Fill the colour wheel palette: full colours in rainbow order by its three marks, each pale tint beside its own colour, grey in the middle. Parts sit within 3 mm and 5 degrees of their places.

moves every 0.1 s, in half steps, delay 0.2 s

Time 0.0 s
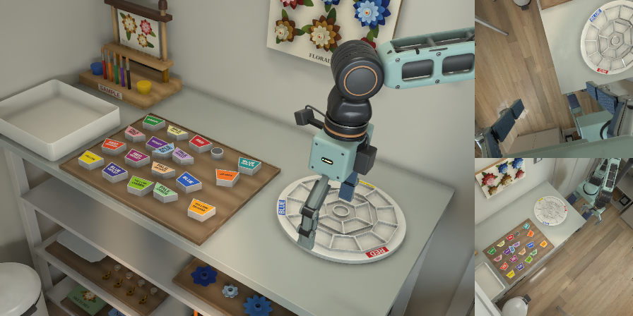C535 R546646412500600500557500582138e633565409

hold
R500496500
R500482500e500482500
R500466500e500464500
R500452500e500456500
R500450500e500458500
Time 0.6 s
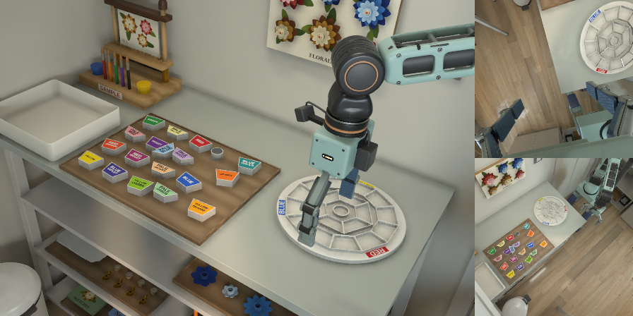C535 R546643412500600500557500582138e633564409

R500452500e500458500
R500458500e500458500
R500462500e500460500
R500464500e500460500
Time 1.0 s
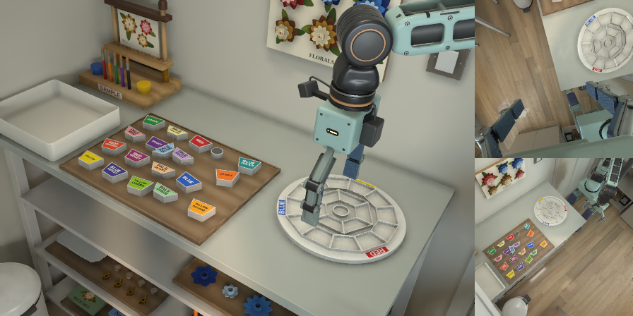C535 R546632412500600500557500582138e633554409

R500474500e497460501
R500488500
hold
hold
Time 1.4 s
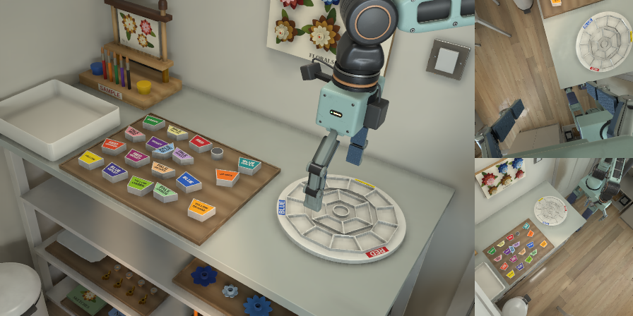C535 R546626412500600500557500582138e633545409

hold
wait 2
B499502498
B498504495
B498507491
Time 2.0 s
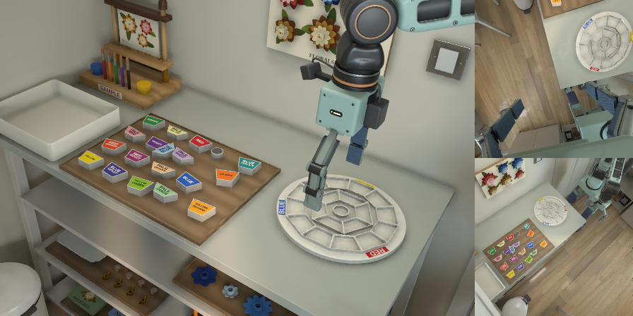C535 R546626412500600500557500582138e633545409

B497510487
B495512484
B494515481
B493518478
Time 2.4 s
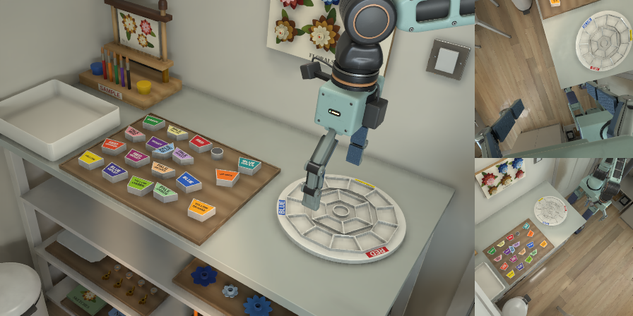C535 R545626412500600500559500580138e632545407

B493520474
B492522471
B491525468
B491527466
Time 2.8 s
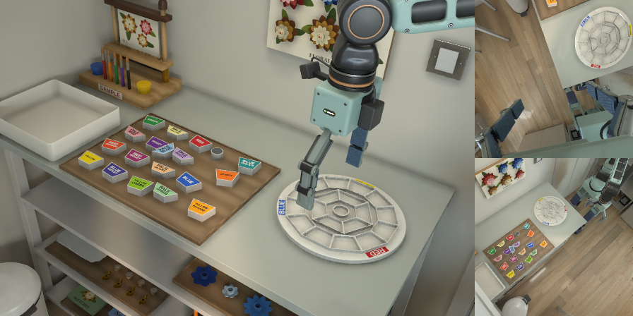C535 R544626412500600500565500576138e631545401

B490528464
B489531461
B489532459
B488534457
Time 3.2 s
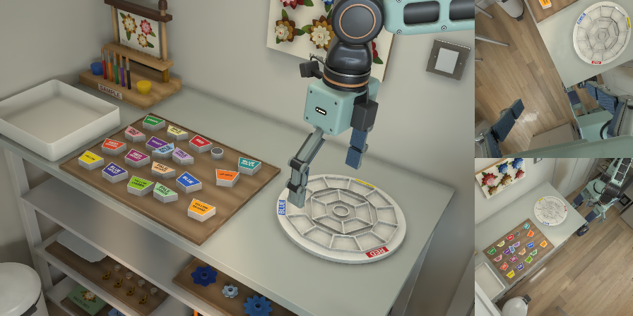C535 R542626412500600500572500569138e627545392

B488535455
B487537453
B487538452
B487539450
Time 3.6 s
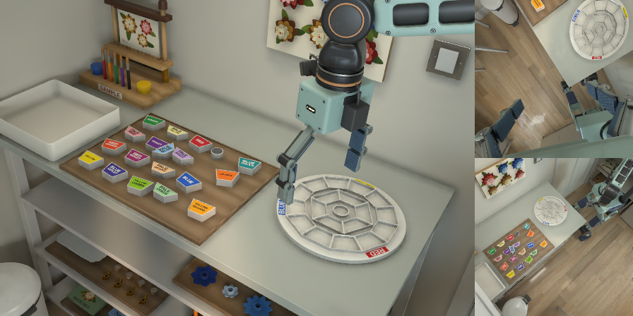C535 R540626412500600500581500559138e621545381

B487540449
B486540449
B486541449
B486541448
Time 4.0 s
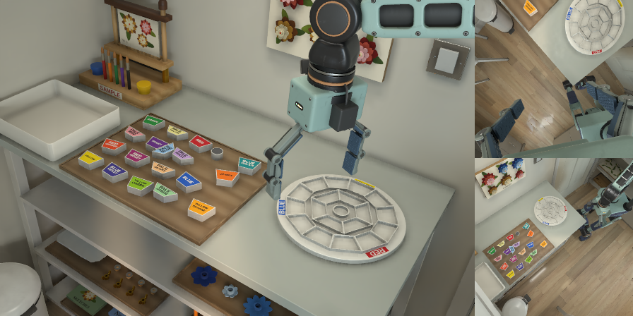C535 R537626412500600500589500547138e613545369

B487541448
B487540449
B487540450
B486539450
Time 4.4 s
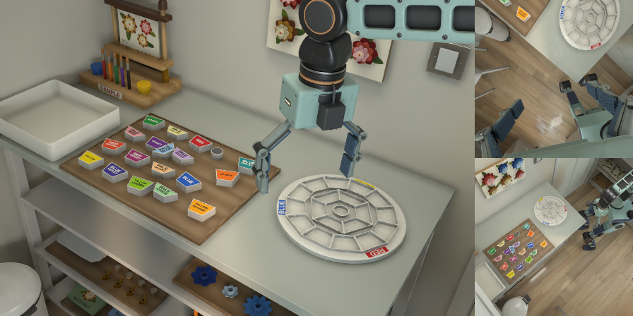C535 R534626413500600500595500532138e602545359

B486539450
B487537452
B488536454
B488534456
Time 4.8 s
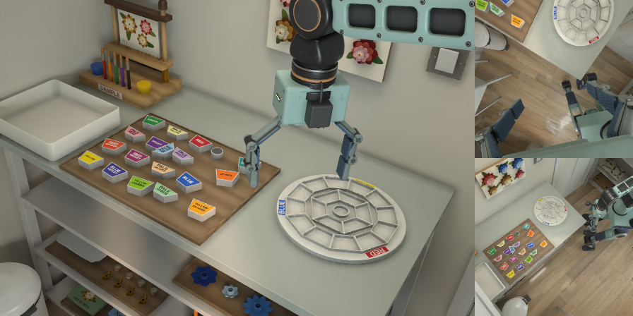C535 R532626414500600500598500517138e591545350

B489533458
B489531461
B490530462
B490527465
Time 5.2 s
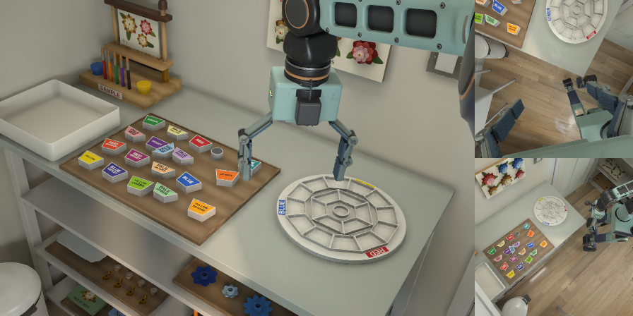C535 R530626415500600500600500504138e580545344

B491525467
B492523471
B493521474
B493518477
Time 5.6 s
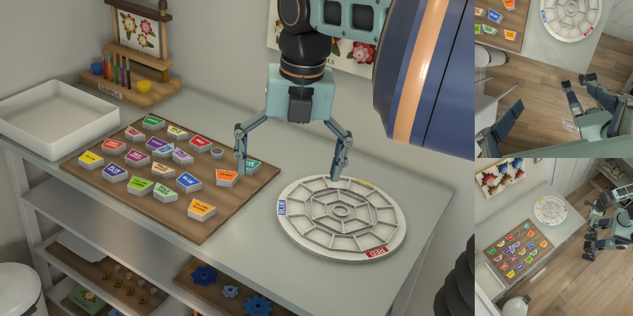C535 R528626417500600500600500493138e570545340

B494515480
B495513483
B496511486
B497508490
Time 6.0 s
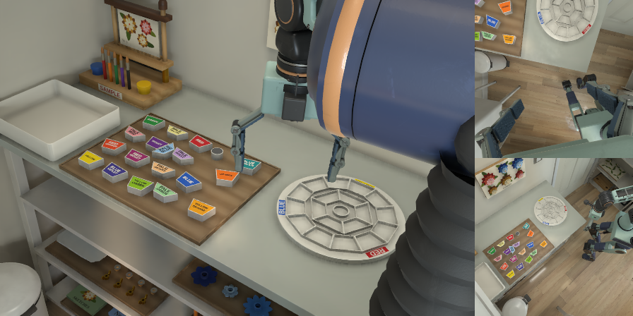C535 R527626418500600500599500486138e563545339

B498505494
hold
B500502499
B501503498
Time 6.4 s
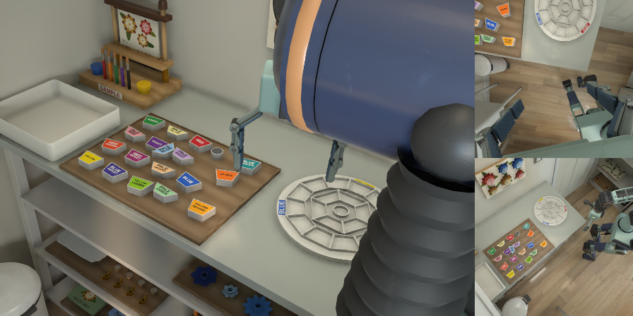C535 R527626418500600500598500483138e560545338

B501506496
B502509495
B503513494
B504515493
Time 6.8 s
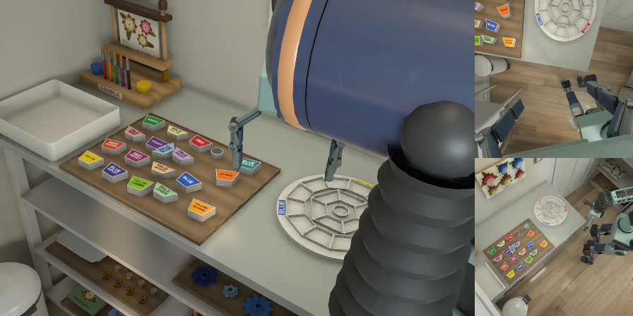C535 R526626419500600500598500482138e559545338

B504517492
B504520490
B505523489
B506525487
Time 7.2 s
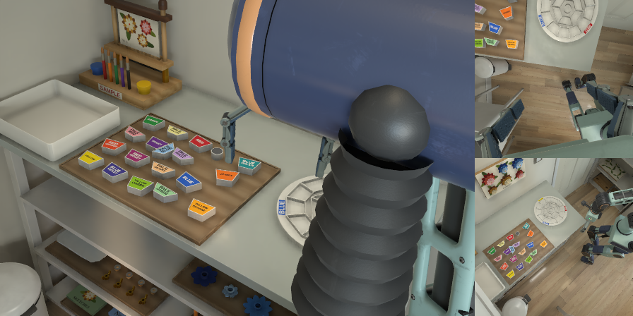C535 R522626422500600500598500480138e554545341

B507526486
B507528486
B507531485
B508532484
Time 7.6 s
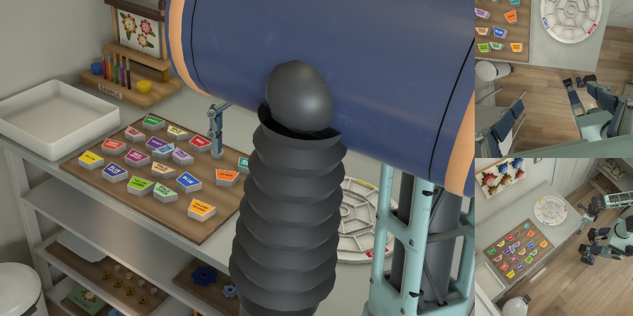C535 R517626428500600500597500476138e545545346

B508533483
B509536482
B509537482
B509537481
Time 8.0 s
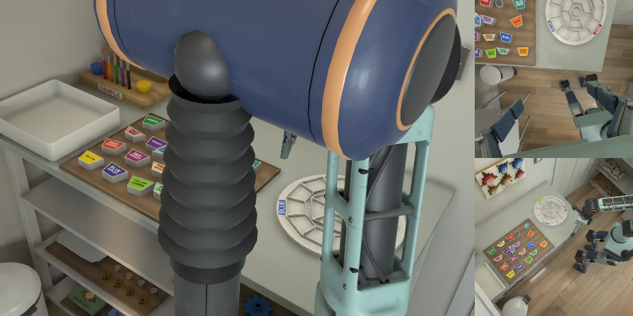C535 R509626436500600500596500471138e533545353

B509537481
B510539480
B510539480
B510539480
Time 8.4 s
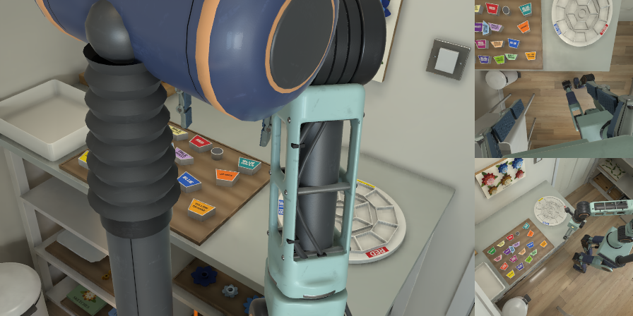C535 R501626446500600500594500466138e520545361

B510540480
B510540481
B509539481
B509537481
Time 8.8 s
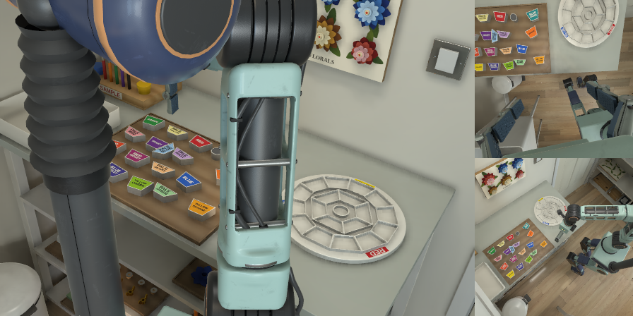C535 R493626457500600500592500460138e507545371

B509537481
B509537481
B509535482
B508533484
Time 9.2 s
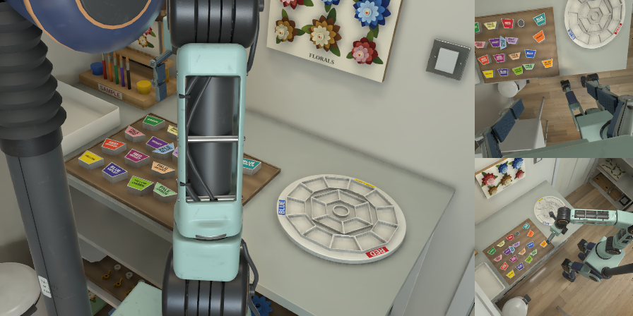C535 R486626468500600500589500455138e495545382

B508532484
B507530485
B507529485
B506526487
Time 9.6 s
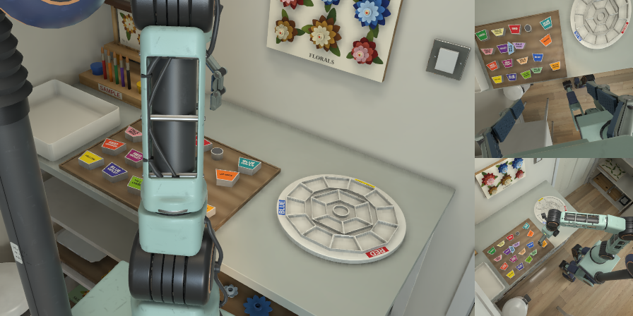C535 R480626478500600500587500450138e484545391

B506524488
B506522489
B505520490
B504517491
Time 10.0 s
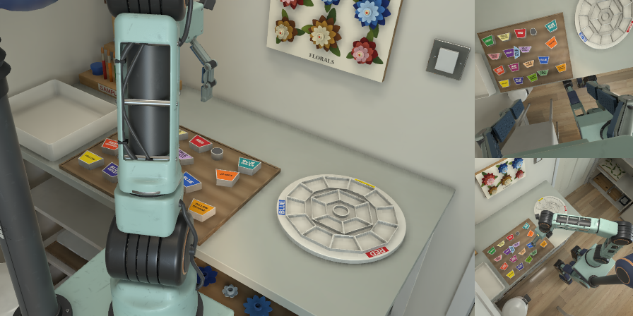C535 R475626487500600500585500447138e477545400

B503514493
B503511494
B502509496
B501506497
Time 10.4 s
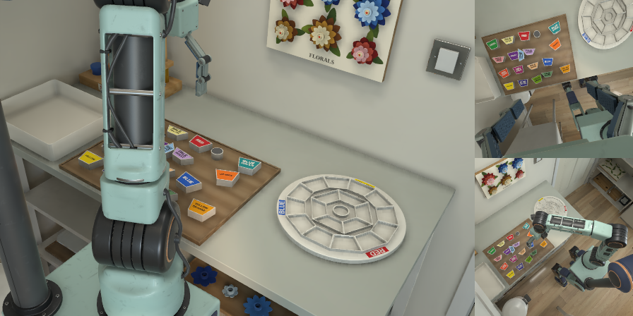C535 R473626492500600500583500445138e472545405

B501503498
hold
hold
hold
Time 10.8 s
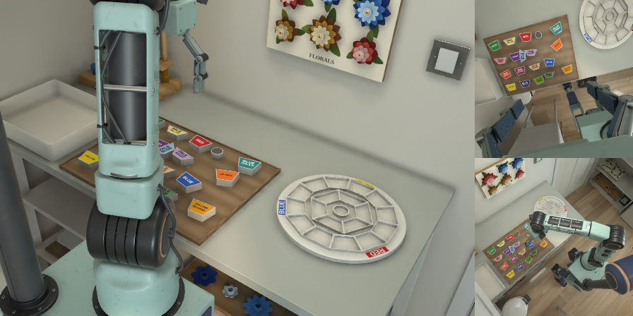C535 R472626494500600500583500444138e470545407

E502500
E519502
E548506
E578509
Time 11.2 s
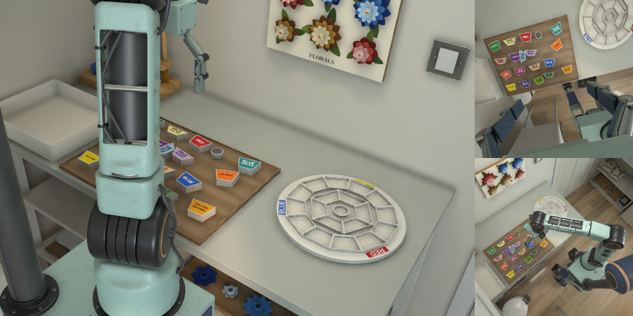C535 R472626494500600500583500444138e470545407

E595511
E590511
E565508
hold
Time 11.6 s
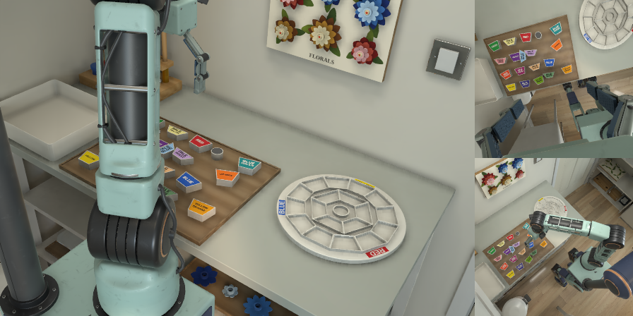C535 R472626494500600500583500444138e470545407

hold
hold
hold
hold
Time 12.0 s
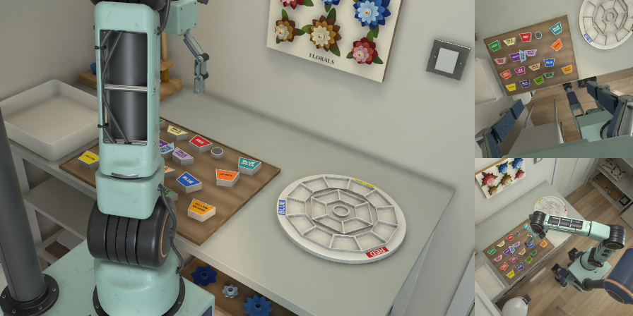C535 R472626494500600500583500444138e470545407

hold
R501506506500496500460
R503514514500490500460
R506526528500480500460
R507536544500472500460
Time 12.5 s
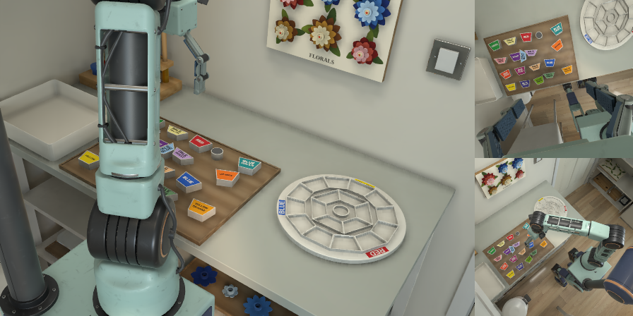C535 R472627495500600500584500446131e470545408

R510546553500464500460
R511556560500460500460
R512564561503458501473
R510570562503458501500
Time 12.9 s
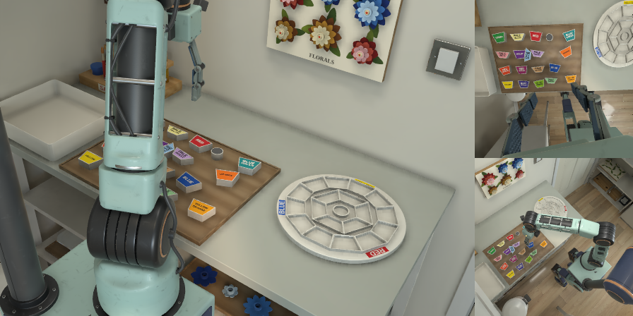C535 R474635505500600499594500467076e472547417

R512574561502458499500
R512580561502458499500
R512582561503458501500
R510582562503456501500
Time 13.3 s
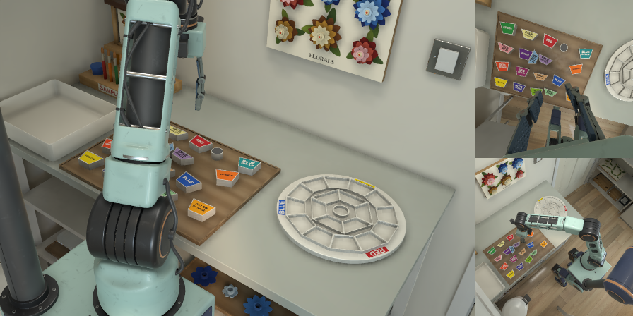C535 R477651518500600499600500498056e476554433

R511582564502456499500
R510580562502458499500
R512576561502458499500
R512572561503458501500
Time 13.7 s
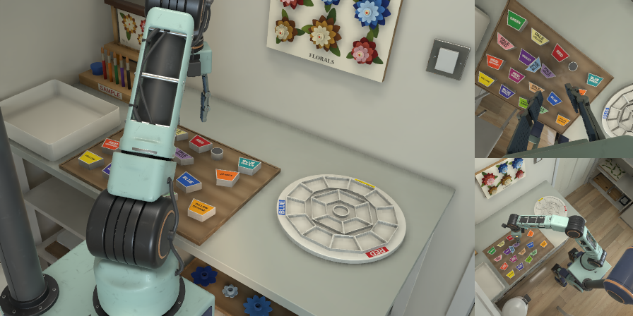C535 R479669532500600499595500530056e480566449

R512568561503458501500
R512558557502462499500
R508550550502466499500
R505542540503472501500
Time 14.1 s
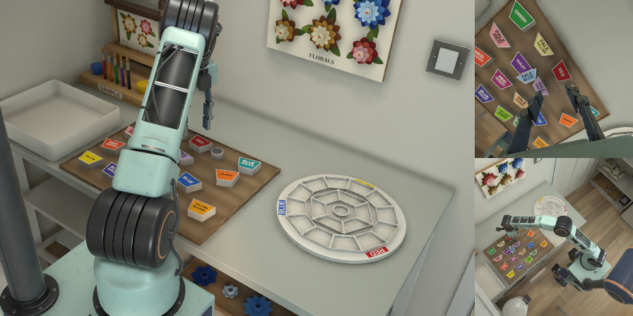C535 R482684545500600499581500559056e484581462

R506528528503482501500
R504516516502490499500
R502508508
R501502502
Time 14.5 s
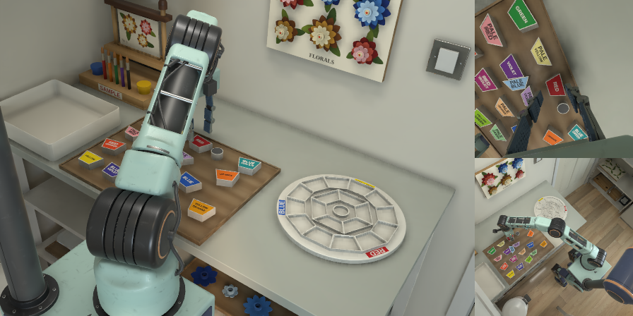C535 R484692553500600500569500572056e485594469

hold
hold
R500514500
R501528502
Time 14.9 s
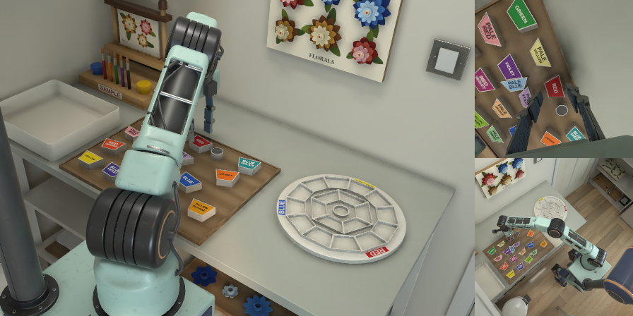C535 R484693553500600500568500573056e485595470

R501534502
R501528502500498500481
R500516500
R500508500
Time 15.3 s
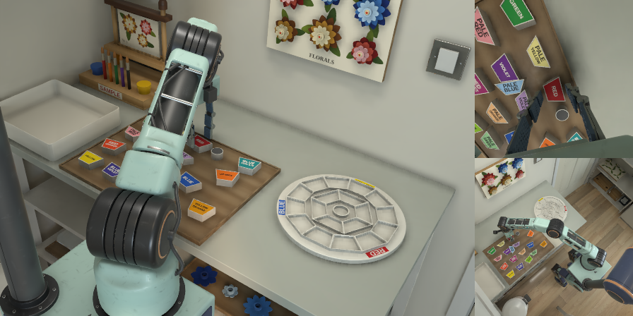C535 R484698554500600500568500573056e485598471

hold
hold
R500488500
R501472497500502500494
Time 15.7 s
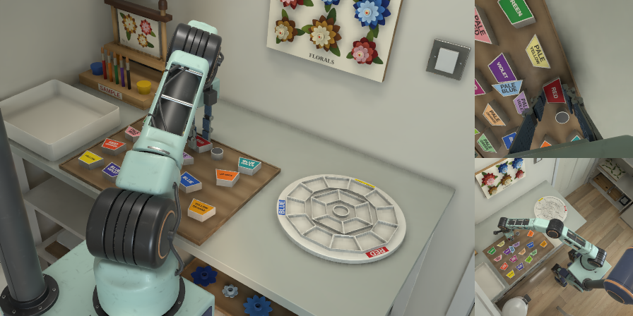C535 R484700554500600500568500574041e485599472

R506454494500504500500
R514446488500508500500
R529452473500516500500
R547464457500524500500
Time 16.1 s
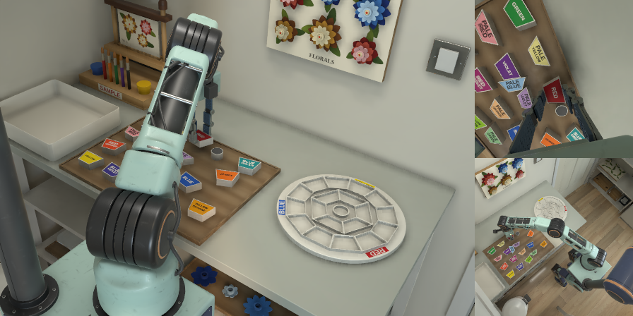C535 R485693553500600500569500572041e485596470

R565480443501534502500
R576492435498542501500
R580500428498544501500
R582500427498544501500
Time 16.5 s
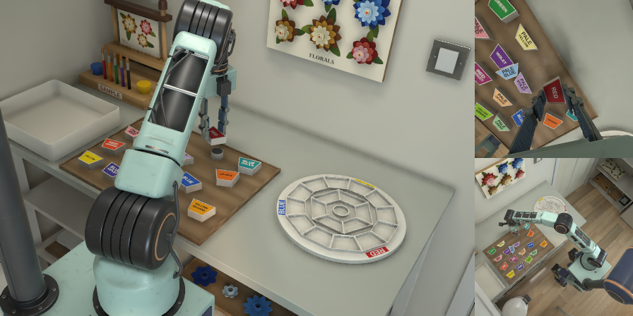C535 R496686542500600501583499556041e490584462

R582498427498544501500
R582498429497544499500
R582500429499544498500
R582500427499544498500
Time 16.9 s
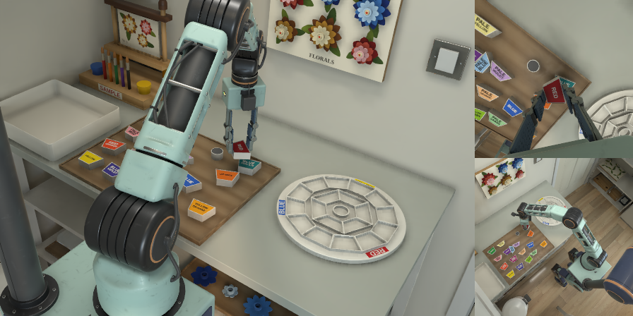C535 R514686527499600501597500525041e496575453

R583500426498544501500
R580500428498544501500
R582500427499544498500
R580498428499544498500
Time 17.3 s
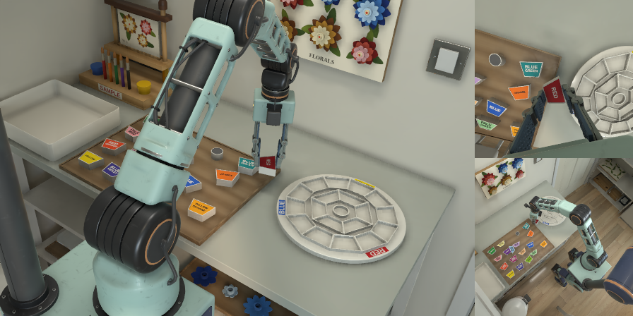C535 R532686511500600500600500491041e501569444

R581500430500544500500
R582500429498544501500
R582500427498544501500
R582500427499544498500
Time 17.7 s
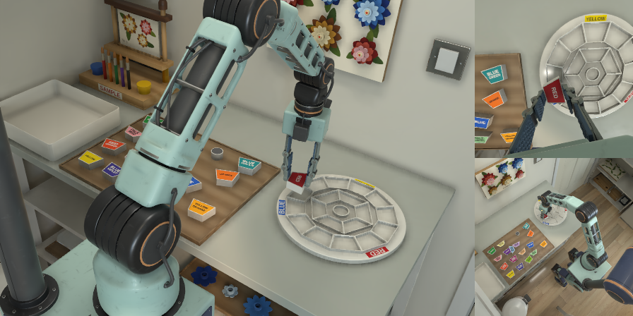C535 R550686495500600500591500458041e506566438

R582502427499544498500
R582504427499542498500
R581510430500542500500
R576512435500542500500
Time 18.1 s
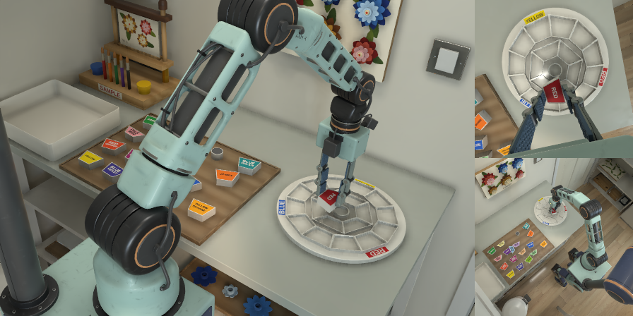C535 R567687479500600500572500431041e511566433

R565512443499536498500
R551512455499528498500
R533508469499518498500
R521506480500512500500
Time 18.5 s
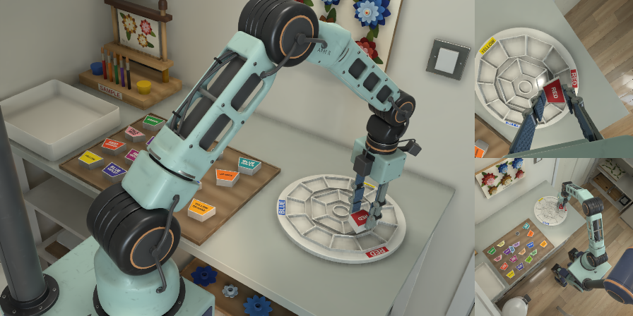C535 R583689465500600500549500413041e519570430

R510502493
hold
hold
hold
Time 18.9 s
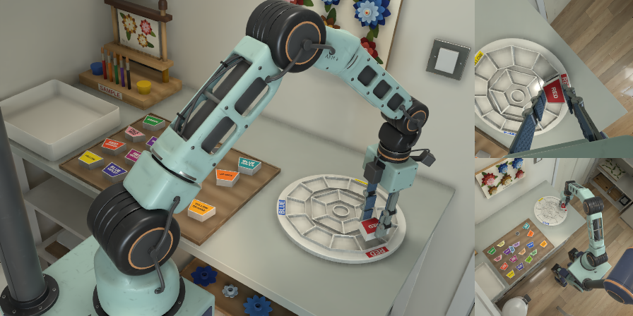C535 R587690462500600500543500409041e522571429

R499514498499500498500
R497526495
R496528497
R500524500502500499500
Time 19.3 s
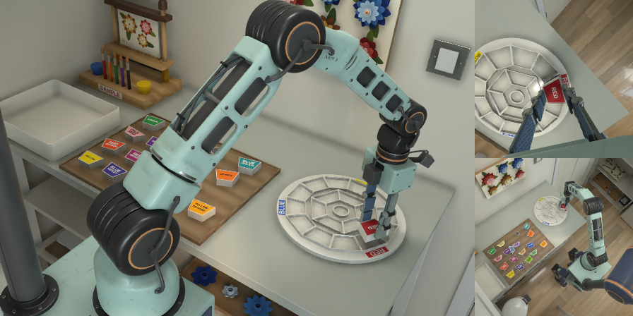C535 R586692461501600499543499410041e522572429

R500520500
R500516500
hold
R500504500
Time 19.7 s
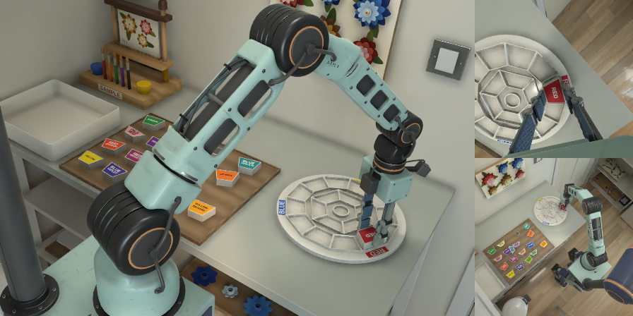C535 R586697461501600500543500410041e523574430

hold
hold
R500502500500500500510
R500502500500500500509
hold
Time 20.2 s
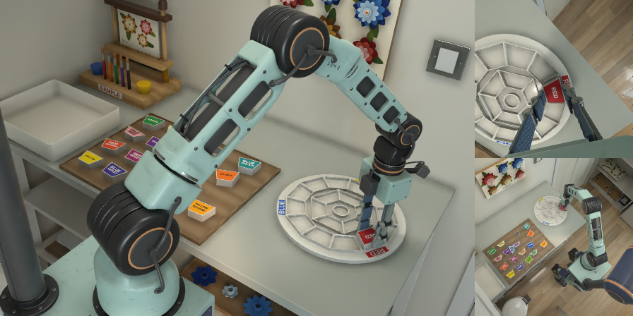C535 R586698461501600500543500410041e524574430

hold
R500492500
R500480500
R494468501500498500500
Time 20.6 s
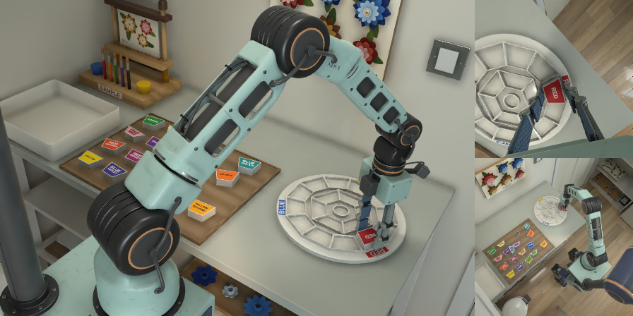C535 R586698461501600500543500410050e524574430

R485458506500494500500
R466462518500486500506
R445476529500478500500
R428490538498470501500
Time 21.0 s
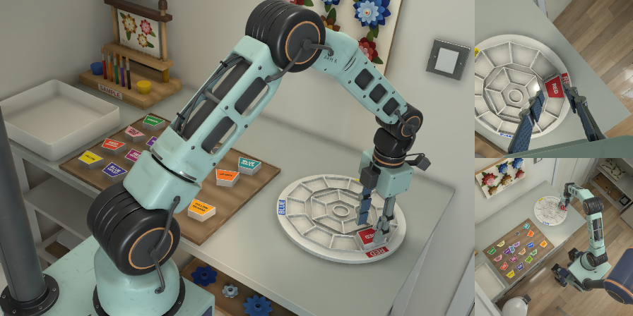C535 R585692462501600500544500410050e521571429

R415498545498466501500
R408500549500462500500
R405500548500460500500
R405500548500462500500
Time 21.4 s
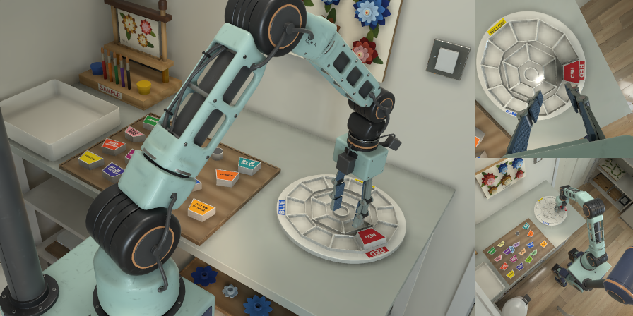C535 R570689470501600500562499422056e513565429

R404500549498462501500
R405500548498462501500
R404500549501460502500
R407500547501460502500
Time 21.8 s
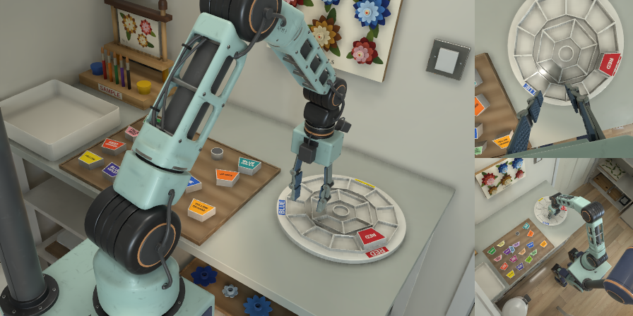C535 R549689480502600500582499443056e504561431

R404500549499462503500
R406500550498462501500
R406500550500462500500
R407500547501462502500
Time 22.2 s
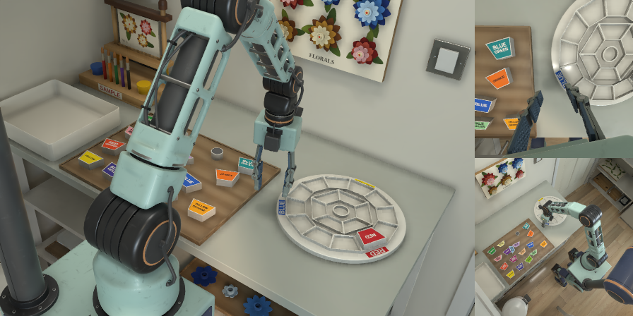C535 R529689491501600500595499470056e497560434

R405500548501462502500
R405500548501462502500
R405500548501462502500
R405500548500460500500
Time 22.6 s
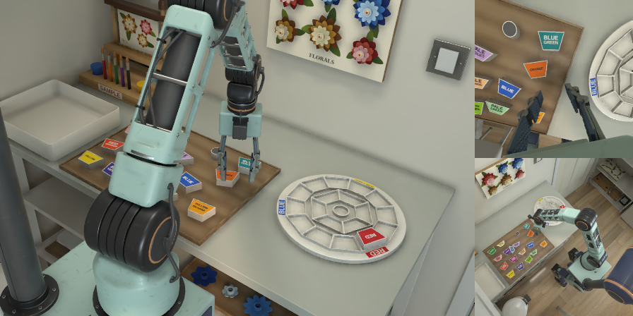C535 R508689502501600500600499499056e491561439

R405500548500460500500
R405500548501462502500
R407500547501462502500
R407500547500462500500
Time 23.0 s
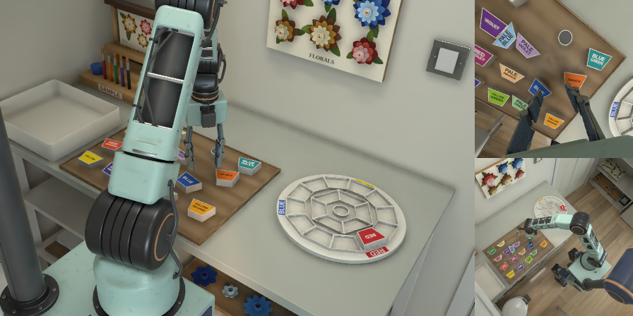C535 R487689512501600500596499529056e485563445

R404500549501462502500
R408500549501462502500
R408500549501462502500
R404502549500462500500
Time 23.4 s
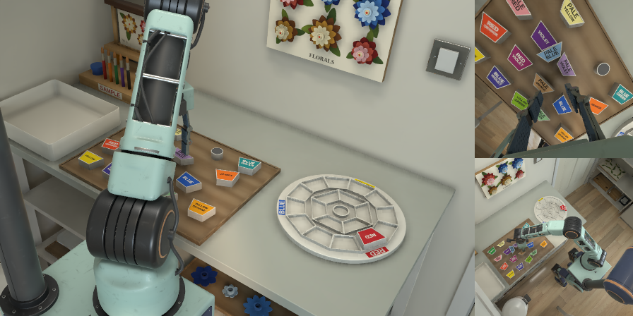C535 R466689523500600500583500555056e478569452

R404504549500462500500
R407506547503462501500
R411510545503462501500
R420512540501466502500
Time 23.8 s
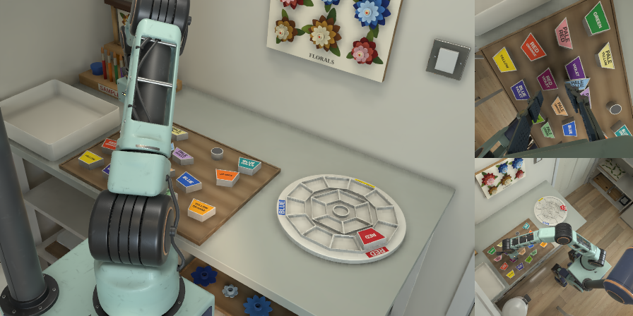C535 R446689534501600499564500577056e470578461

R433514536501472502500
R451510526503480501500
R465508516503488501500
R484504508501494502500
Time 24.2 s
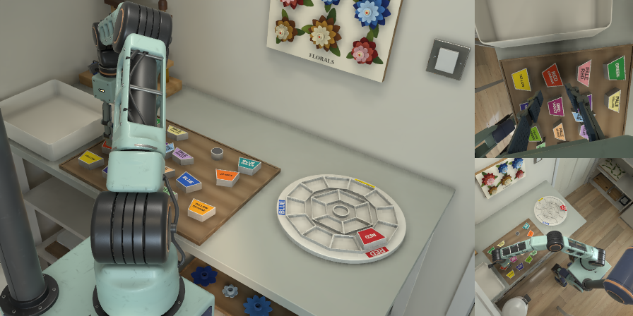C535 R428692543500600499542501591056e461590469

R496502505
hold
hold
R501514502502500499500
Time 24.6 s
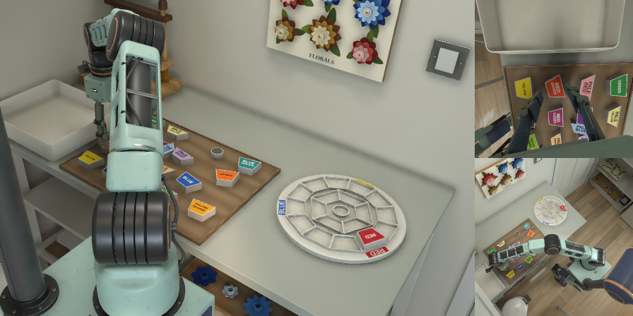C535 R423693545500600500536500593056e459594470

R502528504
R501534502
R500530500500500500481
R500518500
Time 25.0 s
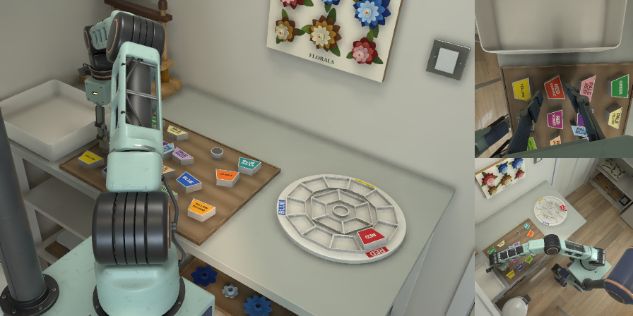C535 R424696546500600500536500593056e458595471

R500508500
hold
hold
R500488500
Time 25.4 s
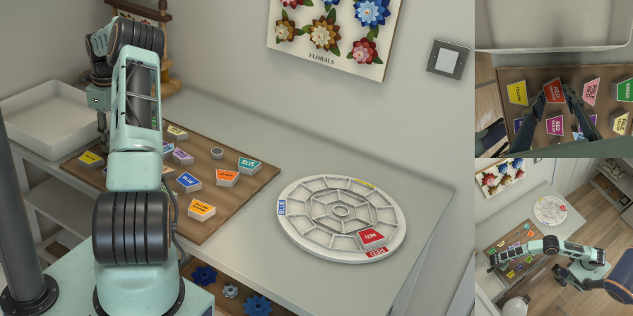C535 R424700546500600501536500593041e458597472

R502472499500500500494
R505454497500502500500
R516446492500504500500
R537450485500510500500
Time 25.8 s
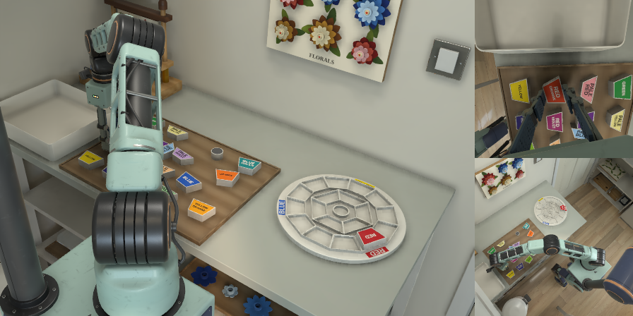C535 R424696546500600500536500593041e458596471

R559462475498518501500
R582482466498524501500
R595494461500528500500
R602498457499530498500
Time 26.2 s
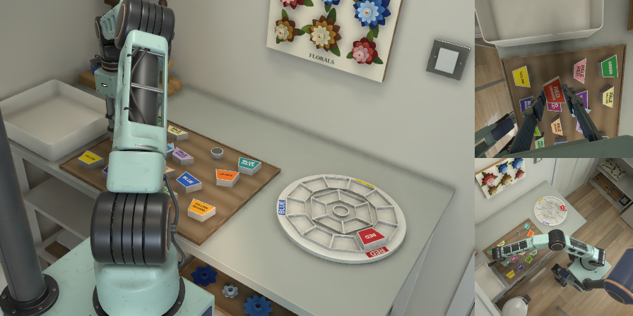C535 R434687541500600501546500589041e464586466

R601500456497530499500
R599500457497530499500
R604500456500532500500
R604500456500530500500
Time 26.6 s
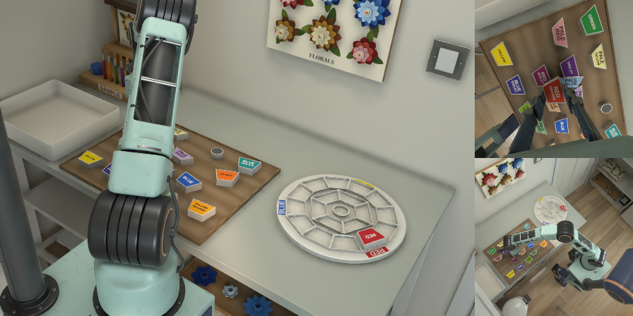C535 R456687532500600500564500577041e474575459

R602500457497530499500
R602500457497530499500
R600500458500530500500
R603498455499530498500
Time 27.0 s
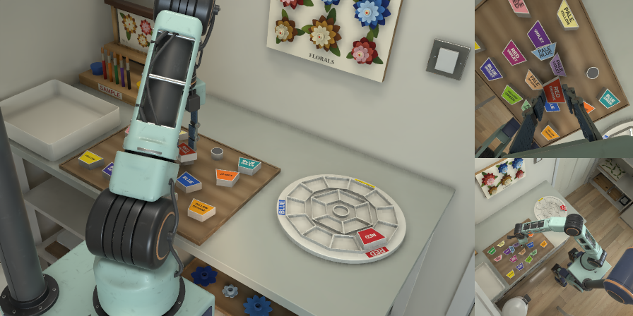C535 R478686522500600500580500559041e483568450

R601498456499530498500
R604500456499530498500
R602500457500530500500
R604500456500530500500
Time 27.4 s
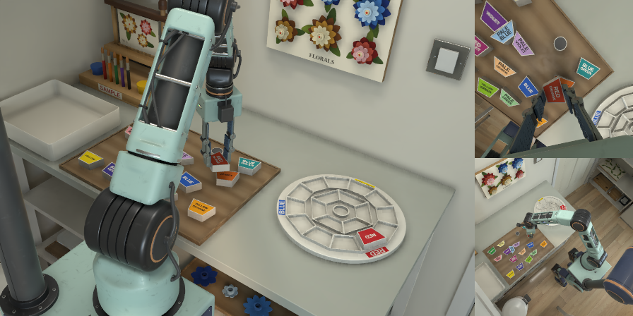C535 R500686512500600500592500539041e490564443

R602500457499530498500
R599500457499530498500
R602500457500530500500
R604498456500530500500
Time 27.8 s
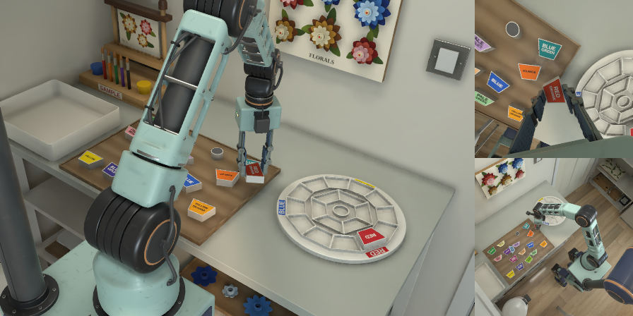C535 R523687503500600500599500517041e498563438

R602500457500530500500
R602500457499530498500
R602500457499530498500
R601500456499530498500
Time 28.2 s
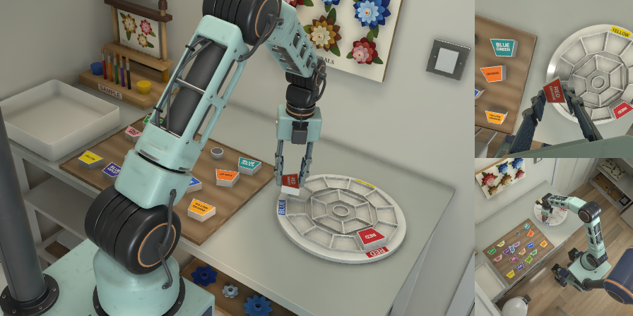C535 R545686493500600500600500494041e506564434

R601500456500530500500
R601502456500532500500
R604506456499532498500
R600510458499530498500
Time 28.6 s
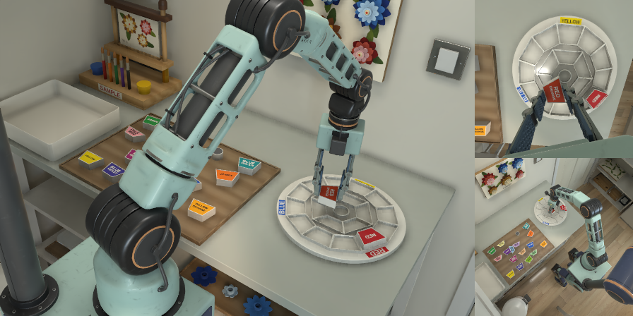C535 R567686483500600500596500471041e514568432

R595512461502528499500
R581512464502524499500
R564512471501518497500
R544510481499512498500
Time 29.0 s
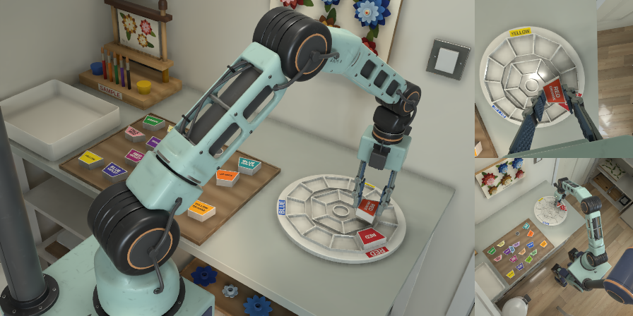C535 R589689474500600500587500450041e525575431

R527506490499508498500
R512502496
hold
hold
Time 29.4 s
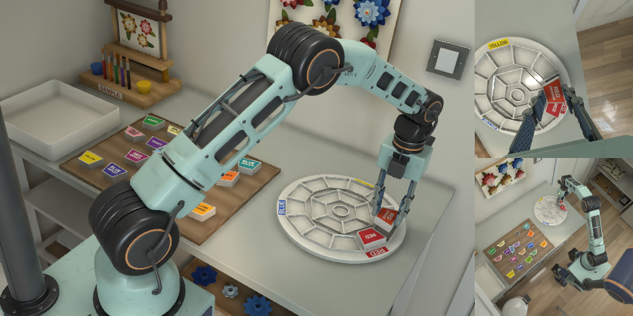C535 R597691471500600500582500443041e530581430

R499514498
R499526498502500499500
R500530500
R500524500
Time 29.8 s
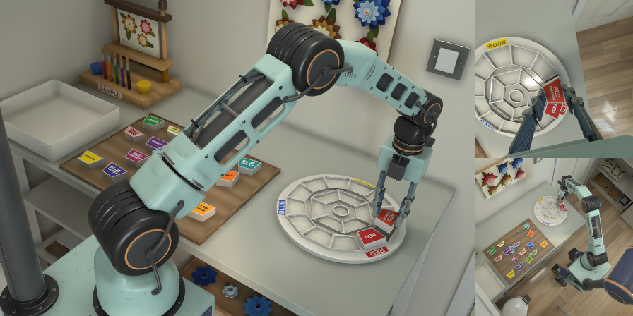C535 R597692470501600500582499443041e530581430

R500520500
R500516500
hold
hold
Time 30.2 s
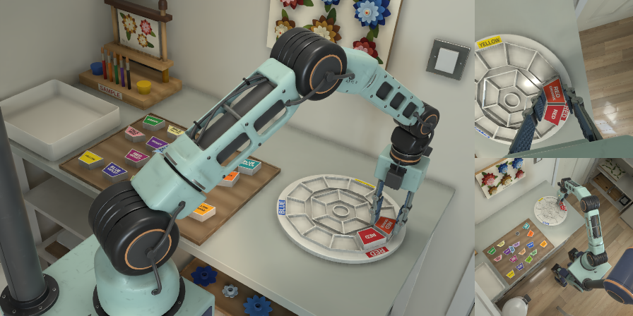C535 R597698470501600500582499443041e532583431

hold
R500502500500500500510
R500502500500500500509
hold
hold
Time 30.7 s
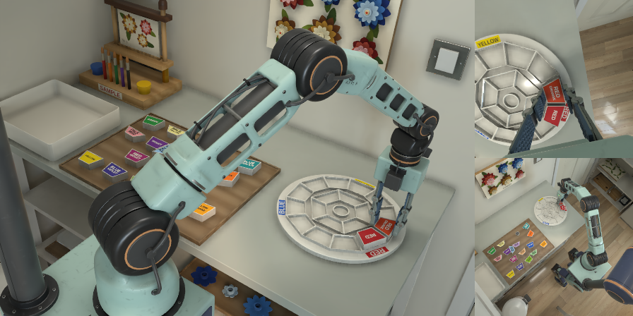C535 R597698470501600500582499443044e532584431

R500492500
R500480500
R495468503500502500500
R484460508500506500500
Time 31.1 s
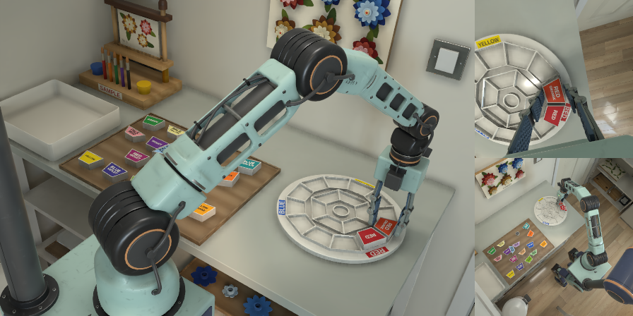C535 R597697470501600500582499443050e532583431

R465464516500512500506
R443478525498520501500
R424490536498526501500
R410496543500530500500
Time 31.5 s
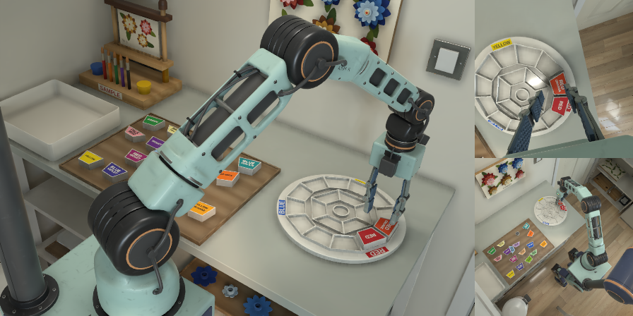C535 R592690473501600501578499438055e528578430

R403498547501534502500
R404500546499534503500
R403500547498534501500
R400500546500534500500
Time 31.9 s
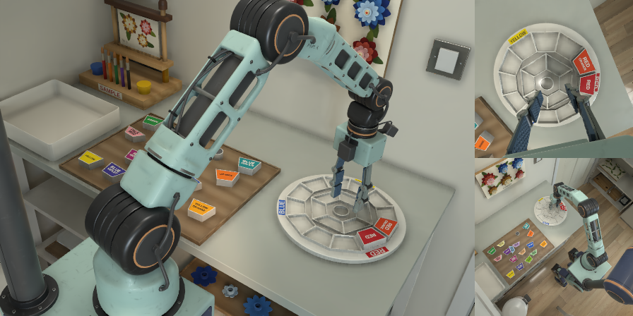C535 R572689482501600500561500421056e516571435

R400500546501534502500
R404500544499534503500
R404500546498534501500
R398500547500534500500
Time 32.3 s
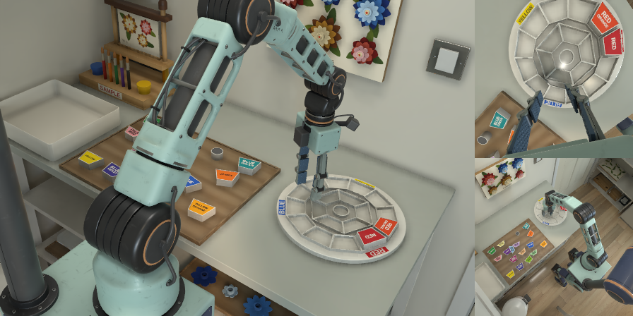C535 R551689492501600500539500408056e504567440

R402502545501534502500
R404504544501534502500
R403506547500534500500
R404508546500532500500
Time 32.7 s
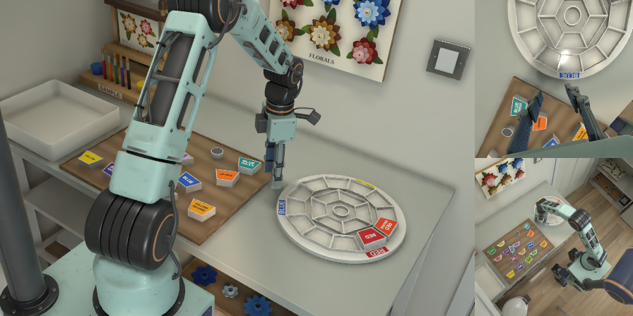C535 R529689503500600500514500401056e491565445

R413512541501530502500
R431512532501526502500
R449510523501518502500
R465508516500512500500
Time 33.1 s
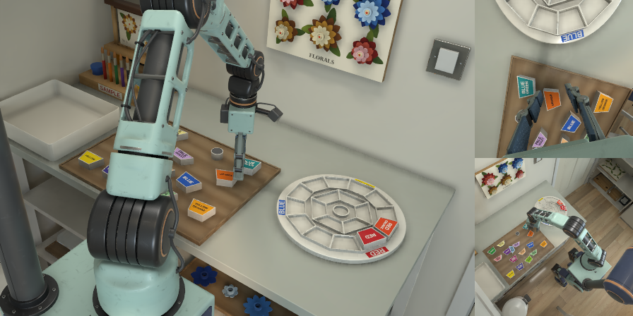C535 R510691512500600500490500400056e480567450

R484504508500506500500
R493502504
hold
hold
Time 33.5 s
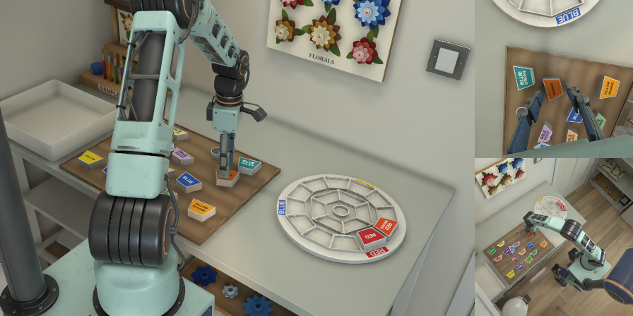C535 R503693515501600500483500402056e475568452

hold
R502514499
R503528501
R503534501
R500526500500500500481
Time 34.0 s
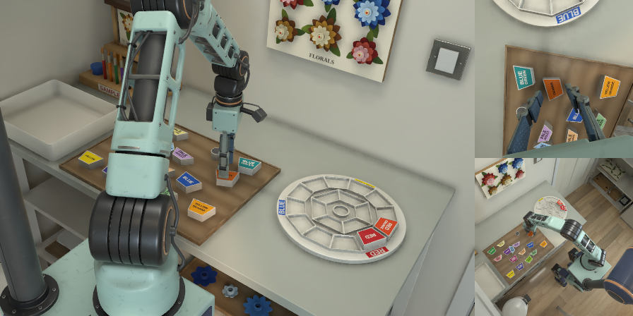C535 R503694515500600500483500402056e476569453

R499518498
hold
R500502500
hold
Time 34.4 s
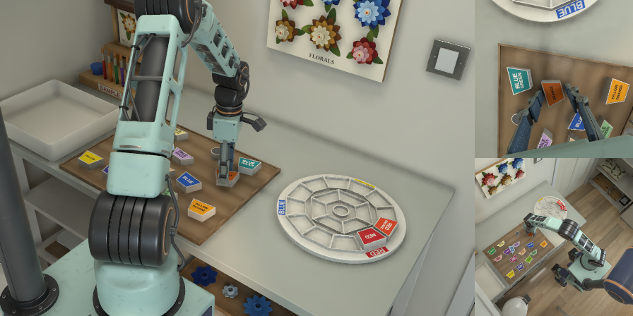C535 R504700515500600500483500402050e476572455

hold
R500500500500500500494
hold
hold
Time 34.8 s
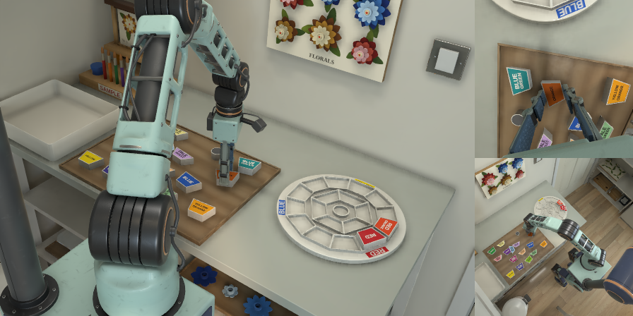C535 R504700515500600500483500402041e476572455

R500486500
R500472500
R506456499500502500500
R518448495500508500500
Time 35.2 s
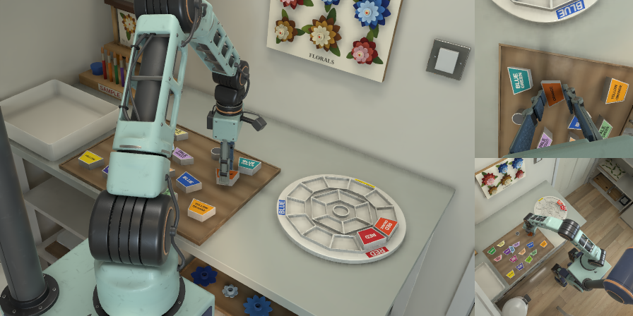C535 R504698515500600500483500402041e476571455

R541452487498518501500
R562464481498526501500
R584482476500536500500
R599494468500542500500
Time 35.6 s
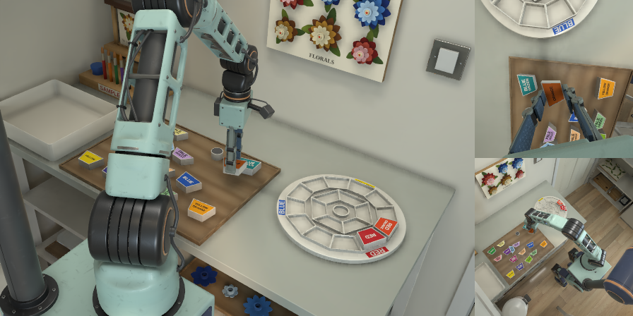C535 R510688513500600500474500404041e477567450

R605500467500544500500
R605500467500544500500
R605502467502546499500
R607502466501546497500
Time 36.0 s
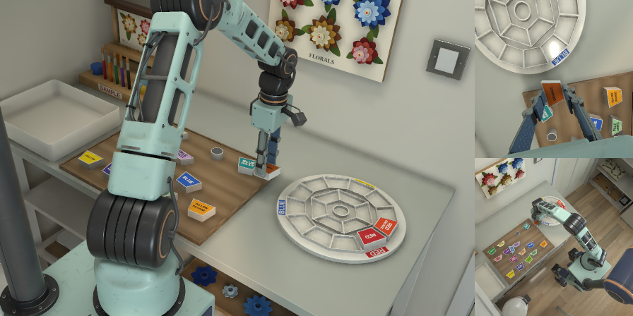C535 R531686507499600500445500416041e484568450

R605500467499544498500
R608500468499546498500
R603500468500544500500
R603500468502544499500
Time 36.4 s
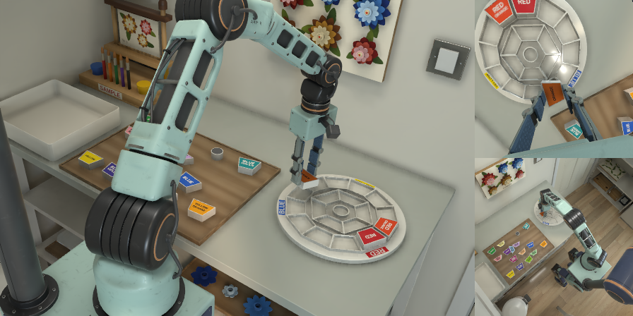C535 R554687499500600500420500440041e494572451

R605502467502544499500
R605506467499544498500
R603510468499544498500
R598512471502542499500
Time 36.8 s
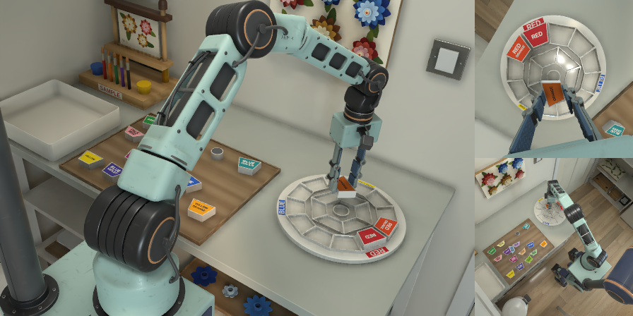C535 R577687492499600500404500471041e506580452

R583512474502536499500
R567512478501530497500
R544510486499520498500
R528506492500512500500
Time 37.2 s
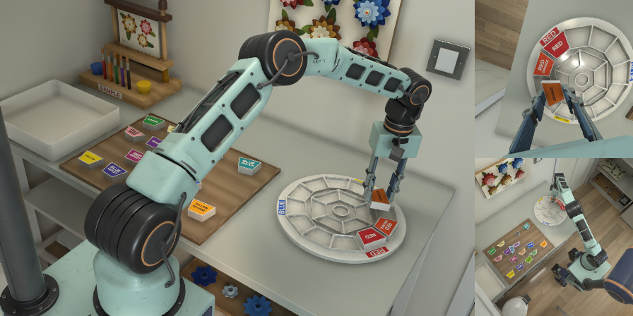C535 R597690485499600500400499500041e520591451

R513504495
hold
hold
hold
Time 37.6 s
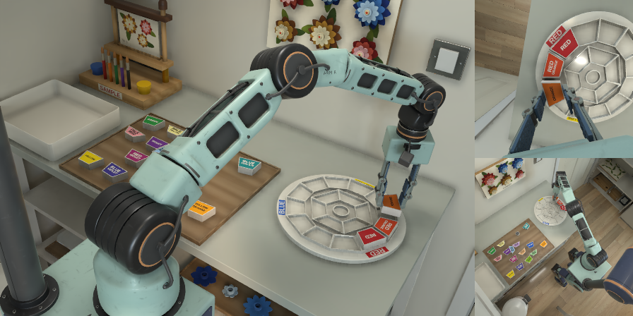C535 R602691484499600500400499508041e525597450

hold
R501512502499500498500
R502524504
R501528502501500497500
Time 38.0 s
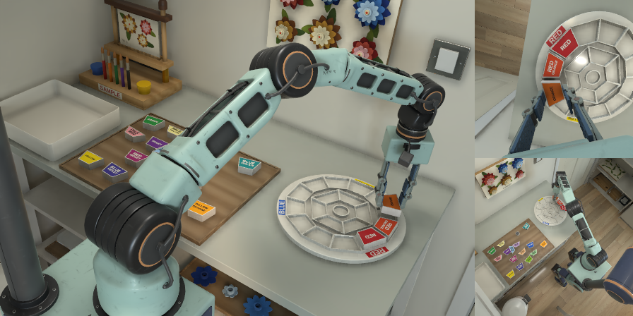C535 R602691484500600500400500508041e525596450

R500524500
R500520500
R500516500
R500508500
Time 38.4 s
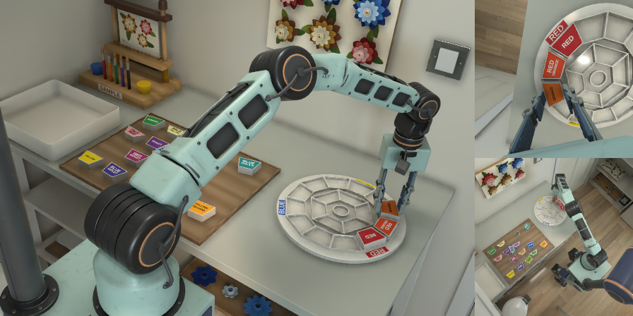C535 R602697484501600500400501508041e525598451

hold
hold
R500502500500500500510
R500502500500500500509
R500502500
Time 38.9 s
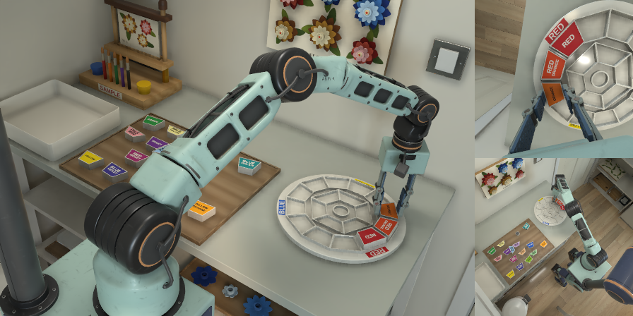C535 R602698484501600500400501508041e525599451

hold
R500492500
R500480500
R494468501
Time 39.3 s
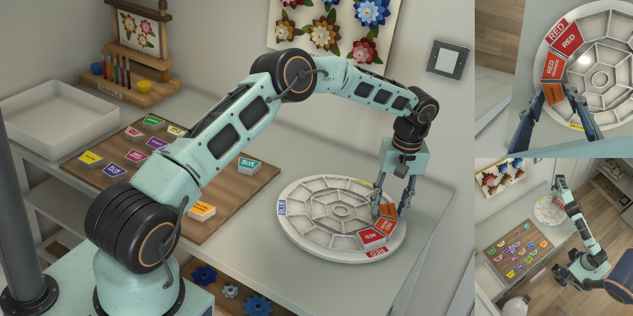C535 R602699484501600500400501508050e525599451

R484458499500496500500
R463462499498490501506
R438476499498482501500
R416490499500476500500
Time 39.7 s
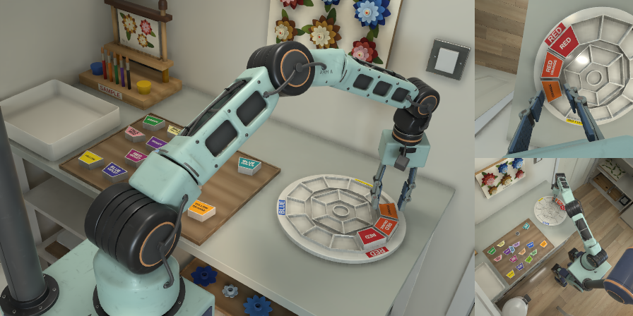C535 R601692484501600500400501507050e523595451

R402496498500472500500
R397498498498470501500
R394500500498470501500
R394500497498470501500
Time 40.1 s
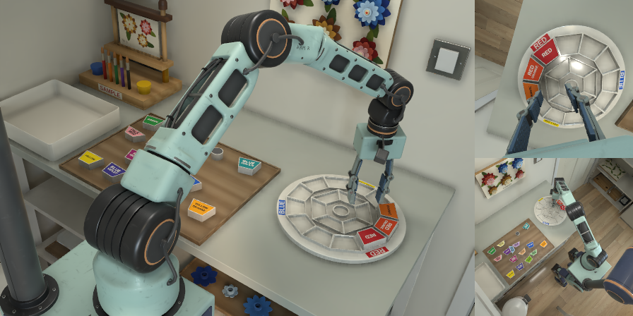C535 R584689484502600501401502490056e511581450

R393500495499468503500
R393500498499468503500
R393498498498470501500
R391498499498470501500
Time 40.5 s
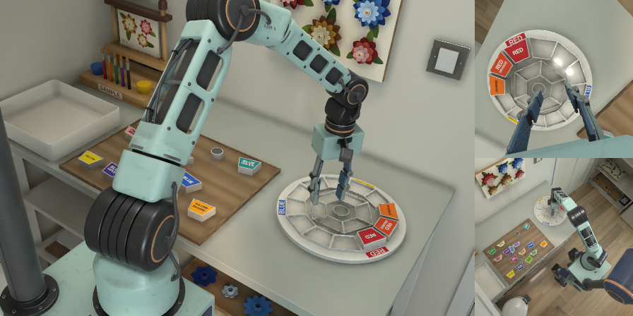C535 R561689483501600501406502467056e497569447

R394500497499470503500
R395500499499470503500
R394500497498470501500
R391500499498470501500
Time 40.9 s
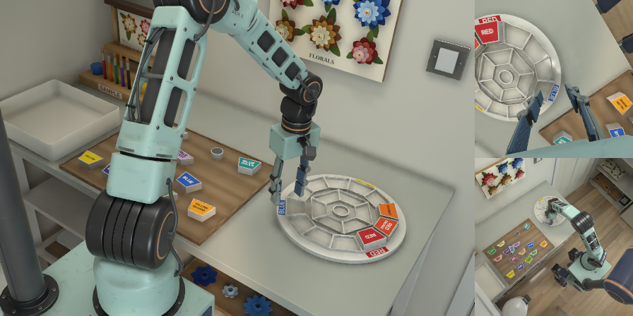C535 R537689483501600501416501446056e485561441

R395502499498470501500
R397506498499470503500
R397510498499470503500
R408512497501474502500
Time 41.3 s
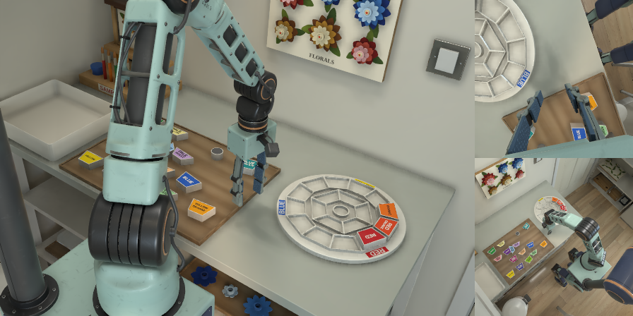C535 R514689483501600500430501428056e476556435

R424512497500478500500
R445508499498484501500
R462506500499490503500
R481506499501494502500
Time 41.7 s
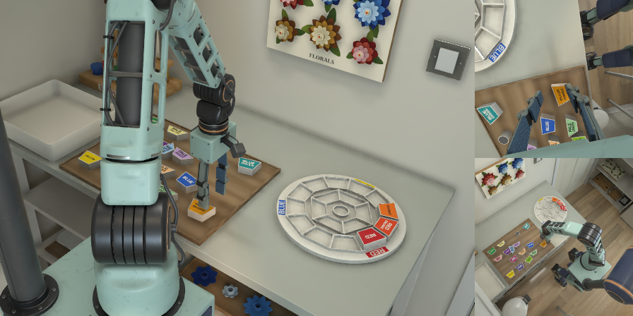C535 R494692482501600501446501416056e469554432

R493502499
hold
hold
hold
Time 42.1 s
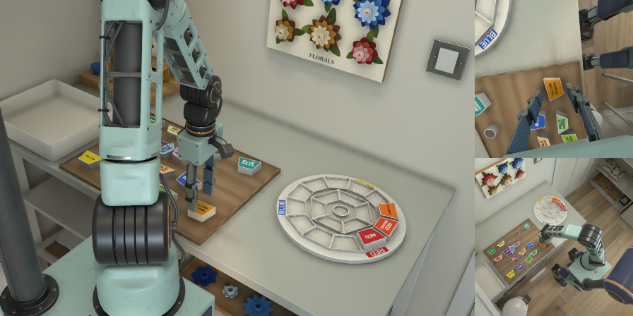C535 R489693482500600501451501413056e467553432

R500516500
R500530500
R499534498
R499528498500500500481
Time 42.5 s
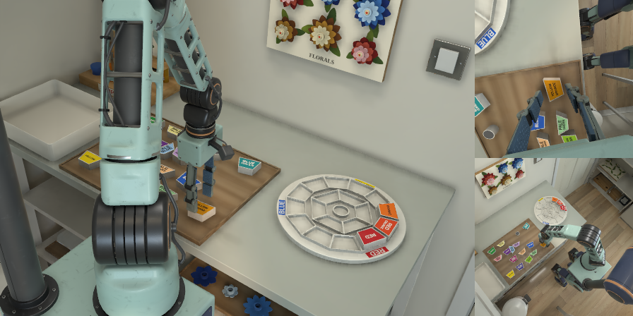C535 R488695482500600500451500413056e468554433

R500516500
R500508500
hold
hold
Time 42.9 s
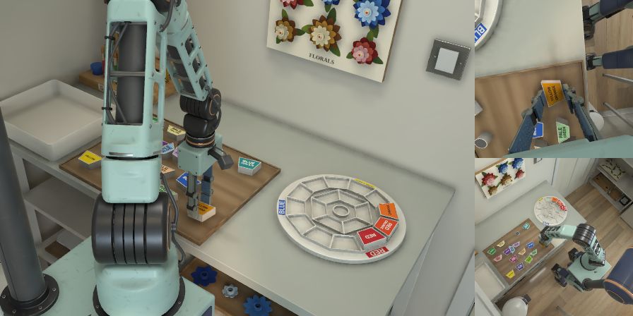C535 R488700482500600500451500413042e468557438

R500488500
R501472502500500500494
R507456501500502500500
R517448502500504500500
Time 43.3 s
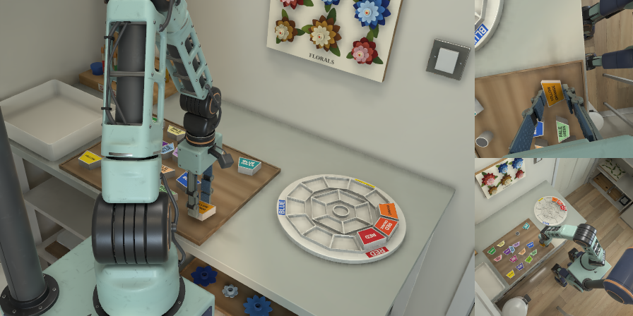C535 R488698482500600500451500413041e468556437

R540452506500506500500
R564464509498510501500
R586482513498514501500
R600496517500516500500
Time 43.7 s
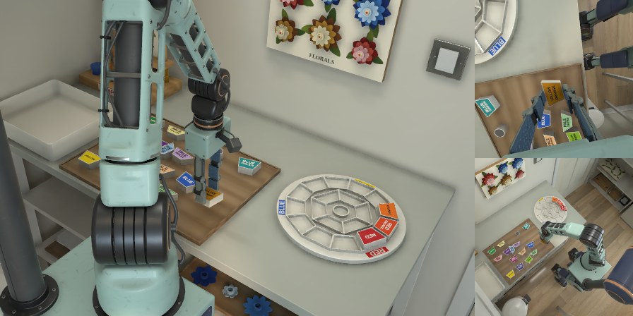C535 R494688483500600500448500415041e469553430

R606502516502516499500
R609500517501516497500
R605500515499516498500
R606500516502518499500
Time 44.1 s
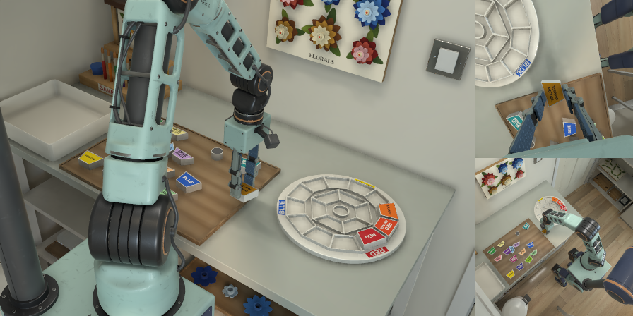C535 R516687486499600500438499422041e476556435

R606500516502516499500
R606500516502516499500
R604500517501516497500
R606500516501518497500
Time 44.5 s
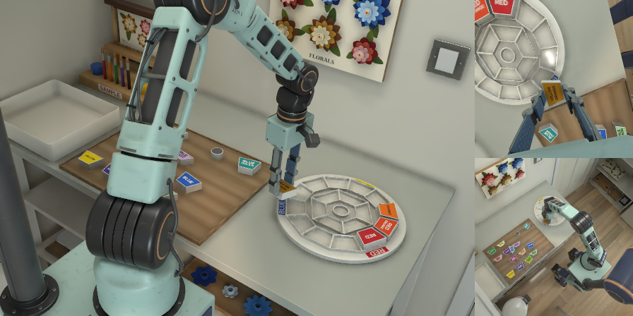C535 R540686490499600500429499430041e487562443

R608500515500518500500
R607502514500516500500
R608502515502516499500
R606504516501518497500
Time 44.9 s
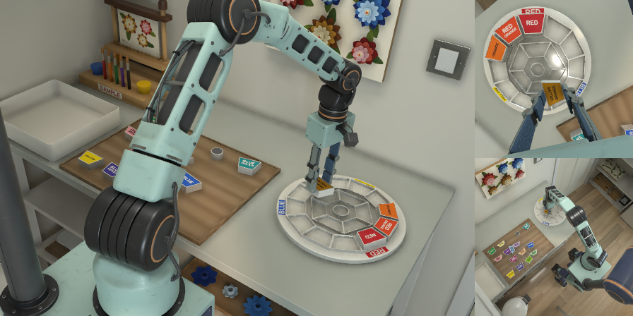C535 R563687493499600499420499440041e499572449

R603508515501516497500
R599512516502516499500
R586514513504514498500
R569512511503510496500
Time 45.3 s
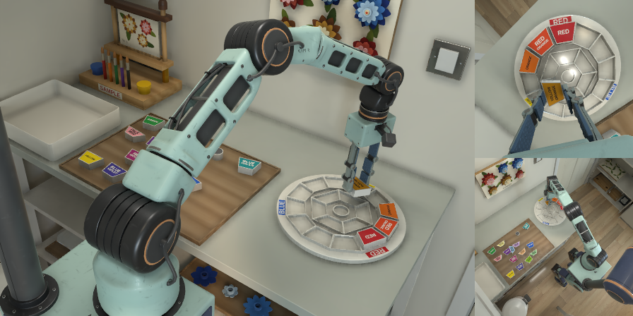C535 R586688496499600499413499450041e514587453

R546508510501506497500
R529506507502504499500
R514504504502502499500
hold
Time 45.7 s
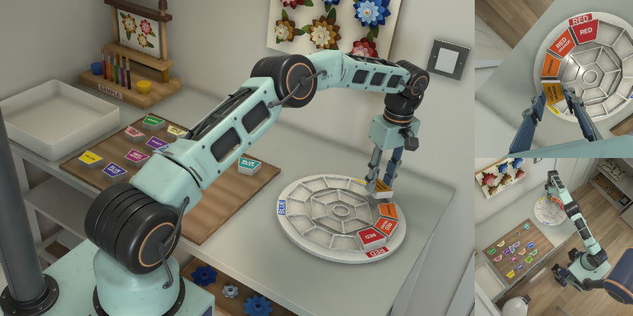C535 R599690498500600500410500457041e526602452

R500498500
hold
R500502500
R498512501
R498524501
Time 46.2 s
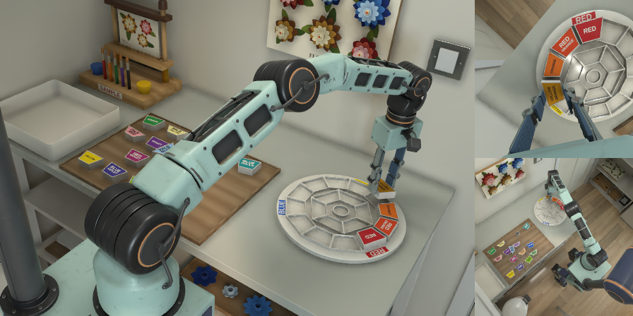C535 R600691498500600500410500457041e527604452

R500526500
R500524500
R499520498
R499516498
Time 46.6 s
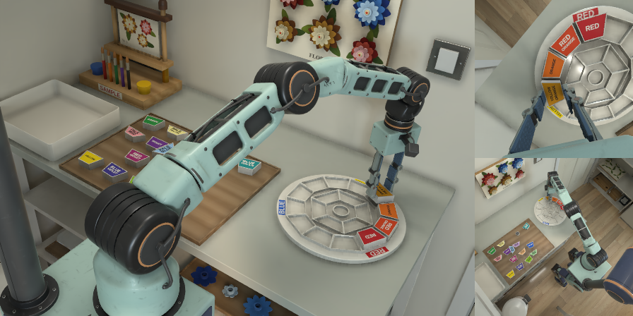C535 R600695498500600500410500457041e527605452

R500508500
hold
hold
R500502500499500498510
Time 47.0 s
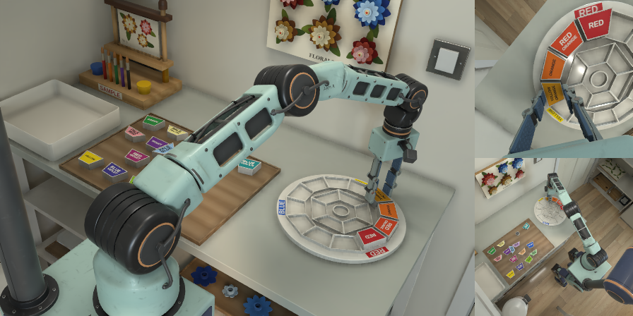C535 R600698498500600500410500457041e528607453

R500502500499500498509
hold
hold
R500492500
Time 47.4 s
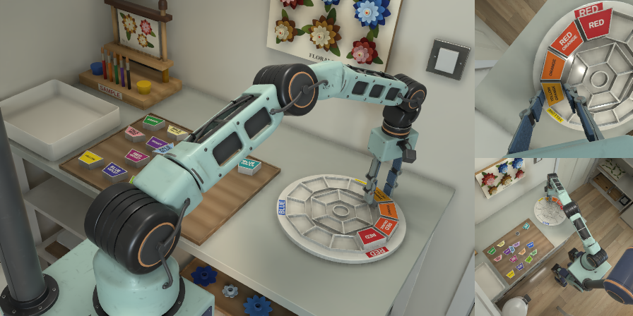C535 R600698498501600500410501457050e527606453

R500480500
R494468501
R484460504
R463462506500498500506
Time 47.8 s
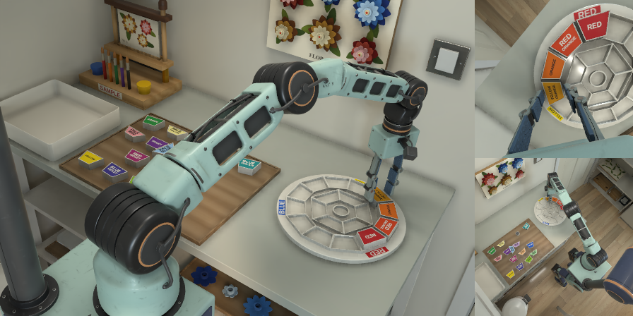C535 R600696498501600500410501457050e527606453

R436476511500494500500
R414488514500492500500
R400496517500492500500
R391498517498492501500
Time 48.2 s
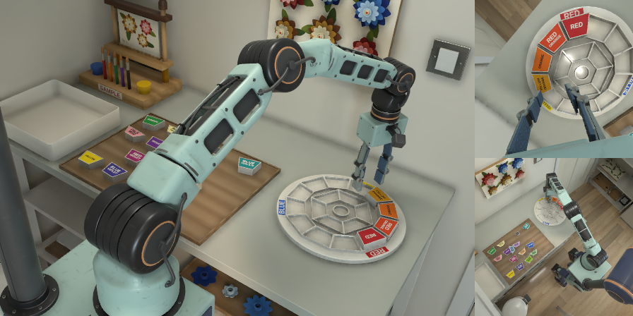C535 R589689500501600501411501455056e520595454

R389500518498490501500
R394500518498490501500
R389500518499492503500
R391500517499492503500
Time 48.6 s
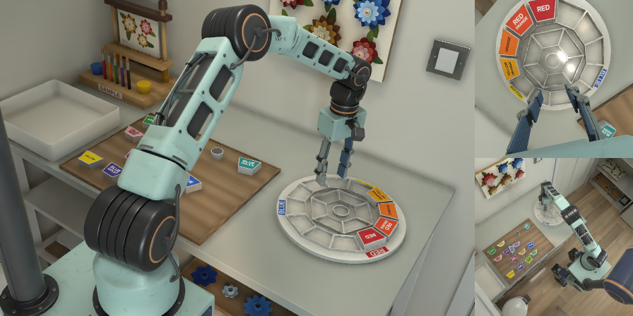C535 R566689504501600500414501449056e504582455

R393500516500490500500
R389500518500490500500
R391498517498492501500
R394500518498492501500
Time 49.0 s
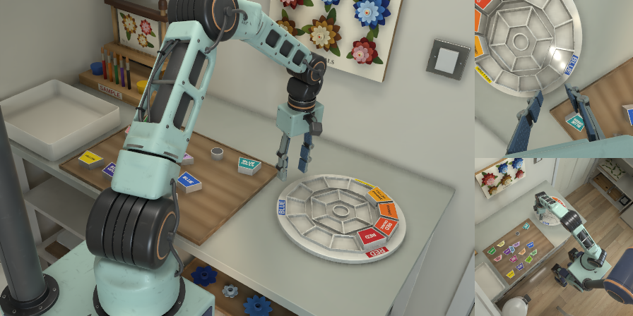C535 R542689508501600501418501443056e490574454

R391500517498492501500
R391500517499492503500
R389500518499490503500
R391500517500490500500
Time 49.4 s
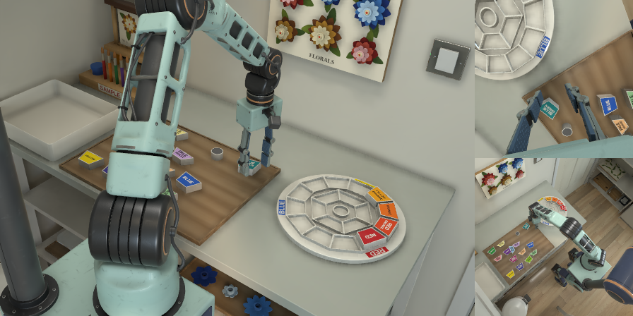C535 R519689511501600500422501438056e478569453

R393500516500492500500
R391500517501492502500
R392500519501492502500
R389500518498490501500
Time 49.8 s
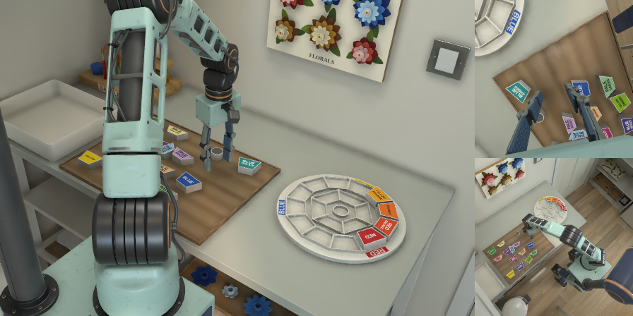C535 R495689515501600500426501433056e466567451

R391500517498490501500
R393500516500492500500
R391500517500492500500
R389500518501490502500
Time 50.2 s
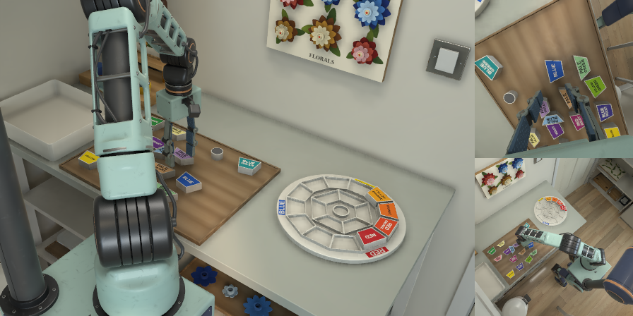C535 R471689519501600500431500428056e456567450

R394502518501490502500
R394500518500492500500
R389504518500492500500
R393506516501492502500
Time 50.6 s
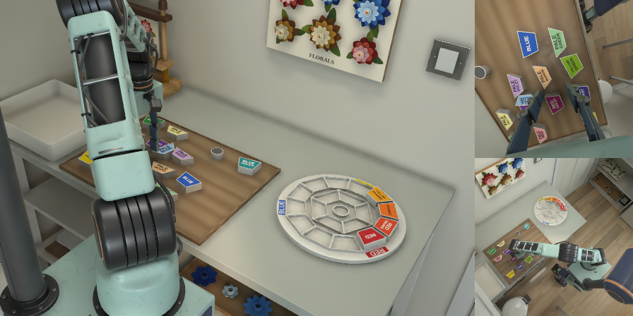C535 R447689523500600500436500423056e446570450

R395510515501492502500
R406510516500492500500
R421512513500492500500
R441510509
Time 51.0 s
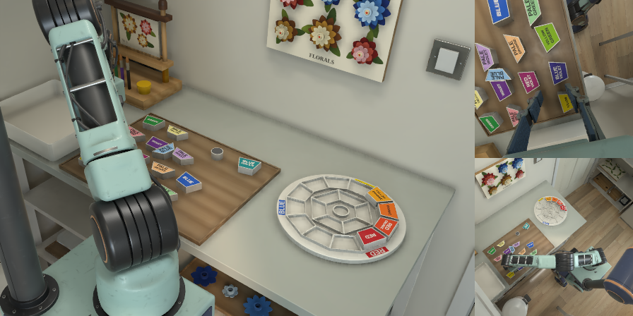C535 R424690527501600500441500420056e436576451

R464508505501498502500
R481504503
R494502501
hold
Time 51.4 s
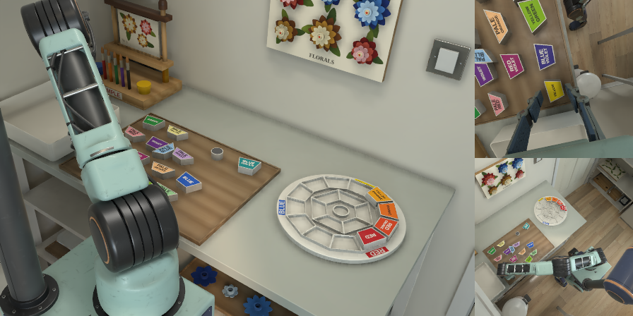C535 R413692529501600500443500418056e430582453

hold
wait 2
R501500502
hold
hold
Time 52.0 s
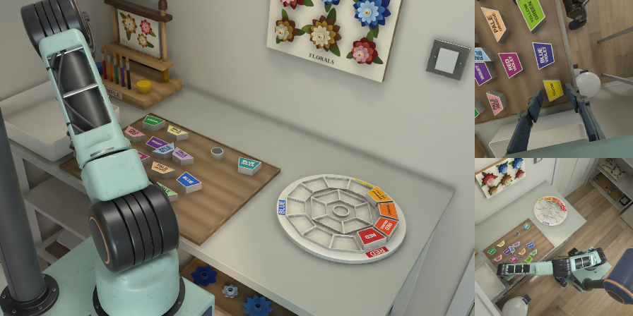C535 R412693529500600500443500418056e430582453

hold
R500514500
R499528503
R499534503
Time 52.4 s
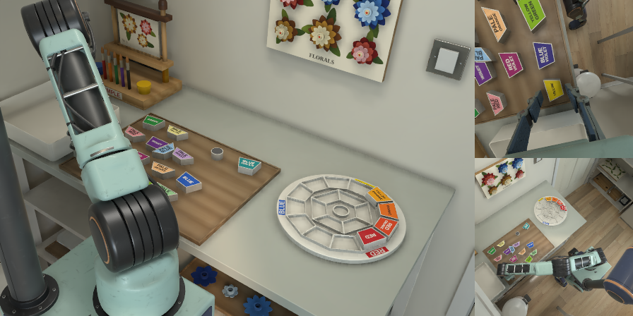C535 R412693529500600500443500418056e430582453

R498530501500500500481
R499518498
R500508500
hold
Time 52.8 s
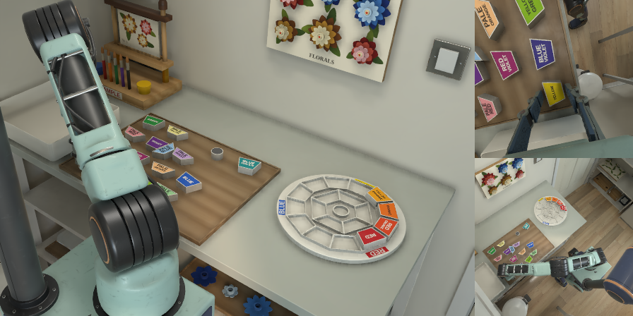C535 R412699529500600500443500418051e429585455

hold
R500488500
R500472500501500502494
R506454499
R520446499
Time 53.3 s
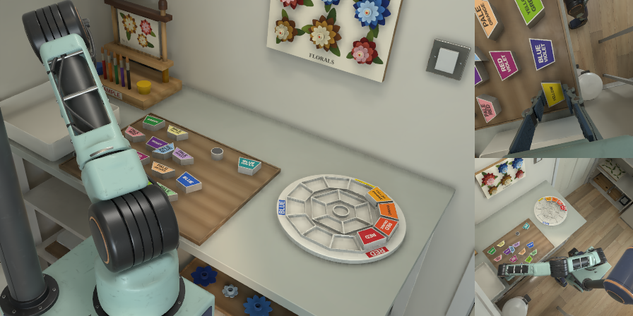C535 R412699529501600500443500418041e429585455

R543452495497500499500
R566464492
R588482492
R604494490500500500500
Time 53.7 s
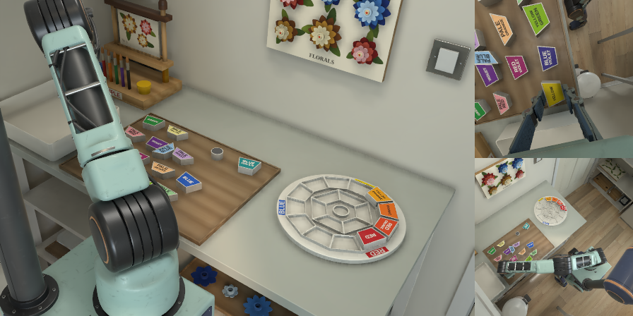C535 R417689529500600500443500418041e433579452

R612500488
R611500487
R612498488
R614500489
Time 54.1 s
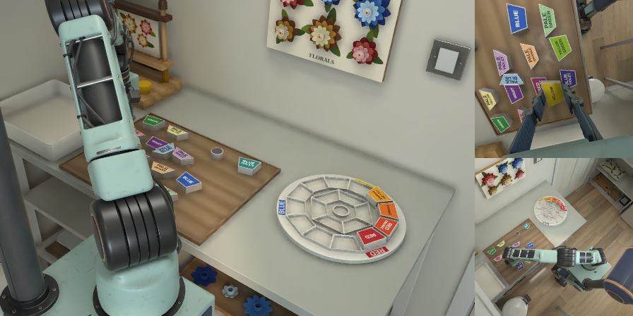C535 R438687526500600500443500418041e443572451

R613500490
R612500488
R613498488
R615500487
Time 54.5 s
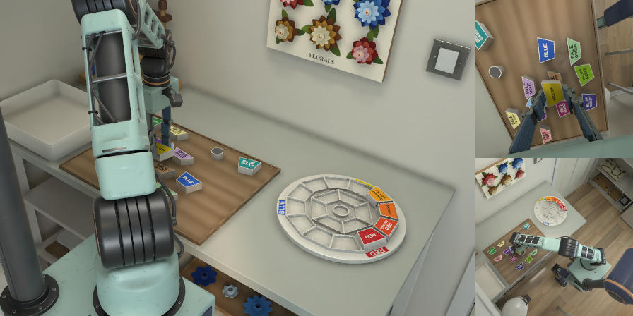C535 R463687524499600500443500418041e453569451

R612500488
R613500488
R613500488
R614500489
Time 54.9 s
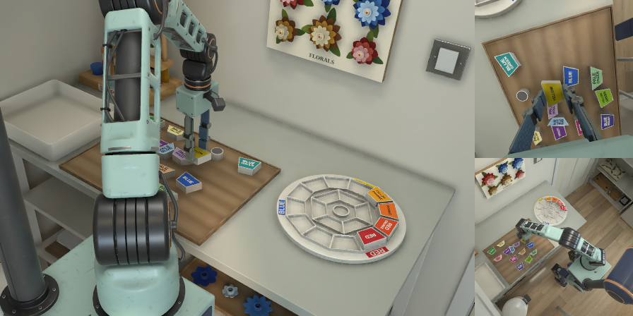C535 R487686521499600500443499418041e464568452

R612500488
R613498488
R612498488
R613500488
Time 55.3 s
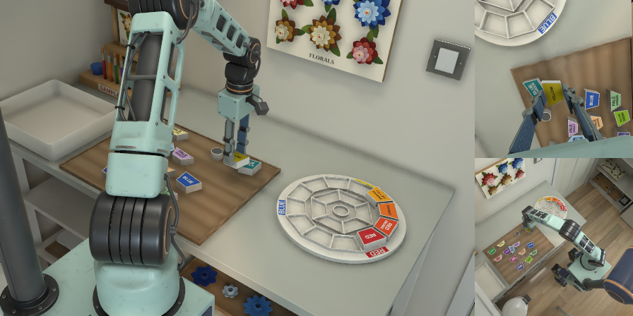C535 R512687518499600499443499418041e476570454

R612502488
R612500488
R613500488
R612500488
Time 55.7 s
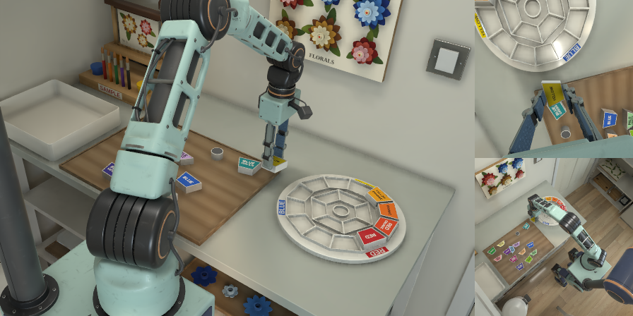C535 R536687515499600499443499418041e489575455

R612502488
R613504488
R612508488
R607512489
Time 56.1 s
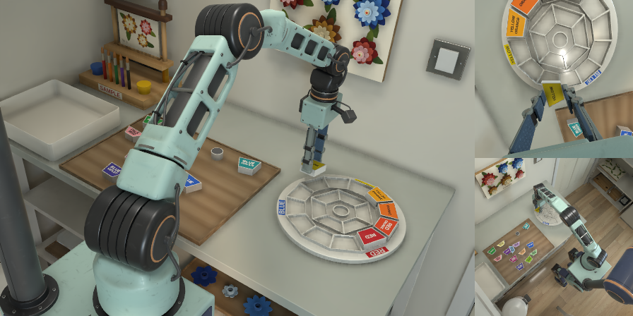C535 R561687513499600499443499418041e503583456

R588514492
R570512492
R549508494
R530506498
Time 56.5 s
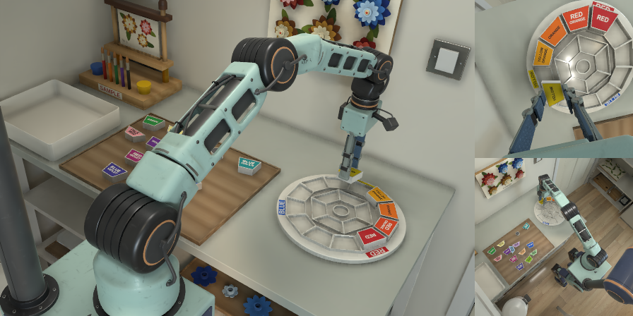C535 R583689510499600499443499418041e519598456

R512502501502500499500
R503502501
hold
hold
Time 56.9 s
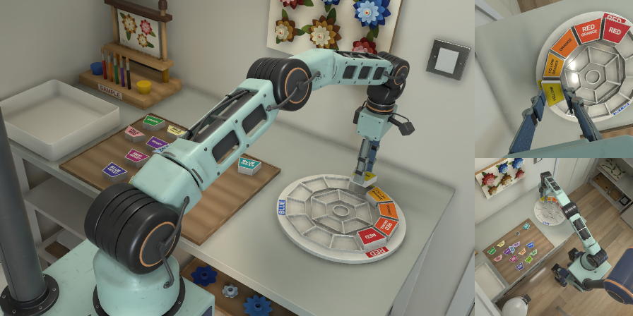C535 R591691509500600500443499418041e524604455

R500512500
R500526500499502498500
R500530500
R500524500
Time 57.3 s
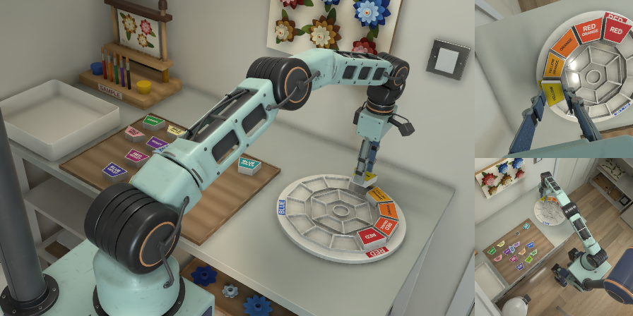C535 R591691509500600500443500418041e524604455

R500520500
R500518500
hold
R500502500
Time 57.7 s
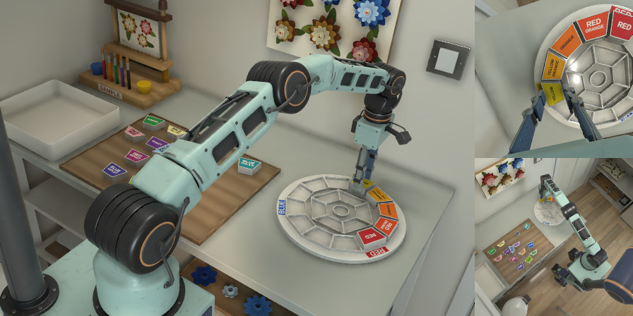C535 R591697509501600500443500418041e524607456

hold
hold
R500502500500500500510
R500502500500500500509
hold
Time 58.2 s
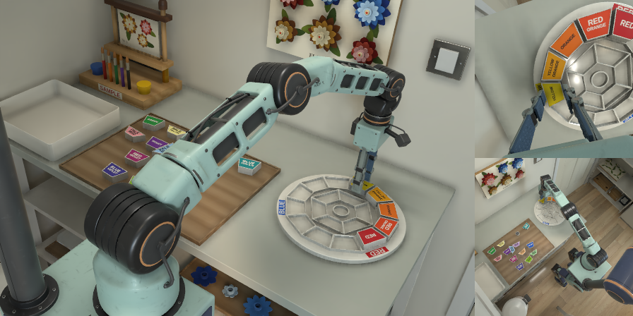C535 R591698509501600500443500418041e524607456

hold
R500492500
R500480500
R494466501
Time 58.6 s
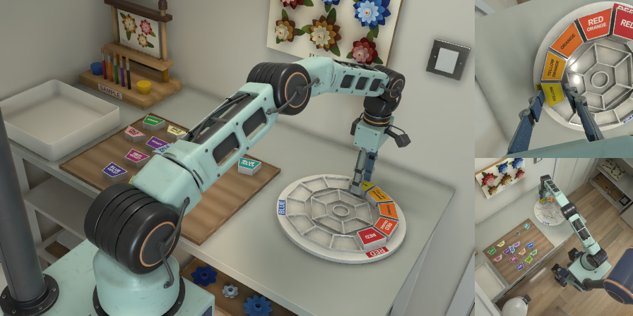C535 R591698509501600499443500418050e524607456

R482458500
R461462498500498500506
R437476497500496500500
R414488496500496500500
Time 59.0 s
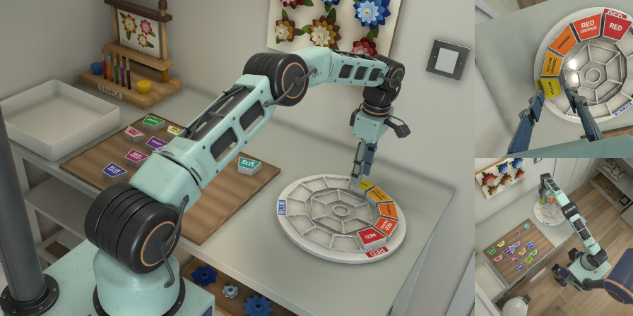C535 R588691509501600500443500418050e522602455

R398496495500496500500
R391498494
R389500495498496501500e428446497
R391500494e432454495
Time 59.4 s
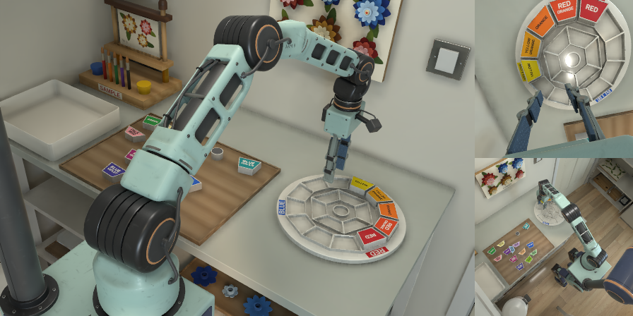C535 R569689508501600501445501416056e509586455

R390500493499496503500e436456491
R388500494499496503500e439458487
R391500494498496501500
R391500494498496501500
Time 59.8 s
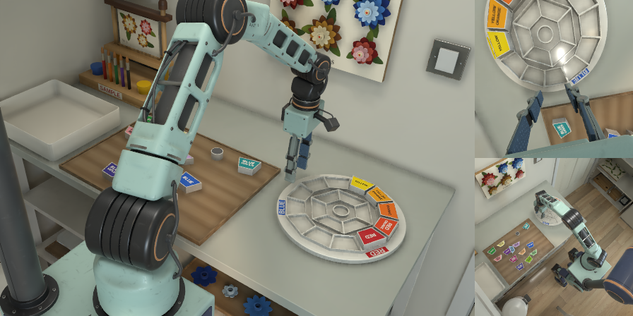C535 R545689507501600501448501415056e494574453

R391500494498496501500
R389500495498496501500
R391500494498496501500
R391500494499496503500
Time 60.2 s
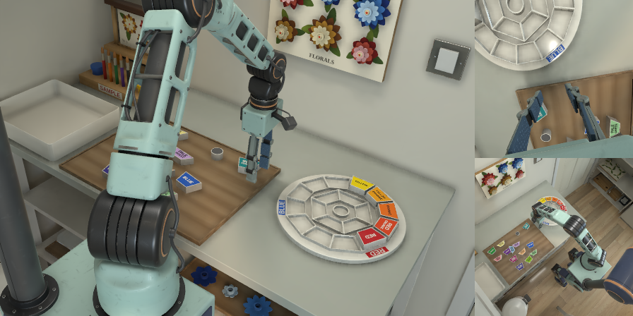C535 R520689506501600500450501413056e481566449

R392498496501496502500
R391498494500496500500
R388500494498496501500
R391502494499496503500
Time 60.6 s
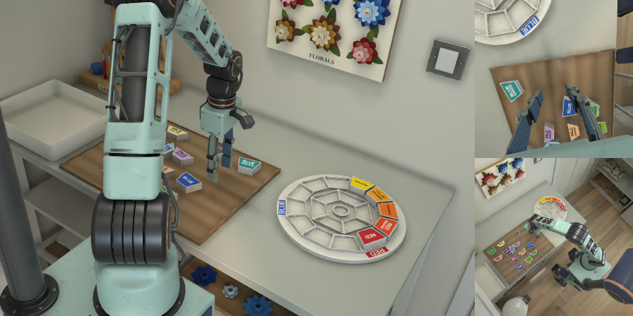C535 R496689505501600501453501412056e470562445

R391504494499494503500
R391506494
R393510495500496500500
R405512496500496500500
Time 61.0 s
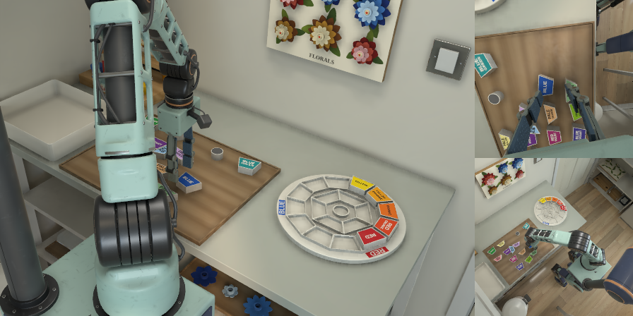C535 R472689504500600500456500410056e459560441

R418512496
R439510496499498503500
R462508497
R482506500
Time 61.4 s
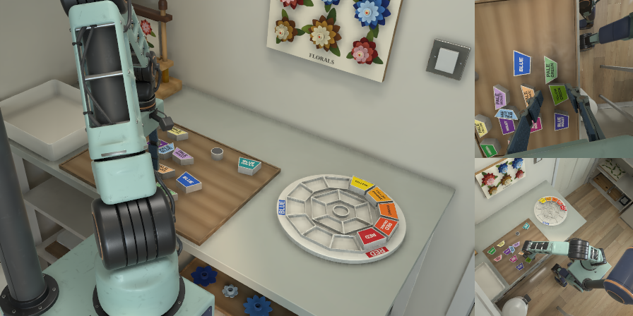C535 R453692503501600500458500409056e450561440

hold
R498500501
hold
hold
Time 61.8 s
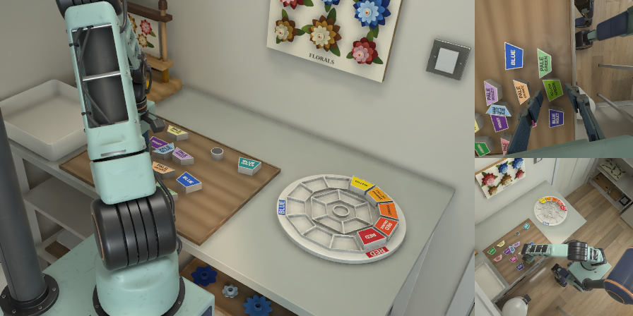C535 R449693503500600500458500409056e448561441

R501514502
R501528502
R499532503
R500528500502500499481
R500518500502500499500
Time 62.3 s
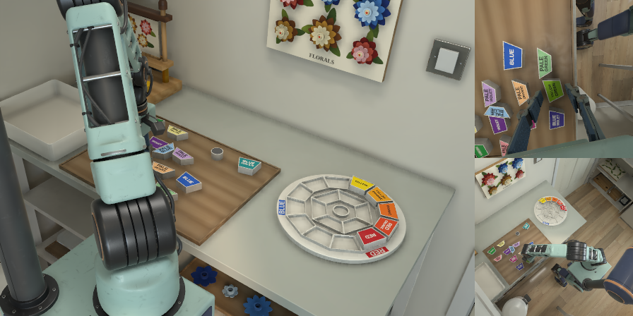C535 R449696503500600500458500409056e448563442

hold
R500502500
hold
hold
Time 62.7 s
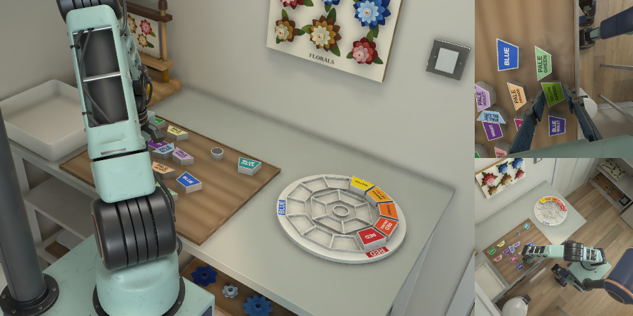C535 R449700503500600500458500409042e447565445

R500500500500500500494
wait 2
R500486500
R500472500
R500456500
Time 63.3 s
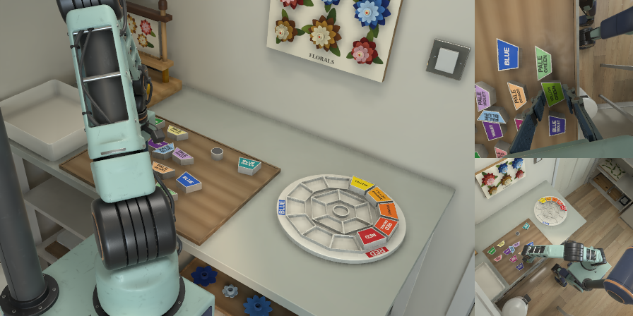C535 R449700503500600500458500409041e447565445

R502448499
R512452501
R527464504500498500500
R550482505500496500500
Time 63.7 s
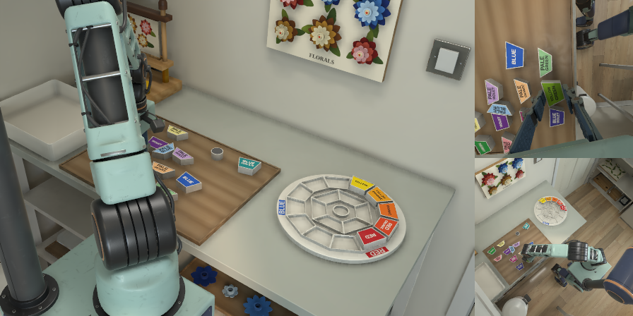C535 R449691503500600500458500409041e448561440

R574494506500494500500
R592500508498492501500
R605500510499492498500
R610500512499492498500
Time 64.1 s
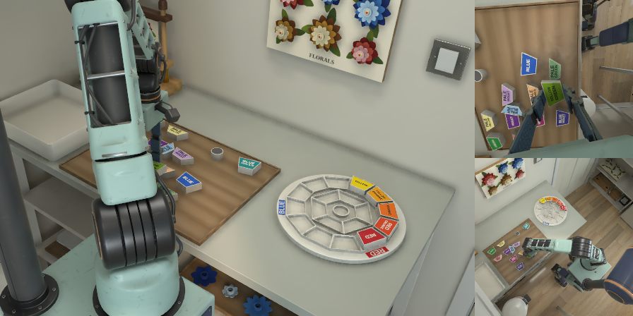C535 R459686504500600501461500408041e454558438

R608500511500492500500
R609502510502492499500
R609500510502492499500
R607500509500492500500
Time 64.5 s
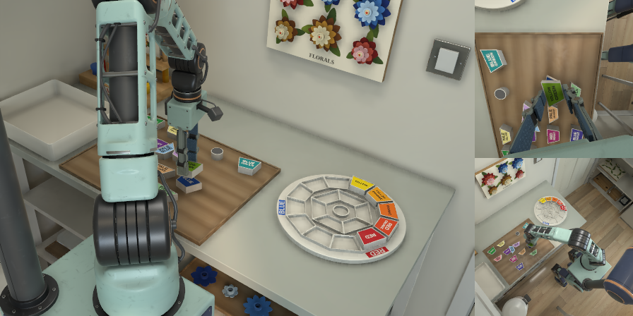C535 R483686506500600499467499406041e464560442

R611500509499490498500
R609500510501490497500
R608498511502492499500
R607500509502492499500
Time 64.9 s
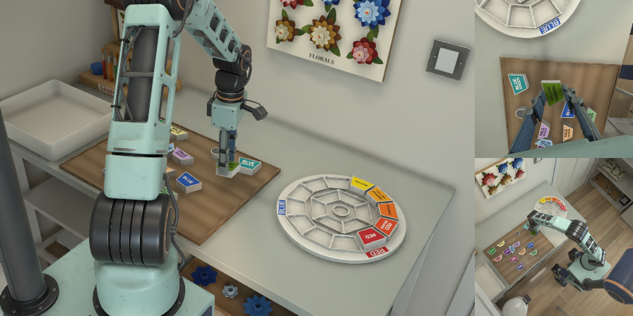C535 R507686508500600499473499404041e475563447

R609500510502492499500
R607500509500492500500
R609500510499492498500
R608504511502492499500
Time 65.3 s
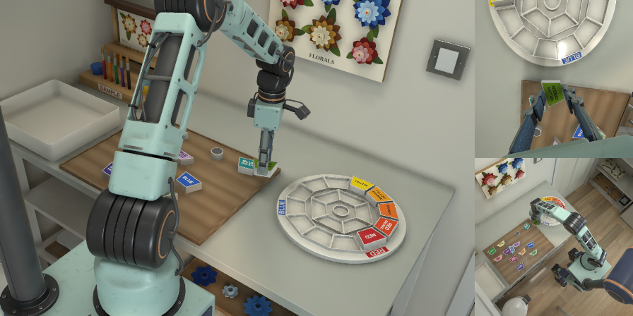C535 R530686510500600500480500402041e487569450

R607506509502492499500
R607508509502492499500
R602512509501492497500
R586512509501494497500
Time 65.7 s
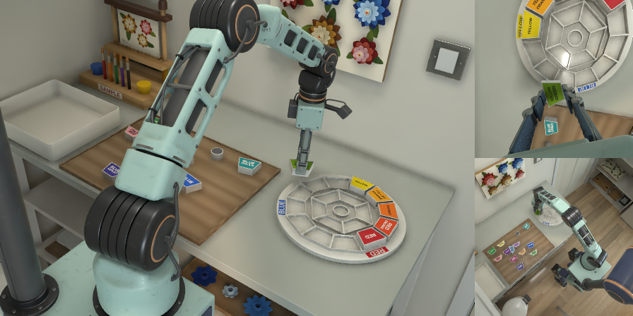C535 R554687512499600500486500401041e501579454

R567512507502496499500
R548510504502496499500
R528508501
R512502501
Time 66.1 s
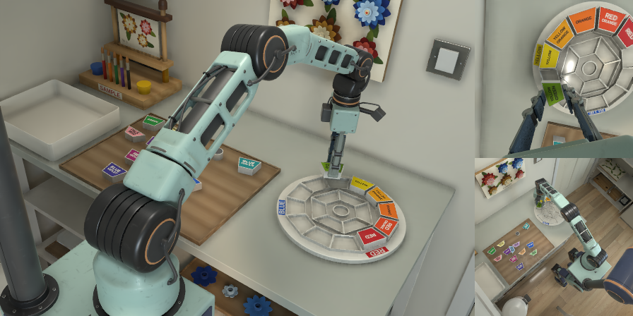C535 R573689514500600500491500400041e514592456

hold
hold
hold
hold
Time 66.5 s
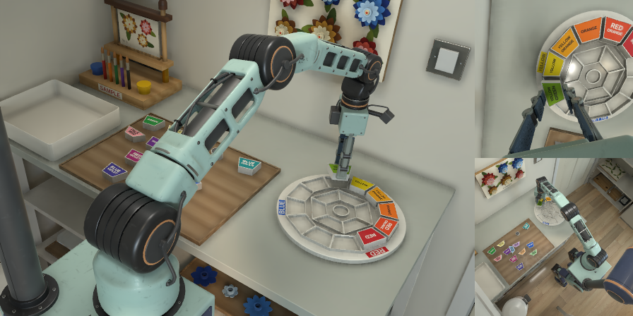C535 R577691514500600500492500400041e516595456

R500514500
R500526500
R500530500
R500524500
R500520500
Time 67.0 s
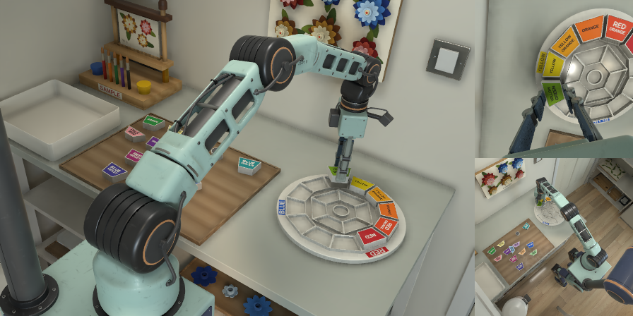C535 R577693514500600500492500400041e516596456

R500516500
R500510500
hold
hold
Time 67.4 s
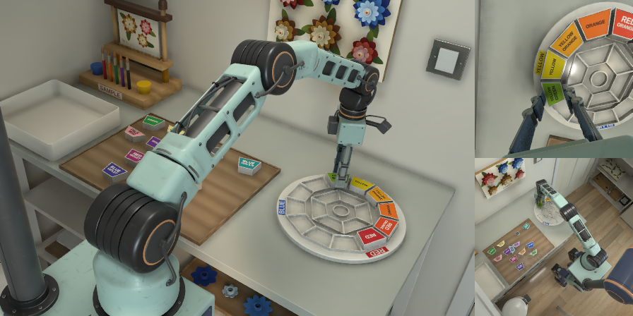C535 R577698514500600500492500400041e517598457

R500502500500500500510
R500502500500500500509
hold
hold
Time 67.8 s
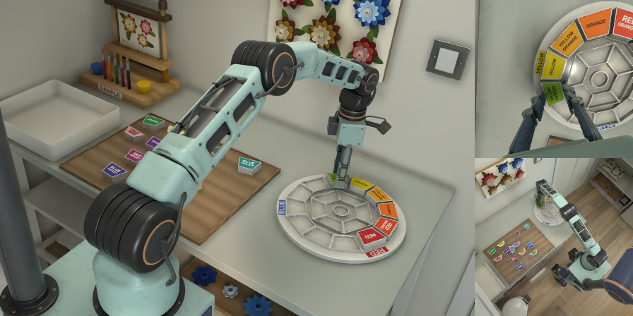C535 R577698514500600500492500400045e517598457

R500492500
R500480500
R495466503
R486456507500502500500
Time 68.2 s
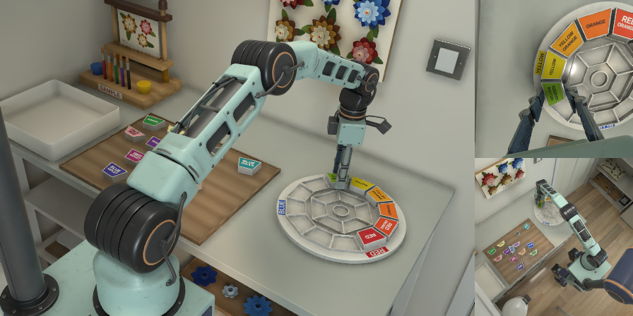C535 R577697514500600500492500400050e517598457

R467462515500504500506
R444478523498506501500
R422490532498508501500
R410496539500510500500
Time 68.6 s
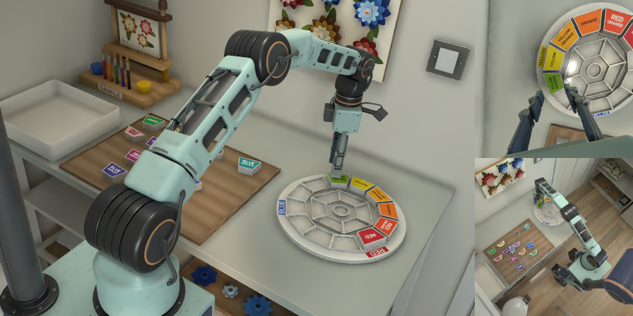C535 R572689516500600500490500401055e514593457

R403498543500510500500
R403500543500510500500
R403502543500510500500
R403500543501510502500
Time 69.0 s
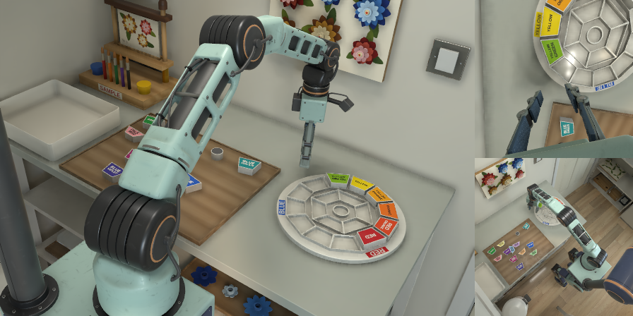C535 R552689525500600500483500402056e503588460

R404498542499510503500
R403500543498510501500
R402502541500510500500
R403500540500510500500
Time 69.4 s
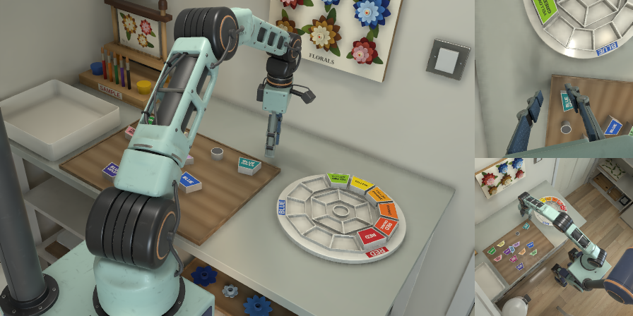C535 R531689534500600500475500403056e491586463

R403498543501510502500
R403500543500510500500
R404504542500510500500
R401506543501510502500
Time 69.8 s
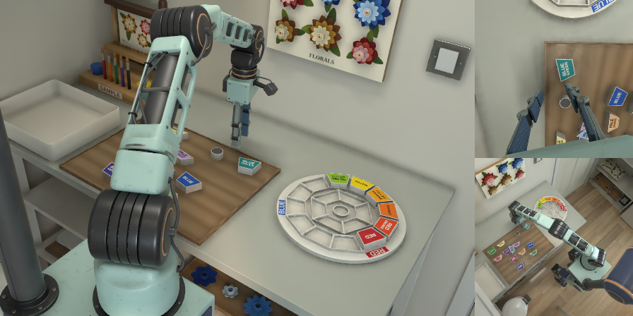C535 R510688544500600500467500405056e480588467

R403508543501510502500
R405510539500510500500
R415512536500508500500
R430514530501506502500
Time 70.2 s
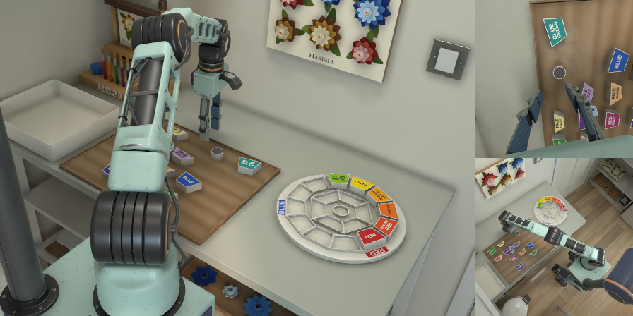C535 R489690553500600500460500408056e471593471

R449512523501506502500
R467508515
R484504508
R495502503
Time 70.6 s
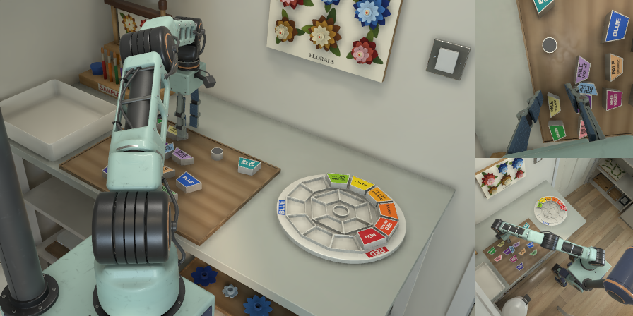C535 R475692559500600500456500410056e464602474

hold
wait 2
B500502500
B500506500
B501513500
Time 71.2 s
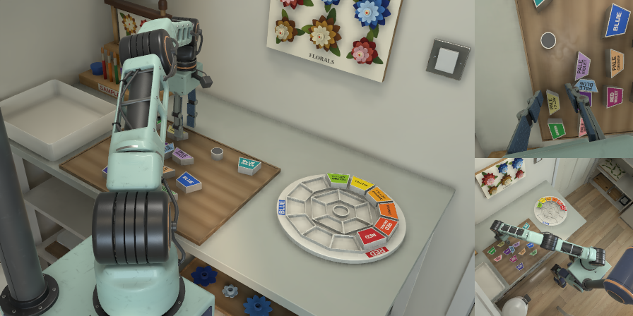C535 R473693560500600500456500410056e464603475

B502520500
B502526500
B501530500
B502533500
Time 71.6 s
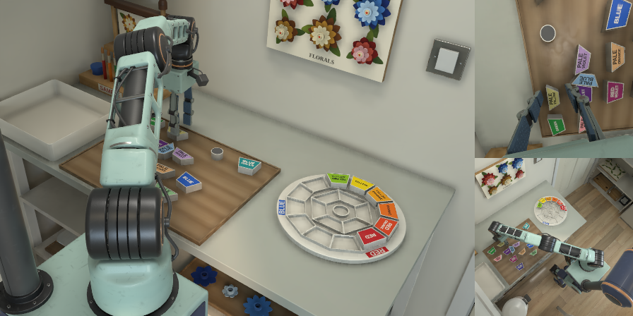C535 R469693563500600500456500410056e460603478

B502533500
B502533500
B502530500
B502526500
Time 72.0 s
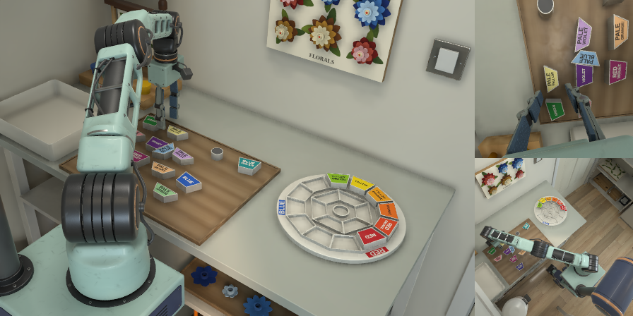C535 R458693571500600500456500410056e448603486

B501522500
B500516500
B500509500
hold
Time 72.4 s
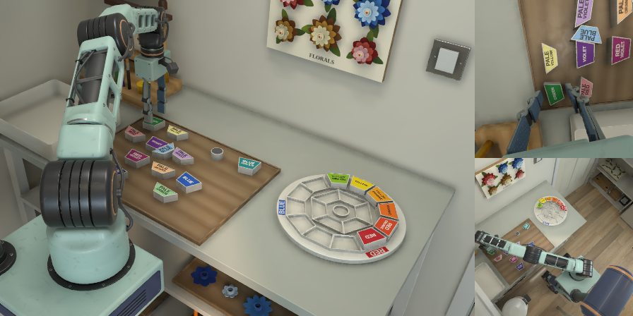C535 R449693578500600500456500410056e439603493

hold
hold
hold
hold
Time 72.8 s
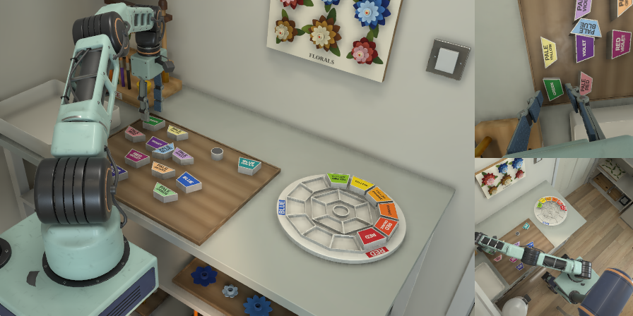C535 R447693580500600500456500410056e437603495

R500514500
R499526498
R499532498
R498528501500500500481
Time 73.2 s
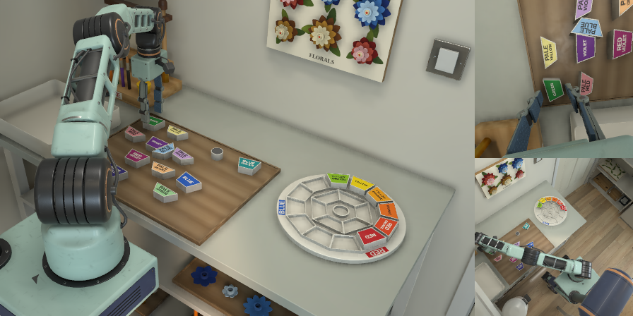C535 R447695579500600500456500410056e437604495

R498518501
hold
hold
R500500500
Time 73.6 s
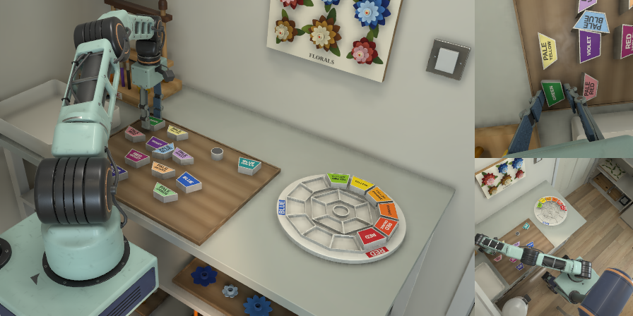C535 R447700580500600500456500410044e437606496

hold
R500500500500500500494
hold
hold
hold
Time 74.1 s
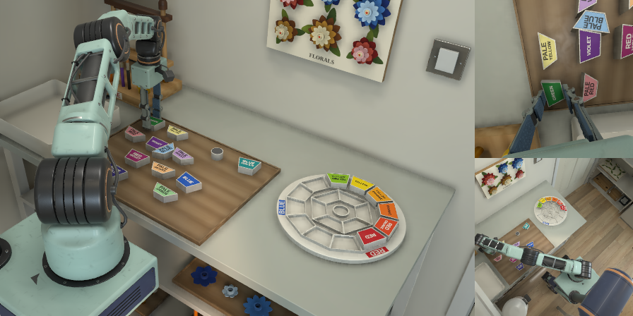C535 R447700580500600500456500410041e437606496

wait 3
R500488500
R502472499
R506454494502498499500
R515446490500496500500
R533450480500492500500
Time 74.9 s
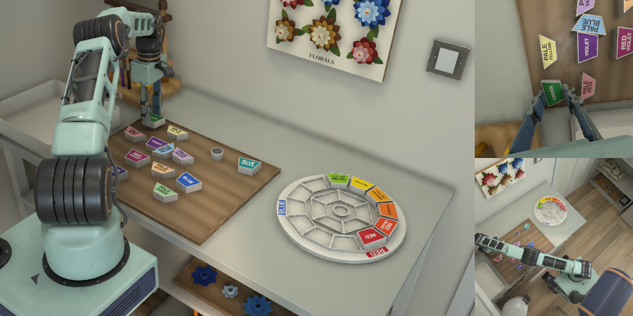C535 R447696579500600500456500410041e437605495

R554466469500488500500
R573480459500484500500
R585492451498482501500
R592500447498480501500
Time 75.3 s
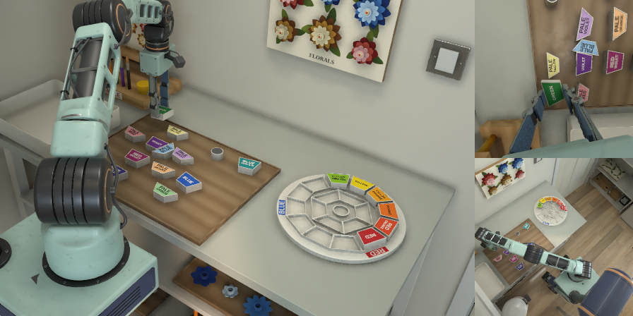C535 R456687574500600501462501407041e439594491

R594500446499480498500
R592500447499480498500
R592500447500480500500
R594500446500478500500
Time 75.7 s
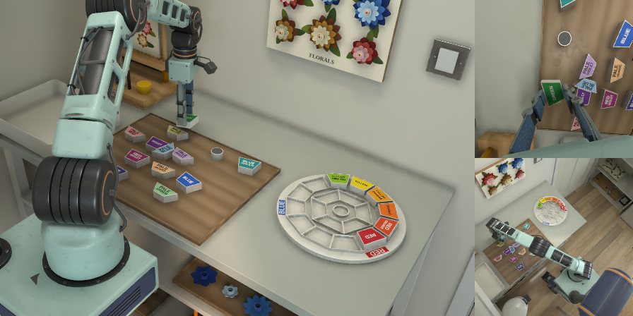C535 R475686562500600500477500403041e448585486

R594498446500478500500
R592498447499480498500
R590500448499480498500
R590500448500480500500
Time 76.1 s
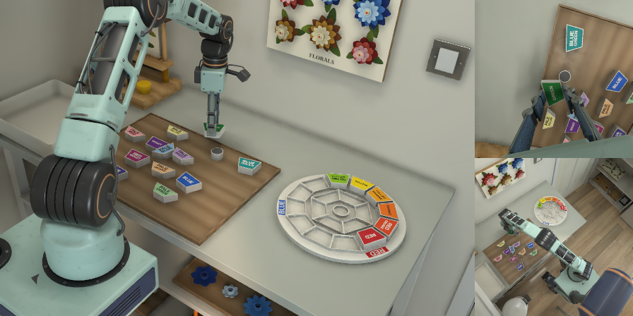C535 R496686551500600500493500400041e458579480

R592500447500480500500
R592498447499480498500
R592498447499480498500
R595500448500480500500
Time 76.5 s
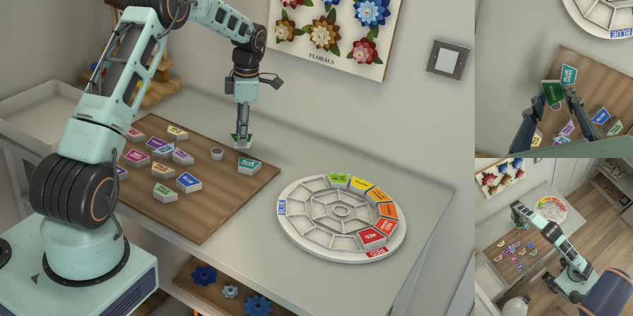C535 R515687539500600500508500400041e469577475

R594502446500480500500
R592502447500480500500
R590504448499480498500
R588510449499480498500
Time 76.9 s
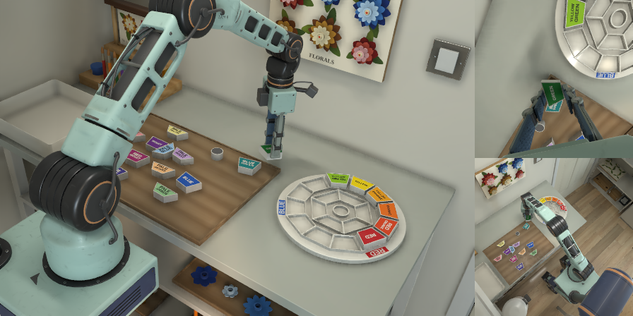C535 R536687527500600500523500403041e480578470

R587512450500482500500
R576512455502484499500
R559512466502488499500
R536510479499492498500
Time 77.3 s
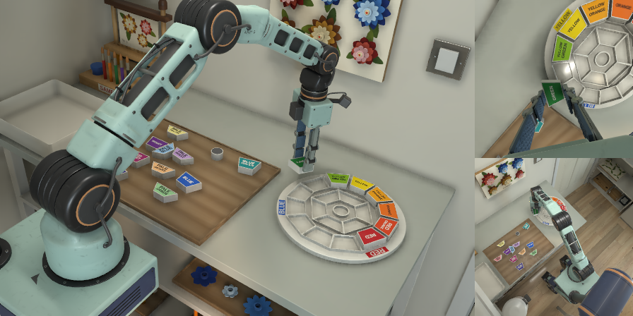C535 R555689516500600500537500407041e492582466

R523508488499494498500
R511502494
R504500498
hold
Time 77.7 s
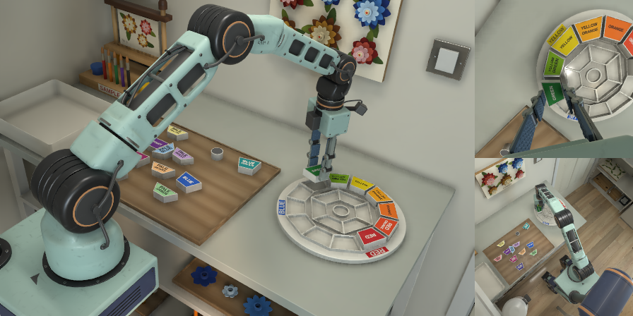C535 R562691511500600500543500410041e497586463

hold
R498514501
R497528499498500501500
R497530499
R500524500
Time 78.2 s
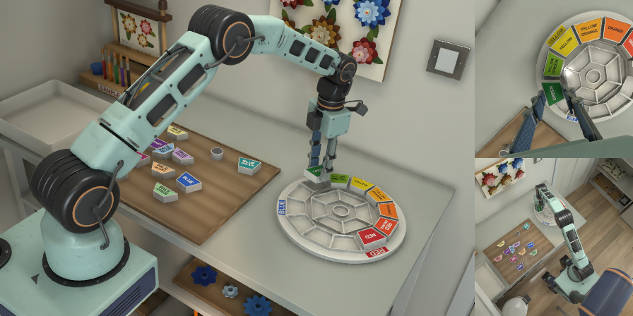C535 R563692511501600500543500410041e498586463

R500520500
R500516500
R500510500
hold
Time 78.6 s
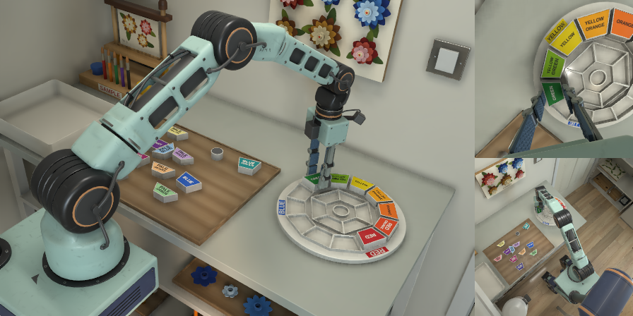C535 R562697511500600499543499410041e499589465

hold
R500500500
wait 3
R500500500500500500510
R500500500500500500509
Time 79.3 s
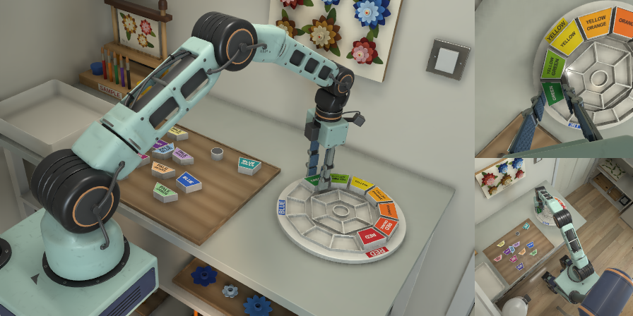C535 R562698511500600499543499410041e499590465

hold
hold
R500496500
R500484500
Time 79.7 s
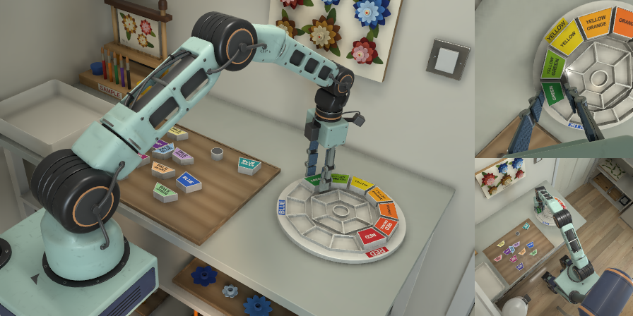C535 R562698511500600499543499410050e499590465

R498470501500502500500
R488458504500506500500
R473460510500514500506
R455472517500524500500
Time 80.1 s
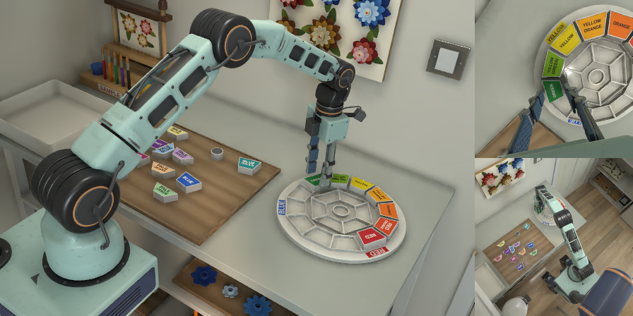C535 R562694511500600499542499409050e498588464

R436488525500532500500
R424496531500536500500
R418500532500540500500
R414504534500544500500
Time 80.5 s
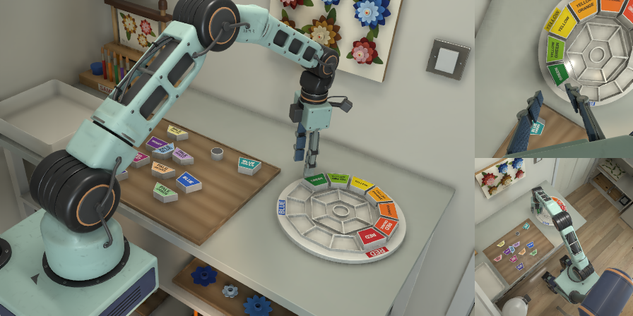C535 R551689516501600500523500403056e491581465

R413506532499544503500
R418508532499542503500
R423512530500538500500
R436514525500532500500
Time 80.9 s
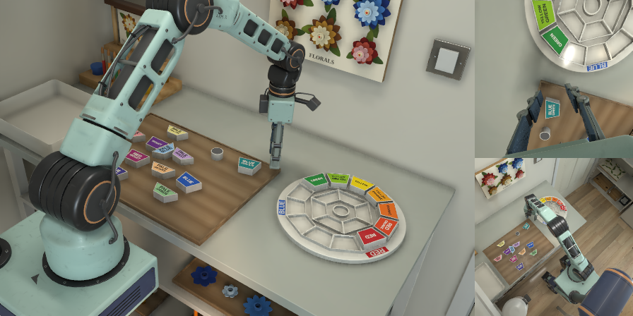C535 R532690523500600500491500400056e479576469

R449512520500524500500
R468508512500516500500
R483506507501510502500
R493502504
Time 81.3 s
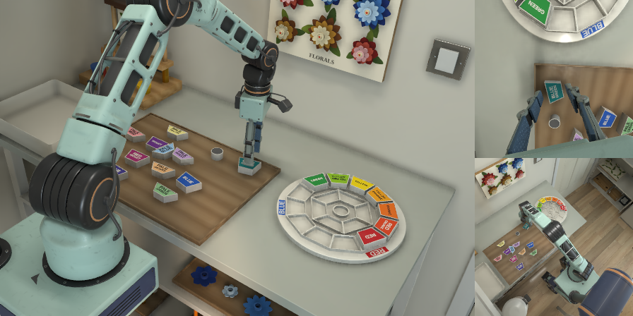C535 R519692528501600500469500405056e470575473

hold
hold
hold
R501514497
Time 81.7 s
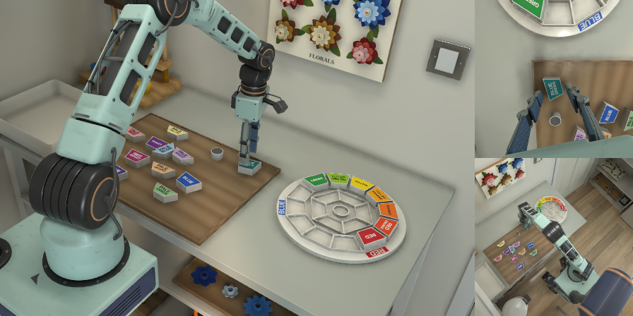C535 R518693529500600500466500406056e469575474

R501528497
R500532500
R500528500500500500481
R500518500
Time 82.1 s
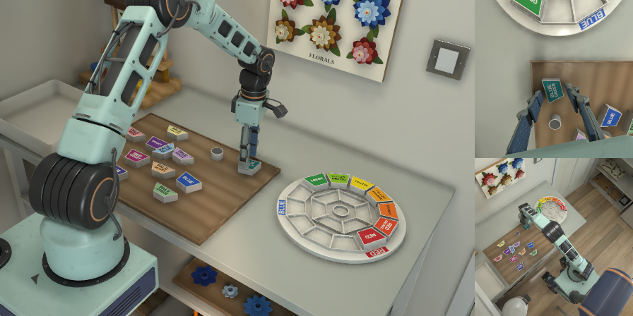C535 R518697529500600500467500406056e470576474

hold
R500502500
hold
hold
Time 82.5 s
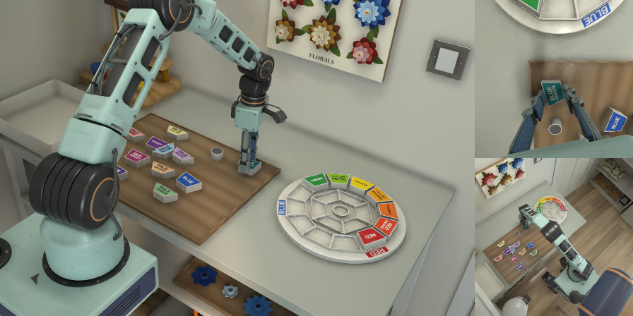C535 R518700529500600500467500406041e471578476

R500500500499500498494
hold
hold
hold
R500488500
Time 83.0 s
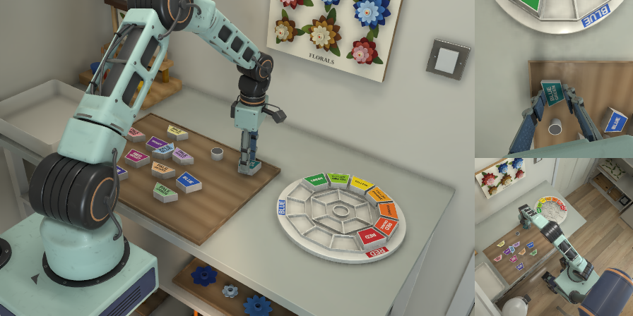C535 R518700529500600500467500406041e470578476

R502472499500498500500
R504454495500496500500
R510446493500490500500
R521452484500478500500
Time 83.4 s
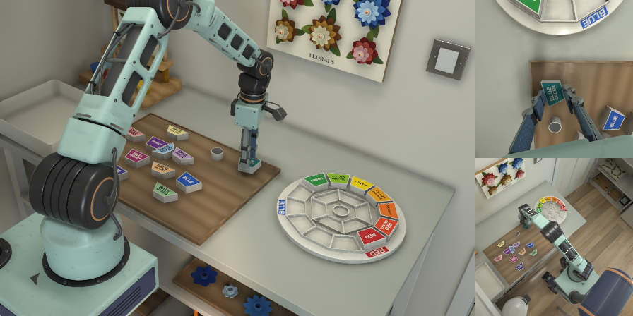C535 R518697529500600500467500406041e470577475

R533464476500464500500
R543482466501452502500
R551494459498444501500
R556500457500438500500
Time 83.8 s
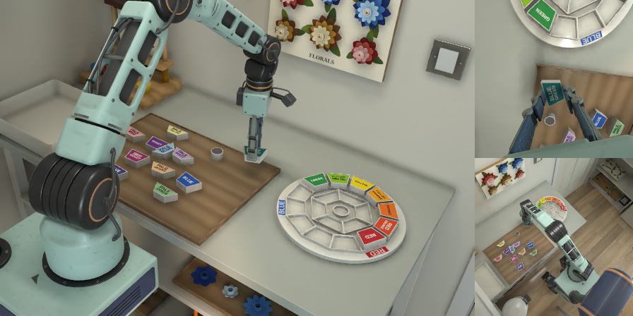C535 R522687525501600500483500401041e471572469

R556500457500438500500
R555502455500438500500
R556504457500438500500
R554508458500440500500
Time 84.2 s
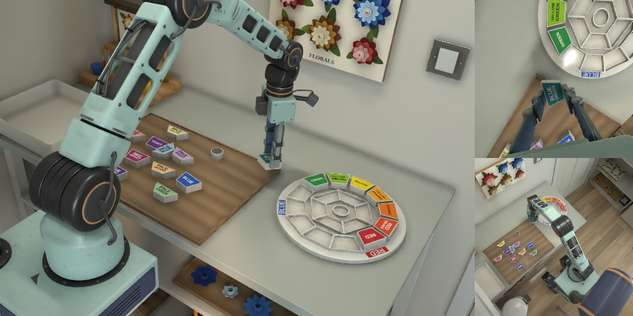C535 R534686516500600500527500404041e480571463

R553512459500442500500
R545514465500452500500
R537512471499460498500
R524508481501472497500
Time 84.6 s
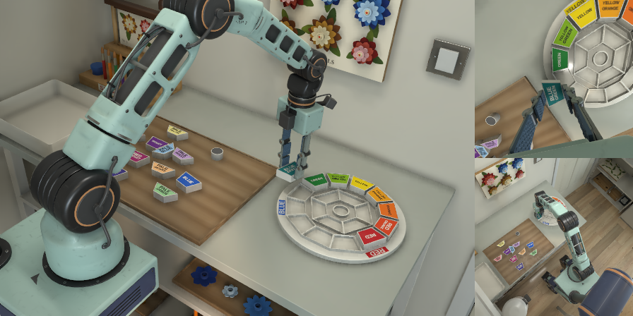C535 R546688507499600500567500426041e489573458

R512506489502484499500
R506504494500492500500
hold
hold
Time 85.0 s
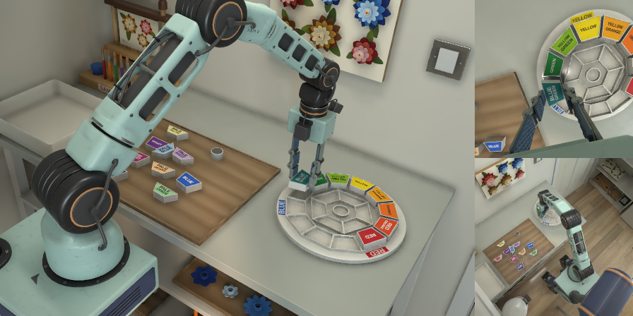C535 R551690502500600500582500442041e494574454

hold
R500514500
R501528502
R499532503498500501500
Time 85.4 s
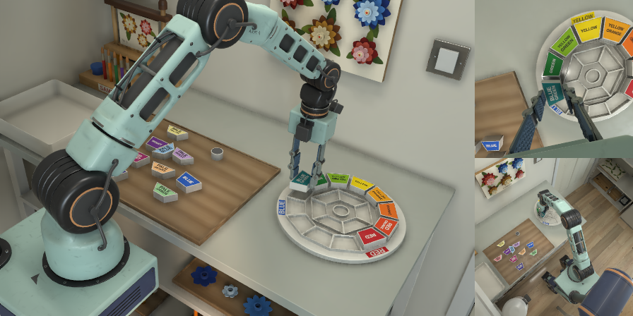C535 R552690502500600500582500443041e494574455

R498524501
R499520498
R500516500
R500508500
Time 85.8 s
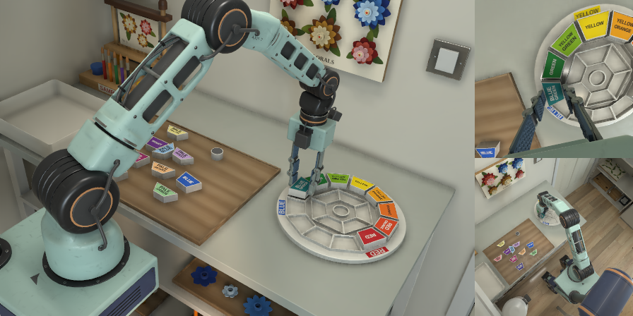C535 R552696502500600499582500443041e496577457

R500502500
hold
hold
R500502500500500500510
R500502500500500500509
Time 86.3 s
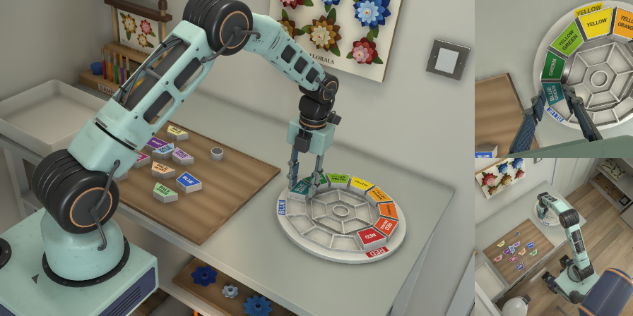C535 R552698502500600499582500443041e496578457

hold
hold
R500492500
R500480500
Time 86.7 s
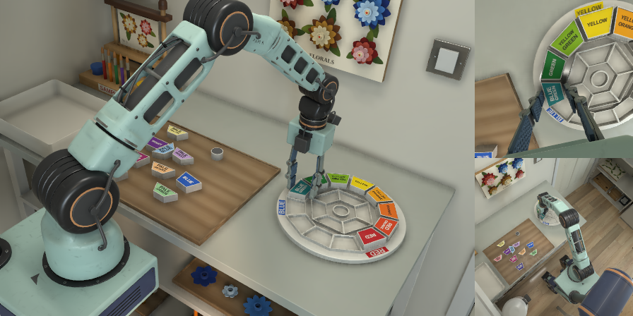C535 R552699502500600499582500443050e496578457

R496466500500504500500
R488456502500510500500
R470462502500520500506
R450476504500534500500
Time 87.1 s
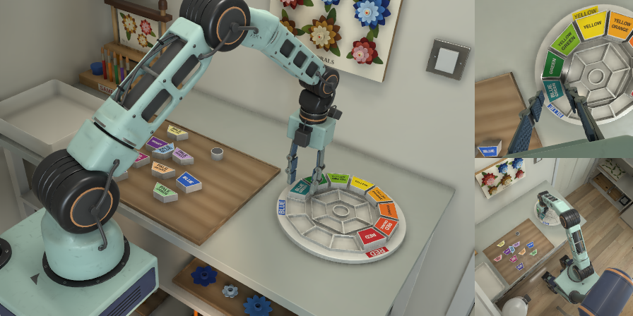C535 R551693502500600499581500441050e495576456

R435490505500546500500
R422496507500554500500
R415500506500560500500
R413500507498560501500
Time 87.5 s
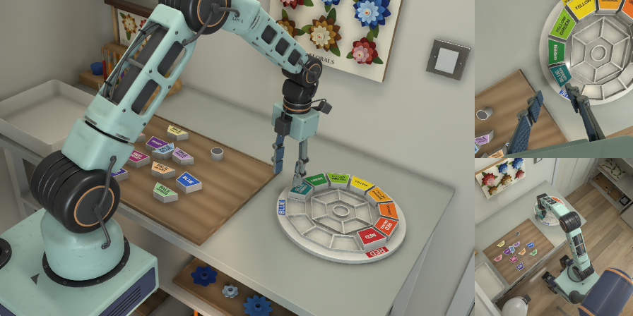C535 R539689503500600500562500421056e487569456

R416500508498560501500
R413500507500560500500
R413500507500560500500
R413500507500562500500
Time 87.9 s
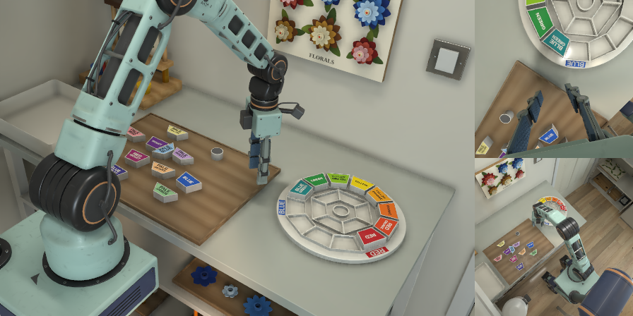C535 R521689505500600500521500402056e474563458

R415502506498560501500
R412504506499560503500
R413508507500560500500
R418512507500558500500
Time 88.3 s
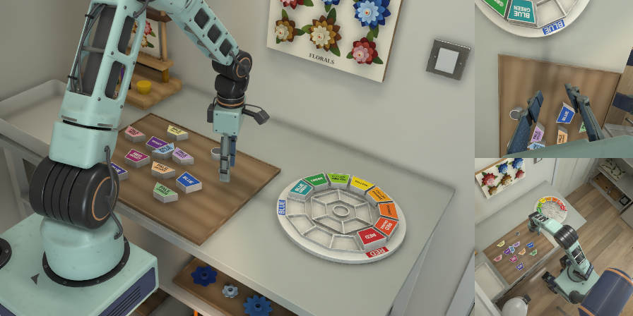C535 R502689506500600500475500403056e461559458

R425512508500552500500
R439514505500544500500
R454512504501534502500
R471510502501522502500
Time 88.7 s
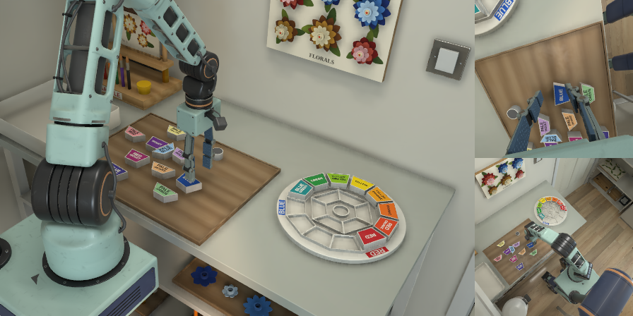C535 R484691508501600500438500421056e450558459

R485506501500510500500
R494502501
hold
hold
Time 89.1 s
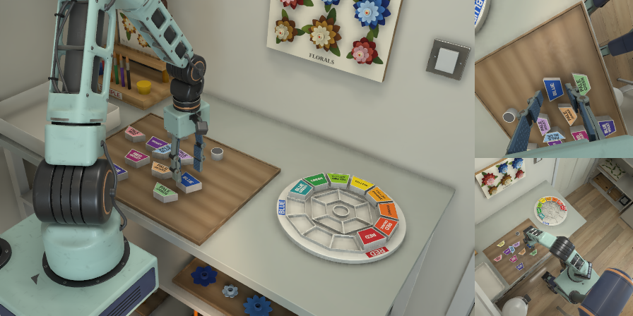C535 R479693508501600500428501431056e446558460

R500512500
R499524498
R499530498
R500528500499502503481
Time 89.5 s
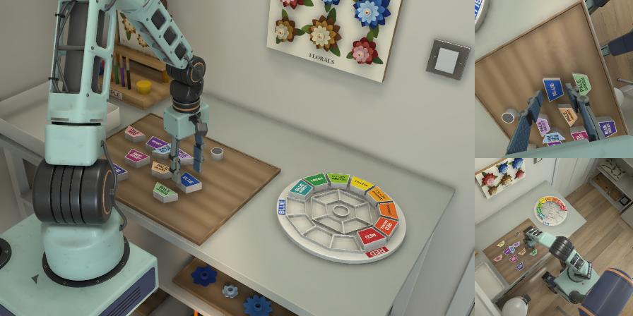C535 R479695508500600500428501431056e446558460

R500518500
R502508499500500500500
hold
hold
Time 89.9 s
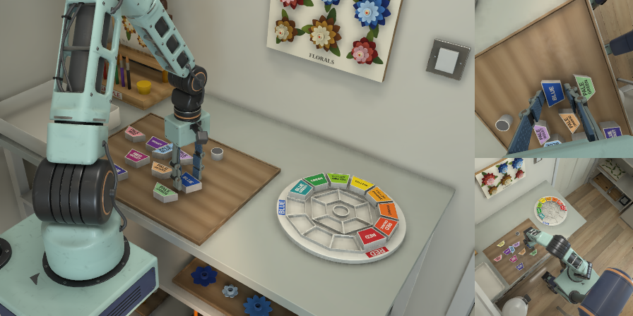C535 R479700508499600500427499431045e447561464

hold
R500500500500500500494
hold
hold
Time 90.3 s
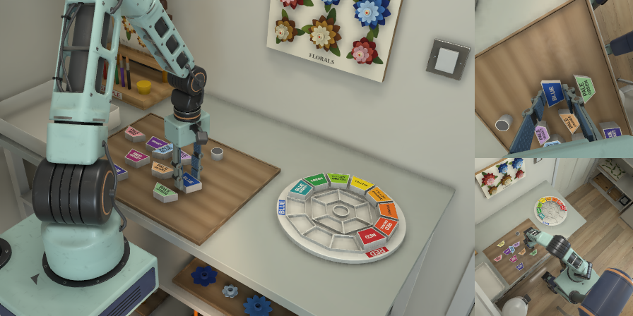C535 R479700508500600500428500431041e447561464

R500486500
R500470500
R504456498500496500500
R511448499500490500500
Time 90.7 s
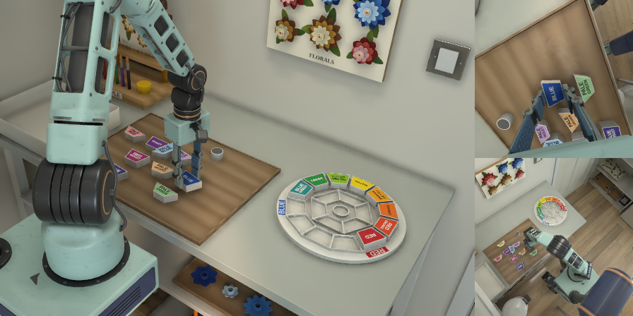C535 R479698508500600500428500431041e447561463

R524450494500476500500
R539464488500464500500
R553482485500450500500
R561494483500440500500
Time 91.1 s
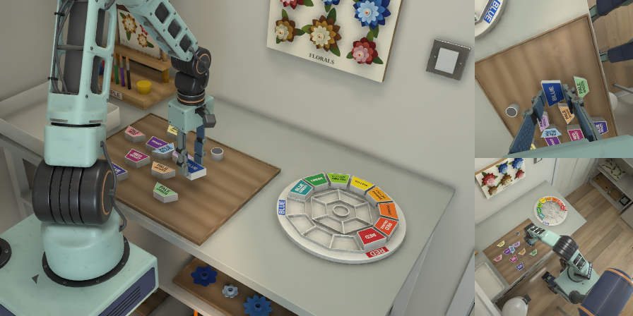C535 R483688507500600500437500422041e447556456

R563500482500438500500
R565500481500438500500
R565500481500438500500
R565500481501438497500
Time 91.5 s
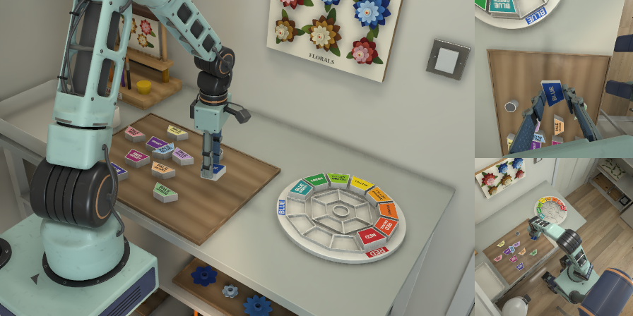C535 R496686503499600500477500403041e455555454

R567500481501436497500
R565500481500436500500
R564500484500438500500
R568500482500436500500
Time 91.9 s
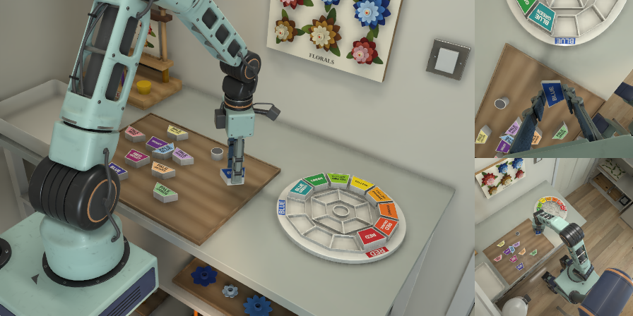C535 R510686499500600500524500403041e464557452

R565500481500436500500
R565500481502436499500
R565502481502438499500
R565504481501436497500
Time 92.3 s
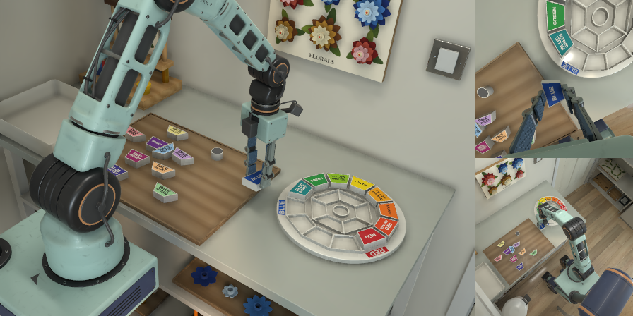C535 R524686495500600500566500425041e475559450

R563510482499438498500
R559512483500442500500
R553514485500448500500
R542512489502460499500
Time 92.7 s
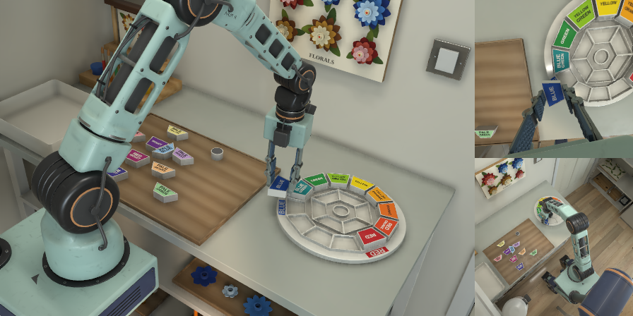C535 R538688491500600500593500463041e484563447

R528510492501472497500
R518506495501482497500
hold
R502500499
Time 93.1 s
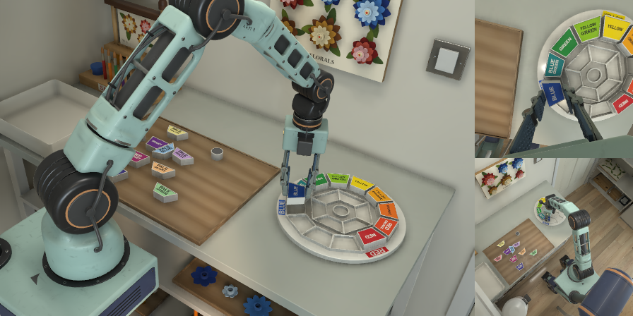C535 R546690489500600500599500490041e492567445

hold
R500500500498500501500
hold
hold
R499514498
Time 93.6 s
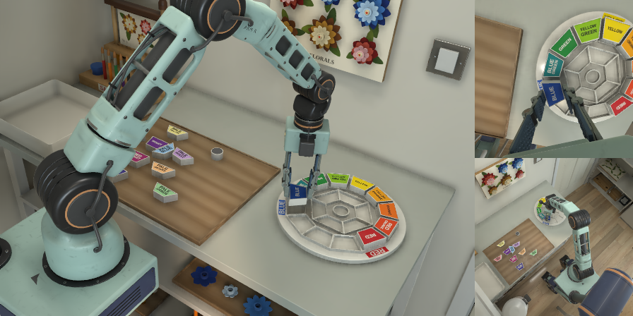C535 R547691489500600500600500492041e493567445

R499528498
R500530500
R500524500
R500520500
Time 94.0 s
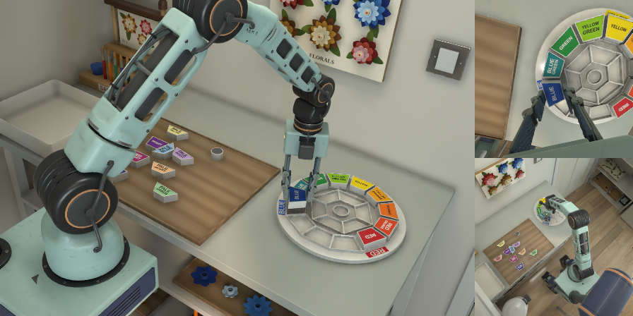C535 R547694488500600499600500492041e494568446

R500516500
R500510500
hold
hold
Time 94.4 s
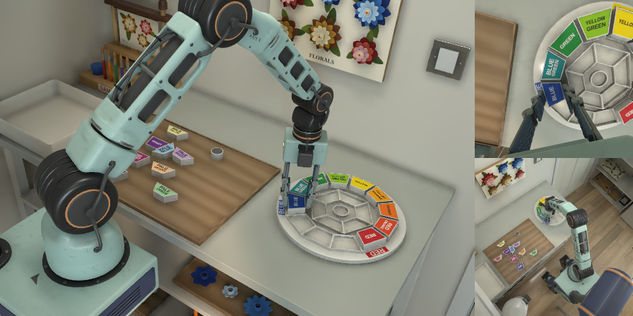C535 R547698489500600499600500492041e495571447

R500502500498500501510
R500502500498500501509
hold
hold
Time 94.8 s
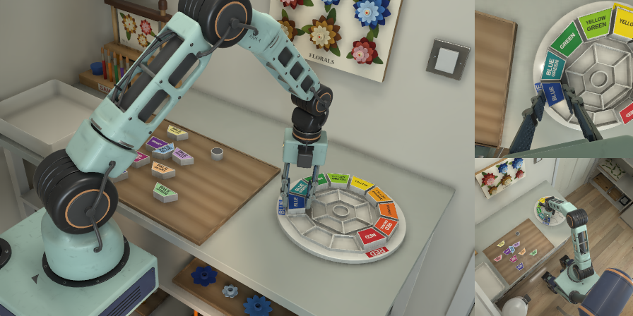C535 R547698489500600499600499492041e495571448

R500492500
R500480500
R492466502500504500500
R481456503500510500500
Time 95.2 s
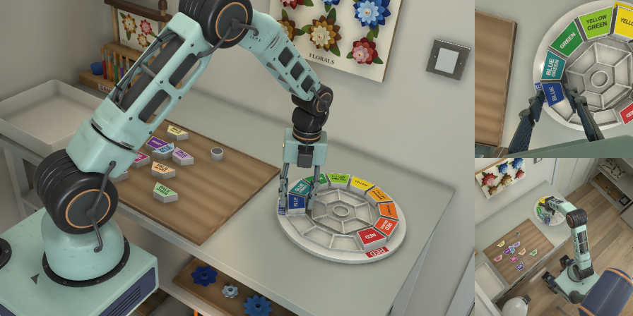C535 R547698489500600499600500492050e495571448

R462460509500520500506
R438474515500532500500
R415490520500544500500
R399498524500552500500
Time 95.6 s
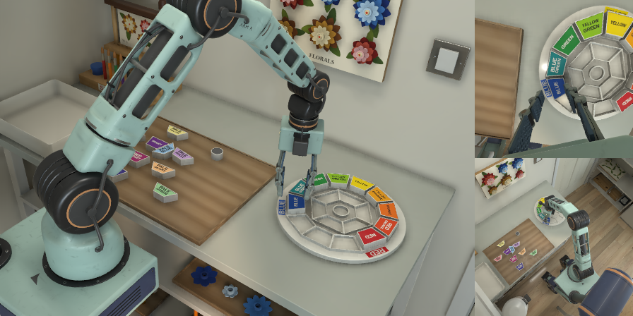C535 R543690490500600499599500483051e490565446

R391500526500556500500
R391500524500558500500
R393500525500558500500
R391500526501560502500
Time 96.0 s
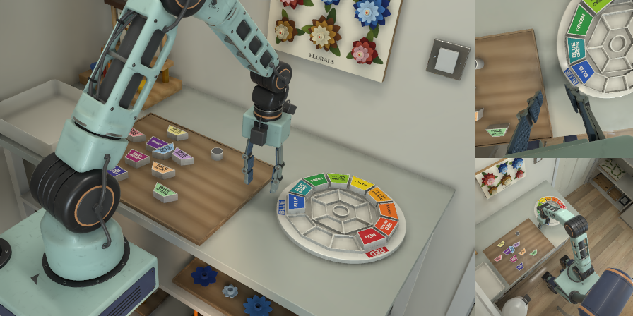C535 R522689495501600499586499448056e476559449

R389500525499560503500
R393498525498558501500
R391500526500558500500
R387500526501560502500
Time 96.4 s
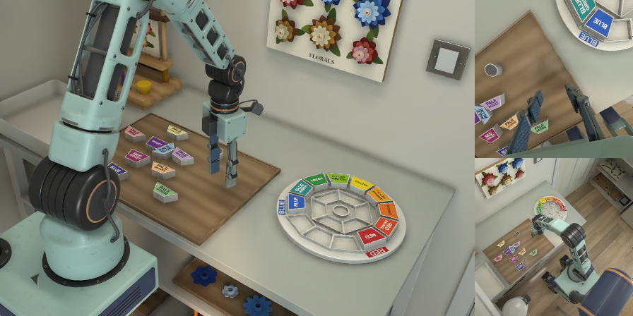C535 R498689500500600500555499416056e462555451

R389500525501560502500
R391500526500560500500
R391502524500560500500
R389504525501558502500
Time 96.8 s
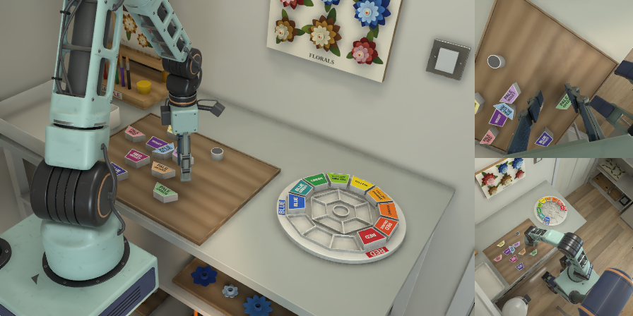C535 R474689506500600500514500401056e450554452

R391508526501558502500
R393512525500558500500
R405514521500552500500
R419514518501544502500
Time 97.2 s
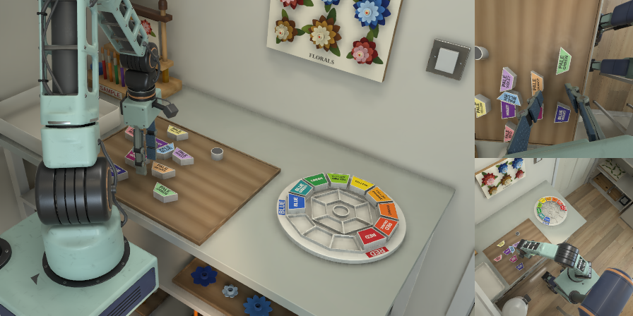C535 R450690511500600500470500405056e437555454

R441512513501532502500
R464510510501520502500
R481506503501510502500
R492502502
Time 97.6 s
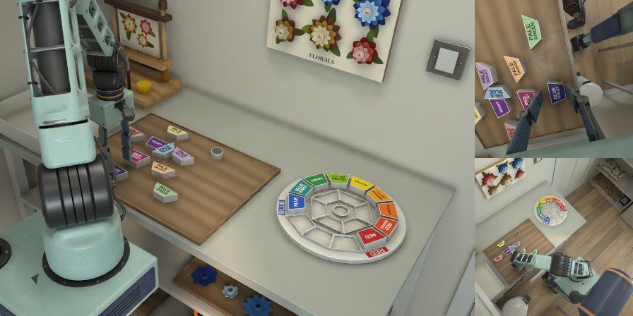C535 R433692516501600500441500419056e426558457

hold
R500500500500500500500
hold
hold
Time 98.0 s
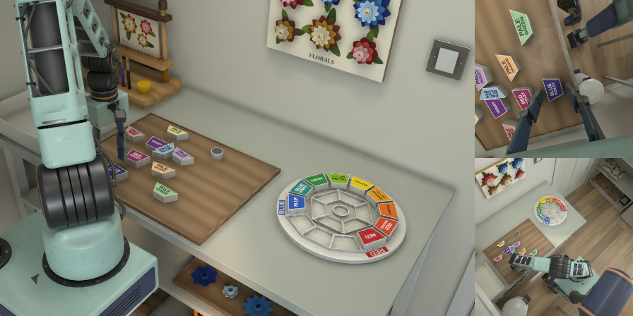C535 R430693516500600500437500422056e425558457

R501512502
R502524499
R500530500
R500526500500500500481
R501516502
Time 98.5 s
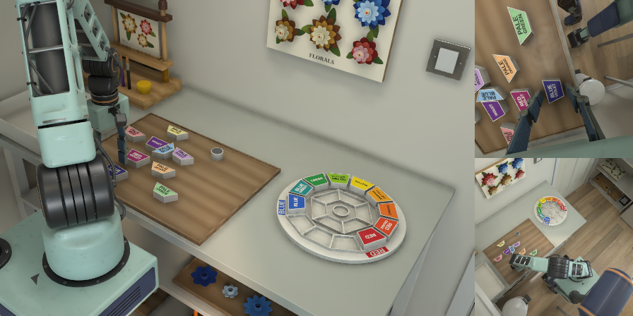C535 R430697516500600500437500422056e425559459

R502508499
hold
hold
hold
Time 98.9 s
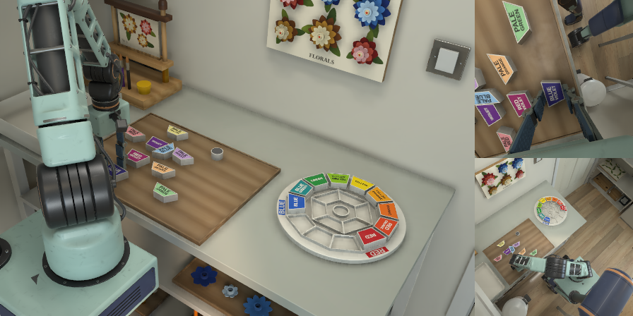C535 R430700516500600500437500422041e424561462

R500502500500500500494
hold
hold
R499488498
R500472500
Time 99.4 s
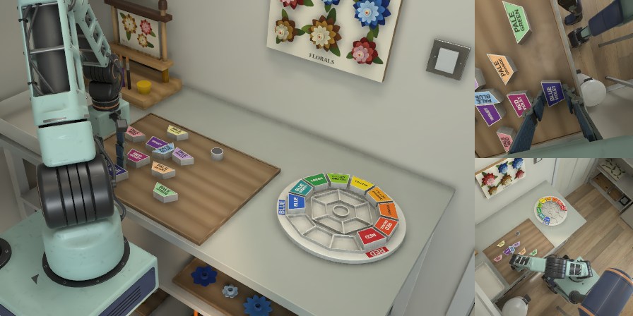C535 R430700516500600500437500422041e424561462

R508454498500496500500
R518446495500490500500
R538452487500476500500
R561464479500460500500
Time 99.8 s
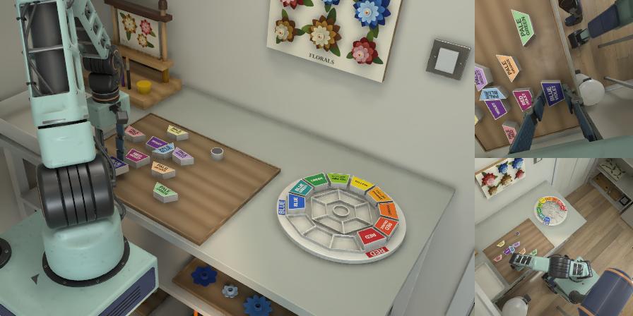C535 R431693516500600500439500421041e425559458

R583482472500446500500
R596494467500438500500
R602500466500434500500
R604500465499432498500
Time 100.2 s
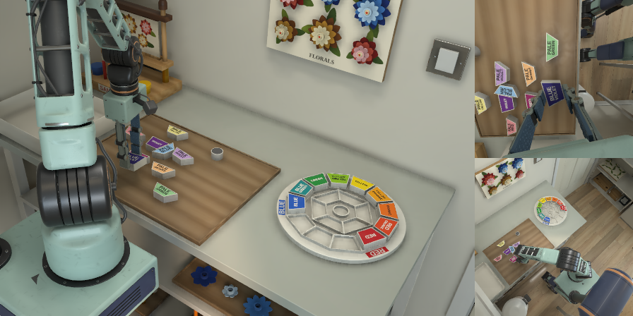C535 R446686511500600501468501405041e434553451

R601500465499434498500
R601500465499434498500
R604500465499432498500
R602500466500432500500
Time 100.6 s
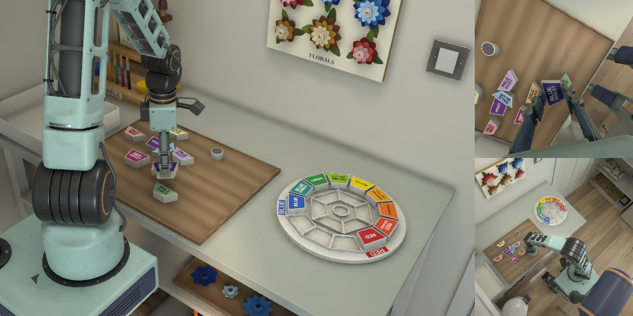C535 R468686503500600500518500402041e446551448

R604500465500432500500
R603498464499434498500
R601500465499434498500
R601500465500432500500
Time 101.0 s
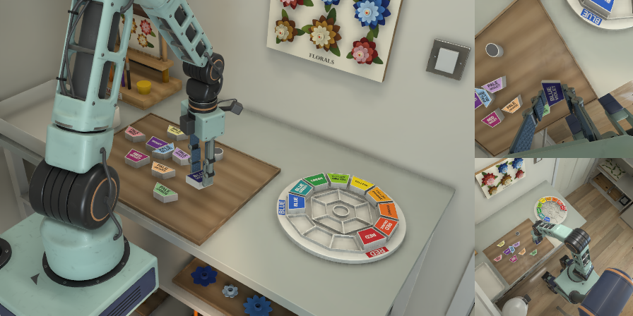C535 R491686495499600500564501423041e457552446

R606500464502430499500
R606500464501432497500
R601502465499434498500
R602504466499432498500
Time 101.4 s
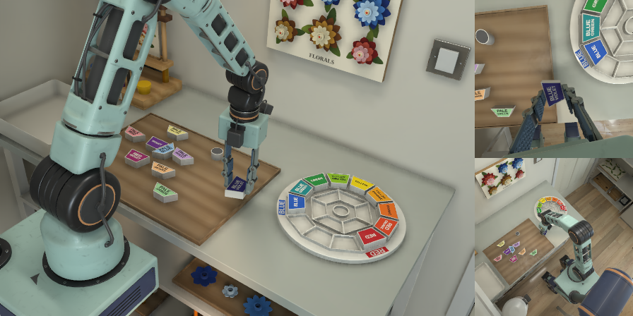C535 R514686487499600500593501464041e469554443

R600508467502434499500
R598512466502436499500
R583514469501446497500
R567512476501456497500
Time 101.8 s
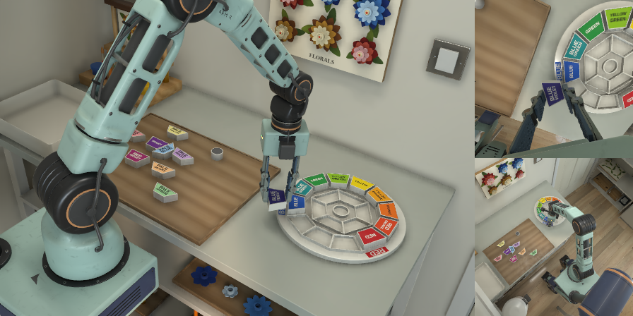C535 R536688479499600500599501513041e483558440

R544508486499470498500
R528506492499482498500
R512502496
hold
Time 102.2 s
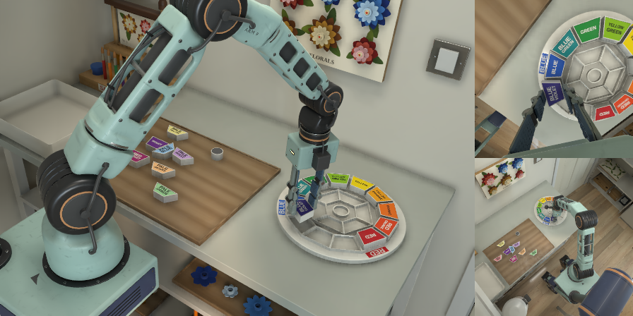C535 R548690475500600500591500540041e493563437

R500500500500500500500
hold
R500502500
R498514501
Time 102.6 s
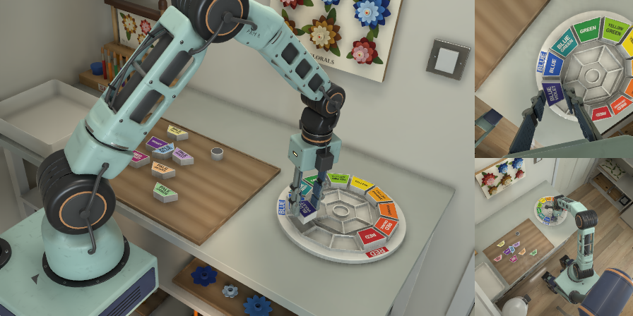C535 R549690474500600500590500543041e494564437

R498528501
R498530501
R500524500
R500518500
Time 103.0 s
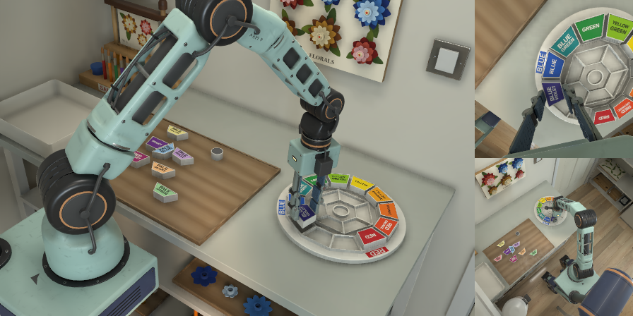C535 R549694474500600500590500543041e495565438

R500516500
hold
R500502500
hold
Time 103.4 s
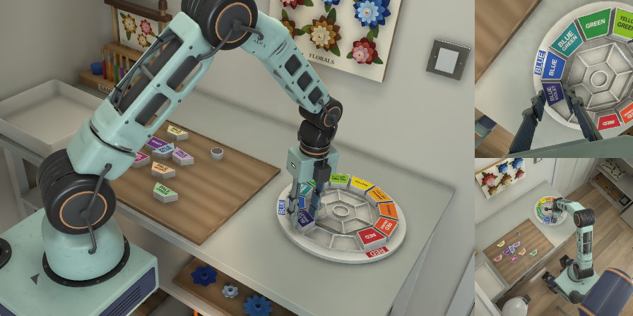C535 R549698474500600500591500543041e497567439

hold
R500502500500500500510
R500502500500500500509
hold
hold
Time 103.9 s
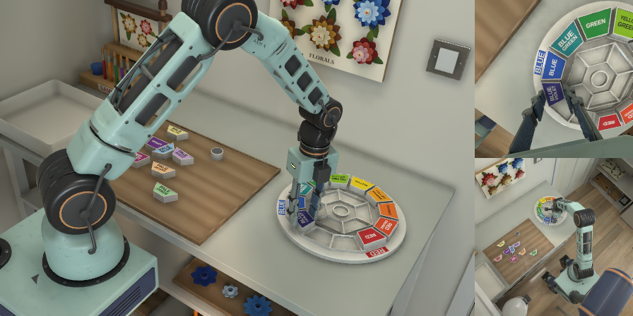C535 R549698474500600500591500542045e497568439

R500492500
R500480500
R496466505500504500500
R487458509500510500500
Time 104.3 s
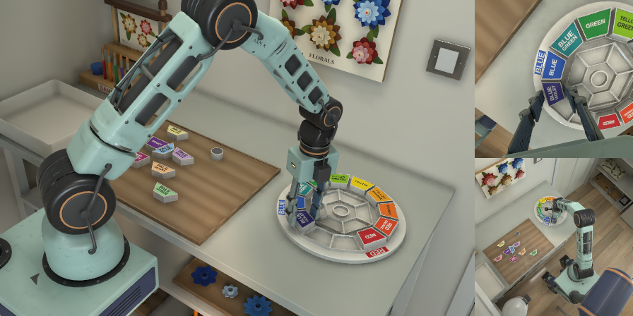C535 R549697474500600500591500543050e497567439

R471462522500522500506
R453478536498536501500
R439490551498548501500
R424498558500558500500e450488542
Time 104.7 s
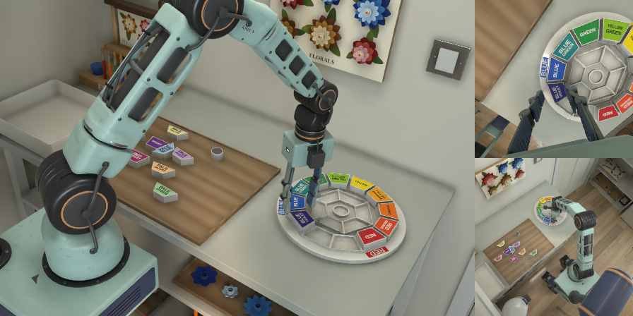C535 R545689478500600500595500531053e492563438

R422500562500562500500
R418500564500564500500
R418500564500564500500
R420500563501564502500
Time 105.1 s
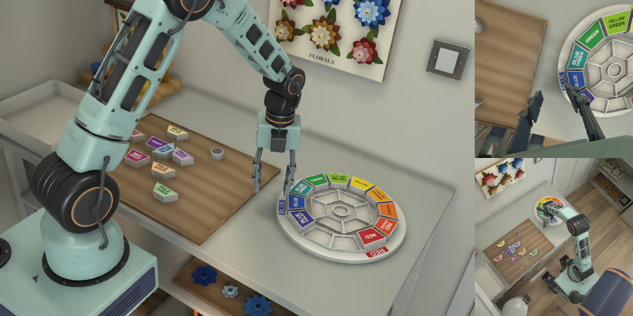C535 R529689491500600500599500487056e481560446

R419500565501566502500
R417500565498566501500
R417500565500564500500
R420500563500564500500
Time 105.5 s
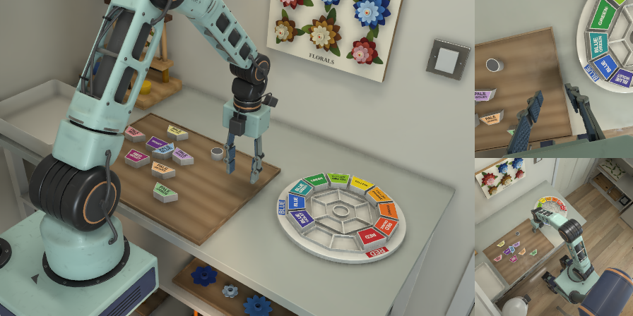C535 R511689505500600500582500442056e471560454

R420500563501564502500
R418502564501564502500
R418500564500564500500
R418500564500564500500
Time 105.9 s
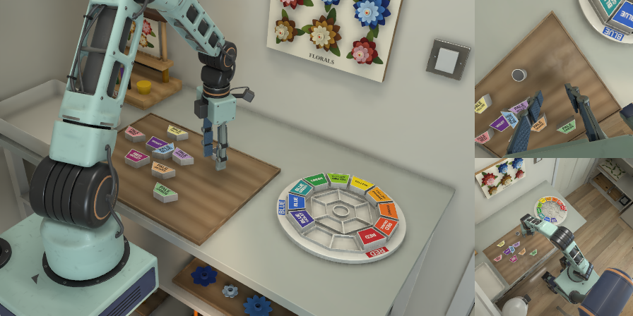C535 R493689519500600500545500411056e459561462

R418502564500564500500
R418504564500566500500
R422508562502564499500
R422512562503562501500
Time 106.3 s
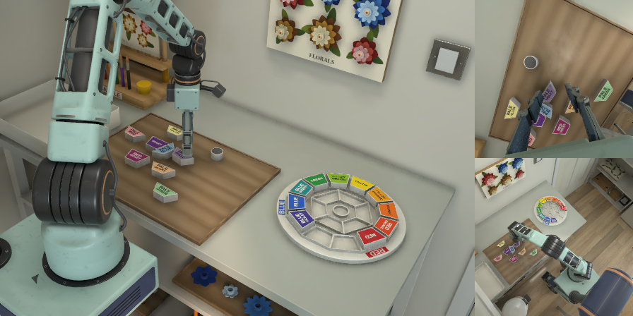C535 R475689533500600499499499400056e447565469

R431514554501554502500
R440514545500548500500
R455512535500536500500
R473508521503522501500
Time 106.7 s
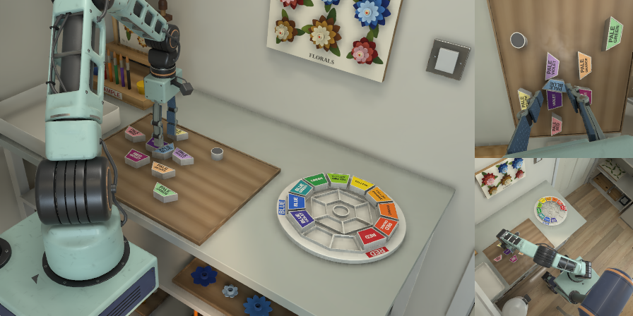C535 R459692546500600500456500410056e436572476

R486506512503512501500
hold
hold
hold
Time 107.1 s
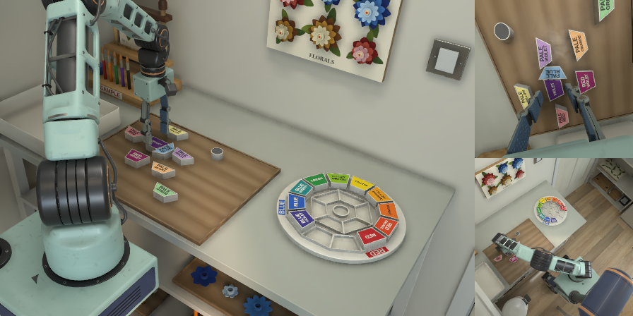C535 R454693550500600500443500418056e431576479

R499510498500500500500
R499524498
R499530498497500499500
R500528500499500498481
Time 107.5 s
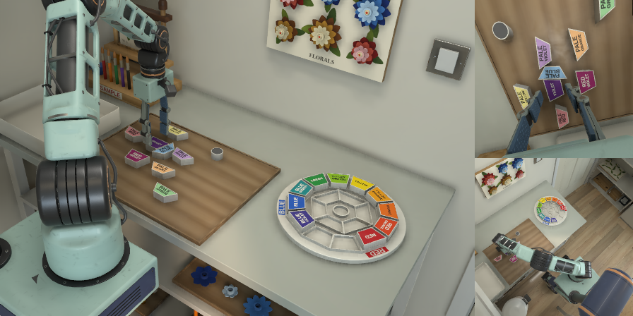C535 R454695550500600501443500418056e431577479

R500518500
R500508500
hold
hold
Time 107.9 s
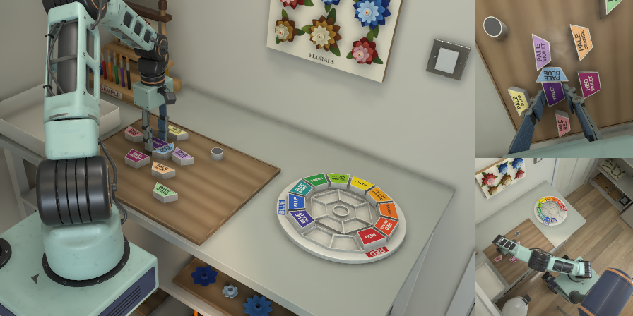C535 R454700550501600500443500418042e430580481

R499488498
R499472498500500500494
R500454500
R502448499
R508452494498494501500
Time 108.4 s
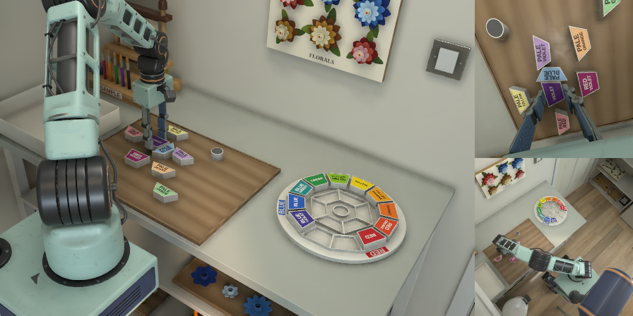C535 R454697550501600500443500418041e430578480

R519464485500484500500
R535482472500470500500
R551494459500458500500
R567500447498446501500
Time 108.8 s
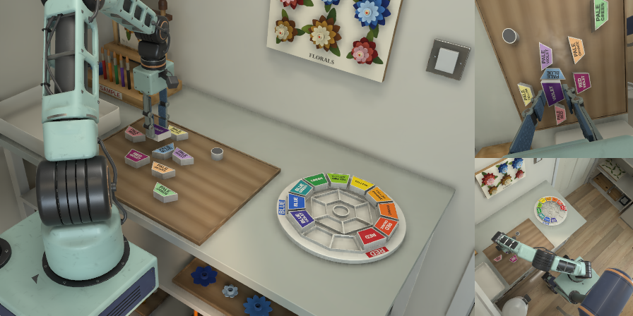C535 R456687548500600500447500415041e432573476

R573498441498438501500
R576498439500434500500
R575500440500436500500
R575500440500436500500
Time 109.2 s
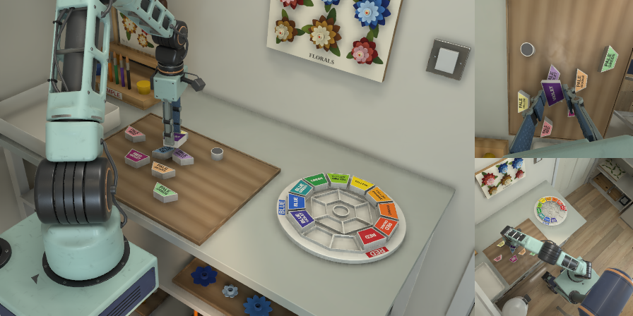C535 R469686537500600500484500401041e441566471

R576500439500434500500
R575498437500436500500
R575500440499436498500
R575500440497434499500
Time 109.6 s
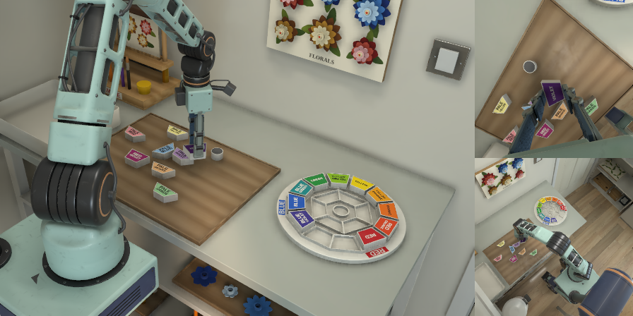C535 R485687524500600501533501406041e453561463

R576498439498434501500
R575500437500436500500
R575500437500434500500e539494470
R575500440499434498500
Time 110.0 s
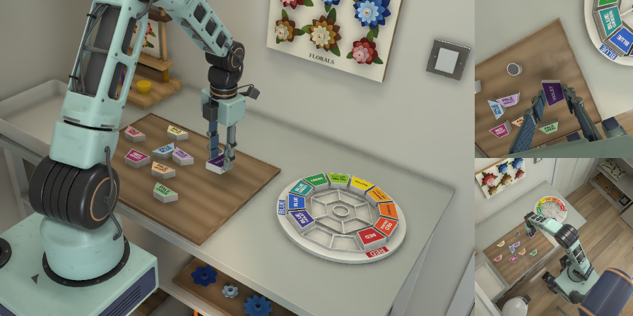C535 R502686510500600500573500432041e464559456

R575498440499436498500
R576498439500436500500
R576500439500434500500
R575500437500434500500
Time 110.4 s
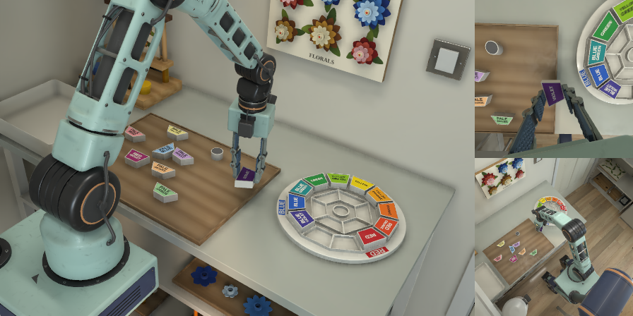C535 R518687497500600500597500475041e473558450

R574500438500434500500
R576502439501436497500
R576506439501434497500
R575508440500436500500
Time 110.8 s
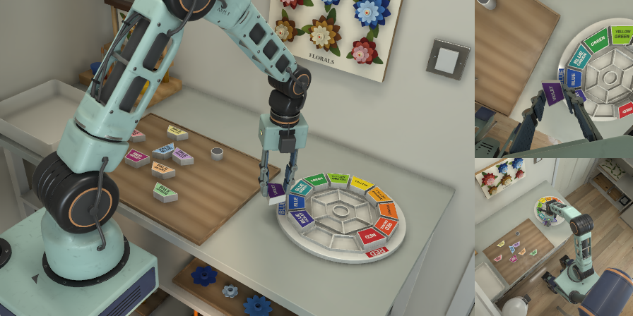C535 R535686483499600500597501524041e483559442

R571510442500440500500
R561512452499448498500
R547512461499458498500
R532510474499472498500
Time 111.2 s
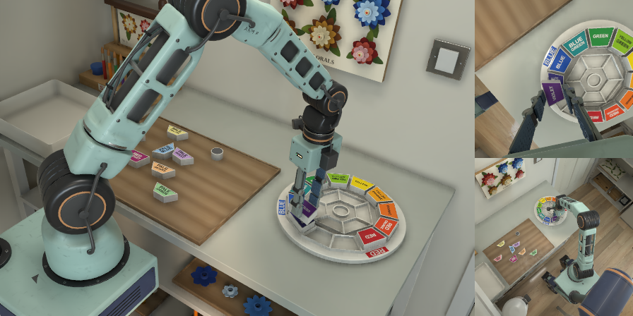C535 R551688470499600500575501566041e494563434

R518506483502484499500
R508502494502492499500
R502500499500496500500
R501500502
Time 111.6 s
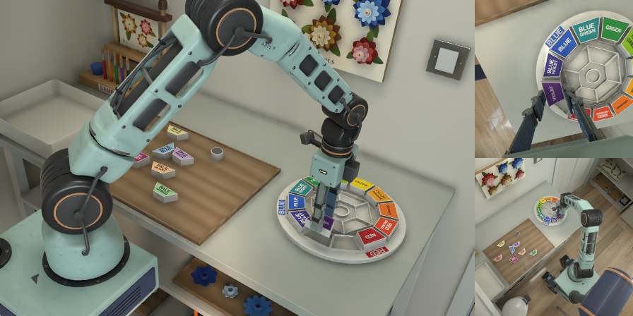C535 R558690463500600500558500581041e499566429

hold
R500502500
R498514501
R498526501
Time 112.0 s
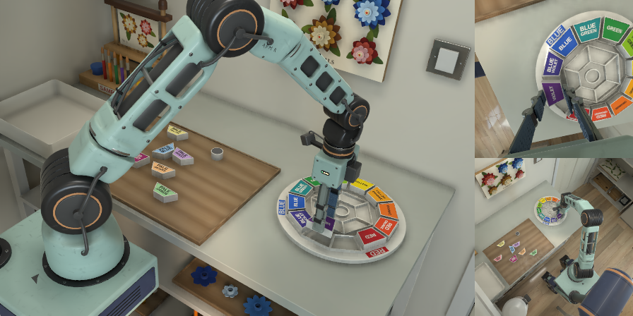C535 R559690463500600500557500582041e499566429

R500528500
R500524500
R500520500
R498516501
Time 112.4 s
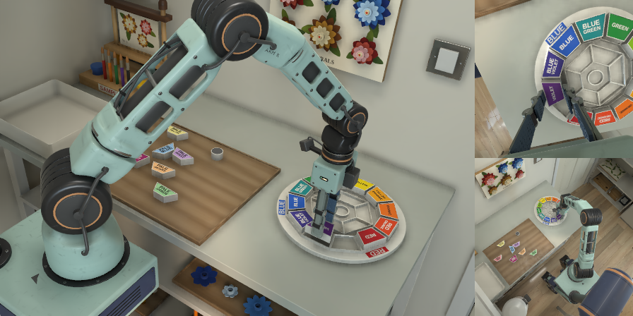C535 R559695463500600500557500582041e501568430

R500508500
hold
hold
R500502500498500501510
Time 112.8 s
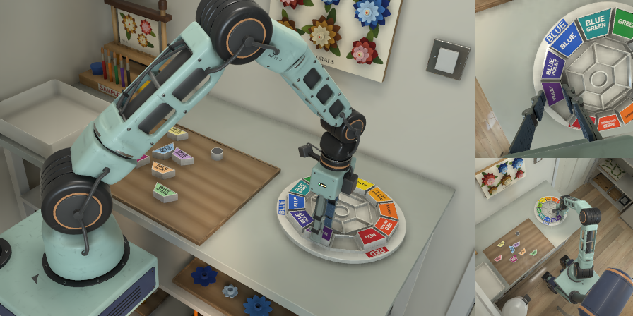C535 R559698463500600500557500582041e503569431

R500502500498500501509
hold
hold
R500492500
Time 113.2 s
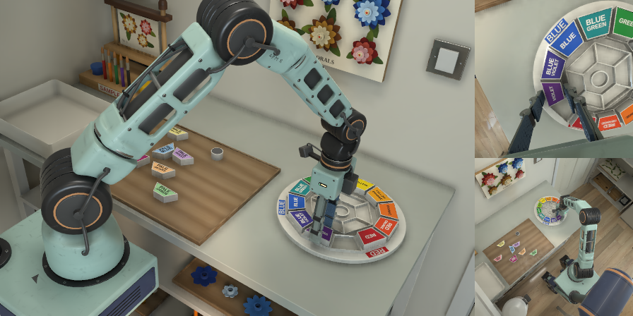C535 R559699463499600499557501582050e503570431

R500480500
R495468503
R487458509
R467464520500500500506
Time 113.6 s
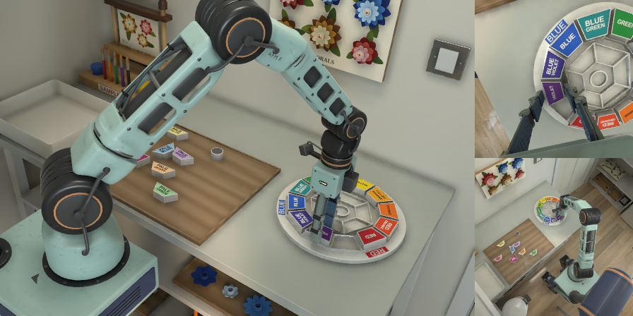C535 R559697463499600499557501582050e502569431

R448476530
R428490540
R415496549
R410500552
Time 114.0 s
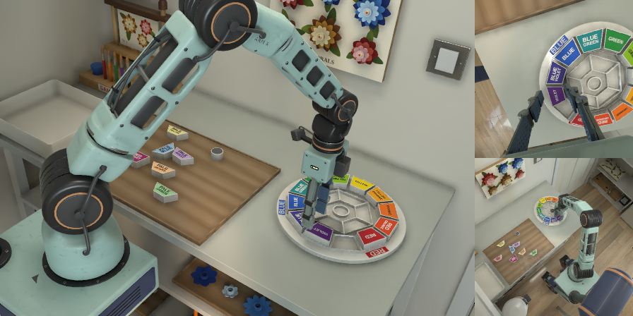C535 R552689467500600499557501582056e496563431

R410500552
R408500553500498500500
R408500553
R411500554
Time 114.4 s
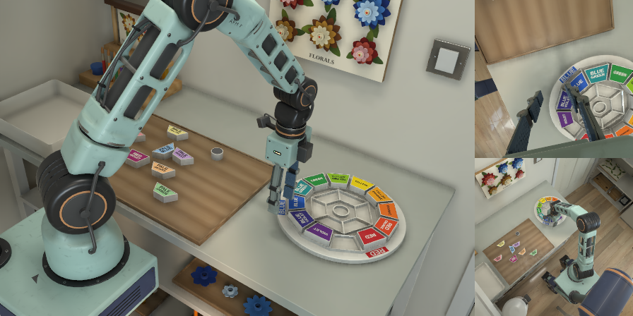C535 R533689478500600499557501582056e487559436

R409500555
R408500553
R409500550
R410500552501498502500
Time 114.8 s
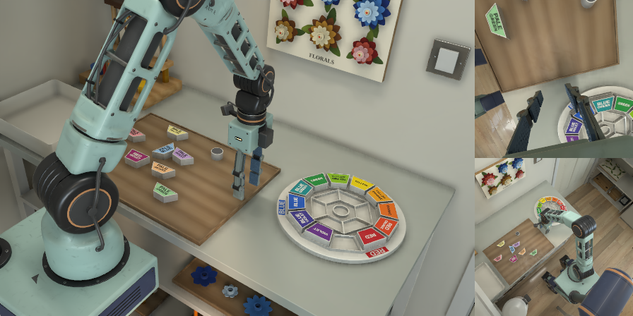C535 R513689490501600499556500583056e478556441

R409500555
R408500553
R410500552
R410500552
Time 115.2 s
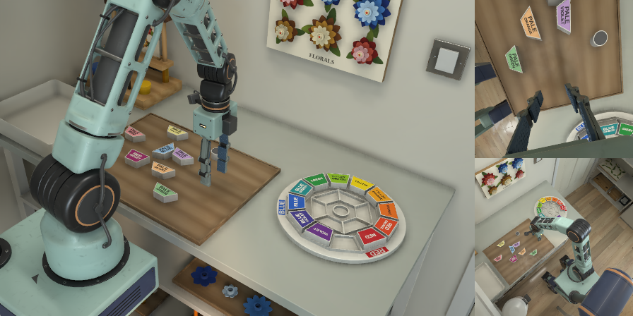C535 R493689502500600499556500583056e471555446

R408500553
R408502553e462510536
R408504553
R410508552
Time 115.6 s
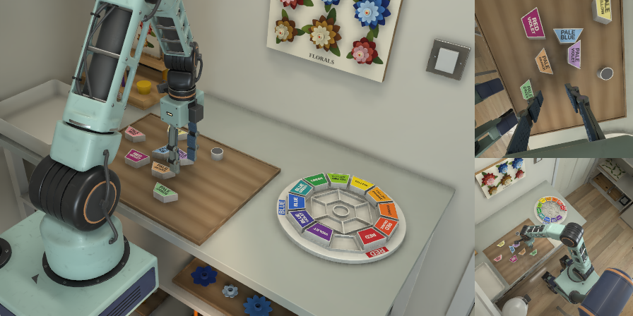C535 R474689514500600499556500583056e464557453

R413512550
R421514547501498502500
R435514539
R454512529
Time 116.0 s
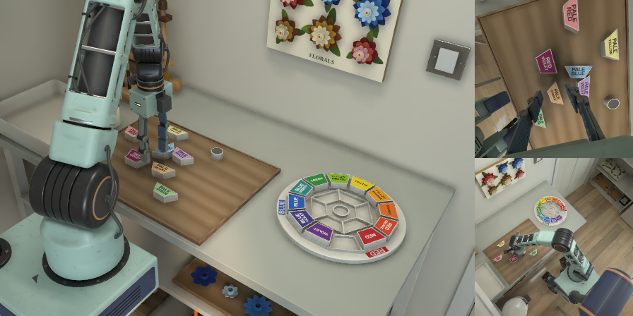C535 R454691525500600499556501583056e456561462

R469510519
R484506508
R495502503
hold
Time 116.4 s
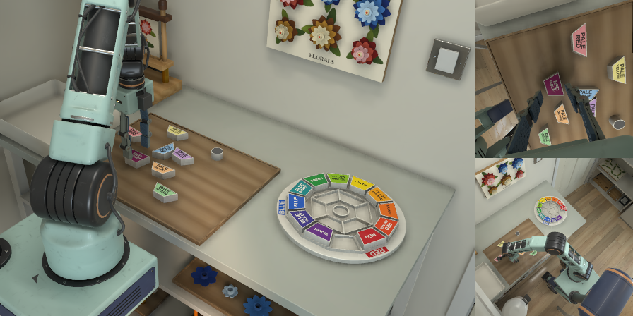C535 R443693532500600499555501584056e451565468

hold
R501512502
R501522502
R501528502
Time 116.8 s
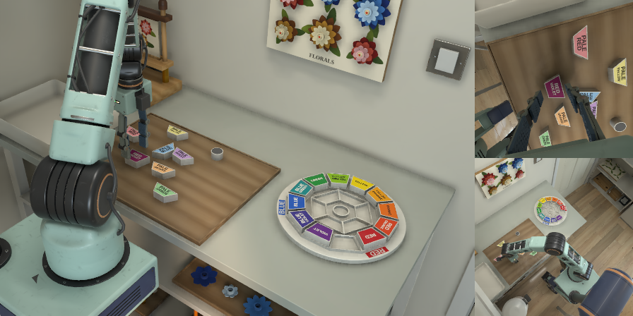C535 R442694532500600500555500584056e451565468

R500528500502500499481
R500518500
R500508500
hold
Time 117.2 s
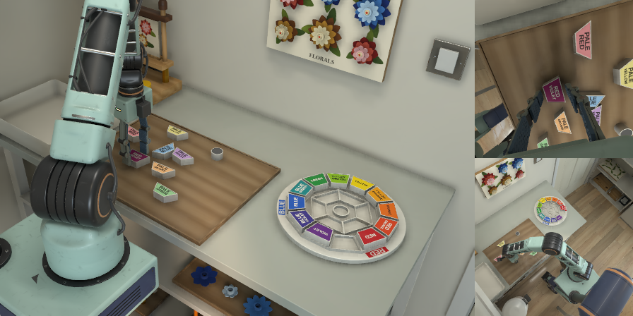C535 R442700533500600500555500584053e451567471

hold
hold
R500500500500500500494
hold
hold
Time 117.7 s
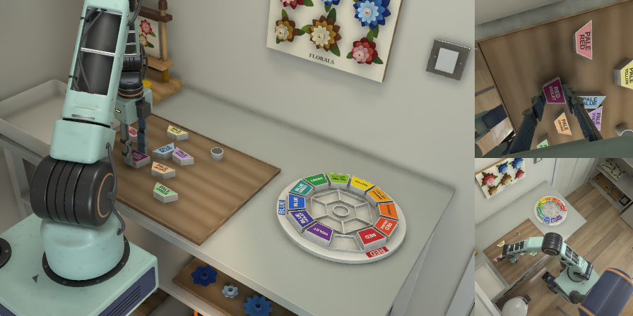C535 R442700533500600500555500584041e451568471

R500488500
R502472499
R507454496500504500500
R514446493500508500500
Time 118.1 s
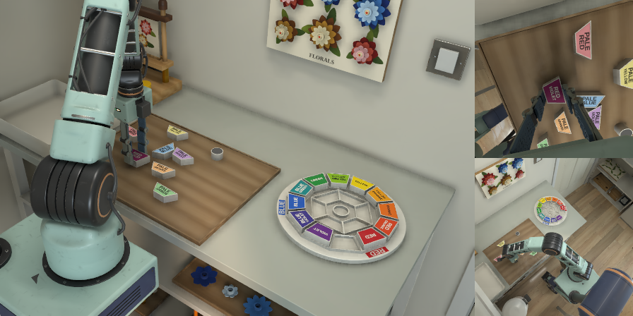C535 R442698533500600500555500584041e451567471

R533452480498520501500
R556464468498532501500
R577482457500544500500
R587494451500550500500
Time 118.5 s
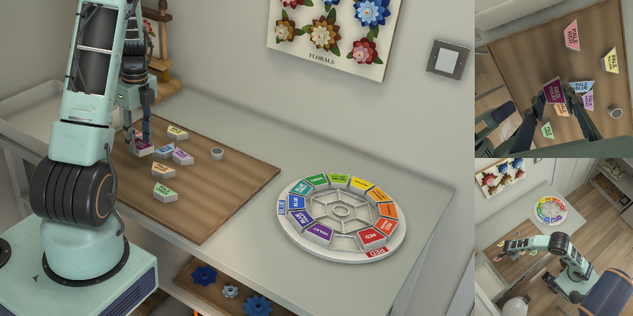C535 R448688529500600500564500577041e452562464

R593500449498554501500
R595500448497554499500
R595500448499554498500
R595500448499556498500
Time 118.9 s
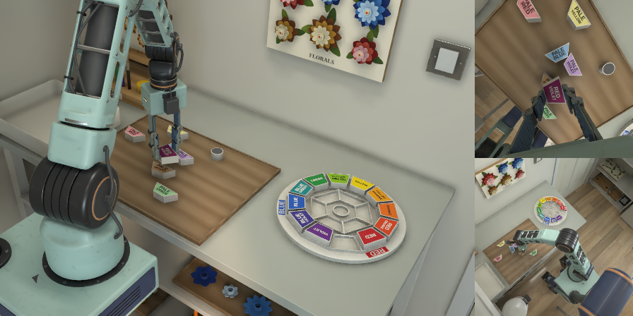C535 R467687519499600500588501547041e457557456

R594500446500556500500
R595500448500554500500
R596500447499554498500
R595500448499554498500
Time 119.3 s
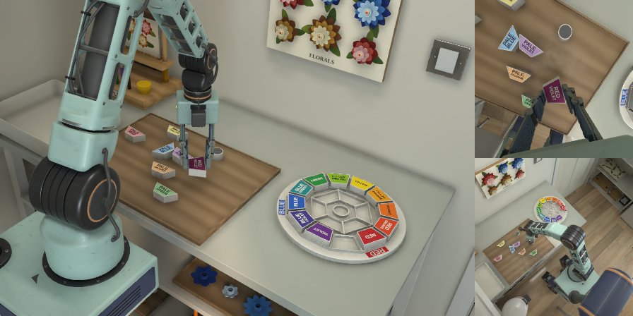C535 R487687507499600501600501507041e461555451

R595500445499556498500
R595500445497556499500
R595500448498554501500
R596500447499554498500
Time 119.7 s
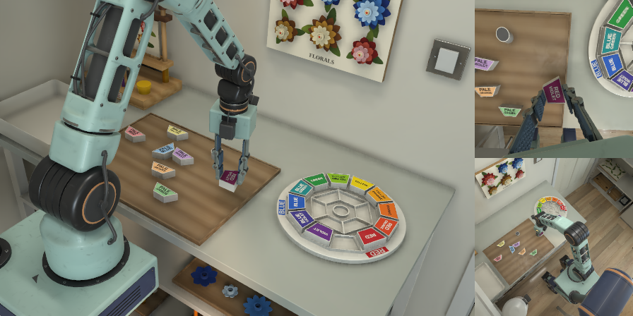C535 R508687495500600500594500465041e467555447

R595500448499554498500
R596500447499556498500
R595500448500556500500
R594500446502554499500
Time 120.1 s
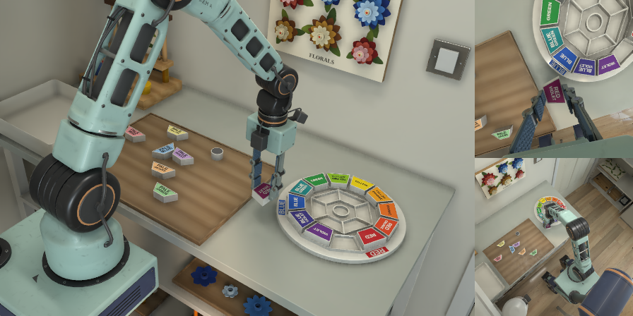C535 R529687483499600500571500430041e474557447

R595502445501554497500e540526508
R594506446499554498500
R591510450499554498500
R589512451499552498500
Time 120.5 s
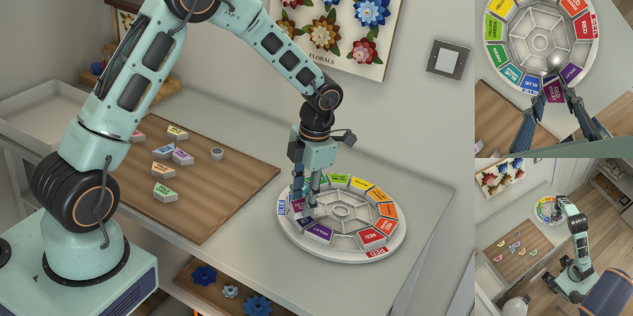C535 R550687471500600500537501407041e484562447

R577512457499544498500
R559512466499534498500
R541510478501522497500
R525506487502514499500
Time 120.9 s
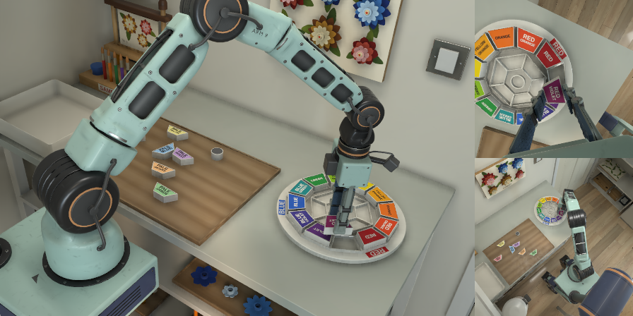C535 R567690461500600500501500400041e495570448

R511502494500506500500
hold
R500500500
hold
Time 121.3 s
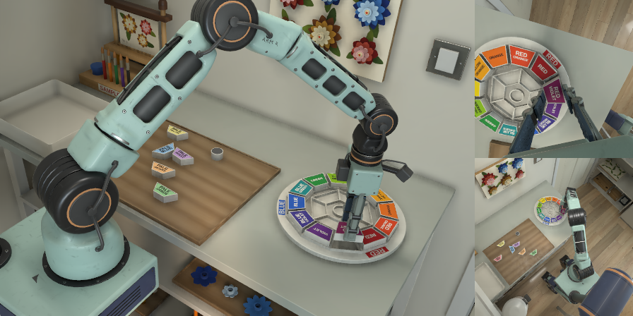C535 R572691459500600500492500400041e499574448

R500502500
R500512500500502500500
R498524501
R498528501
R500524500
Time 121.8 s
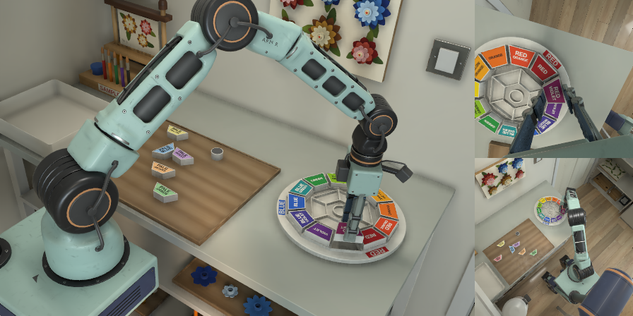C535 R572692458500600500492500400041e499574448

R500520500
R500516500
R500508500
hold
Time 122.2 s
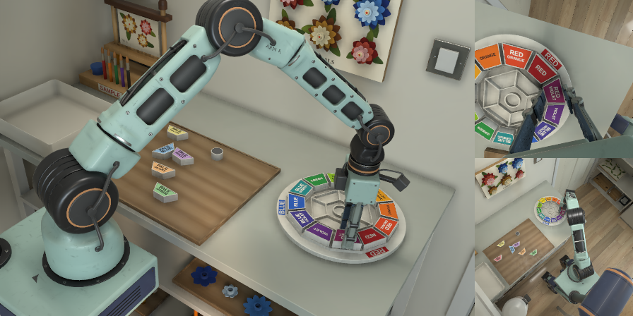C535 R572697459500600500491500400041e501577449

R500502500
hold
R500502500500500500510
R500502500500500500509
hold
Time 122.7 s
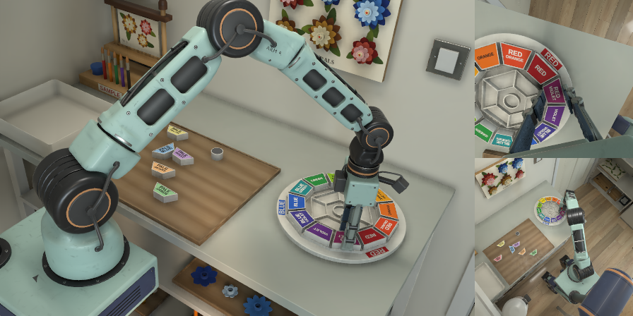C535 R572698459500600500491500400041e501577450

hold
R500498500
R500486500
R498472501
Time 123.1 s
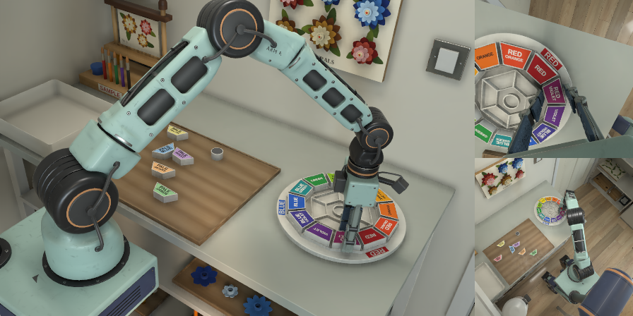C535 R572699459500600500491500400050e501577450

R492460506500494500500
R480458513500488500495
R461468530500480500500
R442484544500470500500
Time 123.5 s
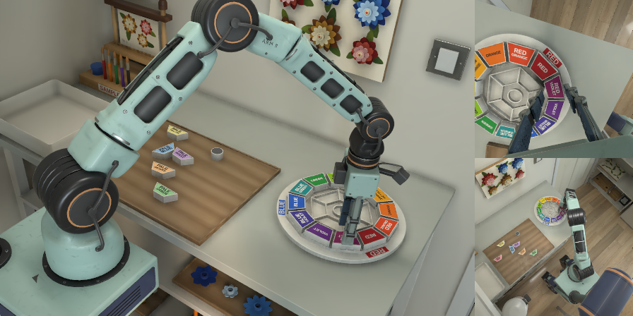C535 R571692460500600500494500400050e499575449

R428494556500462500500
R419498561498458501500
R416500563498456501500
R415500565500456500500
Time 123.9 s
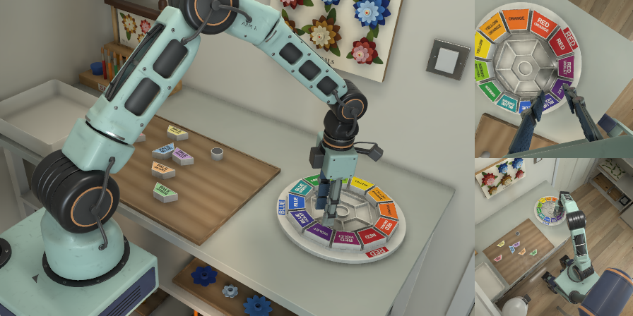C535 R557689470501600500518500402045e490568449

R416500563501456502500
R414500564501454502500
R416500563501456502500
R415500565500456500500
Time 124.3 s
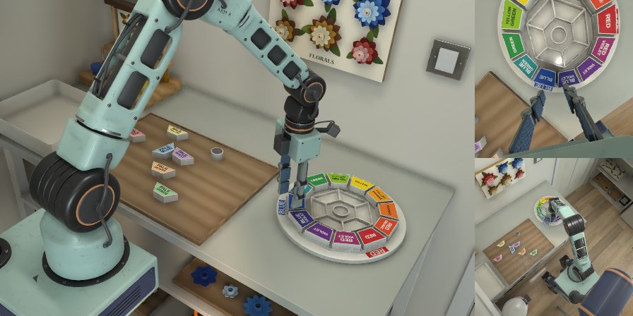C535 R539689484500600500550500413045e481563451

R415500566500456500500
R414500564499454503500
R416500563501456502500
R417500565501456502500
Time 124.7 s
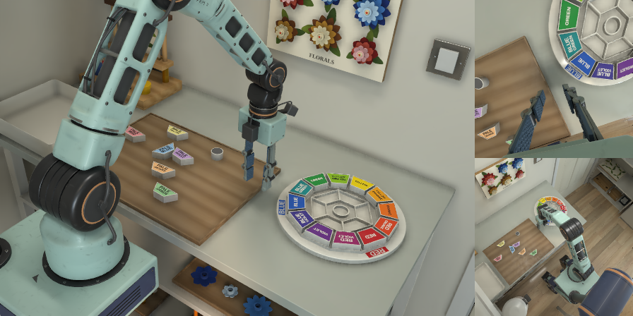C535 R520689498501600500576499435045e473560453

R416500563500456500500
R416500563500456500500
R416500563501456502500
R416500563501456502500
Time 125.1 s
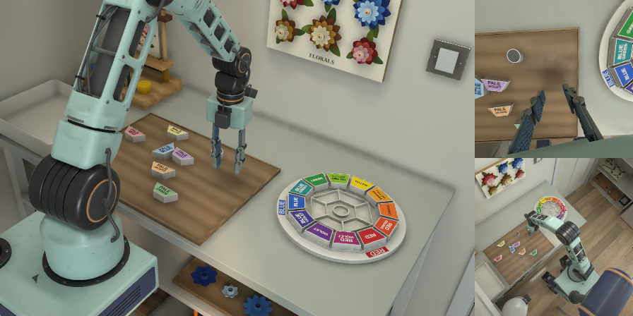C535 R502689512501600499594499465045e467560457

R416500563501456502500
R414500564501456502500e470516529
R417500565500456500500e471518531
R414500564500456500500e476520531
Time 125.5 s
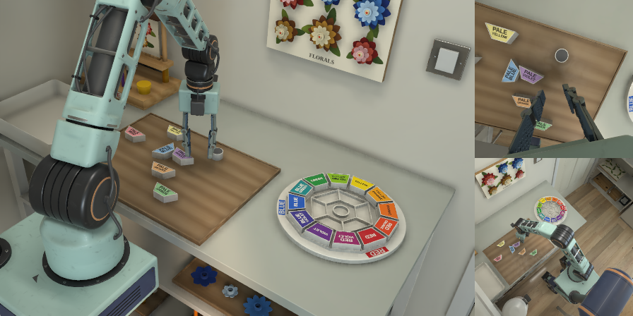C535 R483689526500600500600500498045e462562462

R416500563503456501500
R414502564503456501500
R415502565501456502500
R417504565500456500500
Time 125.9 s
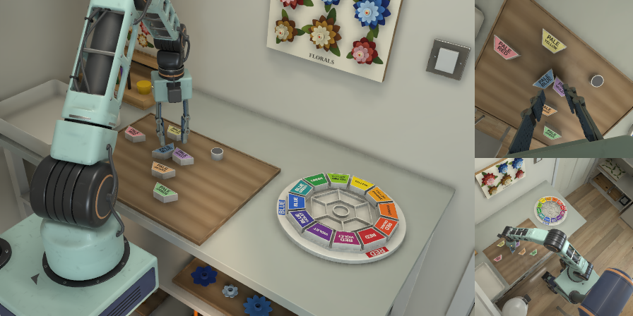C535 R465689540500600500595500531045e456566469

R417508562500456500500
R418512559501458502500
R432512552503466501500
R447510541503472501500
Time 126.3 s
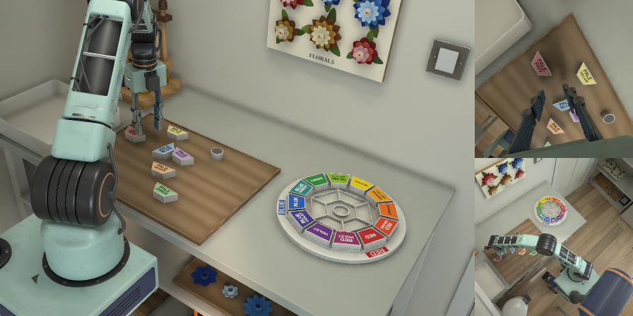C535 R446690554500600499579501561045e450575478

R463508529503480501500
R479508516501488502500
R490502507
hold
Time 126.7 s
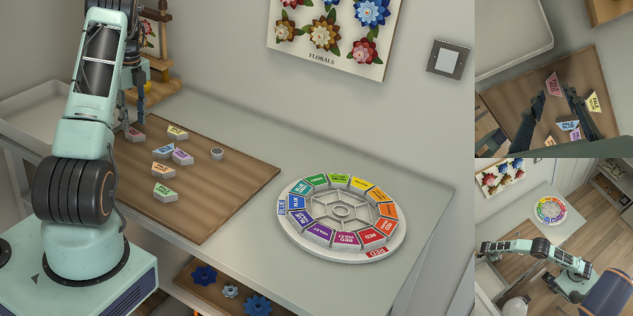C535 R436692562500600500567500575045e446582484

R500500500
hold
R502504499
R502516499
R502528499
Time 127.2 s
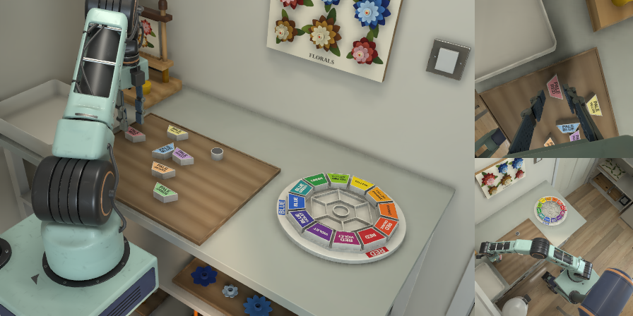C535 R435692562499600500566501575045e446583485

R502532499
R500528500502500499481
R500518500
R500508500
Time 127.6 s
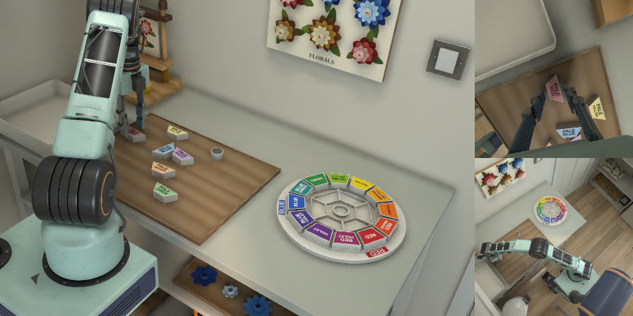C535 R435697562499600500566501575045e446585486

hold
hold
hold
R500502500500500500494
hold
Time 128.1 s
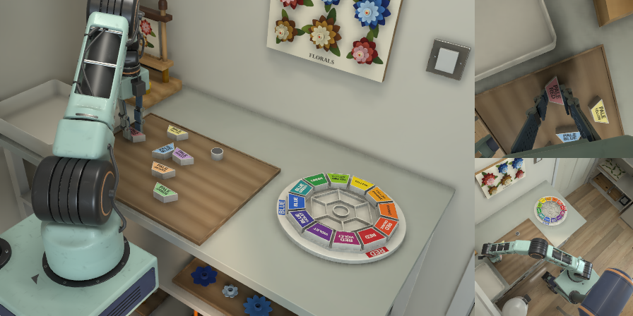C535 R435700562500600500566500575030e446586487

hold
R500488500
R500472500
R505454497500502500500
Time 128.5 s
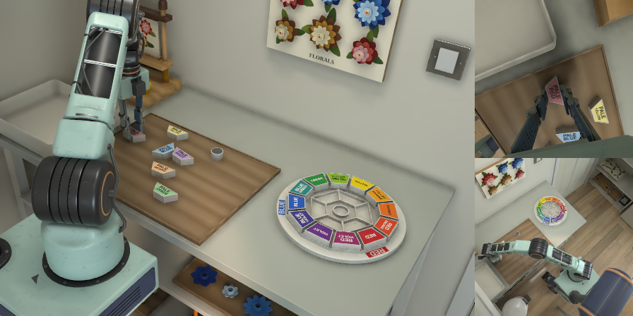C535 R435700562500600500566500575030e446586487

R516446492500506500500
R534450480500512500500
R553464467498520501500
R571480455498528501500
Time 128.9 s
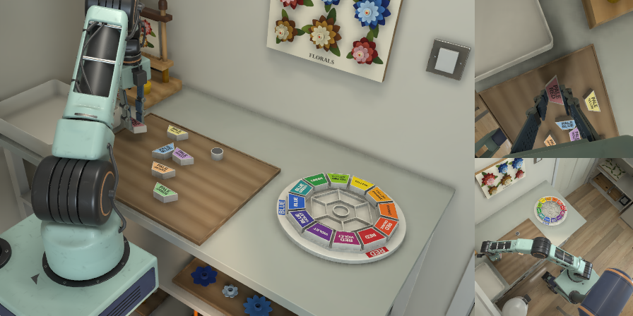C535 R438690561500600501568499573030e447581484

R585494451497534499500
R589500446499536498500
R593500444500536500500
R591500445498536501500
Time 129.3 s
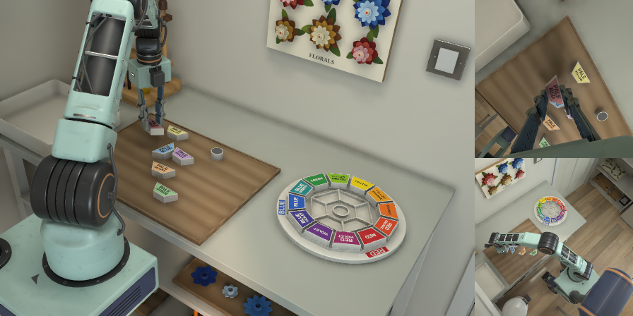C535 R454686551500600500583500556030e452573476

R593500444497536499500
R589500446499534498500
R591500445499534498500
R591500445500536500500
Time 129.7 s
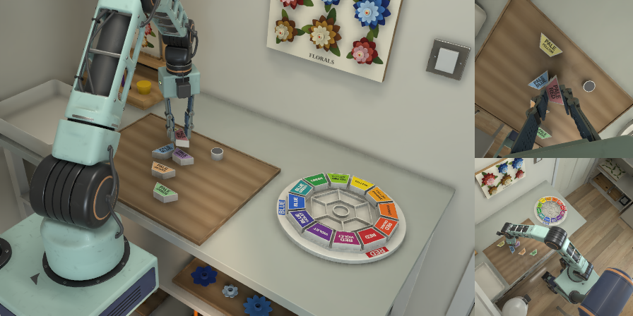C535 R474687539500600500595500532030e459567469

R591500445500536500500
R591498445500536500500
R591500445497536499500
R592500447497536499500
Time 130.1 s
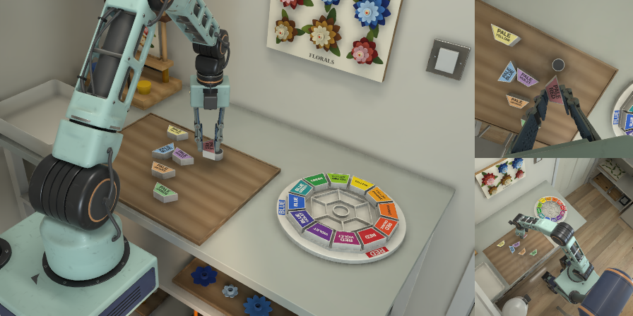C535 R494687527500600501600500505030e465564463

R592500447500536500500
R593500444500536500500e525502487
R591500445499534498500
R592500447499534498500
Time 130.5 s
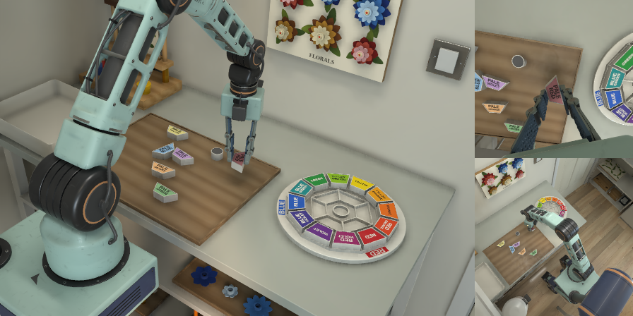C535 R514686515499600500598501478030e472563458

R591500445499536498500
R590500443500536500500
R591500445500536500500
R591500445501536497500
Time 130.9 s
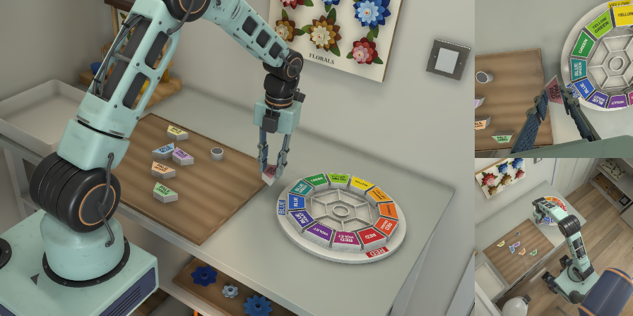C535 R533687502500600500588500453030e479565456

R591502445499536498500
R593502444499536498500
R593506444500536500500
R589508446502534499500
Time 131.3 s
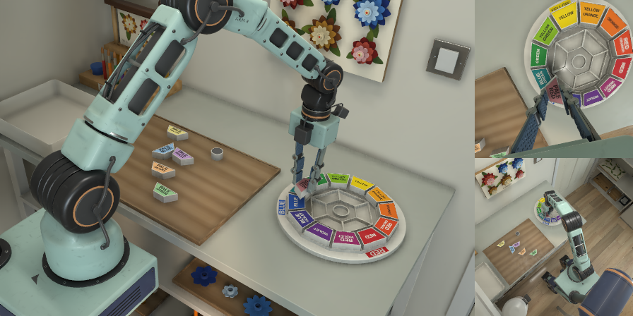C535 R553687490500600500572500431030e488569454

R585510451501532497500
R572512457499528498500
R558514465499524498500
R540510477500516500500
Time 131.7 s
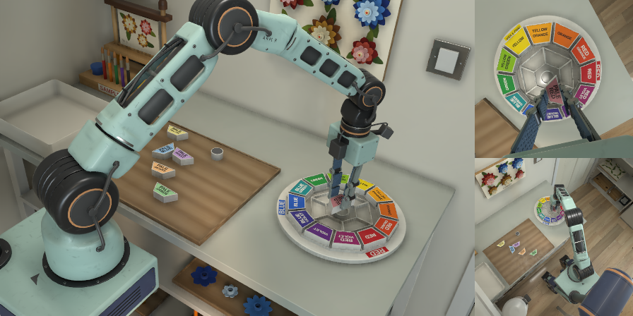C535 R572688479500600500552500415030e499576452

R522506486502508499500
R511502494
R504500498499502498500
hold
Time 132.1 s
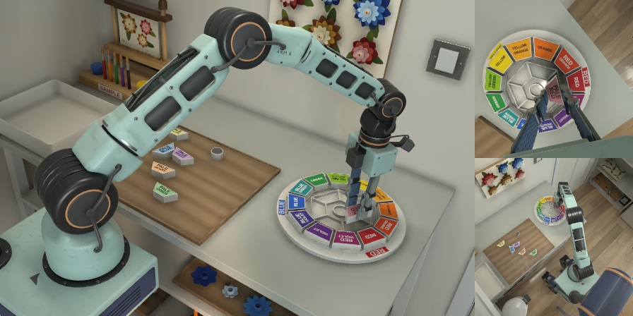C535 R580691474500600500543500410030e505582450

hold
R500514500
R500528500
R498530501
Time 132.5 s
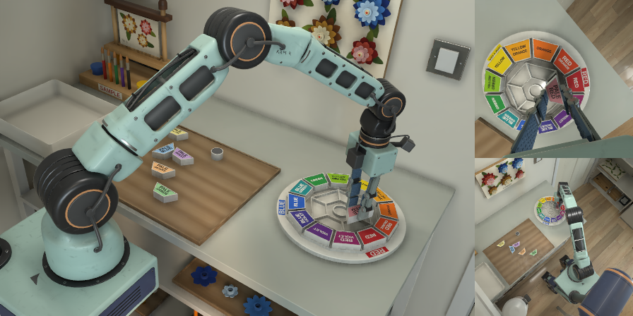C535 R580691474501600500543499410030e504582450

R498524501
R500520500
R500518500
R500510500502500499500
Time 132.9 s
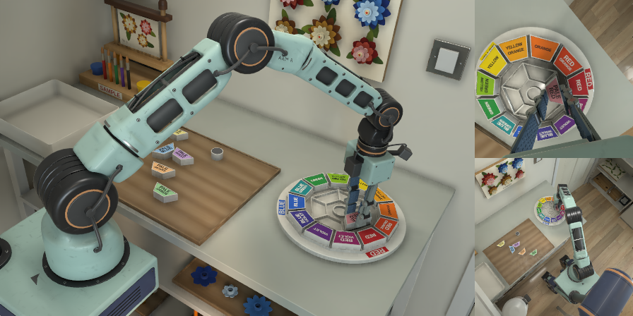C535 R580697474501600500543499410030e506584451

hold
hold
R500500500
hold
hold
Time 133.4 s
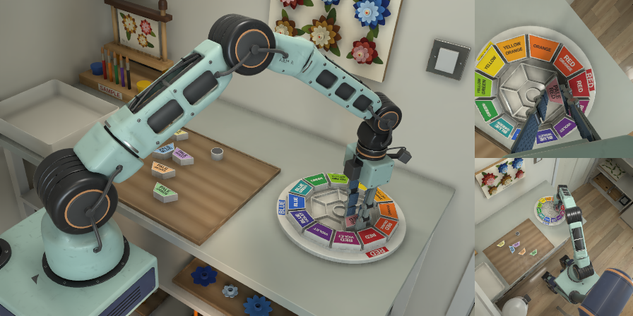C535 R580698474501600500542500409030e506585451

hold
R500500500500500500510
R500500500500500500509
hold
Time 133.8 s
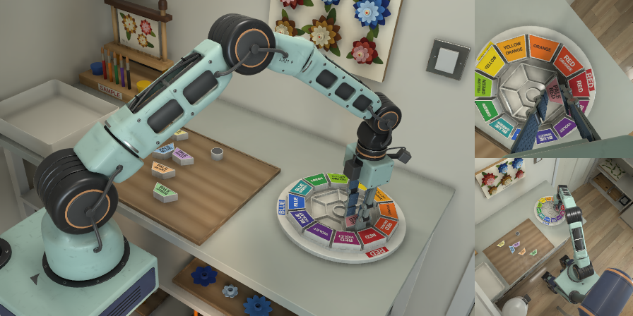C535 R580698474501600500543500409030e506585451

hold
hold
R500490500
R500478500
R491466505500502500500
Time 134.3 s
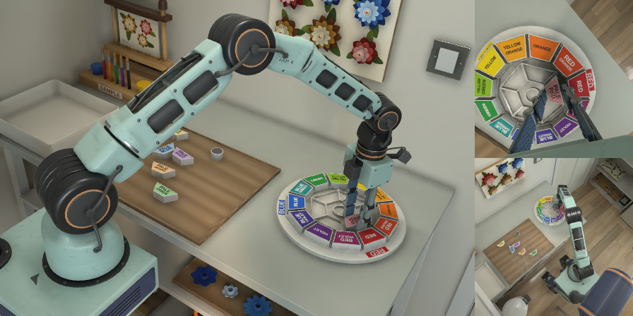C535 R580698474501600500543500409039e506585451

R480458509500506500506
R457466516498510501500
R435480523498514501500
R418492532500518500500
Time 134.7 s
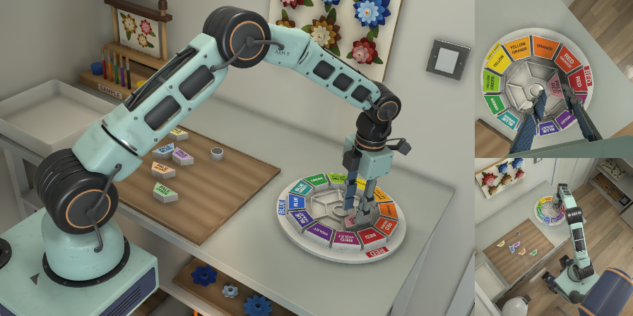C535 R578691475501600500541500409040e503581451

R404498537500522500500
R400500537499524503500
R398500538499524503500
R400500537500524500500
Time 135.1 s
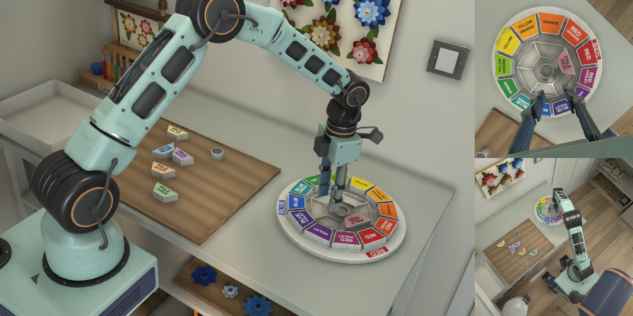C535 R561689482502600500528500404045e491571454

R398500538500524500500
R400500537499522503500
R401500539499522503500
R398500538501522502500
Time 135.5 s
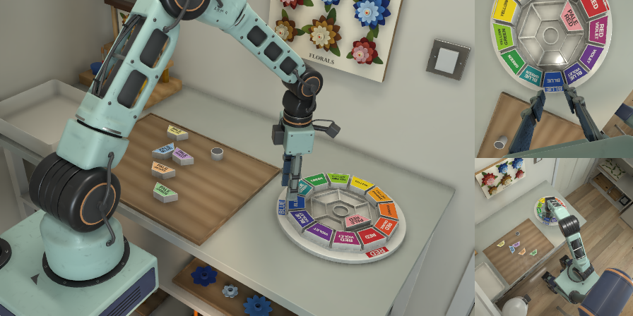C535 R538689490501600500510500400045e477564457

R398500538500524500500
R398498538500524500500
R401500539499522503500
R398500538499524503500
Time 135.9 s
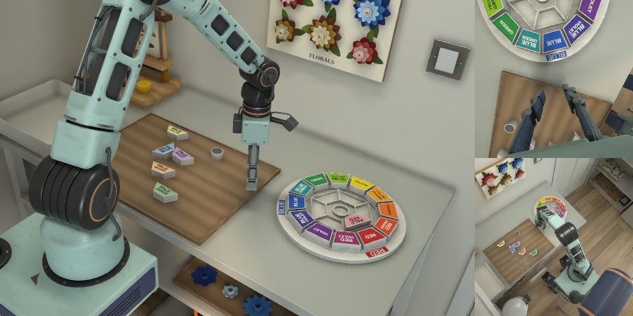C535 R516689498501600500492500400045e464560458

R398500538501524502500
R396502539501524502500
R400504537501524502500
R398508538500524500500
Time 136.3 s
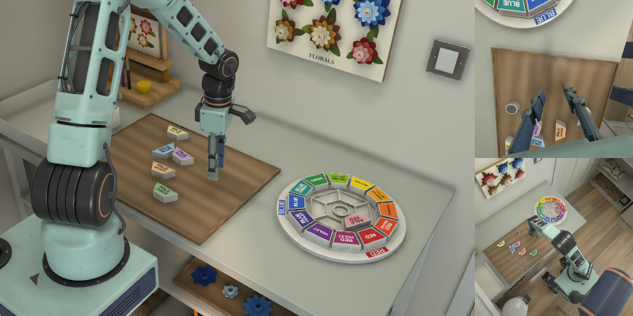C535 R494689507501600500475500403045e452558459

R403510535500522500500
R418512532501518502500
R433514527501516502500
R453512518501512502500
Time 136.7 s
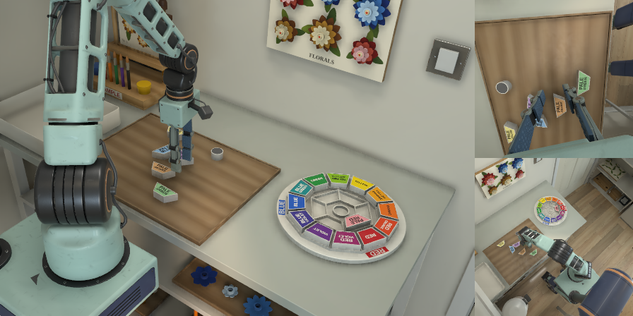C535 R472690515501600500458500409045e440559461

R469508510501506502500
R485504506
hold
hold
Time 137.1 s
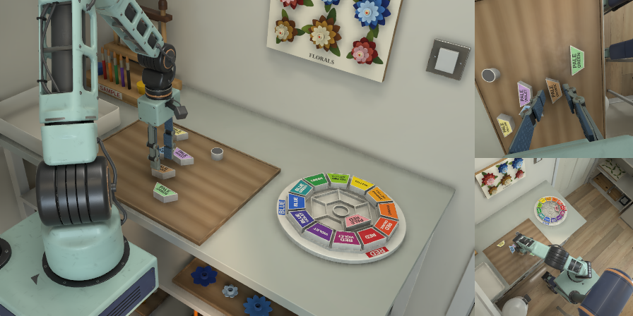C535 R461693520500600500450501413045e435561463

hold
R500512500498502501500
R500526500
R500532500
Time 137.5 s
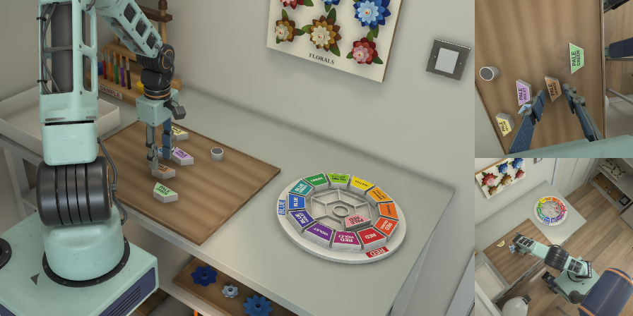C535 R461693520500600501450500413045e435561463

R500528500500500500481e493514517
R498518501
hold
hold
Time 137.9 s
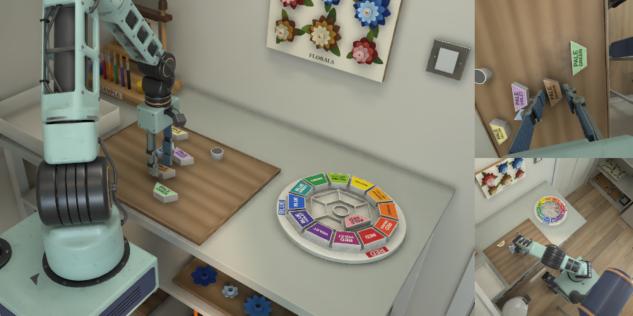C535 R461699520500600500449499414045e434564467

R502500499
hold
R500500500500500500494
hold
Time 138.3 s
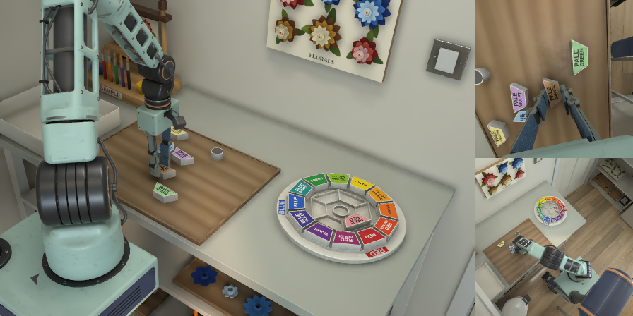C535 R460700520500600500449500414030e434565468

hold
R500486500
R502470499
R508456498
R516448496500504500500
R536452490500510500500
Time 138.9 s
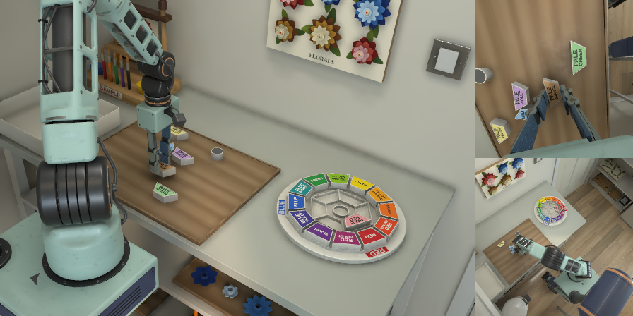C535 R461697520500600500449500414030e434563466

R558464485500514500500
R580482480500520500500
R595496475500524500500
R602500471499526498500
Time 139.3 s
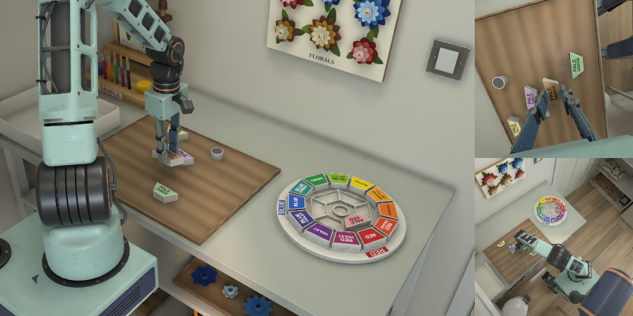C535 R468687518500600500444500417030e436559460

R601500473499526498500
R601500473499526498500
R600500472500526500500
R600500472502524499500
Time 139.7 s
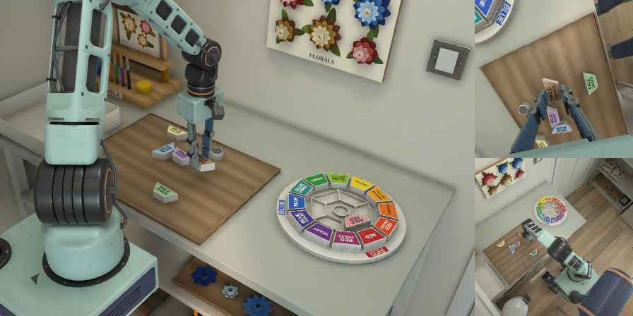C535 R489686512500600500429500429030e445560462

R601500473501524497500
R601502473499526498500
R601500473500526500500
R601500473500526500500
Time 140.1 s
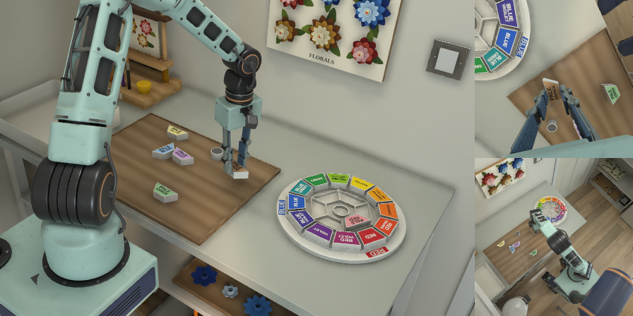C535 R511686506500600500417500444030e455563465

R600500472501526497500
R600500474501526497500
R600500474502524499500
R601500473500524500500
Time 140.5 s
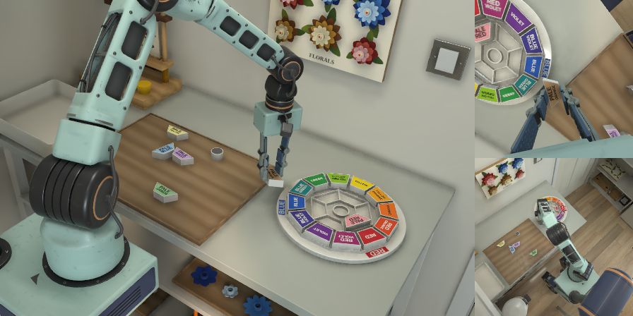C535 R534686500500600500408500461030e467569468

R602500471499526498500
R600502472501526497500
R601506473502526499500
R599510473502526499500
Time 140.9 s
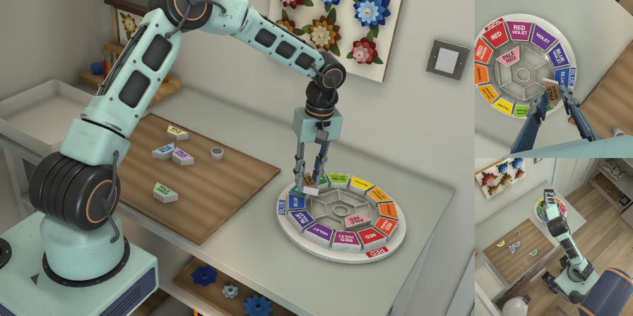C535 R555686494500600499402499479030e481578470

R593514475501524497500
R579512478501520497500
R563512482500516500500
R544510488502510499500
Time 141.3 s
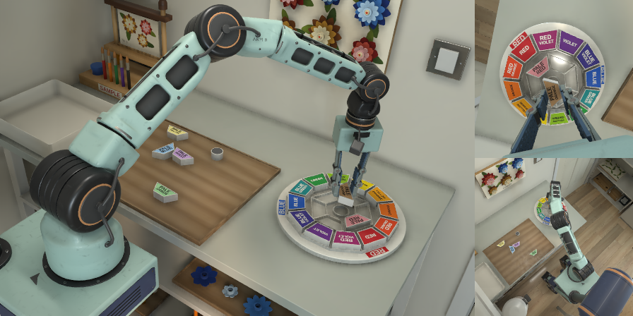C535 R577688488500600500400500499030e496590468

R527508495501506497500
R511502499
hold
R500500500500500500500
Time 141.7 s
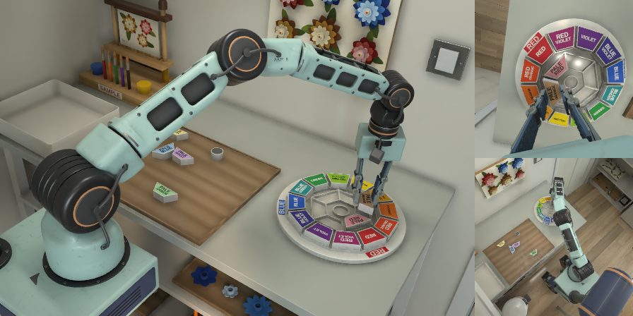C535 R587691485500600500400500508030e505598465

hold
R500502500
R501512502
R502524504501502502500
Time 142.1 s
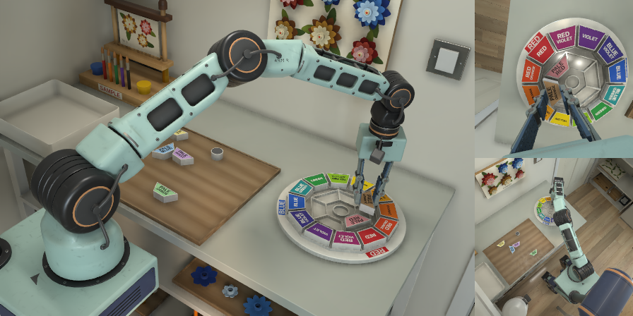C535 R588691485500600500400500508030e505598465

R501528502
R500526500
R499520498
R500516500
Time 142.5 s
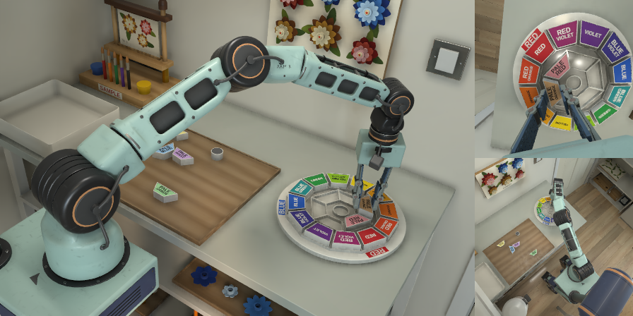C535 R588696486499600500400499509030e506601465

hold
R500502500
hold
hold
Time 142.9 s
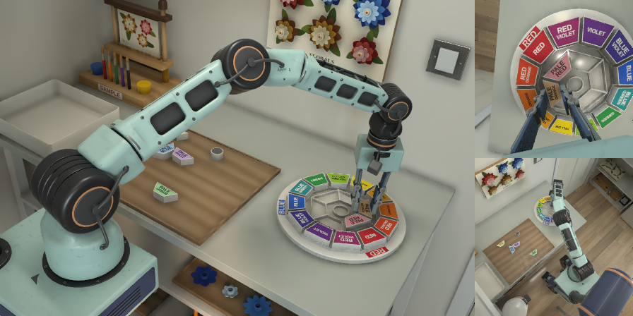C535 R588698486500600501400500509030e507602465

R500502500498500501510
R500502500498500501509
hold
hold
R500492500
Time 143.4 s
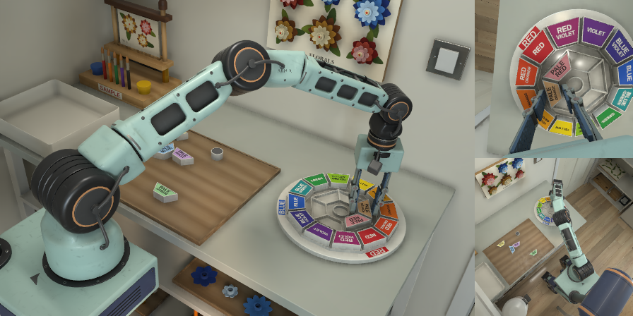C535 R588699486499600500400499509040e507603465

R500480500
R495466503
R487458509500496500500
R470462520500492500506
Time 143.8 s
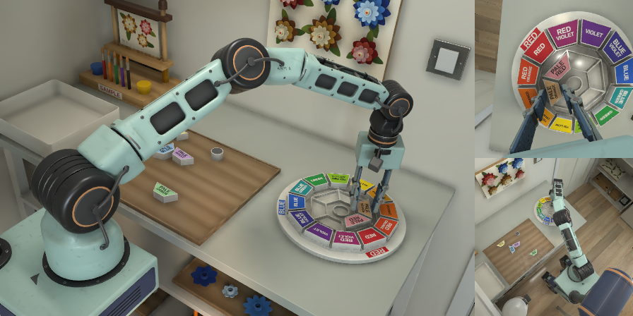C535 R588696486499600500400499509039e506602465

R450476533500488500500e454464524
R431488545500484500500e443464533
R420496554500480500500
R414500555500478500500
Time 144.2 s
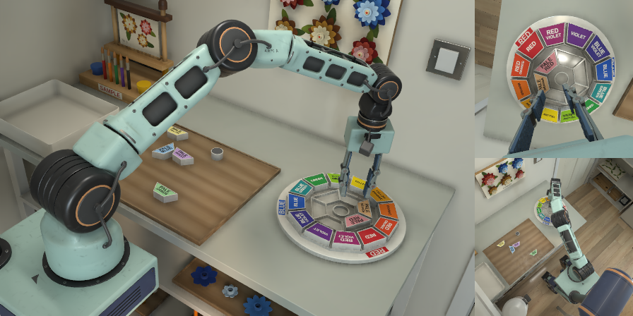C535 R579689491500600500400500502045e500595467

R411500558500478500500
R413500557498478501500
R411500558498478501500
R413500557500478500500
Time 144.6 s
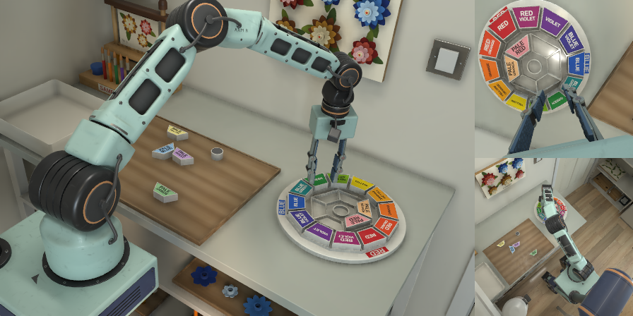C535 R561689503500600500401500486045e486587473

R413500557500478500500
R410500557499478503500
R410500557499478503500
R411498558500478500500
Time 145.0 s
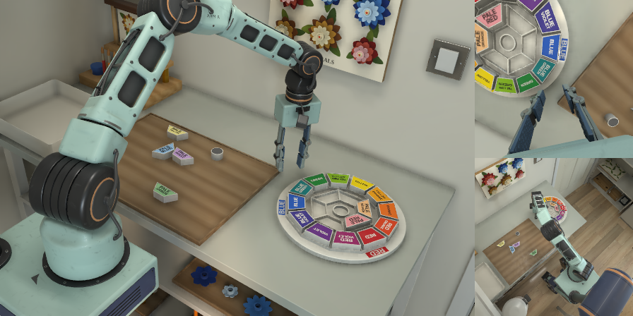C535 R542689516500600500405500469045e474581477

R411500558500478500500
R413500557500478500500
R411500558501478502500
R415500557501480502500
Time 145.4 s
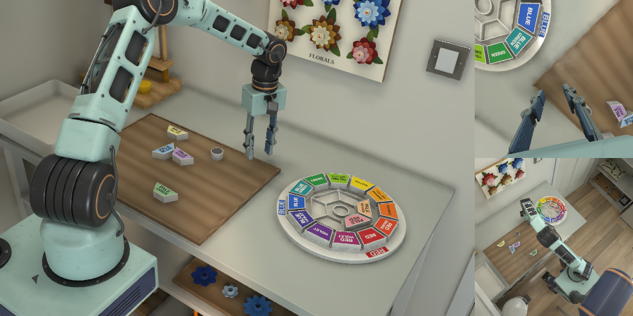C535 R522689529500600500411500454045e463579479

R411500558500478500500
R411500558500478500500
R410500557500478500500e457514516
R415502557501478502500
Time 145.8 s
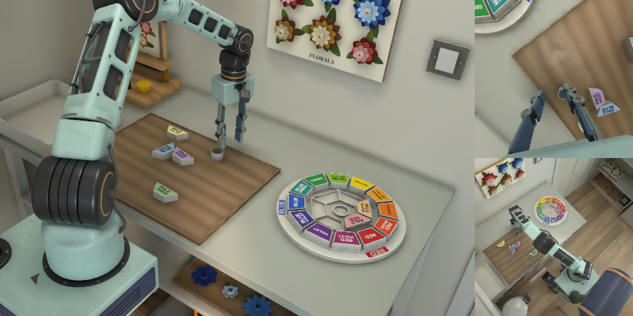C535 R503689542500600500420500440045e454579481

R412504556501478502500
R415506557500480500500
R416510556500480500500
R421512551501480502500
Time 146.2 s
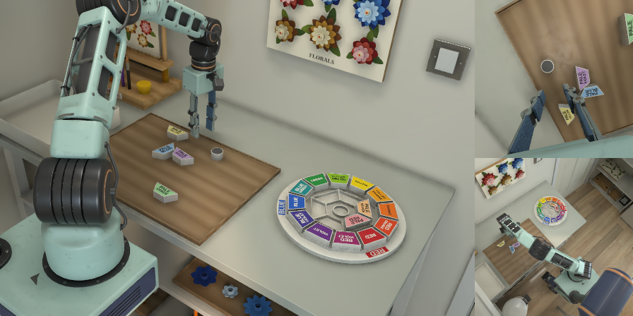C535 R484689554500600500431500427045e445582484

R436512541501484502500
R456510528500488500500
R470508520
R483504511503496501500
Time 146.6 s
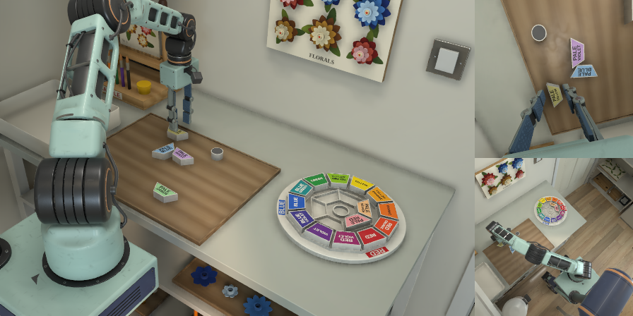C535 R468691564500600499442499419045e439589488

hold
hold
hold
hold
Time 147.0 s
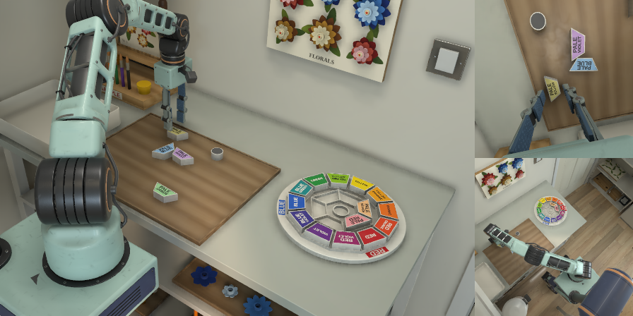C535 R465692566500600500444500417045e438590489

R501516502
R502530504500502500500
R501536502
R500528500500500500481
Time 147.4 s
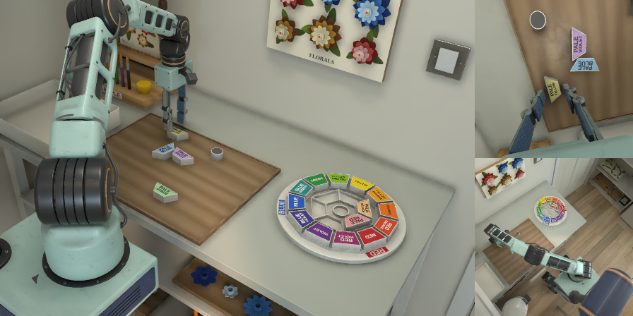C535 R465694566500600500444500417045e438591489

R499518498
hold
R498500501
hold
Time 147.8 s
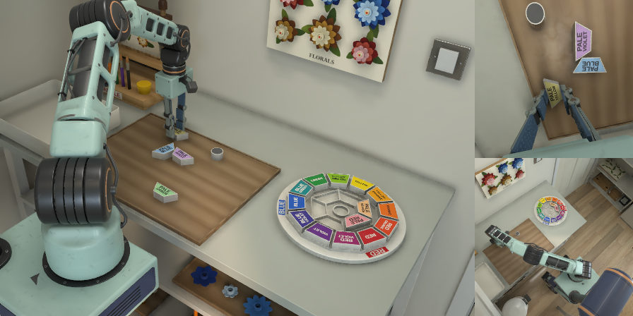C535 R466700566500600500443500418031e438594491

R500500500
R500500500500500500494
R500498500
R500486500
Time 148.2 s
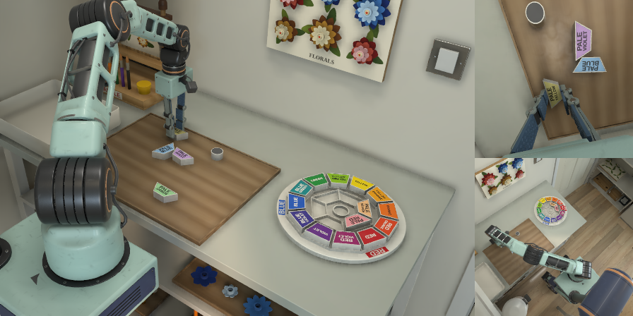C535 R465700567500600500443500418030e438594491

R502472499
R507456496
R516448492
R534454480
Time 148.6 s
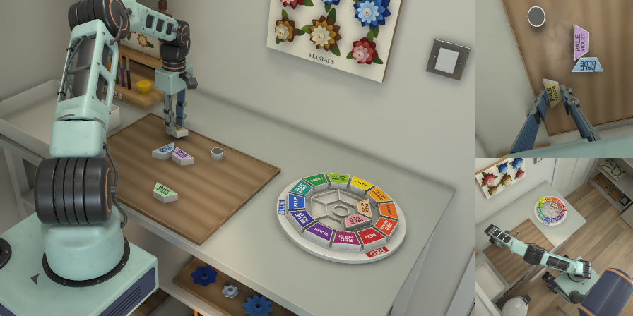C535 R466695566500600500443500418030e438593490

R554466469
R575480458
R588492449
R591500445
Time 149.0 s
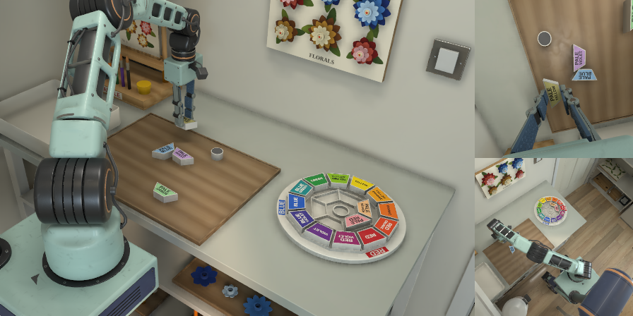C535 R475687561500600500443500418030e441586487

R592500447
R592500447e535490488
R592500447e537492489
R592500447
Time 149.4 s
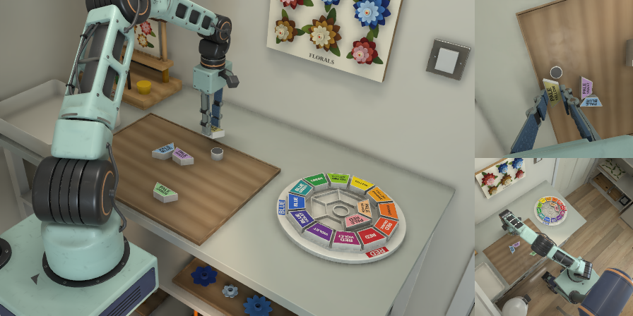C535 R495686549499600500443500418030e450581483

R594498446
R594500446
R592500447
R594500446499500498500
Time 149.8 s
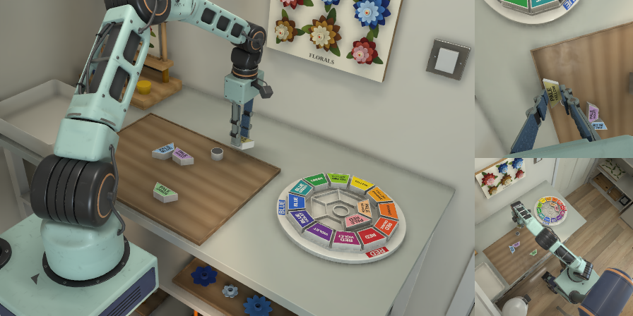C535 R515686537499600500443500418030e459579480

R594500446
R592500447
R593500444
R593500444
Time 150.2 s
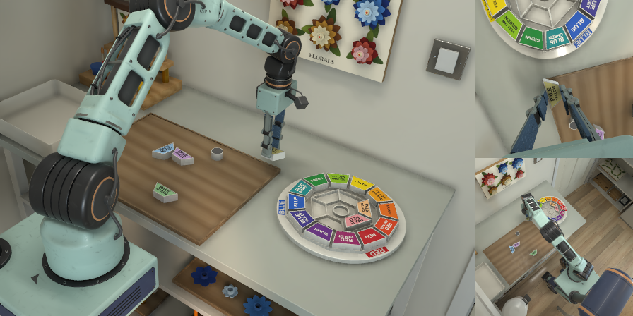C535 R535686525500600500443500418030e471580477

R592500447
R594502446
R590506448
R592508447
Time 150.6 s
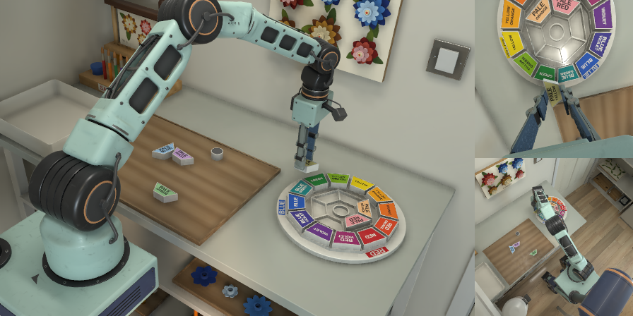C535 R555686513500600500443499418030e483583473

R587512450
R572514457
R558514465
R540510477501502497500
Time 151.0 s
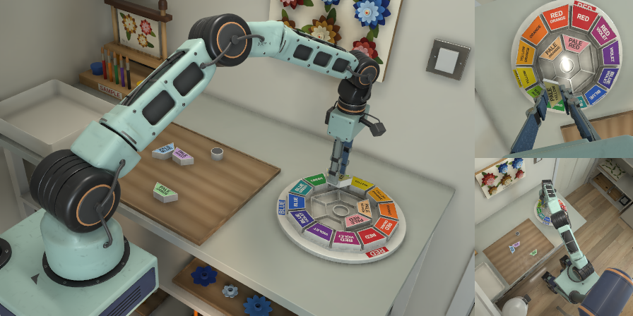C535 R574689502500600499443499418030e497591468

R525506487
R511502494
hold
hold
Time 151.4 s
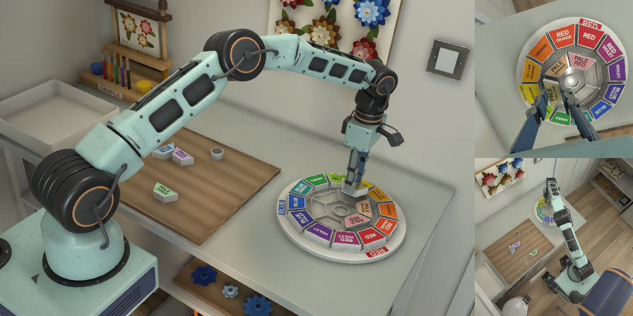C535 R582691497500600500443500418030e504596465

hold
hold
R502514499499500503500
R502528499
R502532499
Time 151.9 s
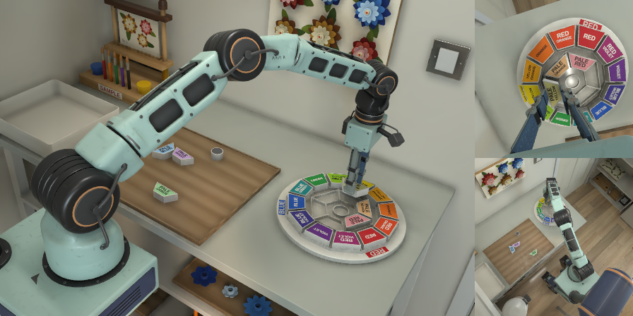C535 R582691497501600500443500418030e504596465

R500524500
R500518500
R500516500
R500510500
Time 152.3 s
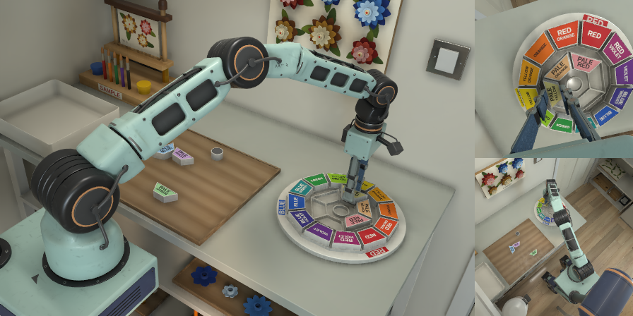C535 R582697497500600499443499418030e505600465

hold
hold
R500502500500500500510
R500502500500500500509
hold
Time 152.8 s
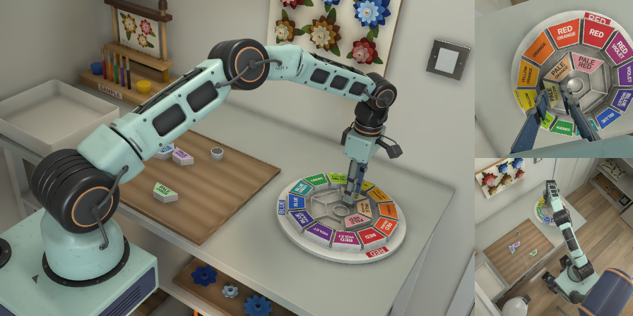C535 R582698497500600499443499418030e506601465

hold
R500492500
R500480500
R493466499
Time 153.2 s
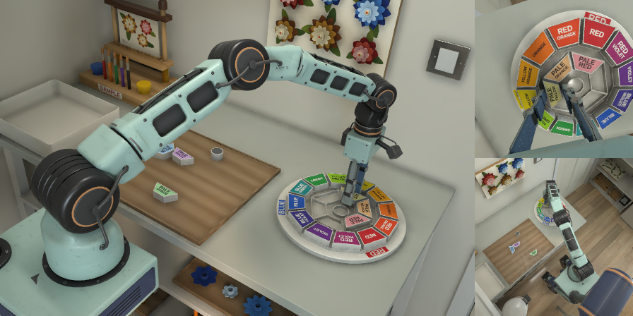C535 R582698497499600499443499418039e506601465

R482458500
R462462500500500500506e462452509
R436476500500502500500
R414488500
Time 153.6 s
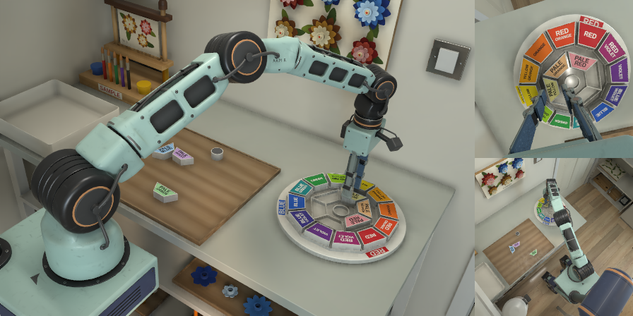C535 R581692497500600500443500418039e503596465

R400496499
R391498499498502501500
R387500501
R389500500
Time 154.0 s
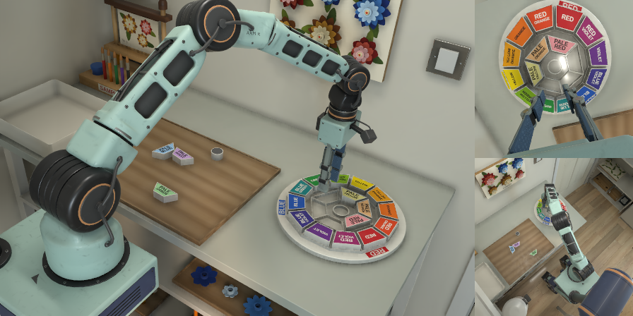C535 R564689497500600500442500419045e490582467

R388500498498502501500
R391500499
R391500499
R391500499499502503500
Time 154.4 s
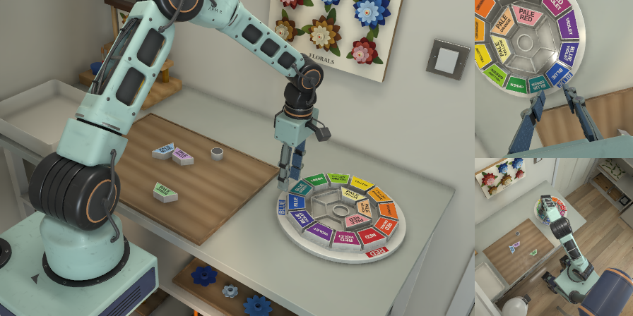C535 R539689497501600500441500419045e473569465

R391500499
R389500500
R392498501498502501500
R391500499
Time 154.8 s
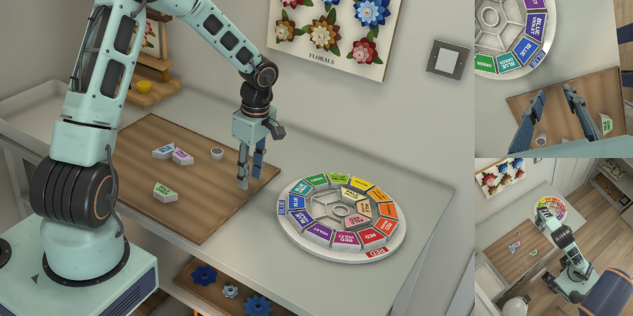C535 R515689497500600500440500420045e460561461

R388504498
R391506499501502502500
R394510500
R405512500
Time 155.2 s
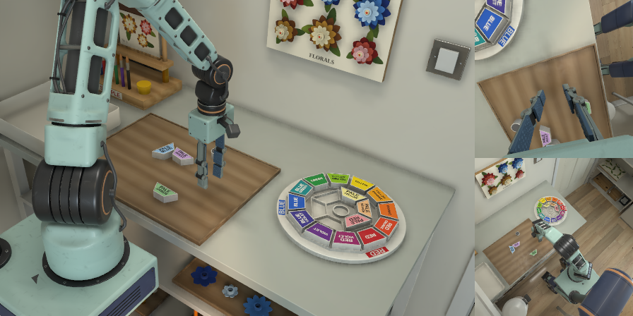C535 R491689497500600500439500421045e447555455

R420512499
R439510501
R462508500
R482504500
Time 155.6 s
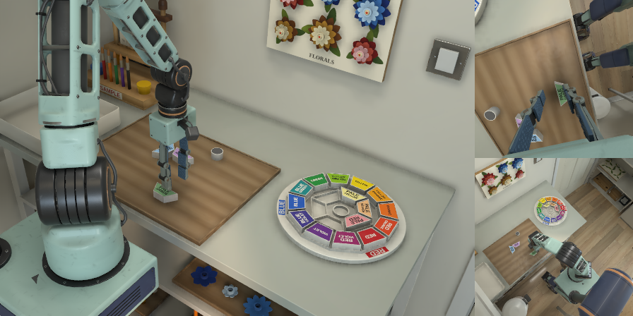C535 R470691497500600500438500421045e439553452

R493502499
R498500501500502500500
hold
hold
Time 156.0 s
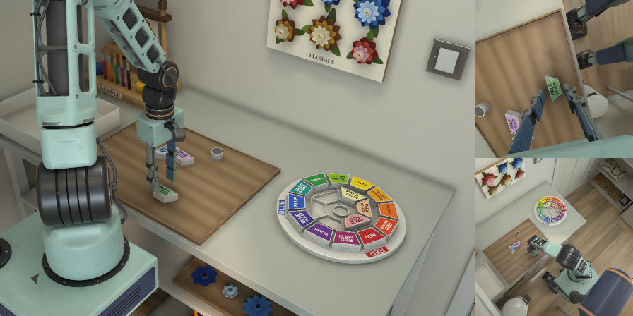C535 R465693497500600500438500421045e437553451

R501514497
R501530497
R499534498
R499528498500500500481
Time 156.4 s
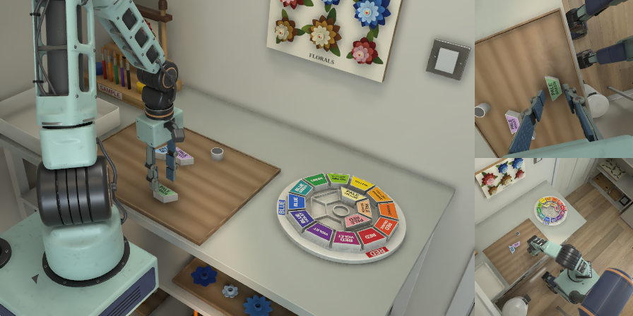C535 R465694497500600500438500422045e437554452

R500518500
R500508500
hold
hold
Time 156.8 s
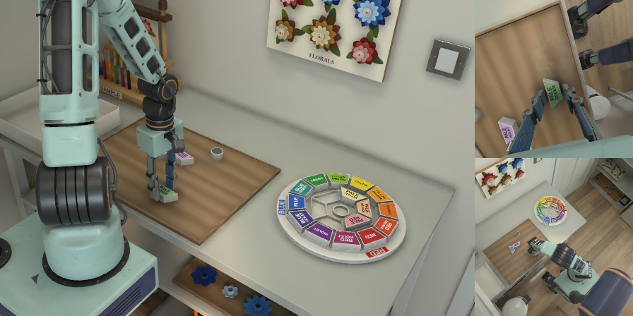C535 R464700497500600500438500422038e437556457

hold
R500500500500498500494
hold
hold
R500486500
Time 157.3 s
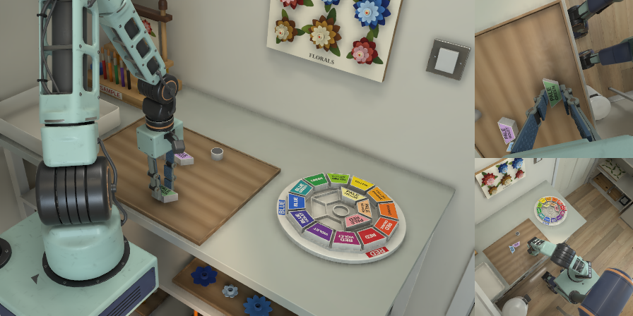C535 R464700497500600500438500422030e438556457

R503470501
R507454501
R518448500500496500500
R541452501498488501500
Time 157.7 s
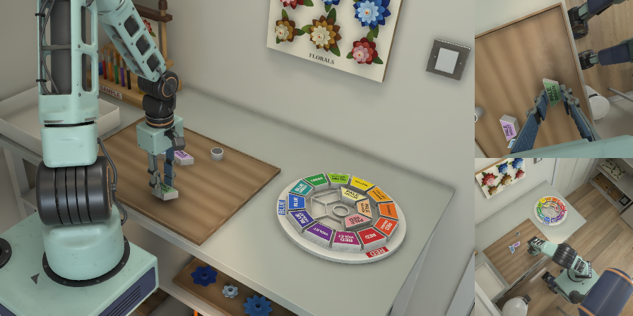C535 R465697497500600500438500421030e437555455

R564464502498480501500
R590482504500472500500
R606494503502468499500
R609500501500468500500
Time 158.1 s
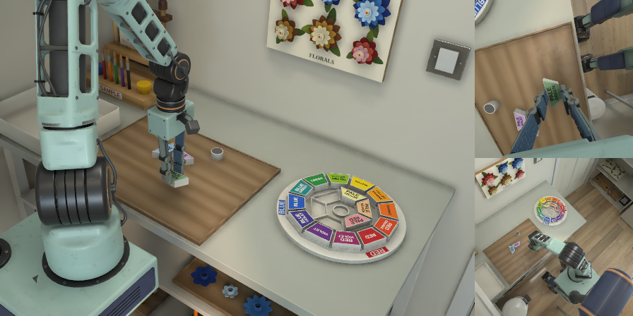C535 R473687497499600499445499416030e441552449

R612500502499466498500
R613502504501466497500
R610502503502466499500e554526526
R610500503502466499500
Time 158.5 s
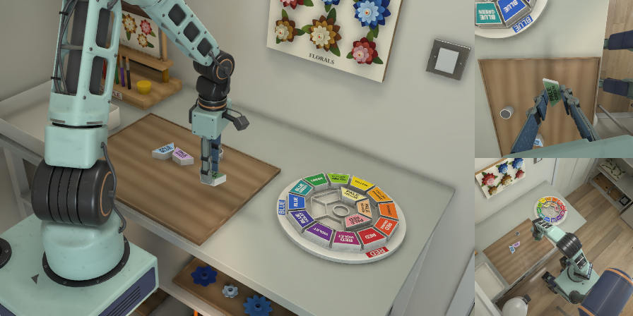C535 R497686497499600499468499405030e452555454

R612498502500466500500
R612500502500466500500
R610502503502466499500
R612502502501464497500
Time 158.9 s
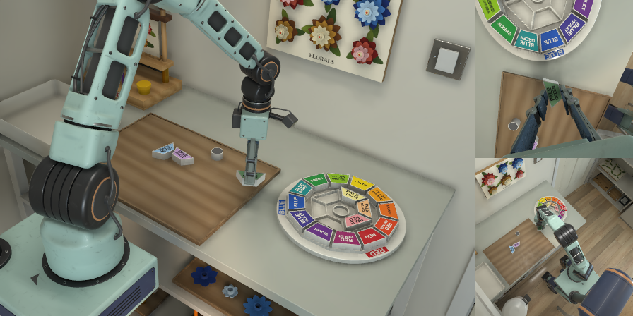C535 R521686498499600499493499400030e465561459

R610504503501466497500
R608510504502468499500
R605514501502468499500
R589514501502472499500
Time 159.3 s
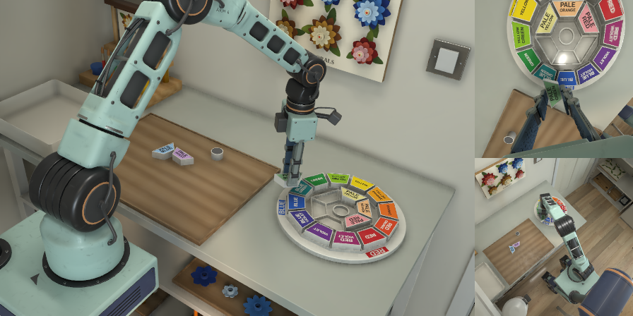C535 R545687498499600499519499402030e481571462

R571512501501478497500
R548510502501486497500
R528506501502492499500
R513502500502496499500
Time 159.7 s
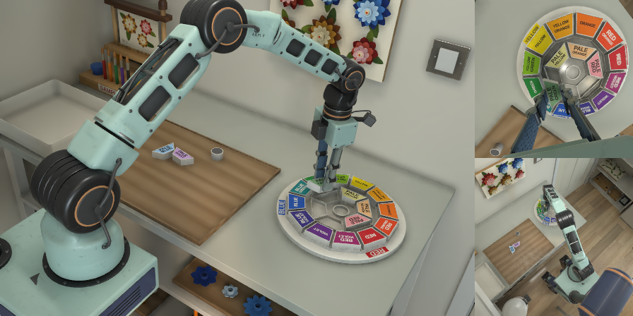C535 R565690498499600499539499408030e495582462

hold
hold
hold
hold
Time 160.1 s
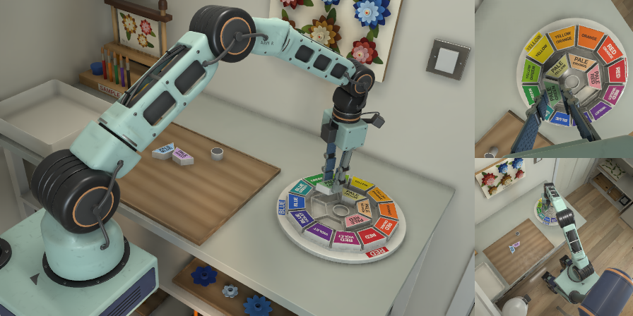C535 R569691498500600500543500410030e498585461

R498514501
R498528501
R500532500499502498500
R500524500
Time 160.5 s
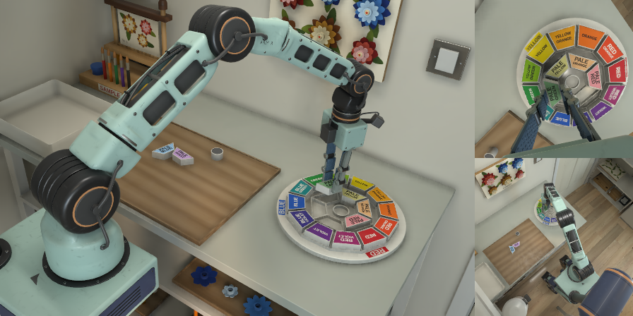C535 R569691498500600500543500410030e498585462

R500518500500500500500
R500516500
R500510500
hold
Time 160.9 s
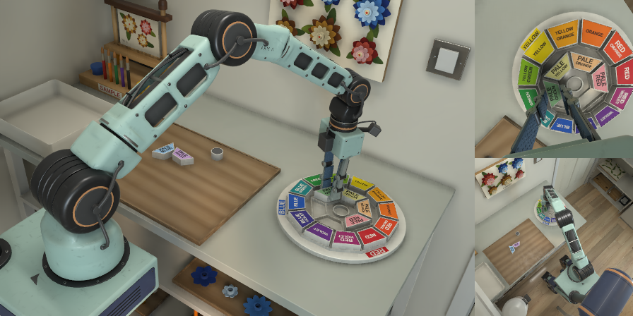C535 R569697498500600499542499409030e499588463

hold
R500502500500500500510
R500502500500500500509
hold
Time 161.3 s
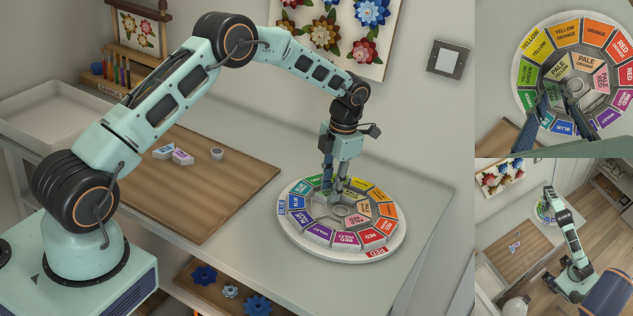C535 R569698498500600499542499409030e499588463

hold
R499492498
R500480500
R495466503
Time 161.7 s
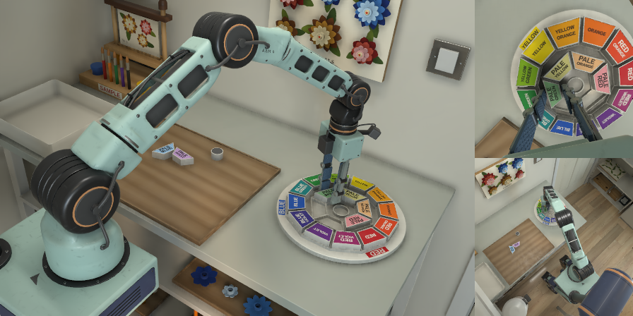C535 R569699498500600499542499409039e499588463

R483456507
R464460512500498500506
R441474520500494500500
R420490529498492501500
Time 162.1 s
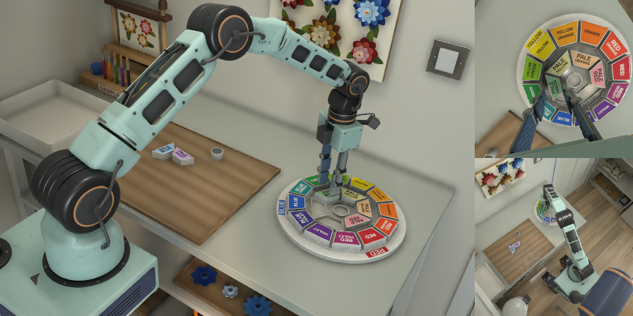C535 R566691499500600500542500409039e497584462

R404496537498492501500
R396500539500492500500
R397500536500492500500
R395500537498492501500
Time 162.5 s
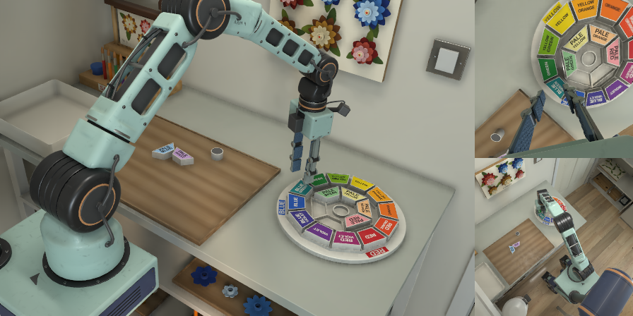C535 R548689506500600499547499412045e487576463

R396500539498492501500
R396500539501492502500
R397500536501494502500
R395500537500494500500e444486509
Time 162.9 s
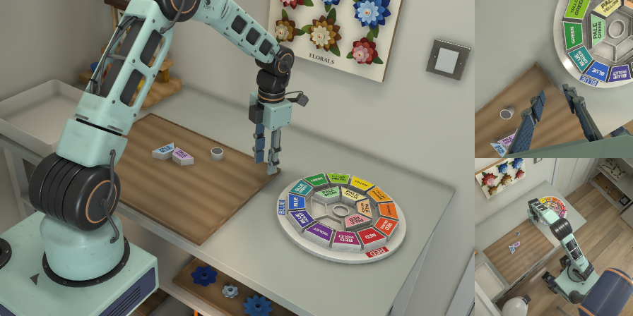C535 R525689515501600499553499415045e474569465

R396500539500492500500e445490511
R396500539501492502500
R397500536499492503500
R397500536498492501500
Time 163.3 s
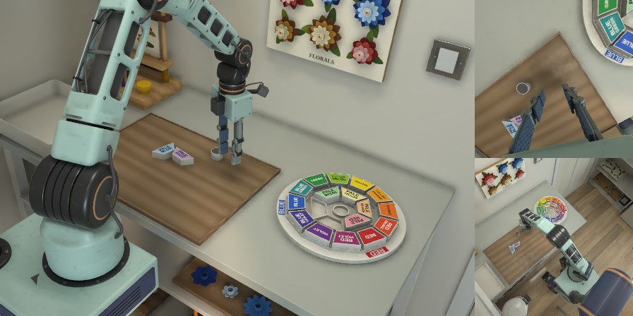C535 R502689523501600500557499418045e462566467

R395502537500492500500
R398506538501492502500
R398510538501492502500
R410512532500492500500
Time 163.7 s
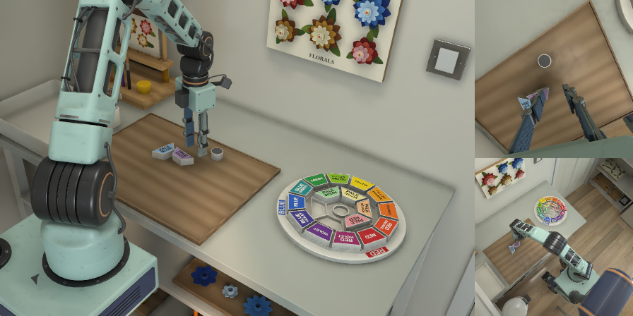C535 R480689531501600500562499422045e452565468

R425512526500494500500
R445510520501496502500
R465508514
R481504508
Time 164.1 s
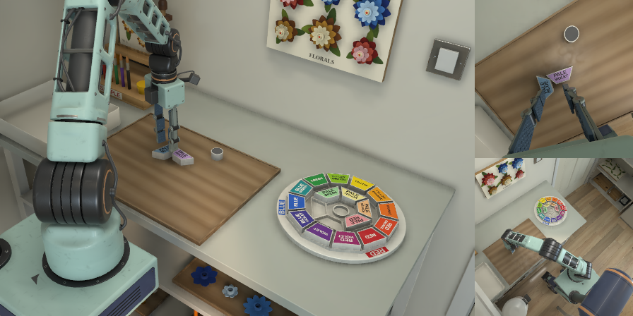C535 R461692538501600499566499425045e443567471

R492502502
hold
hold
hold
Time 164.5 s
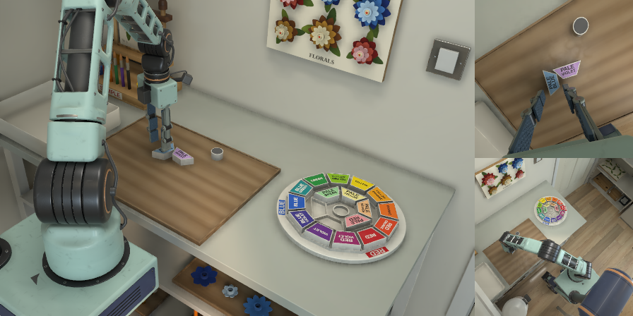C535 R458692539500600500566500425045e441568472

R503514501
R504530500500498500500
R503536501
R501528502500500500481
R500516500
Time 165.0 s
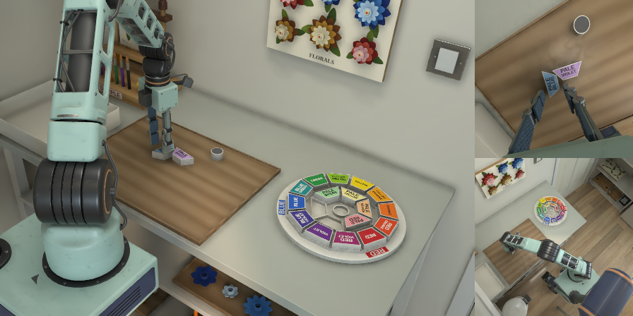C535 R458696539500600500567500426045e442570474

R500506500
hold
hold
hold
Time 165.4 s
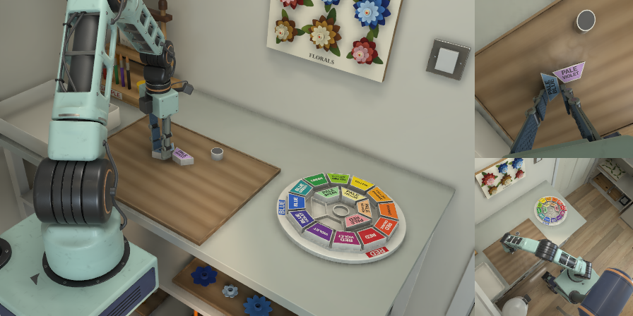C535 R458700540500600500567500426031e442572476

R500502500500500500494
hold
hold
R500488500
R500472500
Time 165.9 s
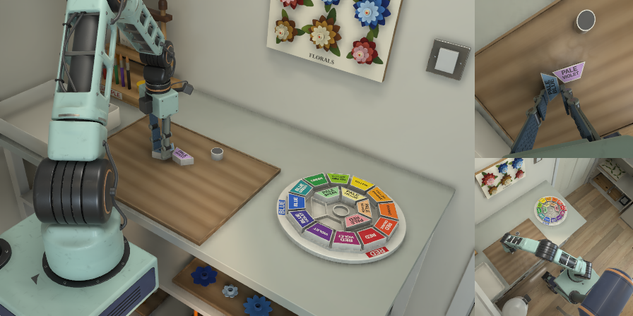C535 R458700540500600500567500426030e442572476

R500454500
R502446499
R511452494500498500500
R523464488500494500500
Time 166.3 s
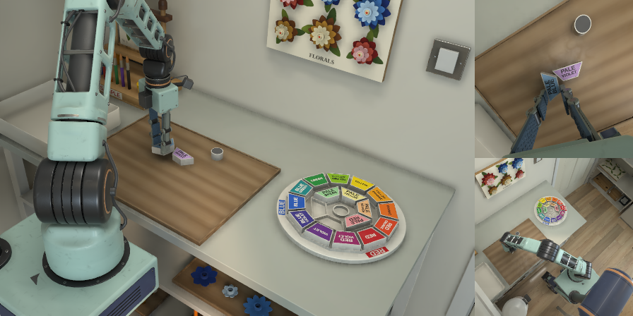C535 R458694539500600500567500426030e442569473

R546480476500490500500
R565494465500488500500
R581500457498484501500
R592500451499480498500
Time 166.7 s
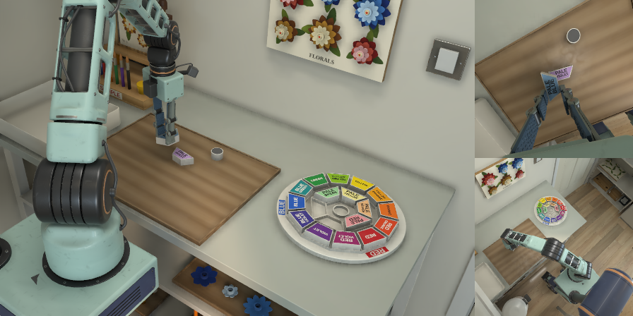C535 R464686537500600500570500428030e444564468

R595500449499480498500
R595500448500480500500
R597500449500480500500
R597500449499480498500
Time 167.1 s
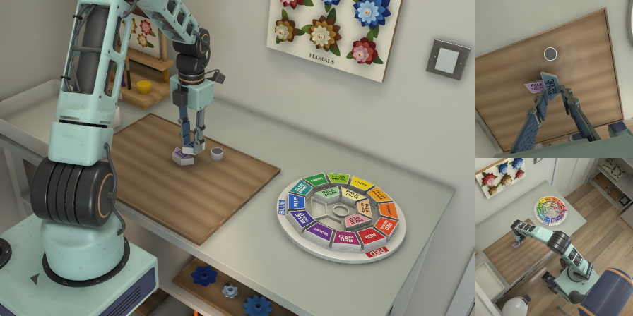C535 R483686526500600500579500439030e454562464

R595500449499480498500e540500486
R595500449499480498500e542502485
R596500447500480500500e545504483
R596500447500480500500
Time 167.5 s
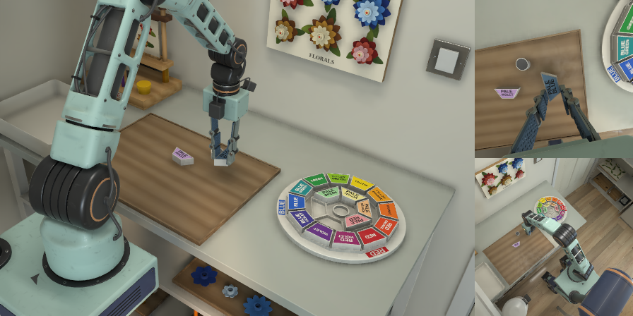C535 R504686515500600500588500452030e464561459

R597500449499480498500
R599500448499478498500
R596502447500480500500
R595504449502480499500
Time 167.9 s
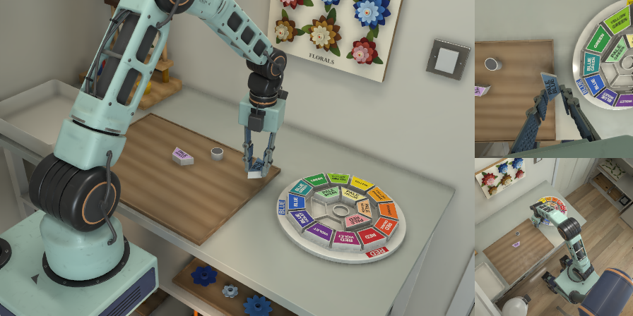C535 R525686503500600500594500466030e475562456

R594508450501480497500
R589512451499480498500
R578514459500484500500
R562512467502488499500
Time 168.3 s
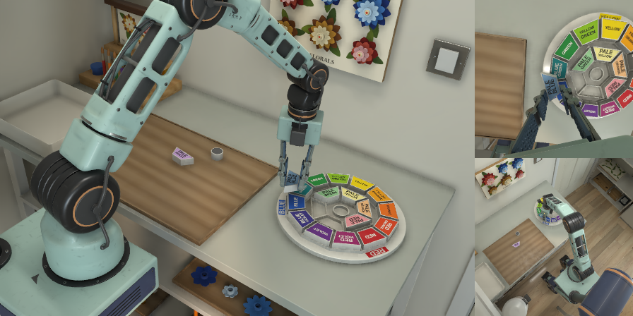C535 R546687492500600500598500481030e487566451

R542510478501492497500
R525506487499494498500
R511502494
hold
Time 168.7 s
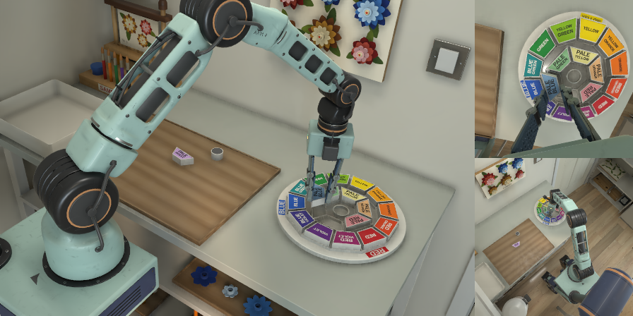C535 R560690484500600500600500491030e496571448

hold
hold
R500514500
R500528500
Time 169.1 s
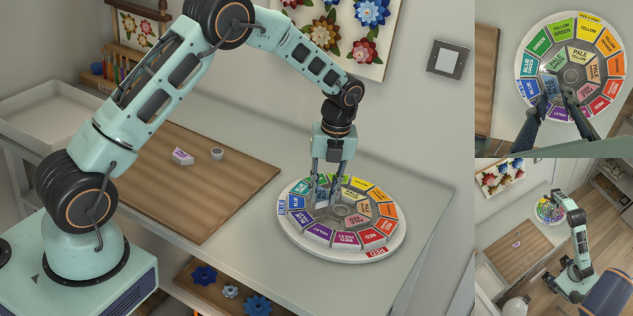C535 R561690483500600500600500492030e497572448

R498532501
R498524501
R500518500
R500516500
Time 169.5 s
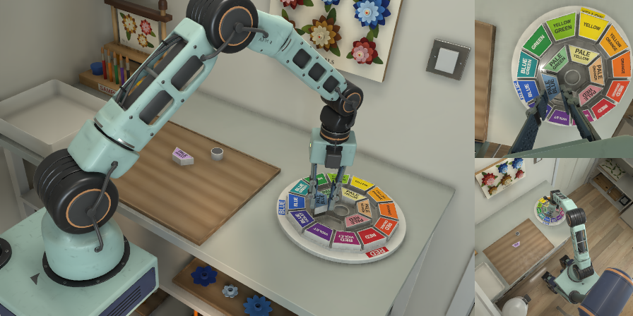C535 R561695483500600499600500492030e498574449

hold
R500502500
hold
hold
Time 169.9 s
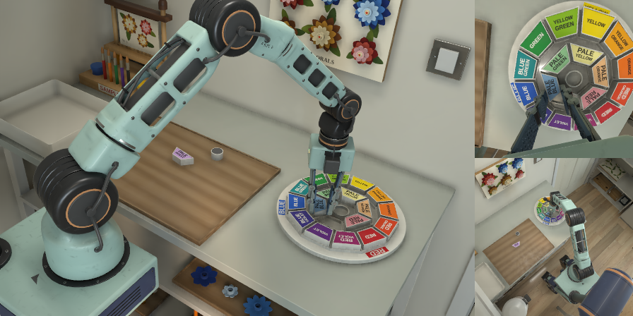C535 R561698483500600499600500492030e499576450

R500502500500500500510
R500502500500500500509
hold
hold
R500492500
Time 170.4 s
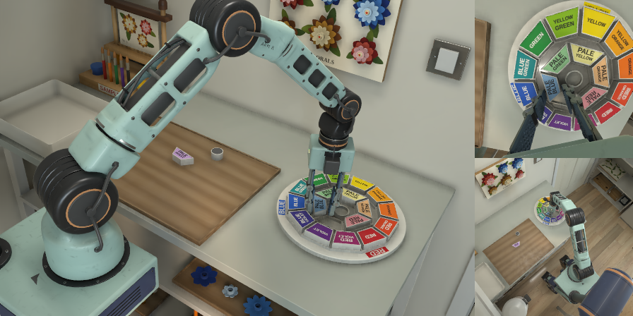C535 R561699483500600499600500492039e499576450

R500480500
R496466505500498500500
R487456509500496500500
R467462520500490500506
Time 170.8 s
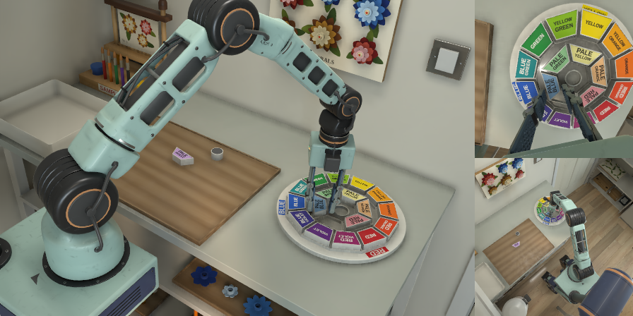C535 R561696483500600499600500492039e499575449

R446478531500486500500
R426492544500480500500
R414498552500476500500
R408498553498474501500
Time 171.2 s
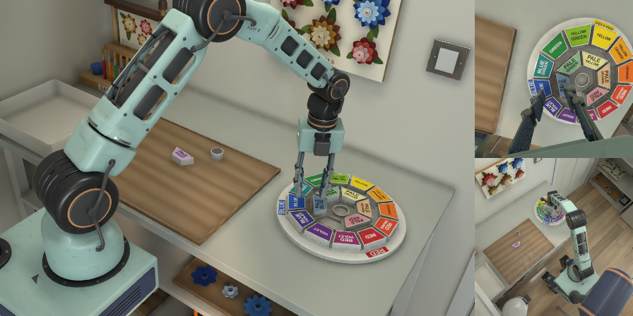C535 R552689489501600500600499500045e493569449

R406500554498474501500
R406500554500474500500
R407500556501474502500
R406500557501474502500
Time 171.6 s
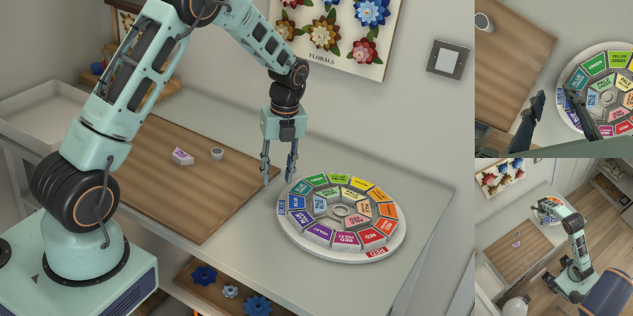C535 R532689500501600499598499520045e484565452

R407500556501474502500
R406500554500474500500e460498523
R405500555500474500500e459500526
R407500556501474502500
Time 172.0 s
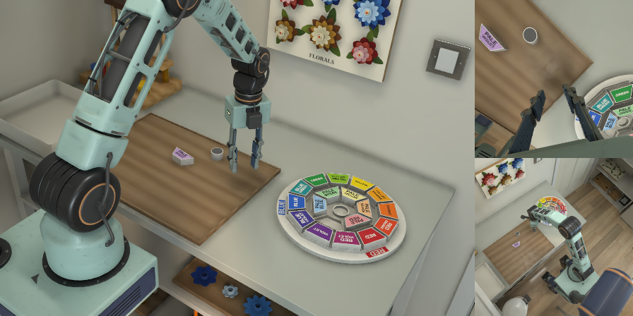C535 R512689513501600500592499539045e476563455

R407502556501474502500
R407506556500474500500
R406510554500474500500
R421510547501478502500
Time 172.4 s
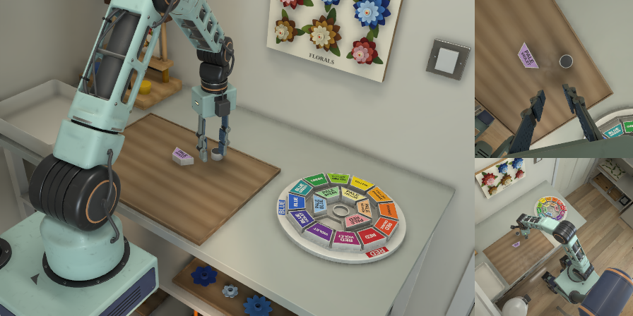C535 R492689525501600500583499556045e468563461

R433510540501482502500
R451510531501486502500
R467508520501492502500
R485504510500496500500
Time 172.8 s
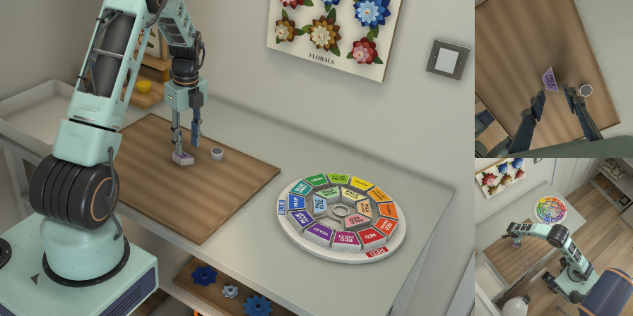C535 R475691535500600500573500569045e462566467

R493500504
hold
hold
R502500499
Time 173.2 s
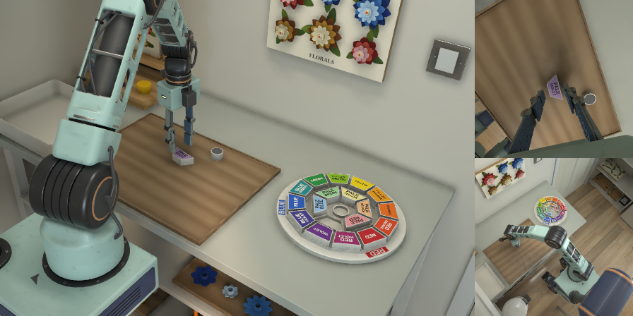C535 R472692537501600500571500571045e461568469

R502510499
R504526498
R504534498
R502532499
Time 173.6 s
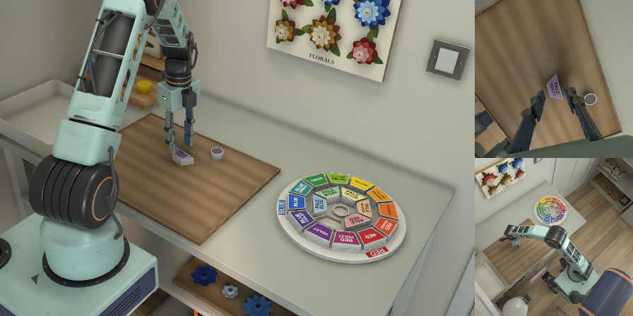C535 R472694537500600500571500571045e461568469

R500524500501500502481
R500514500
hold
hold
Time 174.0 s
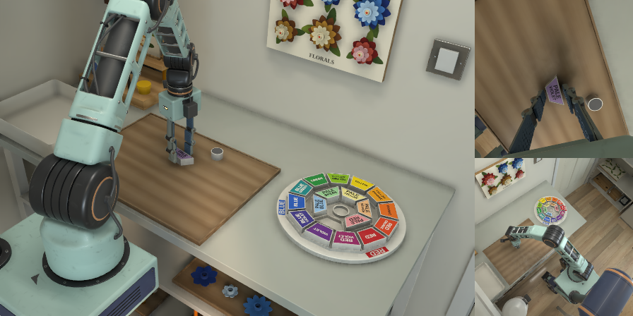C535 R472700536500600500571500571039e462571472

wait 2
R500498500500500500494
hold
R500500500
hold
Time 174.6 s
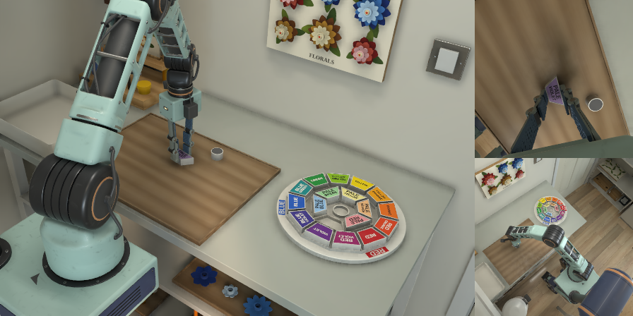C535 R472700536500600500571500571030e463571472

R500498500
R500486500
R502472499
R505456497500504500500
R512446493500510500500
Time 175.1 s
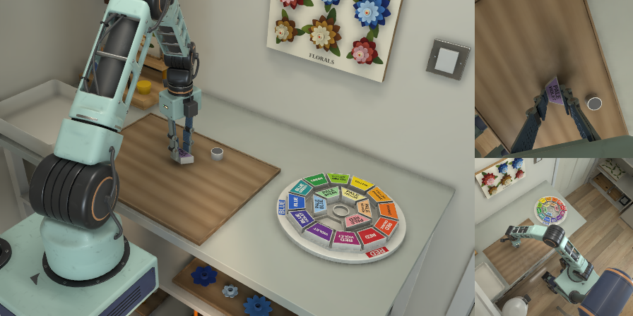C535 R472698536500600500571500571030e463571472

R527450483500524500500
R544466472500538500500
R559484462500552500500
R571494454497564499500
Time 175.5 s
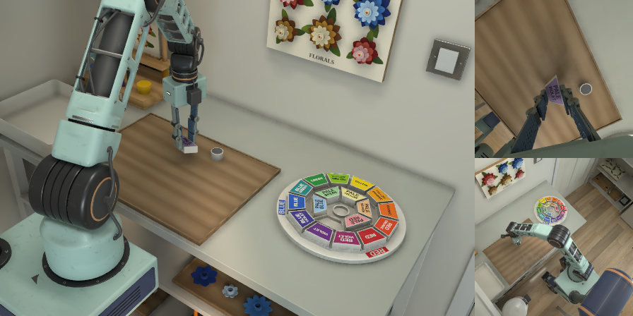C535 R477688534500600501579500561030e462565466

R574500452497566499500
R574500452500566500500
R576500451500568500500
R577500453499568498500
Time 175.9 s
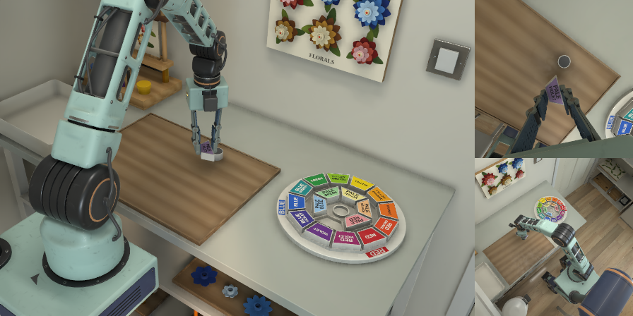C535 R492686524500600500598500518030e464562461

R577500453499568498500
R574500452500566500500
R574500452500566500500
R575500454499566498500e513506502
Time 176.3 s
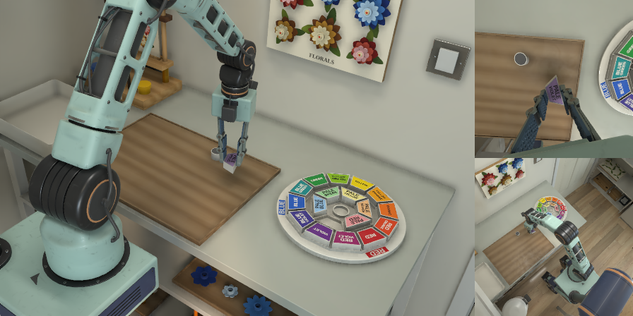C535 R508686513500600500594500467030e467561458

R575500454499566498500e514508504
R572500453500566500500
R574500452500566500500
R576500451500568500500
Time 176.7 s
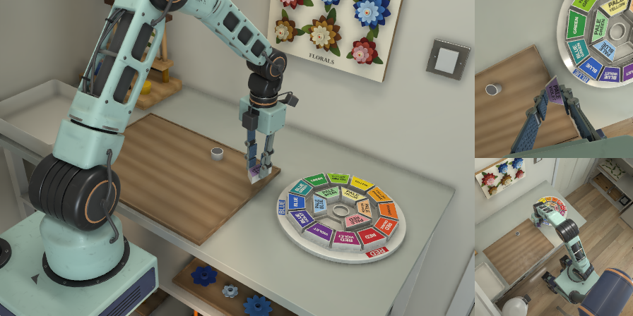C535 R524686503500600500566500425030e471562458

R575500454499566498500
R576500451499566498500
R575502454500566500500
R574506452500568500500
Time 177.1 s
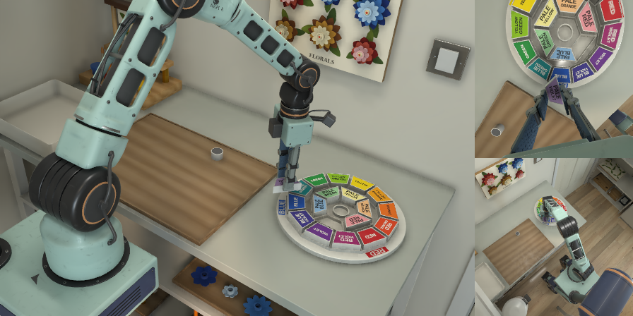C535 R541686492500600500521500402030e477565458

R572510453499566498500
R569512455499562498500
R559514462500552500500
R549514469502544499500
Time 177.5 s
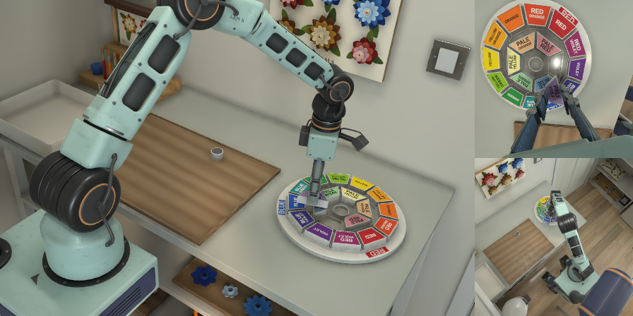C535 R557688481500600499471499404030e485571459

R533510480501530497500
R519504488499516498500
R508502494
R504502498500502500500
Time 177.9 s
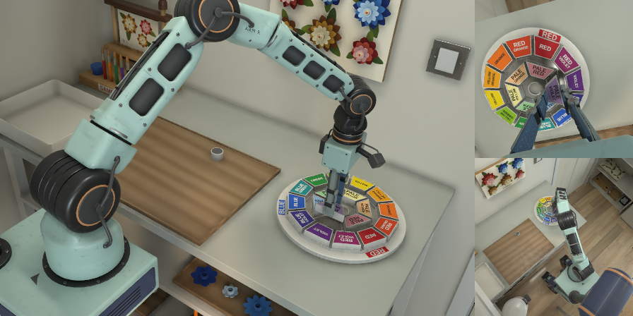C535 R566690476500600500445500417030e491576460

R500500500
hold
hold
hold
R498514501
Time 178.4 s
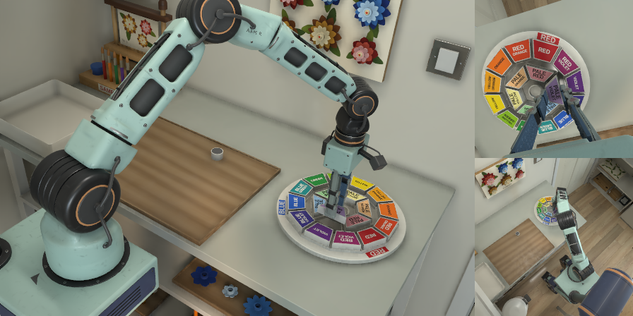C535 R567691475500600500443500418030e492577460

R499528503502500499500
R499532503
R500526500
R499520498
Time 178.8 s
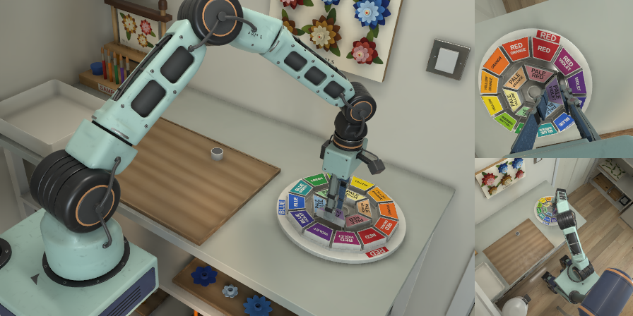C535 R567694476501600500443501418030e493578460

R499516498
hold
hold
R500502500500500500510
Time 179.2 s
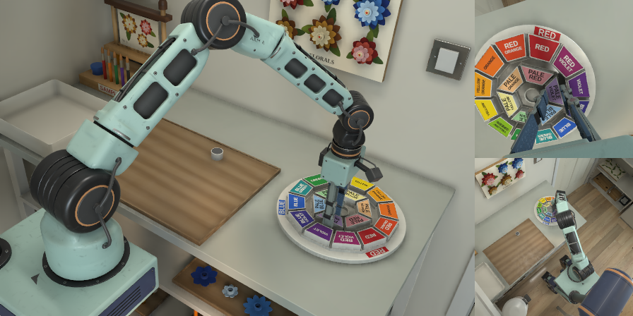C535 R567698475501600501443501418030e494580461

R500502500500500500509
hold
hold
R500498500
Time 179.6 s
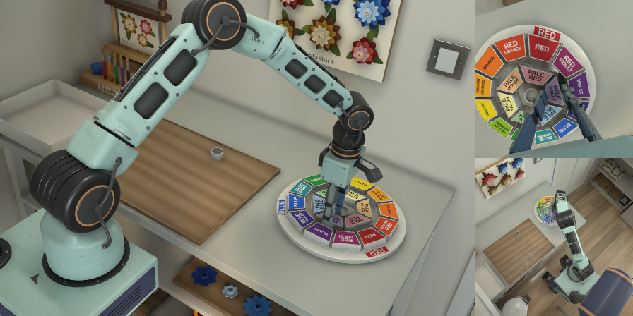C535 R567699475501600501443501418039e494580461

R500486500
R499472503
R493460508
R483456516500500500509
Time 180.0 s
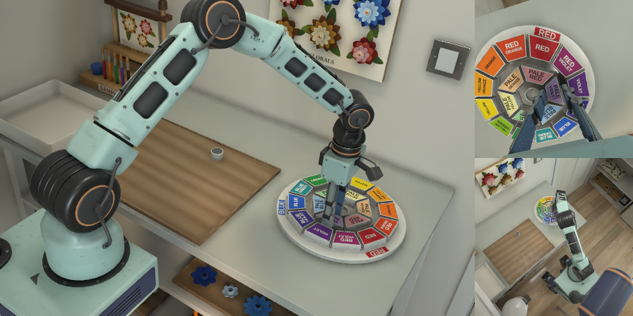C535 R567697475501600501443501418039e494580461

R467468531
R451482549
R436494563498500501500e451490528
R429498567e448492530
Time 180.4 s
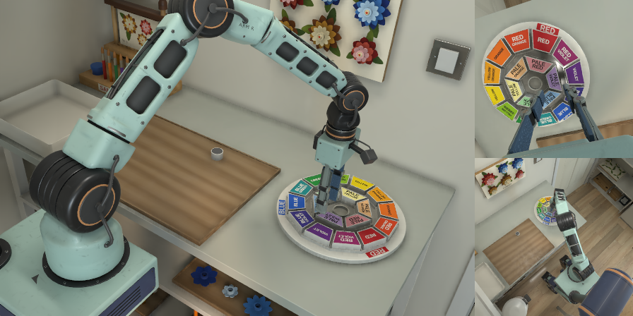C535 R561689480501600501443501418048e489575461

R426502569
R426500571
R428500570
R428500570
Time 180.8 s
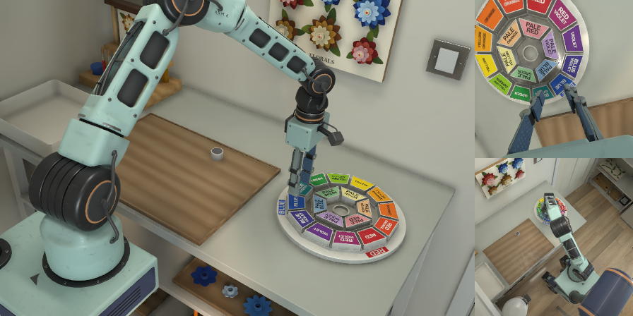C535 R546689495501600500443501418048e478573466

R426500571
R426500571
R428500570
R426500571
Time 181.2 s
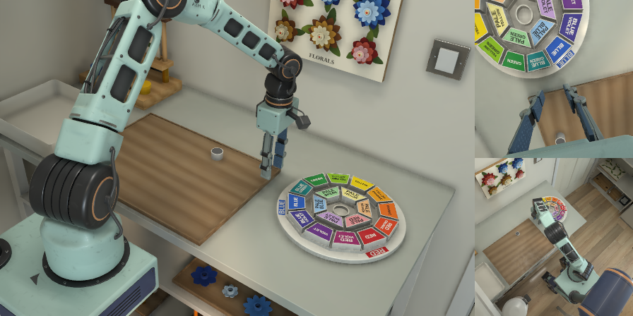C535 R530689511501600500443501418048e468572471

R426504571
R428506570
R430510569499500503500
R433514565
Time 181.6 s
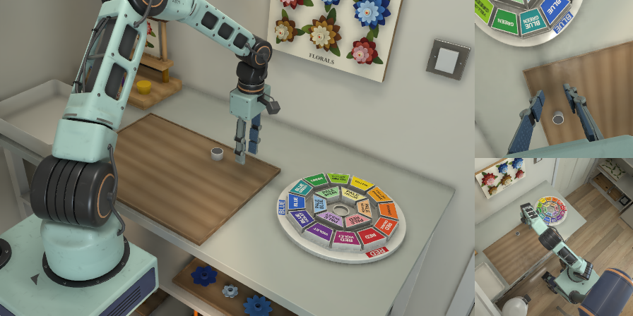C535 R515689526501600500443501418048e459573475

R441516556
R453514543
R469512528
R481508519
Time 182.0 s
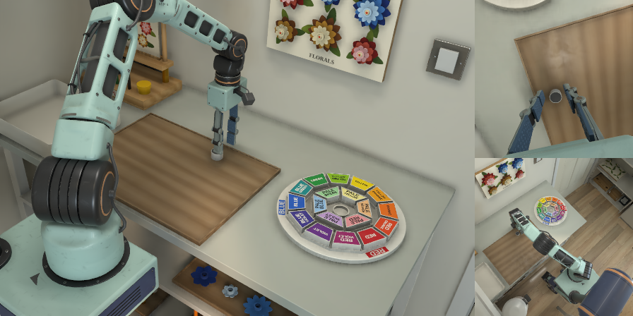C535 R501692539500600499443499418048e452578481

R491504509
hold
hold
hold
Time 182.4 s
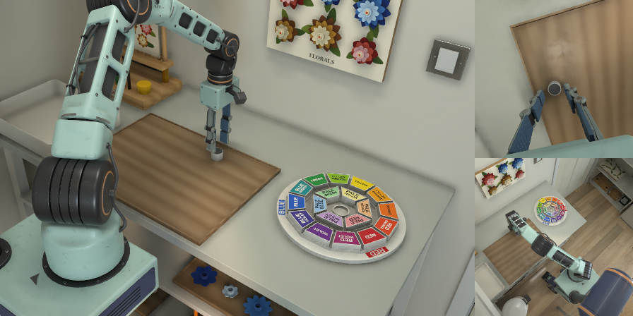C535 R497694543500600500443500418048e450581483

R499512498
R499524498
R499530498
R500526500502500499481
R499518498
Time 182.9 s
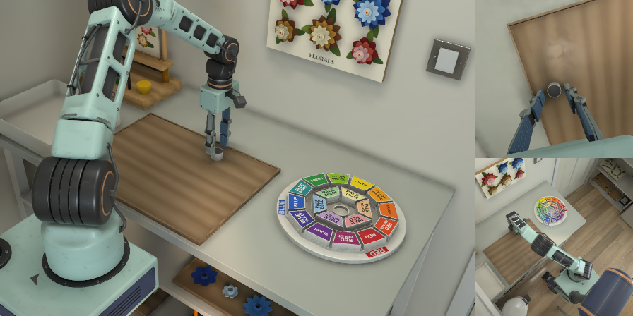C535 R497697543500600500443499418048e451582483

R499510498500500500500
hold
hold
R500488500
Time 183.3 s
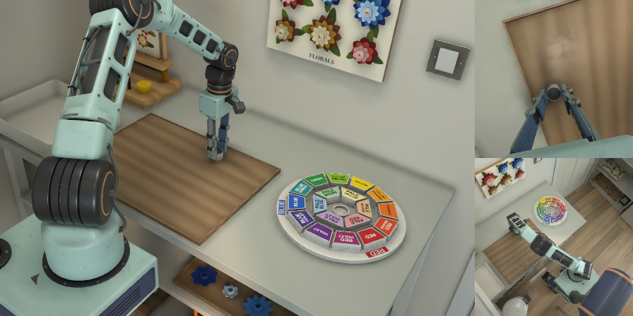C535 R497700542500600500443500418033e451583484

R500472500500500500495e490490494
R505454497
R513444491
R533450478
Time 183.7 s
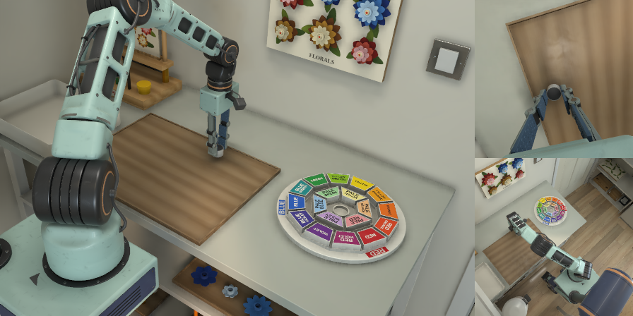C535 R497696542500600500443500418033e450582484

R549464465
R568482453
R577494445
R582500441
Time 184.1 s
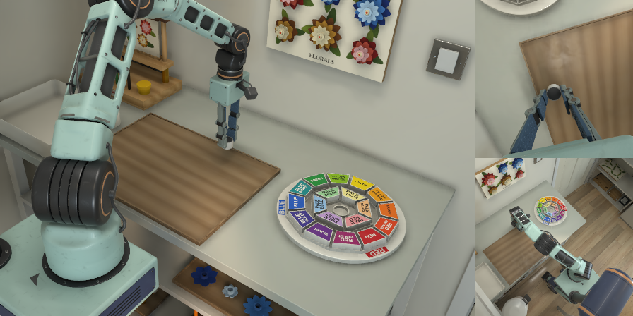C535 R505687537500600500443500418033e452577479

R582500441
R582500441
R585500439
R584500440
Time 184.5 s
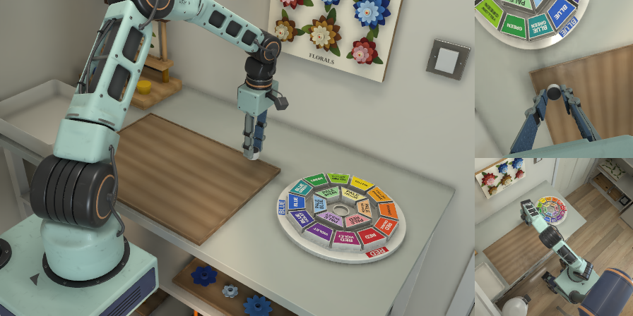C535 R523686524500600500443500418033e462575476

R584500440
R583500443
R581500444
R582504441
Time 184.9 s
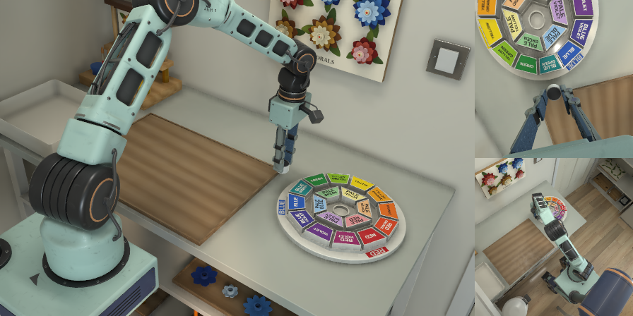C535 R541686510500600500443500418033e473575472

R584506440
R580508442
R576512446e550528487
R568512453e545528490
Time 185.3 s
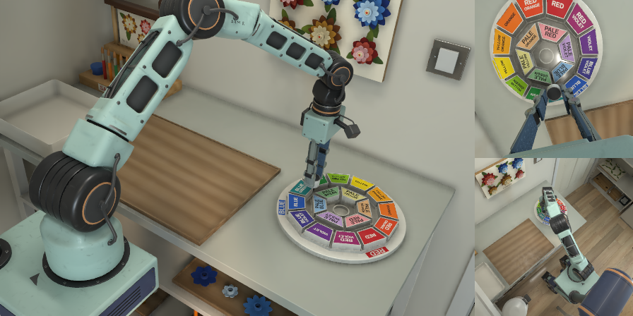C535 R559687497499600500443500418033e485579468

R553512463
R536510474
R521508484
hold
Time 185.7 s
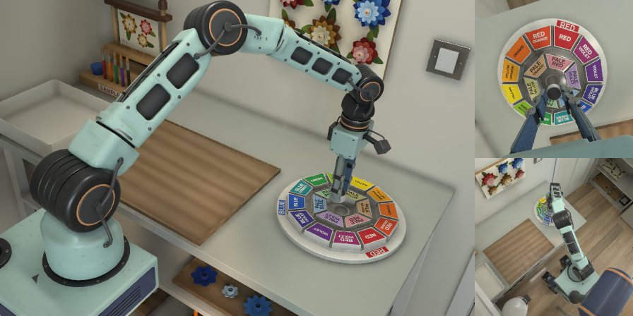C535 R573690488500600500443500418033e495585465

R502500499
hold
hold
R500514500
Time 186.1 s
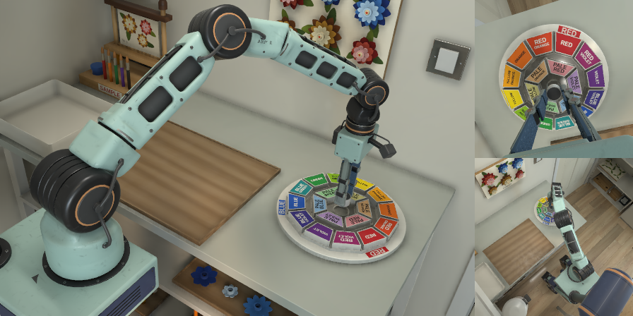C535 R574691486500600500443500418033e497586464

R500526500502500499500
R502528499
R502520499
R500514500
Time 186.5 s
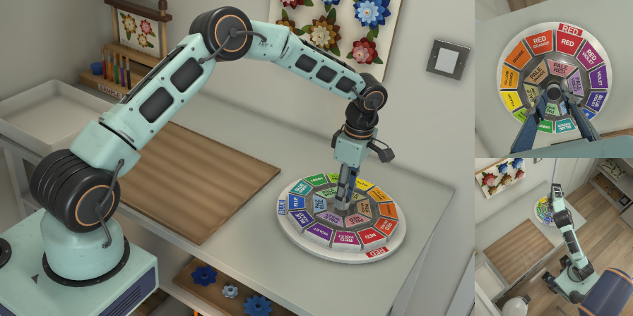C535 R574694486500600500443501418033e497587464

R500510500
R500510500
R500512500
hold
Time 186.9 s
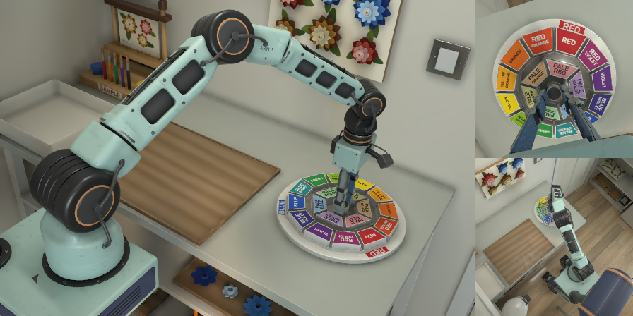C535 R575697486500600501443501418033e498589465

R500502500
hold
hold
R500502500500500500510
R500502500500500500509
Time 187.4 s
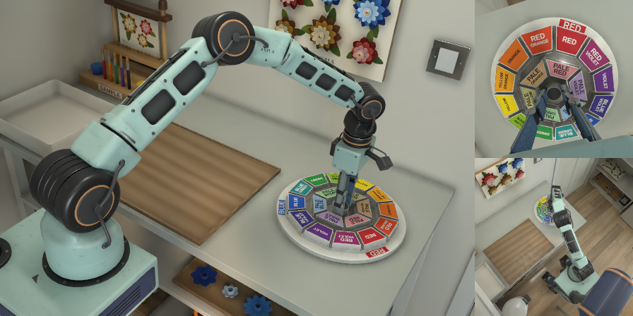C535 R575698486500600501443501418033e499589465

hold
hold
R500490500
R500476500498500501500
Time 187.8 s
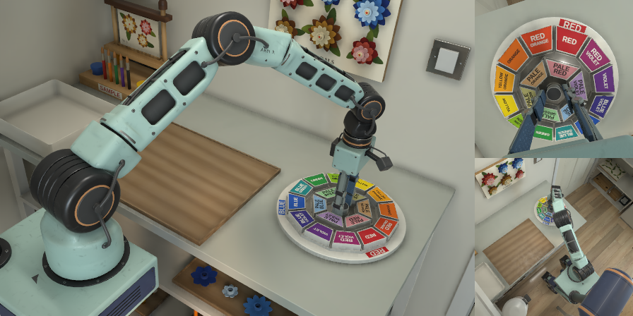C535 R575699486500600501443501418042e499589465

R499456498
R494438497
R484420491500500500540
R474410485500500500540
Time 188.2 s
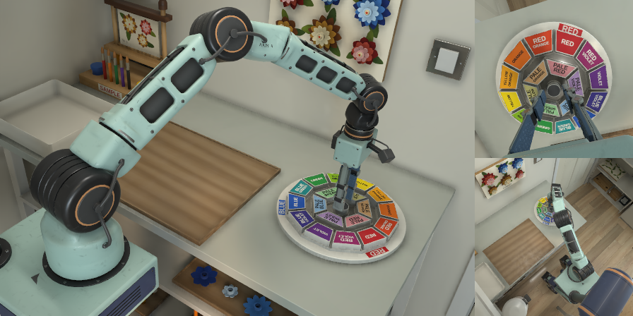C535 R574692486500600500443500418042e497587465

R467410481500500500540
R464422478500500500540
R466442482499500503540
R475460486499500503540
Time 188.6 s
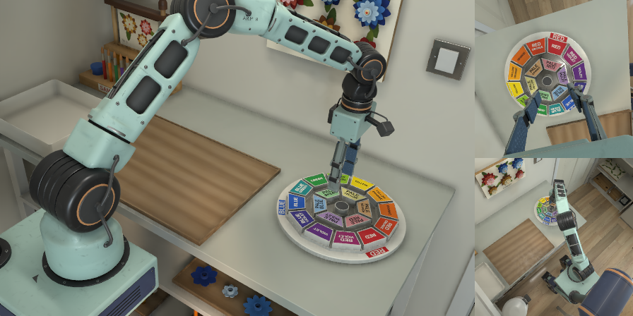C535 R568673483501600501443501418073e490575460

R489480492498500501540
R495494496498500501530
hold
R500500500
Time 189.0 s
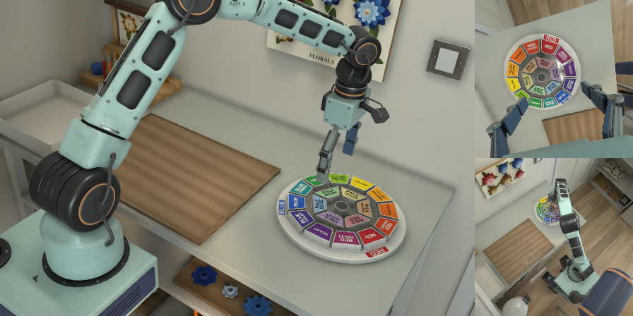C535 R564666480500600500443500418129e484568457

hold
hold
hold
hold
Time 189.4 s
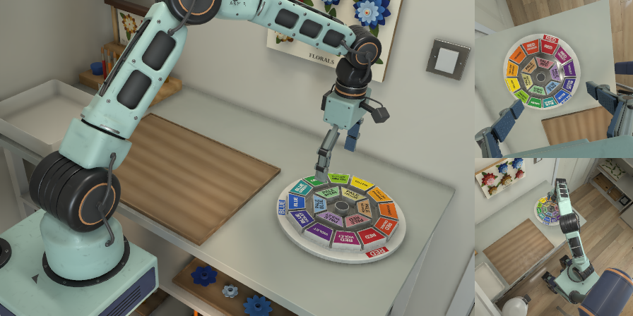C535 R564666480500600500443500418138e484568457

hold
hold
hold
hold
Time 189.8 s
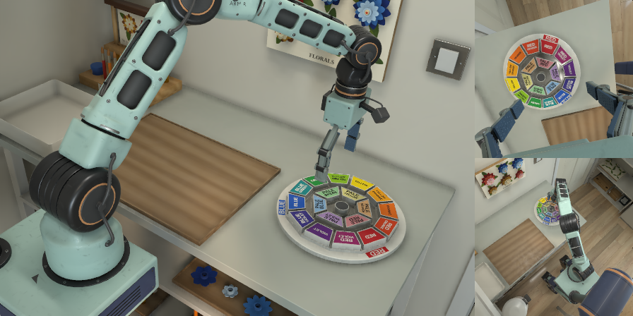C535 R564666480500600500443500418138e484568457

done
